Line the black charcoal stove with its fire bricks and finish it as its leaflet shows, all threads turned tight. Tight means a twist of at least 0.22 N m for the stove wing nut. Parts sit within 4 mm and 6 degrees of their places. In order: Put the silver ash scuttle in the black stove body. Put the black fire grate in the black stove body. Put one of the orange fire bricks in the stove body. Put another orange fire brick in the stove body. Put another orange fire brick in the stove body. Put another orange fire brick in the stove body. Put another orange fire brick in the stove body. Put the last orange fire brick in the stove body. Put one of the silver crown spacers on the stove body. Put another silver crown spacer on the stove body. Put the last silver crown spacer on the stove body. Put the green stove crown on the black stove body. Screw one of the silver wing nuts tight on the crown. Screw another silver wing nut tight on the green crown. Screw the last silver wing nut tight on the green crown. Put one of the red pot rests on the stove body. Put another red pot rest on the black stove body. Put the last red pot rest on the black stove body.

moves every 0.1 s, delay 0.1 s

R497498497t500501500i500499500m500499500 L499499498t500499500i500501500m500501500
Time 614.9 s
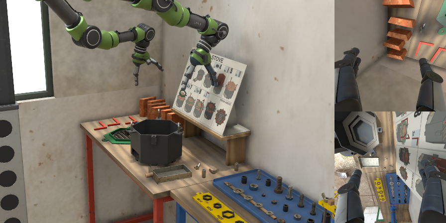C519 R541633727500600500589500545126t500425646i512574647m488574647e495541685 L485653843533588535419545463126t500575645i512426647m488426647e419591769

R493504498501496501500t500509500i500491500m500491500 L491502495499501500500t500491500i500509500m500509500
R488513499503489502500t500512500i500488500m500488500 L479506491498503499500t500488500i500512500m500512500
R480525500505479503500t500511500i500489500m500489500 L461513485496506498500t500489500i500511500m500511500
R473534500508470505500t500510499i500490499m500490499 L445519478494510496500t500489500i500511500m500511500
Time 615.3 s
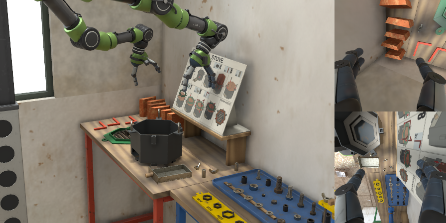C519 R540635728498600501586501551112t500435646i512564647m488564647e495543685 L481654842534588533418545464113t500566646i512436647m488436647e417592768

R468540499509463507500t500504501i500497501m500497501 L432523473493513496500t500489500i500511500m500511500
R466542497510459508500t500517501i500487501m500487501e477555495 L425525470493515495500t500489500i500511500m500511500
R468541493510458508500t500504500i500497500m500497500e478552495 L424525469493515495500t500489500i500511500m500511500
R471539488509458508500t500516500i500487500m500487500e481540495 L427525469494515495500t500494500i500503500m500503500
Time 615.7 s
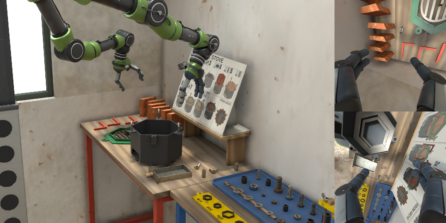C519 R531648729489599509559500581090t500447647i512554648m488554648e490554685 L460662834542588521416546472088t500553646i512448647m488448647e401604759

R476534485509460507500t500494499i500504499m500504499e482542490 L439521473496513496500t500491500i500507500m500507500
R481528482508463506500e477549484 L455516479497510497500t500497500i500503500m500503500
R485523479507466505500e475552479 L469510486498507498500t500496500i500504500m500504500
R490517475507468502500t500496499 L480506491t500492499i500506500m500506500
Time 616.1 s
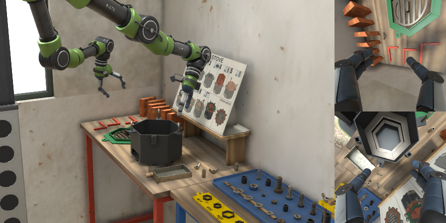C519 R523660725476597510520494598092t500445646i512554647m488554647e483569682 L442668826548587511415549482074t500545646i512454647m488454647e388611748

R493512470507469498500 L489503495500502500500t500500499i500501500m500501500
R495508465508470494500 Lt500494499i500505499m500505499
R494501461508472489500 L498499498t500503500i500499500m500499500
R493495458508475485500
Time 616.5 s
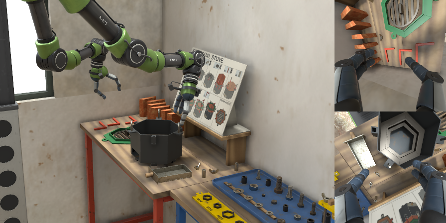C519 R521664716475596510485486598096t500443645i512556647m488556647e472588671 L438670825549587509415550483065t500541645i512458646m488458646e385612746

R490490457508477479500
R487485456508478473500 Li500499500m500499500
R482482460509477469500
R479481467509475466500
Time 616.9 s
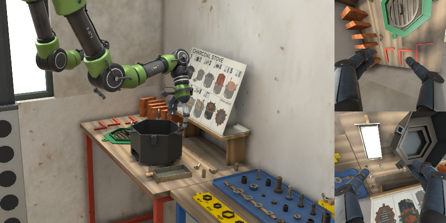C519 R519661703495599514457485589096t500443645i512556647m488556647e454606654 L438669824549587509415550484070t500544645i512457647m488457647e385612746

R478483477508476468500
R481487488506479474500
R486491496504485481500
R492496500503491489500
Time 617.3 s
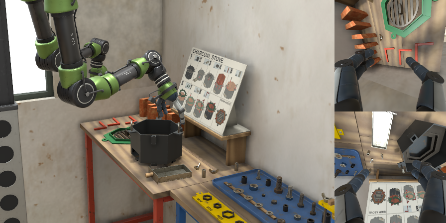C519 R513656695522595524433497574096t500443645i512556647m488556647e432614634 L438669824549587509415550483070t500544645i512457647m488457647e385612746

hold
hold
hold
hold
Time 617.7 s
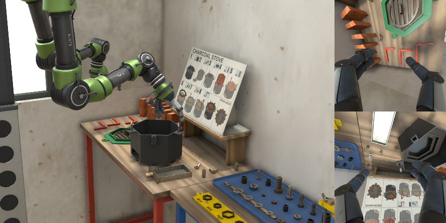C519 R512656696527593527429500570096t500443645i512556647m488556647e427615629 L438670825549587509415549483070t500544645i512457647m488457647e385612746

R499499498
hold
L498499498
hold
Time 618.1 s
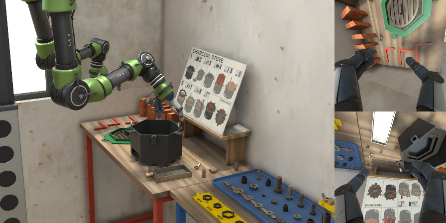C519 R512656696527593527429500570096t500443645i512556647m488556647e427615629 L438669824549587509415549483070t500544645i512457647m488457647e385612746

L498498498
L499498498
hold
hold
B500501499
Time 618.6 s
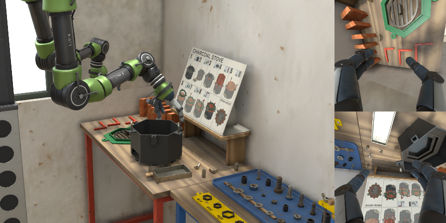C519 R512656696527593527429500570096t500443645i512556647m488556647e427615629 L438669824549587509415549483070t500544645i512457647m488457647e385612745

B499506491
B499516477
B498527461
B498537447
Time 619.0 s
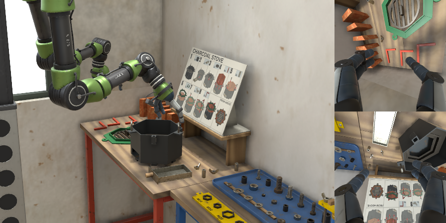C519 R511656693527593526431500572096t500443645i512556647m488556647e424615630 L441669824549587508414549486070t500544645i512457647m488457647e386612748

B497544437
B498548431
B498549430
B498546434
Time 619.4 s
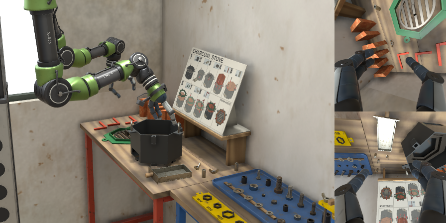C519 R505656686532593521445500583096t500443645i512556647m488556647e409615639 L459669827550587499413550501070t500544645i512457647m488457647e392612761

B498540443
B499531455
B499520469
B499509485
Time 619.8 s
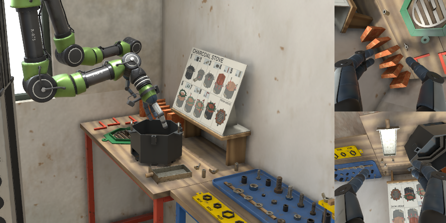C519 R499656681535593515460500592096t500443645i512556647m488556647e396615650 L478669828548587490415549516070t500544645i512457647m488457647e400612773

hold
hold
hold
hold
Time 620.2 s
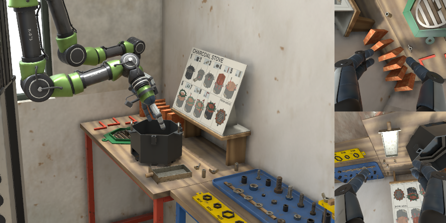C519 R498656679535593514462500593096t500443645i512556647m488556647e393615651 L481669826548587489415549519070t500544645i512457647m488457647e401612775

hold
hold
hold
hold
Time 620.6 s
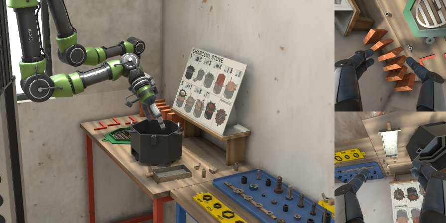C519 R498656679535593514462500593096t500443645i512556647m488556647e394615652 L481669826548587489415549518070t500544645i512457647m488457647e401612775

hold
R499501498 L499500498
R499507499e501508500 L499507499e501508501
R499517500e501517500 L499516500e501517501
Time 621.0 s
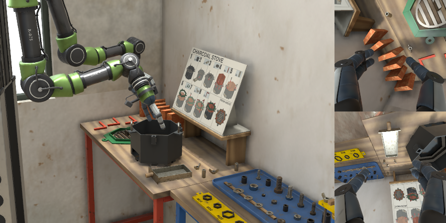C519 R498656679535593514462500593096t500443645i512556647m488556647e394615652 L481669826548587489415549519070t500544645i512457647m488457647e401612775

R499526500e501525500 L499526500e501525501
R499532500e500528500 L499532500e501528500
R499533499e500528500 L499533499e501528500
R499531499e500528500 L499530499e501528500
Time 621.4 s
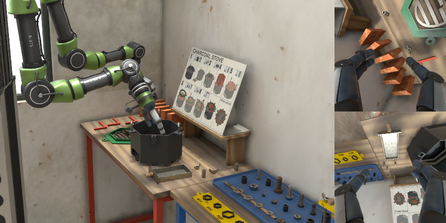C519 R498663679535593514462500593096t500443645i512556647m488556647e394621652 L481676826548587489415549519070t500544645i512457647m488457647e401618775

R499525499e501528500 L499524499e501528500
R499517499e502524501 L499516499e501524500
R499508499
hold
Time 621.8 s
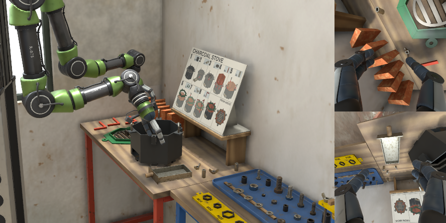C519 R498672679535593514462500593096t500443645i512556647m488556647e394630652 L481685826548587489415549518070t500544645i512457647m488457647e401627775

hold
hold
R497516499500501500500
R495534499501502500500
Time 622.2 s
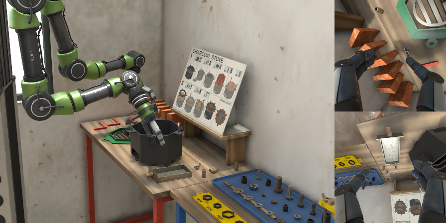C519 R498673679535593514462500593096t500443645i512556647m488556647e394632652 L481686826548587489415549519070t500544645i512457647m488457647e401629775

R493557500
R492569500500500501500
R496564501
R500550502499498500500
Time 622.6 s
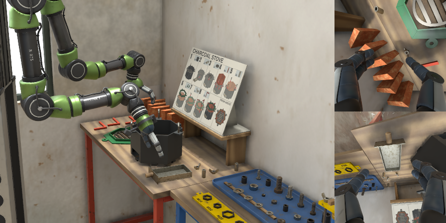C519 R497687679535593514464499593096t500443645i512556647m488556647e392632651 L481686826548587489415549519070t500544645i512457647m488457647e401629775

R502530502
hold
hold
hold
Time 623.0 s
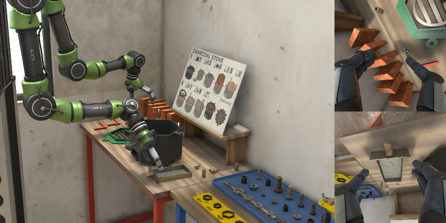C519 R497700680534593514462500593096t500443645i512556647m488556647e394632652 L481686826548587489415549519070t500544645i512457647m488457647e401629775

R499500499
hold
R502506500
R507517502
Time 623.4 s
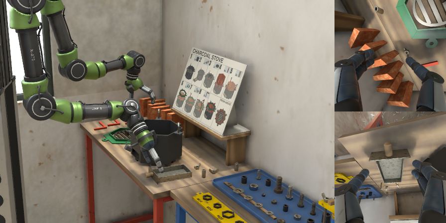C519 R497701680535593514462500592096t500443645i512556647m488556647e394632652 L481686826548587489415549519070t500544645i512457647m488457647e401629775

R511527504
R513532505501499500500
R510528504
hold
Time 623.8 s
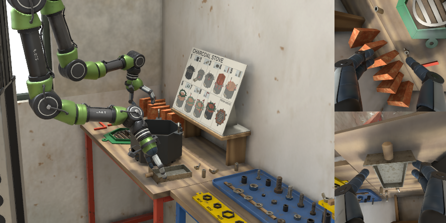C519 R501709681534593514462500592096t500443645i512556647m488556647e399631654 L481686826548587489415549519070t500544645i512457647m488457647e401629775

R502507501
R499502499
Rt500509500i500492500m500492500
R499500499t500512500i500489500m500489500
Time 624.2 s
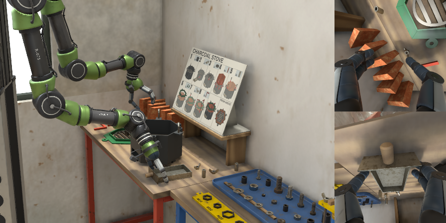C519 R502712682534593515461500592095t500443645i512556647m488556647e402631655 L481686826548587489415549519070t500544645i512457647m488457647e401629775

Rt500512500i500489500m500489500
Rt500504500i500498500m500498500
Rt500515499i500490500m500490500
Rt500528495i500479498m500479498
Rt500536492i500471496m500471496
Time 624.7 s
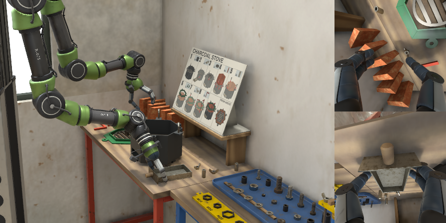C519 R502712682534593515461499592077t500454645i512547647m488547647e402631655 L481686826548587489415549519070t500544645i512457647m488457647e401629775

hold
Rt500534492i500468495m500469495
Rt500533492i500470495m500470495
Rt500531493i500471496m500471496
Rt500530494i500472496m500472496
Rt500529494i500473496m500473496
Rt500528495i500474497m500474497
Rm500475497
Rt500527495i500475497
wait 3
R494488500500503500500
R486478501501507501500
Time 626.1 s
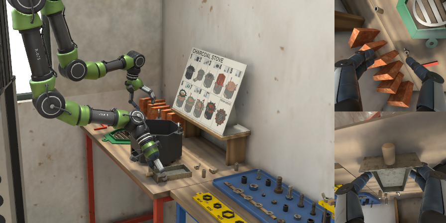C519 R502712682534593515461499592074t500456645i512547647m488547647e402631655 L481686826548587489415549519070t500544645i512457647m488457647e401629775

R466474506504513502500
R445477510506518504500
R427484514507520505500
R418491517506519506500
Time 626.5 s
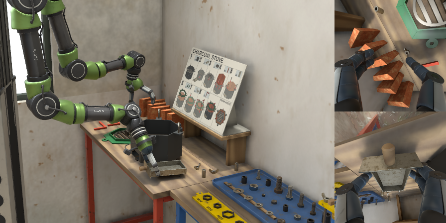C519 R493706683534593514472496596074t500456645i512547647m488547647e395631653 L481686826548587489415549519070t500544645i512457647m488457647e401629775

R413497520505515506500
R413501522504510505500
R415504526502502503500
R421505531499493501500
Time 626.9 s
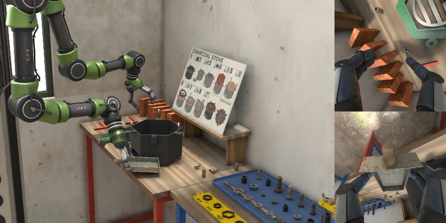C519 R467704690531594513491489599074t500456645i512547647m488547647e384631644 L481686826548587489415549519070t500544645i512457647m488457647e401629775

R436506538496481497500
R454506542494472494500
R477505538494472493500
R494503529495477494500
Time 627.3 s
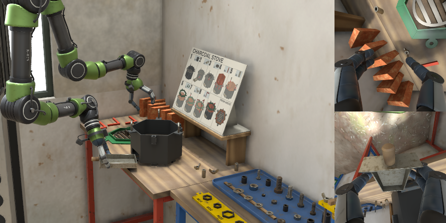C519 R445706701531594514476493597074t500456645i512547647m488547647e383630637 L481686826548587489415549519070t500544645i512457647m488457647e401629775

R502501517497486496500
hold
R501499503
hold
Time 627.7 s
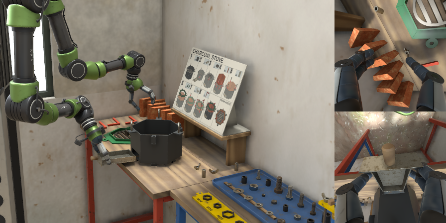C519 R444707708533593516457499590074t500456645i512547647m488547647e386631639 L481686826548587489415549519070t500544645i512457647m488457647e401629775

hold
hold
R500499499501500498500
R502501499502500497500
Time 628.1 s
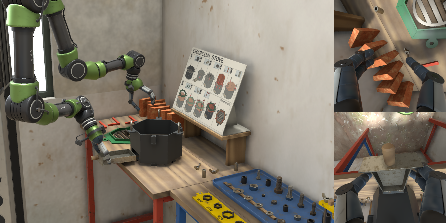C519 R444707709533593517457499590074t500456645i512547647m488547647e386631639 L481686826548587489415549519070t500544645i512457647m488457647e401629775

R503502499502499496500
R505502500
R505501501501500498500
R506500502
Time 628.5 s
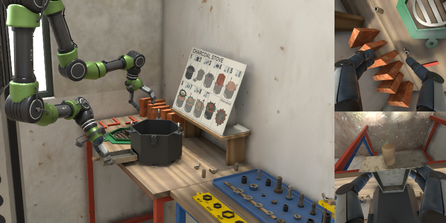C519 R445707709536592518456499590074t500456645i512547647m488547647e385631638 L481686826548587489415549519070t500544645i512457647m488457647e401629775

R506499502
R506499503
R505499502
hold
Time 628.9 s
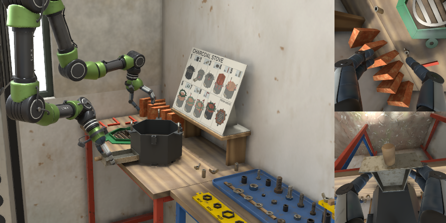C519 R448708710536591518457499590074t500456645i512547647m488547647e386631640 L481686826548587489415549519070t500544645i512457647m488457647e401629775

hold
hold
R509499504
R518499509
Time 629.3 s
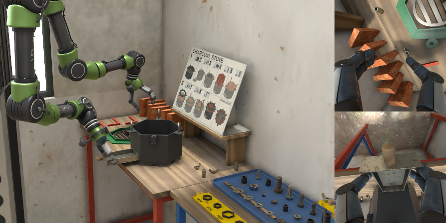C519 R448708710536591518456499590074t500456645i512547647m488547647e386631641 L481686826548587489415549519070t500544645i512457647m488457647e401629775

R527498513
R531498514
R533498515
R532499515
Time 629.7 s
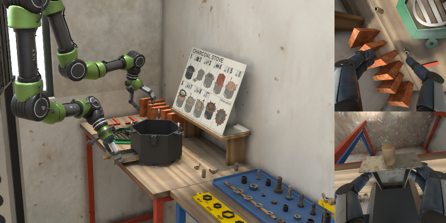C519 R457708714536591518456499590074t500456645i512547647m488547647e388632646 L481686826548587489415549519070t500544645i512457647m488457647e401629775

R530500514
R527501512t500520497i500482498m500482498
R518500508t500507500i500494500m500494500
Rt500499500i500501500m500501500
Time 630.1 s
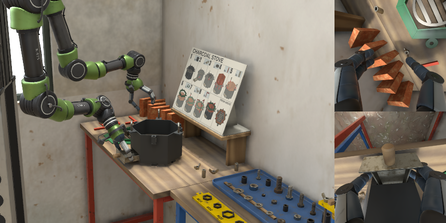C519 R467708719536591518456499590074t500456645i512547646m488547647e393631655 L481686826548587489415549519070t500544645i512457647m488457647e401629775

Rt500498500i500502500m500502500
R500499499t500497500i500503500m500503500
Rt500497500i500504500m500504500
Rt500491500i500506500m500507500
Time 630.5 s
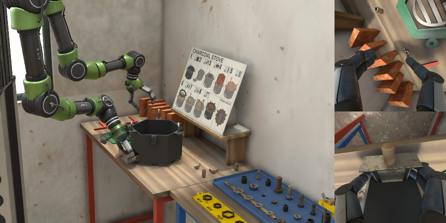C519 R468708720536591518456499590080t500452645i512550646m488549647e394631656 L481686826548587489415549519070t500544645i512457647m488457647e401629775

Rt500493500i500504500m500504500
Ri500501500m500501500
Rt500499500
hold
hold
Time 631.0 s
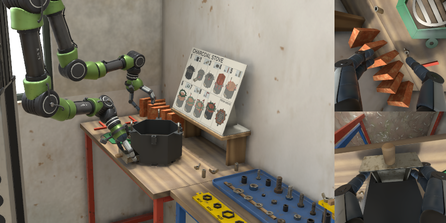C519 R468708720537591518456499590091t500445645i512553647m488553647e395631657 L481686826548587489415549519070t500544645i512457647m488457647e401629775

R496487498
R491475495
R483470490501500498500
R476473483502500496500t500506501i500496500m500496500
R470484477503500493500t500513501i500488500m500489500
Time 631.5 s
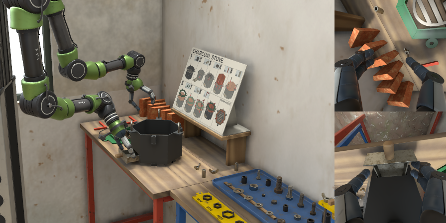C519 R466702719537591519457499590091t500445645i512553647m488553647e392632653 L481686826548587489415549519070t500544645i512457647m488457647e401629775

R468496474503500492500t500513500i500488500m500489500
R475513480502500493500t500510500i500488500m500489500
R486526488t500504500i500496500m500496500
R500528497501500498500t500515498i500488499m500488499
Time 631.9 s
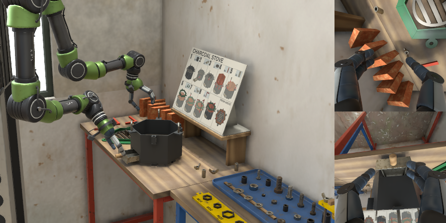C519 R457700712544587521457500590067t500458646i512542647m488543647e386631642 L481686826548587489415549519070t500544645i512457647m488457647e401629775

R509521503t500504500i500497500m500497500
R514512507t500514497i500488498m500488498
R516505508t500494500i500503500m500502500
R517501508m500503500
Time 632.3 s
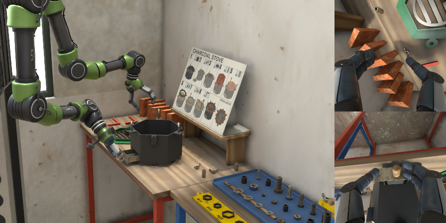C519 R459707712545587522456500590050t500467645i512534646m488535646e387631644 L481686826548587489415549519070t500544645i512457647m488457647e401629775

R518500508t500491501m500507501
R518499508t500496501m500505501
R519499508
R518499508
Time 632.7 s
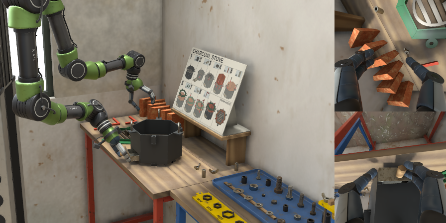C519 R464708715545587522456500590059t500461645i512537646m488539647e389632648 L481686826548587489415549519070t500544645i512457647m488457647e401629775

R517499508
R512499505
hold
R503499501m500499500
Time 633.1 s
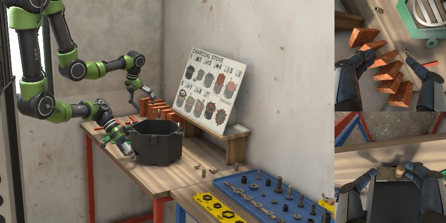C519 R470708717545587522456500590061t500461646i512537646m488540647e392632653 L481686826548587489415549519070t500544645i512457647m488457647e401629775

hold
hold
R488495494m500499500 L498499496505507501500t500491500i500508500m500508500
R477491487501501500500m500498500 L496500492510516502500t500488500i500512500m500512500
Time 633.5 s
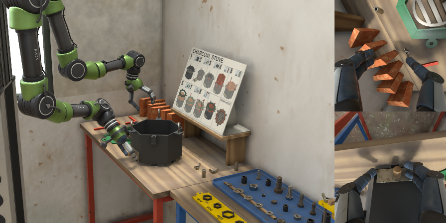C519 R470708718545587522456500590061t500461646i512537646m488539647e392632653 L481686826548587489415549519070t500544645i512457647m488457647e401629775

R469486474505505502500 L493500486516527503500t500488500i500512500m500512500
R471480463510510503500 L490500481520536504500t500488500i500512500m500512500
R484473448515515502500 L488500478522542505500t500488500i500512500m500512500
R498467438518518500500 L487500477523545506500t500489500i500512500m500512500
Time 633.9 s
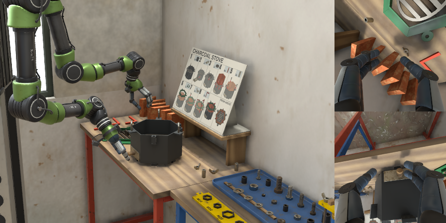C519 R462703710545586524462493592060t500461646i512537646m488538647e387631644 L479687822542590491424541551041t500529645i512471647m488471647e398630771

R512463432519519496500 L487500478523547507500t500492498i500507498m500507498
R520460430518519493500 L488500478522548508500t500498500i500503500m500503500
R524459430517518491500 L488501477520549509500t500494498i500506498m500506498
R526459432515517489500 L487501477519549509500t500484494i500513496m500513496
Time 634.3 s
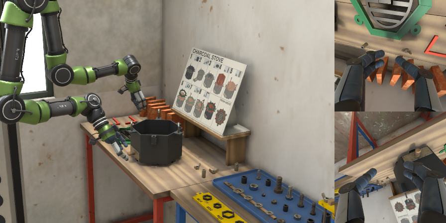C519 R466691688553579532481475595060t500461646i512537646m488538647e372628632 L475687815530595495460518590024t500520645i512479646m488479646e389631763

R525461435513515487500 L486502476518550510500t500498500i500502500m500502500
R523463440511513487500 L486502475516550511500t500492497i500507498m500507498
R519470451509510488500 L485502474515550512500t500510504i500494503m500494503
R515477463506507490500 L485503474513550513500i500495502m500495502
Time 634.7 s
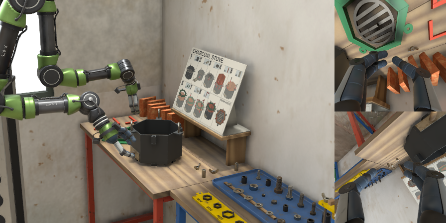C519 R475679668567566533492462592060t500461646i512537646m488538647e356624636 L470688807517599500513498599008t500512642i512487644m488487644e379632759

R509486477 L484505473512550514500
L484507472511549515500
L484510472509548516500
R500499499500501499500 L485513474507544516500
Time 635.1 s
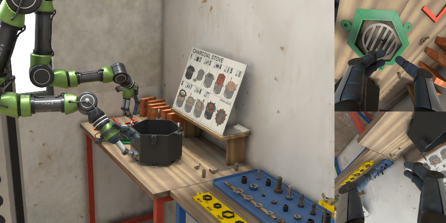C519 R478674661573560533493459591060t500461646i512537646m488538647e352623643 L465689799503600508564492576021t500520645i512481647m488481647e371631756

L487518482505534513500
L491520489503523508500
L494516496501512504500
L497509498
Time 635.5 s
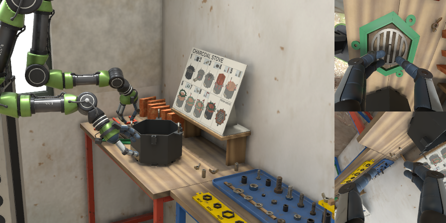C519 R478674661574560532493459591060t500461646i512537646m488538647e352623643 L461695793493599515588499548022t500520645i512481647m488481647e367630756

hold
L499501500
hold
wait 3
R500500501 L501500501
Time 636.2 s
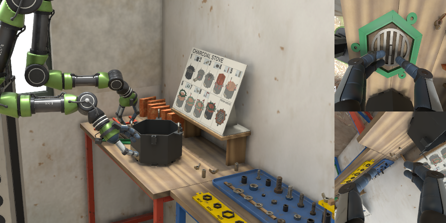C519 R478674661574560532493459591060t500461646i512537646m488538647e352623643 L461697793493599515589500546022t500520645i512481647m488481647e366630756

hold
hold
hold
hold
L499509501
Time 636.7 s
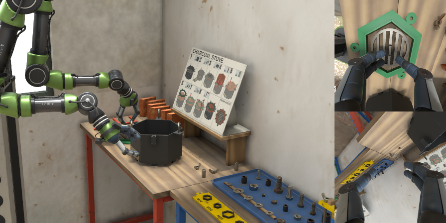C519 R478674661573560532493459591060t500461646i512537646m488538647e352623642 L461697793493599515589500546022t500520645i512481647m488481647e367630756

L499518502500499500500
L498526503
L498529504
L497528504
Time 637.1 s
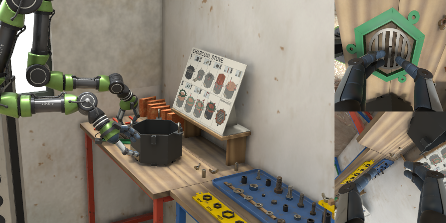C519 R478674661574560532493459591060t500461646i512537646m488538647e352623642 L461702794492599515589500546022t500520645i512481647m488481647e367630756

L497525503
L498516502
hold
hold
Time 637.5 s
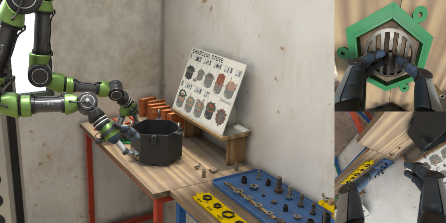C519 R478674661574560532493459591060t500461646i512537646m488538647e352623642 L460710795492599515589500546022t500520645i512481647m488481647e369630756

Lt500496500i500504500m500504500
Lt500495500i500505500m500505500
Lt500495500i500505500m500505500
Lt500495500i500505500m500505500
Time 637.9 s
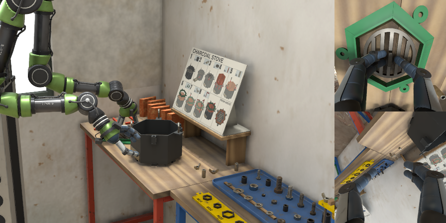C519 R478674661574560532493459591060t500461646i512537646m488538647e352623642 L460710795493599515589500546015t500517645i512485647m488485647e369631756

Lt500495500i500505500m500505500
Lt500495500i500505500m500505500
L500500500t500495500i500501500m500501500
Lt500494497i500506497m500506497
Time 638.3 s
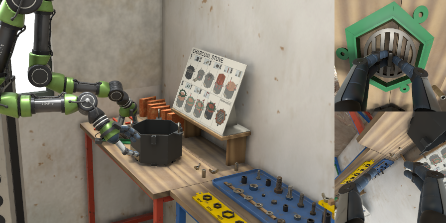C519 R478674661574560532493459591060t500461646i512537646m488538647e352623642 L460710795493599515589500546007t500512646i512488647m488488647e369630756

Lt500482490i500515493m500515493
Lt500473482i500524487m500524487
Lt500471481i500525487m500525487
Li500525487m500525487
hold
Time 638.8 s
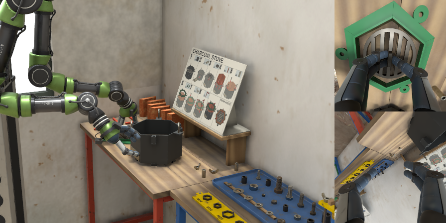C519 R478674661574560532493459591060t500461646i512537646m488538647e352623642 L460711795492599515589500546003t500510644i512489646m488489646e369631756

Lt500473483
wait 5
L500498499
hold
hold
L499498500
hold
hold
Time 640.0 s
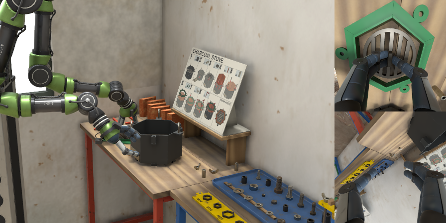C519 R478674661573560532493459591060t500461646i512537646m488538647e352623642 L460710795492599515589500546003t500510644i512489646m488489646e369631756

L499485499
L501470497
L506452488499499501500
L511438475498498501500
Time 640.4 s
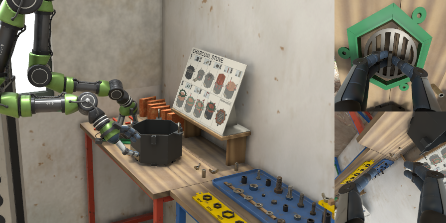C519 R478674661573560532493459591060t500461646i512537646m488538647e352623642 L460707795492599515589500546003t500510644i512489646m488489646e368630756

L517432460498497502500
L522432449497496503500
L527436440497496503500
L531441434497496503500
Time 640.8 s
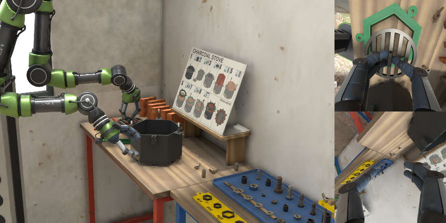C519 R478674661574560532493459591060t500461646i512537646m488538647e352623642 L465688785491599513587502549003t500509644i512489646m488489646e369631759

L534448429498496503500
L538456426498497503500
L543467424499499502500
L548477424500502502500
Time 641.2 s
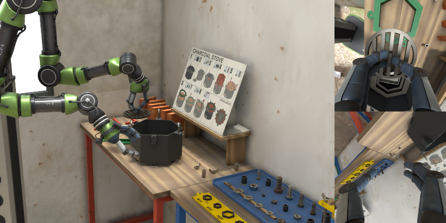C519 R478674661574560532493459591060t500461646i512537646m488538647e352623642 L476671764487599510585506552003t500509644i512489646m488489646e384632760

L551490428500505502500
L549503435500507501500
L536518453500507501500
L521530472499506500500
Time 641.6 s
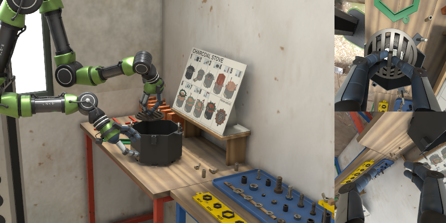C519 R478674661573560532494459591060t500461646i512537646m488538647e352623642 L492667741485598511587507549003t500509644i512489646m488489646e404629753

L509538488
L502541496
L500539500
L499534501
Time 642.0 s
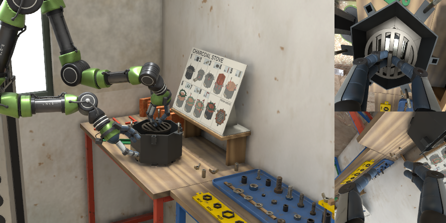C519 R478674661573560532493459591060t500461646i512537646m488538647e352623642 L497678733485598512589508544003t500509644i512489646m488489646e409627750

L499523501
hold
hold
Lt500474484i500526486m500526486
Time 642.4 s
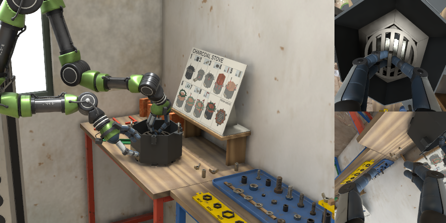C519 R478674661573560532493459591060t500461646i512537646m488538647e352623642 L498688733485598511589508544003t500509644i512489646m488489646e409627750

hold
hold
hold
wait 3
L499504500501500500500
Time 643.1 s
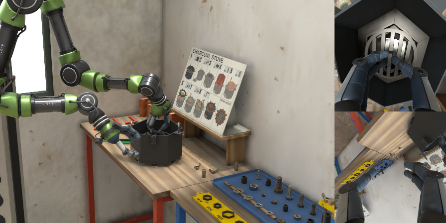C519 R478674661573560532493459591060t500461646i512537646m488538647e352623642 L497688733486598511589508544003t500509644i512489646m488489646e409628750

L498510500
L498514500
L499515500
L499513501
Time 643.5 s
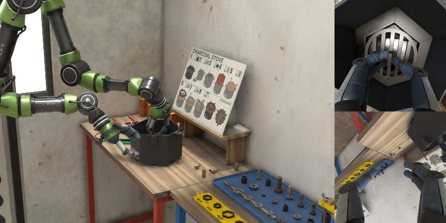C519 R478674661573560532493459591060t500461646i512537646m488538647e352623642 L497691733485598512589508544003t500509644i512489646m488489646e409627750

L500512501500500500500t500480489i500520490m500520490
L499508501t500493497i500507497m500507497
Lt500501500i500499500m500499500
Lt500502500i500498500m500498500
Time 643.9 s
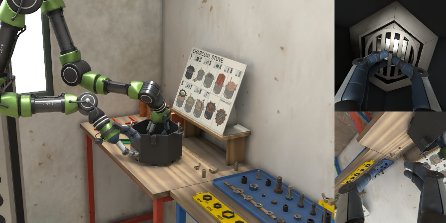C519 R478674661573560532493459591060t500461646i512537646m488538647e352623642 L497696734485598512589508544005t500510644i512488646m488488646e410627750

Lt500503500i500497500m500497500
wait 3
Lt500502501i500499500m500499500
hold
Lt500503501
hold
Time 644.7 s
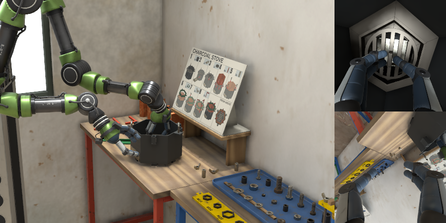C519 R478674661574560532493459591060t500461646i512537646m488538647e352623642 L497696734485598512589508544014t500516645i512485646m488485646e410627750

hold
L499485500
L499470500t500505500i500495500m500495500
L499456500t500510500i500490500m500490500
L499449501i500491500m500491500
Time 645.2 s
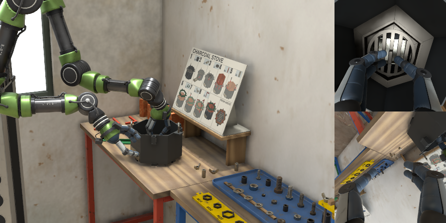C519 R478674661573560532493459591060t500461646i512537646m488538647e352623642 L497690733486598512589508544019t500519645i512483646m488483646e409627750

L499446503500498500500
L499445509501495500500
L499448525502486499500
L499454543502477497500
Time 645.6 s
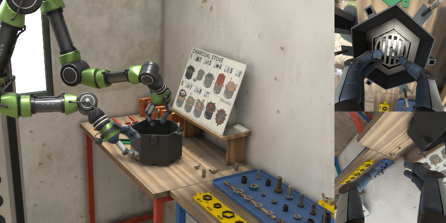C519 R478674661574560532493459591060t500461646i512537646m488538647e352623642 L497673735486598512588507547034t500526645i512475647m488475646e409627750

L499463560502469496500
L499472570503465496500
L498481576503464496500
L498486578503464496500
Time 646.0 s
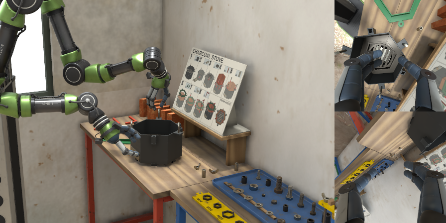C519 R478674661574560532493459591060t500461646i512537646m488538647e352623642 L497662753486599509568503573034t500526645i512475647m488475646e411627753

L498491579503464495500
L497494580503465495500
L497497581503465496500
L496498582503466496500
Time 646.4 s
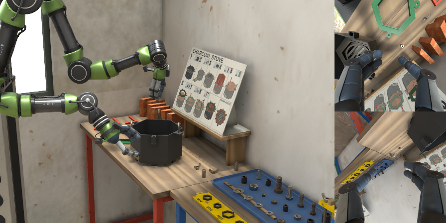C519 R478674661573560532493459591060t500461646i512537646m488538647e352623642 L497659778488599506535498594034t500526645i512475647m488475646e414627759

L496499583502467496500
L495501583502468496500
L495503584501470496500
L495505584501471496500
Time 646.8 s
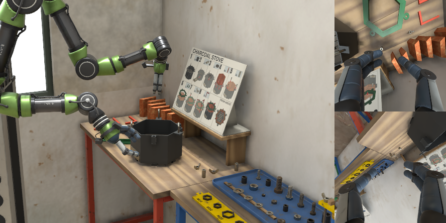C519 R478674661573560532493459591060t500461646i512537646m488538647e352623642 L496659805491599504499496600034t500526645i512475647m488475646e419624767

L495507585501473496500
L494509585501475496500
L493513586500478495500
L492518585500481495500
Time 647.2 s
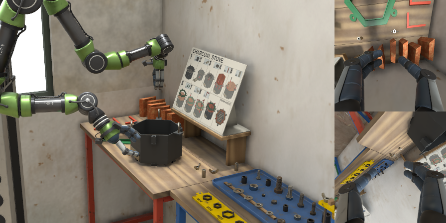C519 R478674661573560532493459591060t500461646i512537646m488538647e352623642 L495662832494600501469497595034t500526645i512475647m488475646e425620778

L492527579500486495500
L493534569500491496500
L494537548500496497500
L496534529500500497500
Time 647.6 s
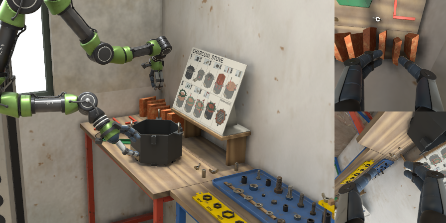C519 R478674661573560532493459591060t500461646i512537646m488538647e352623642 L493671857498600500454499589034t500526645i512475647m488475646e430613791

L497524512
hold
hold
hold
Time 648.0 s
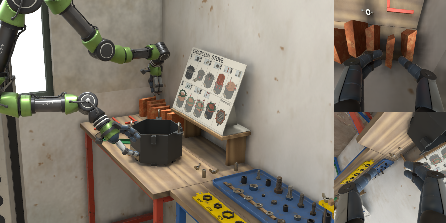C519 R478674661573560532493459591060t500461646i512537646m488538647e352623642 L492678863500600499455501589034t500526645i512475647m488475646e431610796

L500499499501500500500
L500499499
hold
hold
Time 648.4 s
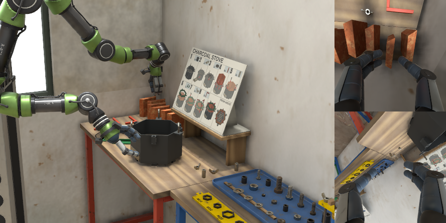C519 R478674661573560532493459591060t500461646i512537646m488538647e352623642 L492679862500600500455500589034t500526645i512475647m488475646e431610796

hold
hold
L499498498
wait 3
L499509499
L498519498
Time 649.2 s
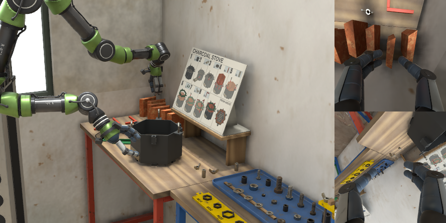C519 R478674661573560532493459591060t500461646i512537646m488538647e352623642 L492679862500600500455500589034t500526645i512475647m488475646e431610796

L498528498
L498531499
L499530499
L499527499
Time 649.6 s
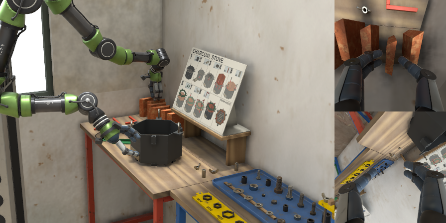C519 R478674661573560532493459591060t500461646i512537646m488538647e352623642 L492687862500600500455500589034t500526645i512475647m488475646e433609797

L499518499
hold
hold
Lt500496500i500504500m500504500
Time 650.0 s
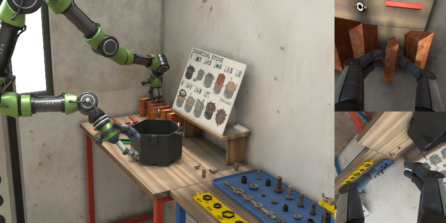C519 R478674661573560532493459591060t500461646i512537646m488538647e352623642 L492693862500600500455500589034t500526645i512475646m488475646e435606798

Lt500489500i500512500m500512500
Lt500489500
Lt500497499i500502499m500502499
Lt500488495i500509496m500509496
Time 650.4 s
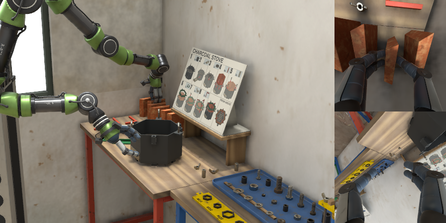C519 R478674661573560532493459591060t500461646i512537646m488538647e352623642 L492694862500600500455500589019t500519646i512483647m488483647e435606798

Lt500476488i500519492m500518492
Lt500469483i500525489m500524489
Lt500471484
Lm500524489
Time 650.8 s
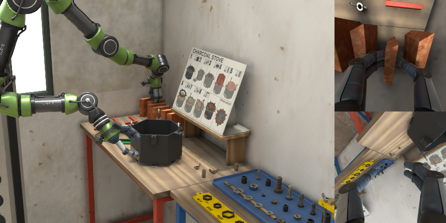C519 R478674661573560532493459591060t500461646i512537646m488538647e352623642 L492694862500600500455500589016t500516644i512483646m488483646e435606798

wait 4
L499497499
hold
L499497499
hold
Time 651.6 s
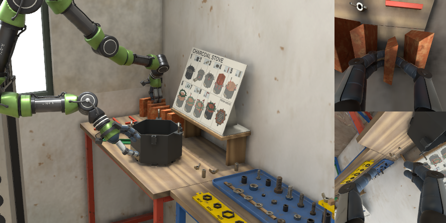C519 R478674661573560532493459591060t500461646i512537646m488538647e352623642 L492694862500600500455500589016t500516644i512483646m488483646e435606798

hold
L499490499
L499482499500499500500
L499473499500498499500
L499467498501496498500
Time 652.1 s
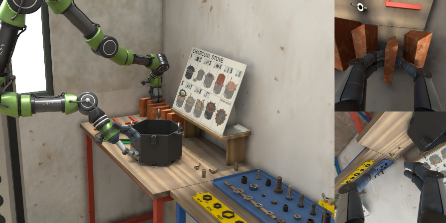C519 R478674661573560532493459591060t500461646i512537646m488538647e352623642 L492692862500600500454500589016t500516644i512483646m488483646e434607798

L497461495502491495500
L496456493504484492500
L494454488504479487500
L493453484505475484500
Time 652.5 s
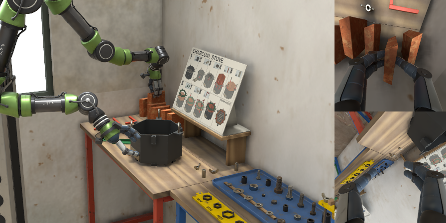C519 R478674661573560532493459591060t500461646i512537646m488538647e352623642 L492681861504600502447500585016t500516644i512483646m488483646e430612794

L492454477504471480500
L492456471503467476500
L493462460500465472500
L495469451498464469500
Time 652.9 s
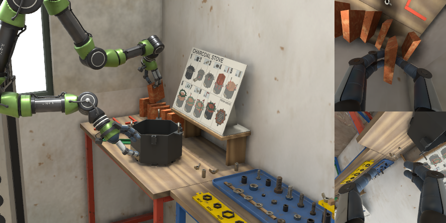C519 R478674661574560532493459591060t500461646i512537646m488538647e352623642 L490667856522597511425510565016t500516644i512483646m488483646e421619787

L497477441495466468500
L499483433493469468500t500473486i500525489m500525489
L501487427492473470500
L503490423490476472500
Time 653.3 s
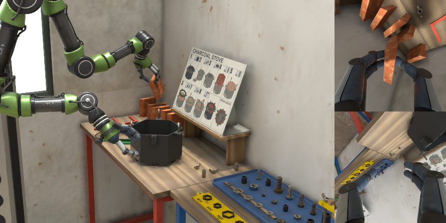C519 R478674661574560532493459591060t500461646i512537646m488538647e352623642 L490658839548585522414540533016t500516644i512483646m488483646e408627776

L504492420488478475500
L505492419486480478500
L507491418483481481500
L509490418481482484500
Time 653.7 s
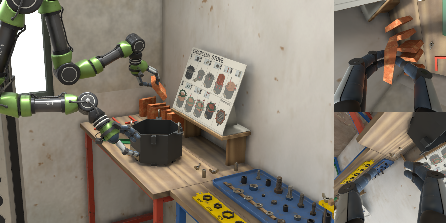C519 R478674661574560532493459591060t500461646i512537646m488538647e352623642 L492655814564572528424565506016t500516644i512483646m488484646e395631765

L511490418479483488500
L513489417478484490500
L515489418477484493500
L516489418477483496500
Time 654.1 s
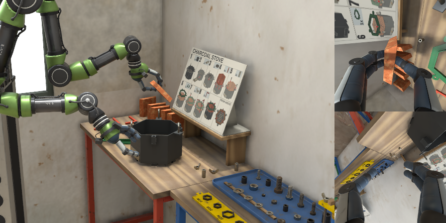C519 R478674661573560532493459591060t500461646i512537646m488538647e352623642 L496652788569567527437574477016t500516644i512483646m488484646e389631761

L517489418476483499500
L516489419476482502500
L514490420475481506500
L510491422474478510500
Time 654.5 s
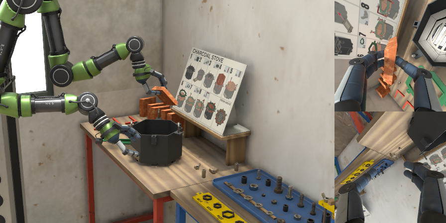C519 R478674661573560532493459591060t500461646i512537646m488538647e352623642 L502649763566572523446566448016t500516644i512483646m488484646e395631760

L505491425474475515500
L500492428474472520500
L496494431477471526500
L493497434479470530500
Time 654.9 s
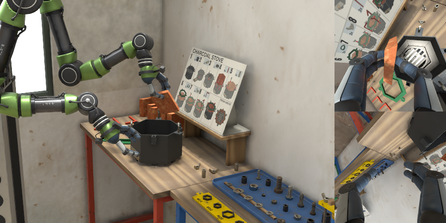C519 R478674661573560532493459591060t500461646i512537646m488538647e352623642 L504647739550585516457541419016t500516644i512483646m488483646e406629756

L492503440482469532500
L492510448485470531500t500474487i500526488m500525488
L494518463490476524500
L496522477494484515500
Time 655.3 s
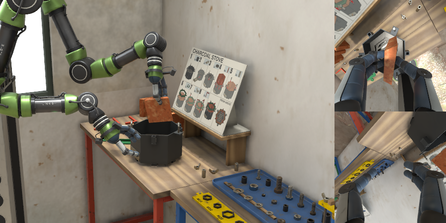C519 R478674661573560532493459591060t500461646i512537646m488538647e352623642 L501648719515599508479511403016t500516644i512483646m488483646e419624751

L497518490497491508500
hold
hold
hold
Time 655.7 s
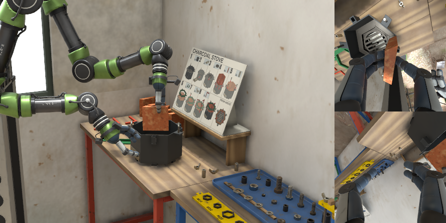C519 R478674661573560532493459591060t500461646i512537646m488538647e352623642 L500654713500600504492504400016t500516644i512483646m488483646e421623750

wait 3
L499499500
hold
hold
L499499501
hold
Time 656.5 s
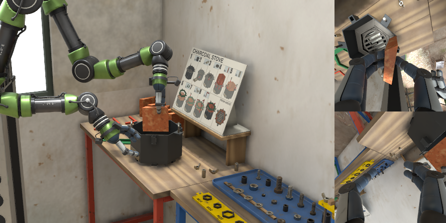C519 R478674661573560532493459591060t500461646i512537646m488538647e352623642 L500655713500600504493504400016t500516644i512483646m488483646e421623750

hold
L498499500501500501500
L498499500502501502500
L498501500503501503500
L499503501
L499505501i500526487m500526487
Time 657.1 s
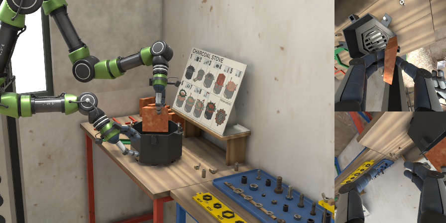C519 R478674661573560532493459591060t500461646i512537646m488538647e352623642 L500656713498600506492506400016t500516644i512483646m488483646e422623750

L499506501
L498506500
L498506500
L498505500
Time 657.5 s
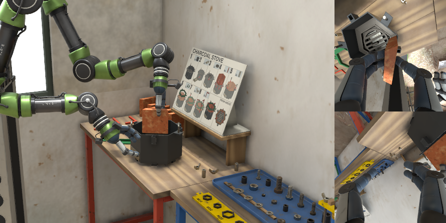C519 R478674661573560532493459591060t500461646i512537646m488538647e352623642 L500658713497600507492507401016t500516644i512484646m488484646e422623749

L499503500
L499501500
hold
hold
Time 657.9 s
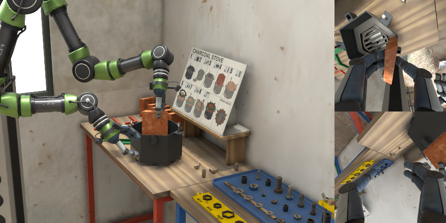C519 R478674661573560532493459591060t500461646i512537646m488538647e352623642 L500660713497600507492507401016t500516644i512484646m488484646e422623750

hold
L499507500
L498517499
L498526498
L498529498
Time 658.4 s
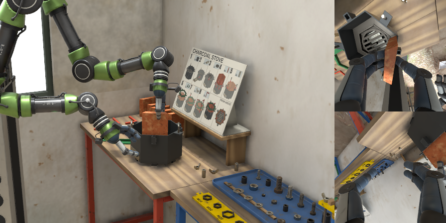C519 R478674661573560532493459591060t500461646i512537646m488538647e352623642 L500662713497600507492507401016t500516644i512484646m488484646e421623750

L499529499
L498527500t500475488
L498522500
L499517500t500480492i500520491m500520491
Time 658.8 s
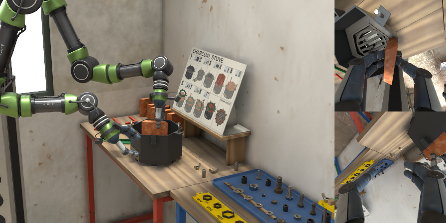C519 R478674661573560532493459591060t500461646i512537646m488538647e352623642 L500672713497600507492507401016t500516644i512484646m488484646e420624750

L499510500t500493498i500507498m500507498
Lt500501500i500499500m500499500
Lt500502499i500498500m500498500
Lt500503500i500497500m500497500
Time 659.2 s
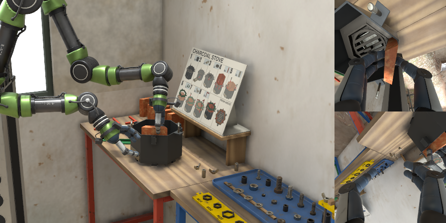C519 R478674661574560532493459591060t500461646i512537646m488538647e352623642 L499676713497600507492507401019t500518644i512482646m488482647e419624750

hold
Li500498500m500498500
Lt500500499
Lt500499500
hold
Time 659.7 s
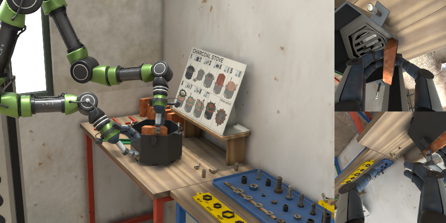C519 R478674661573560532493459591060t500461646i512537646m488538647e352623642 L499676713497600507492507401024t500520644i512479646m488479647e419624750

hold
L499485501
L499472503500501499500t500501500
L497462516502507495500t500502500i500499500m500498500
L494462532504513490500t500503501i500498500
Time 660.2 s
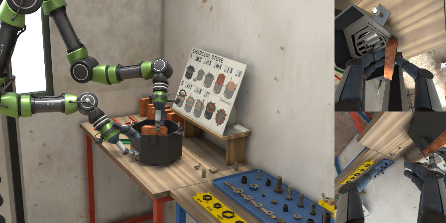C519 R478674661573560532493459591060t500461646i512537646m488538647e352623642 L500671713498600507491507401024t500520644i512479646m488479647e420624750

L491471551507519485500t500503501m500498500
L489482565509522482500t500503501
L487494573512523482500i500499500m500499500
L487503577513522482500
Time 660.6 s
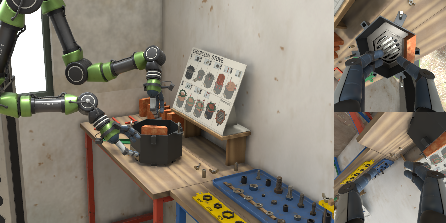C519 R478674661573560532493459591060t500461646i512537646m488538647e352623642 L498663729516598513473517405029t500523645i512477646m488477647e413627754

L487508578515522483500t500501500
L488512579516522485500
L489513578517523487500
L490514578519524490500
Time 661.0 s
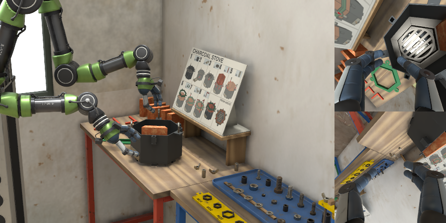C519 R478674661573560532493459591060t500461646i512537646m488538647e352623642 L495665754538590520456537418030t500524645i512477646m488477647e399630759

L490513577520525493500
L491513576522527497500
L492512575523528501500
L493511574523529504500
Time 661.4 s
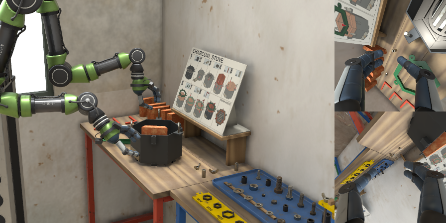C519 R478674661573560532493459591060t500461646i512537646m488538647e352623642 L492669779552582526440556443031t500524645i512477646m488477647e391631761

L493508573523530508500
L494505572523531512500
L494502572522531516500
L494500572520530519500
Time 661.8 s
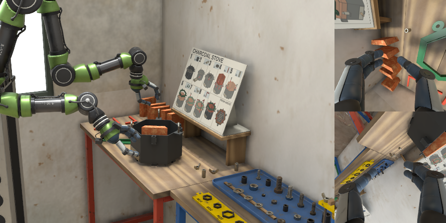C519 R478674661573560532493459591060t500461646i512537646m488538647e352623642 L491671802554579527422560481031t500524645i512477646m488477647e392631763

L494498573516529522500
L493496574513529525500
L493494574510528527500
L493493574508528529500
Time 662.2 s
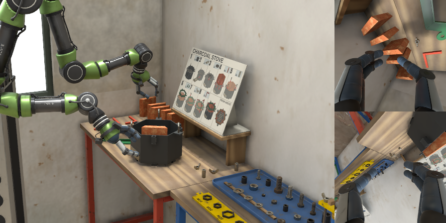C519 R478674661573560532493459591060t500461646i512537646m488538647e352623642 L488671825543587525410540518031t500524645i512477646m488477647e402629769

L493493573505528530500
L492494572503529530500
L491497570500530530500
L491502567498531530500
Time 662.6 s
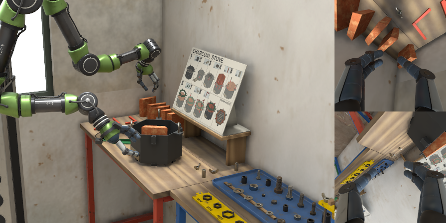C519 R478674661573560532493459591060t500461646i512537646m488538647e352623642 L486670848521596519413510548031t500524645i512477646m488477647e416623781

L491509559497531528500
L491516550496529524500
L492521535497523517500
L494523522498515510500
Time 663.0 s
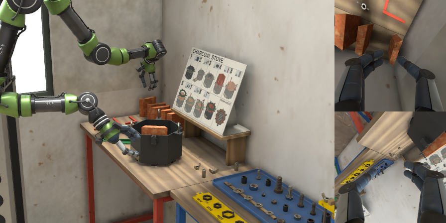C519 R478674661573560532493459591060t500461646i512537646m488538647e352623642 L483674867497599512434489574031t500524645i512477646m488477647e427614793

L496517510499509504500
L498509504500504501500
hold
hold
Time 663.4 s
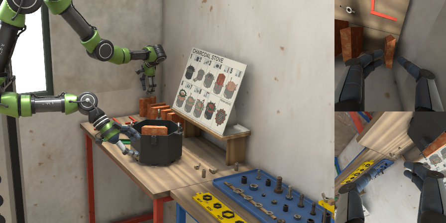C519 R478674661574560532493459591060t500461646i512537646m488538647e352623642 L481679871492599511442487581031t500524645i512477646m488477647e429611797

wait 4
L500498498
hold
hold
hold
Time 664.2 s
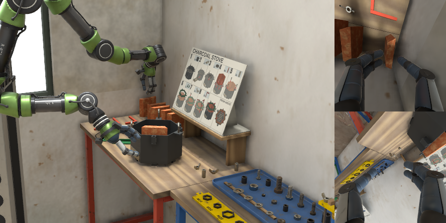C519 R478674661574560532493459591060t500461646i512537646m488538647e352623642 L482679871492599511442487581031t500524645i512477646m488477647e430611797

hold
L498509500
L497519500
L496528501
L496531502
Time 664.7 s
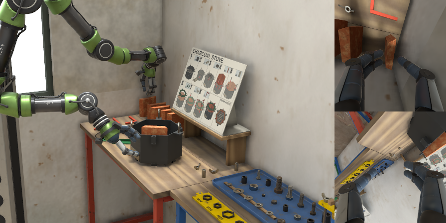C519 R478674661574560532493459591060t500461646i512537646m488538647e352623642 L481681871492599511442487581031t500524645i512477646m488477647e430610798

L496530502
L496526502
L497517501
hold
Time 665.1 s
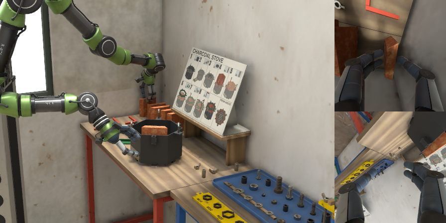C519 R478674661573560532493459591060t500461646i512537646m488538647e352623642 L481691872492599511442487581030t500524645i512477646m488477647e433607801

hold
Lt500497500i500504500m500505500
Lt500489500i500511500m500511500
Lt500493498i500506498m500506498
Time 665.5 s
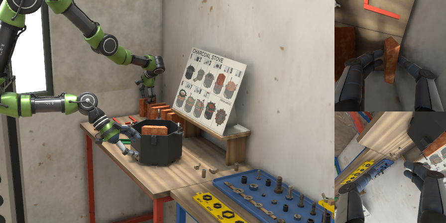C519 R478674661574560532493459591060t500461646i512537646m488538647e352623642 L480694872492599511442486580029t500523645i512477646m488477647e434605801

Lt500481493i500515495m500515495
Lt500472485i500522490m500523489
Lt500471483i500524489m500525488
L499498499t500471484i500525489m500526488
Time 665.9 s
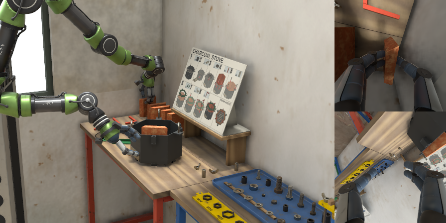C519 R478674661573560532493459591060t500461646i512537646m488538647e352623642 L480694872492599511442487581017t500517644i512483646m488482646e434605802

Lt500472485
Lt500473485
hold
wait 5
L499491499
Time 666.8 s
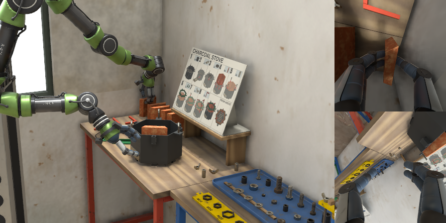C519 R478674661573560532493459591060t500461646i512537646m488538647e352623642 L480694872492599511442487581016t500516643i512483646m488482646e434605802

L499484499
L499476499501499500500
L500469497502496498500
L501463491504487493500
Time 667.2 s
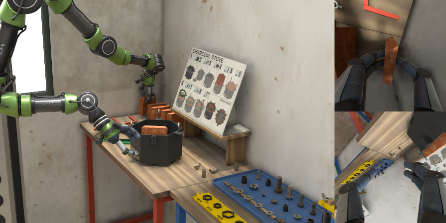C519 R478674661573560532493459591060t500461646i512537646m488538647e352623642 L480691872492599511442487580016t500515643i512482646m488482646e432607800

L503460484507477487500
L505460475509468480500
L506463467510463475500
L506467459509461470500t500474486
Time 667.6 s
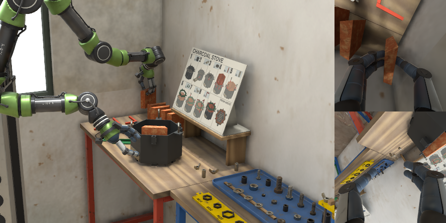C519 R478674661574560532493459591060t500461646i512537646m488538647e352623642 L481679869501599516426490566016t500515643i512482646m488482646e427614795

L506471454507460466500
L507474449505460463500
L508477445502461462500
L508480441498462462500
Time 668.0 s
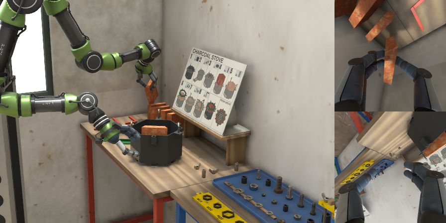C519 R478674661574560532493459591060t500461646i512537646m488538647e352623642 L485670855525592531406516529016t500515643i512482646m488482646e417622784

L508482438494464462500
L509483437490464464500
L509483436486465466500
L510482434482465470500
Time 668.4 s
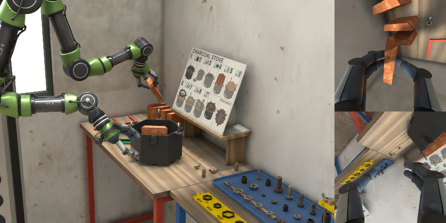C519 R478674661574560532493459591060t500461646i512537646m488538647e352623642 L488664837545578543417554490016t500515643i512482646m488482646e404628773

L510480433479465473500
L511478431476466478500
L512477429475467482500
L513476427475469487500t500475487i500526488m500527487
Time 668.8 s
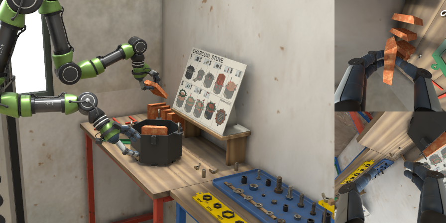C519 R478674661574560532493459591060t500461646i512537646m488538647e352623642 L492658816551572547448569450016t500515643i512482646m488482646e397630766

L515475427475470490500
L516475426475470493500
L517475426474470496500
L518476426474469498500
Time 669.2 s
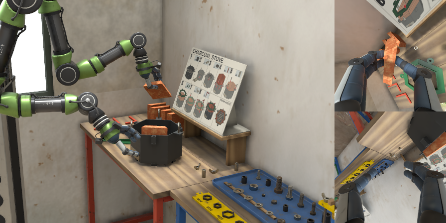C519 R478674661573560532493459591060t500461646i512537646m488538647e352623642 L497651794545578543480556420016t500515643i512482646m488482646e398630764

L520478427474469500500
L521479427475467501500
L522481428475466502500
L523483429476464504500
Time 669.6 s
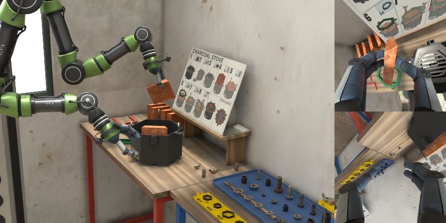C519 R478674661574560532493459591060t500461646i512537646m488538647e352623642 L503644770532588534511532406016t500515643i512482646m488482646e406629762

L523486430476463505500
L524489431477461506500
L523494432478461507500
L523503436480461508500
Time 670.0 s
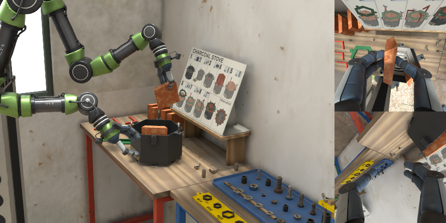C519 R478674661573560532493459591060t500461646i512537646m488538647e352623642 L510640748516597520548510413016t500515643i512482646m488482646e417625758

L520513443483464509500
L515522458488472507500t500475488i500527487
L509525473492482505500
L503520487
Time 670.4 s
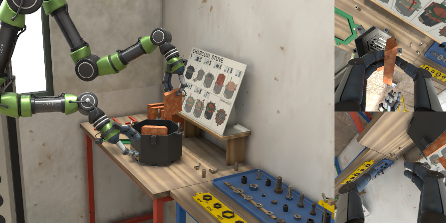C519 R478674661573560532493459591060t500461646i512537646m488538647e352623642 L517643729501600504578501438016t500515643i512482646m488482646e424622752

hold
hold
hold
hold
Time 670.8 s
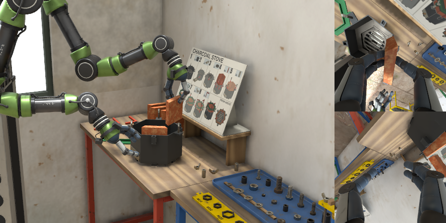C519 R478674661573560532493459591060t500461646i512537646m488538647e352623642 L518649725499600501583501444016t500515643i512483646m488483646e424622752

hold
hold
L499499501
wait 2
L499499501498500500500
L500500502496500499500
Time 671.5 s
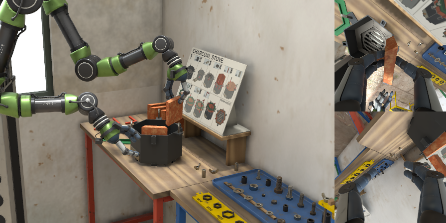C519 R478674661573560532493459591060t500461646i512537646m488538647e352623642 L518649726499600501583501444016t500515643i512483646m488483646e424622752

L500502502495501499500
L499503502
L499505501
L499506501
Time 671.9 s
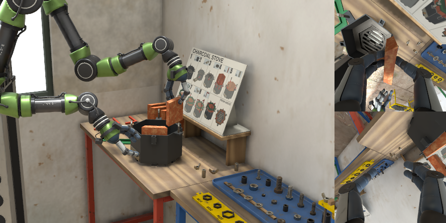C519 R478674661573560532493459591060t500461646i512537646m488538647e352623642 L518650726500600497582498443016t500515643i512483646m488483646e423623753

L499506500t500476489m500528486
L499506500
L498505500
L497505500
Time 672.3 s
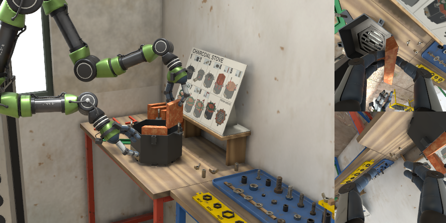C519 R478674661573560532493459591060t500461646i512537646m488538647e352623642 L518652726500600496582498443016t500516644i512483646m488483646e422623753

L496505501
L496505501t500474487m500526486
L496505501
L496505501
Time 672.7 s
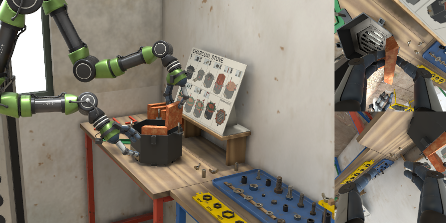C519 R478674661573560532493459591060t500461646i512537646m488538647e352623642 L517655726500600496582498443016t500516644i512483646m488483646e421623753

L496506500
L497505500
L498505500
L499505500
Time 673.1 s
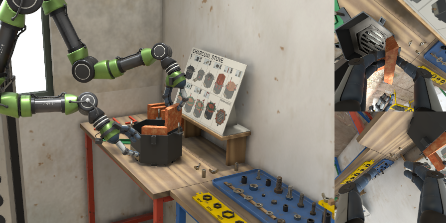C519 R478674661573560532493459591060t500461646i512537646m488538647e352623642 L517657726500600496582498443016t500516644i512483646m488483646e420624753

L499505500
L498505500
L498504500
hold
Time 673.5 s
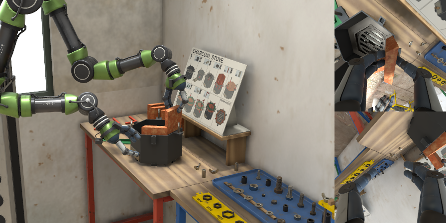C519 R478674661573560532493459591060t500461646i512537646m488538647e352623642 L517659726500600496582498443016t500516644i512483646m488483646e419624754

hold
hold
L499508500
L500517500
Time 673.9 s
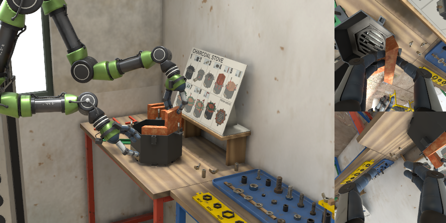C519 R478674661573560532493459591060t500461646i512537646m488538647e352623642 L516660726500600496582498443016t500516644i512483646m488483646e419624754

L500525500
L500528500
L499529500
L499528500
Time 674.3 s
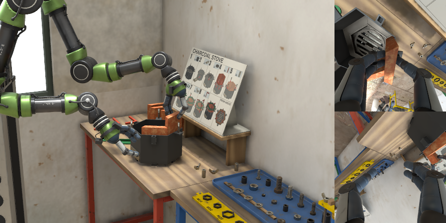C519 R478674661573560532493459591060t500461646i512537646m488538647e352623642 L517667726500600496582498443016t500516644i512483646m488483646e418625754

L499522500
L499517500t500480492i500520491m500520491
L499509501500500499500t500493498i500507498m500507498
L498505501t500501500i500499500m500499500
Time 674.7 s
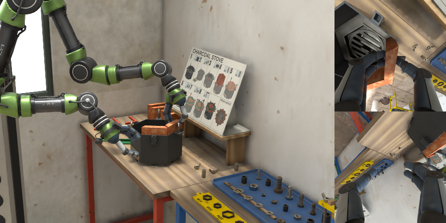C519 R478674661573560532493459591060t500461646i512537646m488538647e352623642 L517675726500600496582498443016t500516644i512483646m488483646e417625754

Lt500502500i500498500m500498500
Lt500503500i500497500m500497500
Li500497500m500497500
Lt500502500
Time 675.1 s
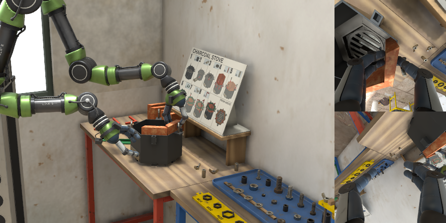C519 R478674661573560532493459591060t500461646i512537646m488538647e352623642 L517677726501600496582497443021t500519644i512481646m488481646e417625754

Lm500498500
Lt500502500i500498500m500498500
L499499500t500502500
Lt500502501
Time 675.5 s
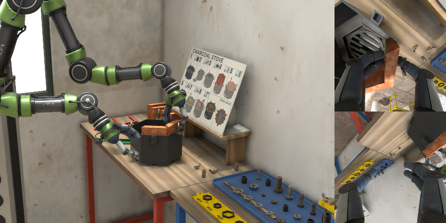C519 R478674661574560532493459591060t500461646i512537646m488538647e352623642 L517677726501600496582497443026t500521644i512479646m488478646e417625754

Lt500502501
hold
hold
Lt500496500i500503500m500504500
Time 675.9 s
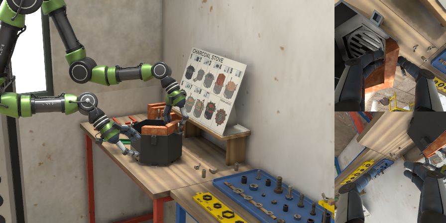C519 R478674661573560532493459591060t500461646i512537646m488538647e352623642 L517677726501600496582497443029t500524645i512477646m488477646e417625754

Lt500489500i500511500m500511500
Lt500492498i500505499m500506499
Lt500498500i500501500m500502500
Lt500491497i500506498m500507498
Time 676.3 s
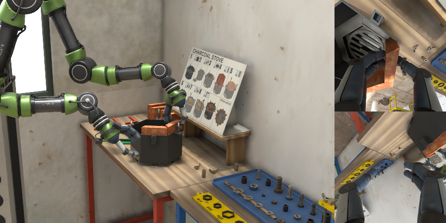C519 R478674661574560532493459591060t500461646i512537646m488538647e352623642 L517677726501600496582497443020t500519645i512482646m488482647e417625754

Lt500479491i500516495m500517494
Lt500469482i500525489m500525488
Lt500469482i500525489m500526488
hold
L500496500t500471484
L499495500
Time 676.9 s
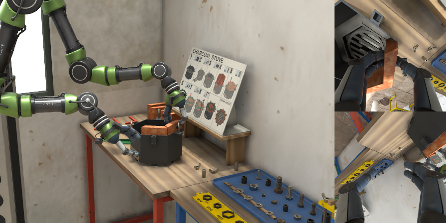C519 R478674661573560532493459591060t500461646i512537646m488538647e352623642 L517677726500600496582498443016t500516644i512483646m488483646e417625754

Li500526488m500527487
L499496500
hold
hold
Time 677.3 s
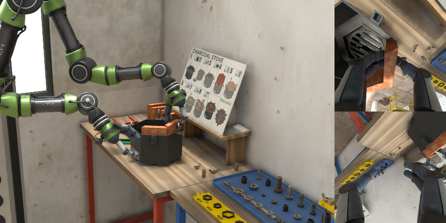C519 R478674661573560532493459591060t500461646i512537646m488538647e352623642 L517676726501600496582497443016t500516644i512483646m488483646e417625754

hold
hold
L499497501
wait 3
L499502500
L499506500501500500500t500478489i500520492m500521491
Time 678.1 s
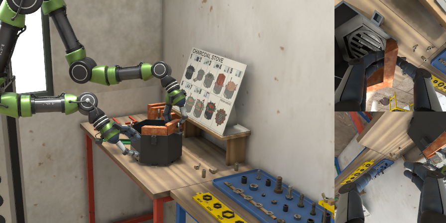C519 R478674661573560532493459591060t500461646i512537646m488538647e352623642 L517676726501600496582497443016t500516644i512483646m488483646e417625754

L499506500t500492497i500507498m500507498
Lt500501500i500499500m500499500
Lt500502500i500498500m500498500
Lt500503500i500497500m500497500
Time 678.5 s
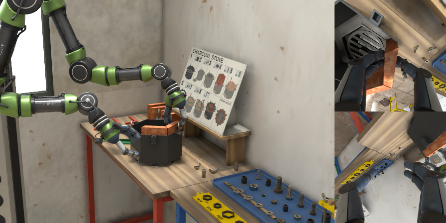C519 R478674661573560532493459591060t500461646i512537646m488538647e352623642 L517678726500600497582498443019t500518645i512481647m488481647e417625754

Lt500503500i500497500m500497500
hold
Lt500502500m500498500
Lt500502501
Lt500503501
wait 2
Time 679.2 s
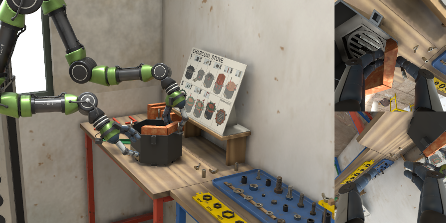C519 R478674661573560532493459591060t500461646i512537646m488538647e352623642 L517678726501600497582498443029t500523645i512478647m488477647e417625754

hold
hold
L499501500
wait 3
L499486500t500501500
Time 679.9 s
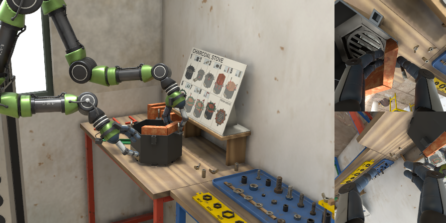C519 R478674661574560532493459591060t500461646i512537646m488538647e352623642 L517678726501600497582498443029t500523645i512478647m488477647e417625754

L499472502500501500500
L498460508503509496500
L496457516506519492500
L493464526510531488500
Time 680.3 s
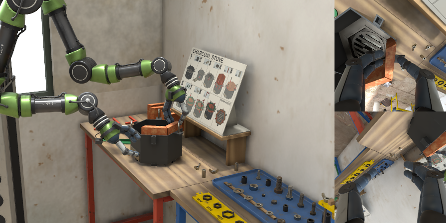C519 R478674661573560532493459591060t500461646i512537646m488538647e352623642 L517670727503600498580497439030t500524645i512478647m488477647e417625754

L492472535514540486500
L491482540518545485500
L491487542520548485500
L491492543522548487500
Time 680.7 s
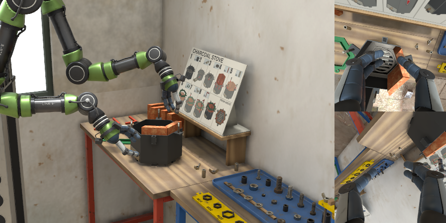C519 R478674661574560532493459591060t500461646i512537646m488538647e352623642 L515661738520598510547499412030t500524645i512478647m488477647e413627757

L491495543524548489500
L491499544526548491500
L491500544527547493500
L490502545528547495500
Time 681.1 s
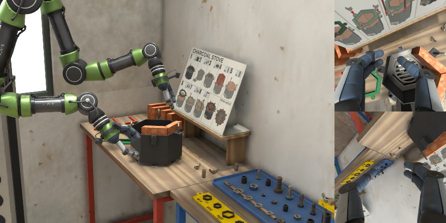C519 R478674661573560532493459591060t500461646i512537646m488538647e352623642 L513660753540590519497522403030t500524645i512478647m488477647e408628760

L490504546530546496500
L490506547531545498500
L490507548532545500500
L489509549532544503500
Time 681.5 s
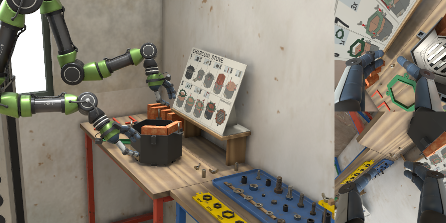C519 R478674661573560532493459591060t500461646i512537646m488538647e352623642 L510661768555580523454552428030t500524645i512478647m488477647e405629762

L490510549533544506500
L490510549533543509500
L492509549532542513500
L493508550531542517500
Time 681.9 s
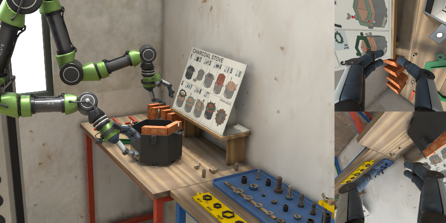C519 R478674661573560532493459591060t500461646i512537646m488538647e352623642 L507664784562576522427565480030t500524645i512478647m488477647e403630763

L495507551529542520500
L497507552526542523500
L500508553523542526500
L504509554520542528500
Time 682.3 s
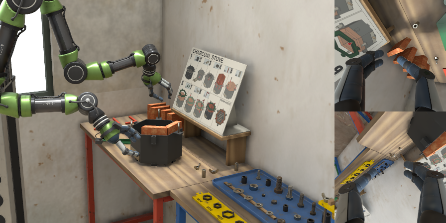C519 R478674661573560532493459591060t500461646i512537646m488538647e352623642 L506667800554582518418546535030t500524645i512478647m488477647e406629765

L507512554517543529500
L509516551514542528500
L510519545511539525500
L509522534508530519500
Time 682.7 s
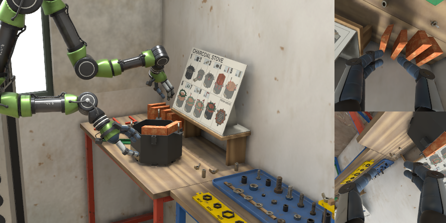C519 R478674661573560532493459591060t500461646i512537646m488538647e352623642 L507672816533593513436512576030t500524645i512478647m488477647e416625770

L508522522505520512500
L506516511
hold
L501502501501502500500
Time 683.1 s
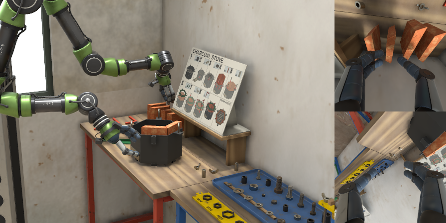C519 R478674661573560532493459591060t500461646i512537646m488538647e352623642 L510679824522597511453500588030t500524645i512478647m488477647e423622774

hold
hold
hold
L501509501
L503519502
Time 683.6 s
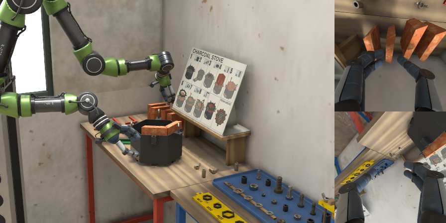C519 R478674661574560532493459591060t500461646i512537646m488538647e352623642 L510679824523597512454500589030t500524645i512478647m488477647e423621774

L505527503
L506530503
L506529503
L505526503
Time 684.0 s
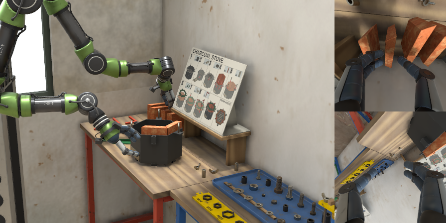C519 R478674661573560532493459591060t500461646i512537646m488538647e352623642 L511687825522597512454500589030t500524645i512478647m488477647e426620775

L503518502
hold
hold
Lt500496500i500504500m500505500
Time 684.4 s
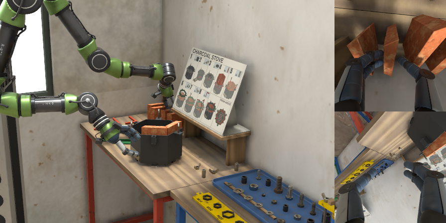C519 R478674661573560532493459591060t500461646i512537646m488538647e352623642 L513693826523597512454500589030t500524645i512478647m488477647e429618776

Lt500489500i500510500m500506500
Li500505500m500506500
Lt500495500i500506500m500506500
Lt500495498i500507498m500506498
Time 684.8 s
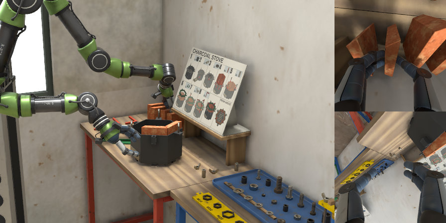C519 R478674661574560532493459591060t500461646i512537646m488538647e352623642 L513694826523597512454500589019t500518646i512482647m488481647e429618776

Lt500483491i500517493m500516493
Lt500471484i500525489m500524489
Lt500468481i500526487m500525488
Lt500469482i500527487m500525488
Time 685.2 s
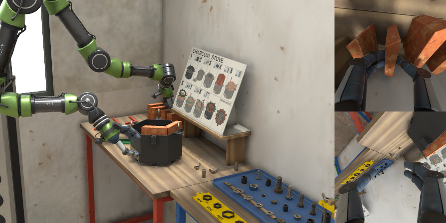C519 R478674661573560532493459591060t500461646i512537646m488538647e352623642 L513694826523597512454500589016t500517645i512483647m488483647e429618776

hold
Lt500470483m500526488
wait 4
L499497499
hold
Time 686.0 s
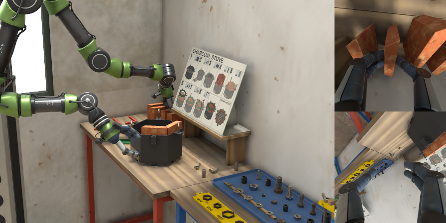C519 R478674661573560532493459591060t500461646i512537646m488538647e352623642 L513694826523597512454500589016t500516644i512483647m488483647e429618776

hold
hold
L499486499
L499473498500499500500
L496457493499497500500
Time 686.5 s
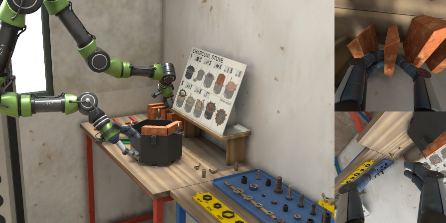C519 R478674661573560532493459591060t500461646i512537646m488538647e352623642 L513692826523597512454500589016t500516644i512483647m488483647e429618776

L492446486498496502500
L486436473496498504500
L481431461495501506500
L479432449494507507500
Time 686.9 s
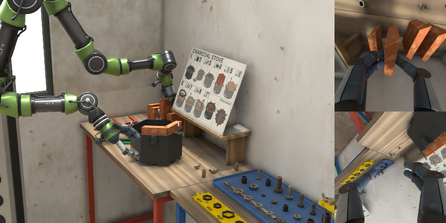C519 R478674661574560532493459591060t500461646i512537646m488538647e352623642 L511676821520597510451501587016t500516644i512483647m488483647e426620774

L479437442494514508500
L482444436494522507500
L485451434494528507500
L491458433494534505500
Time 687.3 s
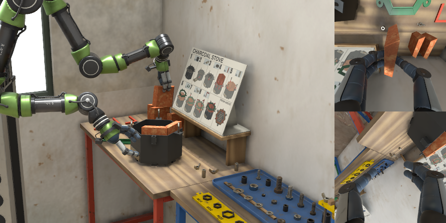C519 R478674661574560532493459591060t500461646i512537646m488538647e352623642 L505656802514599502466503594016t500516644i512483647m488483647e422623769

L496463434494539503500
L503469435495543501500
L508473436495546499500
L512478437496548496500
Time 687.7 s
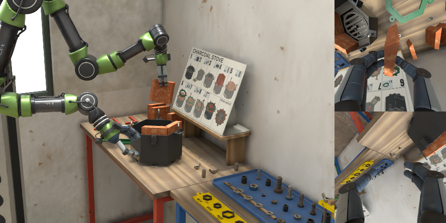C519 R478674661574560532493459591060t500461646i512537646m488538647e352623642 L504645781509599491507508599016t500516644i512483647m488483647e419624763

L515482439496549494500
L517487440496550492500
L519492441496550491500
L520501444497548490500
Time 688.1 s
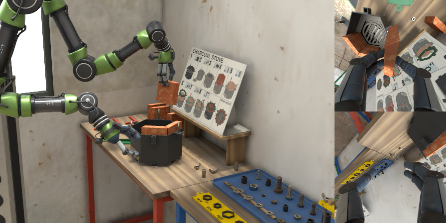C519 R478674661573560532493459591060t500461646i512537646m488538647e352623642 L509640762507598483558510581016t500516644i512483647m488483647e419625759

L520510449497543490500
L515519462497532492500
L509524476498520494500
L503520489
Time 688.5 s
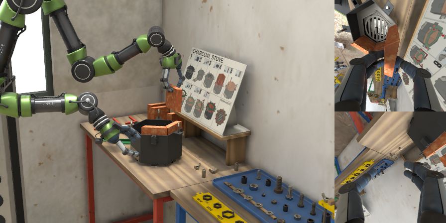C519 R478674661573560532493459591060t500461646i512537646m488538647e352623642 L515644746507597477588505547016t500516644i512483647m488483647e418625757

hold
L499503499499501499500t500471484i500528486
L499500500
hold
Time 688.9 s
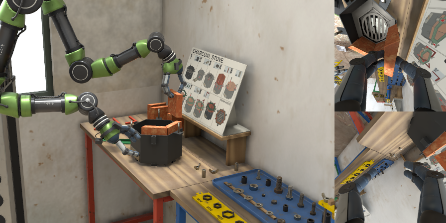C519 R478674661574560532493459591060t500461646i512537646m488538647e352623642 L516648744508597476590503542016t500516644i512483647m488483647e416626757

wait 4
L499499501
hold
hold
hold
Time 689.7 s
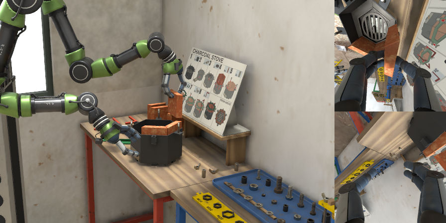C519 R478674661573560532493459591060t500461646i512537646m488538647e352623642 L516648744508597476590503542016t500516644i512483647m488483647e416626757

L498498500
hold
L498499500
L498501500501501499500
L499503501
L499505501
L499506500
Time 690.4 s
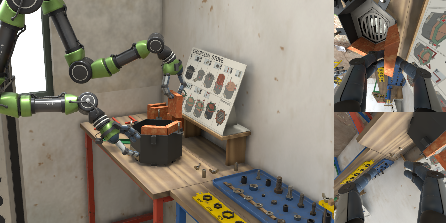C519 R478674661573560532493459591060t500461646i512537646m488538647e352623642 L516649745508597476591503542016t500516644i512483647m488483647e415626757

L499506500
L499505500
L499505500
L498505500
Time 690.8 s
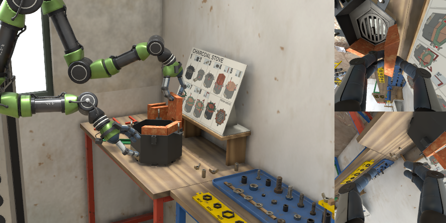C519 R478674661573560532493459591060t500461646i512537646m488538647e352623642 L516651745508597476591502542016t500516644i512483647m488483647e414626757

L497506499
L497506498
L497506498
L497505498
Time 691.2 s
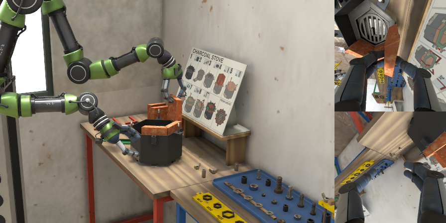C519 R478674661573560532493459591060t500461646i512537646m488538647e352623642 L516654744508597476591502542016t500516644i512483647m488483647e413627757

L497505498
L497505498
L498505499
L498505500
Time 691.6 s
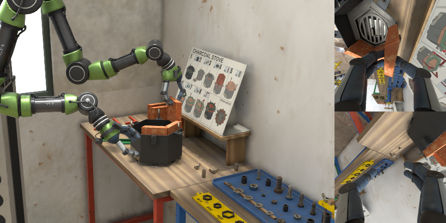C519 R478674661573560532493459591060t500461646i512537646m488538647e352623642 L515656744508597476591502542016t500516644i512483647m488483647e412627757

L499505500
L499505500
L499505500
L499504500
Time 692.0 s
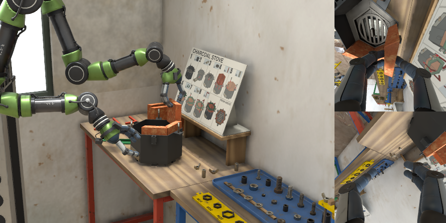C519 R478674661573560532493459591060t500461646i512537646m488538647e352623642 L515658743508597476591502542016t500516644i512483647m488483647e412627757

hold
hold
hold
L499507500t500472485m500526487
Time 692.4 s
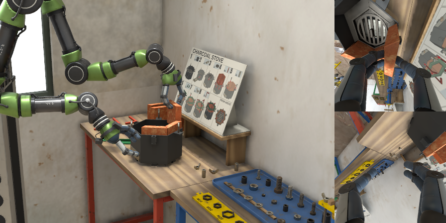C519 R478674661573560532493459591060t500461646i512537646m488538647e352623642 L515660743508597476591502542016t500516644i512483647m488483647e411627757

L499517501
L500525501
L500528501
L499528500500500499500
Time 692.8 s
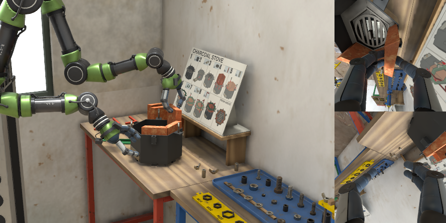C519 R478674661573560532493459591060t500461646i512537646m488538647e352623642 L515666743508597476591502542016t500516644i512483647m488483647e410628758

L498528500
L498523500
L499518500t500478490i500522490m500520491
L499510500500500500500t500492497i500508497m500507497
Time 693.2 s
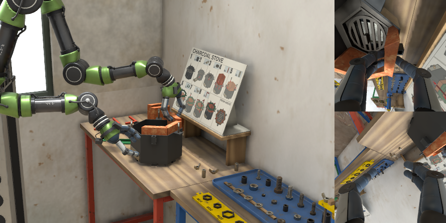C519 R478674661573560532493459591060t500461646i512537646m488538647e352623642 L515675743509597476591502542016t500516644i512483647m488483647e409628758

L499504500t500501500i500499500m500499500
Lt500502500i500498500m500498500
Lt500503500i500497500m500497500
Lt500504500i500496500m500496500
Lt500505500i500496500m500496500
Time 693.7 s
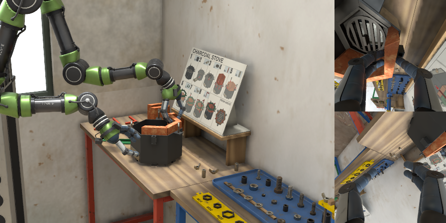C519 R478674661574560532493459591060t500461646i512537646m488538647e352623642 L515676743509597476591502542021t500519645i512481647m488481647e409628758

hold
hold
hold
hold
Lt500500501
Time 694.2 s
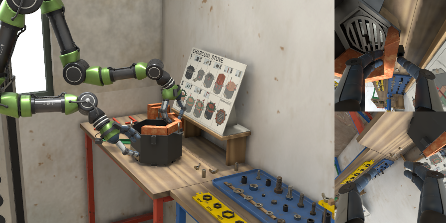C519 R478674661573560532493459591060t500461646i512537646m488538647e352623642 L515676743508597476591502542030t500524646i512477647m488477647e409628758

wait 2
L499485500
L499472503500498500500t500502500i500498500m500498500
L496463516500490501500
L492465533499479502500
L488473549498469503500
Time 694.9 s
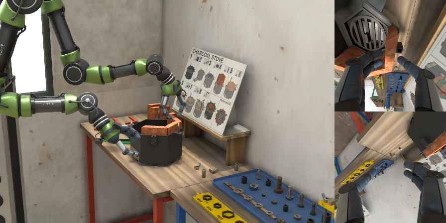C519 R478674661573560532493459591060t500461646i512537646m488538647e352623642 L515670745509597477590502544032t500525646i512476647m488476647e409628758

L486483559498462503500
L485492565498458503500
L485498568497457503500
L485503568497456503500
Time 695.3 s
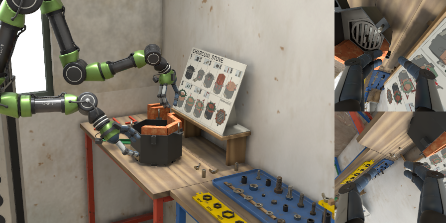C519 R478674661574560532493459591060t500461646i512537646m488538647e352623642 L512663762515597479567506574034t500526646i512475647m488475647e408628760

L486505568496456502500
L487508567496455501500
L489510567495455501500
L493514566494454500500
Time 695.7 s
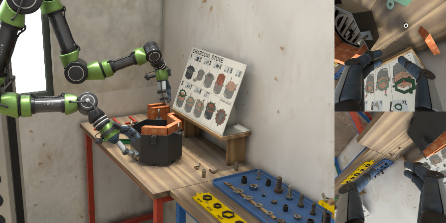C519 R478674661573560532493459591060t500461646i512537646m488538647e352623642 L508664783522596483525512596034t500526646i512475647m488475647e408628764

L498517563494455499500
L505525557494458498500
L512530548494463498500
L514532533496473498500
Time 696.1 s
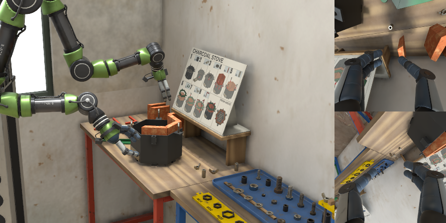C519 R478674661574560532493459591060t500461646i512537646m488538647e352623642 L507670804530595488476519595034t500526646i512475647m488475647e413626769

L513528519498484499500
L508519507
L503509502500497499500
hold
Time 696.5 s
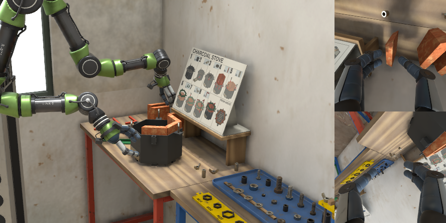C519 R478674661573560532493459591060t500461646i512537646m488538647e352623642 L512680813534594492455523586034t500526646i512475647m488475647e419624773

hold
hold
hold
L503509499
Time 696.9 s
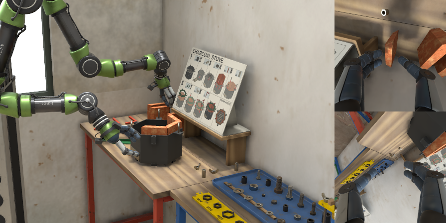C519 R478674661574560532493459591060t500461646i512537646m488538647e352623642 L512680813534594493454524585034t500526646i512475647m488475647e419624773

L506518498
L509526497
L510529497
L510528497
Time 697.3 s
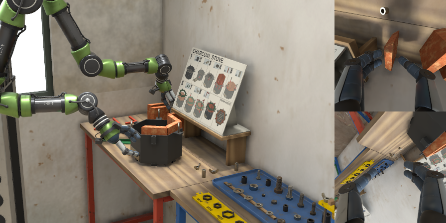C519 R478674661573560532493459591060t500461646i512537646m488538647e352623642 L514686812534594493454524586034t500526646i512475647m488475647e421623773

L508526497
L505517498
hold
hold
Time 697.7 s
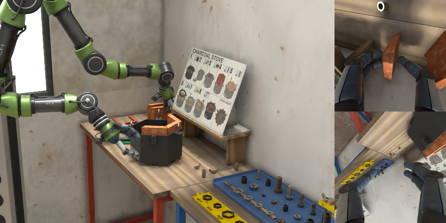C519 R478674661573560532493459591060t500461646i512537646m488538647e352623642 L517694812534594493454524586034t500526646i512475647m488475647e425621774

Lt500495500i500506500m500505500
Lt500487500i500513500m500513500
Lt500493500i500507500m500507500
Lt500490496i500508497m500508497
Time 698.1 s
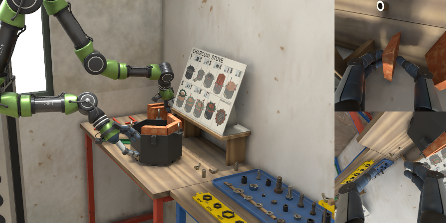C519 R478674661574560532493459591060t500461646i512537646m488538647e352623642 L517695812534594493454524586021t500519646i512481648m488481647e425621774

Lt500481490i500516493m500515493
Lt500470483i500524488m500523489
Lt500470483i500525488m500524489
Lm500524489
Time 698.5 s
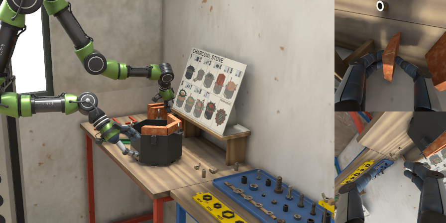C519 R478674661573560532493459591060t500461646i512537646m488538647e352623642 L517695812534594493454524585016t500516644i512483646m488483646e425621774

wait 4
L500497499
hold
hold
hold
L497487500
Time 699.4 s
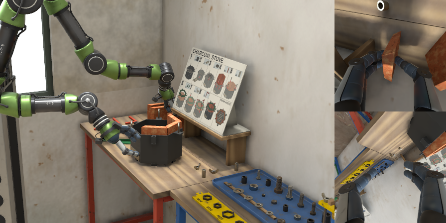C519 R478674661573560532493459591060t500461646i512537646m488538647e352623642 L517695812534594493454524585016t500516644i512483646m488483646e425620774

L495476500
L490464498500498500500
L485456495500497500500
L477449488501497501500
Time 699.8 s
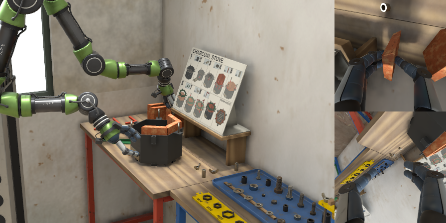C519 R478674661573560532493459591060t500461646i512537646m488538647e352623642 L515688811534594493453523585016t500516644i512483646m488483646e423622774

L471444481502498501500
L464441472503500501500
L460440465503502501500
L460440457504507501500
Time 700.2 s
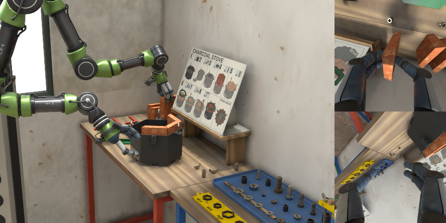C519 R478674661574560532493459591060t500461646i512537646m488538647e352623642 L507670806533594496451521585016t500516644i512483646m488483646e415625770

L461441450505513502500
L468446443506521501500
L476452438507527501500
L484459434506532501500
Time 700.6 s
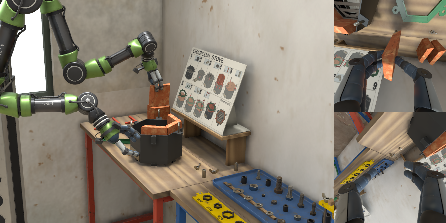C519 R478674661574560532493459591060t500461646i512537646m488538647e352623642 L495652790532595497464515592016t500516644i512483646m488483646e406629764

L491465431505533501500
L497474429503532501500
L500484432501528502500
L501500447500520502500t500472485m500525488
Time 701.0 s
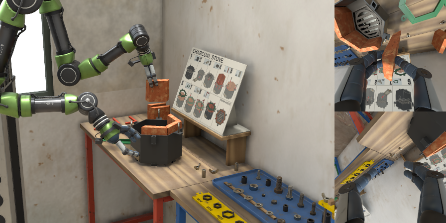C519 R478674661574560532493459591060t500461646i512537646m488538647e352623642 L493642768528595491498510600016t500516644i512483646m488483646e402630760

L501512465499511502500
L500514483
L499509493
hold
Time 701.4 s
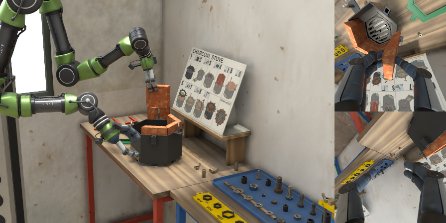C519 R478674661573560532493459591060t500461646i512537646m488538647e352623642 L493645756525596487511510599016t500516644i512483646m488483646e402630757

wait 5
L499499501
hold
hold
L498499500
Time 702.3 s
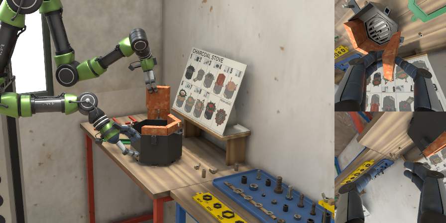C519 R478674661573560532493459591060t500461646i512537646m488538647e352623642 L493646756525596487511511599016t500516644i512483646m488483646e401630757

hold
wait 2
L498504501494501498500
L497510501489502497500
L497510502489502497500
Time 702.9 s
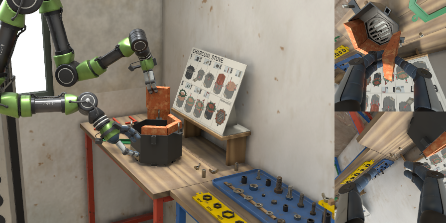C519 R478674661573560532493459591060t500461646i512537646m488538647e352623642 L493647756525595484511513598016t500516644i512483646m488483646e401630758

hold
hold
hold
hold
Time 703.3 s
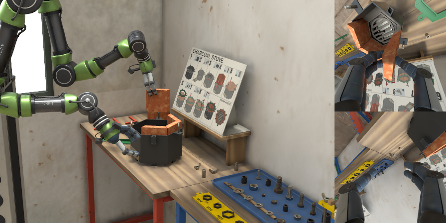C519 R478674661574560532493459591060t500461646i512537646m488538647e352623642 L493649757527593476513521597016t500516644i512483646m488483646e398630759

hold
L499500500
L499502500
L498504500499500500500
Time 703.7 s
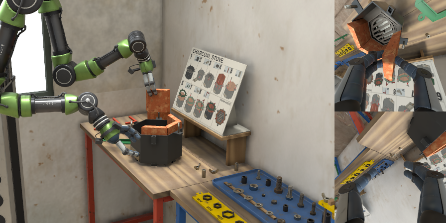C519 R478674661573560532493459591060t500461646i512537646m488538647e352623642 L493650756527593476513521597016t500516644i512483646m488483646e398631759

L498505500
L499506500
L499506500
L499506500
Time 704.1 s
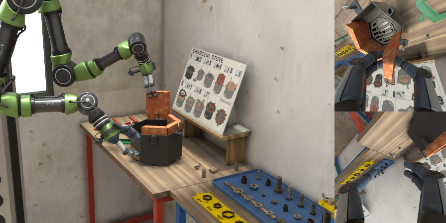C519 R478674661573560532493459591060t500461646i512537646m488538647e352623642 L493652756526593476513522597016t500516644i512483646m488483646e397631759

L499505500
L499505499
L499506498
L499506497
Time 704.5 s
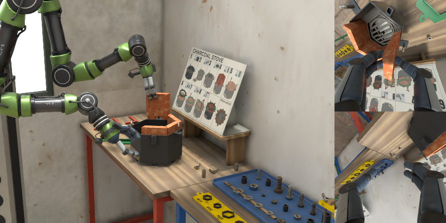C519 R478674661573560532493459591060t500461646i512537646m488538647e352623642 L493654756527593476513522597016t500516644i512483646m488483646e396631759

L499506497
L500505498
L500505498
L500505498
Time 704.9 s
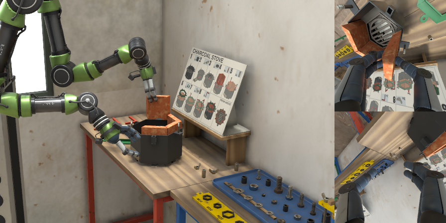C519 R478674661573560532493459591060t500461646i512537646m488538647e352623642 L493657755526593476513521597016t500516644i512483646m488483646e395631759

L499505499
L499505500
L499505500
L499506500
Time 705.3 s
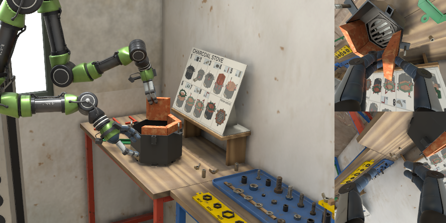C519 R478674661573560532493459591060t500461646i512537646m488538647e352623642 L493659755526593476513522597016t500516644i512483646m488483646e395631759

L498505500
hold
Lt500473486i500525489m500526488
L499499500
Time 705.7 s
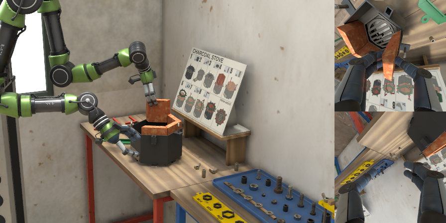C519 R478674661573560532493459591060t500461646i512537646m488538647e352623642 L493661755526593476513522597016t500516644i512483646m488483646e394631759

hold
hold
L499507501
L499517501
L499525502
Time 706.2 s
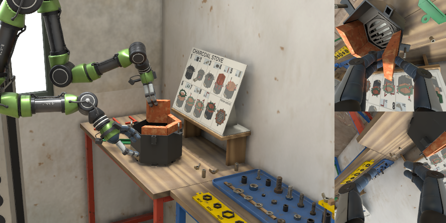C519 R478674661573560532493459591060t500461646i512537646m488538647e352623642 L493662755527593476513521597016t500517644i512483646m488483646e394631759

L499528501
L499529501501500499500
L498528500
L498523500
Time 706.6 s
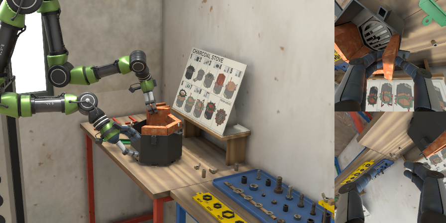C519 R478674661573560532493459591060t500461646i512537646m488538647e352623642 L494672755527593476513521597016t500517644i512483646m488483646e392631759

L499517500500500500500t500479490i500519492m500520491
L499510500t500493498i500507498m500507498
Lt500501500i500499500m500499500
Lt500502500i500498500m500498500
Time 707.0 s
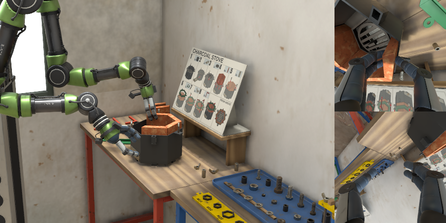C519 R478674661573560532493459591060t500461646i512537646m488538647e352623642 L494677755526593476513521597018t500518645i512483646m488483646e391631760

Lt500502500i500497500m500497500
Lt500502500i500498500m500498500
Li500498500m500498500
hold
hold
Lt500502500
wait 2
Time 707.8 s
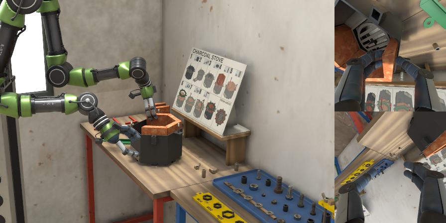C519 R478674661574560532493459591060t500461646i512537646m488538647e352623642 L493677755527593476513521597025t500521644i512479646m488479646e391631760

L499486500
L499472502499498500500t500501500
L497464511498487499500i500499500m500499500
L495467522495473497500t500501501
L494477533493461496500t500502501
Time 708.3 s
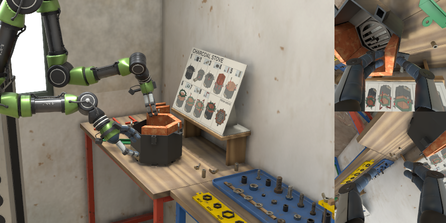C519 R478674661573560532493459591060t500461646i512537646m488538647e352623642 L493671756528593476510522597026t500522644i512479646m488479646e392631759

L495487539490453495500i500499500m500499500
L497496543488450495500
L499503544486449494500
L501508545485449494500
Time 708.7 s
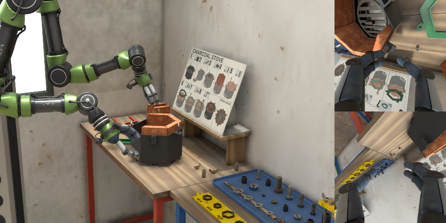C519 R478674661574560532493459591060t500461646i512537646m488538647e352623642 L492666768542589484467532589029t500524645i512478646m488478646e391631760

L502511544483449494500
L503512544481450494500
L504512543479450494500
L504512542478451494500
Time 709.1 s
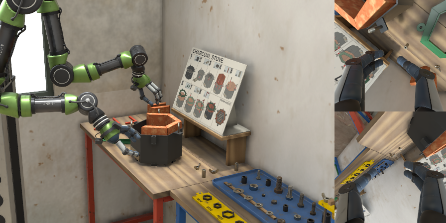C519 R478674661573560532493459591060t500461646i512537646m488538647e352623642 L494668782554584495429549551029t500524645i512477646m488477646e393631762

L505512541476452495500
L505510540475452496500
L504508540474453497500
L504506540473453498500
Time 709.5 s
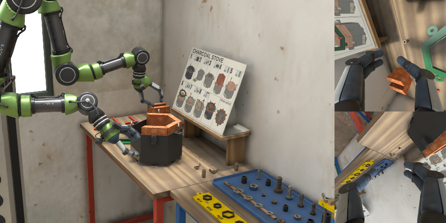C519 R478674661573560532493459591060t500461646i512537646m488538647e352623642 L496673795559580505420559494029t500524645i512477646m488477646e396631765

L503505540473453499500
L503502542473453501500
L502500543473454504500
L502498546473454507500
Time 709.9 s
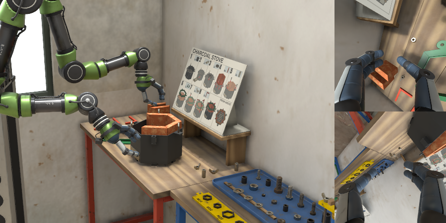C519 R478674661573560532493459591060t500461646i512537646m488538647e352623642 L497675809556582511439550439029t500524645i512477646m488477646e402629771

L502496548474454510500
L502494551475455514500
L501492554477455517500
L499492555480457521500
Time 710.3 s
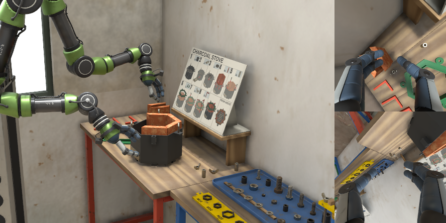C519 R478674661573560532493459591060t500461646i512537646m488538647e352623642 L498674824542590511477523405029t500524645i512477646m488477646e411625782

L498494554482458523500
L497499548486461523500
L497504540489466521500
L496511527493475515500
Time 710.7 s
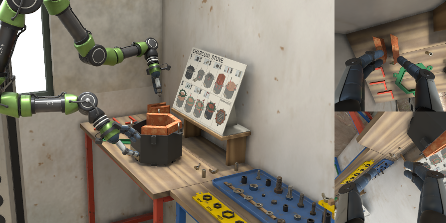C519 R478674661573560532493459591060t500461646i512537646m488538647e352623642 L498673841515599504521501402029t500524645i512477646m488477646e423615797

L497515515497484509500
L497513506499491504500
hold
hold
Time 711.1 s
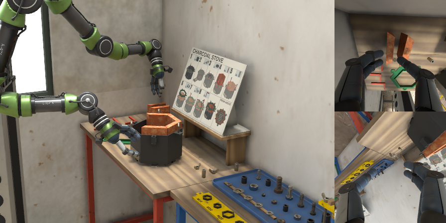C519 R478674661573560532493459591060t500461646i512537646m488538647e352623642 L496678849500600499542499409029t500524645i512477646m488477646e428607805

hold
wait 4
L499498498
hold
hold
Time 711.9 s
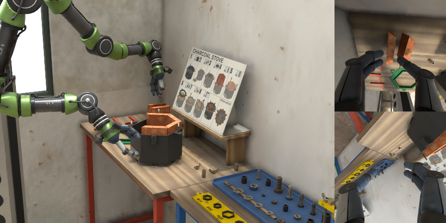C519 R478674661573560532493459591060t500461646i512537646m488538647e352623642 L496678849500600499544499410029t500524645i512477646m488477646e428607805

hold
L499509499
L498519499
L498529498
L498532499
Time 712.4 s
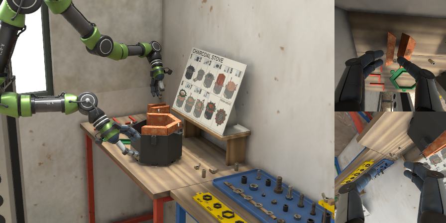C519 R478674661574560532493459591060t500461646i512537646m488538647e352623642 L496681849500600499544499410029t500524645i512477646m488477646e428607805

L499530499
L499526499
L499516499
hold
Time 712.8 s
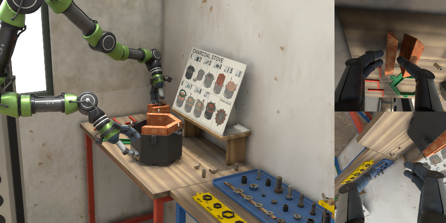C519 R478674661573560532493459591060t500461646i512537646m488538647e352623642 L496691849500600499544499410029t500524645i512477646m488477646e431603808

L499502499
Lt500496500i500504500m500504500
Lt500489500i500511500m500511500
Lt500493498i500506499m500506499
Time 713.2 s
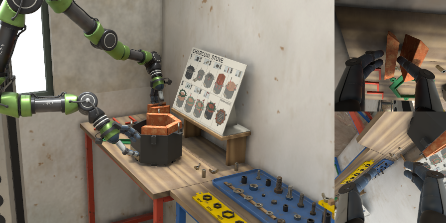C519 R478674661574560532493459591060t500461646i512537646m488538647e352623642 L496693849500600499544499410028t500523645i512478646m488478646e432601809

Lt500501500i500502500m500502500
Lt500490496i500507497m500507497
Lt500478490i500516493m500516493
Lt500467482i500524489m500524489
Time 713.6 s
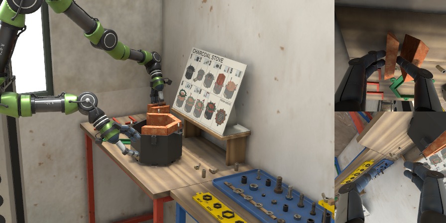C519 R478674661573560532493459591060t500461646i512537646m488538647e352623642 L496693848500600499544499410020t500520645i512483646m488483646e433601809

Li500524489m500524489
Lt500471484
Li500525489m500525489
hold
hold
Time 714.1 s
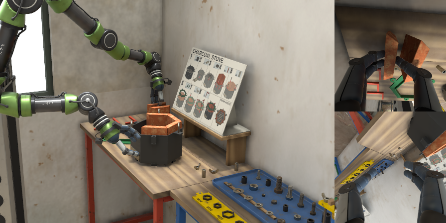C519 R478674661573560532493459591060t500461646i512537646m488538647e352623642 L496694849500600500544500410016t500516644i512483646m488483646e432601809

hold
hold
L498496498
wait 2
L499497499
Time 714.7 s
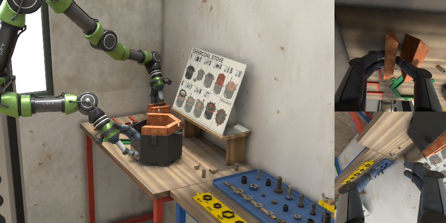C519 R478674661573560532493459591060t500461646i512537646m488538647e352623642 L496693848500600499544499410016t500516644i512483646m488483646e432602809

hold
hold
hold
L499492499
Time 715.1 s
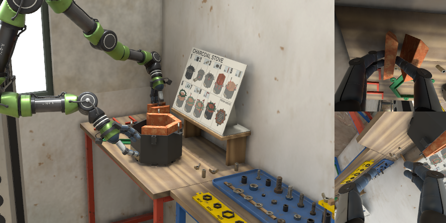C519 R478674661573560532493459591060t500461646i512537646m488538647e352623642 L496693848500600499544499410016t500516644i512483646m488483646e432602809

L499485499
L499478499
L499472498501501500500
L497463494501503501500
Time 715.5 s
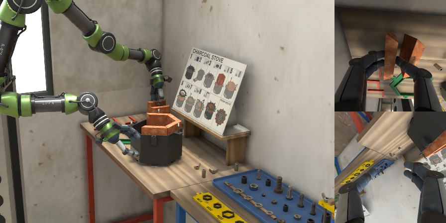C519 R478674661573560532493459591060t500461646i512537646m488538647e352623642 L496689849500600500544499410016t500516644i512483646m488483646e430604807

L497455491501504502500
L495451484501503502500
L494450478502500503500
L492451470502496502500
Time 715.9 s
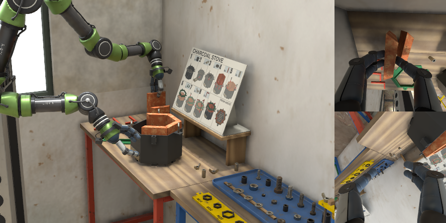C519 R478674661573560532493459591060t500461646i512537646m488538647e352623642 L495676846499600501541501409016t500516644i512483646m488483646e427609803

L491453463503491502500
L490456455502488501500
L490458447502485501500
L489460437502484500500
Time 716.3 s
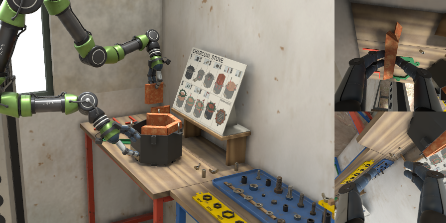C519 R478674661574560532493459591060t500461646i512537646m488538647e352623642 L493662834497600504549505413016t500516644i512483646m488483646e421617793

L488462429501484500500t500472485i500525488m500525488
L487464422501486500500
L486467418500487500500
L486470415500487500500
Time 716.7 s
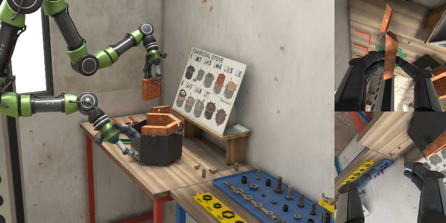C519 R478674661574560532493459591060t500461646i512537646m488538647e352623642 L489650812496600505563507423016t500516644i512483646m488483646e414624781

L485473414499488499500
L485476413499489499500
L484479413499489499500
L484483412499490499500
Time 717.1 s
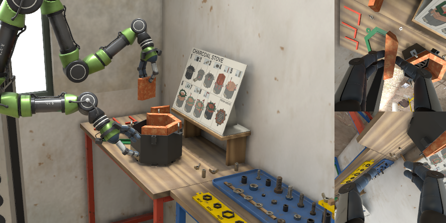C519 R478674661574560532493459591060t500461646i512537646m488538647e352623642 L485642784496600505573506432016t500516644i512483646m488483646e406628769

L484489412498490499500
L484499416498491498500
L485510424498492498500
L488520445498494499500
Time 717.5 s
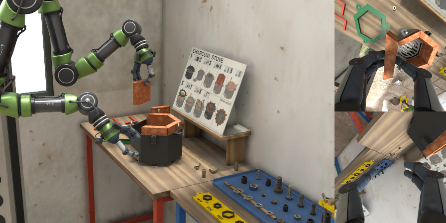C519 R478674661574560532493459591060t500461646i512537646m488538647e352623642 L481640757497600503580505440016t500516644i512483646m488483646e398631762

L492525466
L496520485499498500500
hold
hold
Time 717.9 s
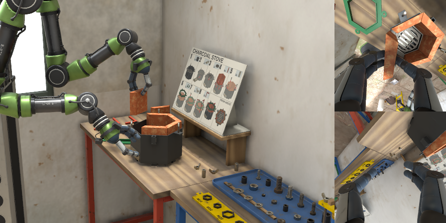C519 R478674661573560532493459591060t500461646i512537646m488538647e352623642 L478647745497600502583504444016t500516644i512483646m488483646e390631760

hold
hold
Lt500473486i500526488
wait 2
L499499501
L499500501
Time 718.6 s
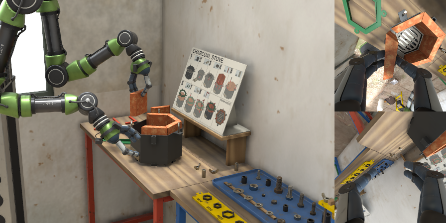C519 R478674661573560532493459591060t500461646i512537646m488538647e352623642 L478647745497600502583504444016t500516644i512484646m488483646e389631760

hold
hold
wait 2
L499500501
L500502501501500501500
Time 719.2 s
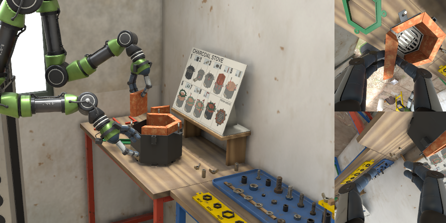C519 R478674661573560532493459591060t500461646i512537646m488538647e352623642 L478648745497600502583504444016t500516644i512484646m488483646e389631760

L500504501
L500505501
L499506500
L499506500
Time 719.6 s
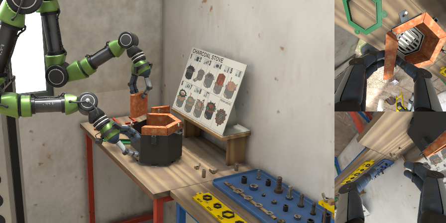C519 R478674661573560532493459591060t500461646i512537646m488538647e352623642 L479650746496600503583505444016t500516644i512484646m488483646e389631760

L498506500
L499506500
L500506500
L501506500
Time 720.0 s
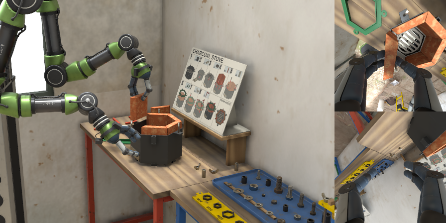C519 R478674661573560532493459591060t500461646i512537646m488538647e352623642 L479652746496600503583505444016t500516644i512484646m488483646e388631760

L501506500
L501505500
L501505500
L501505500
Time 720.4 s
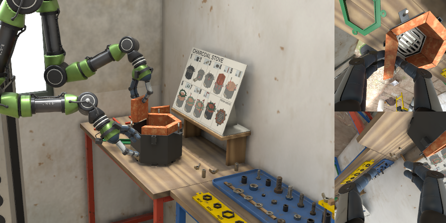C519 R478674661573560532493459591060t500461646i512537646m488538647e352623642 L479655746496600503583505444016t500516644i512484646m488483646e388632760

L501505499
L500505499
L500505500
L499505500
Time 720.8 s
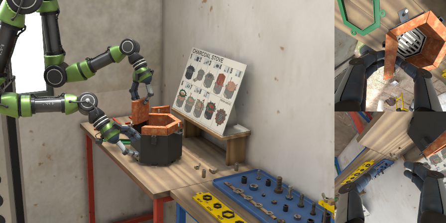C519 R478674661573560532493459591060t500461646i512537646m488538647e352623642 L480657746496600503583505444016t500516644i512484646m488483646e388632760

L499506500t500473487i500526487m500526487
L498505500
L498503500
hold
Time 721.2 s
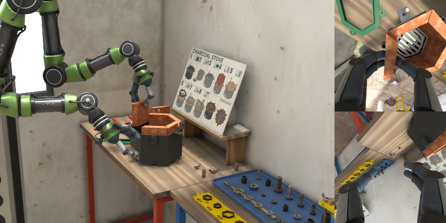C519 R478674661573560532493459591060t500461646i512537646m488538647e352623642 L480659746496600503583505444016t500517644i512484646m488484646e387632760

L499499500
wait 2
L499507500
L498517501
L498525501
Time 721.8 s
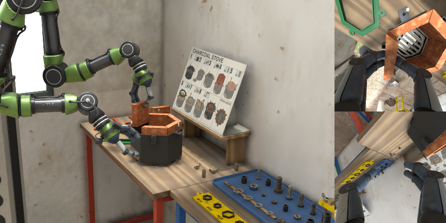C519 R478674661573560532493459591060t500461646i512537646m488538647e352623642 L480660746496600503583505444016t500517644i512484646m488484646e386632760

L498528501
L498529500
L498528500
L499523500
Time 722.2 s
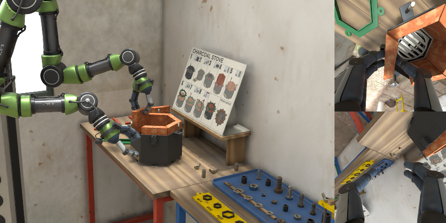C519 R478674661573560532493459591060t500461646i512537646m488538647e352623642 L480669746496600503583505444016t500517644i512484646m488484646e384632760

L499518500t500479491i500520491m500520491
Lt500493498i500507498m500507498
Lt500501500i500499500m500499500
Lt500502500i500498500m500498500
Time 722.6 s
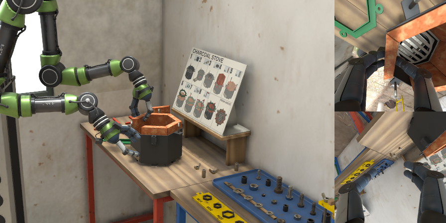C519 R478674661573560532493459591060t500461646i512537646m488538647e352623642 L480676746496600503583505444017t500517644i512484646m488483646e382632760

Lt500503500i500497500m500497500
hold
L499500500i500498500m500498500
hold
Lt500502500i500498500m500498500
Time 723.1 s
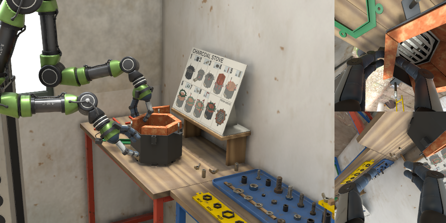C519 R478674661573560532493459591060t500461646i512537646m488538647e352623642 L480676746496600503583505444025t500521645i512479646m488479646e382632760

Li500498500
Lt500503501
Lm500499500
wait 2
L499486500
L500473503t500502500i500497500m500497500
L504461516500503499500
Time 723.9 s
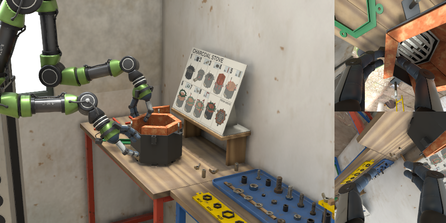C519 R478674661573560532493459591060t500461646i512537646m488538647e352623642 L480674746496600503583505444029t500524646i512477646m488477646e382632760

L509459533500507498500t500502500i500498500m500498500
L515466552500511498500
L519476566501514498500
L521487576501516498500
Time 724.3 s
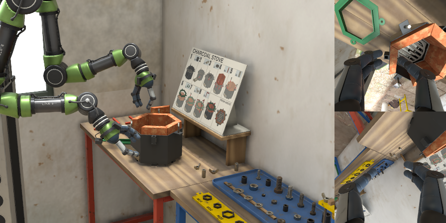C519 R478674661574560532493459591060t500461646i512537646m488538647e352623642 L483663757498600503578503438034t500526646i512475646m488475646e387632760

L522494580501517497500
L521499581501518497500
L521502580502518496500
L520505580502518496500
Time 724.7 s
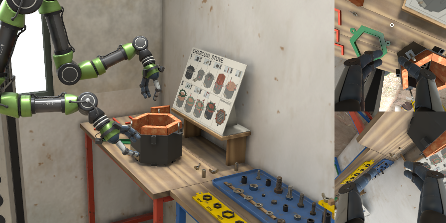C519 R478674661573560532493459591060t500461646i512537646m488538647e352623642 L490661782502600503565502424034t500526646i512475646m488475646e398630765

L519507580502518496500
L519510580502518496500
L519512580502517495500
L519516577502515495500
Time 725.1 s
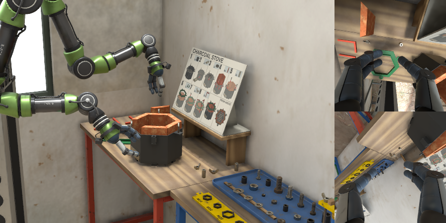C519 R478674661573560532493459591060t500461646i512537646m488538647e352623642 L497664808507600504549501413034t500526646i512475646m488475646e411626776

L518520573502512495500
L516525563502507495500
L513529551502503496500
L509529534502500497500
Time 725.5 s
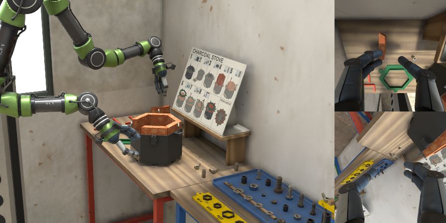C519 R478674661573560532493459591060t500461646i512537646m488538647e352623642 L503671831512599504537499407034t500526646i512475646m488475646e421618790

L506526519
L503517508
L501509502501499499500
hold
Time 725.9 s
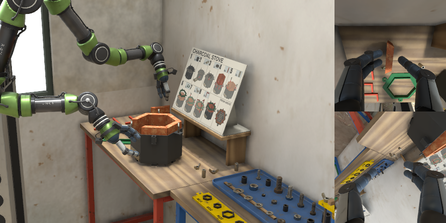C519 R478674661573560532493459591060t500461646i512537646m488538647e352623642 L506679838514599505538500407034t500526646i512475646m488475646e425614796

hold
hold
hold
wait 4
L500508499
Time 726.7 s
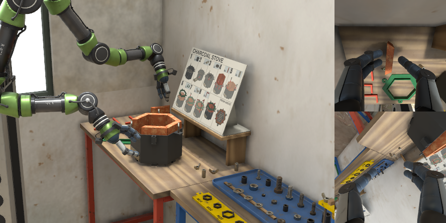C519 R478674661573560532493459591060t500461646i512537646m488538647e352623642 L506679838515599506538500408034t500526646i512475646m488475646e425614796

L501518499
L502527500
L503531501
L503530501
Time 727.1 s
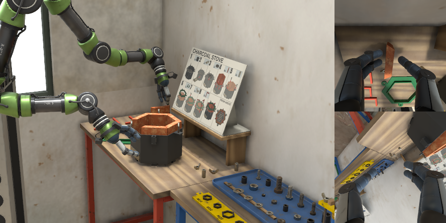C519 R478674661574560532493459591060t500461646i512537646m488538647e352623642 L507685838515599506538500408034t500526646i512475646m488475646e426613796

L503526501
L501517500
hold
L499503499
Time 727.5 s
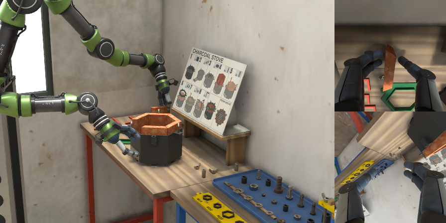C519 R478674661573560532493459591060t500461646i512537646m488538647e352623642 L508693839515599506538500408034t500526646i512475646m488475646e430609799

L499500499t500496500i500504500m500504500
Lt500488500i500512500m500512500
Lt500488500
Lt500496499i500503499m500503499
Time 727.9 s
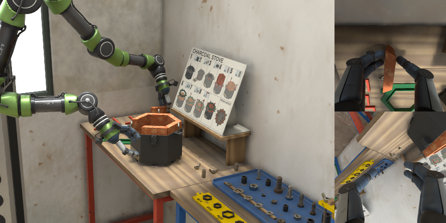C519 R478674661574560532493459591060t500461646i512537646m488538647e352623642 L508694839515599506538500408021t500520646i512481647m488481647e430609800

Lt500487494i500510496m500510496
Lt500475486i500519491m500519491
Lt500469482i500525489m500525489
Lt500471484
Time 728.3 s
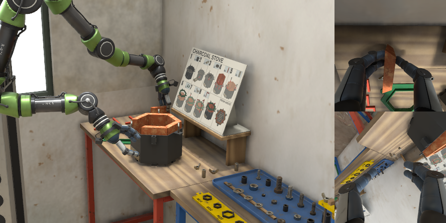C519 R478674661573560532493459591060t500461646i512537646m488538647e352623642 L508694839515599506538500408016t500516644i512483646m488483646e430609799

Li500525489m500525489
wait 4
L499497499
hold
hold
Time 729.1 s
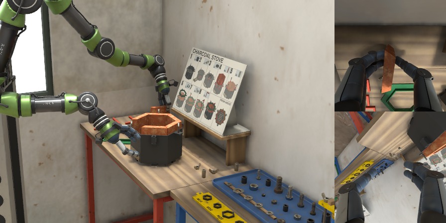C519 R478674661573560532493459591060t500461646i512537646m488538647e352623642 L508694839515599506538500408016t500516644i512483646m488483646e430609799

hold
L500489499
L500480498500501500500
L499471496501505499500
L497467492504513497500
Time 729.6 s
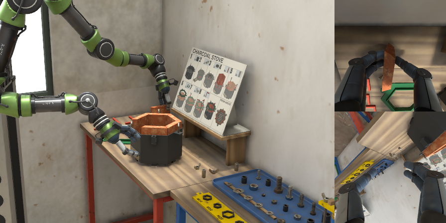C519 R478674661573560532493459591060t500461646i512537646m488538647e352623642 L508692839515599506538500407016t500516644i512483646m488483646e429610799

L495466484509525494500
L492470476513537491500t500473485i500525488m500526487
L490476469518545489500
L489481464521549489500
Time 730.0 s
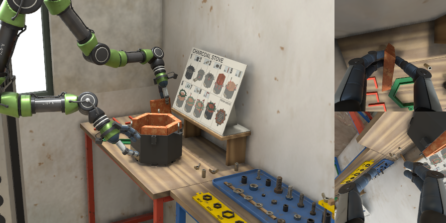C519 R478674661574560532493459591060t500461646i512537646m488538647e352623642 L507682835522597510517506402016t500516644i512483646m488483646e424615793

L488485461523550490500
L488488460525550492500
L487489460527549494500
L487489460528549496500
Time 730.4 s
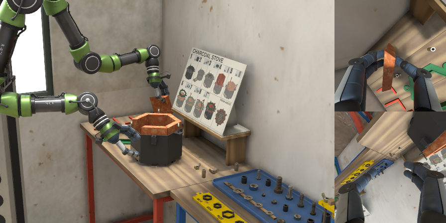C519 R478674661574560532493459591060t500461646i512537646m488538647e352623642 L504677824541590516466531411016t500516644i512483646m488483646e416623782

L486488460530548499500
L486487460530548501500
L485485459531548503500
L484483459530547505500
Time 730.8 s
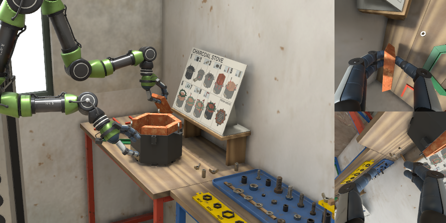C519 R478674661574560532493459591060t500461646i512537646m488538647e352623642 L501674811553583518430555455016t500516644i512483646m488483646e406628771

L484481459530547508500
L484480458530547510500
L484477457529548512500
L483476455528548513500
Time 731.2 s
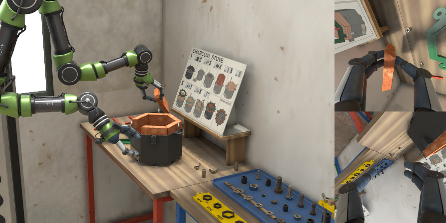C519 R478674661574560532493459591060t500461646i512537646m488538647e352623642 L496669798556581516417554515016t500516644i512483646m488483646e398630764

L482474454527548515500
L482473453525547516500
L482471452523547518500
L482470451521547518500
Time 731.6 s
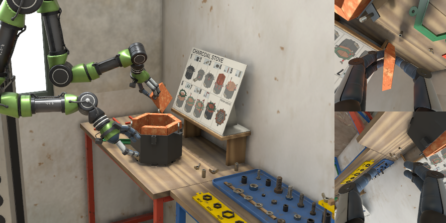C519 R478674661574560532493459591060t500461646i512537646m488538647e352623642 L491661783550586512434529570016t500516644i512483646m488483646e391631761

L482471450519547519500
L482472449518547520500
L483473449516547521500t500473486m500526487
L483473449514548522500
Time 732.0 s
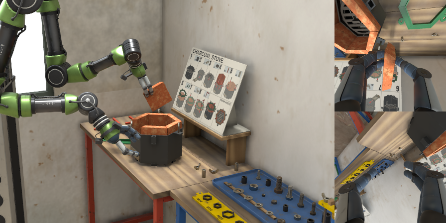C519 R478674661573560532493459591060t500461646i512537646m488538647e352623642 L485653767536593509476500597016t500516644i512483646m488483646e390631759

L484475449512549522500
L484478450510550522500
L485482451508551523500
L486487453506551523500
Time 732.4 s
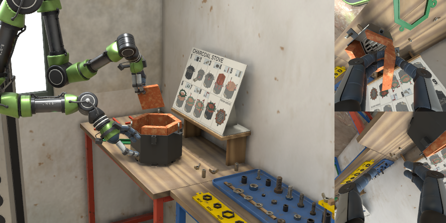C519 R478674661573560532493459591060t500461646i512537646m488538647e352623642 L480645751516598509531486594016t500516644i512483646m488483646e393631756

L487494456504550522500
L488502460502547520500
L491512471500536515500
L494518481499524510500
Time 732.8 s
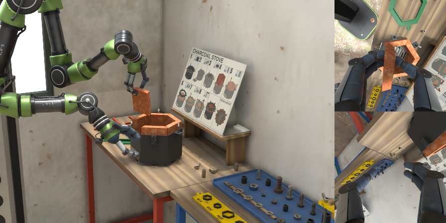C519 R478674661573560532493459591060t500461646i512537646m488538647e352623642 L476643736496599512578496562016t500516644i512483646m488483646e397630753

L496515491499513505500
hold
hold
L499500500
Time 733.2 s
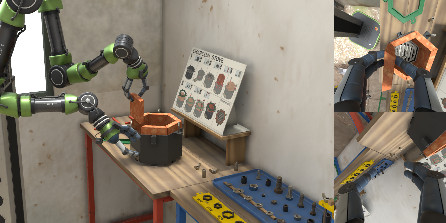C519 R478674661573560532493459591060t500461646i512537646m488538647e352623642 L474648731490599513590503544016t500516644i512483646m488483646e396630753

hold
hold
L499500501497499499500
L498502502494499498500
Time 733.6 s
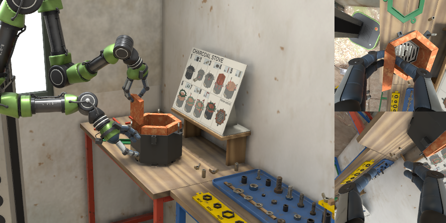C519 R478674661573560532493459591060t500461646i512537646m488538647e352623642 L474648731490599513590504543016t500516644i512483646m488483646e396630753

L498503502493499497500
L498505502494499498500
L498506501
L499506501t500474487m500527486
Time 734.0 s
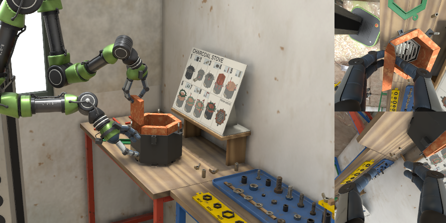C519 R478674661573560532493459591060t500461646i512537646m488538647e352623642 L474650731492599507590504544016t500516644i512483646m488483646e394631755

L499506500
L499506500
L499506500
L500505501
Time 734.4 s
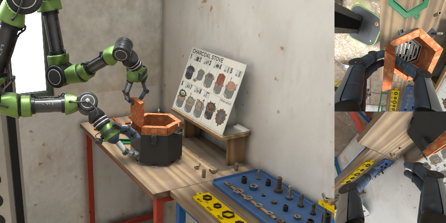C519 R478674661573560532493459591060t500461646i512537646m488538647e352623642 L474652731492599506589505544016t500516644i512483646m488483646e393631756

L500505501
L501505501
L501506501
L501506501
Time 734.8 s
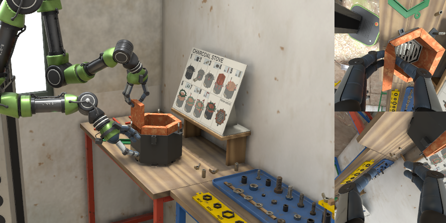C519 R478674661573560532493459591060t500461646i512537646m488538647e352623642 L475655732492599506589505544016t500516644i512483646m488483646e392631756

L501506501
L500505501500500499500
L499505501
L499505501
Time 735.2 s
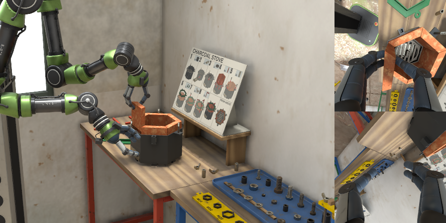C519 R478674661573560532493459591060t500461646i512537646m488538647e352623642 L475657732492599506589505544016t500516644i512483646m488483646e392631756

L499505500
L499505500
L499504500
hold
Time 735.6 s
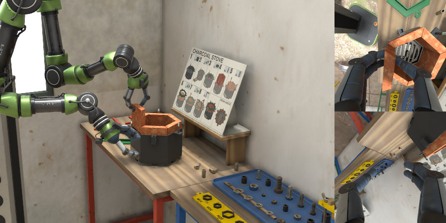C519 R478674661573560532493459591060t500461646i512537646m488538647e352623642 L475659732492599506589504544016t500516644i512483646m488483646e391631756

hold
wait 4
L498499501
hold
hold
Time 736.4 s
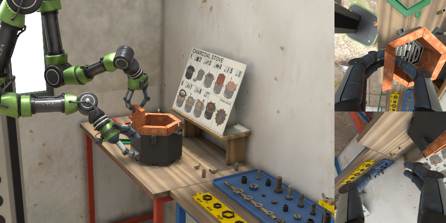C519 R478674661573560532493459591060t500461646i512537646m488538647e352623642 L475660732492599506590504544016t500516644i512483646m488483646e390631757

hold
L498508500
L498517500
L498525500
L498528500
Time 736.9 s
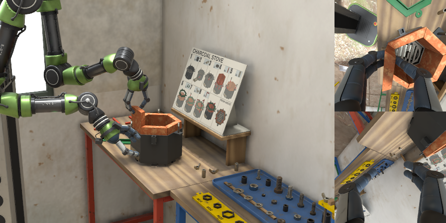C519 R478674661573560532493459591060t500461646i512537646m488538647e352623642 L475663732492599506589504544016t500516644i512483646m488483646e390631757

L498529500499500501500
L498528500
L499523500499500500500
L499518500500500499500t500480492i500519492m500521490
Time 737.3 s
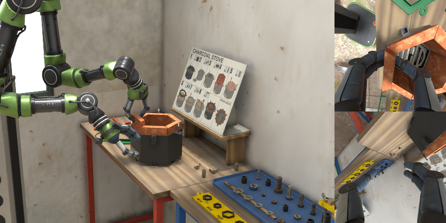C519 R478674661573560532493459591060t500461646i512537646m488538647e352623642 L475672732491599506589506544016t500516644i512483646m488483646e388631758

Lt500493498i500507498m500508497
Lt500501500i500499500m500499500
Lt500502499i500498500m500498500
Lt500503499i500497500m500497500
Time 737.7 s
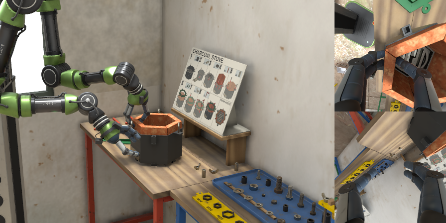C519 R478674661573560532493459591060t500461646i512537646m488538647e352623642 L475677732492599506589505544018t500518645i512483646m488482646e387632758

Li500497500m500497500
hold
Lt500501501
Lt500502501i500499500m500499500
Lt500503501i500499500m500499500
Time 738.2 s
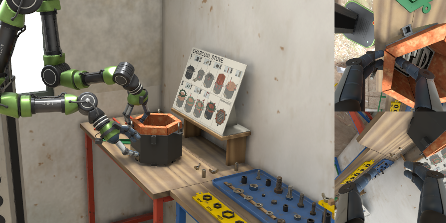C519 R478674661573560532493459591060t500461646i512537646m488538647e352623642 L475677732492599506589505544026t500521645i512478646m488478646e387632758

Lm500499500
L499500500t500502501
hold
Li500499500
hold
R499492500 L499492501
R499479500501500501500 L499479501
R499468500 L498469510
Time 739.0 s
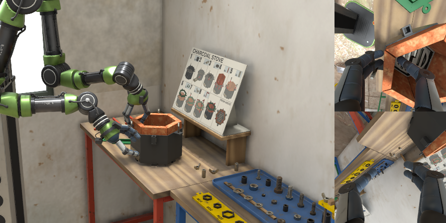C519 R478673661573560532493459591060t500461646i512537646m488538647e352623642 L475676732492599506590505544029t500524646i512477646m488478646e387632758

R499463500500500500500 L497466527
R498470501 L496472540
R498481501 L496481543
L496489534
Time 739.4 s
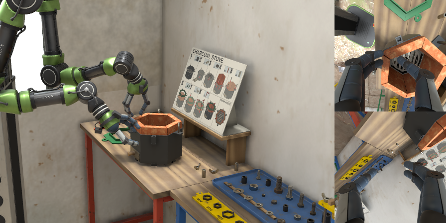C519 R478663661573560533494458591060t500461646i512537646m488538647e351623643 L474666740492599506589505544029t500524646i512477646m488477646e386632759

L498495521
hold
hold
hold
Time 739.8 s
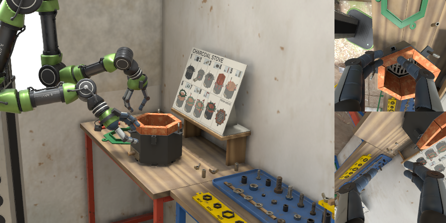C519 R478662661573560532494459591060t500461646i512537646m488538647e351623642 L474665747492599506589505544029t500524646i512477646m488477646e383632760

hold
R499499500 B500500501
B504499509
B510497523
B517496539
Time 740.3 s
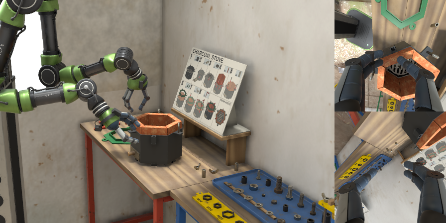C519 R479661662573560533493459591060t500461646i512537646m488538647e352623642 L474664748492599506589505545029t500524646i512477646m488477646e383632760

B523495553
B528494563
B530493569
R501500501 B530493570
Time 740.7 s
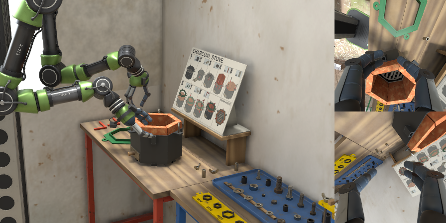C519 R493661677568560543480459589060t500461646i512537646m488538647e371623639 L475664762491599505582505558029t500524646i512477646m488477646e384632761

B528494566
B525495558
B520496547
B513497532
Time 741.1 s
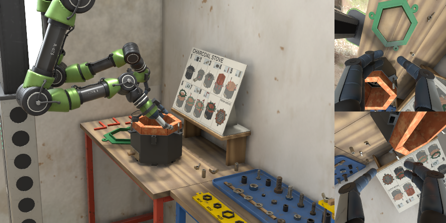C519 R509662701558560556463458583060t500461646i512537646m488538647e395623640 L475665780490599503569505572029t500524646i512477646m488477646e385632762

B506498515
hold
hold
hold
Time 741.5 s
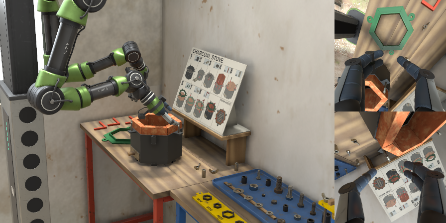C519 R512661709554560559458459581060t500461646i512537646m488538647e403623641 L474665786490599502564505576029t500524646i512477646m488477646e385632762

hold
L501500501
hold
hold
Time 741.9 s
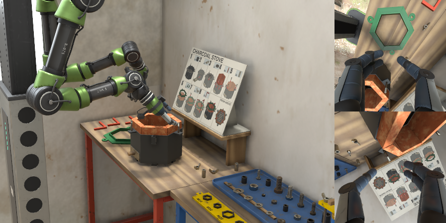C519 R511661708554560559458459581060t500461646i512537646m488538647e403623641 L473665786490599502564505576029t500524646i512477646m488477646e385632762

hold
hold
R489504491496497500500 L506507501501495497500t500499500
R479510481490494499500 L515516502503490493500t500492498i500505499m500506499
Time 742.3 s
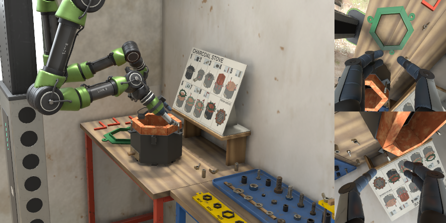C519 R512661708554560559458459581060t500461646i512537646m488538647e403623641 L474664786490599502564505576029t500524646i512477646m488477646e385632762

R465517468484490499500 L526528504504483488500t500497500i500502500m500503500
R455522460479486498500 L534537505505479484500t500492498i500506499m500506499
R449524455476483497500 L540545506505477481500t500484494i500512497m500512496
R449524456476481497500 L543549507504478479500t500502501i500500501m500499501
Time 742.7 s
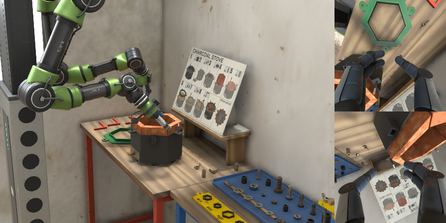C519 R503666700550567555450471582060t500461646i512537646m488538647e395618636 L481672787499600505552496585021t500519645i512480646m488481646e387632762

R457521462479483498500 L543551507503482480500m500496501
R467516472484487498500 L538551507503487483500
R479510483490492499500 L529544506502493488500t500505501
L519535505
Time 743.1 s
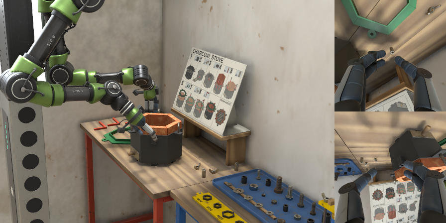C519 R488673687542578546435491575060t500461646i512537646m488538647e383608629 L495688789518598511531484594021t500519645i512481646m488481646e393631762

L510522503501500496500
hold
hold
hold
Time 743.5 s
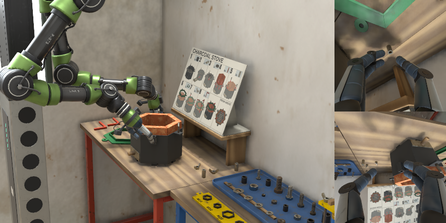C519 R486675685541580544432495573060t500461646i512537646m488538647e382606627 L500697791524596513527481594024t500521645i512480647m488480646e397631763

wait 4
L500500500
hold
hold
hold
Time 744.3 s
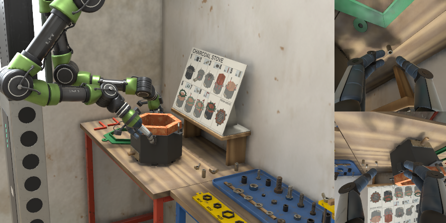C519 R486675685541580544432495573060t500461646i512537646m488538647e382606627 L500697791524596513528480594024t500521645i512480647m488480646e397631762

L503512502
L507525504
L509533505
L508533505
L506523503
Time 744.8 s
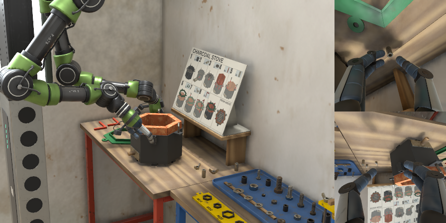C519 R486675685541580544432495573060t500461646i512537646m488538647e382606627 L502703792524596513528481594024t500521645i512480647m488480646e400630763

hold
hold
L499501500t500496500i500504500m500504500
Lt500495500i500505500
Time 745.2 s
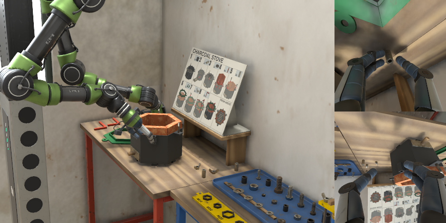C519 R486675685541580544432495573060t500461646i512537646m488538647e382606627 L504709792524596513527481594024t500521645i512480647m488480646e404630763

Li500505500m500504500
Lt500495500i500505500m500504500
Lt500495500i500505500m500504500
Lt500495500i500505500m500504500
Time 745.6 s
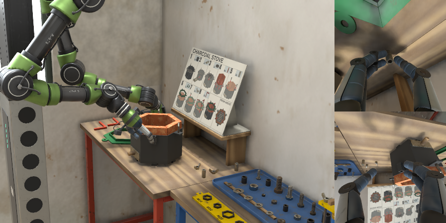C519 R486675685541580544432495573060t500461646i512537646m488538647e382606627 L503709792524596513528480594014t500516645i512485647m488484646e404630763

Lt500498500i500501500m500504500
Lt500501500m500504500
Lm500505500
Lt500495498i500505498m500501499
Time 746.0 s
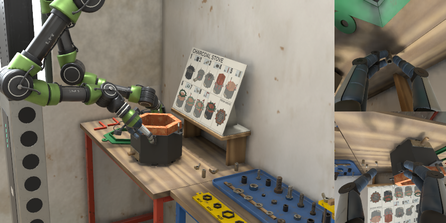C519 R486675685541580544432495573060t500461646i512537646m488538647e382606627 L503709792524596513528480594009t500514646i512487647m488488647e404630763

Lt500491497i500507498m500502499
Lt500493498i500505499m500500499
Lt500494498m500503499
Lt500494498i500506498m500504498
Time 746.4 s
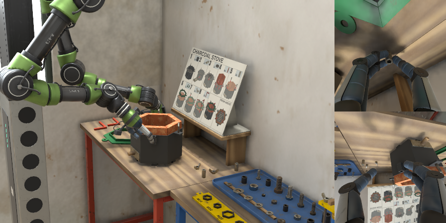C519 R486675685541580544432495573060t500461646i512537646m488538647e382606627 L503709792524596513528480594007t500512645i512488647m488488647e404630763

Li500507497m500505498
hold
Li500507497
hold
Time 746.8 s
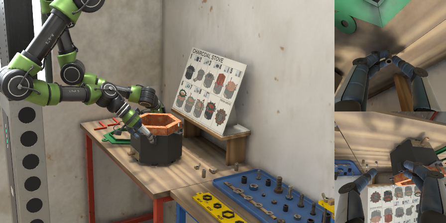C519 R486675685541580544432495573060t500461646i512537646m488538647e382606627 L503709792524596513528480594006t500512645i512488647m488489646e404630763

hold
L498490499
L498478497499498500500
L500461490497491499500
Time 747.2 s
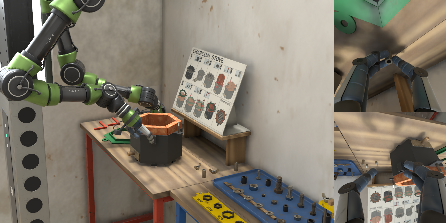C519 R486675685541580544432495573060t500461646i512537646m488538647e382606627 L503709792524596513528480594005t500511645i512489646m488489646e404630763

L504449481494482499500
L511440470491477500500
L516435461490476501500t500493497i500506498m500506498
L520434452491482503500t500492497i500507498
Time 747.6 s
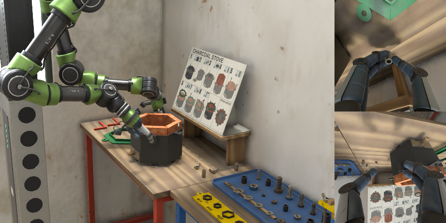C519 R486675685541580544432495573060t500461646i512537646m488538647e382606627 L504695788524596511513485598005t500511645i512489646m488489646e404630762

L522435445492489504500i500507497m500507497
L522439438494500505500t500492497
L520444433496508505500i500508497
L518451428498514505500
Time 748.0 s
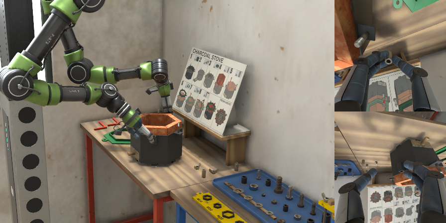C519 R486675685541580544432495573060t500461646i512537646m488538647e382606627 L511675771519598506499494600004t500511645i512489646m488489646e415627759

L516457425499517505500
L514464421499517505500
L512470418498516505500t500493498i500506498
L510482419498514505500t500495498i500505498m500505498
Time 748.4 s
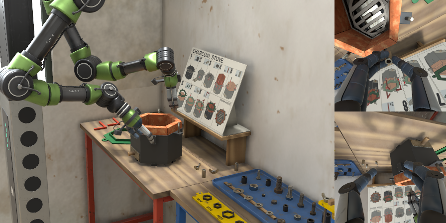C519 R486675685541580544432495573060t500461646i512537646m488538647e382606627 L517660748515599502515496599004t500511645i512489646m488489646e424622751

L507494424498512504500
L504508442498509503500
L501517463499507502500t500493497i500506498m500506498
L500516482t500492497i500507497
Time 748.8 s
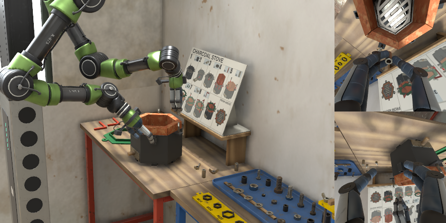C519 R486675685541580544432495573060t500461646i512537646m488538647e382606627 L520657723510600499529498596005t500511645i512489647m488489646e432617741

Lm500507497
Lt500495498i500505498m500505498
hold
hold
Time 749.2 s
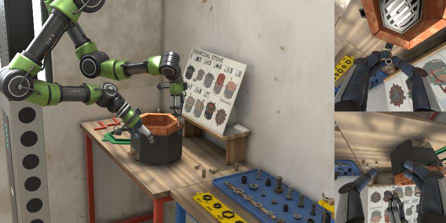C519 R486675685541580544432495573060t500461646i512537646m488538647e382606627 L520661718508600498533499595005t500511645i512489646m488489646e432616739

hold
L499501501501500500500
L499503502502500500500
L498505502
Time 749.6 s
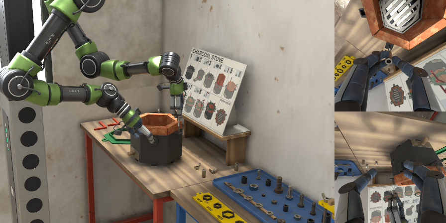C519 R486675685541580544432495573060t500461646i512537646m488538647e382606627 L520661718508600499533498595005t500511645i512489647m488489646e432616739

L498506501
L498506501
L499507501
L499507501
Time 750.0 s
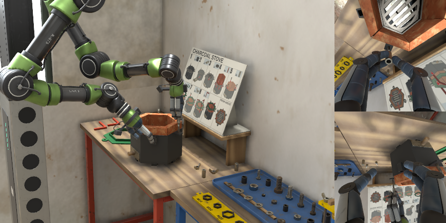C519 R486675685541580544432495573060t500461646i512537646m488538647e382606627 L520664719508600500533497595005t500511645i512489647m488489646e432616739

L499506501
hold
hold
hold
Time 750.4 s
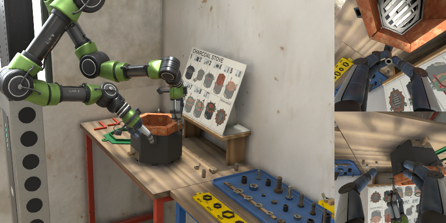C519 R486675685541580544432495573060t500461646i512537646m488538647e382606627 L520666719508600500533497594005t500511645i512489647m488489646e432616739

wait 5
L498505500
L498512500
L498518501
L498520501
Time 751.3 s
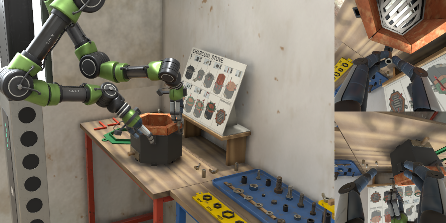C519 R486675685541580544432495573060t500461646i512537646m488538647e382606627 L520668719508600500533497595005t500511645i512489647m488489646e432616739

L499518501
L498514501t500496499i500504499m500504499
L498509501t500499500i500501500m500501500
Lt500501500i500499500m500499500
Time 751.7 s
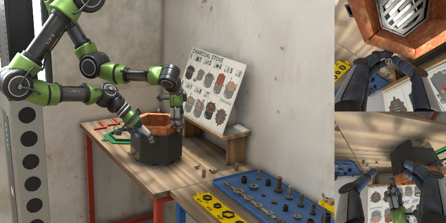C519 R486675685541580544432495573060t500461646i512537646m488538647e382606627 L520673719508600500533497595005t500511645i512489647m488489646e432616740

Lt500502500i500498500m500498500
Lt500503500i500497500m500497500
L499499500t500504500i500495500m500496500
Lt500505500i500495500m500495500
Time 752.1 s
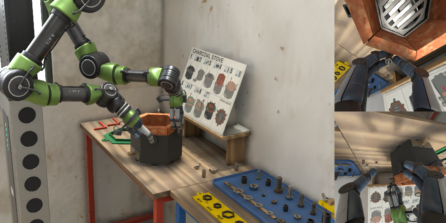C519 R486675685541580544432495573060t500461646i512537646m488538647e382606627 L520674719508600500533497595011t500514645i512487647m488486647e432616740

Lm500495500
Lm500498500
hold
Lt500501500
hold
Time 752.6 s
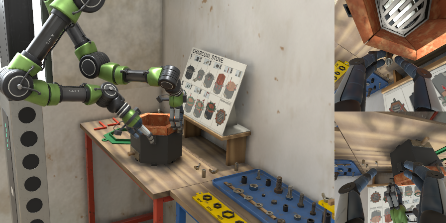C519 R486675685541580544432495573060t500461646i512537646m488538647e382606627 L520674719508600500533497595020t500519645i512482647m488482647e432616739

hold
R511502501499504504500t500508500i500492501m500491500 L498485501
R525505502497509507500t500512500i500488501m500488500 L498471503500499500500
R544508503494513512500t500512500m500488500 L495459513495494501500
R557511503491515515500t500512500i500488500m500488500 L490456526489488502500
R567512503489515518500t500509498i500493498m500493498 L480462542482487503500
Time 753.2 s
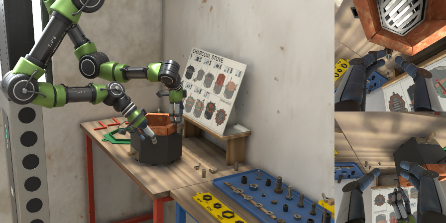C519 R492676685539583539438493578041t500471646i512528647m488528647e387613634 L520667719509600499531498595020t500519645i512482647m488482647e431616740

R573512502488514519500t500503500i500496500m500497500 L470470554478489504500
R575512501487511519500t500507498i500494498m500494498 L459480563475494503500
R576512500486509519500t500517494i500487496m500486496 L452487568475498501500
R573513498485506518500t500503499i500497499m500498499 L446492569475501498500
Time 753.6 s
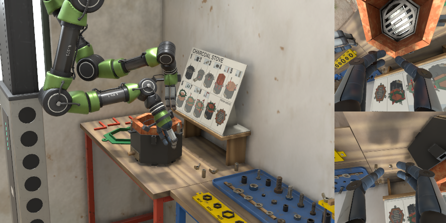C519 R515681685526594523453492588026t500478645i512521646m488521646e413628653 L512657734507597478518520596020t500519645i512482647m488482647e425622751

R568515498486503517500t500509497i500492498m500493498 L443496568475502497500
R559519498487500515500t500490504i500506503m500507503 L442498567476503496500
R549522498489497512500 L441500567476503495500
R533525498492497508500 L441501565477502494500
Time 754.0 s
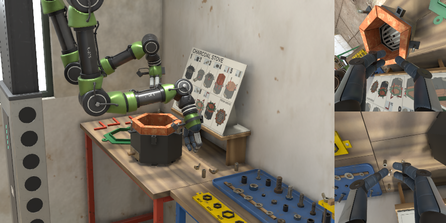C519 R537687685508599507458497591009t500488642i512513644m488514644e444631667 L495655756508587452521546587020t500519645i512482647m488482647e406629763

R519525499496497504500 L442501563478501494500
R508519499498498501500m500501500 L444501559480500493500
L448501554482500493500
L457502544485501494500
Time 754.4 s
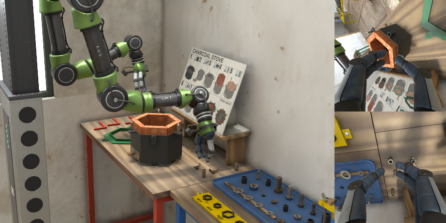C519 R546695684500600500455500589024t500479646i512519647m488520647e456629671 L477655776513572432526564572020t500519645i512482647m488482647e392631765

L468502533489501495500
L480501520493501497500
hold
hold
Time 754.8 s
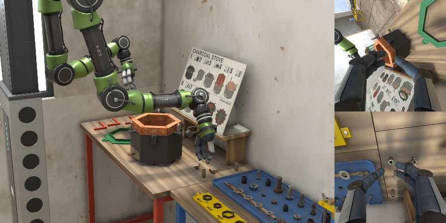C519 R546696684500600500455500589024t500479646i512519647m488520647e457629671 L465655788516560422530572562020t500519645i512482647m488482647e389632765

hold
hold
hold
hold
L500500500
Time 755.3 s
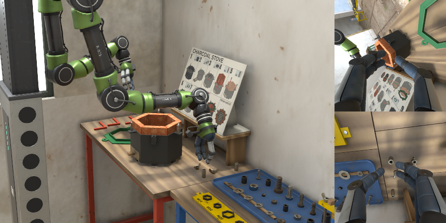C519 R546696684500600500455500589024t500479646i512519647m488520647e457629671 L464655789516559421531573561020t500519645i512482647m488482647e389632765

hold
L500500499
hold
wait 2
R498512499
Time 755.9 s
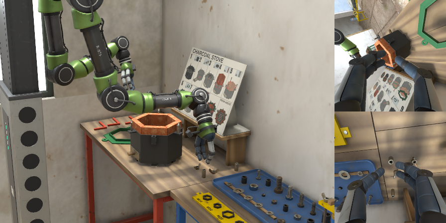C519 R546696684500600500455500589024t500479646i512519647m488520647e457629671 L465655789516559421531573561020t500519645i512482647m488482647e389632765

R497525499
R497535499
R498534500
R499525500
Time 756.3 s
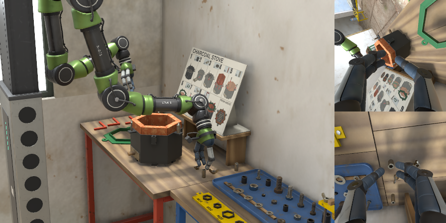C519 R545704684500600500455500589024t500479646i512519647m488520647e457629671 L465655789516559421531573561020t500519645i512482647m488482647e389632765

hold
hold
Rt500504500i500496500m500496500
Rt500505500i500495500m500495500
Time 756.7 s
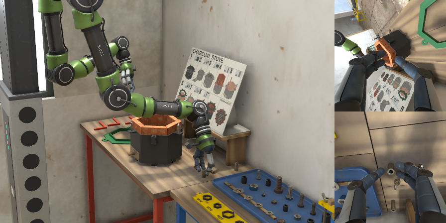C519 R545709684500600500455500589024t500479646i512519647m488520647e459628672 L465655789516559421531573561020t500519645i512482647m488482647e389632765

Rt500505500i500495500m500495500
Rt500505500i500495500m500495500
Rt500505500i500495500m500495500
Rt500505500i500495500m500495500
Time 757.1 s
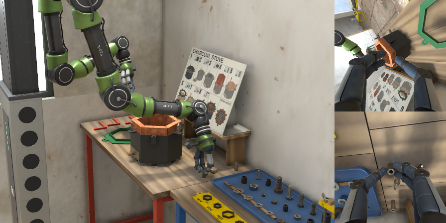C519 R545709684500600500455500589012t500485646i512514647m488514647e459628672 L465655789516559421531573561020t500519645i512482647m488482647e389632765

Rt500505500i500494500m500495500
Rt500500499i500497500m500499500
Rt500504498i500497498m500497498
Rt500508496i500495497m500494497
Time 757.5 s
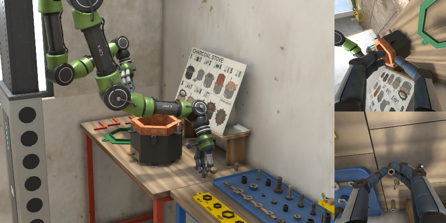C519 R545709684500600500455500589008t500486646i512510648m488512647e459628672 L465655789516559421531573561020t500519645i512482647m488482647e389631765

hold
Ri500496498m500495498
hold
hold
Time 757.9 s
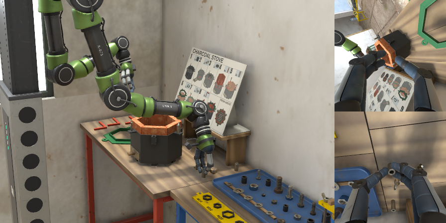C519 R545709684500600500455500589005t500488645i512510646m488511646e459628672 L465655789516559421531573561020t500519645i512482647m488482647e389632765

R499487500i500495498m500494498
R498474503
R495458514500501501500
R491447527
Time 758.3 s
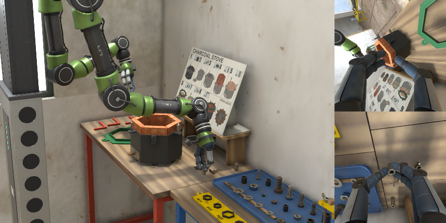C519 R545704685501600500455500589005t500488645i512510646m488511646e458629672 L465655789516559421531573561020t500519645i512482647m488482647e389632765

R486441542501498501500t500508497i500494498m500493497
R481441553501495501500
R476444560502491501500t500509497m500492497
R473447564502489501500i500493497
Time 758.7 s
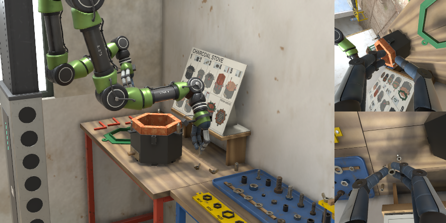C519 R541686698500600500452500588005t500489645i512510646m488511646e456629673 L465655789516559421531573561020t500519645i512482647m488482647e389632765

R470450565502486501500t500508497
R467453565502484501500
R463457565502482502500
R460460564502481502500
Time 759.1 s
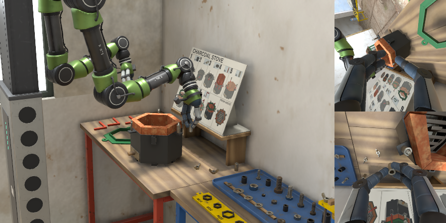C519 R532670718500600502440498580004t500489645i512510646m488511646e454629678 L465655789516559421531573561020t500519645i512482647m488482647e389632765

R457464563501479502500
R455468563501478501500
R452473563501477501500
R451478562501476502500
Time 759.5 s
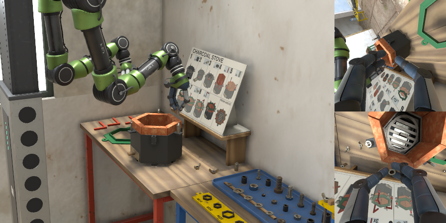C519 R518659739498600503423497564004t500489645i512510646m488511646e453628684 L465655789516559421531573561020t500519645i512482647m488482647e389632765

R452487559501475502500
R455498553501476502500
R465511539501481501500
R477518524501487501500
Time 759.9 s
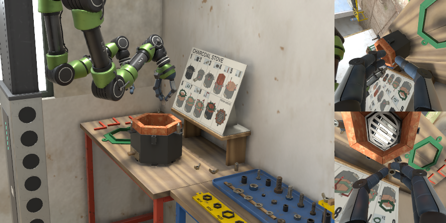C519 R503656758496600502409495541004t500489645i512510646m488511646e451626691 L465655789516559421531573561020t500519645i512482647m488482647e389632765

R488516510
R495510503
hold
hold
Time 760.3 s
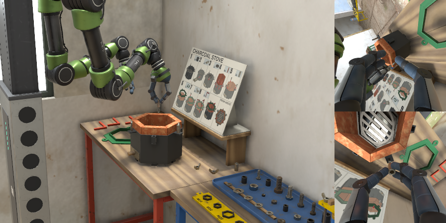C519 R499660762495600502406494534004t500489645i512510646m488511646e449626692 L465655789516559421531573561020t500519645i512482647m488482647e389632765

hold
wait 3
R500498498
hold
hold
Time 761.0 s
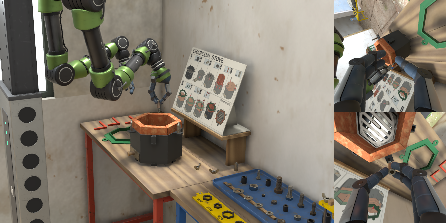C519 R499661762495600502406494534004t500489645i512510646m488511646e449626692 L465655789516559421531573561020t500519645i512482647m488482647e389632765

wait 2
R500501498
R500503497
R500505497
R500506498
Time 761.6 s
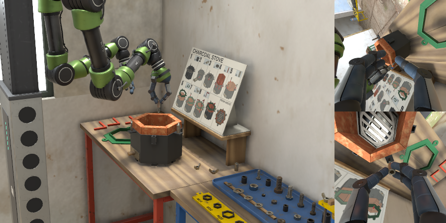C519 R499661762495600502406494534004t500489645i512510646m488511646e449626692 L465655789516559421531573561020t500519645i512482647m488482647e389632765

R499507499
R499507499
R499507499
R499506498
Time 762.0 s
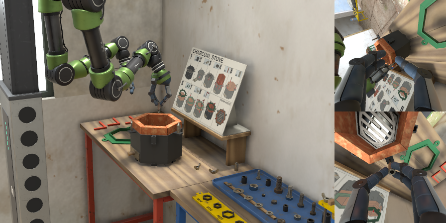C519 R499663762495600502406494534004t500489645i512510646m488511646e449627691 L465655789516559421531573561020t500519645i512482647m488482647e389632765

hold
hold
hold
hold
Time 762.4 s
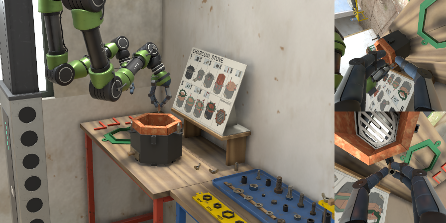C519 R499665762495600502406494534004t500489645i512510646m488511646e449627691 L465655789516559421531573561020t500519645i512482647m488482647e389632765

R500506499
R500513499
R500519499
R500520499
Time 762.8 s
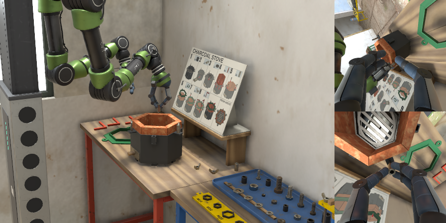C519 R500666762495600502406494534004t500489645i512510646m488511646e448627690 L465655789516559421531573561020t500519645i512482647m488482647e389632765

R500518499
R499514499t500506498i500495498m500494498
R499509499t500502499i500498499m500498499
Rt500499500i500501500m500501500
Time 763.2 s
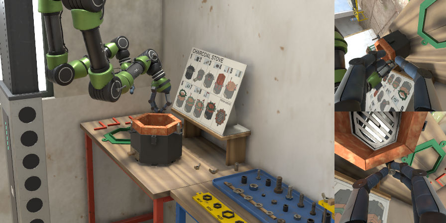C519 R500673762494600502406494534004t500489645i512510646m488511646e448627690 L465655789516559421531573561020t500519645i512482647m488482647e389632765

Rt500498500i500502500m500502500
Rt500497500i500503500m500503500
Rt500496500i500504500m500504500
Rt500495500i500507500m500506500
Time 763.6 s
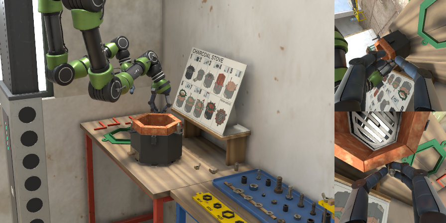C519 R500674762495600502406494534009t500486645i512512646m488513646e448627689 L465655789516559421531573561020t500519645i512482647m488482647e389632765

Ri500505500m500504500
Rm500502500
hold
hold
hold
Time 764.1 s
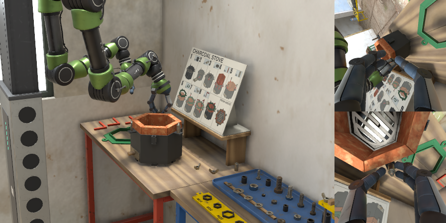C519 R500674762495600502406494534019t500481645i512518646m488518646e448627689 L465655789516559421531573561020t500519645i512482647m488482647e389632765

R500485499
R501471497501502499500t500498500i500502500m500502500
R507462491504511496500
R514465482507523493500t500498500
R522474471512535490500
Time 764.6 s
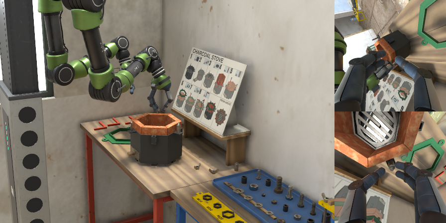C519 R500667761496600504407495536022t500480645i512519647m488519647e448627690 L465655789516559421531573561020t500519645i512482647m488482647e389631765

R528484464517544488500
R532493459521548488500
R534499457523550490500
R534503456525550493500
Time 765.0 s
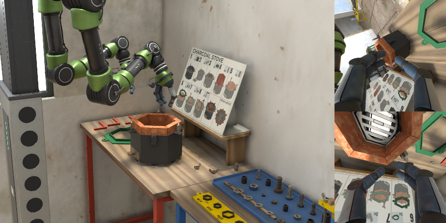C519 R509660752512597519430495571024t500479645i512520647m488520647e447629683 L465655789516559421531573561020t500519645i512482647m488482647e389632765

R533506457526550496500
R532507458528549499500
R530507460529548503500
R528507462529548506500
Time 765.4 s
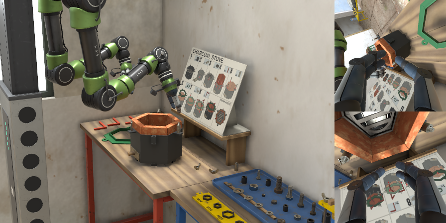C519 R520662739532589533477473594024t500479645i512520647m488520647e444631674 L465655789516559421531573561020t500519645i512482647m488482647e389631765

R526507464530547509500
R524506466530547512500
R522506468530546515500
R521505470530545517500
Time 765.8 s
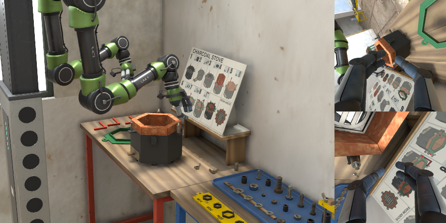C519 R530664728545579541527444578024t500479645i512520647m488520647e442631669 L465655789516559421531573561020t500519645i512482647m488482647e389631765

R520504471530544519500
R519503472529543521500
R518502473529543522500
R517502474528543523500
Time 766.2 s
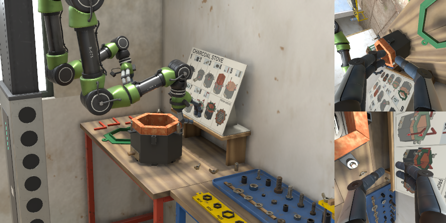C519 R537666719550575543569435533024t500479645i512520647m488520647e443631667 L465655789516559421531573561020t500519645i512482647m488482647e389632765

R516502474528543524500
R516502475528542525500
R517502475528542526500
R517502476527542526500
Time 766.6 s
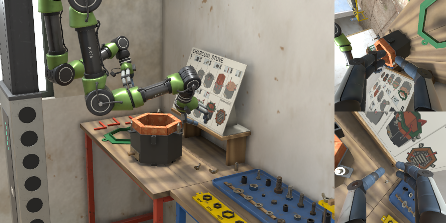C519 R542667710551575542586455477024t500479645i512520647m488520647e446631666 L465655789516559421531573561020t500519645i512482647m488482647e389632765

R517502476526543527500
R517503477525543527500
R517504477524543528500
R518505478523543528500
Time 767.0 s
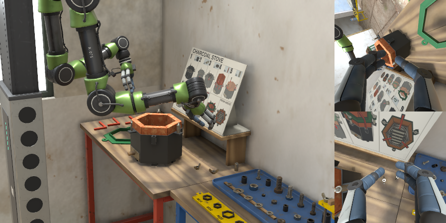C519 R548668703548578541571493430024t500479645i512520647m488520647e448631664 L465655789516559421531573561020t500519645i512482647m488482647e389632765

R519505479522544528500
R521506480521544528500
R522508481520545529500
R524510482518545529500
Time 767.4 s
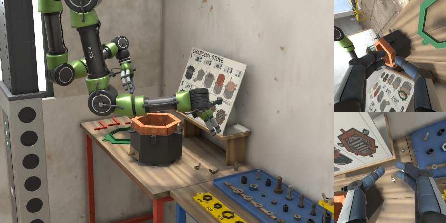C519 R555670696541582539527530408024t500479645i512520647m488520647e450631663 L465655789516559421531573561020t500519645i512482647m488482647e389632765

R526513485516545530500
R530517488514546530500
R534522493511546530500
R537530502507544530500
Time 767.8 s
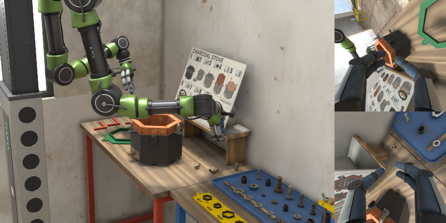C519 R563674691531588537468546417024t500479645i512520647m488520647e454630662 L465655789516559421531573561020t500519645i512482647m488482647e389632765

R539537510503541529500
R536542518499534526500
R531543522497527520500
R521538520496518513500
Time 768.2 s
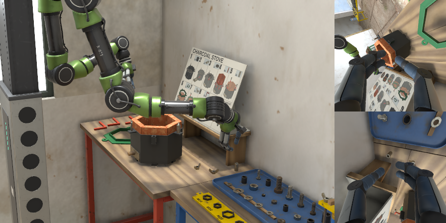C519 R575686692515594531422531446024t500479645i512520647m488520647e467626664 L465655789516559421531573561020t500519645i512482647m488482647e389632765

R511530515497510507500
R504519508
R500509503499502501500
hold
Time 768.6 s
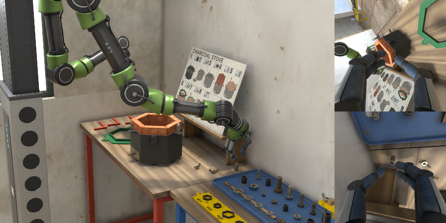C519 R580697697508596527411519458024t500479645i512520647m488520647e477622667 L465655789516559421531573561020t500519645i512482647m488482647e389632765

hold
hold
hold
hold
hold
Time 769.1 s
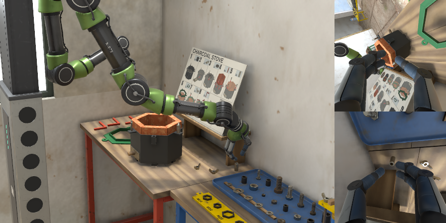C519 R580698698508596526411519459024t500479645i512520647m488520647e478622668 L465655789516559421531573561020t500519645i512482647m488482647e389632765

R499499501
hold
R499499501
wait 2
R498511502
R498524504
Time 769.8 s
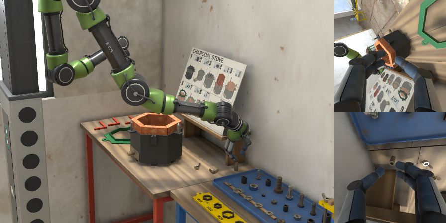C519 R580698698508596526411519459024t500479645i512520647m488520647e478622668 L465655789516559421531573561020t500519645i512482647m488482647e389632765

R499533507
R500533508
R501522505
R499512503
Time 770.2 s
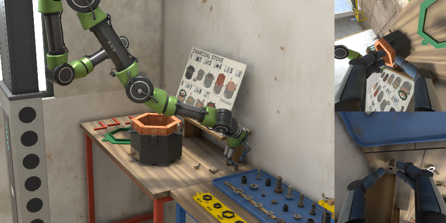C519 R580706700508596526411519458024t500479645i512520647m488520647e482619669 L465655789516559421531573561020t500519645i512482647m488482647e389632765

hold
R498500500t500504500i500496500m500496500
Rt500505500i500495500m500495500
hold
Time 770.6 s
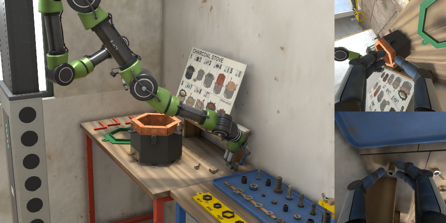C519 R581710701508596526411519459023t500480645i512519647m488519647e485618669 L465655789516559421531573561020t500519645i512482647m488482647e389632765

Rt500505500i500495500m500495500
Rt500505500i500495500m500495500
Rt500505500i500495500m500495500
Rt500502500i500495500m500495500
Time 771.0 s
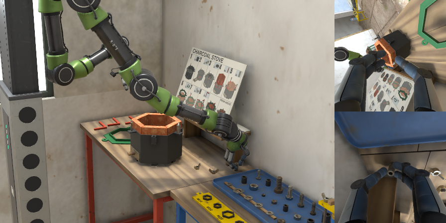C519 R581710701508596526411519459011t500486645i512514647m488514647e485617669 L465655789516559421531573561020t500519645i512482647m488482647e389632765

Ri500498499m500499499
Rt500505497i500496498m500497498
Rt500509496i500494497m500495497
Rt500510495i500493497m500493497
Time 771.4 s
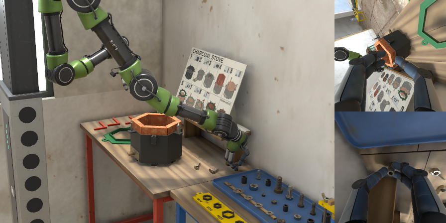C519 R581709701508596526411519459008t500487646i512512647m488512647e485618669 L465655789516559421531573561020t500519645i512482647m488482647e389632765

Rt500508497
hold
hold
R499492499
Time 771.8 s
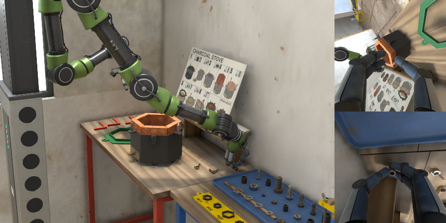C519 R581709701508596526411519459005t500489644i512511646m488511646e485617669 L465655789516559421531573561020t500519645i512482647m488482647e389632765

R498485498
R495476495499497499500
R491469492499495499500
R483462487499492498500
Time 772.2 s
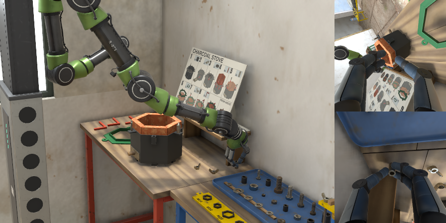C519 R580706700508596526411519458005t500489644i512511646m488511646e482619669 L465655789516559421531573561020t500519645i512482647m488482647e389632765

R475458483499490499500
R466456480498490499500
R459455480498490499500
R450455482497489500500
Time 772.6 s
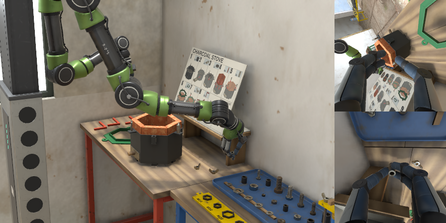C519 R574694695508596525416520449005t500489644i512511646m488511646e470625666 L465655789516559421531573561020t500519645i512482647m488482647e389632765

R443455487496488500500
R435455494495486500500
R428457502494483500500
R423459510494481500500
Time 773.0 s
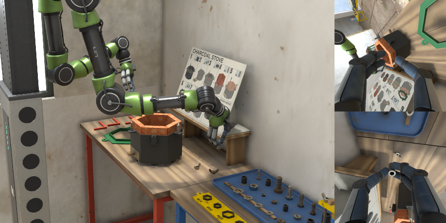C519 R557679691506597522423519439005t500489644i512511646m488511646e454630664 L465655789516559421531573561020t500519645i512482647m488482647e389632765

R421462517494478501500
R421465523494477501500
R422468527493475501500
R423471530494473501500
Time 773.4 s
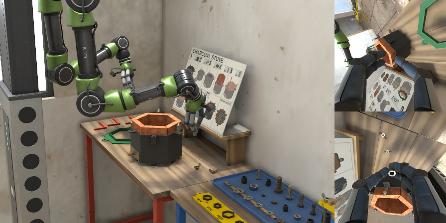C519 R533667695502599516439514422005t500489644i512511646m488511646e437632664 L465655789516559421531573561020t500519645i512482647m488482647e389631765

R423474532494472502500
R424477533495471502500
R424480534495469502500
R424484535496468503500
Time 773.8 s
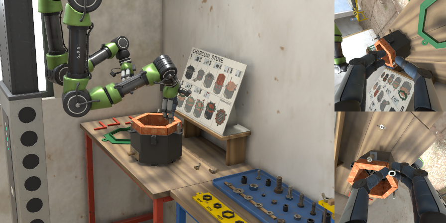C519 R508658704498600509464507407005t500489644i512511646m488511646e424631660 L465655789516559421531573561020t500519645i512482647m488482647e389631765

R425489536496467503500
R428499535497468504500
R433508532497471504500
R448519524498478503500
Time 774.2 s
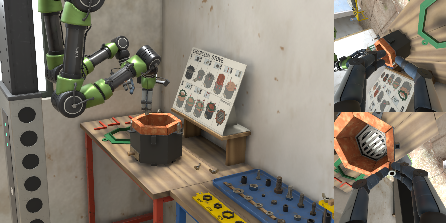C519 R485654716494600502498502400005t500489644i512511646m488511646e420630654 L465655789516559421531573561020t500519645i512482647m488482647e389631765

R465524516499486502500
R481521508500493502500t500506498m500492497
hold
hold
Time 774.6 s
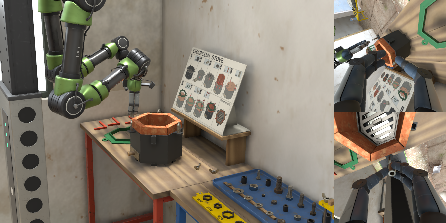C519 R471660722492600498518499402005t500489644i512511646m488511646e419629648 L465655789516559421531573561020t500519645i512482647m488482647e389631765

hold
hold
hold
R499501500501500500500
R500503500502500501500
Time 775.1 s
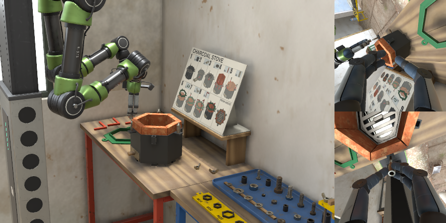C519 R471661722491600498518500402005t500489645i512511646m488511646e419629648 L465655789516559421531573561020t500519645i512482647m488482647e389631765

R501505500
R501506499
R500507499
R499507499
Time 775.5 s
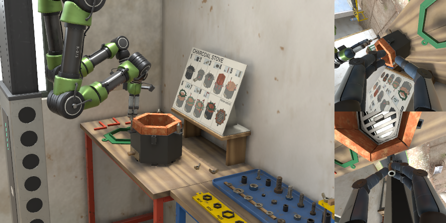C519 R471663722490600500518501402005t500489645i512511646m488511646e419629648 L465655789516559421531573561020t500519645i512482647m488482647e389631765

R499507499
R499507499
hold
hold
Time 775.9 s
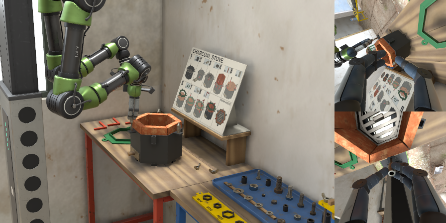C519 R471665722490599500518502402005t500489645i512510646m488511646e418629648 L465655789516559421531573561020t500519645i512482647m488482647e389631765

R499501500
hold
hold
hold
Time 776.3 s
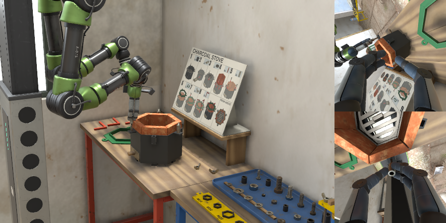C519 R471666722490600500518502402005t500489645i512510646m488511646e418629647 L465655789516559421531573561020t500519645i512482647m488482647e389631765

R499506499
R499512499
R499518499
R499519499
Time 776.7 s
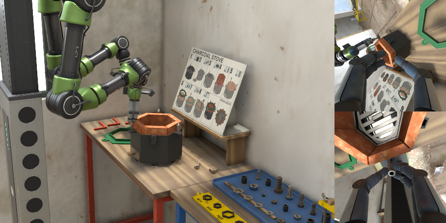C519 R471668722490599500518501402005t500489645i512510646m488511646e418629647 L465655789516559421531573561020t500519645i512482647m488482647e389631765

R499518499
R499514499t500505498i500495498m500494498
R499509499t500502499i500498499m500498499
Rt500499500i500501500m500501500
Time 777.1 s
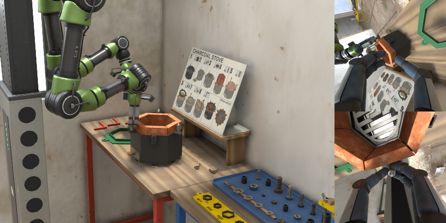C519 R471674722490599500518502402005t500489645i512511646m488511646e417628647 L465655789516559421531573561020t500519645i512482647m488482647e389631765

Rt500498500i500502500m500502500
Rt500497500i500504500m500503500
Rt500496500i500505500m500504500
Rm500504500
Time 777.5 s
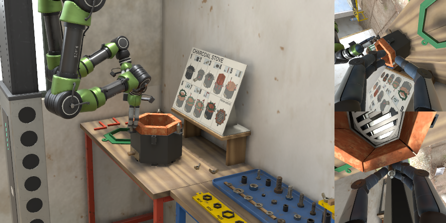C519 R471675722490600500518502402011t500486645i512513646m488514646e417628646 L465655789516559421531573561020t500519645i512482647m488482647e389631765

hold
Rt500498500i500502500
Rt500498500m500501500
hold
Rm500501500
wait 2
R499485499 L493502503502493504500
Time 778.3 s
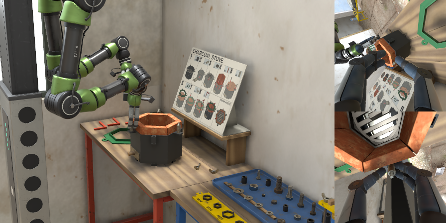C519 R471675722490600500518502402019t500482645i512517646m488518646e417628646 L465655789516559421531573561020t500519645i512482647m488482647e389631765

R499472502501498499500 L487506506504484509500
R498463512502490498500 L480511510505473516500
R496465526502480497500 L476516513506464520500
R495477544502470495500 L474519515506458521500
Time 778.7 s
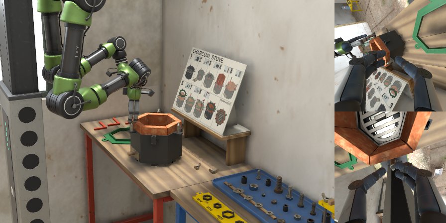C519 R471667724491600501524503403019t500482645i512517646m488518646e418629647 L461658791524564427511573568020t500519645i512482647m488482647e386632763

R495492559502464494500 L475523516505454521500
R495507569501463494500 L477526516504451520500
R496518573501466494500 L480528515503450518500
R499528573500471495500 L482530514501449516500
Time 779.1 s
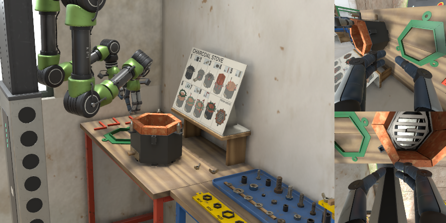C519 R470665743498600500558501419019t500482645i512517646m488518646e431631658 L454665797540575448460566563020t500519645i512482647m488482647e380631756

R503535571500476495500 L485532513500449514500
R506540565499481496500 L487533511499448511500
R509543559499484497500 L490533510497447510500
R510545552499487498500 L492532508495447508500
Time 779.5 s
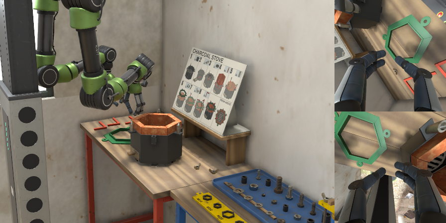C519 R471676765504600498578496437019t500482645i512517646m488518646e442630677 L450676802551582474423557528020t500519645i512482647m488482647e374630751

R510546545499490499500 L494531508493447507500
R509546538499493499500 L495528507491447506500
R507544530499495499500 L497525506489448505500
R505539520 L497522505487448504500
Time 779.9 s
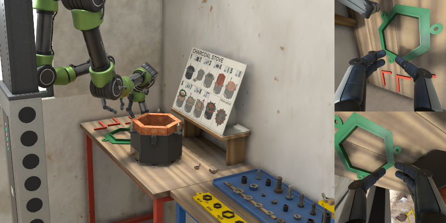C519 R474691780505600496584494446019t500482645i512517646m488518646e449626693 L448686805553585498418551475020t500519645i512482647m488482647e372630749

R503532511500500499500 L497519504485449504500
R502521504 L497515503483449504500
R501511500501501499500 L497511502481450504500
L497508501481450505500
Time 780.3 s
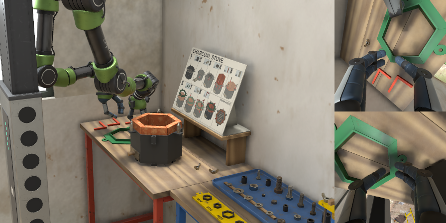C519 R475700785506600496585493447019t500482645i512517646m488518646e452622701 L447692807546588513444539427020t500519645i512482647m488482647e373630749

L497506500481450506500
L497505499481450507500
L498503498482450508500
L498503496483450509500
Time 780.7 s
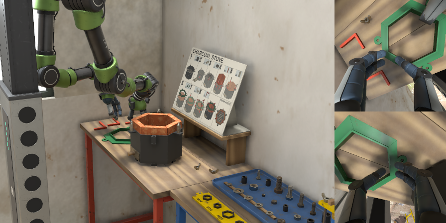C519 R475701784506600496585493447019t500482645i512517646m488518646e452622701 L446695808532594515492519402020t500519645i512482647m488482647e375630750

R499499499 L498502494485450510500
L498502493486449511500
L498502492488449512500
L498504492490450512500
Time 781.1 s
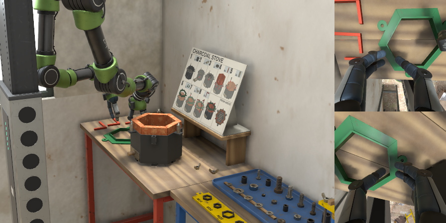C519 R475701784506600496584493447019t500482645i512517646m488518646e452622701 L446696807512599511545505411020t500519645i512482647m488482647e375630750

L497507492492454511500
L497512494495464508500
L497515495497476505500
L498512497499487503500
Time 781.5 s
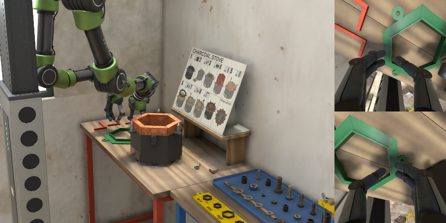C519 R475701784506600496584493447019t500482645i512517646m488518646e452622701 L444699805496600505580506441020t500519645i512482647m488482647e374630750

hold
hold
hold
hold
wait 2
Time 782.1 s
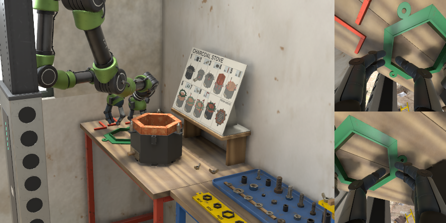C519 R475701784506600496584493447019t500482645i512517646m488518646e452622701 L444701804494600504585507447020t500519645i512482647m488482647e373630750

hold
R500500498 L500499498
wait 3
R500507499 L500507499
R501514499 L500515499
R501521499 L500521499
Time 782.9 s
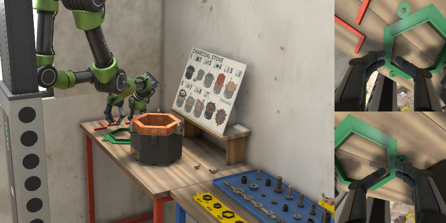C519 R475702784506600496585493447019t500482645i512517646m488518646e452622701 L444702804494600504585507447020t500519645i512482647m488482647e373630750

R501523500 L500524500
R500522499 L500523499
R500520499 L500520500
R499514499 L500513499
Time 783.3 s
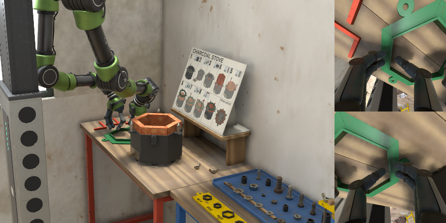C519 R476709784506600496585493447019t500482645i512517646m488518646e454621704 L444709804494600504585507447020t500519645i512482647m488482647e375630751

hold
hold
Rt500503500i500497500m500496500 Lt500496500i500505500m500504500
Ri500496500 Lt500495500m500505500
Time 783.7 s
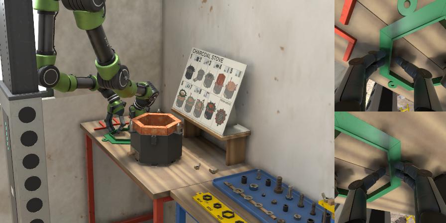C519 R476712784506600496584493447019t500482645i512517646m488518646e454620705 L445712804494600504585507447020t500519645i512482647m488482647e375631752

Rt500503500 Lt500495500i500506500m500505500
Rt500503500i500496500m500495500 Lt500495500i500506500m500505500
R500500499t500503500i500496500 Lt500495500i500506500m500505500
Rt500503500i500496500m500495500 Lt500495500i500506500m500505500
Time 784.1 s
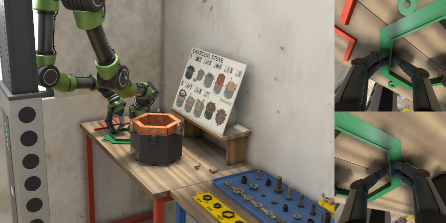C519 R476712784506600496585493447012t500485645i512514646m488515646e454620705 L445712804494600504585507447010t500514645i512487647m488486647e375631752

Rt500503500i500496500m500495500 Lt500495500i500506500m500505500
Rt500503500i500496500m500495500 Lt500495500i500506500m500505500
Rt500503500i500496500m500495500 Lt500500499i500501500m500505500
Rt500504500i500496500m500495500 L499502498t500493496i500506497m500505497
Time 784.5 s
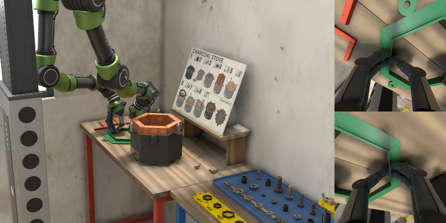C519 R476712784506600496584493447004t500488645i512509646m488510646e454620705 L445712804494600504585507447001t500509646i512491647m488491647e375631752

Rt500499500i500500501m500495500 Lt500481489i500515492m500514492
Rt500505498i500495498m500496498 Lt500471482i500523487m500522487
Rt500517491i500486493m500487493 Lt500470480i500525486m500524487
Rt500528483i500478488m500479488 Lt500471481
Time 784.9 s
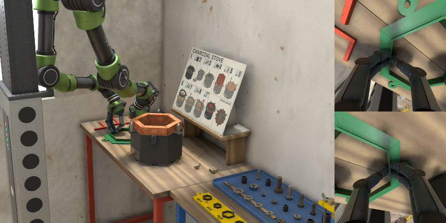C519 R476712784506600496584493447002t500489645i512508647m488508647e454620705 L445712804494600504585507447000t500508644i512493646m488492646e375631752

Rt500529481i500477487m500477487
Ri500477487
hold
Rt500527483
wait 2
R499495499 L499496498
R499489498 L499490498
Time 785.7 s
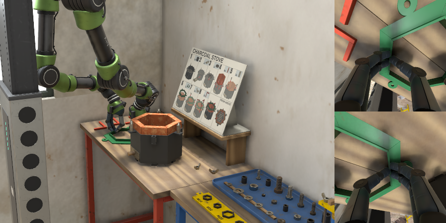C519 R476712784507600496584492447000t500492644i512506646m488506646e454620705 L445712804494600504585507447000t500507644i512493646m488493646e375631752

R500481498 L500481498
R502471498 L502472498
R506458495 L505459495
R510447492500501500500 L509447492500501500500
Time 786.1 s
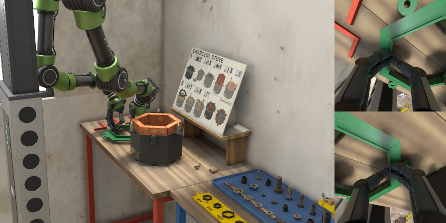C519 R476707784506600496584493447000t500492644i512506646m488506646e453621703 L445707804494600504585507447000t500507644i512493646m488493646e374630751

R514439490 L514439490
R516437488 L516436489500501500500
R517436487500501500500 L518436488
R519436485 L519436487500501500500
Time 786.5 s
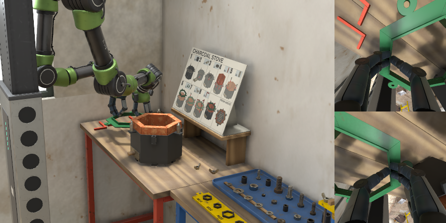C519 R480688781506600496584493446000t500492644i512506646m488506646e452624697 L449688801494600504584507446000t500507644i512493646m488493646e373630751

R521437483500502500500 L521437485500502500500
R525440481 L525440483
R531448477500502501500 L532449479499502500500
R538459473500502501500 L538460475499502500500
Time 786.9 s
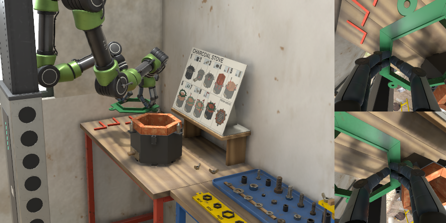C519 R487669776506600497583493445000t500492644i512506646m488506646e454624695 L456669797494600505583507445000t500507644i512493646m488493646e375631755

R538474473500502500500 L539474475
R534486475500502500500 L534486477500502500500
R522494483 L523494484
R511496490 L511497491500501499500
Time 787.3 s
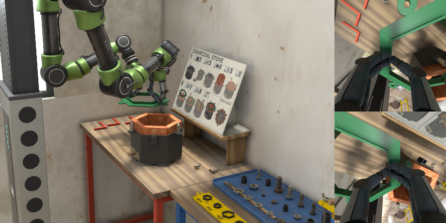C519 R499661768506600497582493443000t500492644i512506646m488506646e458624694 L469661790494600504582508443000t500507644i512493646m488493646e383632761

L503498496
hold
hold
hold
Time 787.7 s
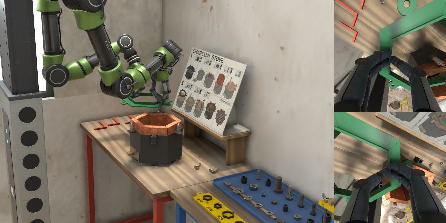C519 R501661767506600496582493443000t500492644i512506646m488506646e459624693 L470661788495600504582507443000t500507644i512493646m488493646e384632762

Lt500472482m500524486
B500499500
B498492500
B495480501
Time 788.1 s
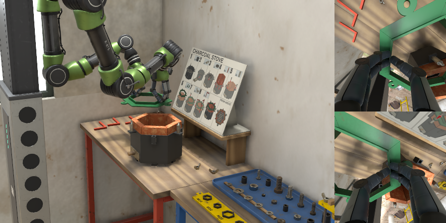C519 R501661767506600496582493443000t500492644i512506646m488506646e459624693 L471661788495600504582507443000t500507644i512493646m488493646e384632761

B492465502
B490453502
B488445502
B487441503
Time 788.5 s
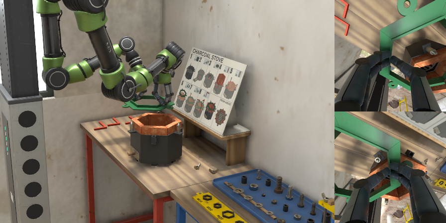C519 R504661752506600496582493443000t500492644i512506646m488506646e462624680 L474661773495600504582507443000t500507644i512493646m488493646e387632748

B487443503
B489449502
B491459502
B494471502
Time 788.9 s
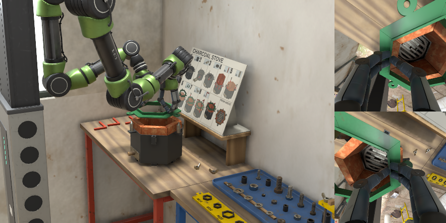C519 R511661728506600497582494444000t500492644i512506646m488506646e469624657 L480661749494600505582507444000t500507644i512493646m488493646e393632725

B497485501
hold
hold
hold
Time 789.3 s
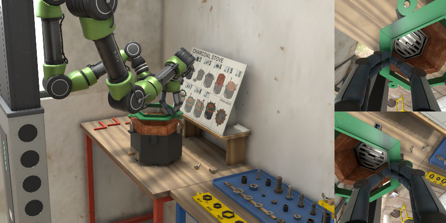C519 R512661723506600497583493444000t500492644i512506646m488506646e471624649 L481661744494600504583507444000t500507644i512493646m488493646e396632717

hold
hold
hold
hold
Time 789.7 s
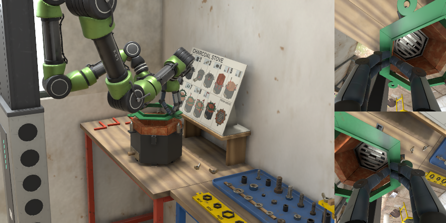C519 R512661724506600496583493444000t500492644i512506646m488506646e471624650 L481661745495600504583507444000t500507644i512493646m488493646e395632717

hold
hold
R499498500
hold
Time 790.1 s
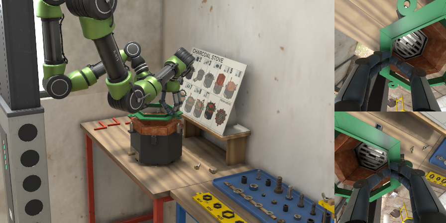C519 R512661724506600496583493444000t500492644i512506646m488506646e471624649 L481661745495600504583507444000t500507644i512493646m488493646e396632717

hold
hold
R499499498 L500499498
R500502499 L500502499
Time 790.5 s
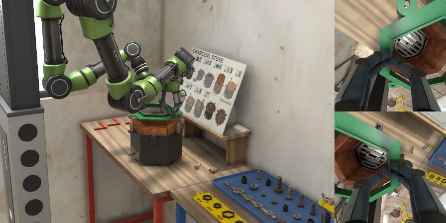C519 R512661724506600496583493444000t500492644i512506646m488506646e471624649 L481661745495600504583507444000t500507644i512493646m488493646e395632717

R500504499 L500504499t500473483i500525486
R500505498 L500505499
R500505498 L500505498
R500505497 L500505498
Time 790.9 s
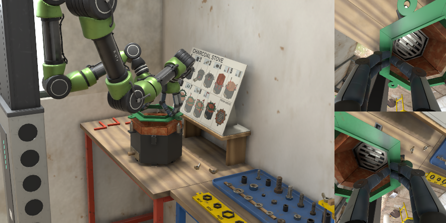C519 R512663724506600496583493444000t500492644i512506646m488506646e471624649 L482663745495600504583507444000t500507644i512493646m488493646e395632717

R500505498500500501500 L500505498
R500505498 L500505498
R500505499 L500505498500500500500
R499506499 L499506499
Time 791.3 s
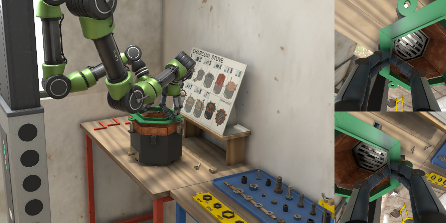C519 R512665723505600496583494444000t500492644i512506646m488506646e471624649 L482665744494600504583507444000t500507644i512493646m488493646e395632716

R499506499t500526484i500476487m500477487 L499506499
R499506499 L499506499
R499505499 L499505499
R499504499 L499504499
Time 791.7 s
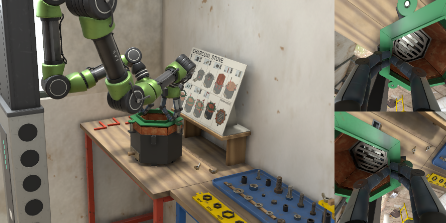C519 R512668723505600496583494444000t500492644i512506646m488506646e471624649 L482668744494600504583507444000t500507644i512493646m488493646e394632716

hold
hold
hold
hold
R499500499t500524486i500478488m500479488 L499500498t500475486i500523488m500522488
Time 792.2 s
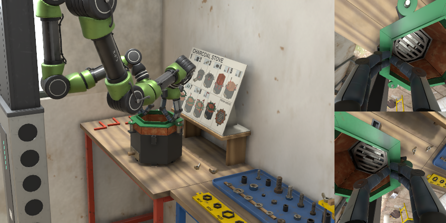C519 R512669723505600496583494444000t500491644i512506646m488506646e471624648 L482669744494600504583507444000t500508644i512493646m488493646e394632716

Rt500511495i500490496m500490496 Lt500488494i500511495m500511495
Rt500499500i500501500m500501500 Lt500501500i500499500m500499500
Rt500498500i500502500m500502500 Lt500502500i500498500m500498500
Rt500497500i500503500m500503500 L499500499t500503500i500497500m500497500
Rt500497500i500503500m500503500 Lt500503500i500497500m500497500
Ri500503500m500503500 Lt500503500i500496500m500496500
Rt500499500i500503500m500503500
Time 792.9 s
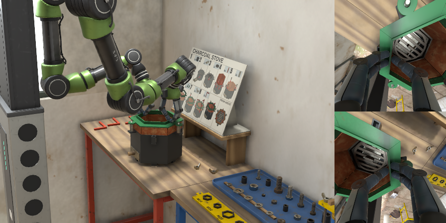C519 R512669723505600496583494444005t500488644i512509646m488509646e471624649 L482669744494600504583507444005t500511645i512490646m488490646e394632716

Rt500501499i500503500m500503500 Li500497500m500497500
Rt500501500 Li500497500
Rt500501500i500502501 Lm500498500
Ri500502501m500502501 Li500499500m500499500
Li500501500m500501500
Rm500500501 Lm500501500
hold
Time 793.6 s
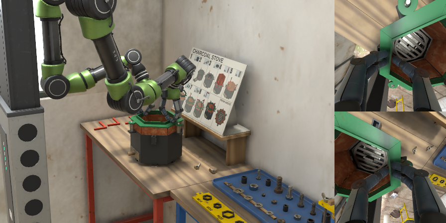C519 R512669723505600496583494444007t500488644i512512646m488512646e471624649 L482669744494600504583507444009t500513645i512487646m488487646e394632716

Rm500499500
hold
R499496499i500499500 L500495499
R499484499 L500483499
R503472496502498497500t500494500i500506500m500507500 L497473504500499501500t500501500i500499500m500499500
R513470488508491489500t500491501i500508501m500509501 L486473518499494501500t500502501i500499501m500499501
R524477478513482481500 L474483534498488501500i500498501m500498501
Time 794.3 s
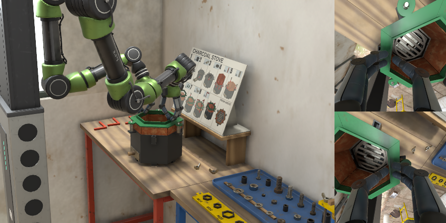C519 R512665723506600497583494444008t500487644i512513646m488512646e471624649 L482665745494600504583507444009t500513645i512487646m488487646e395632717

R532490471516473474500t500495501i500505500 L464499548497481501500t500502501
R535501468514466470500t500497501 L458513555497477502500
R534511469509460469500 L456524559497474503500
R531518473502457470500i500501500m500501500 L456529559497473503500t500501500
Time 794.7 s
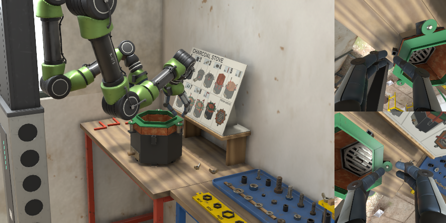C519 R522660716528595516591480464024t500479645i512520646m488520647e466628640 L472662758493600500591506459013t500515646i512485647m488485647e394632716

R526524478495454472500 L457531557498473503500
R521528482489454474500 L461529552499475503500
R516529486483453477500 L467524542500480503500
R513528488479453480500 L475517531500486502500
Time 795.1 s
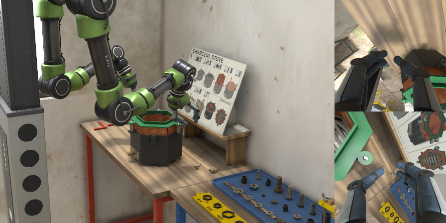C519 R532667709544583534587451509026t500478646i512521646m488521647e462630633 L459672776491599493599508487014t500516646i512485647m488485647e395632715

R511526491476453483500 L485510518
R509525492474454486500 L493505508501496501500
R508523493473454489500
R507522494472454492500
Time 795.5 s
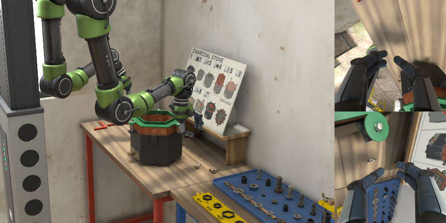C519 R536676706543583537556444561026t500478646i512521646m488521647e463629635 L453676784490599492600510499014t500516646i512485647m488485647e396632716

R507521495472454495500 L499499499500500500500
R506521496472453498500 L499499499
R505521496472453501500
R505521497473452504500
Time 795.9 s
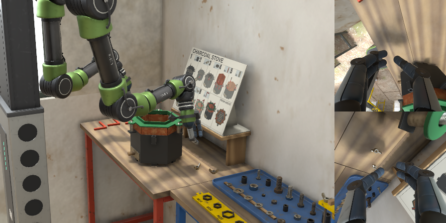C519 R539683704531590529512466593026t500478646i512521646m488521647e466628640 L453676784490599492599510499014t500516646i512485647m488485647e395632716

R505521497475452506500
R504522498477452508500
R504523498479453510500
R503524498483458510500
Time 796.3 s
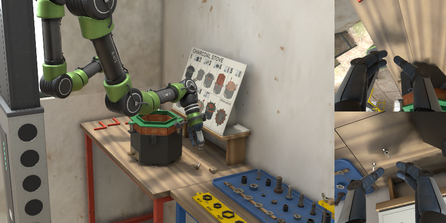C519 R540691704514598514462492592026t500478646i512521646m488521647e470625646 L453676784490599492599510499014t500516646i512485647m488485647e395632716

R502524498488468508500
R501522498493480505500
R500515499497490502500
hold
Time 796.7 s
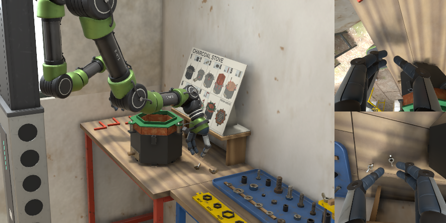C519 R541699703501600501429500571026t500478646i512521646m488521647e474623650 L453676784490599492599510499014t500516646i512485647m488485647e395632716

hold
hold
hold
R499512499500499500500
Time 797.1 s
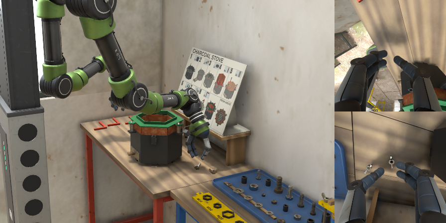C519 R541701703500600500427500568026t500478646i512521646m488521647e474622651 L453676784490599492599510499014t500516646i512485647m488485647e395632716

R499525499
R499534499
R499534499
R499524499
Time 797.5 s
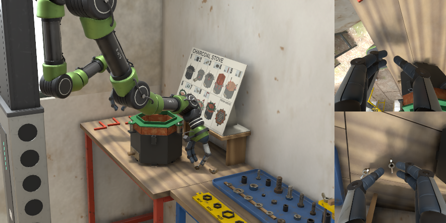C519 R541708703500600500426500568026t500478646i512521646m488521647e476621653 L453676784490599492599510499014t500516646i512485647m488485647e395632716

hold
hold
Rt500505500i500497501m500495500
R499500499i500496501
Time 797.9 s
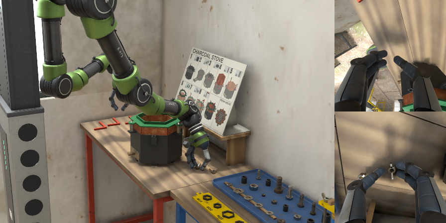C519 R541713703500600500426500568026t500478646i512521646m488521647e478619655 L453676784490599492599510499014t500516646i512485647m488485647e395632716

Rt500505500i500495500m500494500
Rt500505500i500494500m500494500
Rt500505500i500494500m500494500
Rt500505500i500494500m500494500
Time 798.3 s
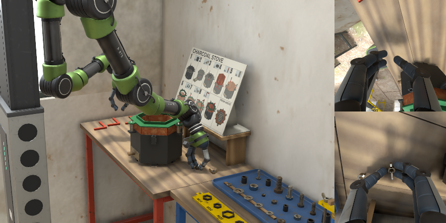C519 R541713703500600500426500568014t500484646i512515647m488514647e478619655 L453676784490599492599510499014t500516646i512485647m488485647e395632716

Rt500506500i500494500m500494500
Rt500502499i500498499m500498499
Rt500505498i500496498m500497498
Rt500509496i500494497m500494497
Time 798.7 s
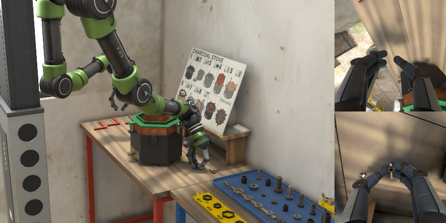C519 R541713703500600500426500568009t500486646i512513647m488511647e478619655 L453676784490599492599510499014t500516646i512485647m488485647e395632716

Rt500511496i500492497m500492497
Rt500510496
Ri500492497
hold
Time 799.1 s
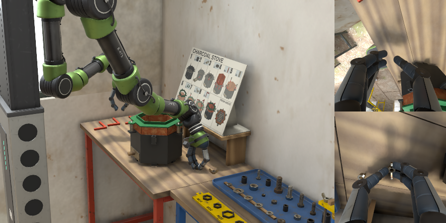C519 R541713703500600500426500568006t500488645i512512647m488510647e478619655 L453676784490599492599510499014t500516646i512485647m488485647e395632716

hold
R499492499
R499482500
R500465506500502500500
R501450514500504501500
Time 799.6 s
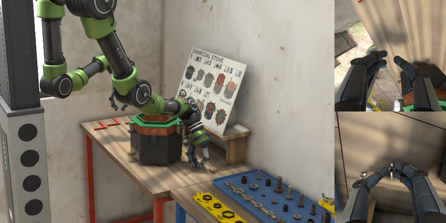C519 R541710703500600500426500568006t500488645i512512647m488510647e477620654 L453677784490599492599510499014t500516646i512485647m488485647e395632716

R500435526500504502500
R497427536499501503500
R490425544499496503500
R483427547500491503500
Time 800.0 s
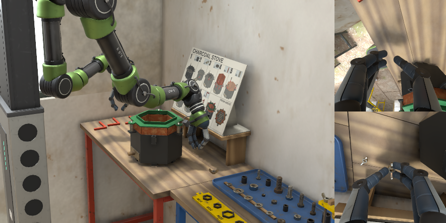C519 R540690712498600500428499570006t500488645i512512647m488510647e476620656 L453676784490599492599510499014t500516646i512485647m488485647e395632716

R473432550501487502500
R465438553501485502500
R456448556501486501500
R450457559501488501500
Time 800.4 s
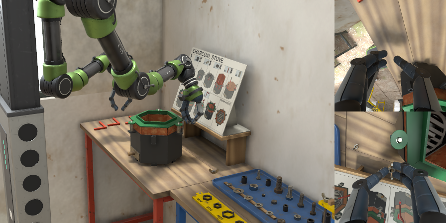C519 R532669728496600500420497560006t500488645i512512647m488510647e475616664 L453676784490599492599510499014t500516646i512485647m488485647e395632716

R444468561501490500500t500507497m500494498
R440477562502492500500t500506498i500494498m500495498
R439491559502492499500
R442502553502492499500
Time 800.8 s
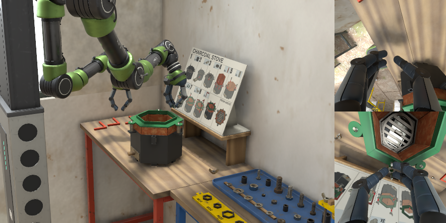C519 R514659748496600500414497550007t500488645i512512647m488510647e471610675 L453677784490599492599510499014t500516646i512485647m488485647e395632716

R455514539501492500500
R470520524501493500500t500507497i500493497
R485517510t500508496i500492497m500494497
R494510503t500509496i500491497m500493497
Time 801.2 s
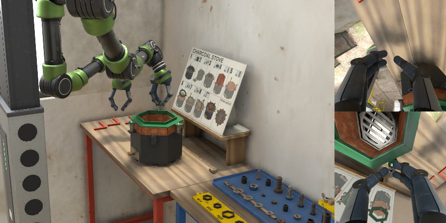C519 R500663761497600501410497543006t500488645i512512647m488510647e465604684 L452677784490599492599510499014t500516646i512485647m488485647e395632716

hold
Rt500506498i500494498m500495499
hold
Rm500495498
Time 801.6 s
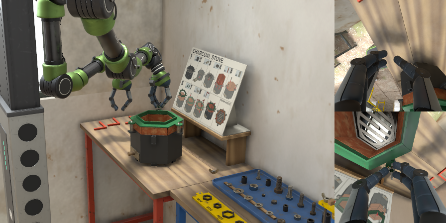C519 R500665762497600501409497542006t500488645i512512647m488510647e464604684 L453676784490599492599510499014t500516646i512485647m488485647e395632716

R499500499500500501500
R500502499499500503500
R500504500499500504500
R500505499
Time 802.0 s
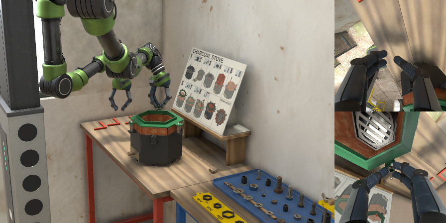C519 R500666762495600501409495542007t500488645i512512647m488510646e464603685 L452676784490599492599510499014t500516646i512485647m488485647e395632716

R500504499
R500504499
R500503499
R499504498
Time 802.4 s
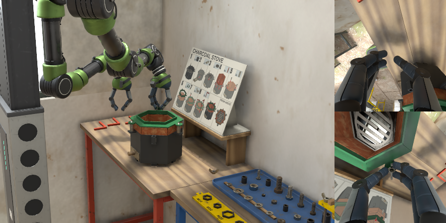C519 R500667762493600500409494542006t500488645i512512647m488510646e465602686 L453676784490599492599510499014t500516646i512485647m488485647e395632716

R499499498t500507497i500493497
hold
hold
hold
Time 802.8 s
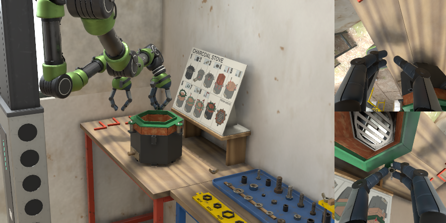C519 R500667762493600500409494542006t500488645i512512647m488510646e465602686 L453677784490599492599510499014t500516646i512485647m488485647e395632716

hold
hold
R500499498500507500500t500506498
R500499498500514500500
R500499497500519500500i500494498
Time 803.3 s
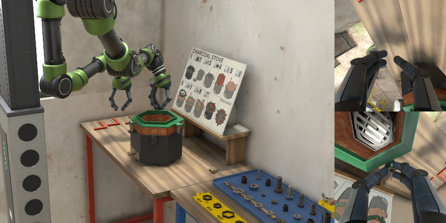C519 R500667762493600501411494545006t500488645i512512646m488510646e465602686 L453676784490599492599510499014t500516646i512485647m488485647e395632716

R500499498500521500500
R499499498499522500500
R499499498499521500500
R499497498500515500500t500507497i500493497m500494498
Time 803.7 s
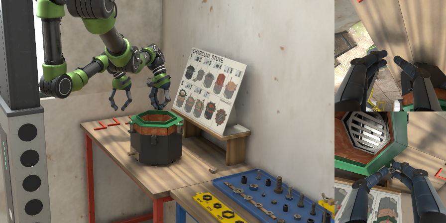C519 R500667762494600502423494564007t500487645i512512647m488511646e467598689 L453676784490599492599510499014t500516646i512485647m488485647e395632716

R500496498
hold
R500496498500501500500t500508497m500493497
Ri500492497m500492497
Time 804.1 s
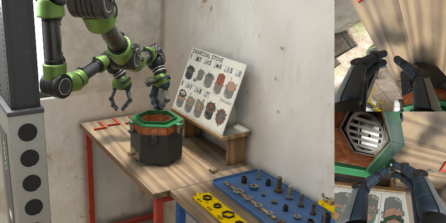C519 R500667762494600502430494571007t500488645i512512647m488511647e468596691 L453677784490599492599510499014t500516646i512485647m488485647e395632716

Rt500509497
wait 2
R498496500501500500500t500504498i500496498m500496498
R496496501t500500499i500499500m500499500
R493494500502500500500t500499500i500501500m500501500
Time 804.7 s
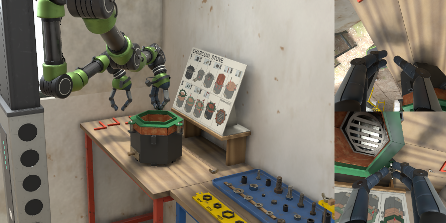C519 R500667762494600502430494571007t500487645i512512647m488511647e468596691 L453676784490599492599510499014t500516646i512485647m488485647e395632716

R489493498i500501500m500501500
R484495496502496500500t500500499i500502500m500503500
R482496497501493500500t500501499i500501500m500501500
R481496499501490500500t500491500i500509500m500510500
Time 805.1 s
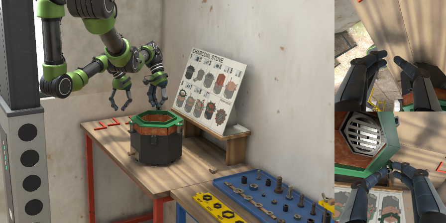C519 R496665762494600504429493570011t500485645i512513647m488513647e466598689 L453676784490599492599510499014t500516646i512485647m488485647e395632716

R480497501501488501500t500496500i500505500m500505500
R479498505502487501500t500490499i500510500m500510500
R481499510502487500500t500496499i500504500m500504500
R486499515501487500500t500492499i500508500m500508500
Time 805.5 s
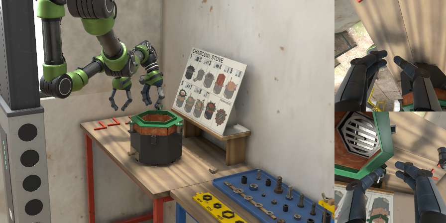C519 R491664763493600505421492560030t500474646i512520647m488520647e462602686 L453676784490599492599510499014t500516646i512485647m488485647e395632716

R492499518501487500500
R502499518500488500500t500495499i500507500m500507500
R510499515501488500500t500497499i500505500m500505500
R519499507501488500500
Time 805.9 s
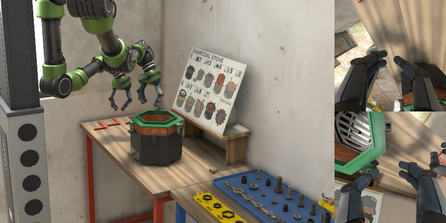C519 R488664769492600504413492549044t500466645i512527647m488527647e461599690 L452676784490599492599510499014t500516646i512485647m488485647e395632716

R524499498501487500500t500499500
R523500486500487500500t500499501
R517501475500487500500
R506501469500487500500
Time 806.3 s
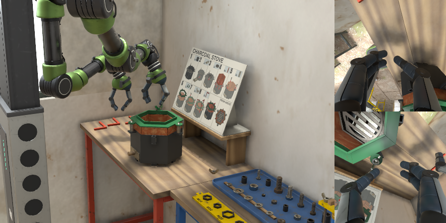C519 R495664769492600503407491536045t500468644i512530647m488530647e463598690 L452677784490599492599510499014t500516646i512485647m488485647e395632716

R494501467500488500500t500498501
R482500473500488500500
R475500482500488500500t500500501
R473500496500488500500
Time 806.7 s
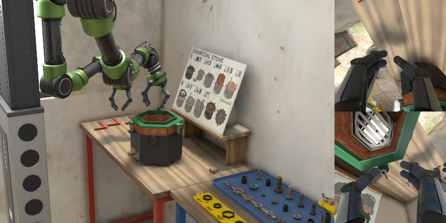C519 R493664760491600502403491523048t500465646i512530647m488530647e462609679 L453676784490599492599510499014t500516646i512485647m488485647e395632716

R476500508500488500500t500503500
R485500517500487500500t500505500
R495499522500487500500t500506500
R508499520500487500500t500507499
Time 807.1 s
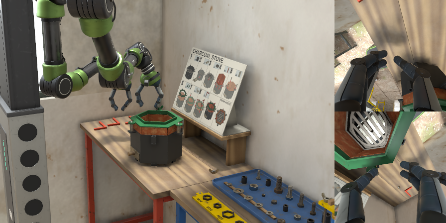C519 R487664762491600501401491509048t500465646i512530647m488530647e459611678 L453676784490599492599510499014t500516646i512485647m488485647e395632716

R518498516501487500500
R525499503501487500500
R527500491501487500500
R521500479501488500500
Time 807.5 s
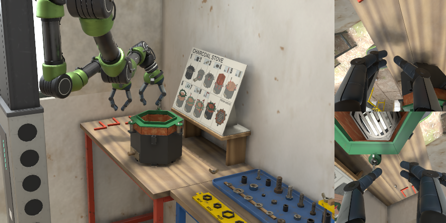C519 R492664767491600499401491495039t500474645i512530647m488530647e461607681 L452677784490599492600510499014t500516646i512485647m488485647e395632716

R513500471500488500500t500495501
R501500468500488500500t500493501
R490501470500488500500t500492501
R481502477499488499500t500490502
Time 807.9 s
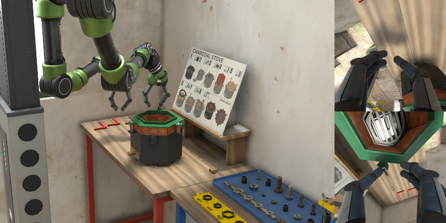C519 R495663760491600499402491481038t500474644i512530647m488530647e462613674 L452676784490599492600510499014t500516646i512485647m488485647e395632716

R477504485499488500500t500490502
R478505496498488500500t500494501
R482505507499489501500
R491504516499489501500t500505500
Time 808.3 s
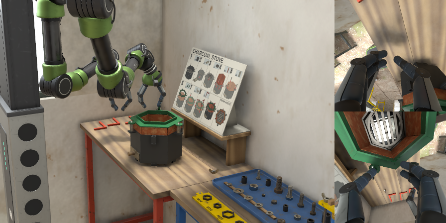C519 R489663757493600498406493467053t500459646i512530647m488530647e458618668 L453676784490599492599510499014t500516646i512485647m488485647e395632716

R501503521499488502500t500508500
R513501517499488501500t500508500
R523501509500487501500t500506500
R527500495501488500500
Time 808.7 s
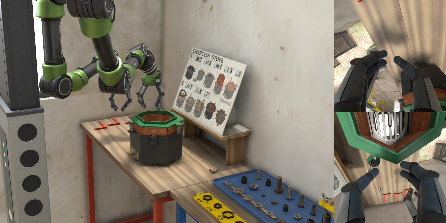C519 R490665763493600496411491455044t500468646i512530647m488530647e459614673 L452677784490599492600510499014t500516646i512485647m488485647e396632716

R526499483501488500500
R518499473501488500500t500497500
R508499469500488500500
R495500470500489500500t500497500
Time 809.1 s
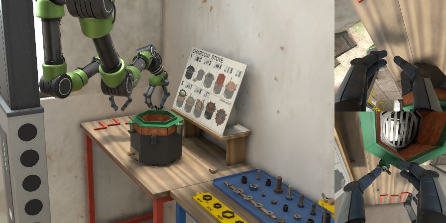C519 R497664759493600496418492443043t500470646i512530647m488530647e462616670 L453677784490599492599510499014t500516646i512485647m488485647e395632716

R483501476500491500500
R476500488t500501499
R473500500t500502499
R478499513t500504499
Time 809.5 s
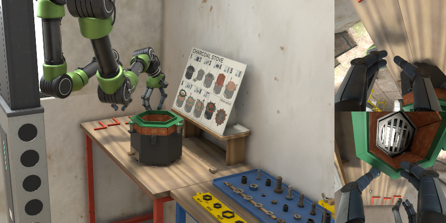C519 R493665753494600495424492436047t500465646i512530647m488530647e460621662 L453676784490599492599510499014t500516646i512485647m488485647e395632716

R486500522
R498499526t500504500
R509499524500499500500
R520499515
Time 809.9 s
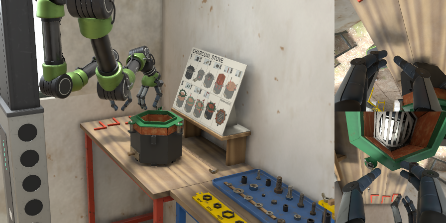C519 R489665759494600495424492436041t500472645i512530647m488530647e459619666 L452676784490599492599510499014t500516646i512485647m488485647e396632716

R526499505t500497501
R525500492t500495501
R521500481t500494501
R510500474t500493501
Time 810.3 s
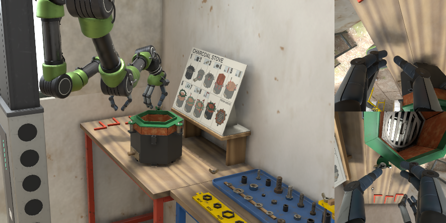C519 R496665761494600494425491435039t500473645i512530647m488530647e462616670 L452677784490599492599510499014t500516646i512485647m488485647e395632716

R499500471t500494501
R486500475
R477500483
R473500497t500502500
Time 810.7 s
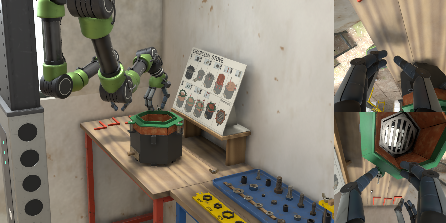C519 R496665753494600495424492435049t500464646i512530647m488530647e461620663 L453677784490599492599510499014t500516646i512485647m488485647e395632716

R475500508t500504500
R482500519t500506499
R492499525t500506499
R504499526t500505499
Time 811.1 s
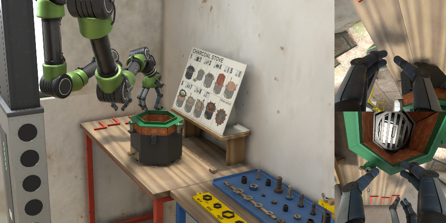C519 R489665755494600494424492435045t500468646i512530647m488530647e459620663 L453676784490599492599510499014t500516646i512485647m488485647e395632716

R515499521
R521499511t500499500
R521499502t500496501
R515500496t500495501
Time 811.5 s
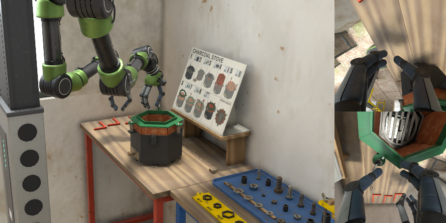C519 R492665762494600494424491435039t500474644i512530647m488530647e461616670 L452677784490599492600510499014t500516646i512485647m488485647e395632716

R508499494t500494501
Rt500494501
Rt500494501
hold
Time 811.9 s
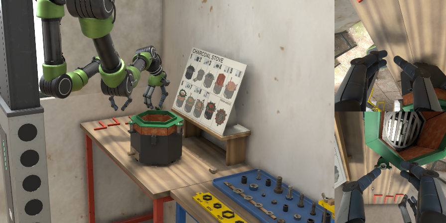C519 R495665761494600495425492435043t500470645i512530647m488530647e462616670 L453676784490599492599510499014t500516646i512485647m488485647e395632716

hold
hold
R501499499500501500500t500503500i500498500m500498500
R502499500500502500500t500504499i500497499m500496499
R503499501501500499500t500510497i500493498m500492498
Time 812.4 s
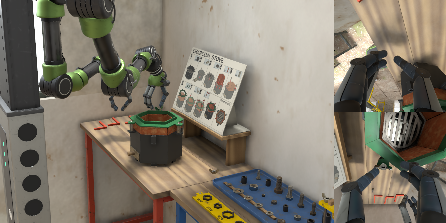C519 R495665761494600495424492435045t500467646i512530647m488530647e462616670 L453677784490599492599510499014t500516646i512485647m488485647e395632716

R503499501503498497500t500511497i500491498m500491498
R503499501503497497500t500514497i500489498m500490498
R502500500503497497500
R502502500502498497500t500510497i500492498m500492498
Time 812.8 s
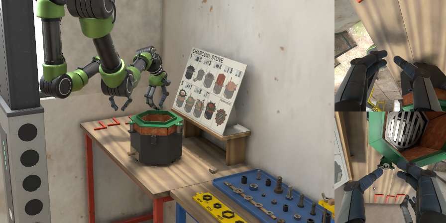C519 R497665762496600496425494434026t500478643i512521645m488521645e462616669 L453677784490599492599510499014t500516646i512485647m488485647e395632716

R502504500502498497500t500506499i500494499m500494499
R502505501502498498500t500507499i500493499m500493499
R502506501502498498500t500503500i500496500m500496500
R502506500t500505499i500495499m500495499
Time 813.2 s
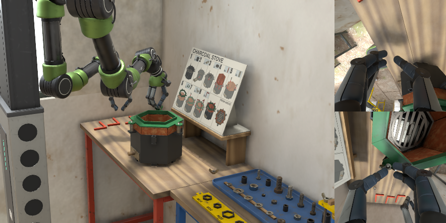C519 R497666763499600498427498432008t500488641i512513643m488513643e462617668 L453676784490599492599510499014t500516646i512485647m488485647e395632716

R501505499t500504499i500495499m500495499
Rt500499502i500499501m500499501
R500504498t500494503i500502502m500504502
Rt500493504i500503502
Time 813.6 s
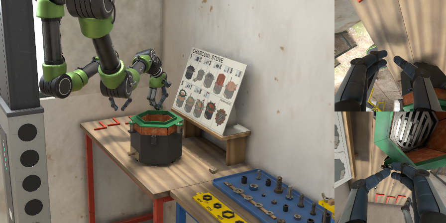C519 R498667763500600500427500431000t500492640i512510644m488508643e462617668 L452676784490599492599510499014t500516646i512485647m488485647e395632716

hold
R500504498500501500500
R501503498500507500500t500497502i500500501m500499501
R500502498500514500500
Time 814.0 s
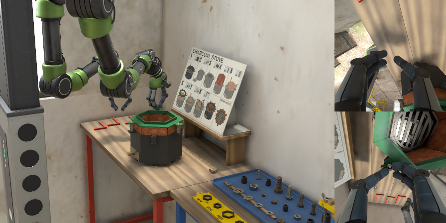C519 R498667763500600500427500431008t500487643i512513645m488512645e462617668 L452677784490599492599510499014t500516646i512485647m488485647e395632716

R500500499500519500500t500502499m500498500
R500500499500521500500t500503499i500496499m500497499
R501500499500522500500t500504499i500495499m500497499
R501500498500522500500t500505498i500495498m500497499
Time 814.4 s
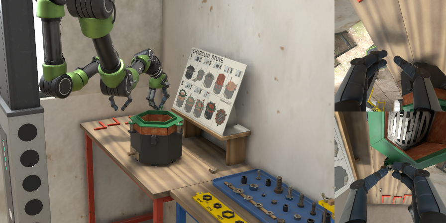C519 R498668764500600500417500445009t500486644i512514646m488511645e461616670 L453676784490599492599510499014t500516646i512485647m488485647e395632716

R501500498500522500500t500506498i500494498
R501500498500522500500t500507498i500492497m500497499
R500500498500522500500m500497499
R500500498500522500500t500508497i500491497m500497499
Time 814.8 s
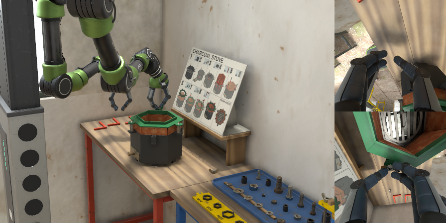C519 R499668764500600500406500466006t500487644i512514646m488508644e461614673 L453677784490599492599510499014t500516646i512485647m488485647e395632716

R500500498500522500500t500509497i500490497m500497499
R500500498500522500500t500510496i500489496m500497499
R500500498500522500500i500488496m500497499
R500500498500522500500t500511496m500497499
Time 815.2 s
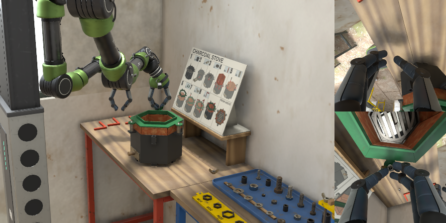C519 R499668764500600500401500490004t500488644i512514646m488505643e462611677 L453676784490599492599510499014t500516646i512485647m488485647e395632716

R500500498500522500500t500511495i500486495m500497499
R500500498500522500500
R500500498500522500500
R500500498500522500500
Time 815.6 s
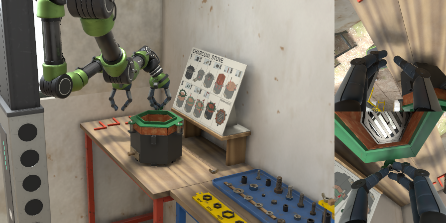C519 R499668764500600500401500514002t500489643i512514646m488502642e462607682 L453676784490599492599510499014t500516646i512485647m488485647e395632716

R500500498500522500500
R500500498500522500500
R500500498500522500500
R500500498500522500500
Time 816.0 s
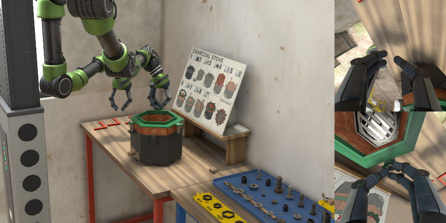C519 R500668764500600500407500538001t500489643i512514646m488501642e464602686 L453676784490599492599510499014t500516646i512485647m488485647e395632716

R500500498500522500500
R500500498500522500500
R500500498500522500500
R500500498500522500500
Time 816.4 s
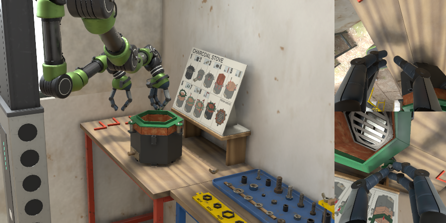C519 R500668763500600500419500559001t500489643i512514646m488501642e465597691 L453676784490599492599510499014t500516646i512485647m488485647e395632716

R500500498500522500500
R500500498500521500500i500485494
R500500498500515501500
R500500498500509501500
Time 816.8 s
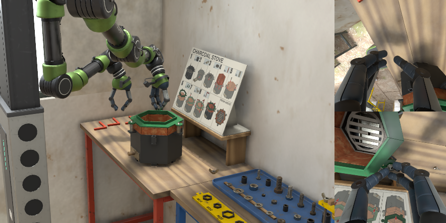C519 R500668763500600500436500577001t500489643i512514646m488501642e468589696 L453676784490599492599510499014t500516646i512485647m488485647e395632716

hold
hold
hold
hold
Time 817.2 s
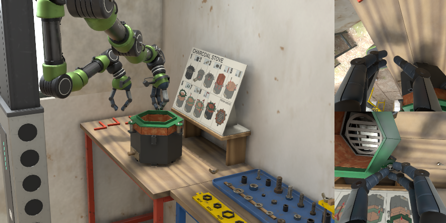C519 R500668763500600499442500582001t500489643i512514646m488501642e469585698 L453676784490599492599510499014t500516646i512485647m488485647e395632716

R499493499t500505498i500492497
R499486499500500501500t500499500i500499500
R499482499t500498500i500502500m500502500
R500481498499498502500t500495501i500505500m500503500
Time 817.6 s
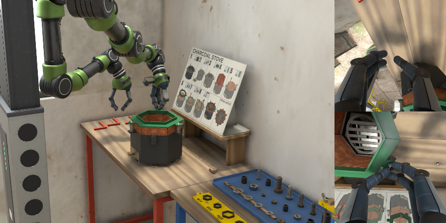C519 R500667763499600499442500582000t500491642i512512646m488501642e469586697 L453677784490599492599510499014t500516646i512485647m488485647e395632716

R497487497500489502500t500495501i500506501m500505501
R494492495500478501500t500487502i500512501m500518503
R491497493501466501500t500484502i500514501m500523504
R489498492502457501500t500486502i500512500m500521503
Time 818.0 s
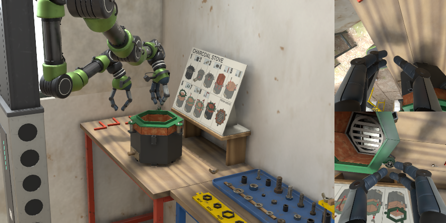C519 R500662763497600499435499576012t500484644i512518647m488507643e468591694 L453676784490599492599510499014t500516646i512485647m488485647e395632716

R487499492503451501500m500514502
R486499491503447501500t500496500
R486499491502445502500t500498500
R487499491501443502500m500502500
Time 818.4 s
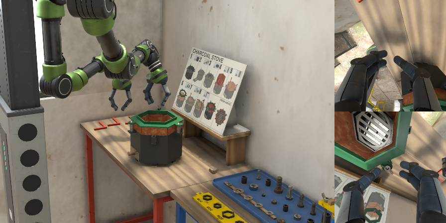C519 R496662761496600500406496535042t500470646i512530647m488528647e462606683 L453676784490599492599510499014t500516646i512485647m488485647e395632716

R486499491501443502500
R487499492501444502500
R487499492501448502500
R489500493500454502500
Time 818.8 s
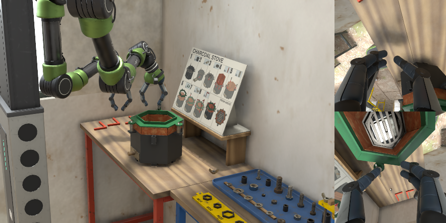C519 R491662759494600497404493473044t500469645i512530647m488530647e459615672 L453676784490599492599510499014t500516646i512485647m488485647e395632716

R492502495500468501500
R496504497500482501500
R498507498
R499509498
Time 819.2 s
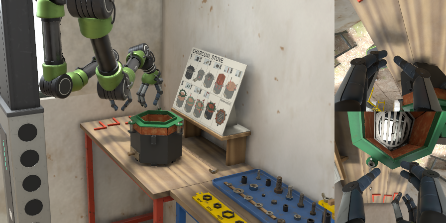C519 R489662757494600494423492437044t500469645i512530647m488530647e459619666 L453676784490599492599510499014t500516646i512485647m488485647e395632716

R500508498
R500506498
hold
hold
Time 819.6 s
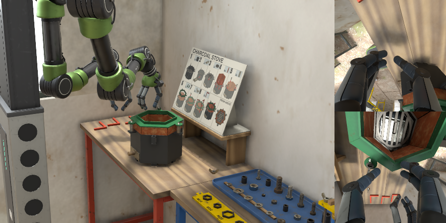C519 R489665757493600494424491435044t500469645i512530647m488530647e459619665 L453676784490599492599510499014t500516646i512485647m488485647e395632716

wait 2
R500499500
R500499502
R501499504
R501499505
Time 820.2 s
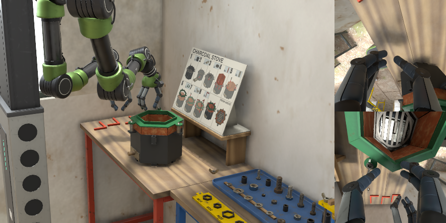C519 R489666758493600494424491435044t500469645i512530647m488530647e459619666 L453676784490599492599510499014t500516646i512485647m488485647e395632716

R502499505
R503499504
R504499504
R505499504
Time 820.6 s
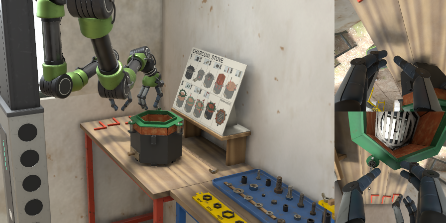C519 R489666759493600494424491435043t500470645i512530647m488530647e459618668 L453676784490599492599510499014t500516646i512485647m488485647e395632716

R506499504t500497501
R507500503
R507500502t500495501
R508500501
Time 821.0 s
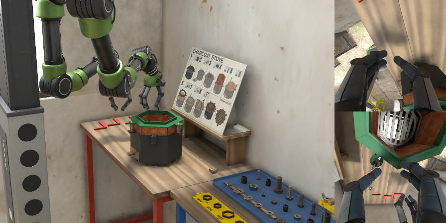C519 R491665761493600494424491435041t500472645i512530647m488530647e460617669 L452676784490599492599510499014t500516646i512485647m488485647e395632716

R508500499t500494500
R508499498
R508499497
R508499496
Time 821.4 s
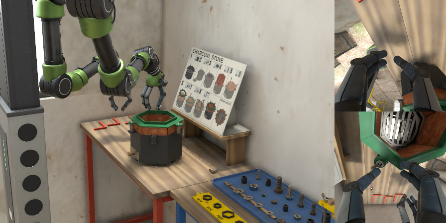C519 R493666762493600494424491435044t500469645i512530647m488530647e461616670 L452677784490599492599510499014t500516646i512485647m488485647e395632716

R507499496
hold
Rt500498501
hold
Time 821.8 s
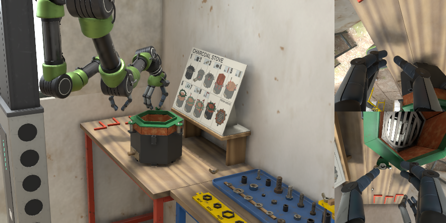C519 R495666761493600494425491435045t500468645i512530647m488530647e462616670 L452676784490599492599510499014t500516646i512485647m488485647e395632716

hold
R502500498500501500500t500501500i500498500m500498500
R503500499t500507498i500495499m500495499
R504499500502498498500t500512497i500491498m500491498
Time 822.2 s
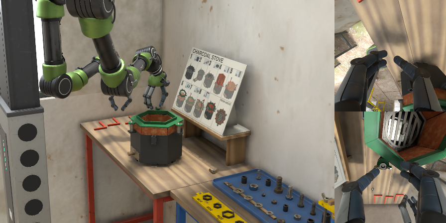C519 R495666761493600495425491435045t500467646i512530647m488530647e462616670 L452676784490599492599510499014t500516646i512485647m488485647e395632716

R504499500503495497500t500512497i500491498m500491498
R504499499503493496500t500514497i500489498m500489498
R503499499503494497500
R503501499502495497500t500510498i500492499m500492499
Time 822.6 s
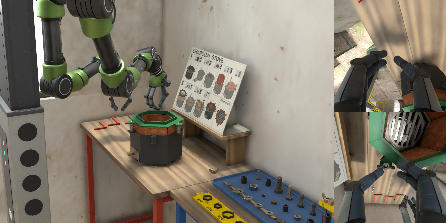C519 R496666762496600497427495432024t500479643i512520645m488520645e462617669 L453677784490599492599510499014t500516646i512485647m488485647e395632716

R502504500502495498500i500494499m500494499
R503506501502495498500t500507498i500494499m500494499
R503507500502496498500t500505499
R502506500502497498500t500505499i500495499m500495499
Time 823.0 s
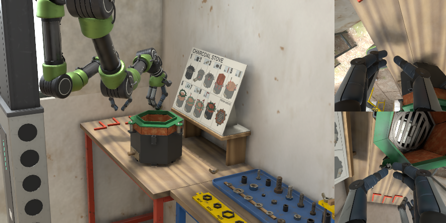C519 R497666763499600499431498427007t500488641i512512644m488512644e462617668 L453676784490599492599510499014t500516646i512485647m488485647e395632716

R501505498t500505499i500494499m500494499
Rt500500501i500498500m500498500
Rt500495503i500500501m500503502
Rt500493504i500502502m500506503
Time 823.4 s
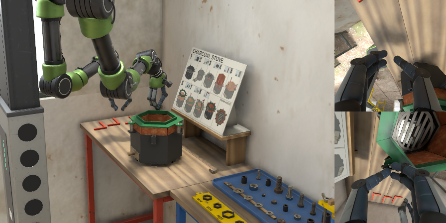C519 R498667763501600501433501425000t500493640i512511644m488506643e462618667 L452676784490599492600510499014t500516646i512485647m488485647e395632716

hold
R500505498500504501500
R501505498500510501500
R501505498499516501500i500501500
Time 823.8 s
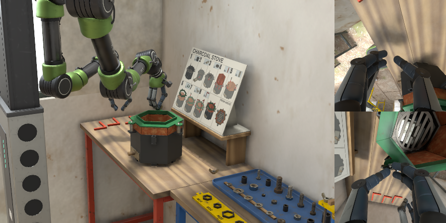C519 R498667763501600501433501426003t500492641i512512645m488512645e462618667 L452676784490599492600510499014t500516646i512485647m488485647e395632716

R501505498499520500500
R501505498499522500500
R501505498500523500500
R502505498500523501500
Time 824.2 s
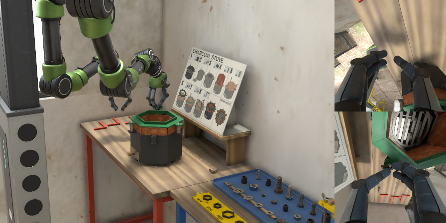C519 R498667764501600501420501440003t500492641i512512645m488512645e461616669 L452677784490599492600510499014t500516646i512485647m488485647e396632716

R502505498500523501500
R502505498499523501500
R501505498499523501500
R501505497499523501500
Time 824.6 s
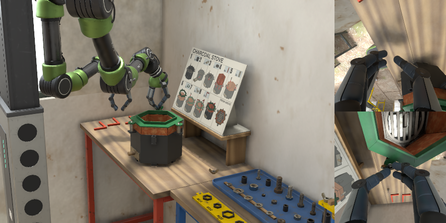C519 R498667764501600501408501461003t500492641i512513645m488512645e461614673 L452676784490599492600510499014t500516646i512485647m488485647e396632716

R501505497500522500500
R501505497500522500500
R501505497500523500500
R501505497500523501500
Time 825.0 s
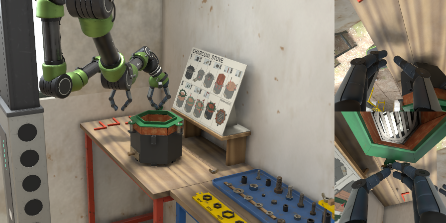C519 R499667764501600501401501484003t500492641i512513645m488512645e461611676 L452676784490599492599510499014t500516646i512485647m488485647e396632716

R502505497500523501500
R502505497500523501500
R501505497500523501500
R501505497500524501500
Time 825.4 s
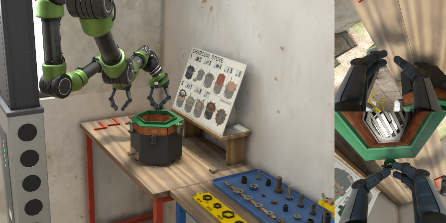C519 R499667764501600501400501508003t500492641i512513645m488512645e462608681 L452676784490599492600510499014t500516646i512485647m488485647e396632716

R501505497500524501500
R501505497500521500500
R501505497499517500500
R500500499500497500500
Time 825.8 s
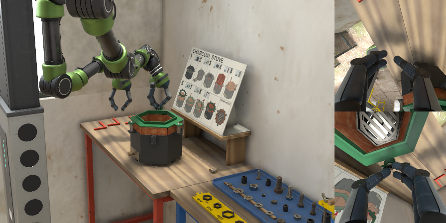C519 R500667764500600501405500532003t500492641i512513645m488512645e463603685 L452676784490599492599510499014t500516646i512485647m488485647e396632716

hold
hold
hold
Rt500498502i500497500m500497500
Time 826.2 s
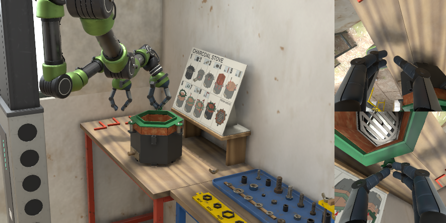C519 R499667764501600500404500529004t500491642i512512645m488512645e463604685 L453676784490599492599510499014t500516646i512485647m488485647e395632716

R500499499500500500500
Rt500500501i500496499m500496499
Rt500502500i500494499m500496499
Rt500503499i500493498m500495498
Rt500503499 L501500500t500503500i500497500m500497500
Rt500500499i500496498m500500499 L506503510501498499500t500506500i500494500m500494500
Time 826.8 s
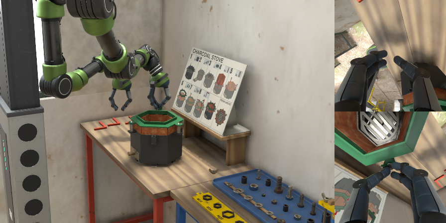C519 R499667764500600500404500528000t500492643i512511646m488506644e463604685 L453676784490599492599510499014t500516646i512485647m488485647e395632716

R500498499t500494502i500502500m500507502 L514507523502496499500m500494500
R500487499501501500500t500490503i500506501m500512503 L525512542503493498500
R501474498t500489503i500507501 L534516556503491497500
R506465490503504501500t500489503i500507501 L540519566504489497500
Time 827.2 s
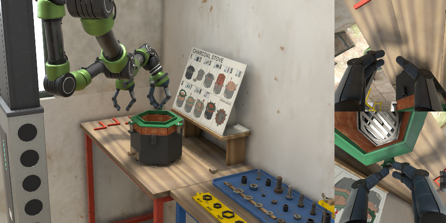C519 R499665764500600500404500529010t500487644i512514646m488513646e463604685 L458679793492599493600509504025t500522646i512480647m488479647e398632721

R511464478505508502500t500496501i500504500 L542521570504488496500
R515471463507512502500t500499500i500501500 L541523569505487496500
R518479451508515502500m500501500 L539524565505486496500
R520488439509516502500i500499500 L533527556505486496500
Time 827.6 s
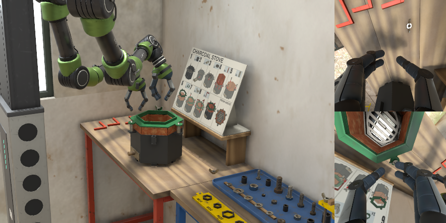C519 R503655758499600506407497537020t500480646i512519647m488517647e464609679 L471687815496600495598505517026t500522646i512479647m488479647e409628738

R522495431510517501500 L527530546505486497500
R523501423511518501500 L518531531504489497500
R523505419512519500500 L510528518503492498500
R522508416512521500500 L504520507
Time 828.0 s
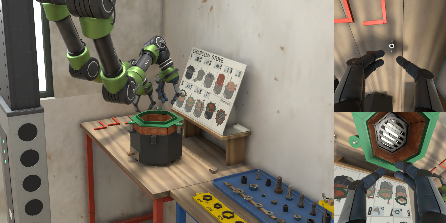C519 R511653736500598518416490553020t500481645i512518647m488518647e464620662 L480696830499600499595501531026t500522646i512479647m488479647e418622752

R521509416512522501500
R520510416511523502500
R520511417511524502500
R519512418511525503500 L499500499
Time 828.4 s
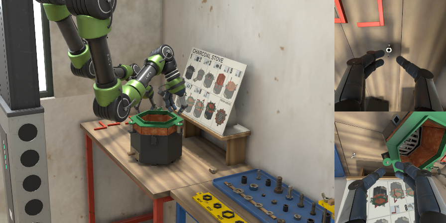C519 R518656710505595531431481570020t500481645i512518647m488518647e460629639 L480700831500600500594500534026t500522646i512479647m488479647e419621754

R518512420512526504500
R517511423512527505500
R515510428512526505500
R512509440510523505500
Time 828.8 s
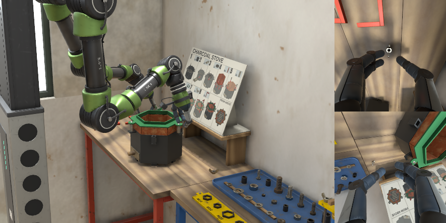C519 R524660685511590541455467583020t500481645i512518647m488518647e451632623 L480701831500600500594500534026t500522646i512479647m488479647e419621755

R509507453508518504500
R505504471
R502502485502506501500
hold
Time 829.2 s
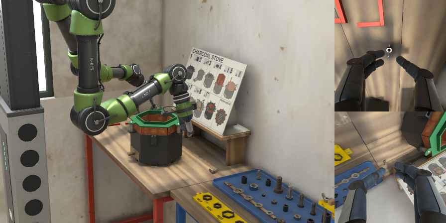C519 R527662671515587547472458587020t500481645i512518647m488518647e444632617 L480701831500600500594500534026t500522646i512479647m488479647e420621755

hold
hold
L499512499500499500500
L499524499
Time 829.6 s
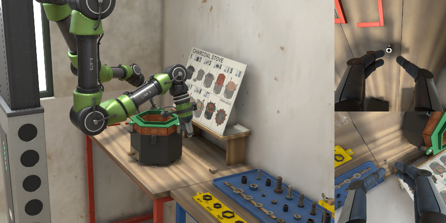C519 R527662671516587547474458587020t500481645i512518647m488518647e443631617 L480701831500600500594500534026t500522646i512479647m488479647e420621755

L499534499
L500533500
L499524499
L499512499
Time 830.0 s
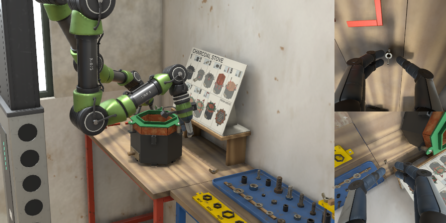C519 R527662671516587547474458587020t500481645i512518647m488518647e443631617 L480711831500600500594500535026t500522646i512479647m488479647e422618758

hold
Lt500495500i500504500m500504500
Li500505500m500505500
Lt500495500i500505500m500505500
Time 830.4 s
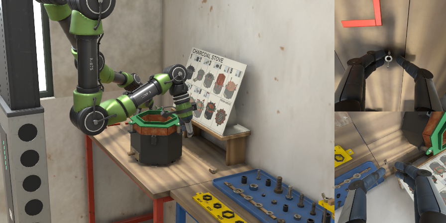C519 R527662671516587547474458587020t500481645i512518647m488518647e443631617 L480713831500600500594500535022t500520646i512481647m488480647e423617760

Lt500495500i500505500m500505500
Lt500495500i500505500m500505500
Lt500495500i500505500m500505500
Lt500495500i500505500m500505500
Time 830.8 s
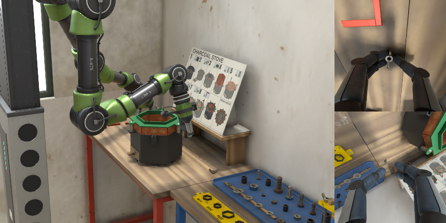C519 R527662671516587547474458587020t500481645i512518647m488518647e443631617 L480713831500600500594500535011t500514646i512486647m488486647e423617760

Lt500499500i500501500m500505500
Lt500496499i500503499m500502499
Lt500493496i500506497m500504497
Lt500489495i500508497m500506497
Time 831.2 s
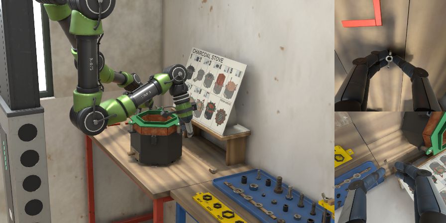C519 R527662671516587547474458587020t500481645i512518647m488518647e443631617 L480713831500600500594500535009t500514646i512487647m488488647e423617760

Li500508497m500507497
hold
Lm500508497
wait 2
L500492499
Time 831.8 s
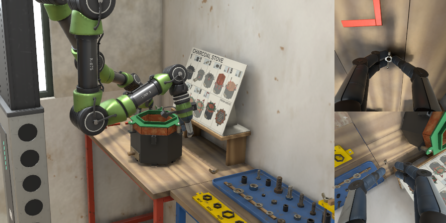C519 R527662671516587547474458587020t500481645i512518647m488518647e443631617 L480713831500600500594500535006t500512645i512488647m488488646e423617760

L500484499
L502472495500504500500
L506462489500510500500
L511453477501518500500
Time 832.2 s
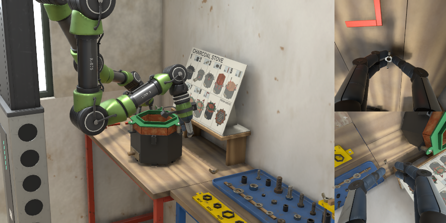C519 R527662671516587547474458587020t500481645i512518647m488518647e443631617 L480709831500600500594500534006t500512645i512488647m488488646e422619758

L517448466502523500500
L522448455502527499500
L525451447502529499500
L528455441502531499500
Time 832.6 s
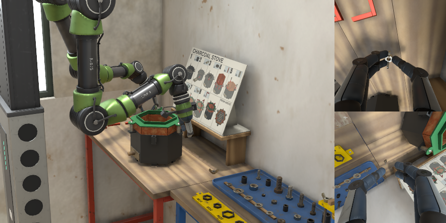C519 R527662671516587547474458587020t500481645i512518647m488518647e443631617 L485694823500600502599499512006t500512645i512488647m488488646e419623749

L529459438502531500500
L530463436502531500500
L531466435502531500500
L532470433502531501500
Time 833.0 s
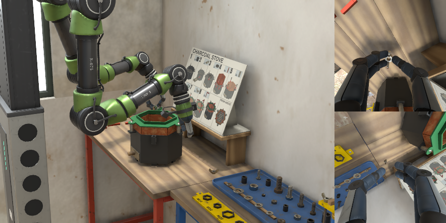C519 R527662671516587547474458587020t500481645i512518647m488518647e443631617 L495680804502600505598499479006t500512645i512488647m488488646e418626741

L532472432502531501500
L532475431502531501500
L532476430501531501500
L532478430501531501500
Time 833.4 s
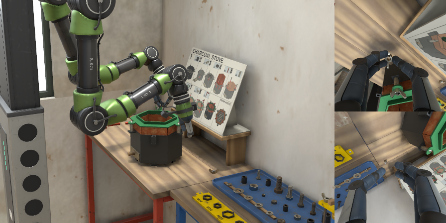C519 R527662671516587547474458587020t500481645i512518647m488518647e443631617 L505671783503600507585501448006t500512645i512488647m488488646e420627736

L532479429500531502500
L531481428500530502500
L530483427500530502500
L528484426500529502500
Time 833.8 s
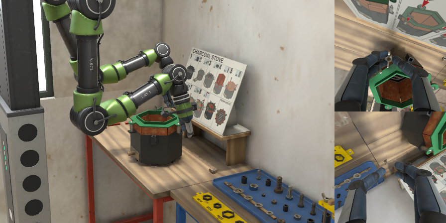C519 R527662670516587547474458587020t500481645i512518647m488518647e443631617 L515665760503600507562504422006t500512645i512488647m488488646e426625732

L528485426499529502500
L527486425499528502500
L526487425499528502500
L525487425498527502500
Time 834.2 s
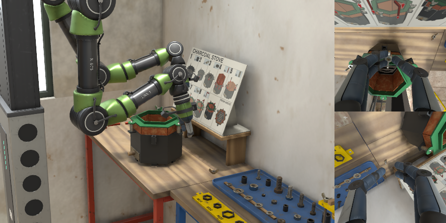C519 R527662670516587547474458587020t500481645i512518647m488518647e443631617 L525660737503600507534505406006t500512645i512488647m488488646e435622728

L525487424498527502500
L524488423497526502500
L523489423497525503500
L522489425497523503500
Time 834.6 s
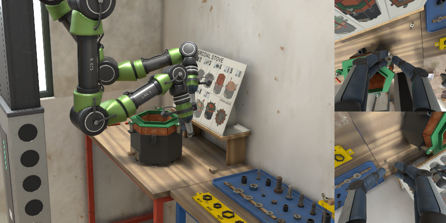C519 R528662670516587547474458587020t500481645i512518647m488518647e443631617 L533656713502600504505504400006t500512645i512488647m488488646e447617721

L520490430497520502500t500492497i500508496
L516491441498516501500
L512493455498511501500
L506495473
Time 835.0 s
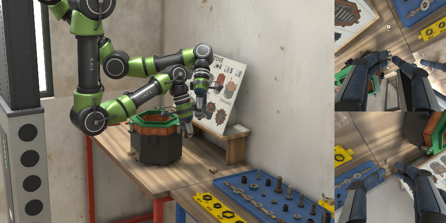C519 R528662670516587547474458587020t500481645i512518647m488518647e443631617 L541653690500600502481502402006t500512645i512489646m488488646e458608712

L502497487499503500500
hold
L499499500
hold
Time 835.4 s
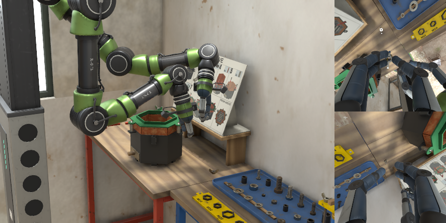C519 R528662670516587547474458587020t500481645i512518647m488518647e443631617 L542652683499600501476500403006t500512645i512489646m488488646e461605709

hold
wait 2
L498499502
hold
hold
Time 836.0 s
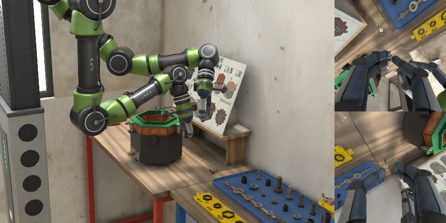C519 R528662670516587547474458587020t500481645i512518647m488518647e443631617 L543652683499600501476500403006t500512645i512489646m488488646e461605709

hold
hold
hold
B497505500
B491513500
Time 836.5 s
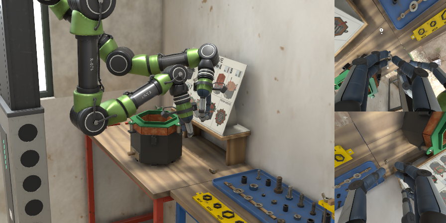C519 R528662670516587547474458587020t500481645i512518647m488518647e443631617 L543652683499600501476500403006t500512645i512489646m488488646e461605710

B485523500
B479532501
B474540501
B469547501
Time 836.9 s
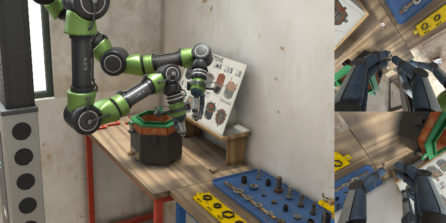C519 R519662675515587547474458587020t500481645i512518647m488518647e434631621 L534653688499600501476501403006t500512645i512489646m488488646e452606715

B466552500
B464555500
B464556501
B464556501
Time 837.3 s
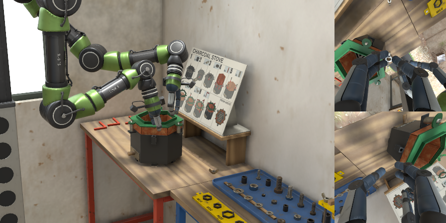C519 R496662688516587547473458587020t500481645i512518647m488518647e412631634 L510652701500600500476500403006t500512645i512489646m488488646e429605727

B465554501
B467551501
B470546501
B474539500
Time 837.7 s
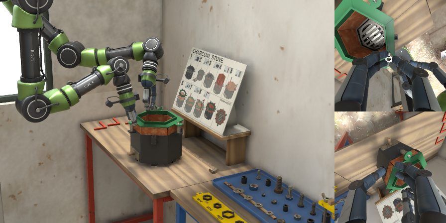C519 R471662702516587547473458587020t500481645i512518647m488518647e388631648 L486652715500600500476500403006t500512645i512489646m488488646e405605741

B479531500
B485523500
Li500507498m500509497 B492513500
hold
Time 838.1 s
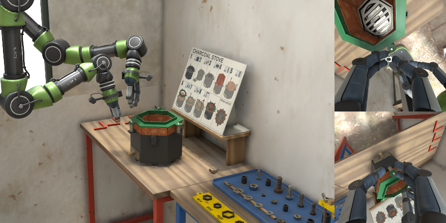C519 R456662710516587547473458587020t500481645i512518647m488518647e373631656 L471652723500600500476500403006t500512645i512489646m488488646e391605749

hold
hold
Lt500495498i500506498m500506497
hold
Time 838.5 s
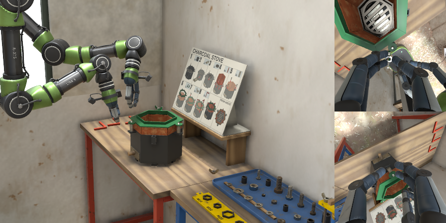C519 R456662710515587547473458587020t500481645i512518647m488518647e372631656 L471653723499600500476500403006t500512645i512488646m488489646e390605749

hold
Li500505498m500505498
hold
L500500500
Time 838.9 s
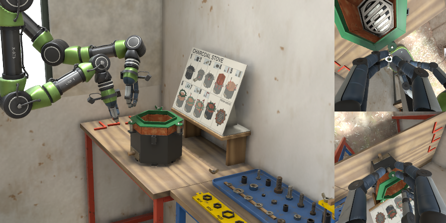C519 R455662710516587547473458587020t500481645i512518647m488518647e372631656 L470652723500600500476500403007t500513645i512488646m488489646e389605749

hold
hold
hold
hold
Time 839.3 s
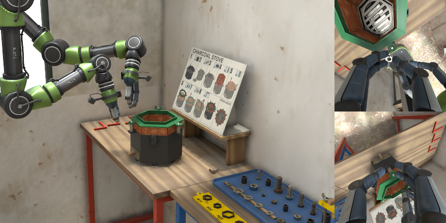C519 R456662710515587547473458587020t500481645i512518647m488518647e372631656 L471653723499600501476500403007t500513645i512488646m488489646e389605749

R486501495500497502500
R473503489499494505500
R457506481499490508500
R448508477499487510500
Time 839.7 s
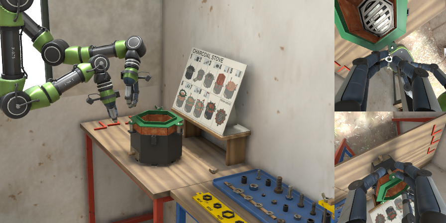C519 R453663709513587547472458586020t500481645i512518647m488518647e370631655 L471653723499600500476500403007t500513645i512488646m488489646e389605749

R449507478500486509500
R458505482500488507500
R473503490500492505500
hold
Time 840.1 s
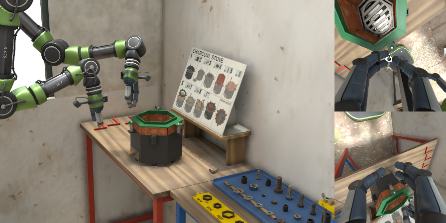C519 R437665702498588547464455582020t500481645i512518647m488518647e359629649 L470652723499600501476500403007t500513645i512488646m488489646e389605749

hold
hold
hold
hold
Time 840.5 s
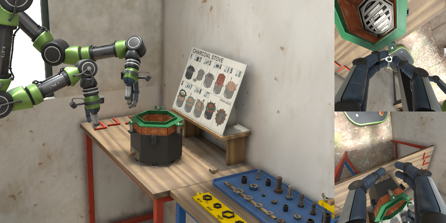C519 R434666701494588547463454581020t500481645i512518647m488518647e357629649 L471653723499600500476500403007t500513645i512488646m488489646e389605749

hold
hold
R498499501
hold
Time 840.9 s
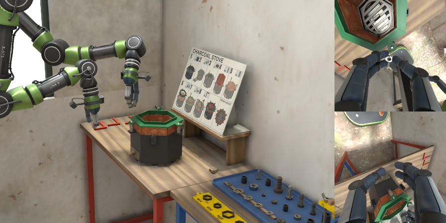C519 R434666701494588547463454581020t500481645i512518647m488518647e357629649 L471653723499600501476500403007t500513645i512488646m488489646e389605749

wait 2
L498512497501501499500
L498525493502502499500
R498500500 L497534492503502499500
L497533494
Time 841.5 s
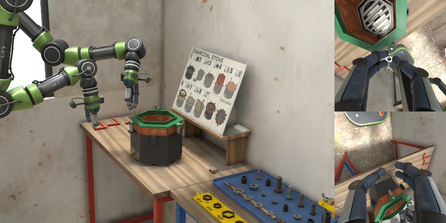C519 R434665701494588547463454581020t500481645i512518647m488518647e357629648 L471656722500600501475501403007t500513645i512488646m488489646e389605749

L497523497
hold
L498504500
hold
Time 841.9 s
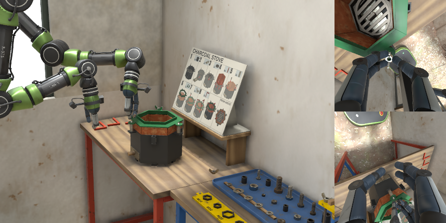C519 R434666701494588547463454581020t500481645i512518647m488518647e357629648 L470664721500600503474503403007t500513645i512488646m488489646e389605748

hold
hold
L499500500
L500502500499500498500
L501504501498500497500
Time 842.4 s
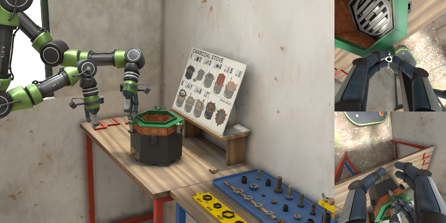C519 R434666701494588547463454581020t500481645i512518647m488518647e357629648 L470665721500600503474503403007t500513645i512488646m488489646e389606748

L500505501
L500505501
L499504500499500499500
L499504500
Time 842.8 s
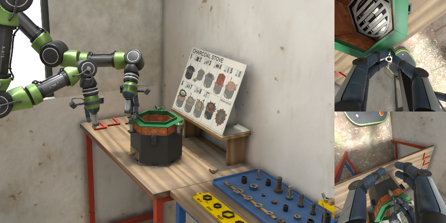C519 R434666701494588547463454581020t500481645i512518647m488518647e357629648 L471666721503600502474502403007t500513645i512488646m488489646e388606748

L499503500
L499499500500500500500t500493498i500506498
Lm500506498
hold
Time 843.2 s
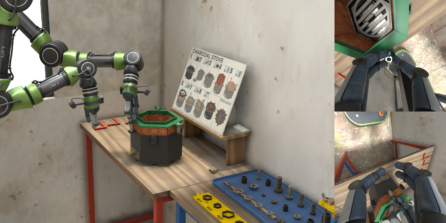C519 R433666701494588547463454581020t500481645i512518647m488518647e357629648 L471667721503600501474502403007t500512645i512489646m488489646e388606748

hold
hold
hold
L499499500500507500500t500492497i500508497m500507498
L499499500500513500500t500495498i500506498m500505498
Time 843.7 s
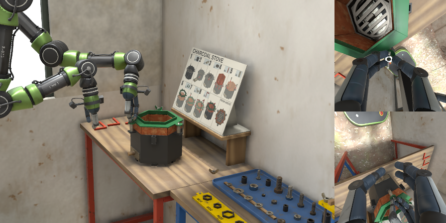C519 R434666701494588547463454581020t500481645i512518647m488518647e357629648 L471667721503600501474502403007t500512645i512488646m488489646e388606748

L499499500500519500500
L498499500500521500500t500493497i500507497m500505498
L498499500500522500500t500492497m500506498
L498499500499521500500t500491497i500508497
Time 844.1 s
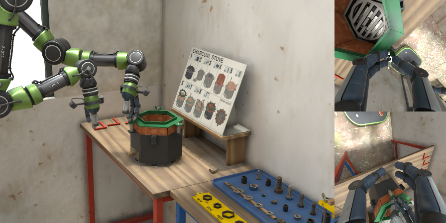C519 R434666701494588547463454581020t500481645i512518647m488518647e357629648 L471667721503600501456502410007t500512645i512488647m488489646e391604748

L499498500499516500500
L499497500
L499497500
hold
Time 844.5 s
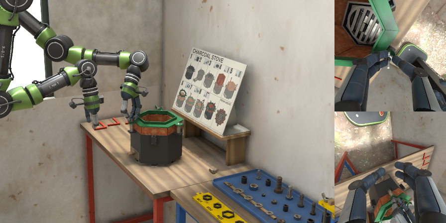C519 R434666701494588547463454581020t500481645i512518647m488518647e357629648 L471667721503600500442501419006t500512645i512488647m488489646e394600747

L499497500
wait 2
L499495500
L499493500
L499493500
Li500510496m500508497
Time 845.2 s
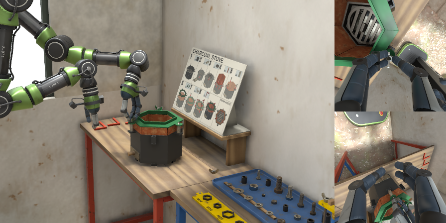C519 R434666701494588547463454581020t500481645i512518647m488518647e357629648 L470666721503600500442501419006t500512645i512488647m488489646e394600747

hold
Lt500495498i500508497
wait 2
L499499501501500499500t500497499i500504499m500503499
L500499503502500499500t500501500i500501500m500501500
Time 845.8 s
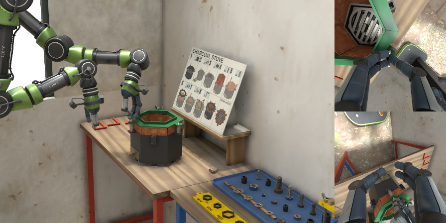C519 R434666701494588547463454581020t500481645i512518647m488518647e357629648 L471665721503600500442501419000t500507644i512490646m488490646e394600747

L498499507503500499500t500502500i500499500m500498500
L496499510503499499500t500500499m500499500
L494499514503496500500t500500499i500498500m500498500
L494499517503492500500t500498499i500499500m500499500
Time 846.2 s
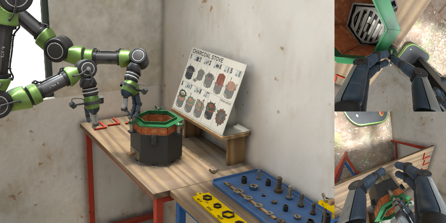C519 R434666701494588547463454581020t500481645i512518647m488518647e357629648 L471665723504600502442504419005t500511645i512489647m488490646e393601747

L495499520503489500500t500507499i500491500m500491500
L498499522503487499500t500503499i500495500m500495500
L502499523503486499500t500511499i500489500m500489500
L507499521503486499500t500506500i500496500m500495501
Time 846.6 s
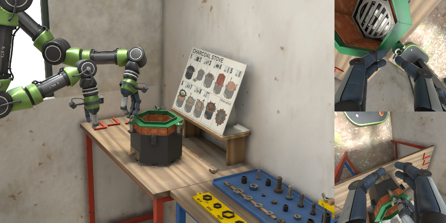C519 R434666701494588547463454581020t500481645i512518647m488518647e357629648 L470664728504600506452507413019t500520645i512483647m488484646e390604749

L512499516502486500500t500511500i500491500m500491501
L516499510502486500500i500494500
L518499502501486500500t500508499i500493500m500492500
L516500493500487499500t500505500i500494500m500494500
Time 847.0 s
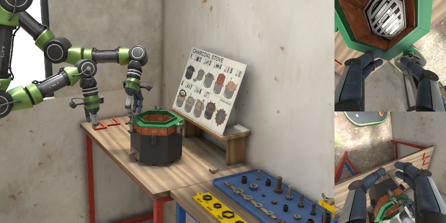C519 R434666701494588547463454581020t500481645i512518647m488518647e357629648 L474664733503600509466509407040t500532645i512475647m488475647e392603751

L511499483500487499500i500496500
L502500476500486499500
L490500475500486499500t500502501
L479501478500486500500t500502501
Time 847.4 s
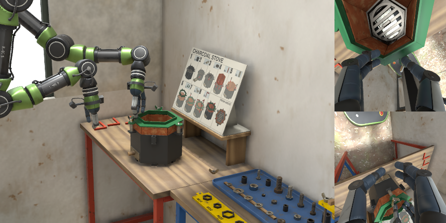C519 R434666701494588547463454581020t500481645i512518647m488518647e357629648 L477664729502600509480509402045t500533645i512470647m488471647e394600750

L470501489500487500500t500501501
L467500500500487500500
L471500513500487500500
L478500522500487500500t500499500
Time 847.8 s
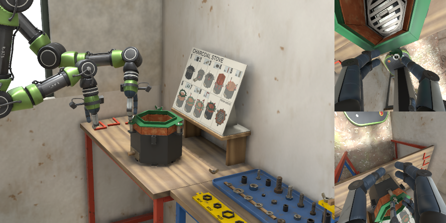C519 R434666701494588547463454581020t500481645i512518647m488518647e357629648 L470664725501600509495510401047t500534646i512470647m488471647e385609748

L491500526500487500500t500498500
L503500525500487500500t500496500
L514500518500487500500t500495499
L521499508500486500500t500494499
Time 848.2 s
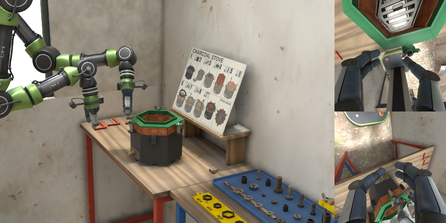C519 R434666701494588547463454581020t500481645i512518647m488518647e357629648 L467665732499600509509509401048t500536646i512470647m488471647e379614752

L522499496500486499500t500494499
L518498485500486499500
L508499476500487499500
L497499472500487499500
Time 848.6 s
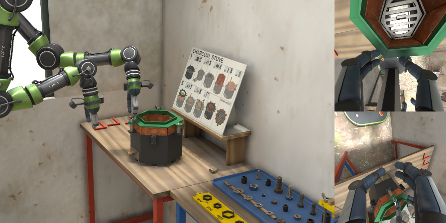C519 R434666701494588547463454581020t500481645i512518647m488518647e357629648 L473665732498600509524509403039t500527645i512470647m488471647e383610752

L484500475500487500500t500503501
L474500482500486500500t500505501
L469500493500486500500t500506501
L468500504500487500500t500507501
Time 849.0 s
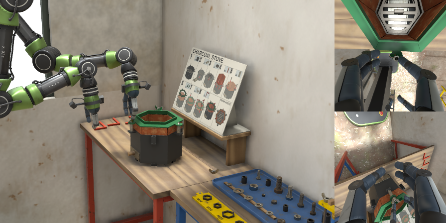C519 R434666701494588547463454581020t500481645i512518647m488518647e357629648 L469664725497600509539509408039t500527645i512470647m488471647e380613749

L475501515500487500500t500505501
L485501523500487500500
L498500524500487500500
L509500521500487500500t500497500
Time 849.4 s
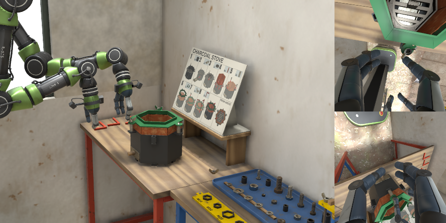C519 R434666701494588547463454581020t500481645i512518647m488518647e357629648 L462665728496600508552509415049t500536646i512470647m488471647e371619750

L518500512500487500500t500495499
L524500501500486500500t500496499
L522499489500486500500t500496499
L515499478500486499500
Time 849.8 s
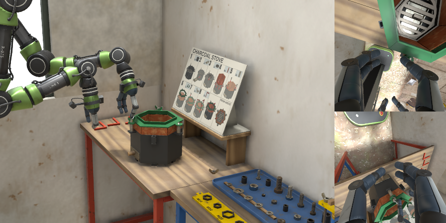C519 R433666701494588547463454581020t500481645i512518647m488518647e357629648 L467665732494600507563509423042t500530645i512470647m488471647e373618751

L502499472500486499500
L490500471501487499500t500503501
L479499476500487499500t500504501
L472500485500487500500t500505501
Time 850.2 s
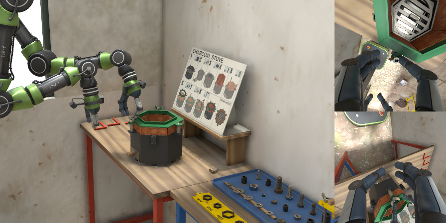C519 R434666701493588547463454581020t500481645i512518647m488518647e357629648 L469665724494600506574509434040t500528645i512470647m488471647e375616748

L470500498500488500500t500504501
L473500510500491500500
L483500520500494500500
L494500526t500497500
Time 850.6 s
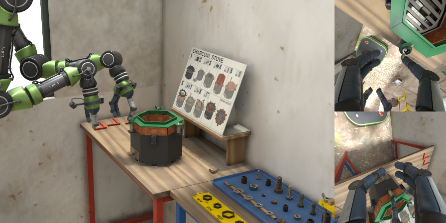C519 R434666701494588547463454581020t500481645i512518647m488518647e357629648 L461665723494600505582508444048t500536646i512470647m488471647e367621747

L507500525t500495499
L517500519t500494499
L524499509t500495499
L526499497
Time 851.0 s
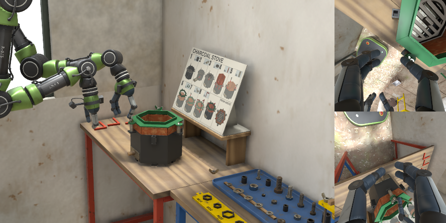C519 R433666701494588547463454581020t500481645i512518647m488518647e357629648 L463665730493600505583508445043t500530645i512470647m488471647e367621750

L520499485
L511500476
L498500473t500504501
L487500475t500505501
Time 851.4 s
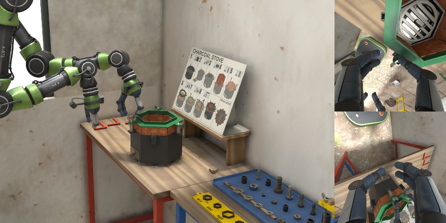C519 R434666701494588547463454581020t500481645i512518647m488518647e357629648 L469665726493600505583509445039t500526645i512470647m488471647e373617748

L478499484t500506501
L472500493t500506501
L473500508
L479500518
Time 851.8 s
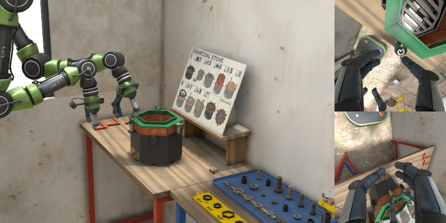C519 R434666701494588547463454581020t500481645i512518647m488518647e357629648 L463665721494600505583508445047t500535646i512470647m488471647e369620746

L490500525
L502500527t500496499
L514500522t500495499
L522499515t500494499
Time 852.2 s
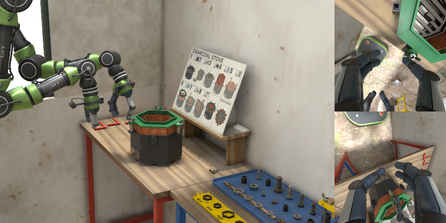C519 R433666701494588547463454581020t500481645i512518647m488518647e357629648 L460666728493600505583508445047t500535646i512470647m488471647e365622749

L526499503
L524499492t500498500
L517499484t500501500
L508499481t500503501
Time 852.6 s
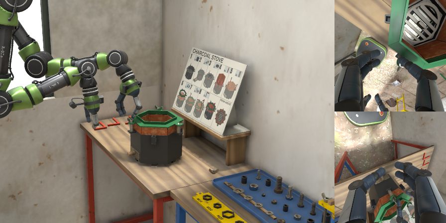C519 R434666701494588547463454581020t500481645i512518647m488518647e357629648 L468666729493600505583509445039t500527645i512470647m488471647e371619749

L501499484t500505501
L497499490
L496499496t500506501
hold
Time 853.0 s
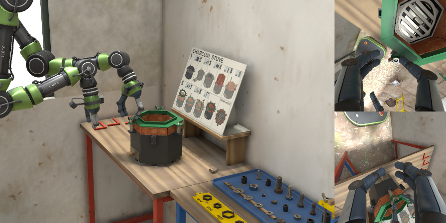C519 R434666701494588547463454581020t500481645i512518647m488518647e357629648 L469666725493600505583509445041t500529645i512470647m488471647e374617747

Lt500505501
hold
Lt500503500
hold
L499499498t500498500i500502500m500502500
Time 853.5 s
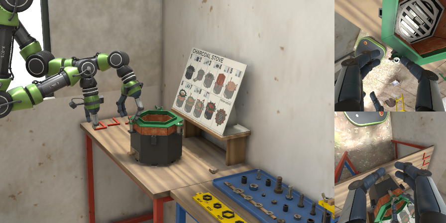C519 R434666701494588547463454581020t500481645i512518647m488518647e357629648 L469666725493600505583509445045t500532646i512470647m488471647e373617747

L500499497500502500500t500492498i500506499m500506499
L501498496499500499500t500488497i500509498m500509498
L501498496498496498500t500483495i500512497m500513497
L500498497498493497500t500487497i500509498m500509498
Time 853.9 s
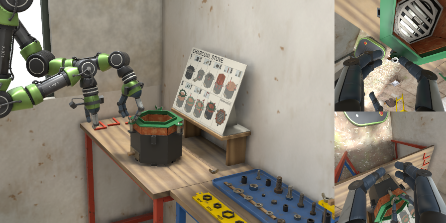C519 R434666701494588547463454581020t500481645i512518647m488518647e357629648 L470666724494600505583508445032t500526644i512476646m488477646e374617747

L500498497498493496500t500488497i500509498m500509498
L501500497498494496500t500495499i500506499m500505499
L502502498498495497500t500493499i500507499m500507499
L502505499498495497500t500496500i500504500m500504500
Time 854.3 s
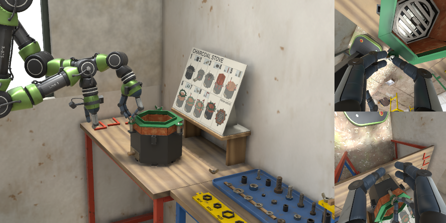C519 R433666701494588547463454581020t500481645i512518647m488518647e357629648 L470665723497600502587504452009t500513641i512486643m488486644e372618747

L502506499498495497500t500507504i500495503m500495503
L501506499t500505503i500496502m500497502
L500505498t500500501i500502500m500502500
hold
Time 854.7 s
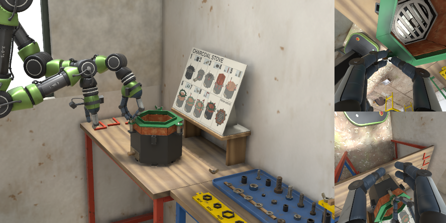C519 R434666701494588547463454581020t500481645i512518647m488518647e357629648 L471667723500600500590500456008t500510642i512485645m488486645e371619747

Lt500498500i500505499m500505499
Li500504500m500505499
Lt500503502i500499501m500502500
hold
Li500499501
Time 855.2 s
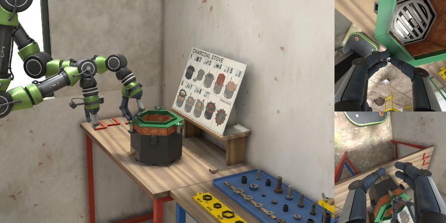C519 R434666701494588547463454581020t500481645i512518647m488518647e357629648 L472667723501600500590500456003t500508641i512489645m488487646e371619747

L498503499500507500500t500503502
L499503498500513500500
L499503498500519500500
L499503498500521501500
L499503498500522501500
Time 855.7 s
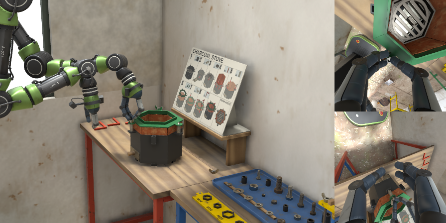C519 R433666701494588547463454581020t500481645i512518647m488518647e357629648 L472667723501600500585499447003t500508642i512489646m488487646e372618748

L499503498500523501500
L499503498500523500500
L499503498500523500500
L498503498500523500500
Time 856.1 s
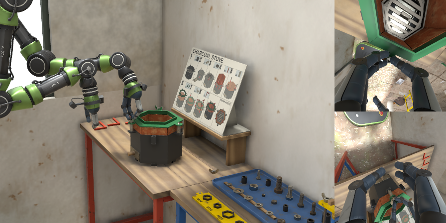C519 R434666701494588547463454581020t500481645i512518647m488518647e357629648 L472667723500600500570500428003t500508642i512489646m488487646e375617748

L498503498500523500500
L498503498500523501500
L498503498500523501500
L498503498500523501500
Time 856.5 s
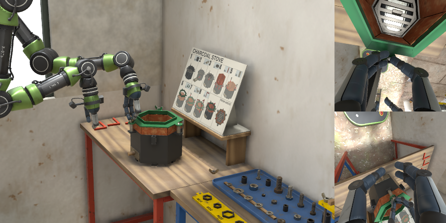C519 R434666701494588547463454581020t500481645i512518647m488518647e357629648 L473667722501600500551500414003t500508642i512489646m488487646e378615749

L498503498500523500500
L498503498500523500500
L498503498500523500500
L498503498500523500500
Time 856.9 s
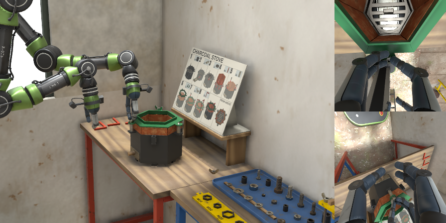C519 R434666701494588547463454581020t500481645i512518647m488518647e357629648 L473667722500600500528500404003t500508642i512489646m488487646e382612749

L498503498500523500500
L498503498500519500500t500502502i500501499m500504499
L498503499500515500500
L498503499500511500500t500500501i500502499m500506499
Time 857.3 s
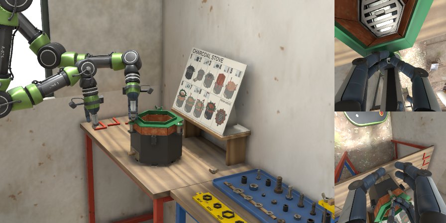C519 R433666701494588547463454581020t500481645i512518647m488518647e357629648 L473667721500600500506500400003t500508642i512489645m488487646e386608749

L499499500500500500500
Lt500499500i500503499m500507498
Lt500500501i500502500
Lt500502502i500499501m500504499
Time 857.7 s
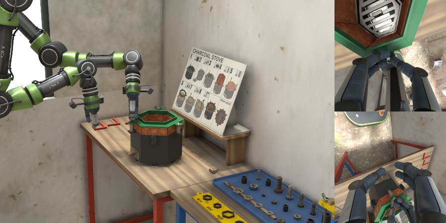C519 R434666701494588547463454581020t500481645i512518647m488518647e357629648 L473667721500600500502500400001t500508642i512491644m488487646e386608749

hold
L499499500500500500500t500501501i500499501m500505499
Lt500500501i500501500m500506498
hold
hold
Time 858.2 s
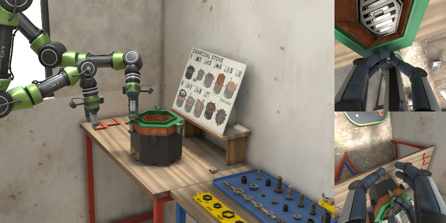C519 R434666701494588547463454581020t500481645i512518647m488518647e357629648 L473667721500600500504500400001t500508643i512491645m488487647e386608749

hold
Lt500501500
Lt500505501i500496501m500502499
Lt500509501i500492501m500497499
Lt500511502i500491501m500496500
Lt500512503m500495500
Lt500511503m500495501
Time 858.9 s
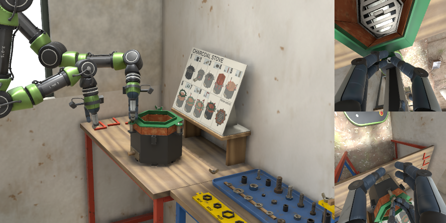C519 R434666701494588547463454581020t500481645i512518647m488518647e357629648 L473667722500600500503500400008t500511643i512486646m488486646e386608749

Lt500507501m500495500
Lt500502500
L499492501t500498500m500497500
L499479501
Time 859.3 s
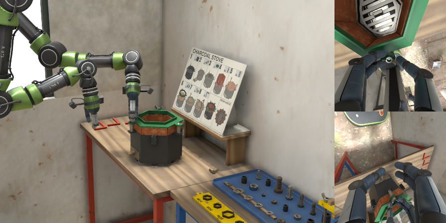C519 R434666701494588547463454581020t500481645i512518647m488518647e357629648 L473667721500600500503500400023t500522646i512483646m488482646e386608749

L495470509500501499500
L486467524
L479473535500501500500m500502500
L477481538
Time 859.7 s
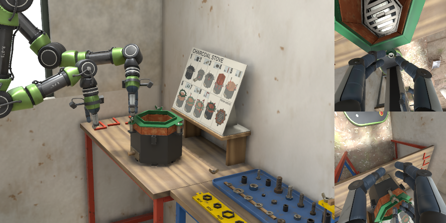C519 R434666701493588547463454581020t500481645i512518647m488518647e357629648 L472660724501600500503500400021t500519646i512483646m488480646e385609750

L482489531m500502500
L489495519
hold
hold
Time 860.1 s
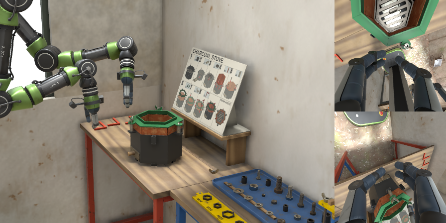C519 R433666701494588547463454581020t500481645i512518647m488518647e357629648 L466655734501600499502499400020t500519646i512483646m488482646e380613755

hold
hold
hold
B502496499
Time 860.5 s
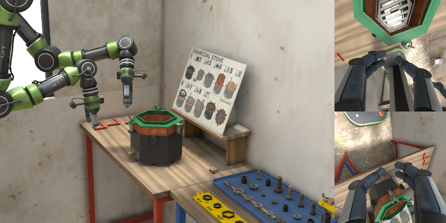C519 R434666701494588547463454581020t500481645i512518647m488518647e357629648 L466655735500600500502500400020t500519646i512483646m488482646e380613755

B505489497
B509481495
B513474493
B517466491
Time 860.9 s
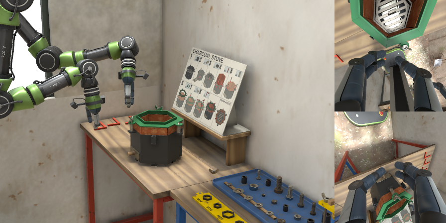C519 R436665698494588547463455581020t500481645i512518647m488518647e361629645 L469654732501600499501499400020t500519646i512483646m488482646e384613752

B520459489
B523454487
B525449486
B527444485
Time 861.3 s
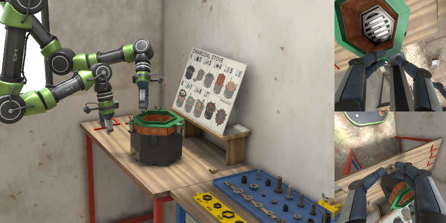C519 R452666684495588547466454582020t500481645i512518647m488518647e374629634 L486655716500600500498500400020t500519646i512483646m488482646e401613739

B529441484
B530438483
B531436482
B532435482
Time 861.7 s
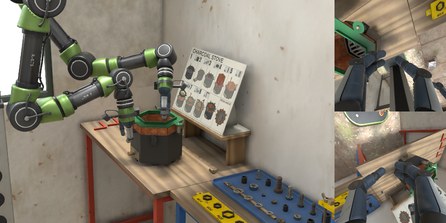C519 R474666662498588547470454584020t500481645i512518647m488518647e393629616 L509655692500600500493500400020t500519646i512483646m488482646e425613720

B532436482
B530437483
B529439483
B528442484
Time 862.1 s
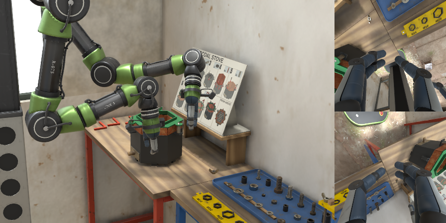C519 R497666636500588547474454585020t500481645i512518647m488518647e413629594 L533655664500600500488500401020t500519646i512483646m488482646e451613697

B526447485
B524452487
B521457489
B518463490
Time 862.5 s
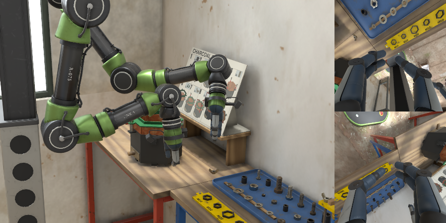C519 R514666613502588547478454586020t500481645i512518647m488518647e429629576 L552655640500600500484500401020t500519646i512483646m488482646e471613676

B515470492
B511478494
B507486496
B503493498
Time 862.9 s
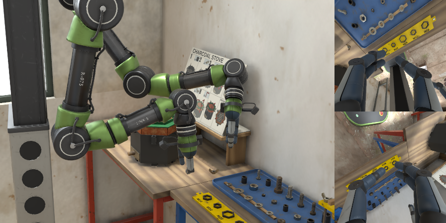C519 R524666600503588547480454587020t500481645i512518647m488518647e438629564 L563655626500600500481500402020t500519646i512483646m488482646e482614664

hold
hold
hold
hold
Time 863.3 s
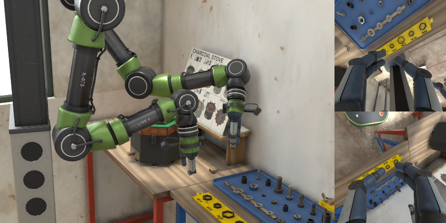C519 R525666599504588547481454587020t500481645i512518647m488518647e439629563 L563655625500600500481500402020t500519646i512483646m488482646e484614662

hold
L499507510501505497500t500503499i500496500m500497500
L497515524502511495500
L495526541505519491500t500503500i500497500
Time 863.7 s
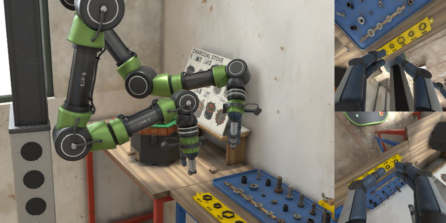C519 R525666598504588547481454587020t500481645i512518647m488518647e439629563 L564655625501600500480500402020t500520646i512482646m488482646e484613662

L495533553507525489500
L495539560509529487500
L495541564510531487500
L494542564511532488500
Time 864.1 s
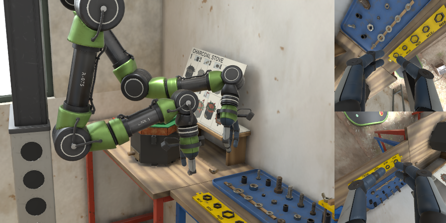C519 R525666598504588547481454587020t500481645i512518647m488518647e439629563 L563665640513599505458510410026t500523646i512479646m488479646e479617667

L493542564513533490500
L492541563515535492500
L491539562517537494500
L490536560518540497500
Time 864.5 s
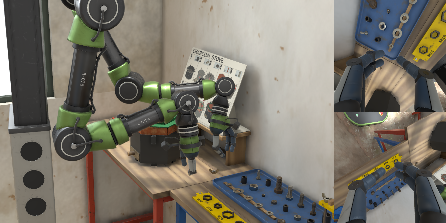C519 R525666598504588547481454587020t500481645i512518647m488518647e439629563 L562678661527596510431527433026t500523646i512479646m488479646e473621673

L489532557520543501500
L487528553521546506500
L486525548521547511500
L485524540519544517500
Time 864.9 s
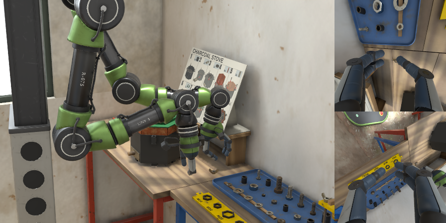C519 R525666598504588547481454587020t500481645i512518647m488518647e439629563 L559690679535593515410537477026t500523646i512479646m488479646e470623675

L485523532515538521500
L489522521510526518500
L494519513506514512500
L498513506
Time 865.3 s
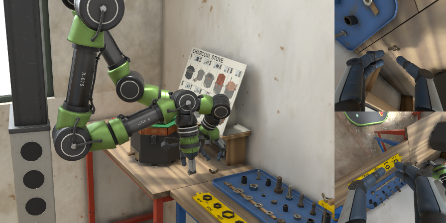C519 R525666598504588547481454587020t500481645i512518647m488518647e439629563 L554698691524596518405519524026t500523646i512479646m488479646e474621676

hold
hold
hold
L499499500
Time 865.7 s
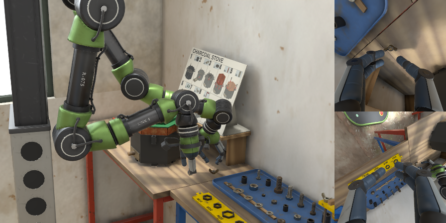C519 R525666598504588547481454587020t500481645i512518647m488518647e439629563 L554701693520596519405514529026t500523646i512479646m488479646e477619676

hold
L500504501
L502513502
L504521503500501500500
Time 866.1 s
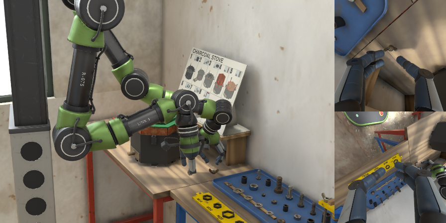C519 R525666598504588547481454587020t500481645i512518647m488518647e439629563 L554702693520596520405514529026t500523646i512479646m488479646e477619676

L505526504
L504526505
L503522505
L502515503
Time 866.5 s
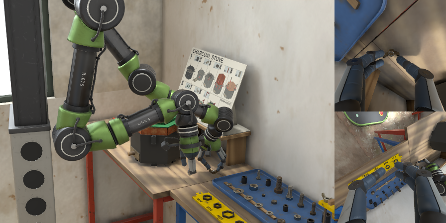C519 R525666598504588547481454587020t500481645i512518647m488518647e439629563 L556710694520596519405513530026t500523646i512479646m488479646e484615677

L500508502
hold
Lt500496500i500504500m500504500
Lt500496500m500505500
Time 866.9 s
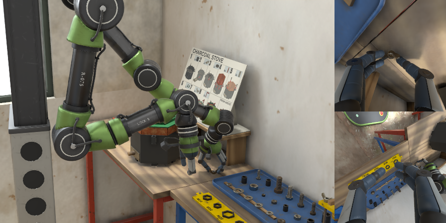C519 R525666598504588547480454587020t500481645i512518647m488518647e439629563 L556712695519596520405513529025t500521645i512479646m488479646e489611677

Li500504500
Lt500496500i500505500m500505500
Lt500497501m500505500
Lt500497501i500505500m500505500
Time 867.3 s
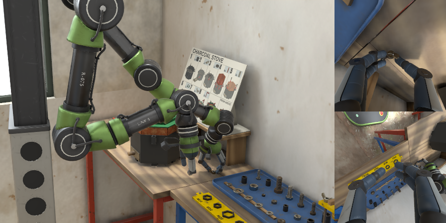C519 R525666598504588547481454587020t500481645i512518647m488518647e440629563 L556713695519596520405513529016t500518645i512484646m488485647e490610677

Lt500497501i500505500m500505500
Lt500496500i500505500m500505500
Lt500501500i500500499m500505500
Li500500499m500505500
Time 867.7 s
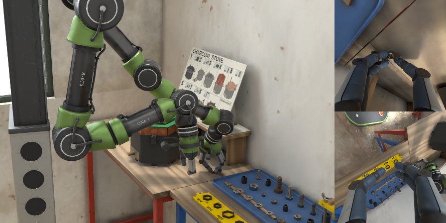C519 R525666598504588547481454587020t500481645i512518647m488518647e440629563 L556712695519596520405513529010t500516645i512487647m488490647e489610677

Lt500499500i500502499m500501500
Lt500496499i500505499m500502499
Lt500492498i500508498m500504498
Lt500490497i500509497m500505497
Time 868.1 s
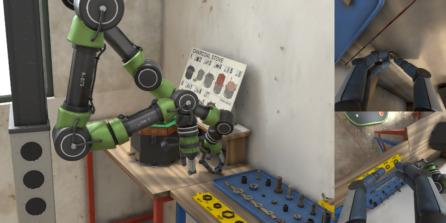C519 R525666598504588547481454587020t500481645i512518647m488518647e440629563 L556713695519596520405513529008t500516645i512487647m488494646e489610677

Li500509497
hold
hold
L499497499t500493498
L498493499
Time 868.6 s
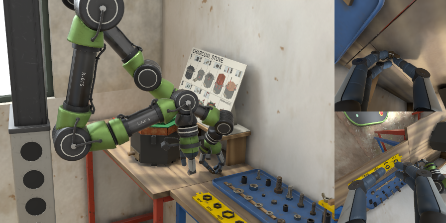C519 R525666598504588547481454587020t500481645i512518647m488518647e440629563 L556713695520596519405513529004t500514644i512487646m488498644e489611677

L497487499
L496482499500501500500t500497499i500508497m500498501
L494476500500504500500t500499500i500507498m500496502
L491472501501508500500
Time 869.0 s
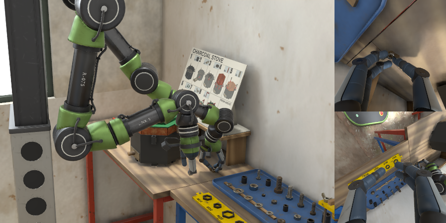C519 R525666598504588547481454587020t500481645i512518647m488518647e439629563 L556710695520596519405513530004t500513644i512487647m488498644e485614677

L487468503501513500500
L484466506502517501500t500496499m500500499
L481465509502520500500t500495498i500507497m500501499
L478463512502521500500t500494498i500508497m500502499
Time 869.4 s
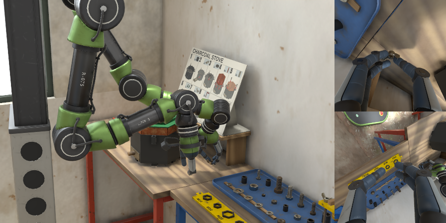C519 R525666598504588547481454587020t500481645i512518647m488518647e439629563 L553700695522596517410513541007t500515645i512487647m488495645e474621676

L475461516501522499500t500493497m500502499
L472457519500522499500t500493497i500509496m500503499
L468453523500521499500t500493497i500510496
L465450526499520499500
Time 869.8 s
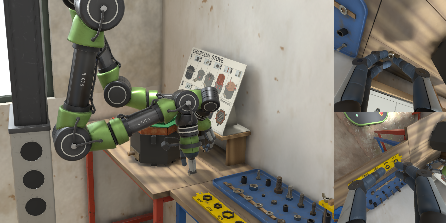C519 R525666598504588547481454587020t500481645i512518647m488518647e439629563 L546688699526596513422513561005t500514645i512487647m488497644e459627677

L460447530498520499500i500511496
L457447534498521499500
L454451536498522499500
L455461535499522500500
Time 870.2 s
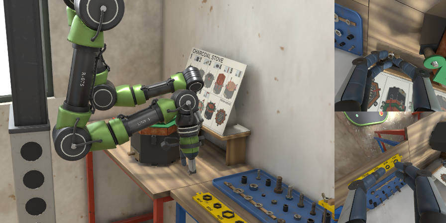C519 R525666599504588547481454587020t500481645i512518647m488518647e439629563 L535672708529596504438516577004t500513644i512487647m488498644e445630678

L464480528500518500500
L475497519500513500500
L487505510500508500500
L494505504t500497499i500509497m500498501
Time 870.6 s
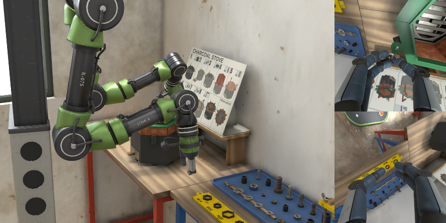C519 R525666599504588547481454587020t500481645i512518647m488518647e440629563 L523663718530595496456517588004t500513644i512487647m488498643e436631678

Lt500499500i500507497m500496502
L498501500501500500500
L498500499
Li500506498
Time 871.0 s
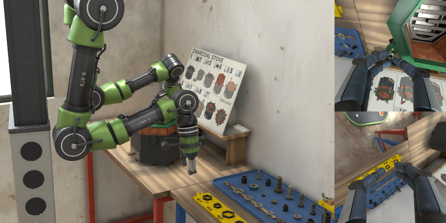C519 R525666599504588547481454587020t500481645i512518647m488518647e440629563 L521665719529595495459517589006t500515645i512487647m488495645e434632677

hold
L499500499500501500500
L499503498501504501500
L499504498502505501500
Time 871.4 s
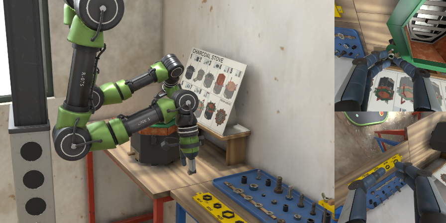C519 R525666599504588547481454587020t500481645i512518647m488518647e440629563 L521665719529596496458517589007t500515645i512487647m488495645e434632677

L499505498
L499504499
L499504499
L499504499t500496499
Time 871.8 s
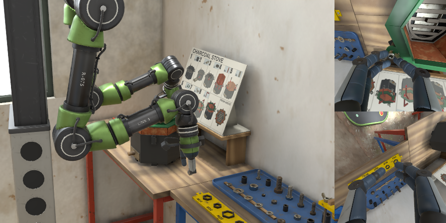C519 R525666599504588547481454587020t500481645i512518647m488518647e440629563 L521666718528596496462515591007t500515645i512488647m488495645e433632677

L499505499m500501500
L499499500t500494498i500507498m500502499
hold
hold
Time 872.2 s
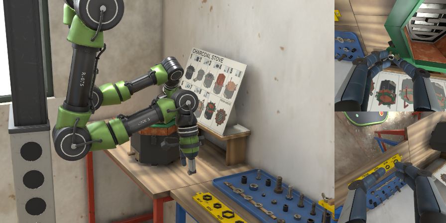C519 R525666599504588547481454587020t500481645i512518647m488518647e440629563 L521667718528596496462514592007t500515645i512488647m488495645e433632677

hold
L499498499
hold
L499499499500502500500t500496499i500506498m500499501
L499499499500508500500t500495498i500507497
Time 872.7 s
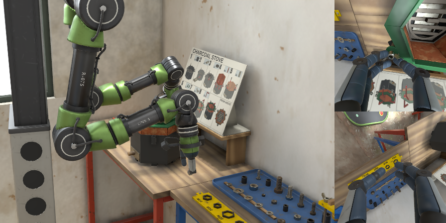C519 R525666599504588547481454587020t500481645i512518647m488518647e440629563 L521667718528596496462515591006t500515645i512488647m488496645e433632677

L499499499500514500500t500494498m500501500
L499499499500519500500t500495499m500501500
L499498499500521500500t500495498
L499498499500522500500t500494498
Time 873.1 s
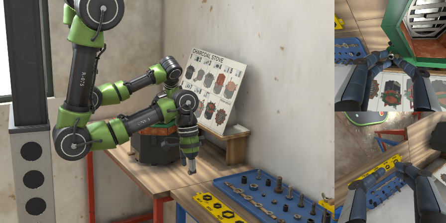C519 R525666599504588547481454587020t500481645i512518647m488518647e440629563 L521667718527596492476515596006t500515645i512487647m488496645e432632676

L499498499500520500500t500493497i500508497m500501499
L499497499500514500500t500492497i500509497m500502499
L499496499t500491497i500510496
hold
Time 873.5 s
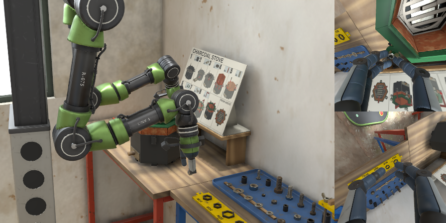C519 R525666599504588547481454587020t500481645i512518647m488518647e440629563 L522666718525596487496515599005t500514645i512487647m488497644e431632676

Li500511496
Lm500502499
hold
hold
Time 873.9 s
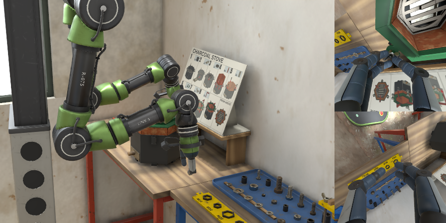C519 R525666599504588547481454587020t500481645i512518647m488518647e439629563 L522666718525596486497515599001t500512645i512488647m488499644e431632676

L499499497501500505500t500496499i500507498m500499501
L500499494502501509500t500501500i500502499m500495502
L501498492503502513500t500507501i500493501m500487503
L501498491503502515500t500512501i500486501m500480502
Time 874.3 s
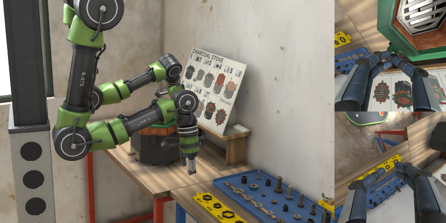C519 R525666599504588547481454587020t500481645i512518647m488518647e440629563 L522665717519597488497513599000t500512644i512492646m488497645e433632677

L501498491503502515500t500512501i500485501m500481501
L500497492503501514500t500511501m500482501
L500497494t500508501m500492501
L500498497501500505500t500505500m500498500
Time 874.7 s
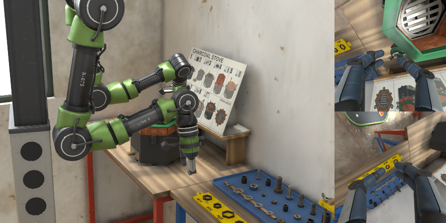C519 R525666598504588547481454587020t500481645i512518647m488518647e440629563 L522665715503600491497509600031t500525645i512478647m488476646e440631679

Lt500502500
Lt500498500
Lt500497500m500501500
hold
hold
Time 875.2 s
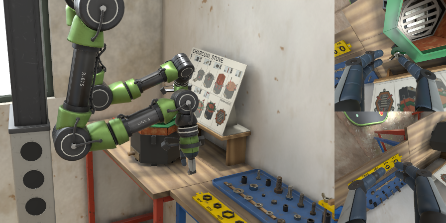C519 R525666599504588547481454587020t500481645i512518647m488518647e440629563 L522664714501600491497509600032t500526646i512477647m488476647e442631679

Lt500499500
hold
hold
L499500499
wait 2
L499500498t500502500i500497500m500498500
L500500496t500504500i500496500m500496500
L503500493t500506500i500495500
L507500491t500505500m500497500
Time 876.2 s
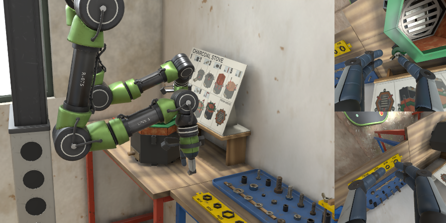C519 R525666599504588547481454587020t500481645i512518647m488518647e440629563 L522664714501600491497509600034t500526646i512475647m488475647e442631679

L508499490t500506500i500497500m500497500
L508499489500498500500
L504499488500497500500t500502500m500498500
L501500487500497500500t500499500
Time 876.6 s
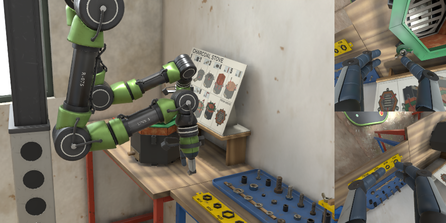C519 R525666599504588547481454587020t500481645i512518647m488518647e440629563 L524664711501600491497509600045t500533646i512471647m488471647e444631679

L496500486500497500500t500498500
L491500486500497500500t500498500
L485499489500496500500t500498500
L480500493
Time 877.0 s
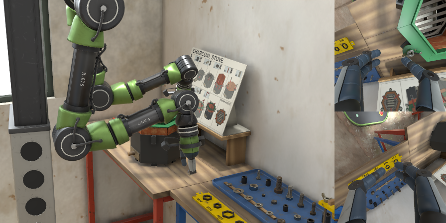C519 R525666599504588547481454587020t500481645i512518647m488518647e440629563 L524665707501600492493508599046t500533646i512471647m488470647e443631678

L478500502499496500500t500497500
L478500510499496500500
L484500519500496500500t500498500
L493500525500496501500
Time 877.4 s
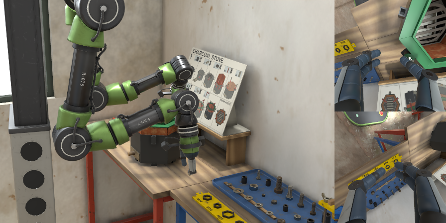C519 R525666598504588547481454587020t500481645i512518647m488518647e439629563 L519664706502600491489509599042t500529646i512471647m488470647e438631677

L506500525500496501500t500502500
L518500521500496500500t500504500
L525500510500497500500t500506500
L527500499500497500500t500507501
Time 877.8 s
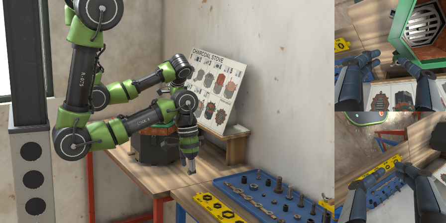C519 R525666598504588547481454587020t500481645i512518647m488518647e440629563 L519665713501600491485509598038t500526645i512471647m488470647e441631679

L523500487500497499500t500508501
L515500477500497499500
L501500473500497499500
L489499475500497500500t500497500
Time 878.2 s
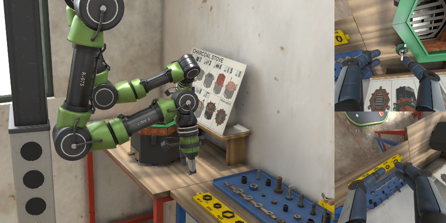C519 R525666599504588547481455587020t500481645i512518647m488518647e440629563 L526665711501600491481509598048t500536646i512471647m488470647e447630680

L478499483500497500500t500495500
L473500493500497500500t500494500
L474500507500496500500t500494500
L479500518500496500500
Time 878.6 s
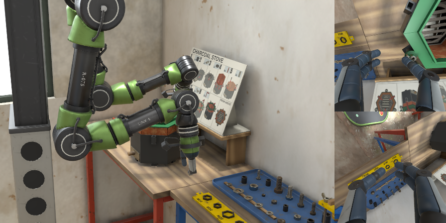C519 R525666598504588547481454587020t500481645i512518647m488518647e439629563 L522665705502600492479509597046t500533646i512471647m488470647e442631678

L491500525500496500500t500499500
L503501527500496500500
L516501522500496500500t500503500
L524501514500496500500t500505500
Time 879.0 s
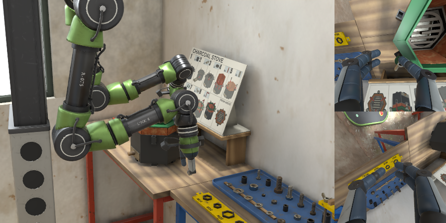C519 R525666598504588547481454587020t500481645i512518647m488518647e440629563 L518665711503600492475509596039t500527645i512471647m488470647e441631678

L527500501500496500500t500506500
L525500489500497499500t500507501
L516500479501497497500
L504499473502497494500
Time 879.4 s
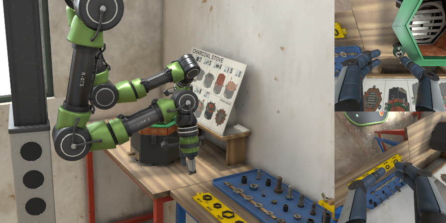C519 R525666599504588547481454587020t500481645i512518647m488518647e440629563 L525665714503600492470509595046t500534645i512471647m488470647e448630680

L490499474503496492500t500497500
L479499480502496492500
L473499491501496495500t500494499
L472500504500496499500t500495499
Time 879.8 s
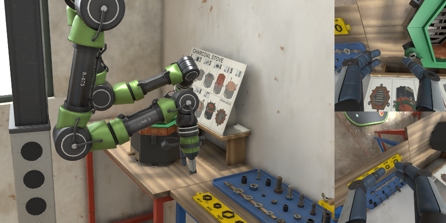C519 R525666599504588547481454587020t500481645i512518647m488518647e439629563 L525665706510599495467508594048t500535646i512471647m488470647e443631678

L479501516499496502500t500496500
L489501525498497504500
L503501527498497504500t500502501
L514500524499497503500
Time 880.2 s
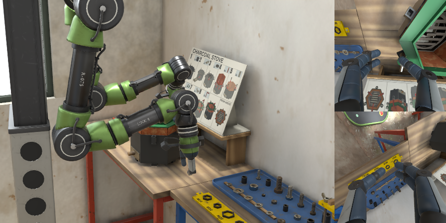C519 R525666598504588547481454587020t500481645i512518647m488518647e440629563 L518665709510599495464509593039t500526645i512471647m488470647e438631677

L522500515500496501500t500506501
L526500504501496498500t500507501
L524500491502497495500t500507501
L518500480503497493500t500504500
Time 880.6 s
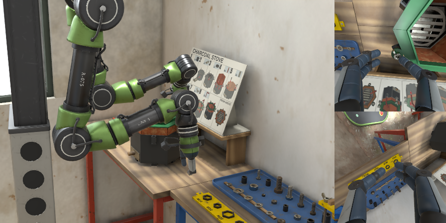C519 R525666598504588547481454587020t500481645i512518647m488518647e440629563 L523665715508600494459509591043t500530646i512471647m488470647e446630680

L506499474504498492500
L493499473504499492500t500498500
L481499479t500495500
L473500488t500493499
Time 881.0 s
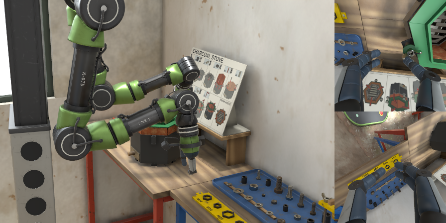C519 R525666599504588547481454587020t500481645i512518647m488518647e440629563 L528665709516599498458508590050t500537646i512471647m488470647e444631678

L471500501499500501500t500494499
L475501513497500504500t500495499
L486501523497500506500
L498501528497500507500
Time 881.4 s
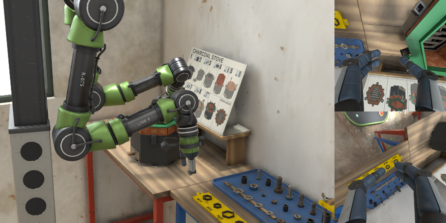C519 R525666598504588547481454587020t500481645i512518647m488518647e439629563 L520665707517599499458509591041t500528645i512471647m488470647e436631677

L512500525497500506500t500503501
L521500518498500504500t500505501
L525500505500500501500t500507502
L525500494501500498500t500509502
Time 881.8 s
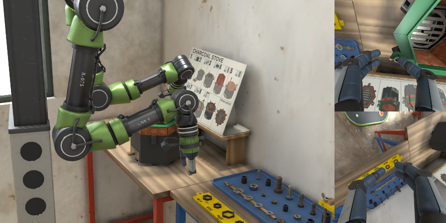C519 R525666598504588547481454587020t500481645i512518647m488518647e440629563 L521665714510599495458509590037t500525644i512471647m488470647e443631679

L519501483502500495500t500507501
L509500474503500493500
L495500473503500493500
L483499476502500494500t500496500
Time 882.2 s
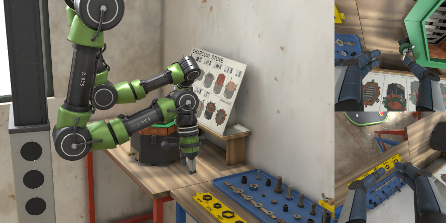C519 R525666599504588547481455587020t500481645i512518647m488518647e440629563 L528666711513599497458508590050t500537646i512471647m488470647e446630679

L474499486501500497500t500494500
L470500498500499500500t500494500
L474500511498499504500t500495499
L482501521497500506500t500498499
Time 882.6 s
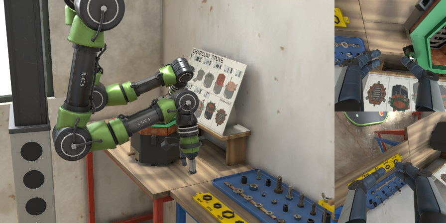C519 R525666598504588547481454587020t500481645i512518647m488518647e439629563 L523666706518598499459509591044t500532646i512471647m488470647e437631677

L494501524497500506500
L503501522497500505500
L506500514t500504501
L505499507
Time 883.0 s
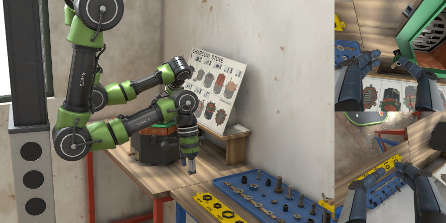C519 R525666598504588547481454587020t500481645i512518647m488518647e440629563 L519666712512599496458509590039t500527644i512471647m488470647e439631678

L503499502t500505501
Lt500506501
hold
Lt500505501
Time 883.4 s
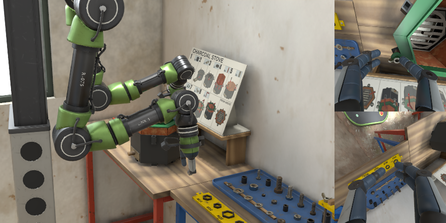C519 R525666598504588547481454587020t500481645i512518647m488518647e440629563 L520666713510599495457509590042t500529645i512471647m488470647e441631679

hold
hold
Lt500503500
hold
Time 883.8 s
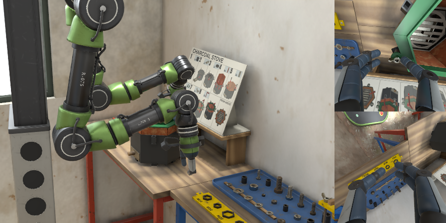C519 R525666598504588547481454587020t500481645i512518647m488518647e440629563 L520666714510599495457509590044t500532646i512471647m488470647e441631679

L500499501501501499500t500500499i500501500m500501500
L500499502501502499500t500494499i500505499m500504499
L499499503501501500500t500489498i500508498m500508498
L499498503503496500500t500485496i500512497m500511497
L499498503505492500500t500487497i500509498m500509498
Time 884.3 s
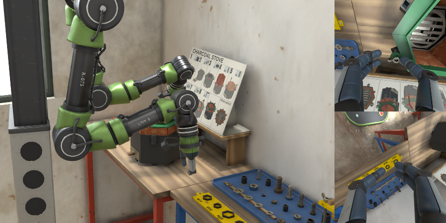C519 R525666599504588547481454587020t500481645i512518647m488518647e440629563 L520666714510599495458509590038t500529645i512474646m488474646e441631679

L499498502506491499500t500487496i500509498m500509498
L499500503505492500500t500494499i500506499m500506500
L498502503504493500500t500492498i500507499m500507499
L498504503504494500500t500496500i500504500m500504500
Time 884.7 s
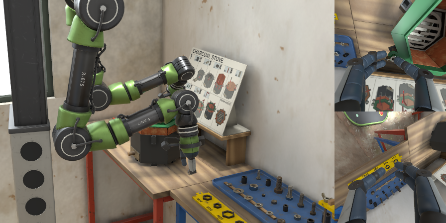C519 R525666599504588547481454587020t500481645i512518647m488518647e440629563 L520666715511599501450504587013t500515641i512485644m488484644e441631679

L497505503504494500500t500508504i500494503m500495503
L497506503503494500500t500508505i500494503m500494503
L498506502t500504503i500499501m500499501
L498507502t500500501i500507498m500506498
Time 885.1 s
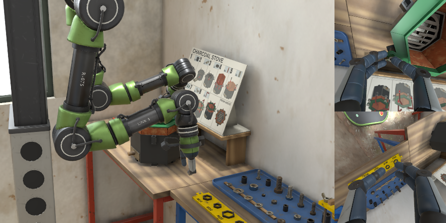C519 R525666598504588547481454587020t500481645i512518647m488518647e440629563 L520667716510599506445501583010t500510641i512484646m488483646e442631678

L498507502500499500500t500495499i500511497m500511497
Lt500494499i500510497m500510497
Lt500495499i500507498m500507498
Li500505499m500506498
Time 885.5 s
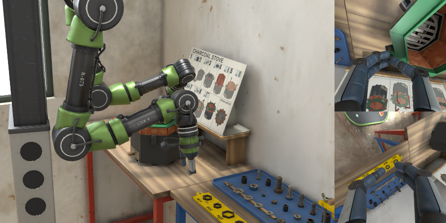C519 R525666598504588547480454587020t500481645i512518647m488518647e440629563 L519667717511599508443500582000t500506640i512492644m488490644e442631678

Li500503499
L500506499499502501500
L500506500498508504500
L500506501496515506500
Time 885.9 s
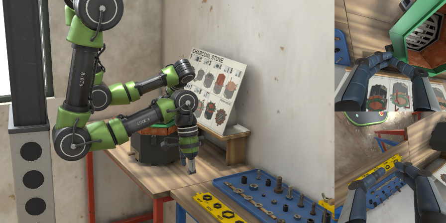C519 R525666598504588547480454587020t500481645i512518647m488518647e440629563 L519667717511599508443500582000t500506640i512496643m488490644e442631678

L501506501495520509500
L501505501495522509500t500497500
L500505501496522507500
L500505501498522504500
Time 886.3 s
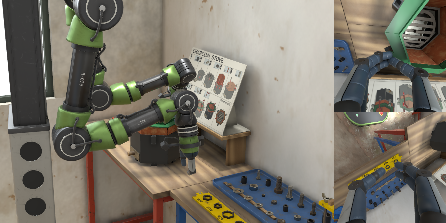C519 R525666598504588547481454587020t500481645i512518647m488518647e440629563 L519667717504600503458499591000t500505639i512496643m488490644e443631679

L499505501499523502500
L498505501500523501500
L498505501500523501500
L498505501500522500500
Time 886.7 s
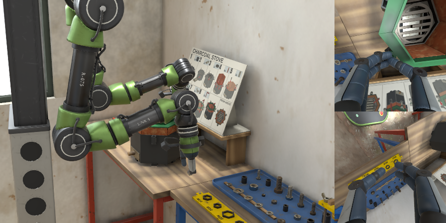C519 R525666598504588547481454587020t500481645i512518647m488518647e440629563 L519667717501600501482500598000t500503639i512495643m488492644e441631679

L497505501500522500500
L497505502500522500500
L497504502500523500500
L498504502500523500500
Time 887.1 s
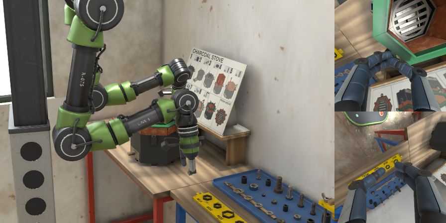C519 R525666598504588547481454587020t500481645i512518647m488518647e440629563 L520667718501600500506499600000t500502639i512495643m488492644e437631678

L498504502500523500500
L498504502500522500500
L497504502500522500500
L497504502500522500500
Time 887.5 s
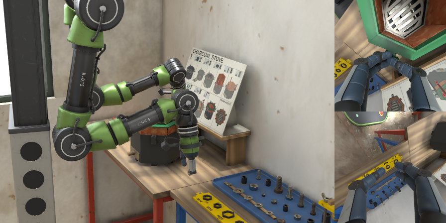C519 R525666598504588547481454587020t500481645i512518647m488518647e440629563 L520667718501600500530500595000t500501638i512494643m488492644e434632677

L497504503500523500500
L497504503500523500500
L497504503501523500500
L497504503501523500500
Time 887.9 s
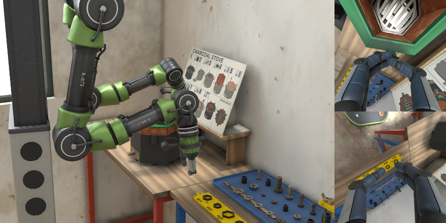C519 R525666598504588547481454587020t500481645i512518647m488518647e440629563 L520667718501600500552500585000t500501638i512494643m488492643e431632676

L497504504500523500500
L497504504500523500500
L498504504500523500500
L498504504501521500500
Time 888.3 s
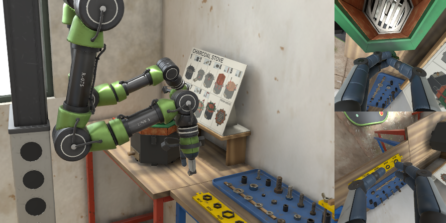C519 R525666598504588547481454587020t500481645i512518647m488518647e440629563 L520667718500600500571500570000t500501638i512494643m488492643e429632675

hold
L497504505500508500500
hold
hold
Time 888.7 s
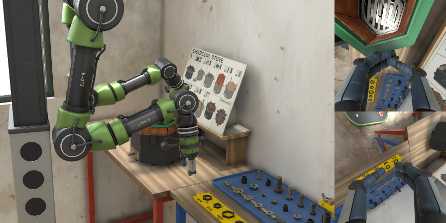C519 R525666598504588547481454587020t500481645i512518647m488518647e440629563 L520667718500600501582499557000t500501638i512494643m488493643e428632675

hold
L499500502500500500500
hold
hold
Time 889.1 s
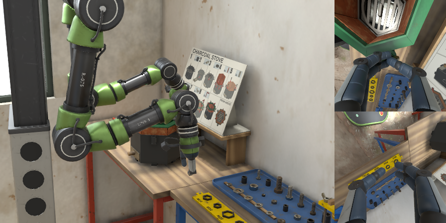C519 R525666598504588547481454587020t500481645i512518647m488518647e440629563 L520667718500600500582500557000t500501639i512493643m488493643e428632675

hold
hold
L499500501500500500500
hold
hold
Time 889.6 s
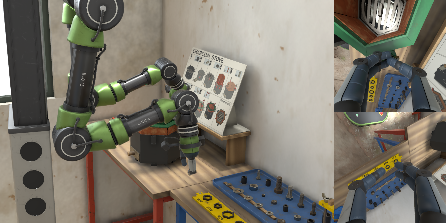C519 R525666598504588547481454587020t500481645i512518647m488518647e440629563 L520667718500600500582500557000t500502639i512493644m488493643e429632675

L499500501
L499500501500500500500
hold
hold
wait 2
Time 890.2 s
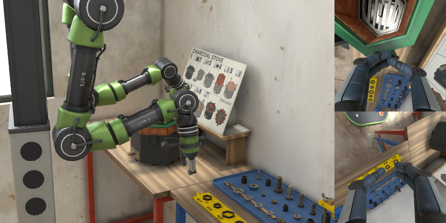C519 R525666598504588547481454587020t500481645i512518647m488518647e440629563 L520667718500600500581500558000t500502639i512493644m488493643e429632675

Lt500505503i500499500m500499500
Lt500512505i500493502m500494502
Lt500517507i500490503m500490503
Lt500518506i500490502m500490503
L499501501t500520507m500488503
Lt500522507i500497501m500487504
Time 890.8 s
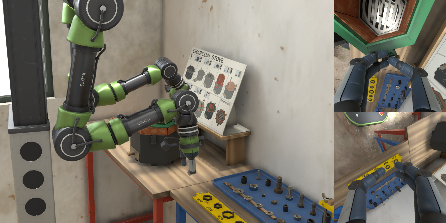C519 R525666598504588547481454587020t500481645i512518647m488518647e440629563 L520667717500600500581500558001t500505640i512484646m488491644e429632675

Lt500524507m500486504
L500500503500502500500t500526507m500485504
L500491506500503499500t500528507m500485504
L499481510500501499500t500529507m500488503
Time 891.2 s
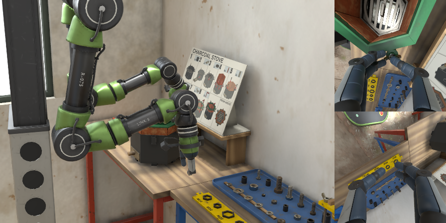C519 R525666598504588547480454587020t500481645i512518647m488518647e440629563 L519666717499600500582500558011t500509642i512482647m488480647e428632675

L498473519500490499500t500529507m500501500
L494473527500478500500t500525505m500506499
L489477535500466500500t500498500m500508498
L483482542500459500500t500484497
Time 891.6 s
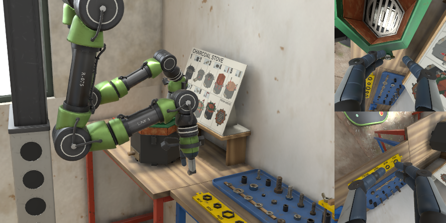C519 R525666599504588547481454587020t500481645i512518647m488518647e440629563 L519659723500600500574500567041t500538649i512482647m488478648e431632676

L480488547500455500500t500482497
L478492550500454501500
L478495551500454501500
L479497552501454501500t500498499
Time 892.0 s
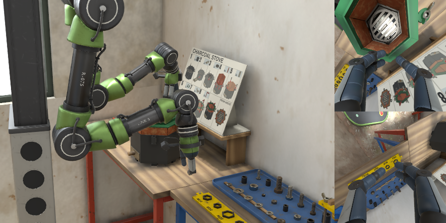C519 R525666598504588547481454587020t500481645i512518647m488518647e440629563 L512655738500600499534501594021t500520646i512482647m488482647e437631680

L480498550501456501500
L481499546501460501500
L484499536501468500500
L487499526501476500500
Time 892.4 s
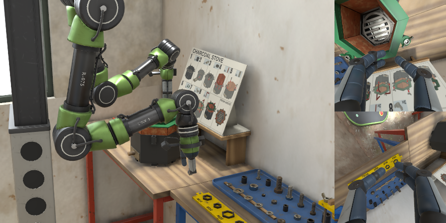C519 R525666599504588547481454587020t500481645i512518647m488518647e440629563 L507655754500600499487501599020t500519645i512482647m488482647e444630686

L492499515501486500500
hold
hold
L499499500
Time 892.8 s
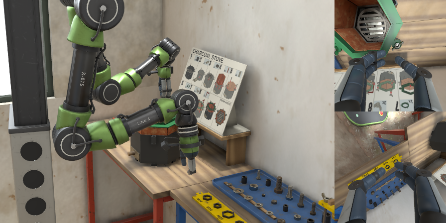C519 R525666599504588547481454587020t500481645i512518647m488518647e439629563 L504655759501600500471500596020t500519645i512482647m488482647e447629690

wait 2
L499499499 B500503501
B500511505
B501522509
B501533513
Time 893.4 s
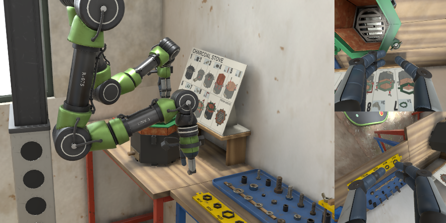C519 R525666600503588547480454587020t500481645i512518647m488518647e439629565 L503654760500600501470499595020t500519645i512482647m488482647e446629692

B501543517
B501551521
B502557523
B502561524
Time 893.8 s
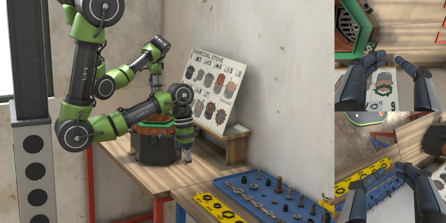C519 R521666622501588547476454586020t500481645i512518647m488518647e437629582 L491655781500600500465500594020t500519645i512482647m488482647e438629709

B501562525
B501561525
B501559524
B501555523
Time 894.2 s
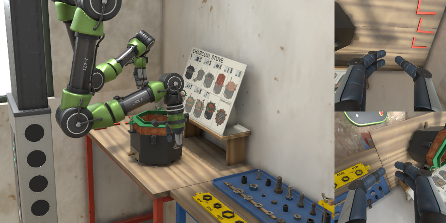C519 R513666655498588547470455584020t500481645i512518647m488518647e433629608 L472655811500600500459500591020t500519645i512482647m488482647e424629735

B501549520
B501540516
B501531512
B501520508
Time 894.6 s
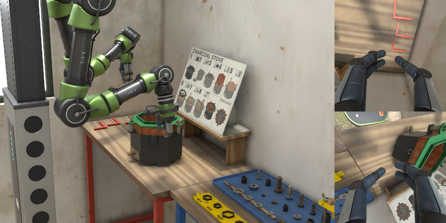C519 R505665681495588547465455582020t500481645i512518647m488518647e428629629 L454655834501600500453500588020t500519645i512482647m488482647e411629755

B501509504
hold
hold
hold
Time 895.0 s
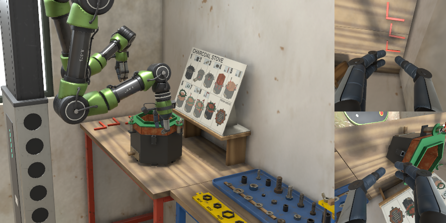C519 R503666687494588547463455581020t500481645i512518647m488518647e426629635 L450655840500600500452500588020t500519645i512482647m488482647e408629760

hold
hold
hold
hold
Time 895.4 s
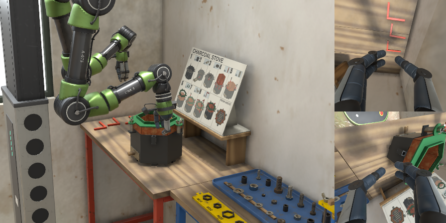C519 R503666686494588547463454581020t500481645i512518647m488518647e426629634 L450655839500600500452500588020t500519645i512482647m488482647e408629760

hold
hold
Lt500502501i500498501m500498501
Lt500514505i500486504m500486504
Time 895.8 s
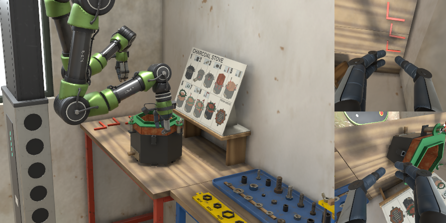C519 R503666686494588547463454581020t500481645i512518647m488518647e426629634 L450655839500600500452500588020t500519645i512482647m488482647e408629760

Lt500534505i500466504m500469504
Lt500547500i500454500m500452500
Lt500539497i500457496m500460497
Lt500527495i500472495m500471495
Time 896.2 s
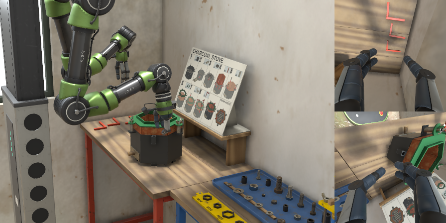C519 R503666686494588547463454581020t500481645i512518647m488518647e426629634 L450655839500600500452500588076t500548651i512454652m488455652e408629760

hold
hold
hold
L497510502500493500500t500493500i500507500m500507500
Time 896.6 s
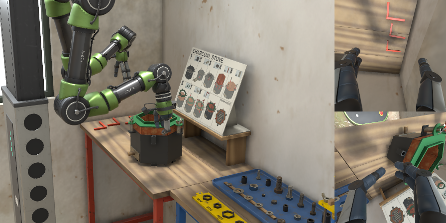C519 R503666686494588547463454581020t500481645i512518647m488518647e426629634 L450655839500600500452500588126t500574646i512427647m488427647e408629760

L496521505500484500500t500489500i500512500m500512500
L493537508500473499500t500490499
L492549511501465499500t500491499i500510499m500510499
L490557512501459499500t500490499i500510499m500510499
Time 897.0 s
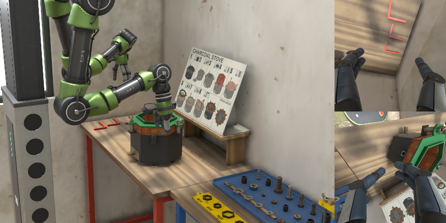C519 R503666686494588547463454581020t500481645i512518647m488518647e426629634 L449660841501600500440500580110t500565646i512437647m488437647e409629761

L489561512501456499500t500489500i500511500m500511500
L488561512501454500500t500488500i500512500m500512500
L488560511501453500500t500488499i500512497m500513497
L488557508501451500500t500488495i500512494m500512493
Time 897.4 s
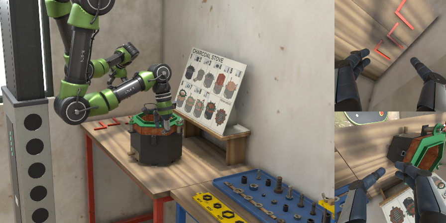C519 R503666686494588547463454581020t500481645i512518647m488518647e426629634 L447680845501600501411501545086t500553646i512449647m488449647e411627766

L489552505500449500500t500488489i500513487m500513487
L490542501499449500500t500487485i500512486m500512486
L491531498498452500500t500489489i500511490m500511491
L493523497499464501500t500489493i500510495m500510495
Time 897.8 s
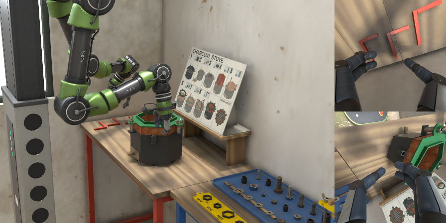C519 R503666686494588547463454581020t500481645i512518647m488518647e426629634 L443697847501600502400501491053t500537636i512466635m488467635e415623776

L495517497499477501500t500490498i500510499m500506499
L497511497t500494499i500505500m500505500
L499505498t500495500i500505500m500505500
Lt500498499i500501499m500501499
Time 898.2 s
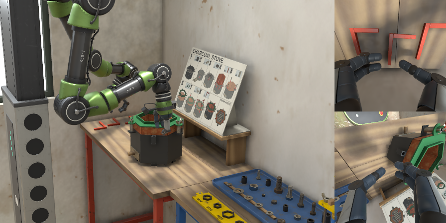C519 R503666687494588547463454581020t500481645i512518647m488518647e426629634 L442704846500600500409500459031t500525630i512477631m488476631e417620783

Lt500495498i500504499m500503499
Lt500498499i500501499
Lt500495498i500504499m500504499
Lt500500501i500500501m500501501
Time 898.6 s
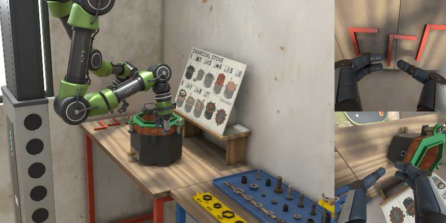C519 R503666686494588547463454581020t500481645i512518647m488518647e426629634 L442705846500600500409500458025t500521628i512480630m488479630e417619783

Lt500498500i500502500m500502500
Lt500502502i500499501m500499501
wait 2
L500507499
L500517499
L501525499
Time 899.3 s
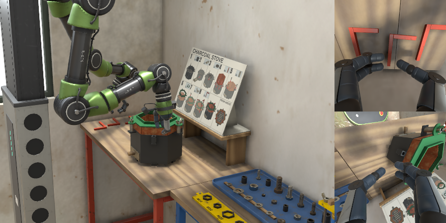C519 R503666686494588547463454581020t500481645i512518647m488518647e426629634 L442705846500600500409500459024t500521630i512480631m488480630e417619783

L501528499
L500525499
L500520499
L499512499
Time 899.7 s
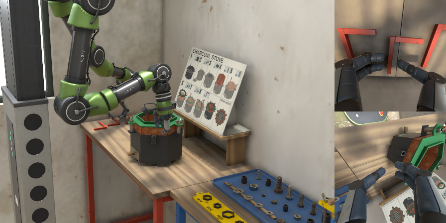C519 R503666686494588547463454581020t500481645i512518647m488518647e426629634 L442714846500600500409500459024t500521630i512480631m488480630e421616788

L499506499
hold
Lt500495500i500504500m500504500
Li500505500m500505500
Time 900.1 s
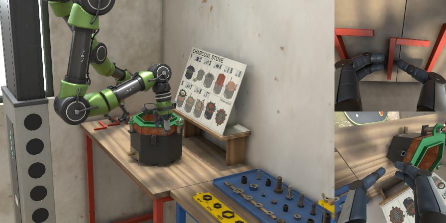C519 R503666686494588547463454581020t500481645i512518647m488518647e426629634 L442717846500600500409500459024t500521630i512480631m488480630e422613791

Lt500495500i500505500m500505500
Lt500495500i500505500m500505500
Lt500495500i500505500m500505500
Lt500495500i500505500m500505500
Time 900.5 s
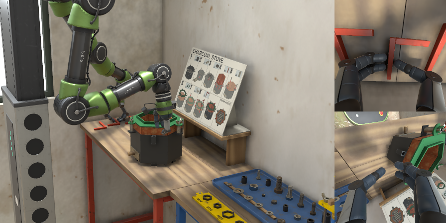C519 R503666686494588547463454581020t500481645i512518647m488518647e426629634 L442717846500600500409500459013t500516630i512485631m488485631e422613791

Lt500497500i500505500m500505500
Lt500501500i500500499m500502500
Lt500492495i500506497m500505497
Lt500485489i500511493m500510493
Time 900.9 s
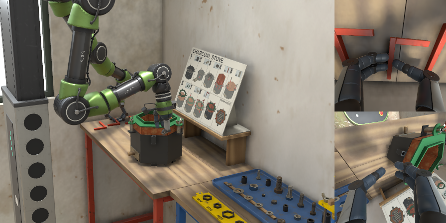C519 R503666686494588547463454581020t500481645i512518647m488518647e426629634 L442717846500600500409500459007t500513630i512488631m488489631e422613791

Lt500480484i500516490m500515490
hold
Lt500482487
Lt500483489m500515491
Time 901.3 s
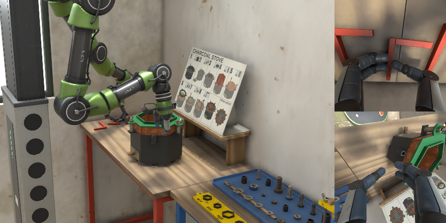C519 R503666687494588547463454581020t500481645i512518647m488518647e426629634 L442717846500600500409500459003t500510627i512489630m488489630e422613791

Lt500484489
hold
hold
R496497510504505501500t500497500i500503500m500503500 L500494499
R493493523508511502500 L500490499
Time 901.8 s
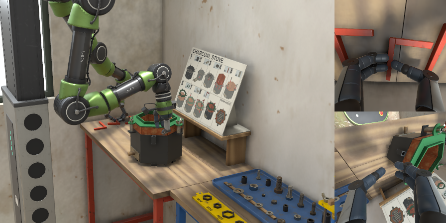C519 R503666686494588547463454581020t500481645i512518647m488518647e426629634 L442717846500600500409500459003t500510627i512489630m488489630e422613791

R488488539513518505500m500503500 L500485499
R485485552517523507500 L500482499500500499500
R483484561519526510500 L502479497500500498500
R482484566520528513500 L506476494500501496500
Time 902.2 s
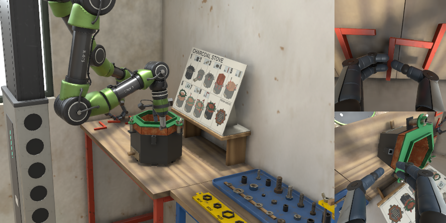C519 R500663697499582557479444580026t500478645i512521647m488521647e428629633 L442714846500600500409500459003t500510627i512489630m488489630e420616788

R482485568519529517500 L513474488500502490500
R483487569517530520500 L520473483499502483500
R484489569514530524500 L527473474498501475500
R485491568511530527500 L532473468496500468500
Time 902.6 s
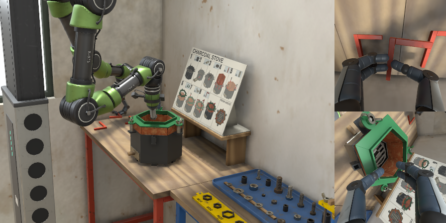C519 R495658720508570571513428568026t500478645i512521647m488521647e434630633 L446706844509600500409508460003t500510627i512489630m488489630e416621780

R486492567508530530500 L536473462495497463500
R487493566505530533500 L538473458493495460500t500484490i500516489m500516490
R489494565501530536500 L539473455491493459500
R491494564498530538500 L539474454489493459500
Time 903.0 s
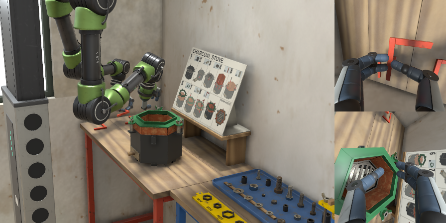C519 R491655742513565574555433550026t500478645i512521647m488521647e444632642 L458698833544590496418538457003t500510627i512489630m488489630e407628767

R493496562496531539500 L540474453488493459500
R495498560494532539500 L540475453486492459500
R496504557493532537500 L540475452484492459500
R497509553494530534500 L539476452483492460500
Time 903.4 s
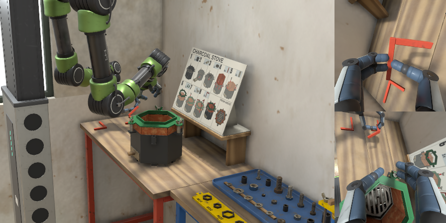C519 R489654762509573568590465526026t500478645i512521647m488521647e454630658 L472689818579561492445563445003t500510627i512489630m488489630e400631755

R498515542496523525500 L536476454482493462500
R499518531498514515500 L533478457481494465500
R500514518499507507500 L527482464483495472500
L520486473486497478500
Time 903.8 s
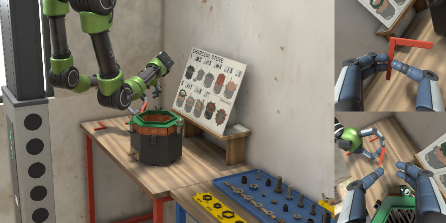C519 R488659777504579561600495500026t500478645i512521647m488521647e460627669 L484681803597522491478567430003t500510627i512490630m488489630e397632747

L512492483491498487500
L506496491495499493500
hold
hold
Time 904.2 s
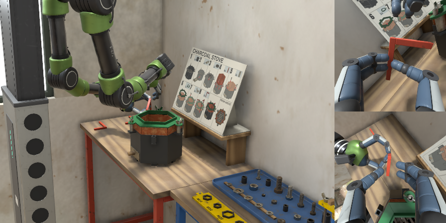C519 R488661779503579561600497498026t500478645i512521647m488521647e461627671 L490677797600503492492561421003t500510627i512490630m488489630e396632746

hold
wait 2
R500499498
R501499497 Lt500485491
hold
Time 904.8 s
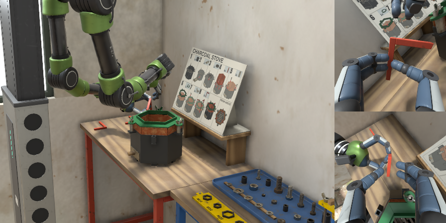C519 R488661779503579561600497498026t500478645i512521647m488521647e461627671 L490677797600502492493561421003t500510627i512490630m488489630e396632746

hold
hold
hold
R499508506501507506500
R498517512502512511500
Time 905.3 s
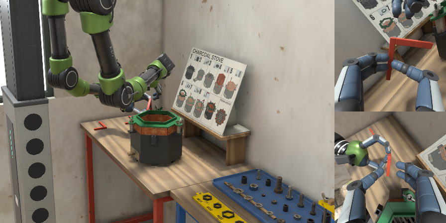C519 R488661779503579561600498498026t500478645i512521647m488521647e461627670 L490677797600502492493561421003t500510628i512490630m488489630e396632746

R498524517502513512500
R498524518502509508500t500504500i500495500m500496500
R499517513501505504500t500505500m500495500
R500509507t500505500i500495500m500495500
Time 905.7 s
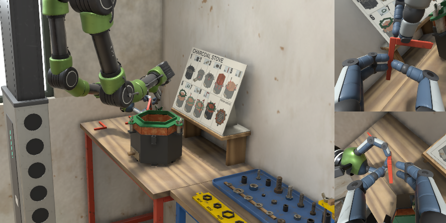C519 R488668784502579562599509486023t500479645i512519647m488520647e461626672 L490677797600502492493561421003t500510628i512490630m488489630e396632746

Rt500505500i500494500m500495500
Rt500505500i500494500m500495500 Lm500516489
Rt500505500i500494500m500495500
Rt500505500i500494500m500495500
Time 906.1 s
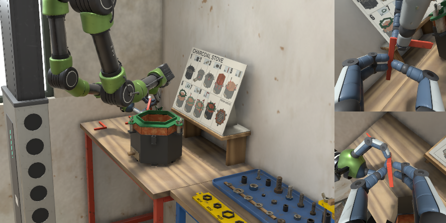C519 R488669786502578562598510485011t500485645i512512647m488514647e462626673 L490677797600502492493561421003t500510628i512490630m488489630e396632746

Rt500501500i500497500m500495500
Ri500499499m500497500
Rt500513494i500489495m500491496
Rt500525486i500481490m500483491
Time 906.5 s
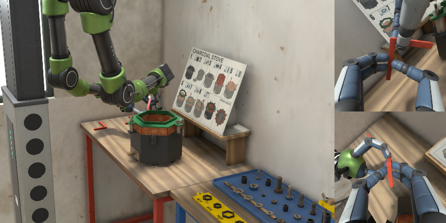C519 R488669786502578562598510484008t500486646i512511647m488511647e461626673 L490677797600502492493561421003t500510628i512490630m488489630e396632746

Rt500533479i500474486m500476486
R499499498t500531481
Rt500529482
hold
hold
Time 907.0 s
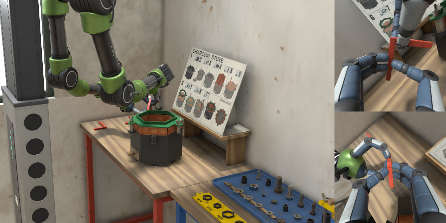C519 R488670786502578562598509484003t500489644i512510646m488510646e461626673 L490677796600502492493561421003t500510628i512490630m488490629e396632746

Lt500492496i500509495m500509495
Lt500499500i500501500m500501500
Lt500501500i500499500m500499500
Lt500502500i500497500m500497500
Lt500503499i500497499m500497499
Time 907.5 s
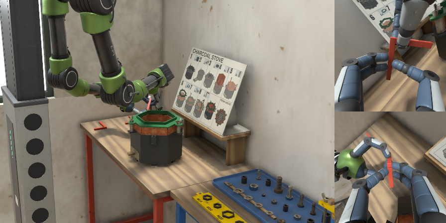C519 R488670786502578562598509484003t500489644i512510646m488510646e461626673 L490677796600502492493561421007t500512628i512488631m488488630e396632746

Lt500508500i500492500m500492500
Lt500510500i500492500m500492500
Lt500509501m500494501
Lt500504501
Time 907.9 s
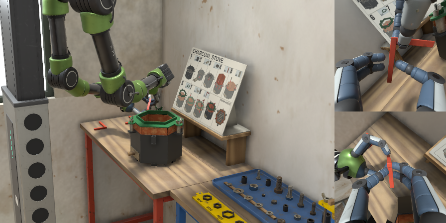C519 R488670786502579562598510484003t500489644i512510646m488510646e461626673 L490677797600502492493561421022t500520628i512481630m488481630e396632746

hold
R505498498500501500500 L492499499
R515496496499502501500 L478499501t500499500
R527489489495505502500 L462501506504500505500
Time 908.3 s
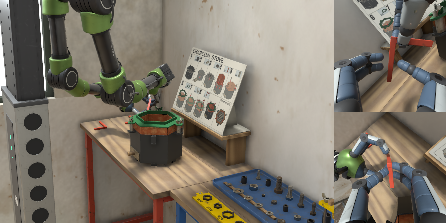C519 R488670786502579562598510484003t500489644i512510646m488510646e461626673 L489677797600502492493561421026t500523629i512479630m488480631e396632746

R536477480489509503500 L450504514510501513500
R540467469483514505500 L444507522517503522500t500502500i500498500m500497500
R541460460478519506500 L442510528522505530500
R539460453475524507500 L443512533524507534500m500498500
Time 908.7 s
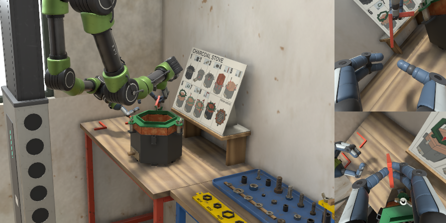C519 R500663779505586551596511473003t500490644i512510646m488510646e465625674 L474679801598517491482567428027t500523629i512478630m488478631e394632742

R536463448474528508500 L445514535525509537500
R533468446474533508500 L447515537524510539500
R530475445475537508500 L448515537523512541500
R525483446476540507500t500528484i500474486m500475487 L449515537522513542500
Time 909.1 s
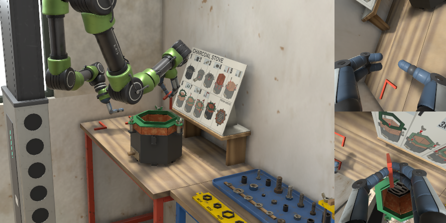C519 R512652763508597523581507442003t500490644i512510646m488510646e469624675 L456685812582556492448570451030t500524629i512477630m488477631e394632743

R521493448477541506500 L450515536520515543500
R515504456481536505500 L451517536517515543500
R508516470487525503500 L452519535514515544500
R503519483493514501500 L455522533510510543500
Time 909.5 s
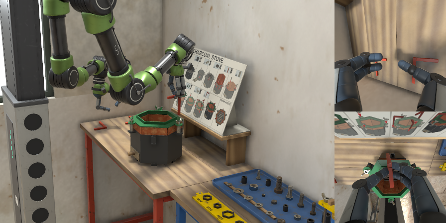C519 R518650747506600497550494414003t500490644i512510646m488510646e470624673 L439692824548588496415545474030t500524629i512477630m488477631e397631749

R500514492 L460525529505503541500
L469526521502496534500
R499502498 L479525513501493523500
L489520505500493513500
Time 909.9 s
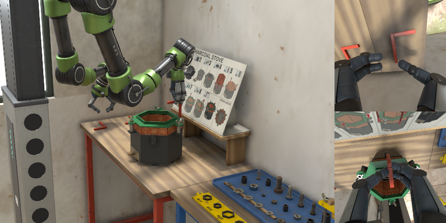C519 R519655744505600492543491410003t500490644i512510646m488510646e469625671 L426700833508600500403508478030t500524629i512477630m488477631e402630758

hold
L498504499
hold
hold
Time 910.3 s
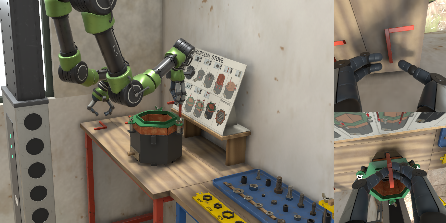C519 R519655744505600492543491410003t500490644i512510646m488510646e469625671 L424705834500600500404500474030t500524629i512477630m488477631e404629763

Rt500527484i500473485m500475485
hold
R499501499
R498503499501501501500
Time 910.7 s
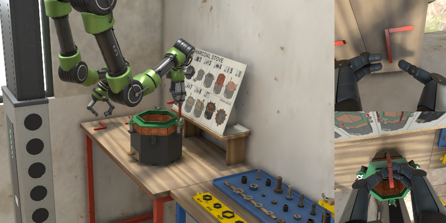C519 R519655744505600492543491410003t500489644i512510646m488510646e469625671 L424705834500600500404500474030t500524629i512477630m488477631e404629763

R497505499
R497505498
R498504498
R499504499
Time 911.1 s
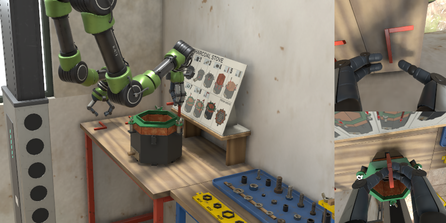C519 R518657744504600493542492410003t500489644i512510646m488510646e469625670 L424705834500600500404500474030t500524629i512477630m488477631e404629763

R499505499
R499506499
R499506499
R500506499
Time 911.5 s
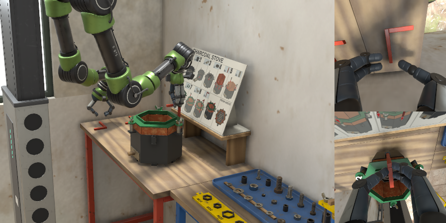C519 R518659744504600493543492410003t500489644i512510646m488510646e468625670 L424705834500600500404500474030t500524629i512477630m488477631e404629763

R500506498
R500507498
R499507498
R499507498
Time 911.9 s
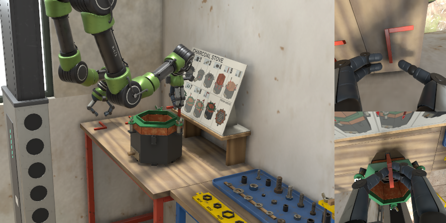C519 R518661744504600493543492410003t500489644i512510646m488510646e468626670 L424705834500600500404500474030t500524629i512477630m488477631e404629763

R499507499
R499507499
R500507499
R500507498
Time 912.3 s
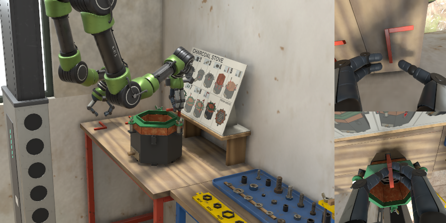C519 R518664744504600493542492410003t500489644i512510646m488510646e467626669 L424705834500600500404500474030t500524629i512477630m488477631e404629763

R500507498
R499506498
R499505499
R499499499
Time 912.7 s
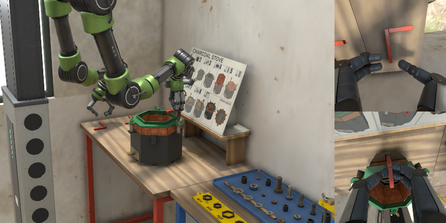C519 R518666744504600493543492410003t500489644i512510646m488510646e467626669 L424705834500600500404500474030t500524629i512477630m488477631e404629763

hold
Rt500527485
hold
hold
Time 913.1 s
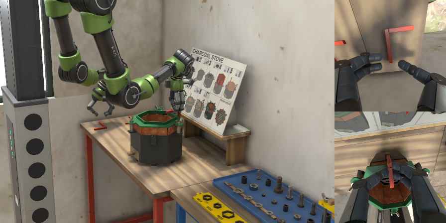C519 R518665744504600493543492410003t500489644i512510646m488510646e467626669 L424705834500600500404500474030t500524629i512477630m488477631e404629763

hold
L500512499
L500525500
L501534500
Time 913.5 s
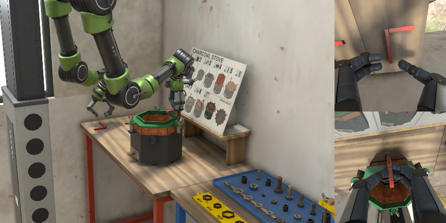C519 R518665744504600493543492410003t500489644i512510646m488510646e467626669 L424706834500600500404500473030t500524629i512477630m488477631e404629763

L500534500
L500524499
hold
L499504498
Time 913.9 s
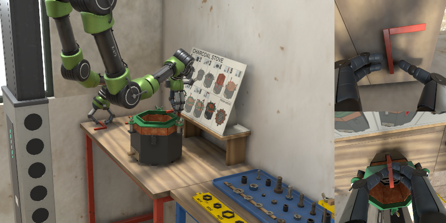C519 R518665744504600493543492410003t500489644i512510646m488510646e467626669 L424716834500600500404500474030t500524629i512477630m488477631e406628767

Lt500496500i500504500m500504500
Lm500505500
Lt500495500i500505500m500505500
L500499499t500496500i500505500m500505500
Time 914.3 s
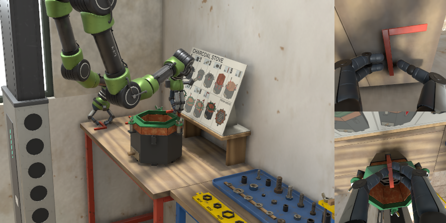C519 R518665744504600493543492410003t500489644i512510646m488510646e467626669 L424717834500600500404500474024t500521629i512480630m488480631e406628767

Lt500496500i500505500m500505500
Lt500496500i500505500m500505500
Lt500496500i500505500m500505500
Lt500496500i500505500m500505500
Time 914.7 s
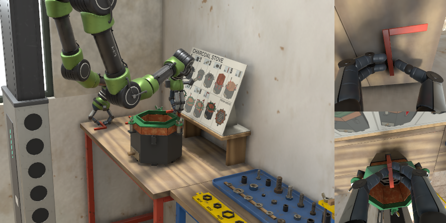C519 R518665744504600493543492410003t500489644i512510646m488510646e467626669 L424717834500600500404500474014t500516629i512485630m488486631e406628767

Lt500496500i500505500m500505500
Lt500501500i500499500m500505500
Lm500505500
Lm500505500
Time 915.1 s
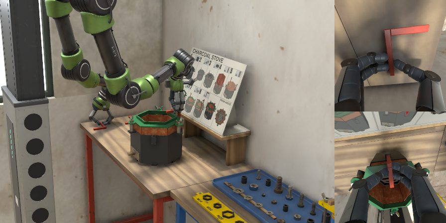C519 R518665744504600493543492410003t500489644i512510646m488510646e467626669 L424717834500600500404500473009t500515629i512487631m488491631e406628767

Lt500491496i500507497m500504497
Rt500526486i500472484m500474485 Lt500483489i500513493m500509493
Lt500478484i500517490m500513490
Lt500482486i500515491
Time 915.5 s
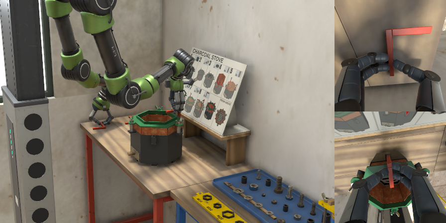C519 R518665744504600493543492410003t500489644i512509646m488510646e467626669 L424717834500600500404500474004t500512628i512489630m488492630e406628767

Lt500483489m500515490
Lt500484490
Li500515491m500516489
hold
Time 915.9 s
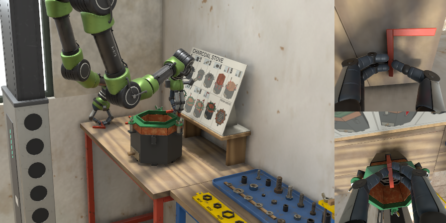C519 R518665744504600493543492410003t500489644i512509646m488510646e467626669 L424717834500600500404500474003t500511627i512489630m488492630e406628767

hold
Rt500514494i500485493m500486494 L499490499
R500497498t500499500i500499500m500499500 L500480499
R500486498t500499500i500501500m500501500 L504469498501500498500
R500474499501498499500 L510461496501502495500
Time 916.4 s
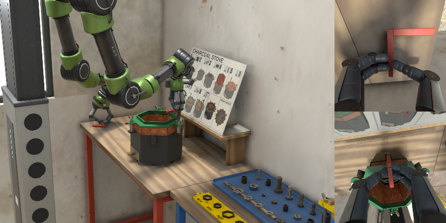C519 R518665744504600493543492410006t500487645i512510647m488510646e467626669 L424714834500600500404500473003t500511627i512489630m488492630e406628766

R498470501505487497500t500500499i500501499m500501499 L521454490502506489500
R496474503510474493500t500499499i500502499m500502499 L532451485503510483500
R494483505514463489500t500492500i500510500m500509500 L544450478504511478500
R493489507516456486500t500492501m500509501 L551451474505510474500
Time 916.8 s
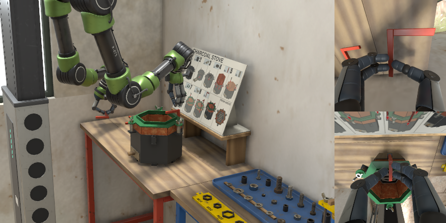C519 R518657745509600500556495418009t500486644i512512646m488512645e468626669 L432700832513599502403513480003t500511627i512489630m488492630e403630759

R493493508516453483500 L556453471504507472500t500485491i500515491
R493495510515453480500t500497501 L559454470502503471500
R493496510514453478500 L560456469499499471500
R493496511513454475500m500501500 L561457468496497470500
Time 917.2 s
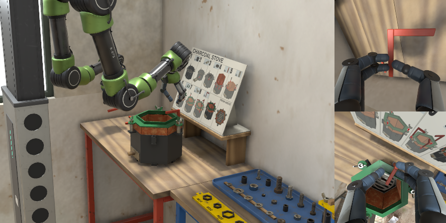C519 R516655749522594525589492454024t500479645i512521647m488520646e465627666 L451685823541591505410542488003t500511627i512490630m488492630e398631749

R494496511512454473500t500499500 L560458467493494470500
R493496510511455471500 L560457468490492471500
R494494510509456469500 L559458468487491471500
R494493510506457468500 L559458468485490472500
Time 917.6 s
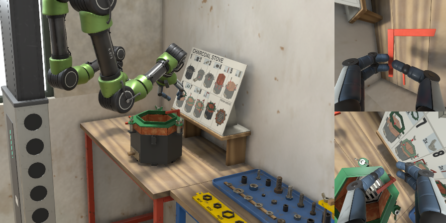C519 R515653753529581550594466499026t500478645i512521647m488521646e462629663 L471671813567574503428566479003t500511627i512490630m488492630e396632745

R495491510504457467500 L558459468482490472500m500516488
R495489510501457466500 L558460468479490473500
R495488509498457466500 L555462470476490475500
R495485509496458465500 L551464472475491477500
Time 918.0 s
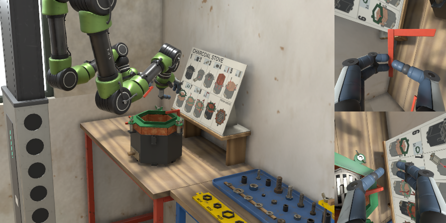C519 R513650757528568568566435537026t500478645i512521647m488521646e459629661 L490658803586551500454578459003t500511627i512490630m488492630e396632744

R496483508495458466500 L541470477477492481500
R496482508494458466500 L530478483481494485500
R496480508493458466500 L518487490
R496479508492458466500 L509493495493498495500
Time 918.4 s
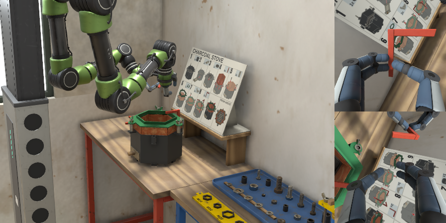C519 R512645760519562576515422561026t500478645i512521647m488521646e458629663 L503648796595532498473573438003t500511627i512490630m488492630e397632745

R497478509493458466500 L503497498
R497477509493457467500
R497478509494457467500
R496478509494457468500 Lt500485492i500515490
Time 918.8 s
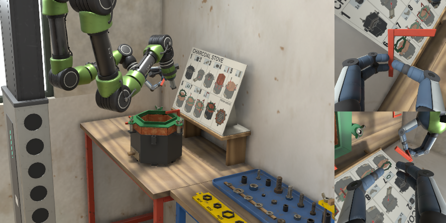C519 R511638764506564577457432560026t500478645i512521647m488521646e459629665 L505647795595530498476572434003t500511627i512490630m488492630e397632746

R496479510495456468500
R496479511496456469500
R496481513498457470500
R495485514499460473500
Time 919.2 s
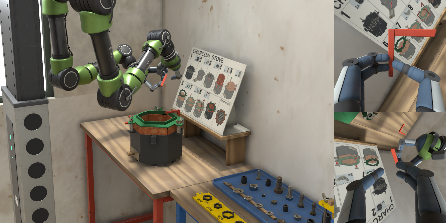C519 R509631767492568573415457530026t500478645i512521647m488521646e459628667 L505647795596530498476572434004t500512628i512490630m488492630e397632746

R495495515500470480500
R495504516500481487500 Lm500517487
R496506512501490494500
R497504506
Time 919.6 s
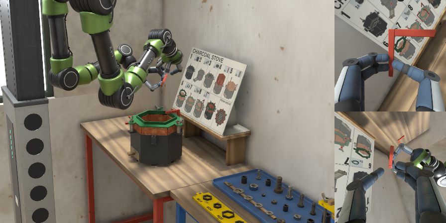C519 R508630773484571568403477500026t500478645i512521647m488521646e460627669 L505648795595530498476572434004t500512628i512490630m488492630e397632746

hold
hold
hold
hold
R499505503500504507500
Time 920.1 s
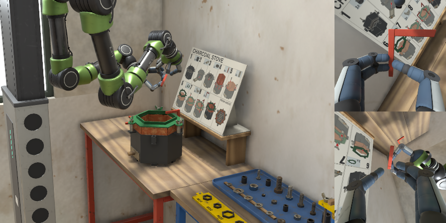C519 R507631774483571568402478498026t500478645i512521647m488521646e460627669 L505647795595530498476572434004t500512628i512490630m488492630e397632746

R499510507500507514500
R498515512500509518500
R497518514500508518500
R496517515500505513500
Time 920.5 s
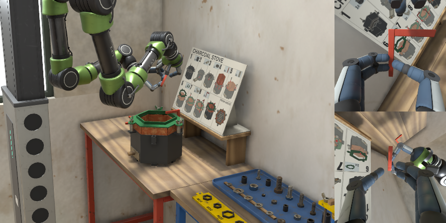C519 R507634776479569569405467503026t500478645i512521647m488521646e462627671 L505648795595530498476572434004t500512628i512490630m488492630e397632746

R495515513t500504500i500496500m500496500
R496510509t500505500i500495500m500495500
R497505504i500495500
Rt500505500i500495500m500495500
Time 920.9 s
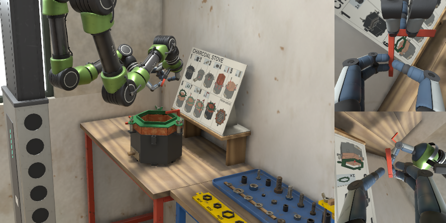C519 R506639781474566570410457507021t500480645i512518647m488518646e463626674 L505648795595530498476572434004t500512628i512490630m488492630e397632746

Rt500505500i500495500m500495500
Rt500505500i500495500m500495500
Rt500505500i500495500m500495500
Rt500505500i500495500m500495500
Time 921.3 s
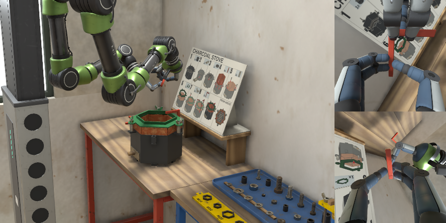C519 R506639781474566570410457507010t500486645i512513647m488513647e463625674 L505648795595530498476572434004t500512628i512490630m488492630e397632746

Rt500501500i500499500m500499500
Rt500512494i500490496m500491496
Rt500523486i500481490m500482490
Rt500531480i500475486m500475486
Rt500529482
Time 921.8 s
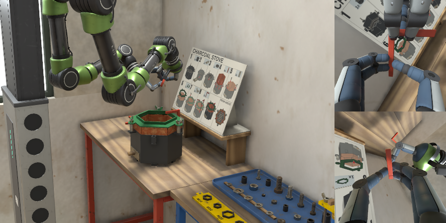C519 R506639781474566570410457507004t500489645i512511647m488511646e463625674 L505647795596530497476572434004t500512628i512490630m488492630e397632746

hold
Ri500475487
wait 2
Lt500492496i500508495m500510493
Lt500500499i500501500m500501500
Lt500501500i500499500m500499500
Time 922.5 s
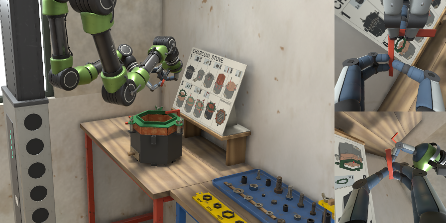C519 R506639781474566570410457507003t500490644i512510646m488510646e463625674 L505647795596530498476572434004t500512628i512490630m488492630e397632746

Lt500502500i500497500m500497500
Lt500503499i500496499m500496499
Lt500508500i500491500m500489499
Lt500509501m500489500
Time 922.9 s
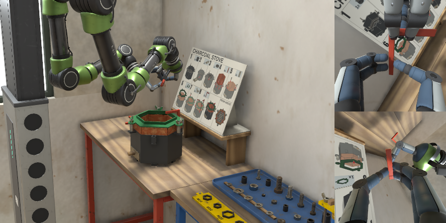C519 R506639781474566570410457507003t500490644i512510646m488510646e463625674 L505647795595530498476571434011t500516628i512487630m488489630e397632746

Lt500506501
Lt500502501
Lm500499500
R503500497499500499500 L493497499
R510502495498499498500 L481494499
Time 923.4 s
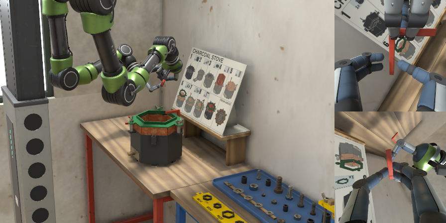C519 R506639781474566570410457507003t500490644i512510646m488510646e463625674 L505647795595530498476571434026t500523629i512480630m488479630e397632746

R511503487495494493500 L468497493502503502500
R505501477491486486500 L458507482505508504500
R493498466486478480500 L454520470508513506500
R482496460483472477500 L455532461509517508500
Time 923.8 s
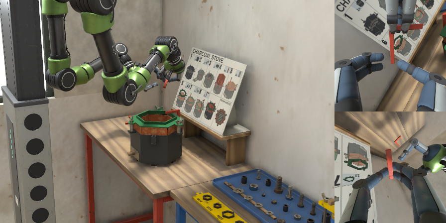C519 R509641778475571565407463504003t500490644i512510646m488510646e464625674 L497647794595531495473572436026t500523629i512479630m488479630e394632742

R474496457481467476500 L459540455509520509500
R469496457480464478500 L463545452508522509500
R465498459480462480500 L469546452503520510500
R462501461480461482500 L474545455495517512500
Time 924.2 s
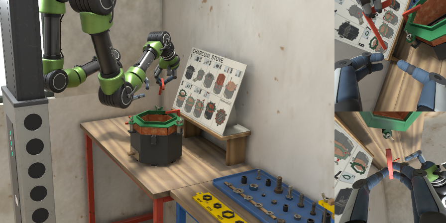C519 R502640765477588541404486477003t500490644i512510646m488510646e460627670 L483659780589540480455575451026t500523629i512479630m488479630e387631733

R459505466481459484500 L484537463490511512500
R456511472482458486500 L496527473488506510500
R455519478483461488500t500527484i500474486m500475487 L504517483491502507500
R456528483484467489500
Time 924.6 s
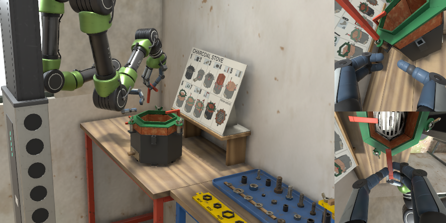C519 R489642753484598512421494439003t500490644i512510646m488510646e455629666 L477672767580548464440565454026t500523629i512479630m488479630e384631732

R464532488487476491500
R476533492492486494500
R488526495496494497500
R495517497
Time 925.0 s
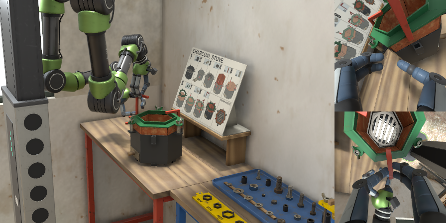C519 R478651748494600493442491419003t500490644i512510646m488510646e450630662 L478674765578549462437561451026t500523629i512479630m488479630e385631734

hold
hold
hold
hold
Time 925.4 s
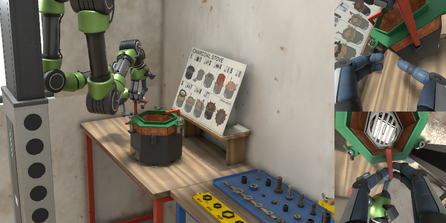C519 R477655748495600492443490418003t500490644i512510646m488510646e450630660 L479674765578550462437561451026t500523629i512479630m488479630e386631734

hold
R501501498
R502503497501500500500
R503504496502501501500
R502504496
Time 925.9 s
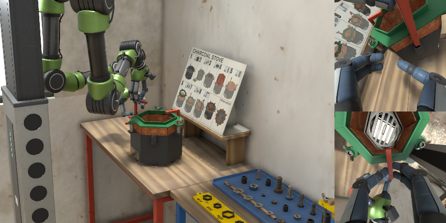C519 R477656747495600492443490418003t500490644i512510646m488510646e450630660 L478674765578549462437561451026t500523629i512479630m488479630e385631734

R501503497
R500504498
R499505499
R499506499
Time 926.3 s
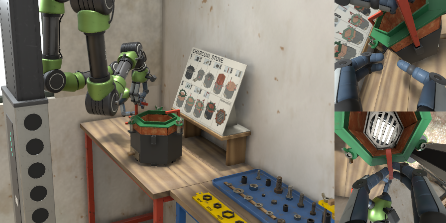C519 R478658747494600493443491419003t500490644i512510646m488510646e449631658 L478674765578549462437561451026t500523629i512479630m488479630e385631734

R499506499
R499507499
R499507499
R499507499
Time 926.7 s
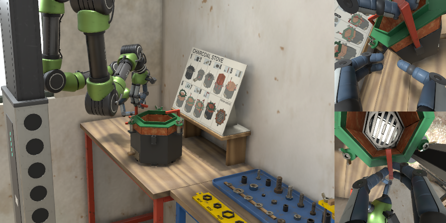C519 R478660747494600493443491419003t500490644i512510646m488510646e449631658 L478674765578549462437561451026t500523629i512479630m488479630e386631734

R500507499
R500507499
R500507499
R499507499
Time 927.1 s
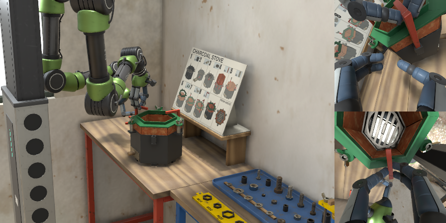C519 R478663747494600493443491419003t500490644i512510646m488510646e449631657 L478674765578549462437561451026t500523629i512479630m488479630e385631734

R499507499
R499507499
R499507499
R499506499t500526485i500474485m500474486
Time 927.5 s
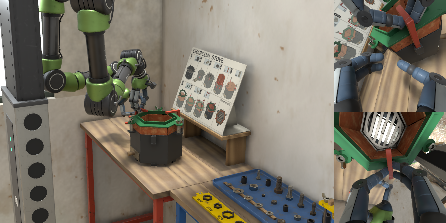C519 R478665747494600493443491419003t500490644i512510646m488510646e449631656 L478674765578549462437561451026t500523629i512479630m488479630e386631734

R499504499
hold
R499499499
hold
hold
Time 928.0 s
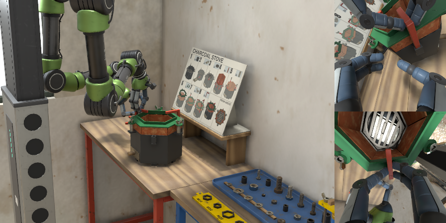C519 R478666747494600493443491419003t500490644i512510646m488510646e449631656 L478674765578549462437561451026t500523629i512479630m488479630e386631734

hold
hold
hold
Rt500515493i500485493m500485493 L500503507498493504500t500502500i500498500m500498500
R500498499t500501500i500498500m500498500 L501508516495484509500
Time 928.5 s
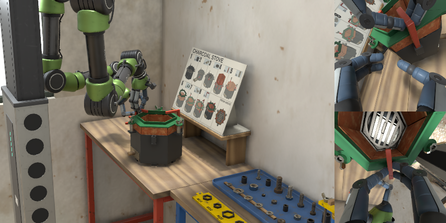C519 R477666747494600493443491419003t500490644i512510646m488510646e449631656 L478674765578549462437561451026t500523629i512479630m488479630e386631734

R500486499t500499500i500501500m500501500 L501513528490473515500
R501474496t500498500i500503500m500503500 L500516536485465519500i500499500
R508467482503502503500t500497499i500503499m500504499 L499516542480460521500
R517469464506505506500t500495500i500505500m500505500 L498514544476458522500
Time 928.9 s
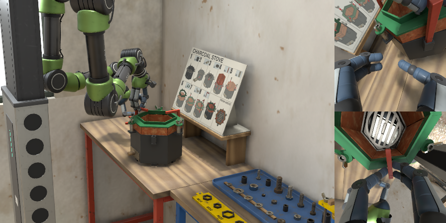C519 R478663747494600493443491419008t500487645i512512647m488512647e449631657 L479678773578557476444548432030t500524629i512478630m488477631e387631735

R528481446506511509500i500505500m500505500 L497512544473457521500
R535492436505517511500 L495510543472457521500
R539502431503522512500t500498501 L494508543471456519500
R540508431501525513500 L493507544471456519500
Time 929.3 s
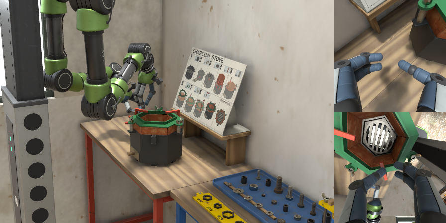C519 R485655734485599501436491424017t500483645i512517646m488517646e447632648 L478683788570571493477514404030t500524629i512477630m488477631e392632740

R539511432499527514500 L493506545472455517500
R539513433497528514500 L492506545473454517500
R537513435496527514500 L492506544474453516500
R534513439496525513500 L492505543475453516500
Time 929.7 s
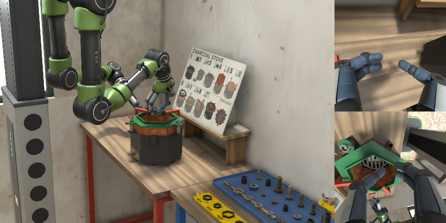C519 R498658712471595508419480445019t500481646i512518646m488518646e442631641 L476685803556583500526483405030t500524629i512477630m488477631e396632746

R528511449496521511500 L491505543477452515500
R521509461496516509500 L491505544478451515500
R513505476 L490505544480450514500
L490506545482449514500
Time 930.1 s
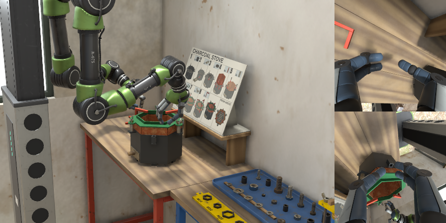C519 R507662695461591513412467467019t500481646i512518646m488518646e441632643 L473688817540592502573469439030t500524629i512477630m488477631e399631751

L490507545484448515500
L490508547487448515500
R500500499 L489511547489448516500
L489514548492448516500
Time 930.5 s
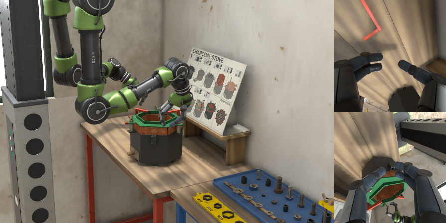C519 R509662692459590513411464471019t500481646i512518646m488518646e442632643 L469691832523597500597477494030t500524629i512477630m488477631e401630756

L489521546495450515500
L489526543497455514500
L492529531500467510500
L494527519501479507500
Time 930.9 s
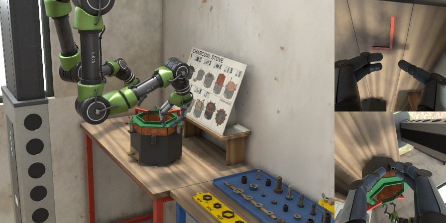C519 R509662692459591513411464471019t500481646i512518646m488518646e442632643 L466697847506600499587495549030t500524629i512477630m488477631e406628764

L496519508
L498510502
L499503500
hold
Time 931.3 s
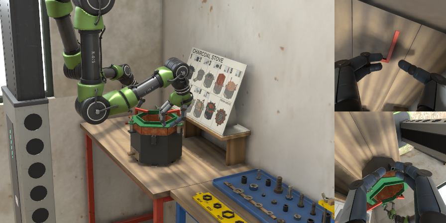C519 R509662692459591513411464471019t500481646i512518646m488518646e442632643 L464704852500600500577500564030t500524629i512477630m488477631e409627768

hold
hold
L500513499
L500526499
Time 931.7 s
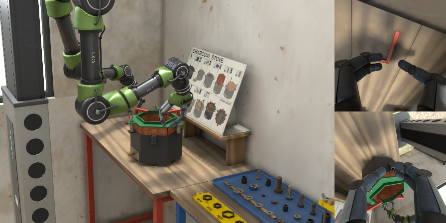C519 R509662692459591513411464471019t500481646i512518646m488518646e442632643 L464705852500600500577500564030t500524629i512477630m488477631e409627768

L500534499
L500534499
L500524500
L499513499
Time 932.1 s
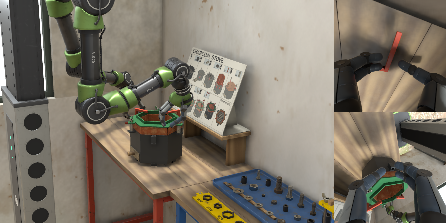C519 R509662692459591513411464471019t500481646i512518646m488518646e442632643 L464715852500600500577500564030t500524629i512477630m488477631e411626771

hold
Lt500496500i500504500m500504500
Lt500495500i500505500m500505500
Lm500505500
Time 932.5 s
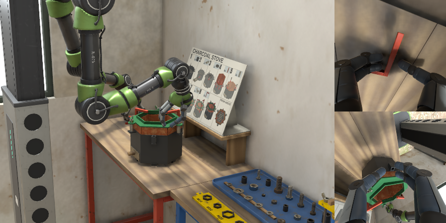C519 R509662692459591513411464471019t500481646i512518646m488518646e442632643 L464717852500600500577500564027t500523629i512479630m488479631e412625773

Lt500495500i500505500m500505500
Lt500495500i500505500m500505500
Lt500495500i500505500m500505500
Lt500495500i500505500m500505500
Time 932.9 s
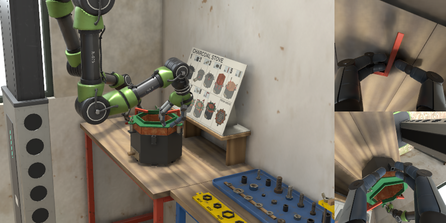C519 R509662692459591513411464471019t500481646i512518646m488518646e442632643 L464717852500600500577500564015t500517629i512485630m488484631e412625773

Lt500495500i500505500m500505500
Lt500495500i500505500m500499500
Lt500501500i500505500
Li500505500
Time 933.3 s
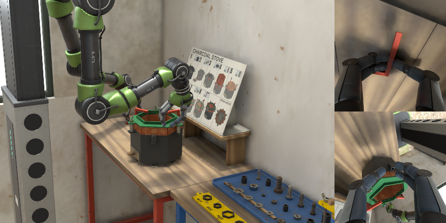C519 R509662692459591513411464471019t500481646i512518646m488518646e442632643 L464717852500600500577500564008t500513630i512490631m488486631e412625773

Lt500492495i500505497m500508496
Lt500484489i500509493m500514493
Lt500478484i500513490m500517491
Lt500481485i500514490
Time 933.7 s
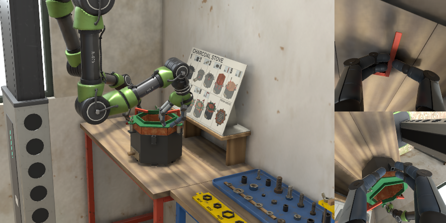C519 R509662692459591513411464471019t500481646i512518646m488518646e442632643 L464717852500600500577500564005t500511628i512491630m488488630e412625773

Lt500482487i500515490
hold
Lt500487492i500518488
hold
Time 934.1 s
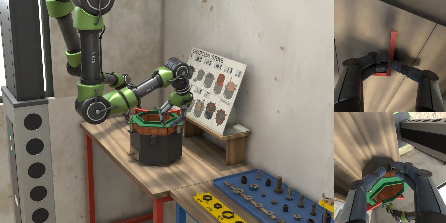C519 R509662692459591513411464471019t500481646i512518646m488518646e442632643 L464717852500600500577500564002t500508625i512489631m488489630e412625773

hold
R493493509504500494500t500497500i500503500m500503500 L500493499
R487486519509499488500 L500484498
R478477532515497479500t500497500i500503500 L501472496499502500500
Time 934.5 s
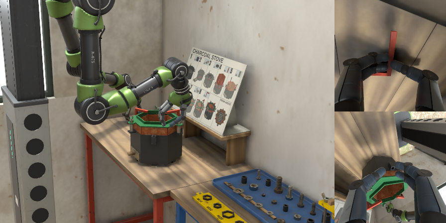C519 R509662694462591514410467470022t500480646i512519646m488519646e442632643 L464716852500600500577500564001t500509626i512490631m488490630e411625772

R471470541519494473500 L503461491498505501500
R466465546522490468500 L508452479495510502500t500485491i500517487m500514491
R465462548522486465500 L514444465492515503500
R466462547521481462500 L518444451489518504500
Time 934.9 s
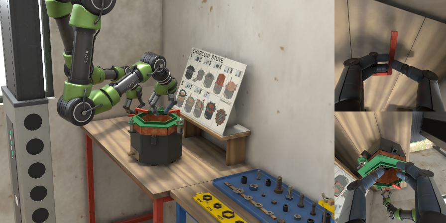C519 R501653707488595530408501461026t500478646i512521646m488521646e430630633 L466704849499600497581503558001t500509628i512491630m488491630e409627768

R467462546519477460500 L521446442487520504500t500483489i500517488
R468462543515474458500 L522452436485521504500
R468462541511473457500 L523455433484522503500t500480485i500512494m500509495
R470463539508474456500 L523458431483522502500t500482484i500507501m500506498
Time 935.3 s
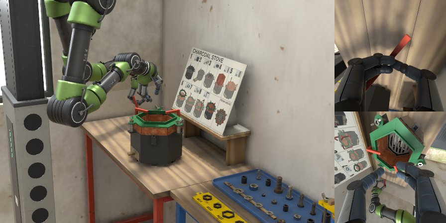C519 R491641722519586548431546445026t500478646i512521646m488521646e427625615 L473688831493599485591513539000t500506628i512502620m488499624e409628763

R472467538505477458500 L522460430483522502500t500483485m500507498
R483481535503483468500 L522462430482523501500
R493496530502490480500 L522464429482523500500m500507498
R500504520 L522465429482523498500t500482484i500505502
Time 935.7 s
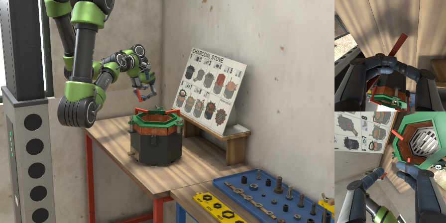C519 R485631734540570559471570435026t500478646i512521646m488521646e436624608 L480675808485595471597519512000t500506629i512503621m488500625e411628760

R501505510 L522465428481523497500
L521465428481523497500
L521465428480523496500
L521466428480522495500
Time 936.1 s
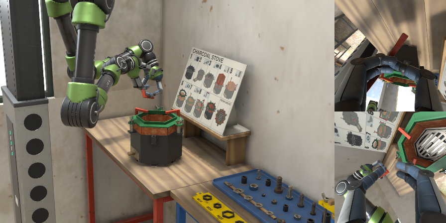C519 R485633739542568560476572435026t500478646i512521646m488521646e438625611 L487664785479588458597516484000t500507629i512503621m488500625e414628759

L521467429479521494500t500481484m500507497
L520468431480519494500
L519470435481517494500
L516474445484514495500
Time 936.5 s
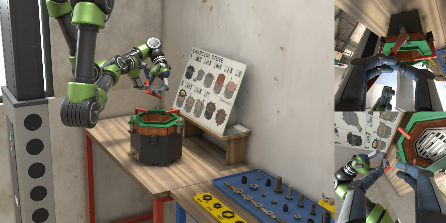C519 R485633738542568560476572436026t500478646i512521646m488521646e438625611 L493654763473579446592504460000t500506630i512503622m488500626e419627758

L512480458487510496500t500481483i500506501m500508496
L507487474
L503493487495503499500
hold
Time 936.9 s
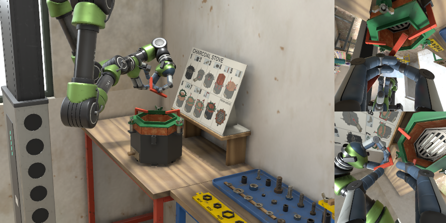C519 R486633738542568561476572436026t500478646i512521646m488521646e438625611 L497648750469573439587495450000t500506630i512504622m488501626e423626756

hold
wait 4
R498500500
hold
hold
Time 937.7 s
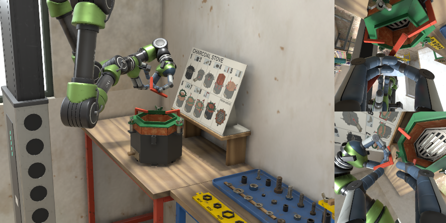C519 R485633738542568561476572436026t500478646i512521646m488521646e438625611 L497647749469572438586494450000t500506630i512504622m488501626e423626756

hold
R500499500501501500500 L500499499
R501499499502503501500 L501499499500499499500
R502499499503506502500 L502499498500498499500
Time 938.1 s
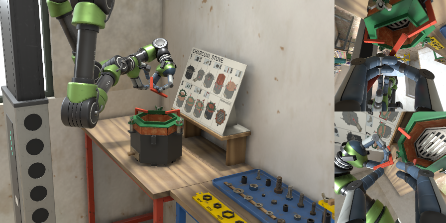C519 R485633739542568561475573436026t500478646i512521646m488521646e438625611 L498647749469572438586494450000t500506630i512504622m488501626e423626756

R503499499505509504500 L503499498500496500500
R505500499507512505500 L504499498500495500500
R505500499509515507500 L506499497500494500500
R506500498512517508500 L507499497500494500500
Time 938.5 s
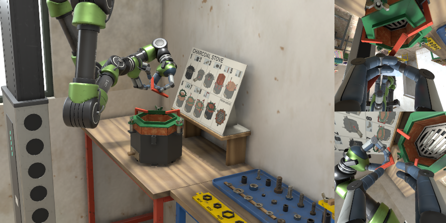C519 R487633738545566560466575443026t500478646i512521646m488521646e439625612 L499647749472572437588494453000t500506630i512504622m488501626e423626756

R506499498514519510500 L508499497501493500500
R507499498517521512500 L508499497501493500500
R506499498520523513500 L509499496500493500500
R505500497522524514500 L509499496500493499500
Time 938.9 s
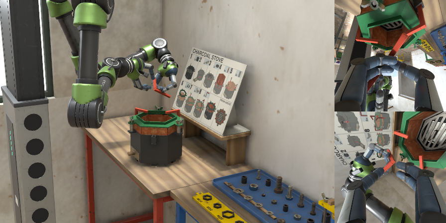C519 R490633738550563560447577464026t500478646i512521646m488521646e442626613 L502647748476573435591494460000t500506630i512504622m488501626e422626756

R504501497524524515500 L508499496500492500500
R503502497524523515500 L508500497500492500500
R503502496524522514500 L507500497500493500500
R502502496522519513500 L506499497500494500500
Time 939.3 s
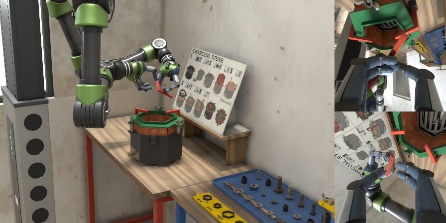C519 R491633737556556562430571500026t500478646i512521646m488521646e445627617 L505647747482572433594494468000t500506630i512504622m488501626e422627755

R502502497520516511500 L505499497500495499500
R503504500514512508500 L504499498
R505505503508507505500 L502499498500497500500
L501499499
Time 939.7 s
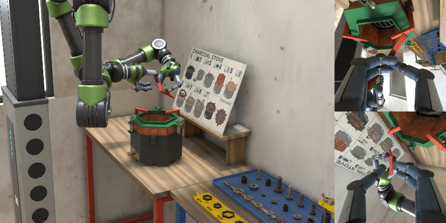C519 R493634736560550563424560526026t500478646i512521646m488521646e446628620 L507647746486572433596494472000t500506630i512504622m488501626e421627754

hold
R500501500501501500500
hold
hold
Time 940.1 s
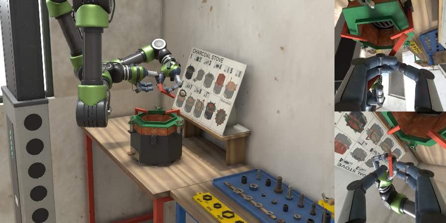C519 R494635737561549562424558529026t500478646i512521646m488521646e446629622 L508647746486572432596494474000t500506630i512504622m488501626e421627754

R499499500500500500500
R502502503
R508507510499501501500
R514512515
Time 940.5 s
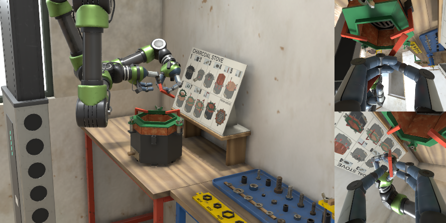C519 R494635738561549562424558529026t500478646i512521646m488521646e446629622 L507647746486572432596494474000t500506630i512504622m488501626e421627754

R517513518499501501500
R514512516
R509507510
hold
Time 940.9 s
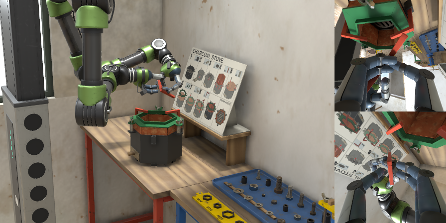C519 R499640743561550561423557529026t500478646i512521646m488521646e445630628 L508647746486572432596494474000t500506630i512504622m488501626e421627754

hold
Rt500505500i500495500m500496500
hold
Rt500505500m500496500
Rt500505500i500495500m500495500
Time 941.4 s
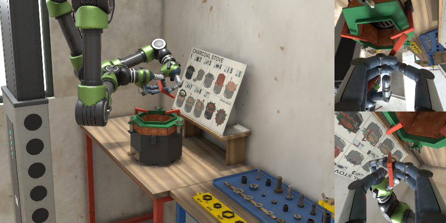C519 R500640744561550561423557529021t500481646i512518646m488519647e444630629 L507647746486572432596494474000t500506630i512504622m488501626e421627754

Rt500505500i500495500m500495500
Rt500505500m500494500
Rt500505500i500495500m500493499
Rt500501500i500495500m500492499
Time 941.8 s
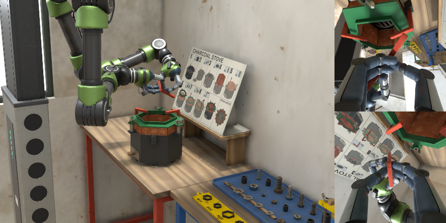C519 R500640744561550561423557529012t500486646i512513646m488518648e444630629 L508647746486572432596494474000t500506630i512504622m488501626e421627754

Ri500495500
Rt500500499i500500499m500491498
Ri500501499m500491498
Rm500490498
hold
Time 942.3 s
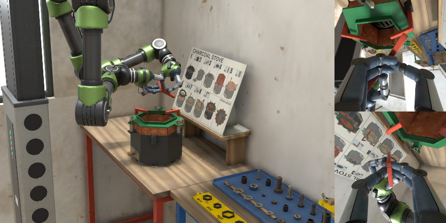C519 R500640744561551561423557529011t500486646i512511647m488517648e444630629 L508647746486572432596494474000t500506630i512504622m488502626e421627754

Rm500490498
Rm500489498
hold
Rm500493497
Rt500514494i500491497m500484493
Rt500525487i500482492m500474487
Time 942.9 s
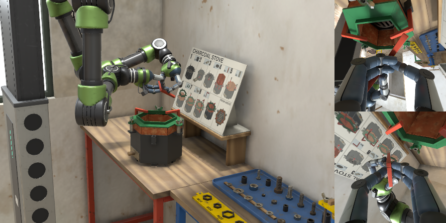C519 R500640744561551561423557529011t500485646i512511646m488515649e444630629 L508647746486572432596494473000t500506630i512504622m488502626e422627755

Rt500531480i500476487m500467482
Rt500528483i500475487m500469484 Lt500491494i500498505m500499502
Rt500525484i500474486 Lt500492494i500497505
Rt500525485i500473486 Lt500492494m500499502
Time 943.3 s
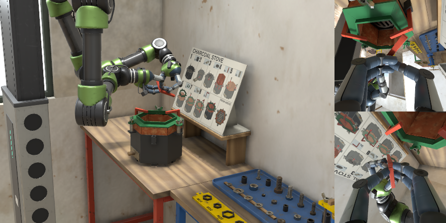C519 R499641744560551561423557528003t500492643i512512646m488512648e444630629 L508647746486572432596494473000t500506630i512504623m488502626e422627755

Lt500493495i500496505m500498502
Li500497505
R499499499500500500500 L499499499500500500500
Lt500493495i500496505
hold
Lt500495495i500496505m500497502
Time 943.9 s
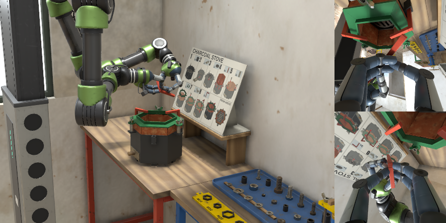C519 R499641744560551561423557528003t500491643i512511646m488512648e444630629 L508647746485572432596494473000t500506630i512503623m488501627e422627755

Lt500495496
Rt500525485i500473485m500472485 Lt500495495
Li500496505m500497502
Lt500497496i500495505m500496502
R498501494500501501500 L501497507t500498497i500494506m500495503
R495503484499502504500 L505493518t500499498i500493506m500494503
R494503470495506512500 L502492531499498498500t500500499i500493507
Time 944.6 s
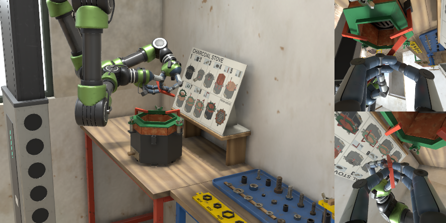C519 R499641743560552561422556528003t500491643i512511646m488511648e444630629 L508646747485572432596494473000t500506630i512503623m488500627e422627755

R494501459490510524500 L494494541497496495500i500493506m500495503
R495497451483514533500 L476504546494493492500t500502499i500491507m500494503
R494495447476514539500 L458514546491490488500t500509499i500484507m500489502
R493496447469509541500t500524486i500472484 L444523542489488486500t500516499i500477507m500484501
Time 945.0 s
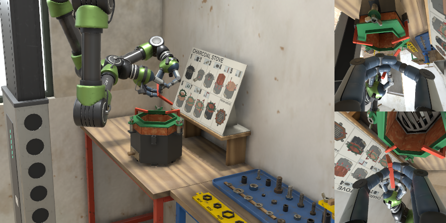C519 R498642730551572547414539533003t500491643i512511646m488511648e444630626 L506646760493570429597488478000t500507630i512503624m488494630e422626759

R493500448464502541500 L437528537488485485500t500516499i500480506m500485500
R495510456463493539500 L436532530488484487500t500510500i500486502m500490500
R498523467466485537500 L440534523488483489500m500496500
R500532479474483530500 L453532510490486492500
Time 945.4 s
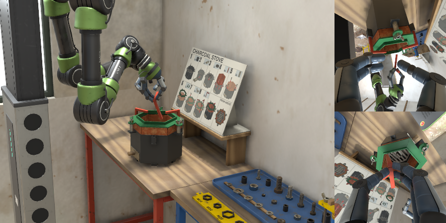C519 R496644713513598513404510525003t500491643i512511646m488511647e443631637 L487654772516560421596471497026t500523629i512481630m488479630e405630754

R502535490484487520500 L471528497493490495500i500499500
R501528496493492511500 L486520491t500499500
Rm500475487 L495512491
Rt500518489i500487494m500484491 L498505495500499500500i500501500m500501500
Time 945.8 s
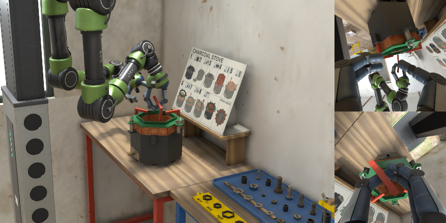C519 R495654710490599495401491511000t500499639i512500641m488500643e446632645 L478663772528552419593466510028t500523629i512478631m488478630e396632745

R499502499
Rt500490506i500508505m500506504
Rt500493506i500503504m500504503
Rm500503503
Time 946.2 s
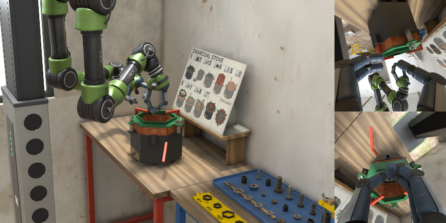C519 R495655709489599495401490510000t500497641i512503644m488502645e445632644 L477664772528552419593466511026t500522629i512479631m488479630e396632744

Rt500499503
Rt500499500m500499500
Rt500511494i500491496m500490495
Rt500522486i500481490m500481489
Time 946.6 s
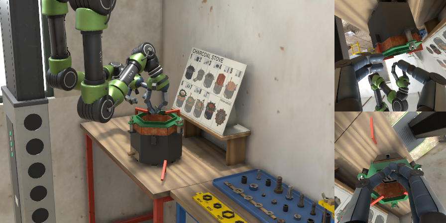C519 R495656710489599495401490510000t500494645i512505646m488504647e445632644 L477664772528552419593466511026t500522629i512479631m488479630e396632744

Rt500526482i500478487m500478487
Rt500519489i500484492m500484492
Rt500510494i500491495m500490495
Rt500503498i500497498m500496498
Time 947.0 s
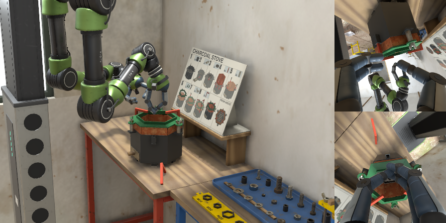C519 R495655710489599495401490510000t500500641i512500644m488500644e445632644 L477664772528552419593466511026t500522629i512479631m488479630e396632744

Rt500497501i500501500m500501500
Rt500495502i500503501m500503501
Ri500503501
Rm500502501
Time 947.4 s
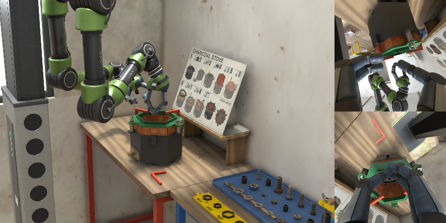C519 R495655710489599495401490510000t500497642i512503645m488502645e445632644 L477664772528552419593466511026t500522629i512479631m488479630e396632744

Rt500497501i500502501
hold
Rt500495502i500504501m500504501
Rt500481507i500518506m500516505
Rt500459510i500539508m500535509
Rt500440504i500559503m500558504
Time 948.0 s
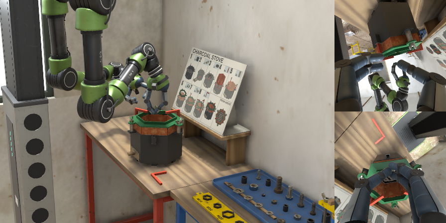C519 R495655710489599495401490510000t500491644i512508647m488506647e445632644 L477664772528552419593466511026t500522629i512479631m488479630e396632744

Rt500451498i500546499m500558497
Rt500466494i500530496
Rt500482494i500519494m500521493
Rt500491497
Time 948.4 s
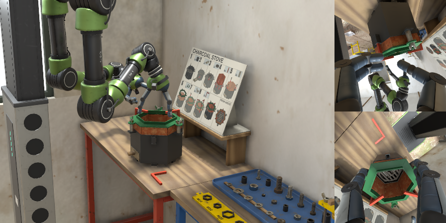C519 R495655710489599495401490511115t500433648i512562651m488567650e445632644 L477664772528552419593466511026t500522629i512479631m488479630e396632744

Rm500503498
R499502497500498500500t500506499i500497498m500494499
R500508492501494500500t500513500i500489499m500487500
R501517484502489500500
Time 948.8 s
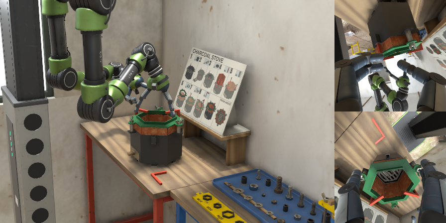C519 R495656709489599495401490510126t500426646i512573647m488573647e445632644 L477664772528552419593466511026t500522629i512479631m488479630e396632744

R502528475503483499500t500511499i500490499m500490499
R502537467503479498500t500511500i500489500m500490500
R502543462504477497500t500512500i500488500m500489500
R502548458504477497500t500513500i500488500m500488500
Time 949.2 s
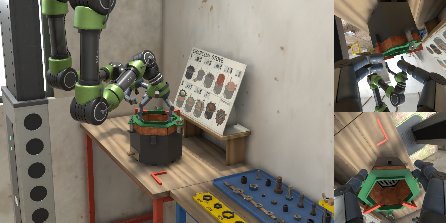C519 R496663703490599495401490494100t500441645i512558647m488558647e439631635 L477664772528552419593466511026t500522629i512479631m488479630e396632744

R501551457504479496500t500512497i500488498m500489499
R501554456503482496500t500512492i500488493m500489494
R501556457503485495500t500513486i500487488m500488489
R500556459503489495500t500512487i500488486m500487485
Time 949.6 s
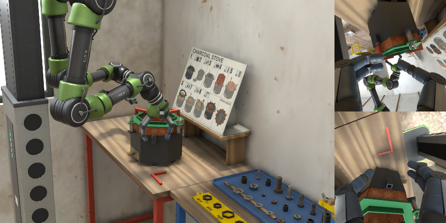C519 R497679690494600497405494470070t500457643i512543645m488544645e426627623 L477664772528552419593466511026t500522629i512479631m488479630e396632744

R500555465503492495500t500511491i500489490m500489489
R499550473t500511496i500490495m500490494
R499542483t500510498i500490498m500490498
R499530491t500506499i500494499m500494499
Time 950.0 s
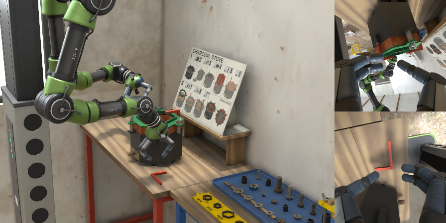C519 R498697679499600500408499460041t500471630i512528631m488529631e414623622 L477664772528552419593466511026t500522629i512479631m488479630e396632744

R499518496t500505500i500495500m500494500
R500508498t500502499i500499499m500499499
Rt500507497i500495498m500495498
Rt500501500i500499500m500499500
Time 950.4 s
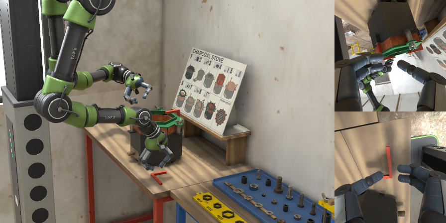C519 R498705677500600500409500459027t500478629i512522630m488522631e414623623 L477664772528552419593466511026t500522629i512479631m488479630e396632744

Rt500506498i500495499m500495499
Rt500498502i500500501m500500501
hold
hold
hold
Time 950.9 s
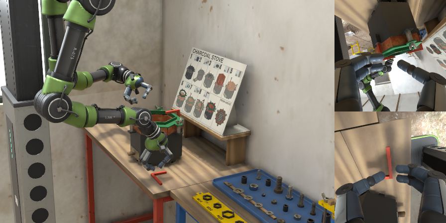C519 R498705676500600500409500459021t500481629i512519630m488519630e414623623 L477664772528552419593466511026t500522629i512479631m488479630e396632744

R500499500t500499500
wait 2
R500513500
R500526500
R500535500
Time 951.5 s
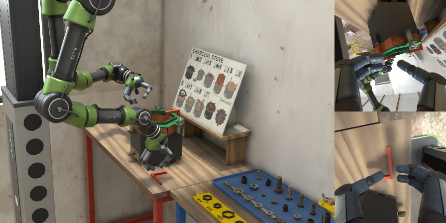C519 R498705677500600500409500459024t500479629i512519630m488520630e414623623 L477664772528552419593466511026t500522629i512479631m488479630e396632744

R500534500
R499525500
hold
R499505499
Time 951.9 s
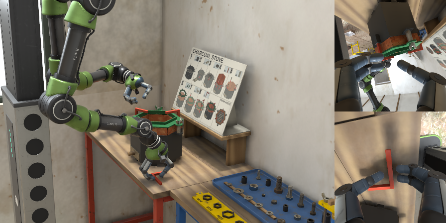C519 R498716677500600500409500459024t500479629i512519630m488520630e417625625 L477664772528552419593466511026t500522629i512479631m488479630e396632744

Rt500504500i500496500m500496500
Rt500505500m500495500
Ri500496500
Rt500504500i500496500m500495500
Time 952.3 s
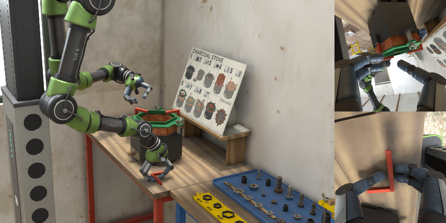C519 R498717677500600500409500459018t500482629i512517630m488518630e417625626 L477664772528552419593466511026t500522629i512479631m488479630e396632744

Rt500504500i500496500m500495500
Rt500504500i500496500m500495500
Rt500504500i500496500m500495500
Rt500502501i500496501m500501500
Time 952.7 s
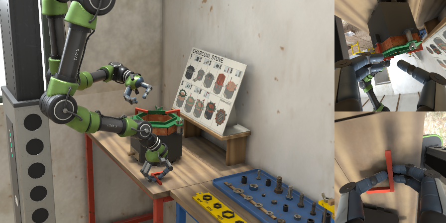C519 R498717677500600500409500459009t500487629i512513630m488512631e417625626 L477664772528552419593466511026t500522629i512479631m488479630e396632744

Rt500502499i500498499m500497499
Rt500510493i500493495m500491495
Rt500517487i500487491m500485491
Rt500518485i500486491m500485490
Rt500518487i500486492m500485491
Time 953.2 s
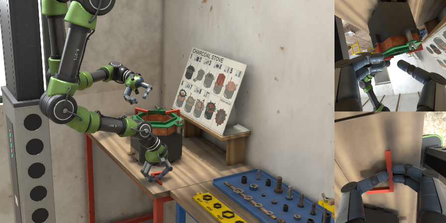C519 R498717677500600500409500460004t500489628i512511630m488510630e417625626 L477664772528552419593466511026t500522629i512479631m488479630e396632744

Rt500516488
Rt500516490i500485492
hold
hold
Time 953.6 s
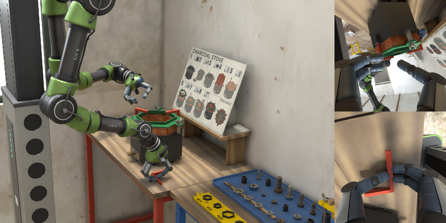C519 R498717677500600500409500459003t500490626i512511629m488510630e417625626 L477664772528552419593466511026t500522629i512479631m488479630e396632744

R500487500 L504494493502504494500
R500474500 L510489486504508487500
R502456503503503501500 L519481477506513478500
R505443507506506502500 L525475470508517471500
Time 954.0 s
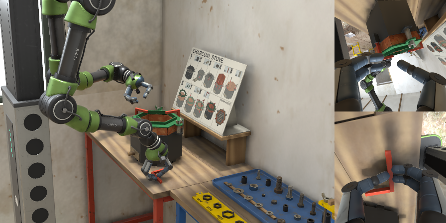C519 R498714677500600500409500459003t500490627i512511630m488511630e416625625 L479662770528552419592461507026t500522629i512479631m488479630e396632745

R509431513510510504500 L529471464510520466500
R512425519513513506500 L531469462510522464500
R515422526516512508500 L531469460510522463500
R516423533518510508500 L532468459510522462500
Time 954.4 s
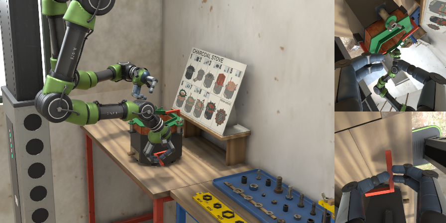C519 R501695680497600509405500468003t500490627i512511630m488511630e414624625 L487654760529551419573433484026t500522629i512479631m488479630e398631747

R516427542519504508500i500485490m500484490 L532470457510521462500
R516432549519499506500 L533471456510521462500
R515438554518494504500 L532477453509519466500
R513445555518492502500 L530483452508516471500
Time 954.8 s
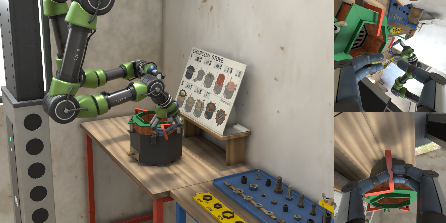C519 R506671693490595529403497475003t500490627i512511630m488510630e420627630 L498645747530549418533414461026t500522629i512479631m488479630e405631750

R511456548515492501500 L524493457505510480500
R507468537512493501500 L517501464
R504480522 L509504477500502495500
R501490511504498500500
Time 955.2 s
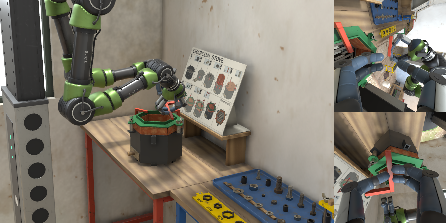C519 R510656710485589543406500467003t500490627i512511629m488510630e431630636 L507641733530547417504412452026t500522629i512479631m488479630e411630751

hold
R499498501 L499500499500500500500
hold
hold
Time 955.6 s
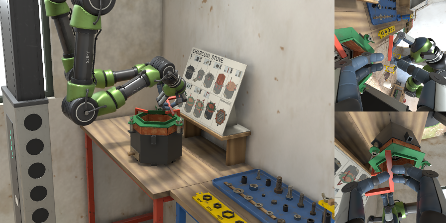C519 R510653713484587546406501465003t500490627i512511629m488510630e433630637 L508642730530546417503412452026t500522629i512479631m488479630e411630750

hold
hold
L498500500
Rt500515490m500484489
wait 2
L502505490
L506510480501499501500
L508514472
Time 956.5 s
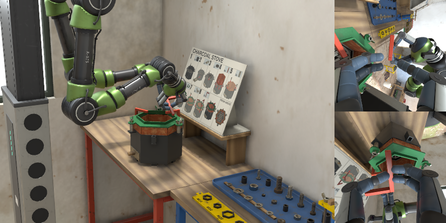C519 R510653713484587546406501465003t500490627i512511629m488510630e433630637 L508643729530546417503412452026t500522629i512479631m488479630e411630750

L508514472
L506510480
L503506489
hold
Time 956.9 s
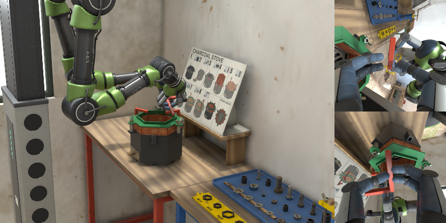C519 R511653712484587546406501465003t500490627i512511629m488510630e433630637 L511647721530547417504413452026t500522629i512479631m488479630e412630748

Lt500496500i500504500m500504500
Lt500495500i500505500m500505500
Li500505500
Lt500495500i500505500m500505500
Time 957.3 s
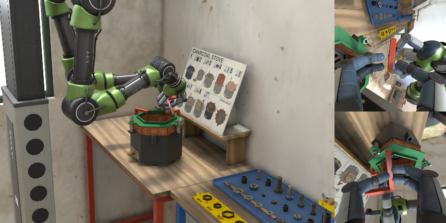C519 R511653713484587546406501465003t500490627i512511629m488510630e433630637 L511648720531547417504413452021t500520629i512482631m488482630e412630748

Lt500495500i500505500m500505500
Lt500495500i500505500m500505500
Rt500515491 Lt500495500i500505500m500505500
Lt500495500i500505500m500505500
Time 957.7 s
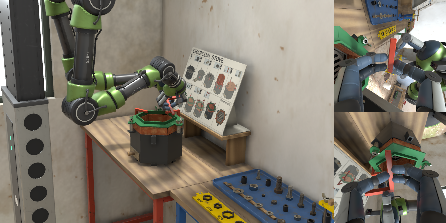C519 R511653712484587546406501465003t500490627i512511629m488510630e433630637 L511648720531547417504413452010t500514629i512487631m488487630e412630748

Lt500499500i500501500m500501500
Lt500493494i500506496m500505496
Lt500485488i500511492m500511492
Lt500480484i500516490m500515490
Lt500482486i500515491
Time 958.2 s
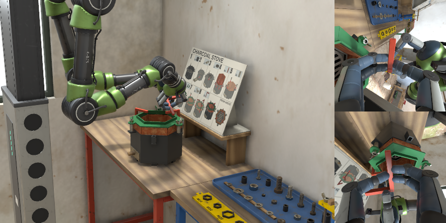C519 R511653713484587546406501465003t500490627i512510629m488510630e433630637 L511648720531547417504413451004t500511628i512490630m488490630e412630748

hold
Lt500483487
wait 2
Rt500508496i500492496m500491495
Rt500500501i500499500m500499500
Rt500499500i500501500m500501500
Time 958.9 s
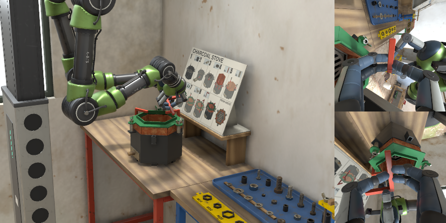C519 R511653713484587546406502465004t500489628i512510630m488511630e433630637 L512648720531547417504413451004t500510628i512490630m488490630e412630748

Rt500497500i500502500m500502500
Rt500497499i500503499m500503499
Rt500492500i500508500m500509499
R499500500t500490501i500508501
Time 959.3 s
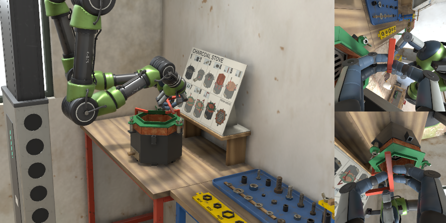C519 R511653712484587546406501465010t500486628i512513630m488513630e433630637 L511648720531547417504413451003t500510627i512490630m488490630e412630748

Rt500493501m500506500 Lt500484489m500515491
Rt500497501
hold
R500493496 L498503500501501498500
R502483490 L497509502503501495500
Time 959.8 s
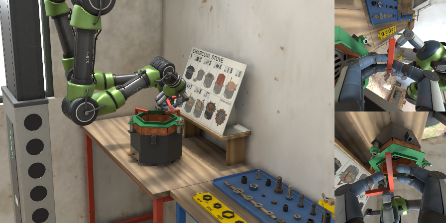C519 R511653713484587546406501465025t500478629i512520631m488520630e433630637 L511648720531547417504413451003t500510627i512490630m488490630e412630748

R501479475500502502500 L496514501507503487500
R496484457498506505500 L495516496513506475500
R486497446496510509500 L495515491519509465500
R475510444495512512500 L494513487524513459500
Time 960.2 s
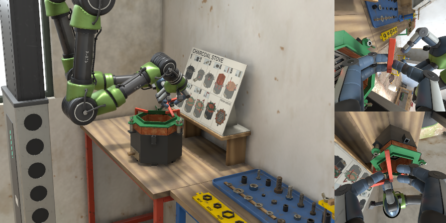C519 R511648706484587546406500467025t500478629i512520631m488520630e431630638 L511652720534549420492416446003t500510627i512490630m488490630e411630748

R470520456495511512500 L494511486527515456500
R473525474496507510500 L495509486529518456500
R481523490498504506500 L495508487531520457500
L496508488533521459500t500484490i500516491
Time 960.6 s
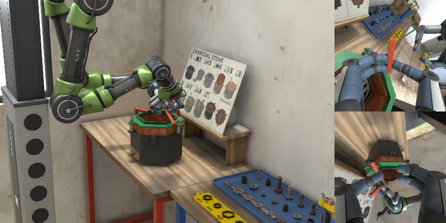C519 R503653691479587545403487479025t500478629i512520631m488520630e420628636 L510656716547551428450448431003t500510627i512490630m488490629e409630747

L496507490534523461500
L496506490534524463500
R498500499 L496504491535526464500
L495503491536527466500
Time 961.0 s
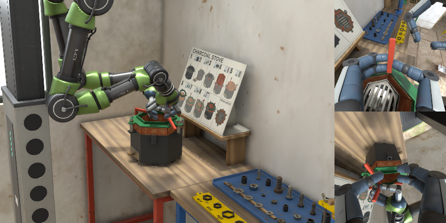C519 R501657691477587544403484481025t500478629i512520631m488520630e418627635 L509659713554554436422503437003t500510627i512490630m488490629e408631745

L495502493536529467500
L495502494537530469500
L495501496537532471500i500516489
L495499496537533473500
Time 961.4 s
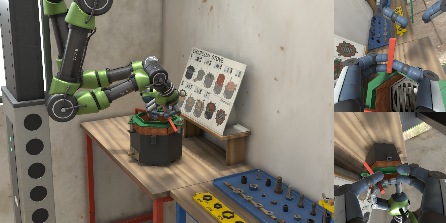C519 R501657691477587544403484481025t500478629i512520631m488520630e418627635 L508660711556558441419552474003t500510627i512490630m488490629e406631743

L494498497537534475500
L493497497536536477500
L493497497536538478500
L493496498535539480500
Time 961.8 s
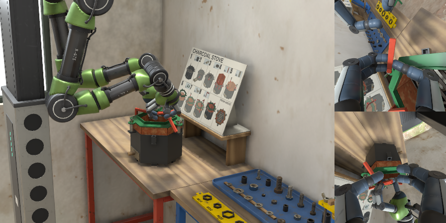C519 R501657691477587544403484481025t500478629i512520631m488520630e418627635 L506660710553565446438573529003t500510627i512490630m488490630e404631742

L492496499535540482500
L492495499534542484500
L492495499533543485500
L492494499532545487500
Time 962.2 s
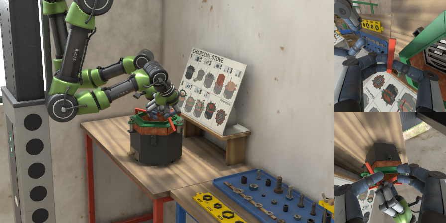C519 R501657691477587544403484481025t500478629i512520631m488520630e418627635 L504660709544575451477562575003t500510627i512490630m488490630e403631741

L491494499531546489500
L491493499530547491500
L491493500528548493500
L491493500527549495500
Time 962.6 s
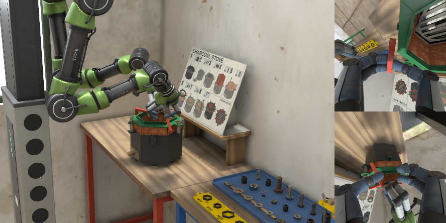C519 R501657691477587544403484481025t500478629i512520631m488520630e418627635 L502658709532586460527532591003t500510627i512490630m488490630e401631740

L490494500525550498500
L491494500524551501500t500485490m500516490
L491495500523552503500
L491495500521552506500
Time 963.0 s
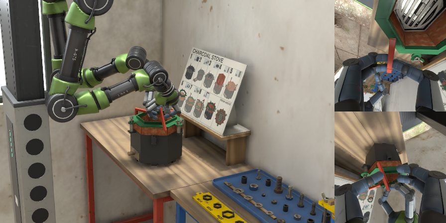C519 R501657691477587544403484481025t500478629i512520631m488520630e418627635 L499657709515595473573507568003t500510627i512490630m488490630e401631740

L491497500519551508500
L492498500516550509500
L494503500513543509500
L496511500508530507500
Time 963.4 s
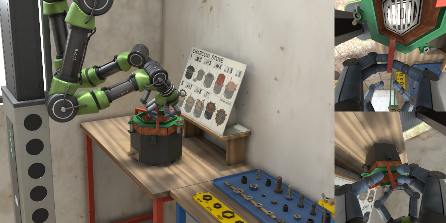C519 R501657691477587544403484481025t500478629i512520631m488520630e418627635 L496656709497600492598504518003t500510628i512490630m488490630e405631739

L497514500505517504500
L497511500502508502500
hold
hold
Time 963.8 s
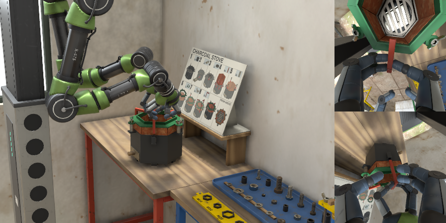C519 R501657691477587544403484481025t500478629i512520631m488520630e418627635 L495659710490599501599510492003t500510628i512490630m488490630e406631738

hold
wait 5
L499500501499499500500t500485491i500516488
L500502503498499500500
L500503504498498500500
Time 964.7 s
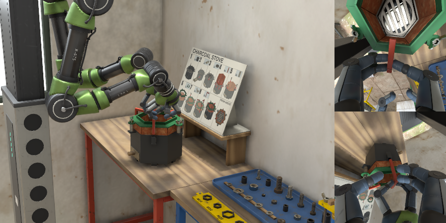C519 R501657691477587544403484481025t500478629i512520631m488520630e418627635 L495660710490599501599511491003t500511628i512490630m488490630e406631738

L500503503
L499503502499499500500
L499504500
L499505500
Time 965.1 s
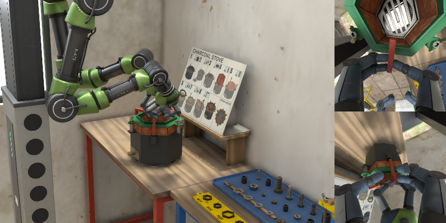C519 R501657691477587544403484481025t500478629i512520631m488520630e418627635 L495661711489599499599511493003t500511628i512490629m488490630e406631739

L499506500
L499507500
L498507500
L498507500
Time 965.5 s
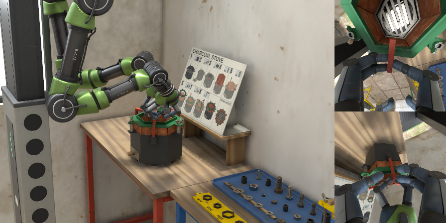C519 R501657691477587544403484481025t500478629i512520631m488520630e418627635 L495664711489599499599511493003t500511628i512490629m488490630e405631739

L499506500
L499507500
L499507500
L498507500
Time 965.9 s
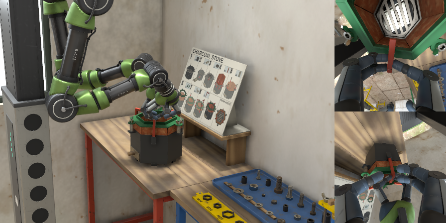C519 R501657691477587544403484481025t500478629i512520631m488520630e418627635 L495666711489599499599511493003t500511628i512490629m488490630e404631739

L499507500
L499507500
L499507500
L498507500
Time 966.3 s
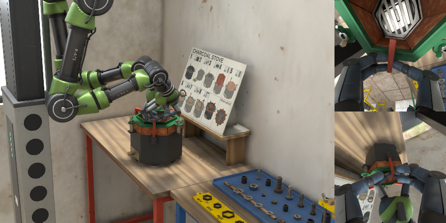C519 R501657691477587544403484481025t500478629i512520631m488520630e418627635 L495669711489599499599511493003t500511628i512490629m488490630e404631739

L498506500
L499505500
hold
L499499500
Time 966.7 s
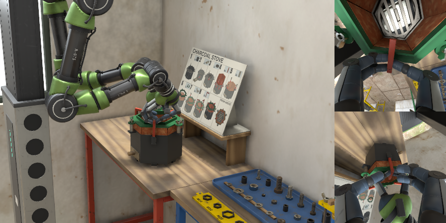C519 R501657691477587544403484481025t500478629i512520631m488520630e418627635 L495670711490599499599510493003t500511628i512490629m488490629e403631740

hold
hold
Lt500485492m500516489
hold
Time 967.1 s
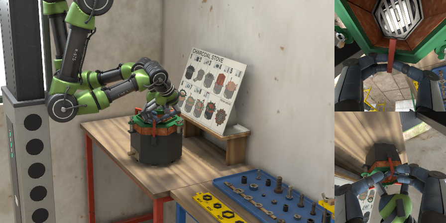C519 R501657691477587544403484481025t500478629i512520631m488520630e418627635 L495670711489599499599511493003t500511628i512490629m488490630e403631740

hold
Lt500491495i500510494m500510494
Lt500498499i500502499m500502499
Lt500501500i500499500m500499500
Lt500502500i500498500m500498500
Lt500503500i500497500m500497500
Lt500505500i500495500m500494500
Lt500506500i500494500m500494500
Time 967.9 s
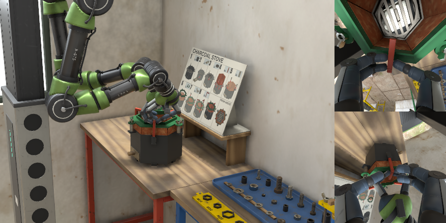C519 R501657691477587544403484481025t500478629i512520631m488520630e418627635 L495670711489599499599511493010t500514628i512487630m488487630e403631740

Li500496500
Lt500502501
hold
L499494500
L499481500
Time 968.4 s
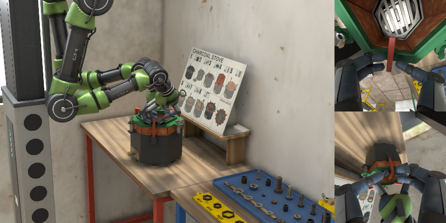C519 R501657691477587544403484481025t500478629i512520631m488520630e418627635 L495670711489599499599511493020t500519629i512483630m488482630e403631740

L494469506499498501500
L483463521497492502500
L472466539495485505500
L462477554494477508500
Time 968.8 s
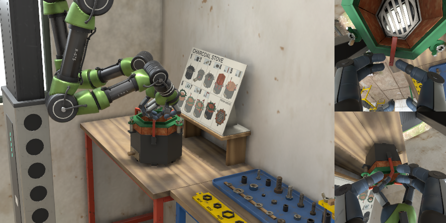C519 R501657690477587544403484481025t500478629i512520631m488520630e418627635 L494662712489599497599511495020t500519629i512483630m488482630e404631740

L457488563494473512500
L455498566496470515500
L455505567497470517500
L455510567498470518500
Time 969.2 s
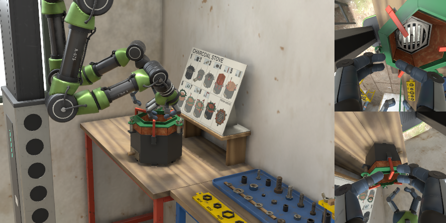C519 R501657691477587544403484481025t500478629i512520631m488520630e418627635 L481657730481597486595522520020t500519629i512483630m488482630e396632743

L454515567499470518500
L453518566499471518500
L453521565500472518500
L454522563500474518500
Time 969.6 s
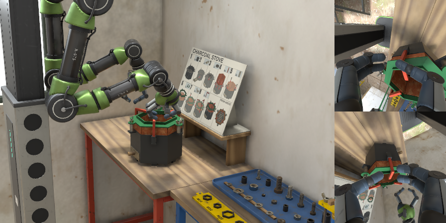C519 R501657691477587544403484481025t500478629i512520631m488520630e418627635 L467661752469592475578540549020t500519629i512483630m488482630e390632742

L458522557500478517500
L465519546500483514500
L475514533501488510500
L485508519501493506500
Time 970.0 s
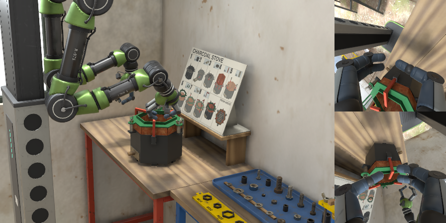C519 R501657691477587544403484481025t500478629i512520631m488520630e418627635 L453667770461585464554553565020t500519629i512483630m488482630e391632741

hold
hold
hold
L499500500
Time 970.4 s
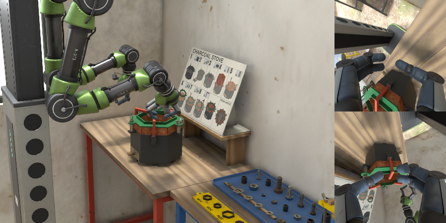C519 R501657691477587544403484481025t500478629i512520631m488520630e418627635 L449669775459583462547555569020t500519629i512483630m488482630e391632741

R500499499 L499500500
R510497499
R524494498499501501500
R541491497497501502500
R554489496497502503500
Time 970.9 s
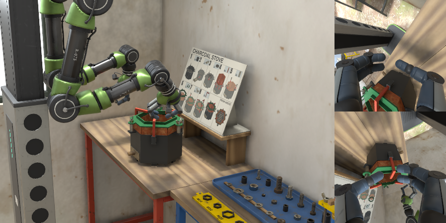C519 R504656690477587544403484481025t500478629i512520631m488520630e420628637 L449669775459583463548555569020t500519629i512483630m488482630e391632741

R554489496497501503500
R546490496497501502500
R529492497
R514495498
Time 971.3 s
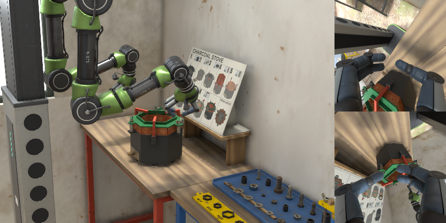C519 R520653690474587542404480483025t500478629i512520631m488520630e439631643 L450669775458583463547555569020t500519629i512483630m488482630e391632741

R504497499
hold
hold
hold
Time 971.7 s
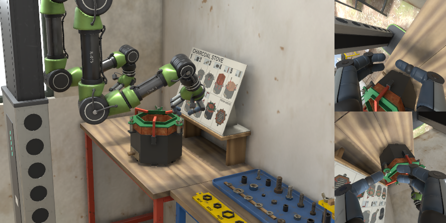C519 R524652689475588541404480483025t500478629i512520631m488520630e443632644 L449669775459583463548555569020t500519629i512483630m488482630e391632741

hold
hold
hold
hold
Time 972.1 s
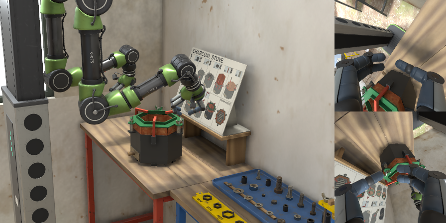C519 R524652689475588541403480483025t500478629i512520631m488520630e443632644 L449669775458583463547555569020t500519629i512483630m488482630e391632741

hold
hold
hold
hold
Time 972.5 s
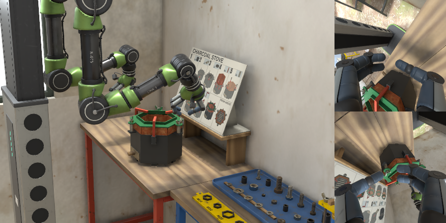C519 R524652689475588541403480483025t500478629i512520631m488520630e443632644 L449669775459583463548555569020t500519629i512483630m488482630e391632741

hold
hold
hold
hold
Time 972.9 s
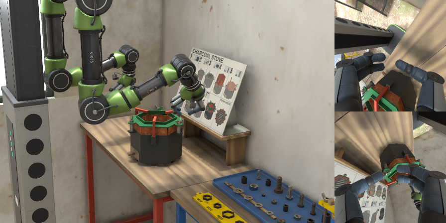C519 R524652689475588541403480483025t500478629i512520631m488520630e443632644 L449669775459583463547555569020t500519629i512483630m488482630e391632741

done
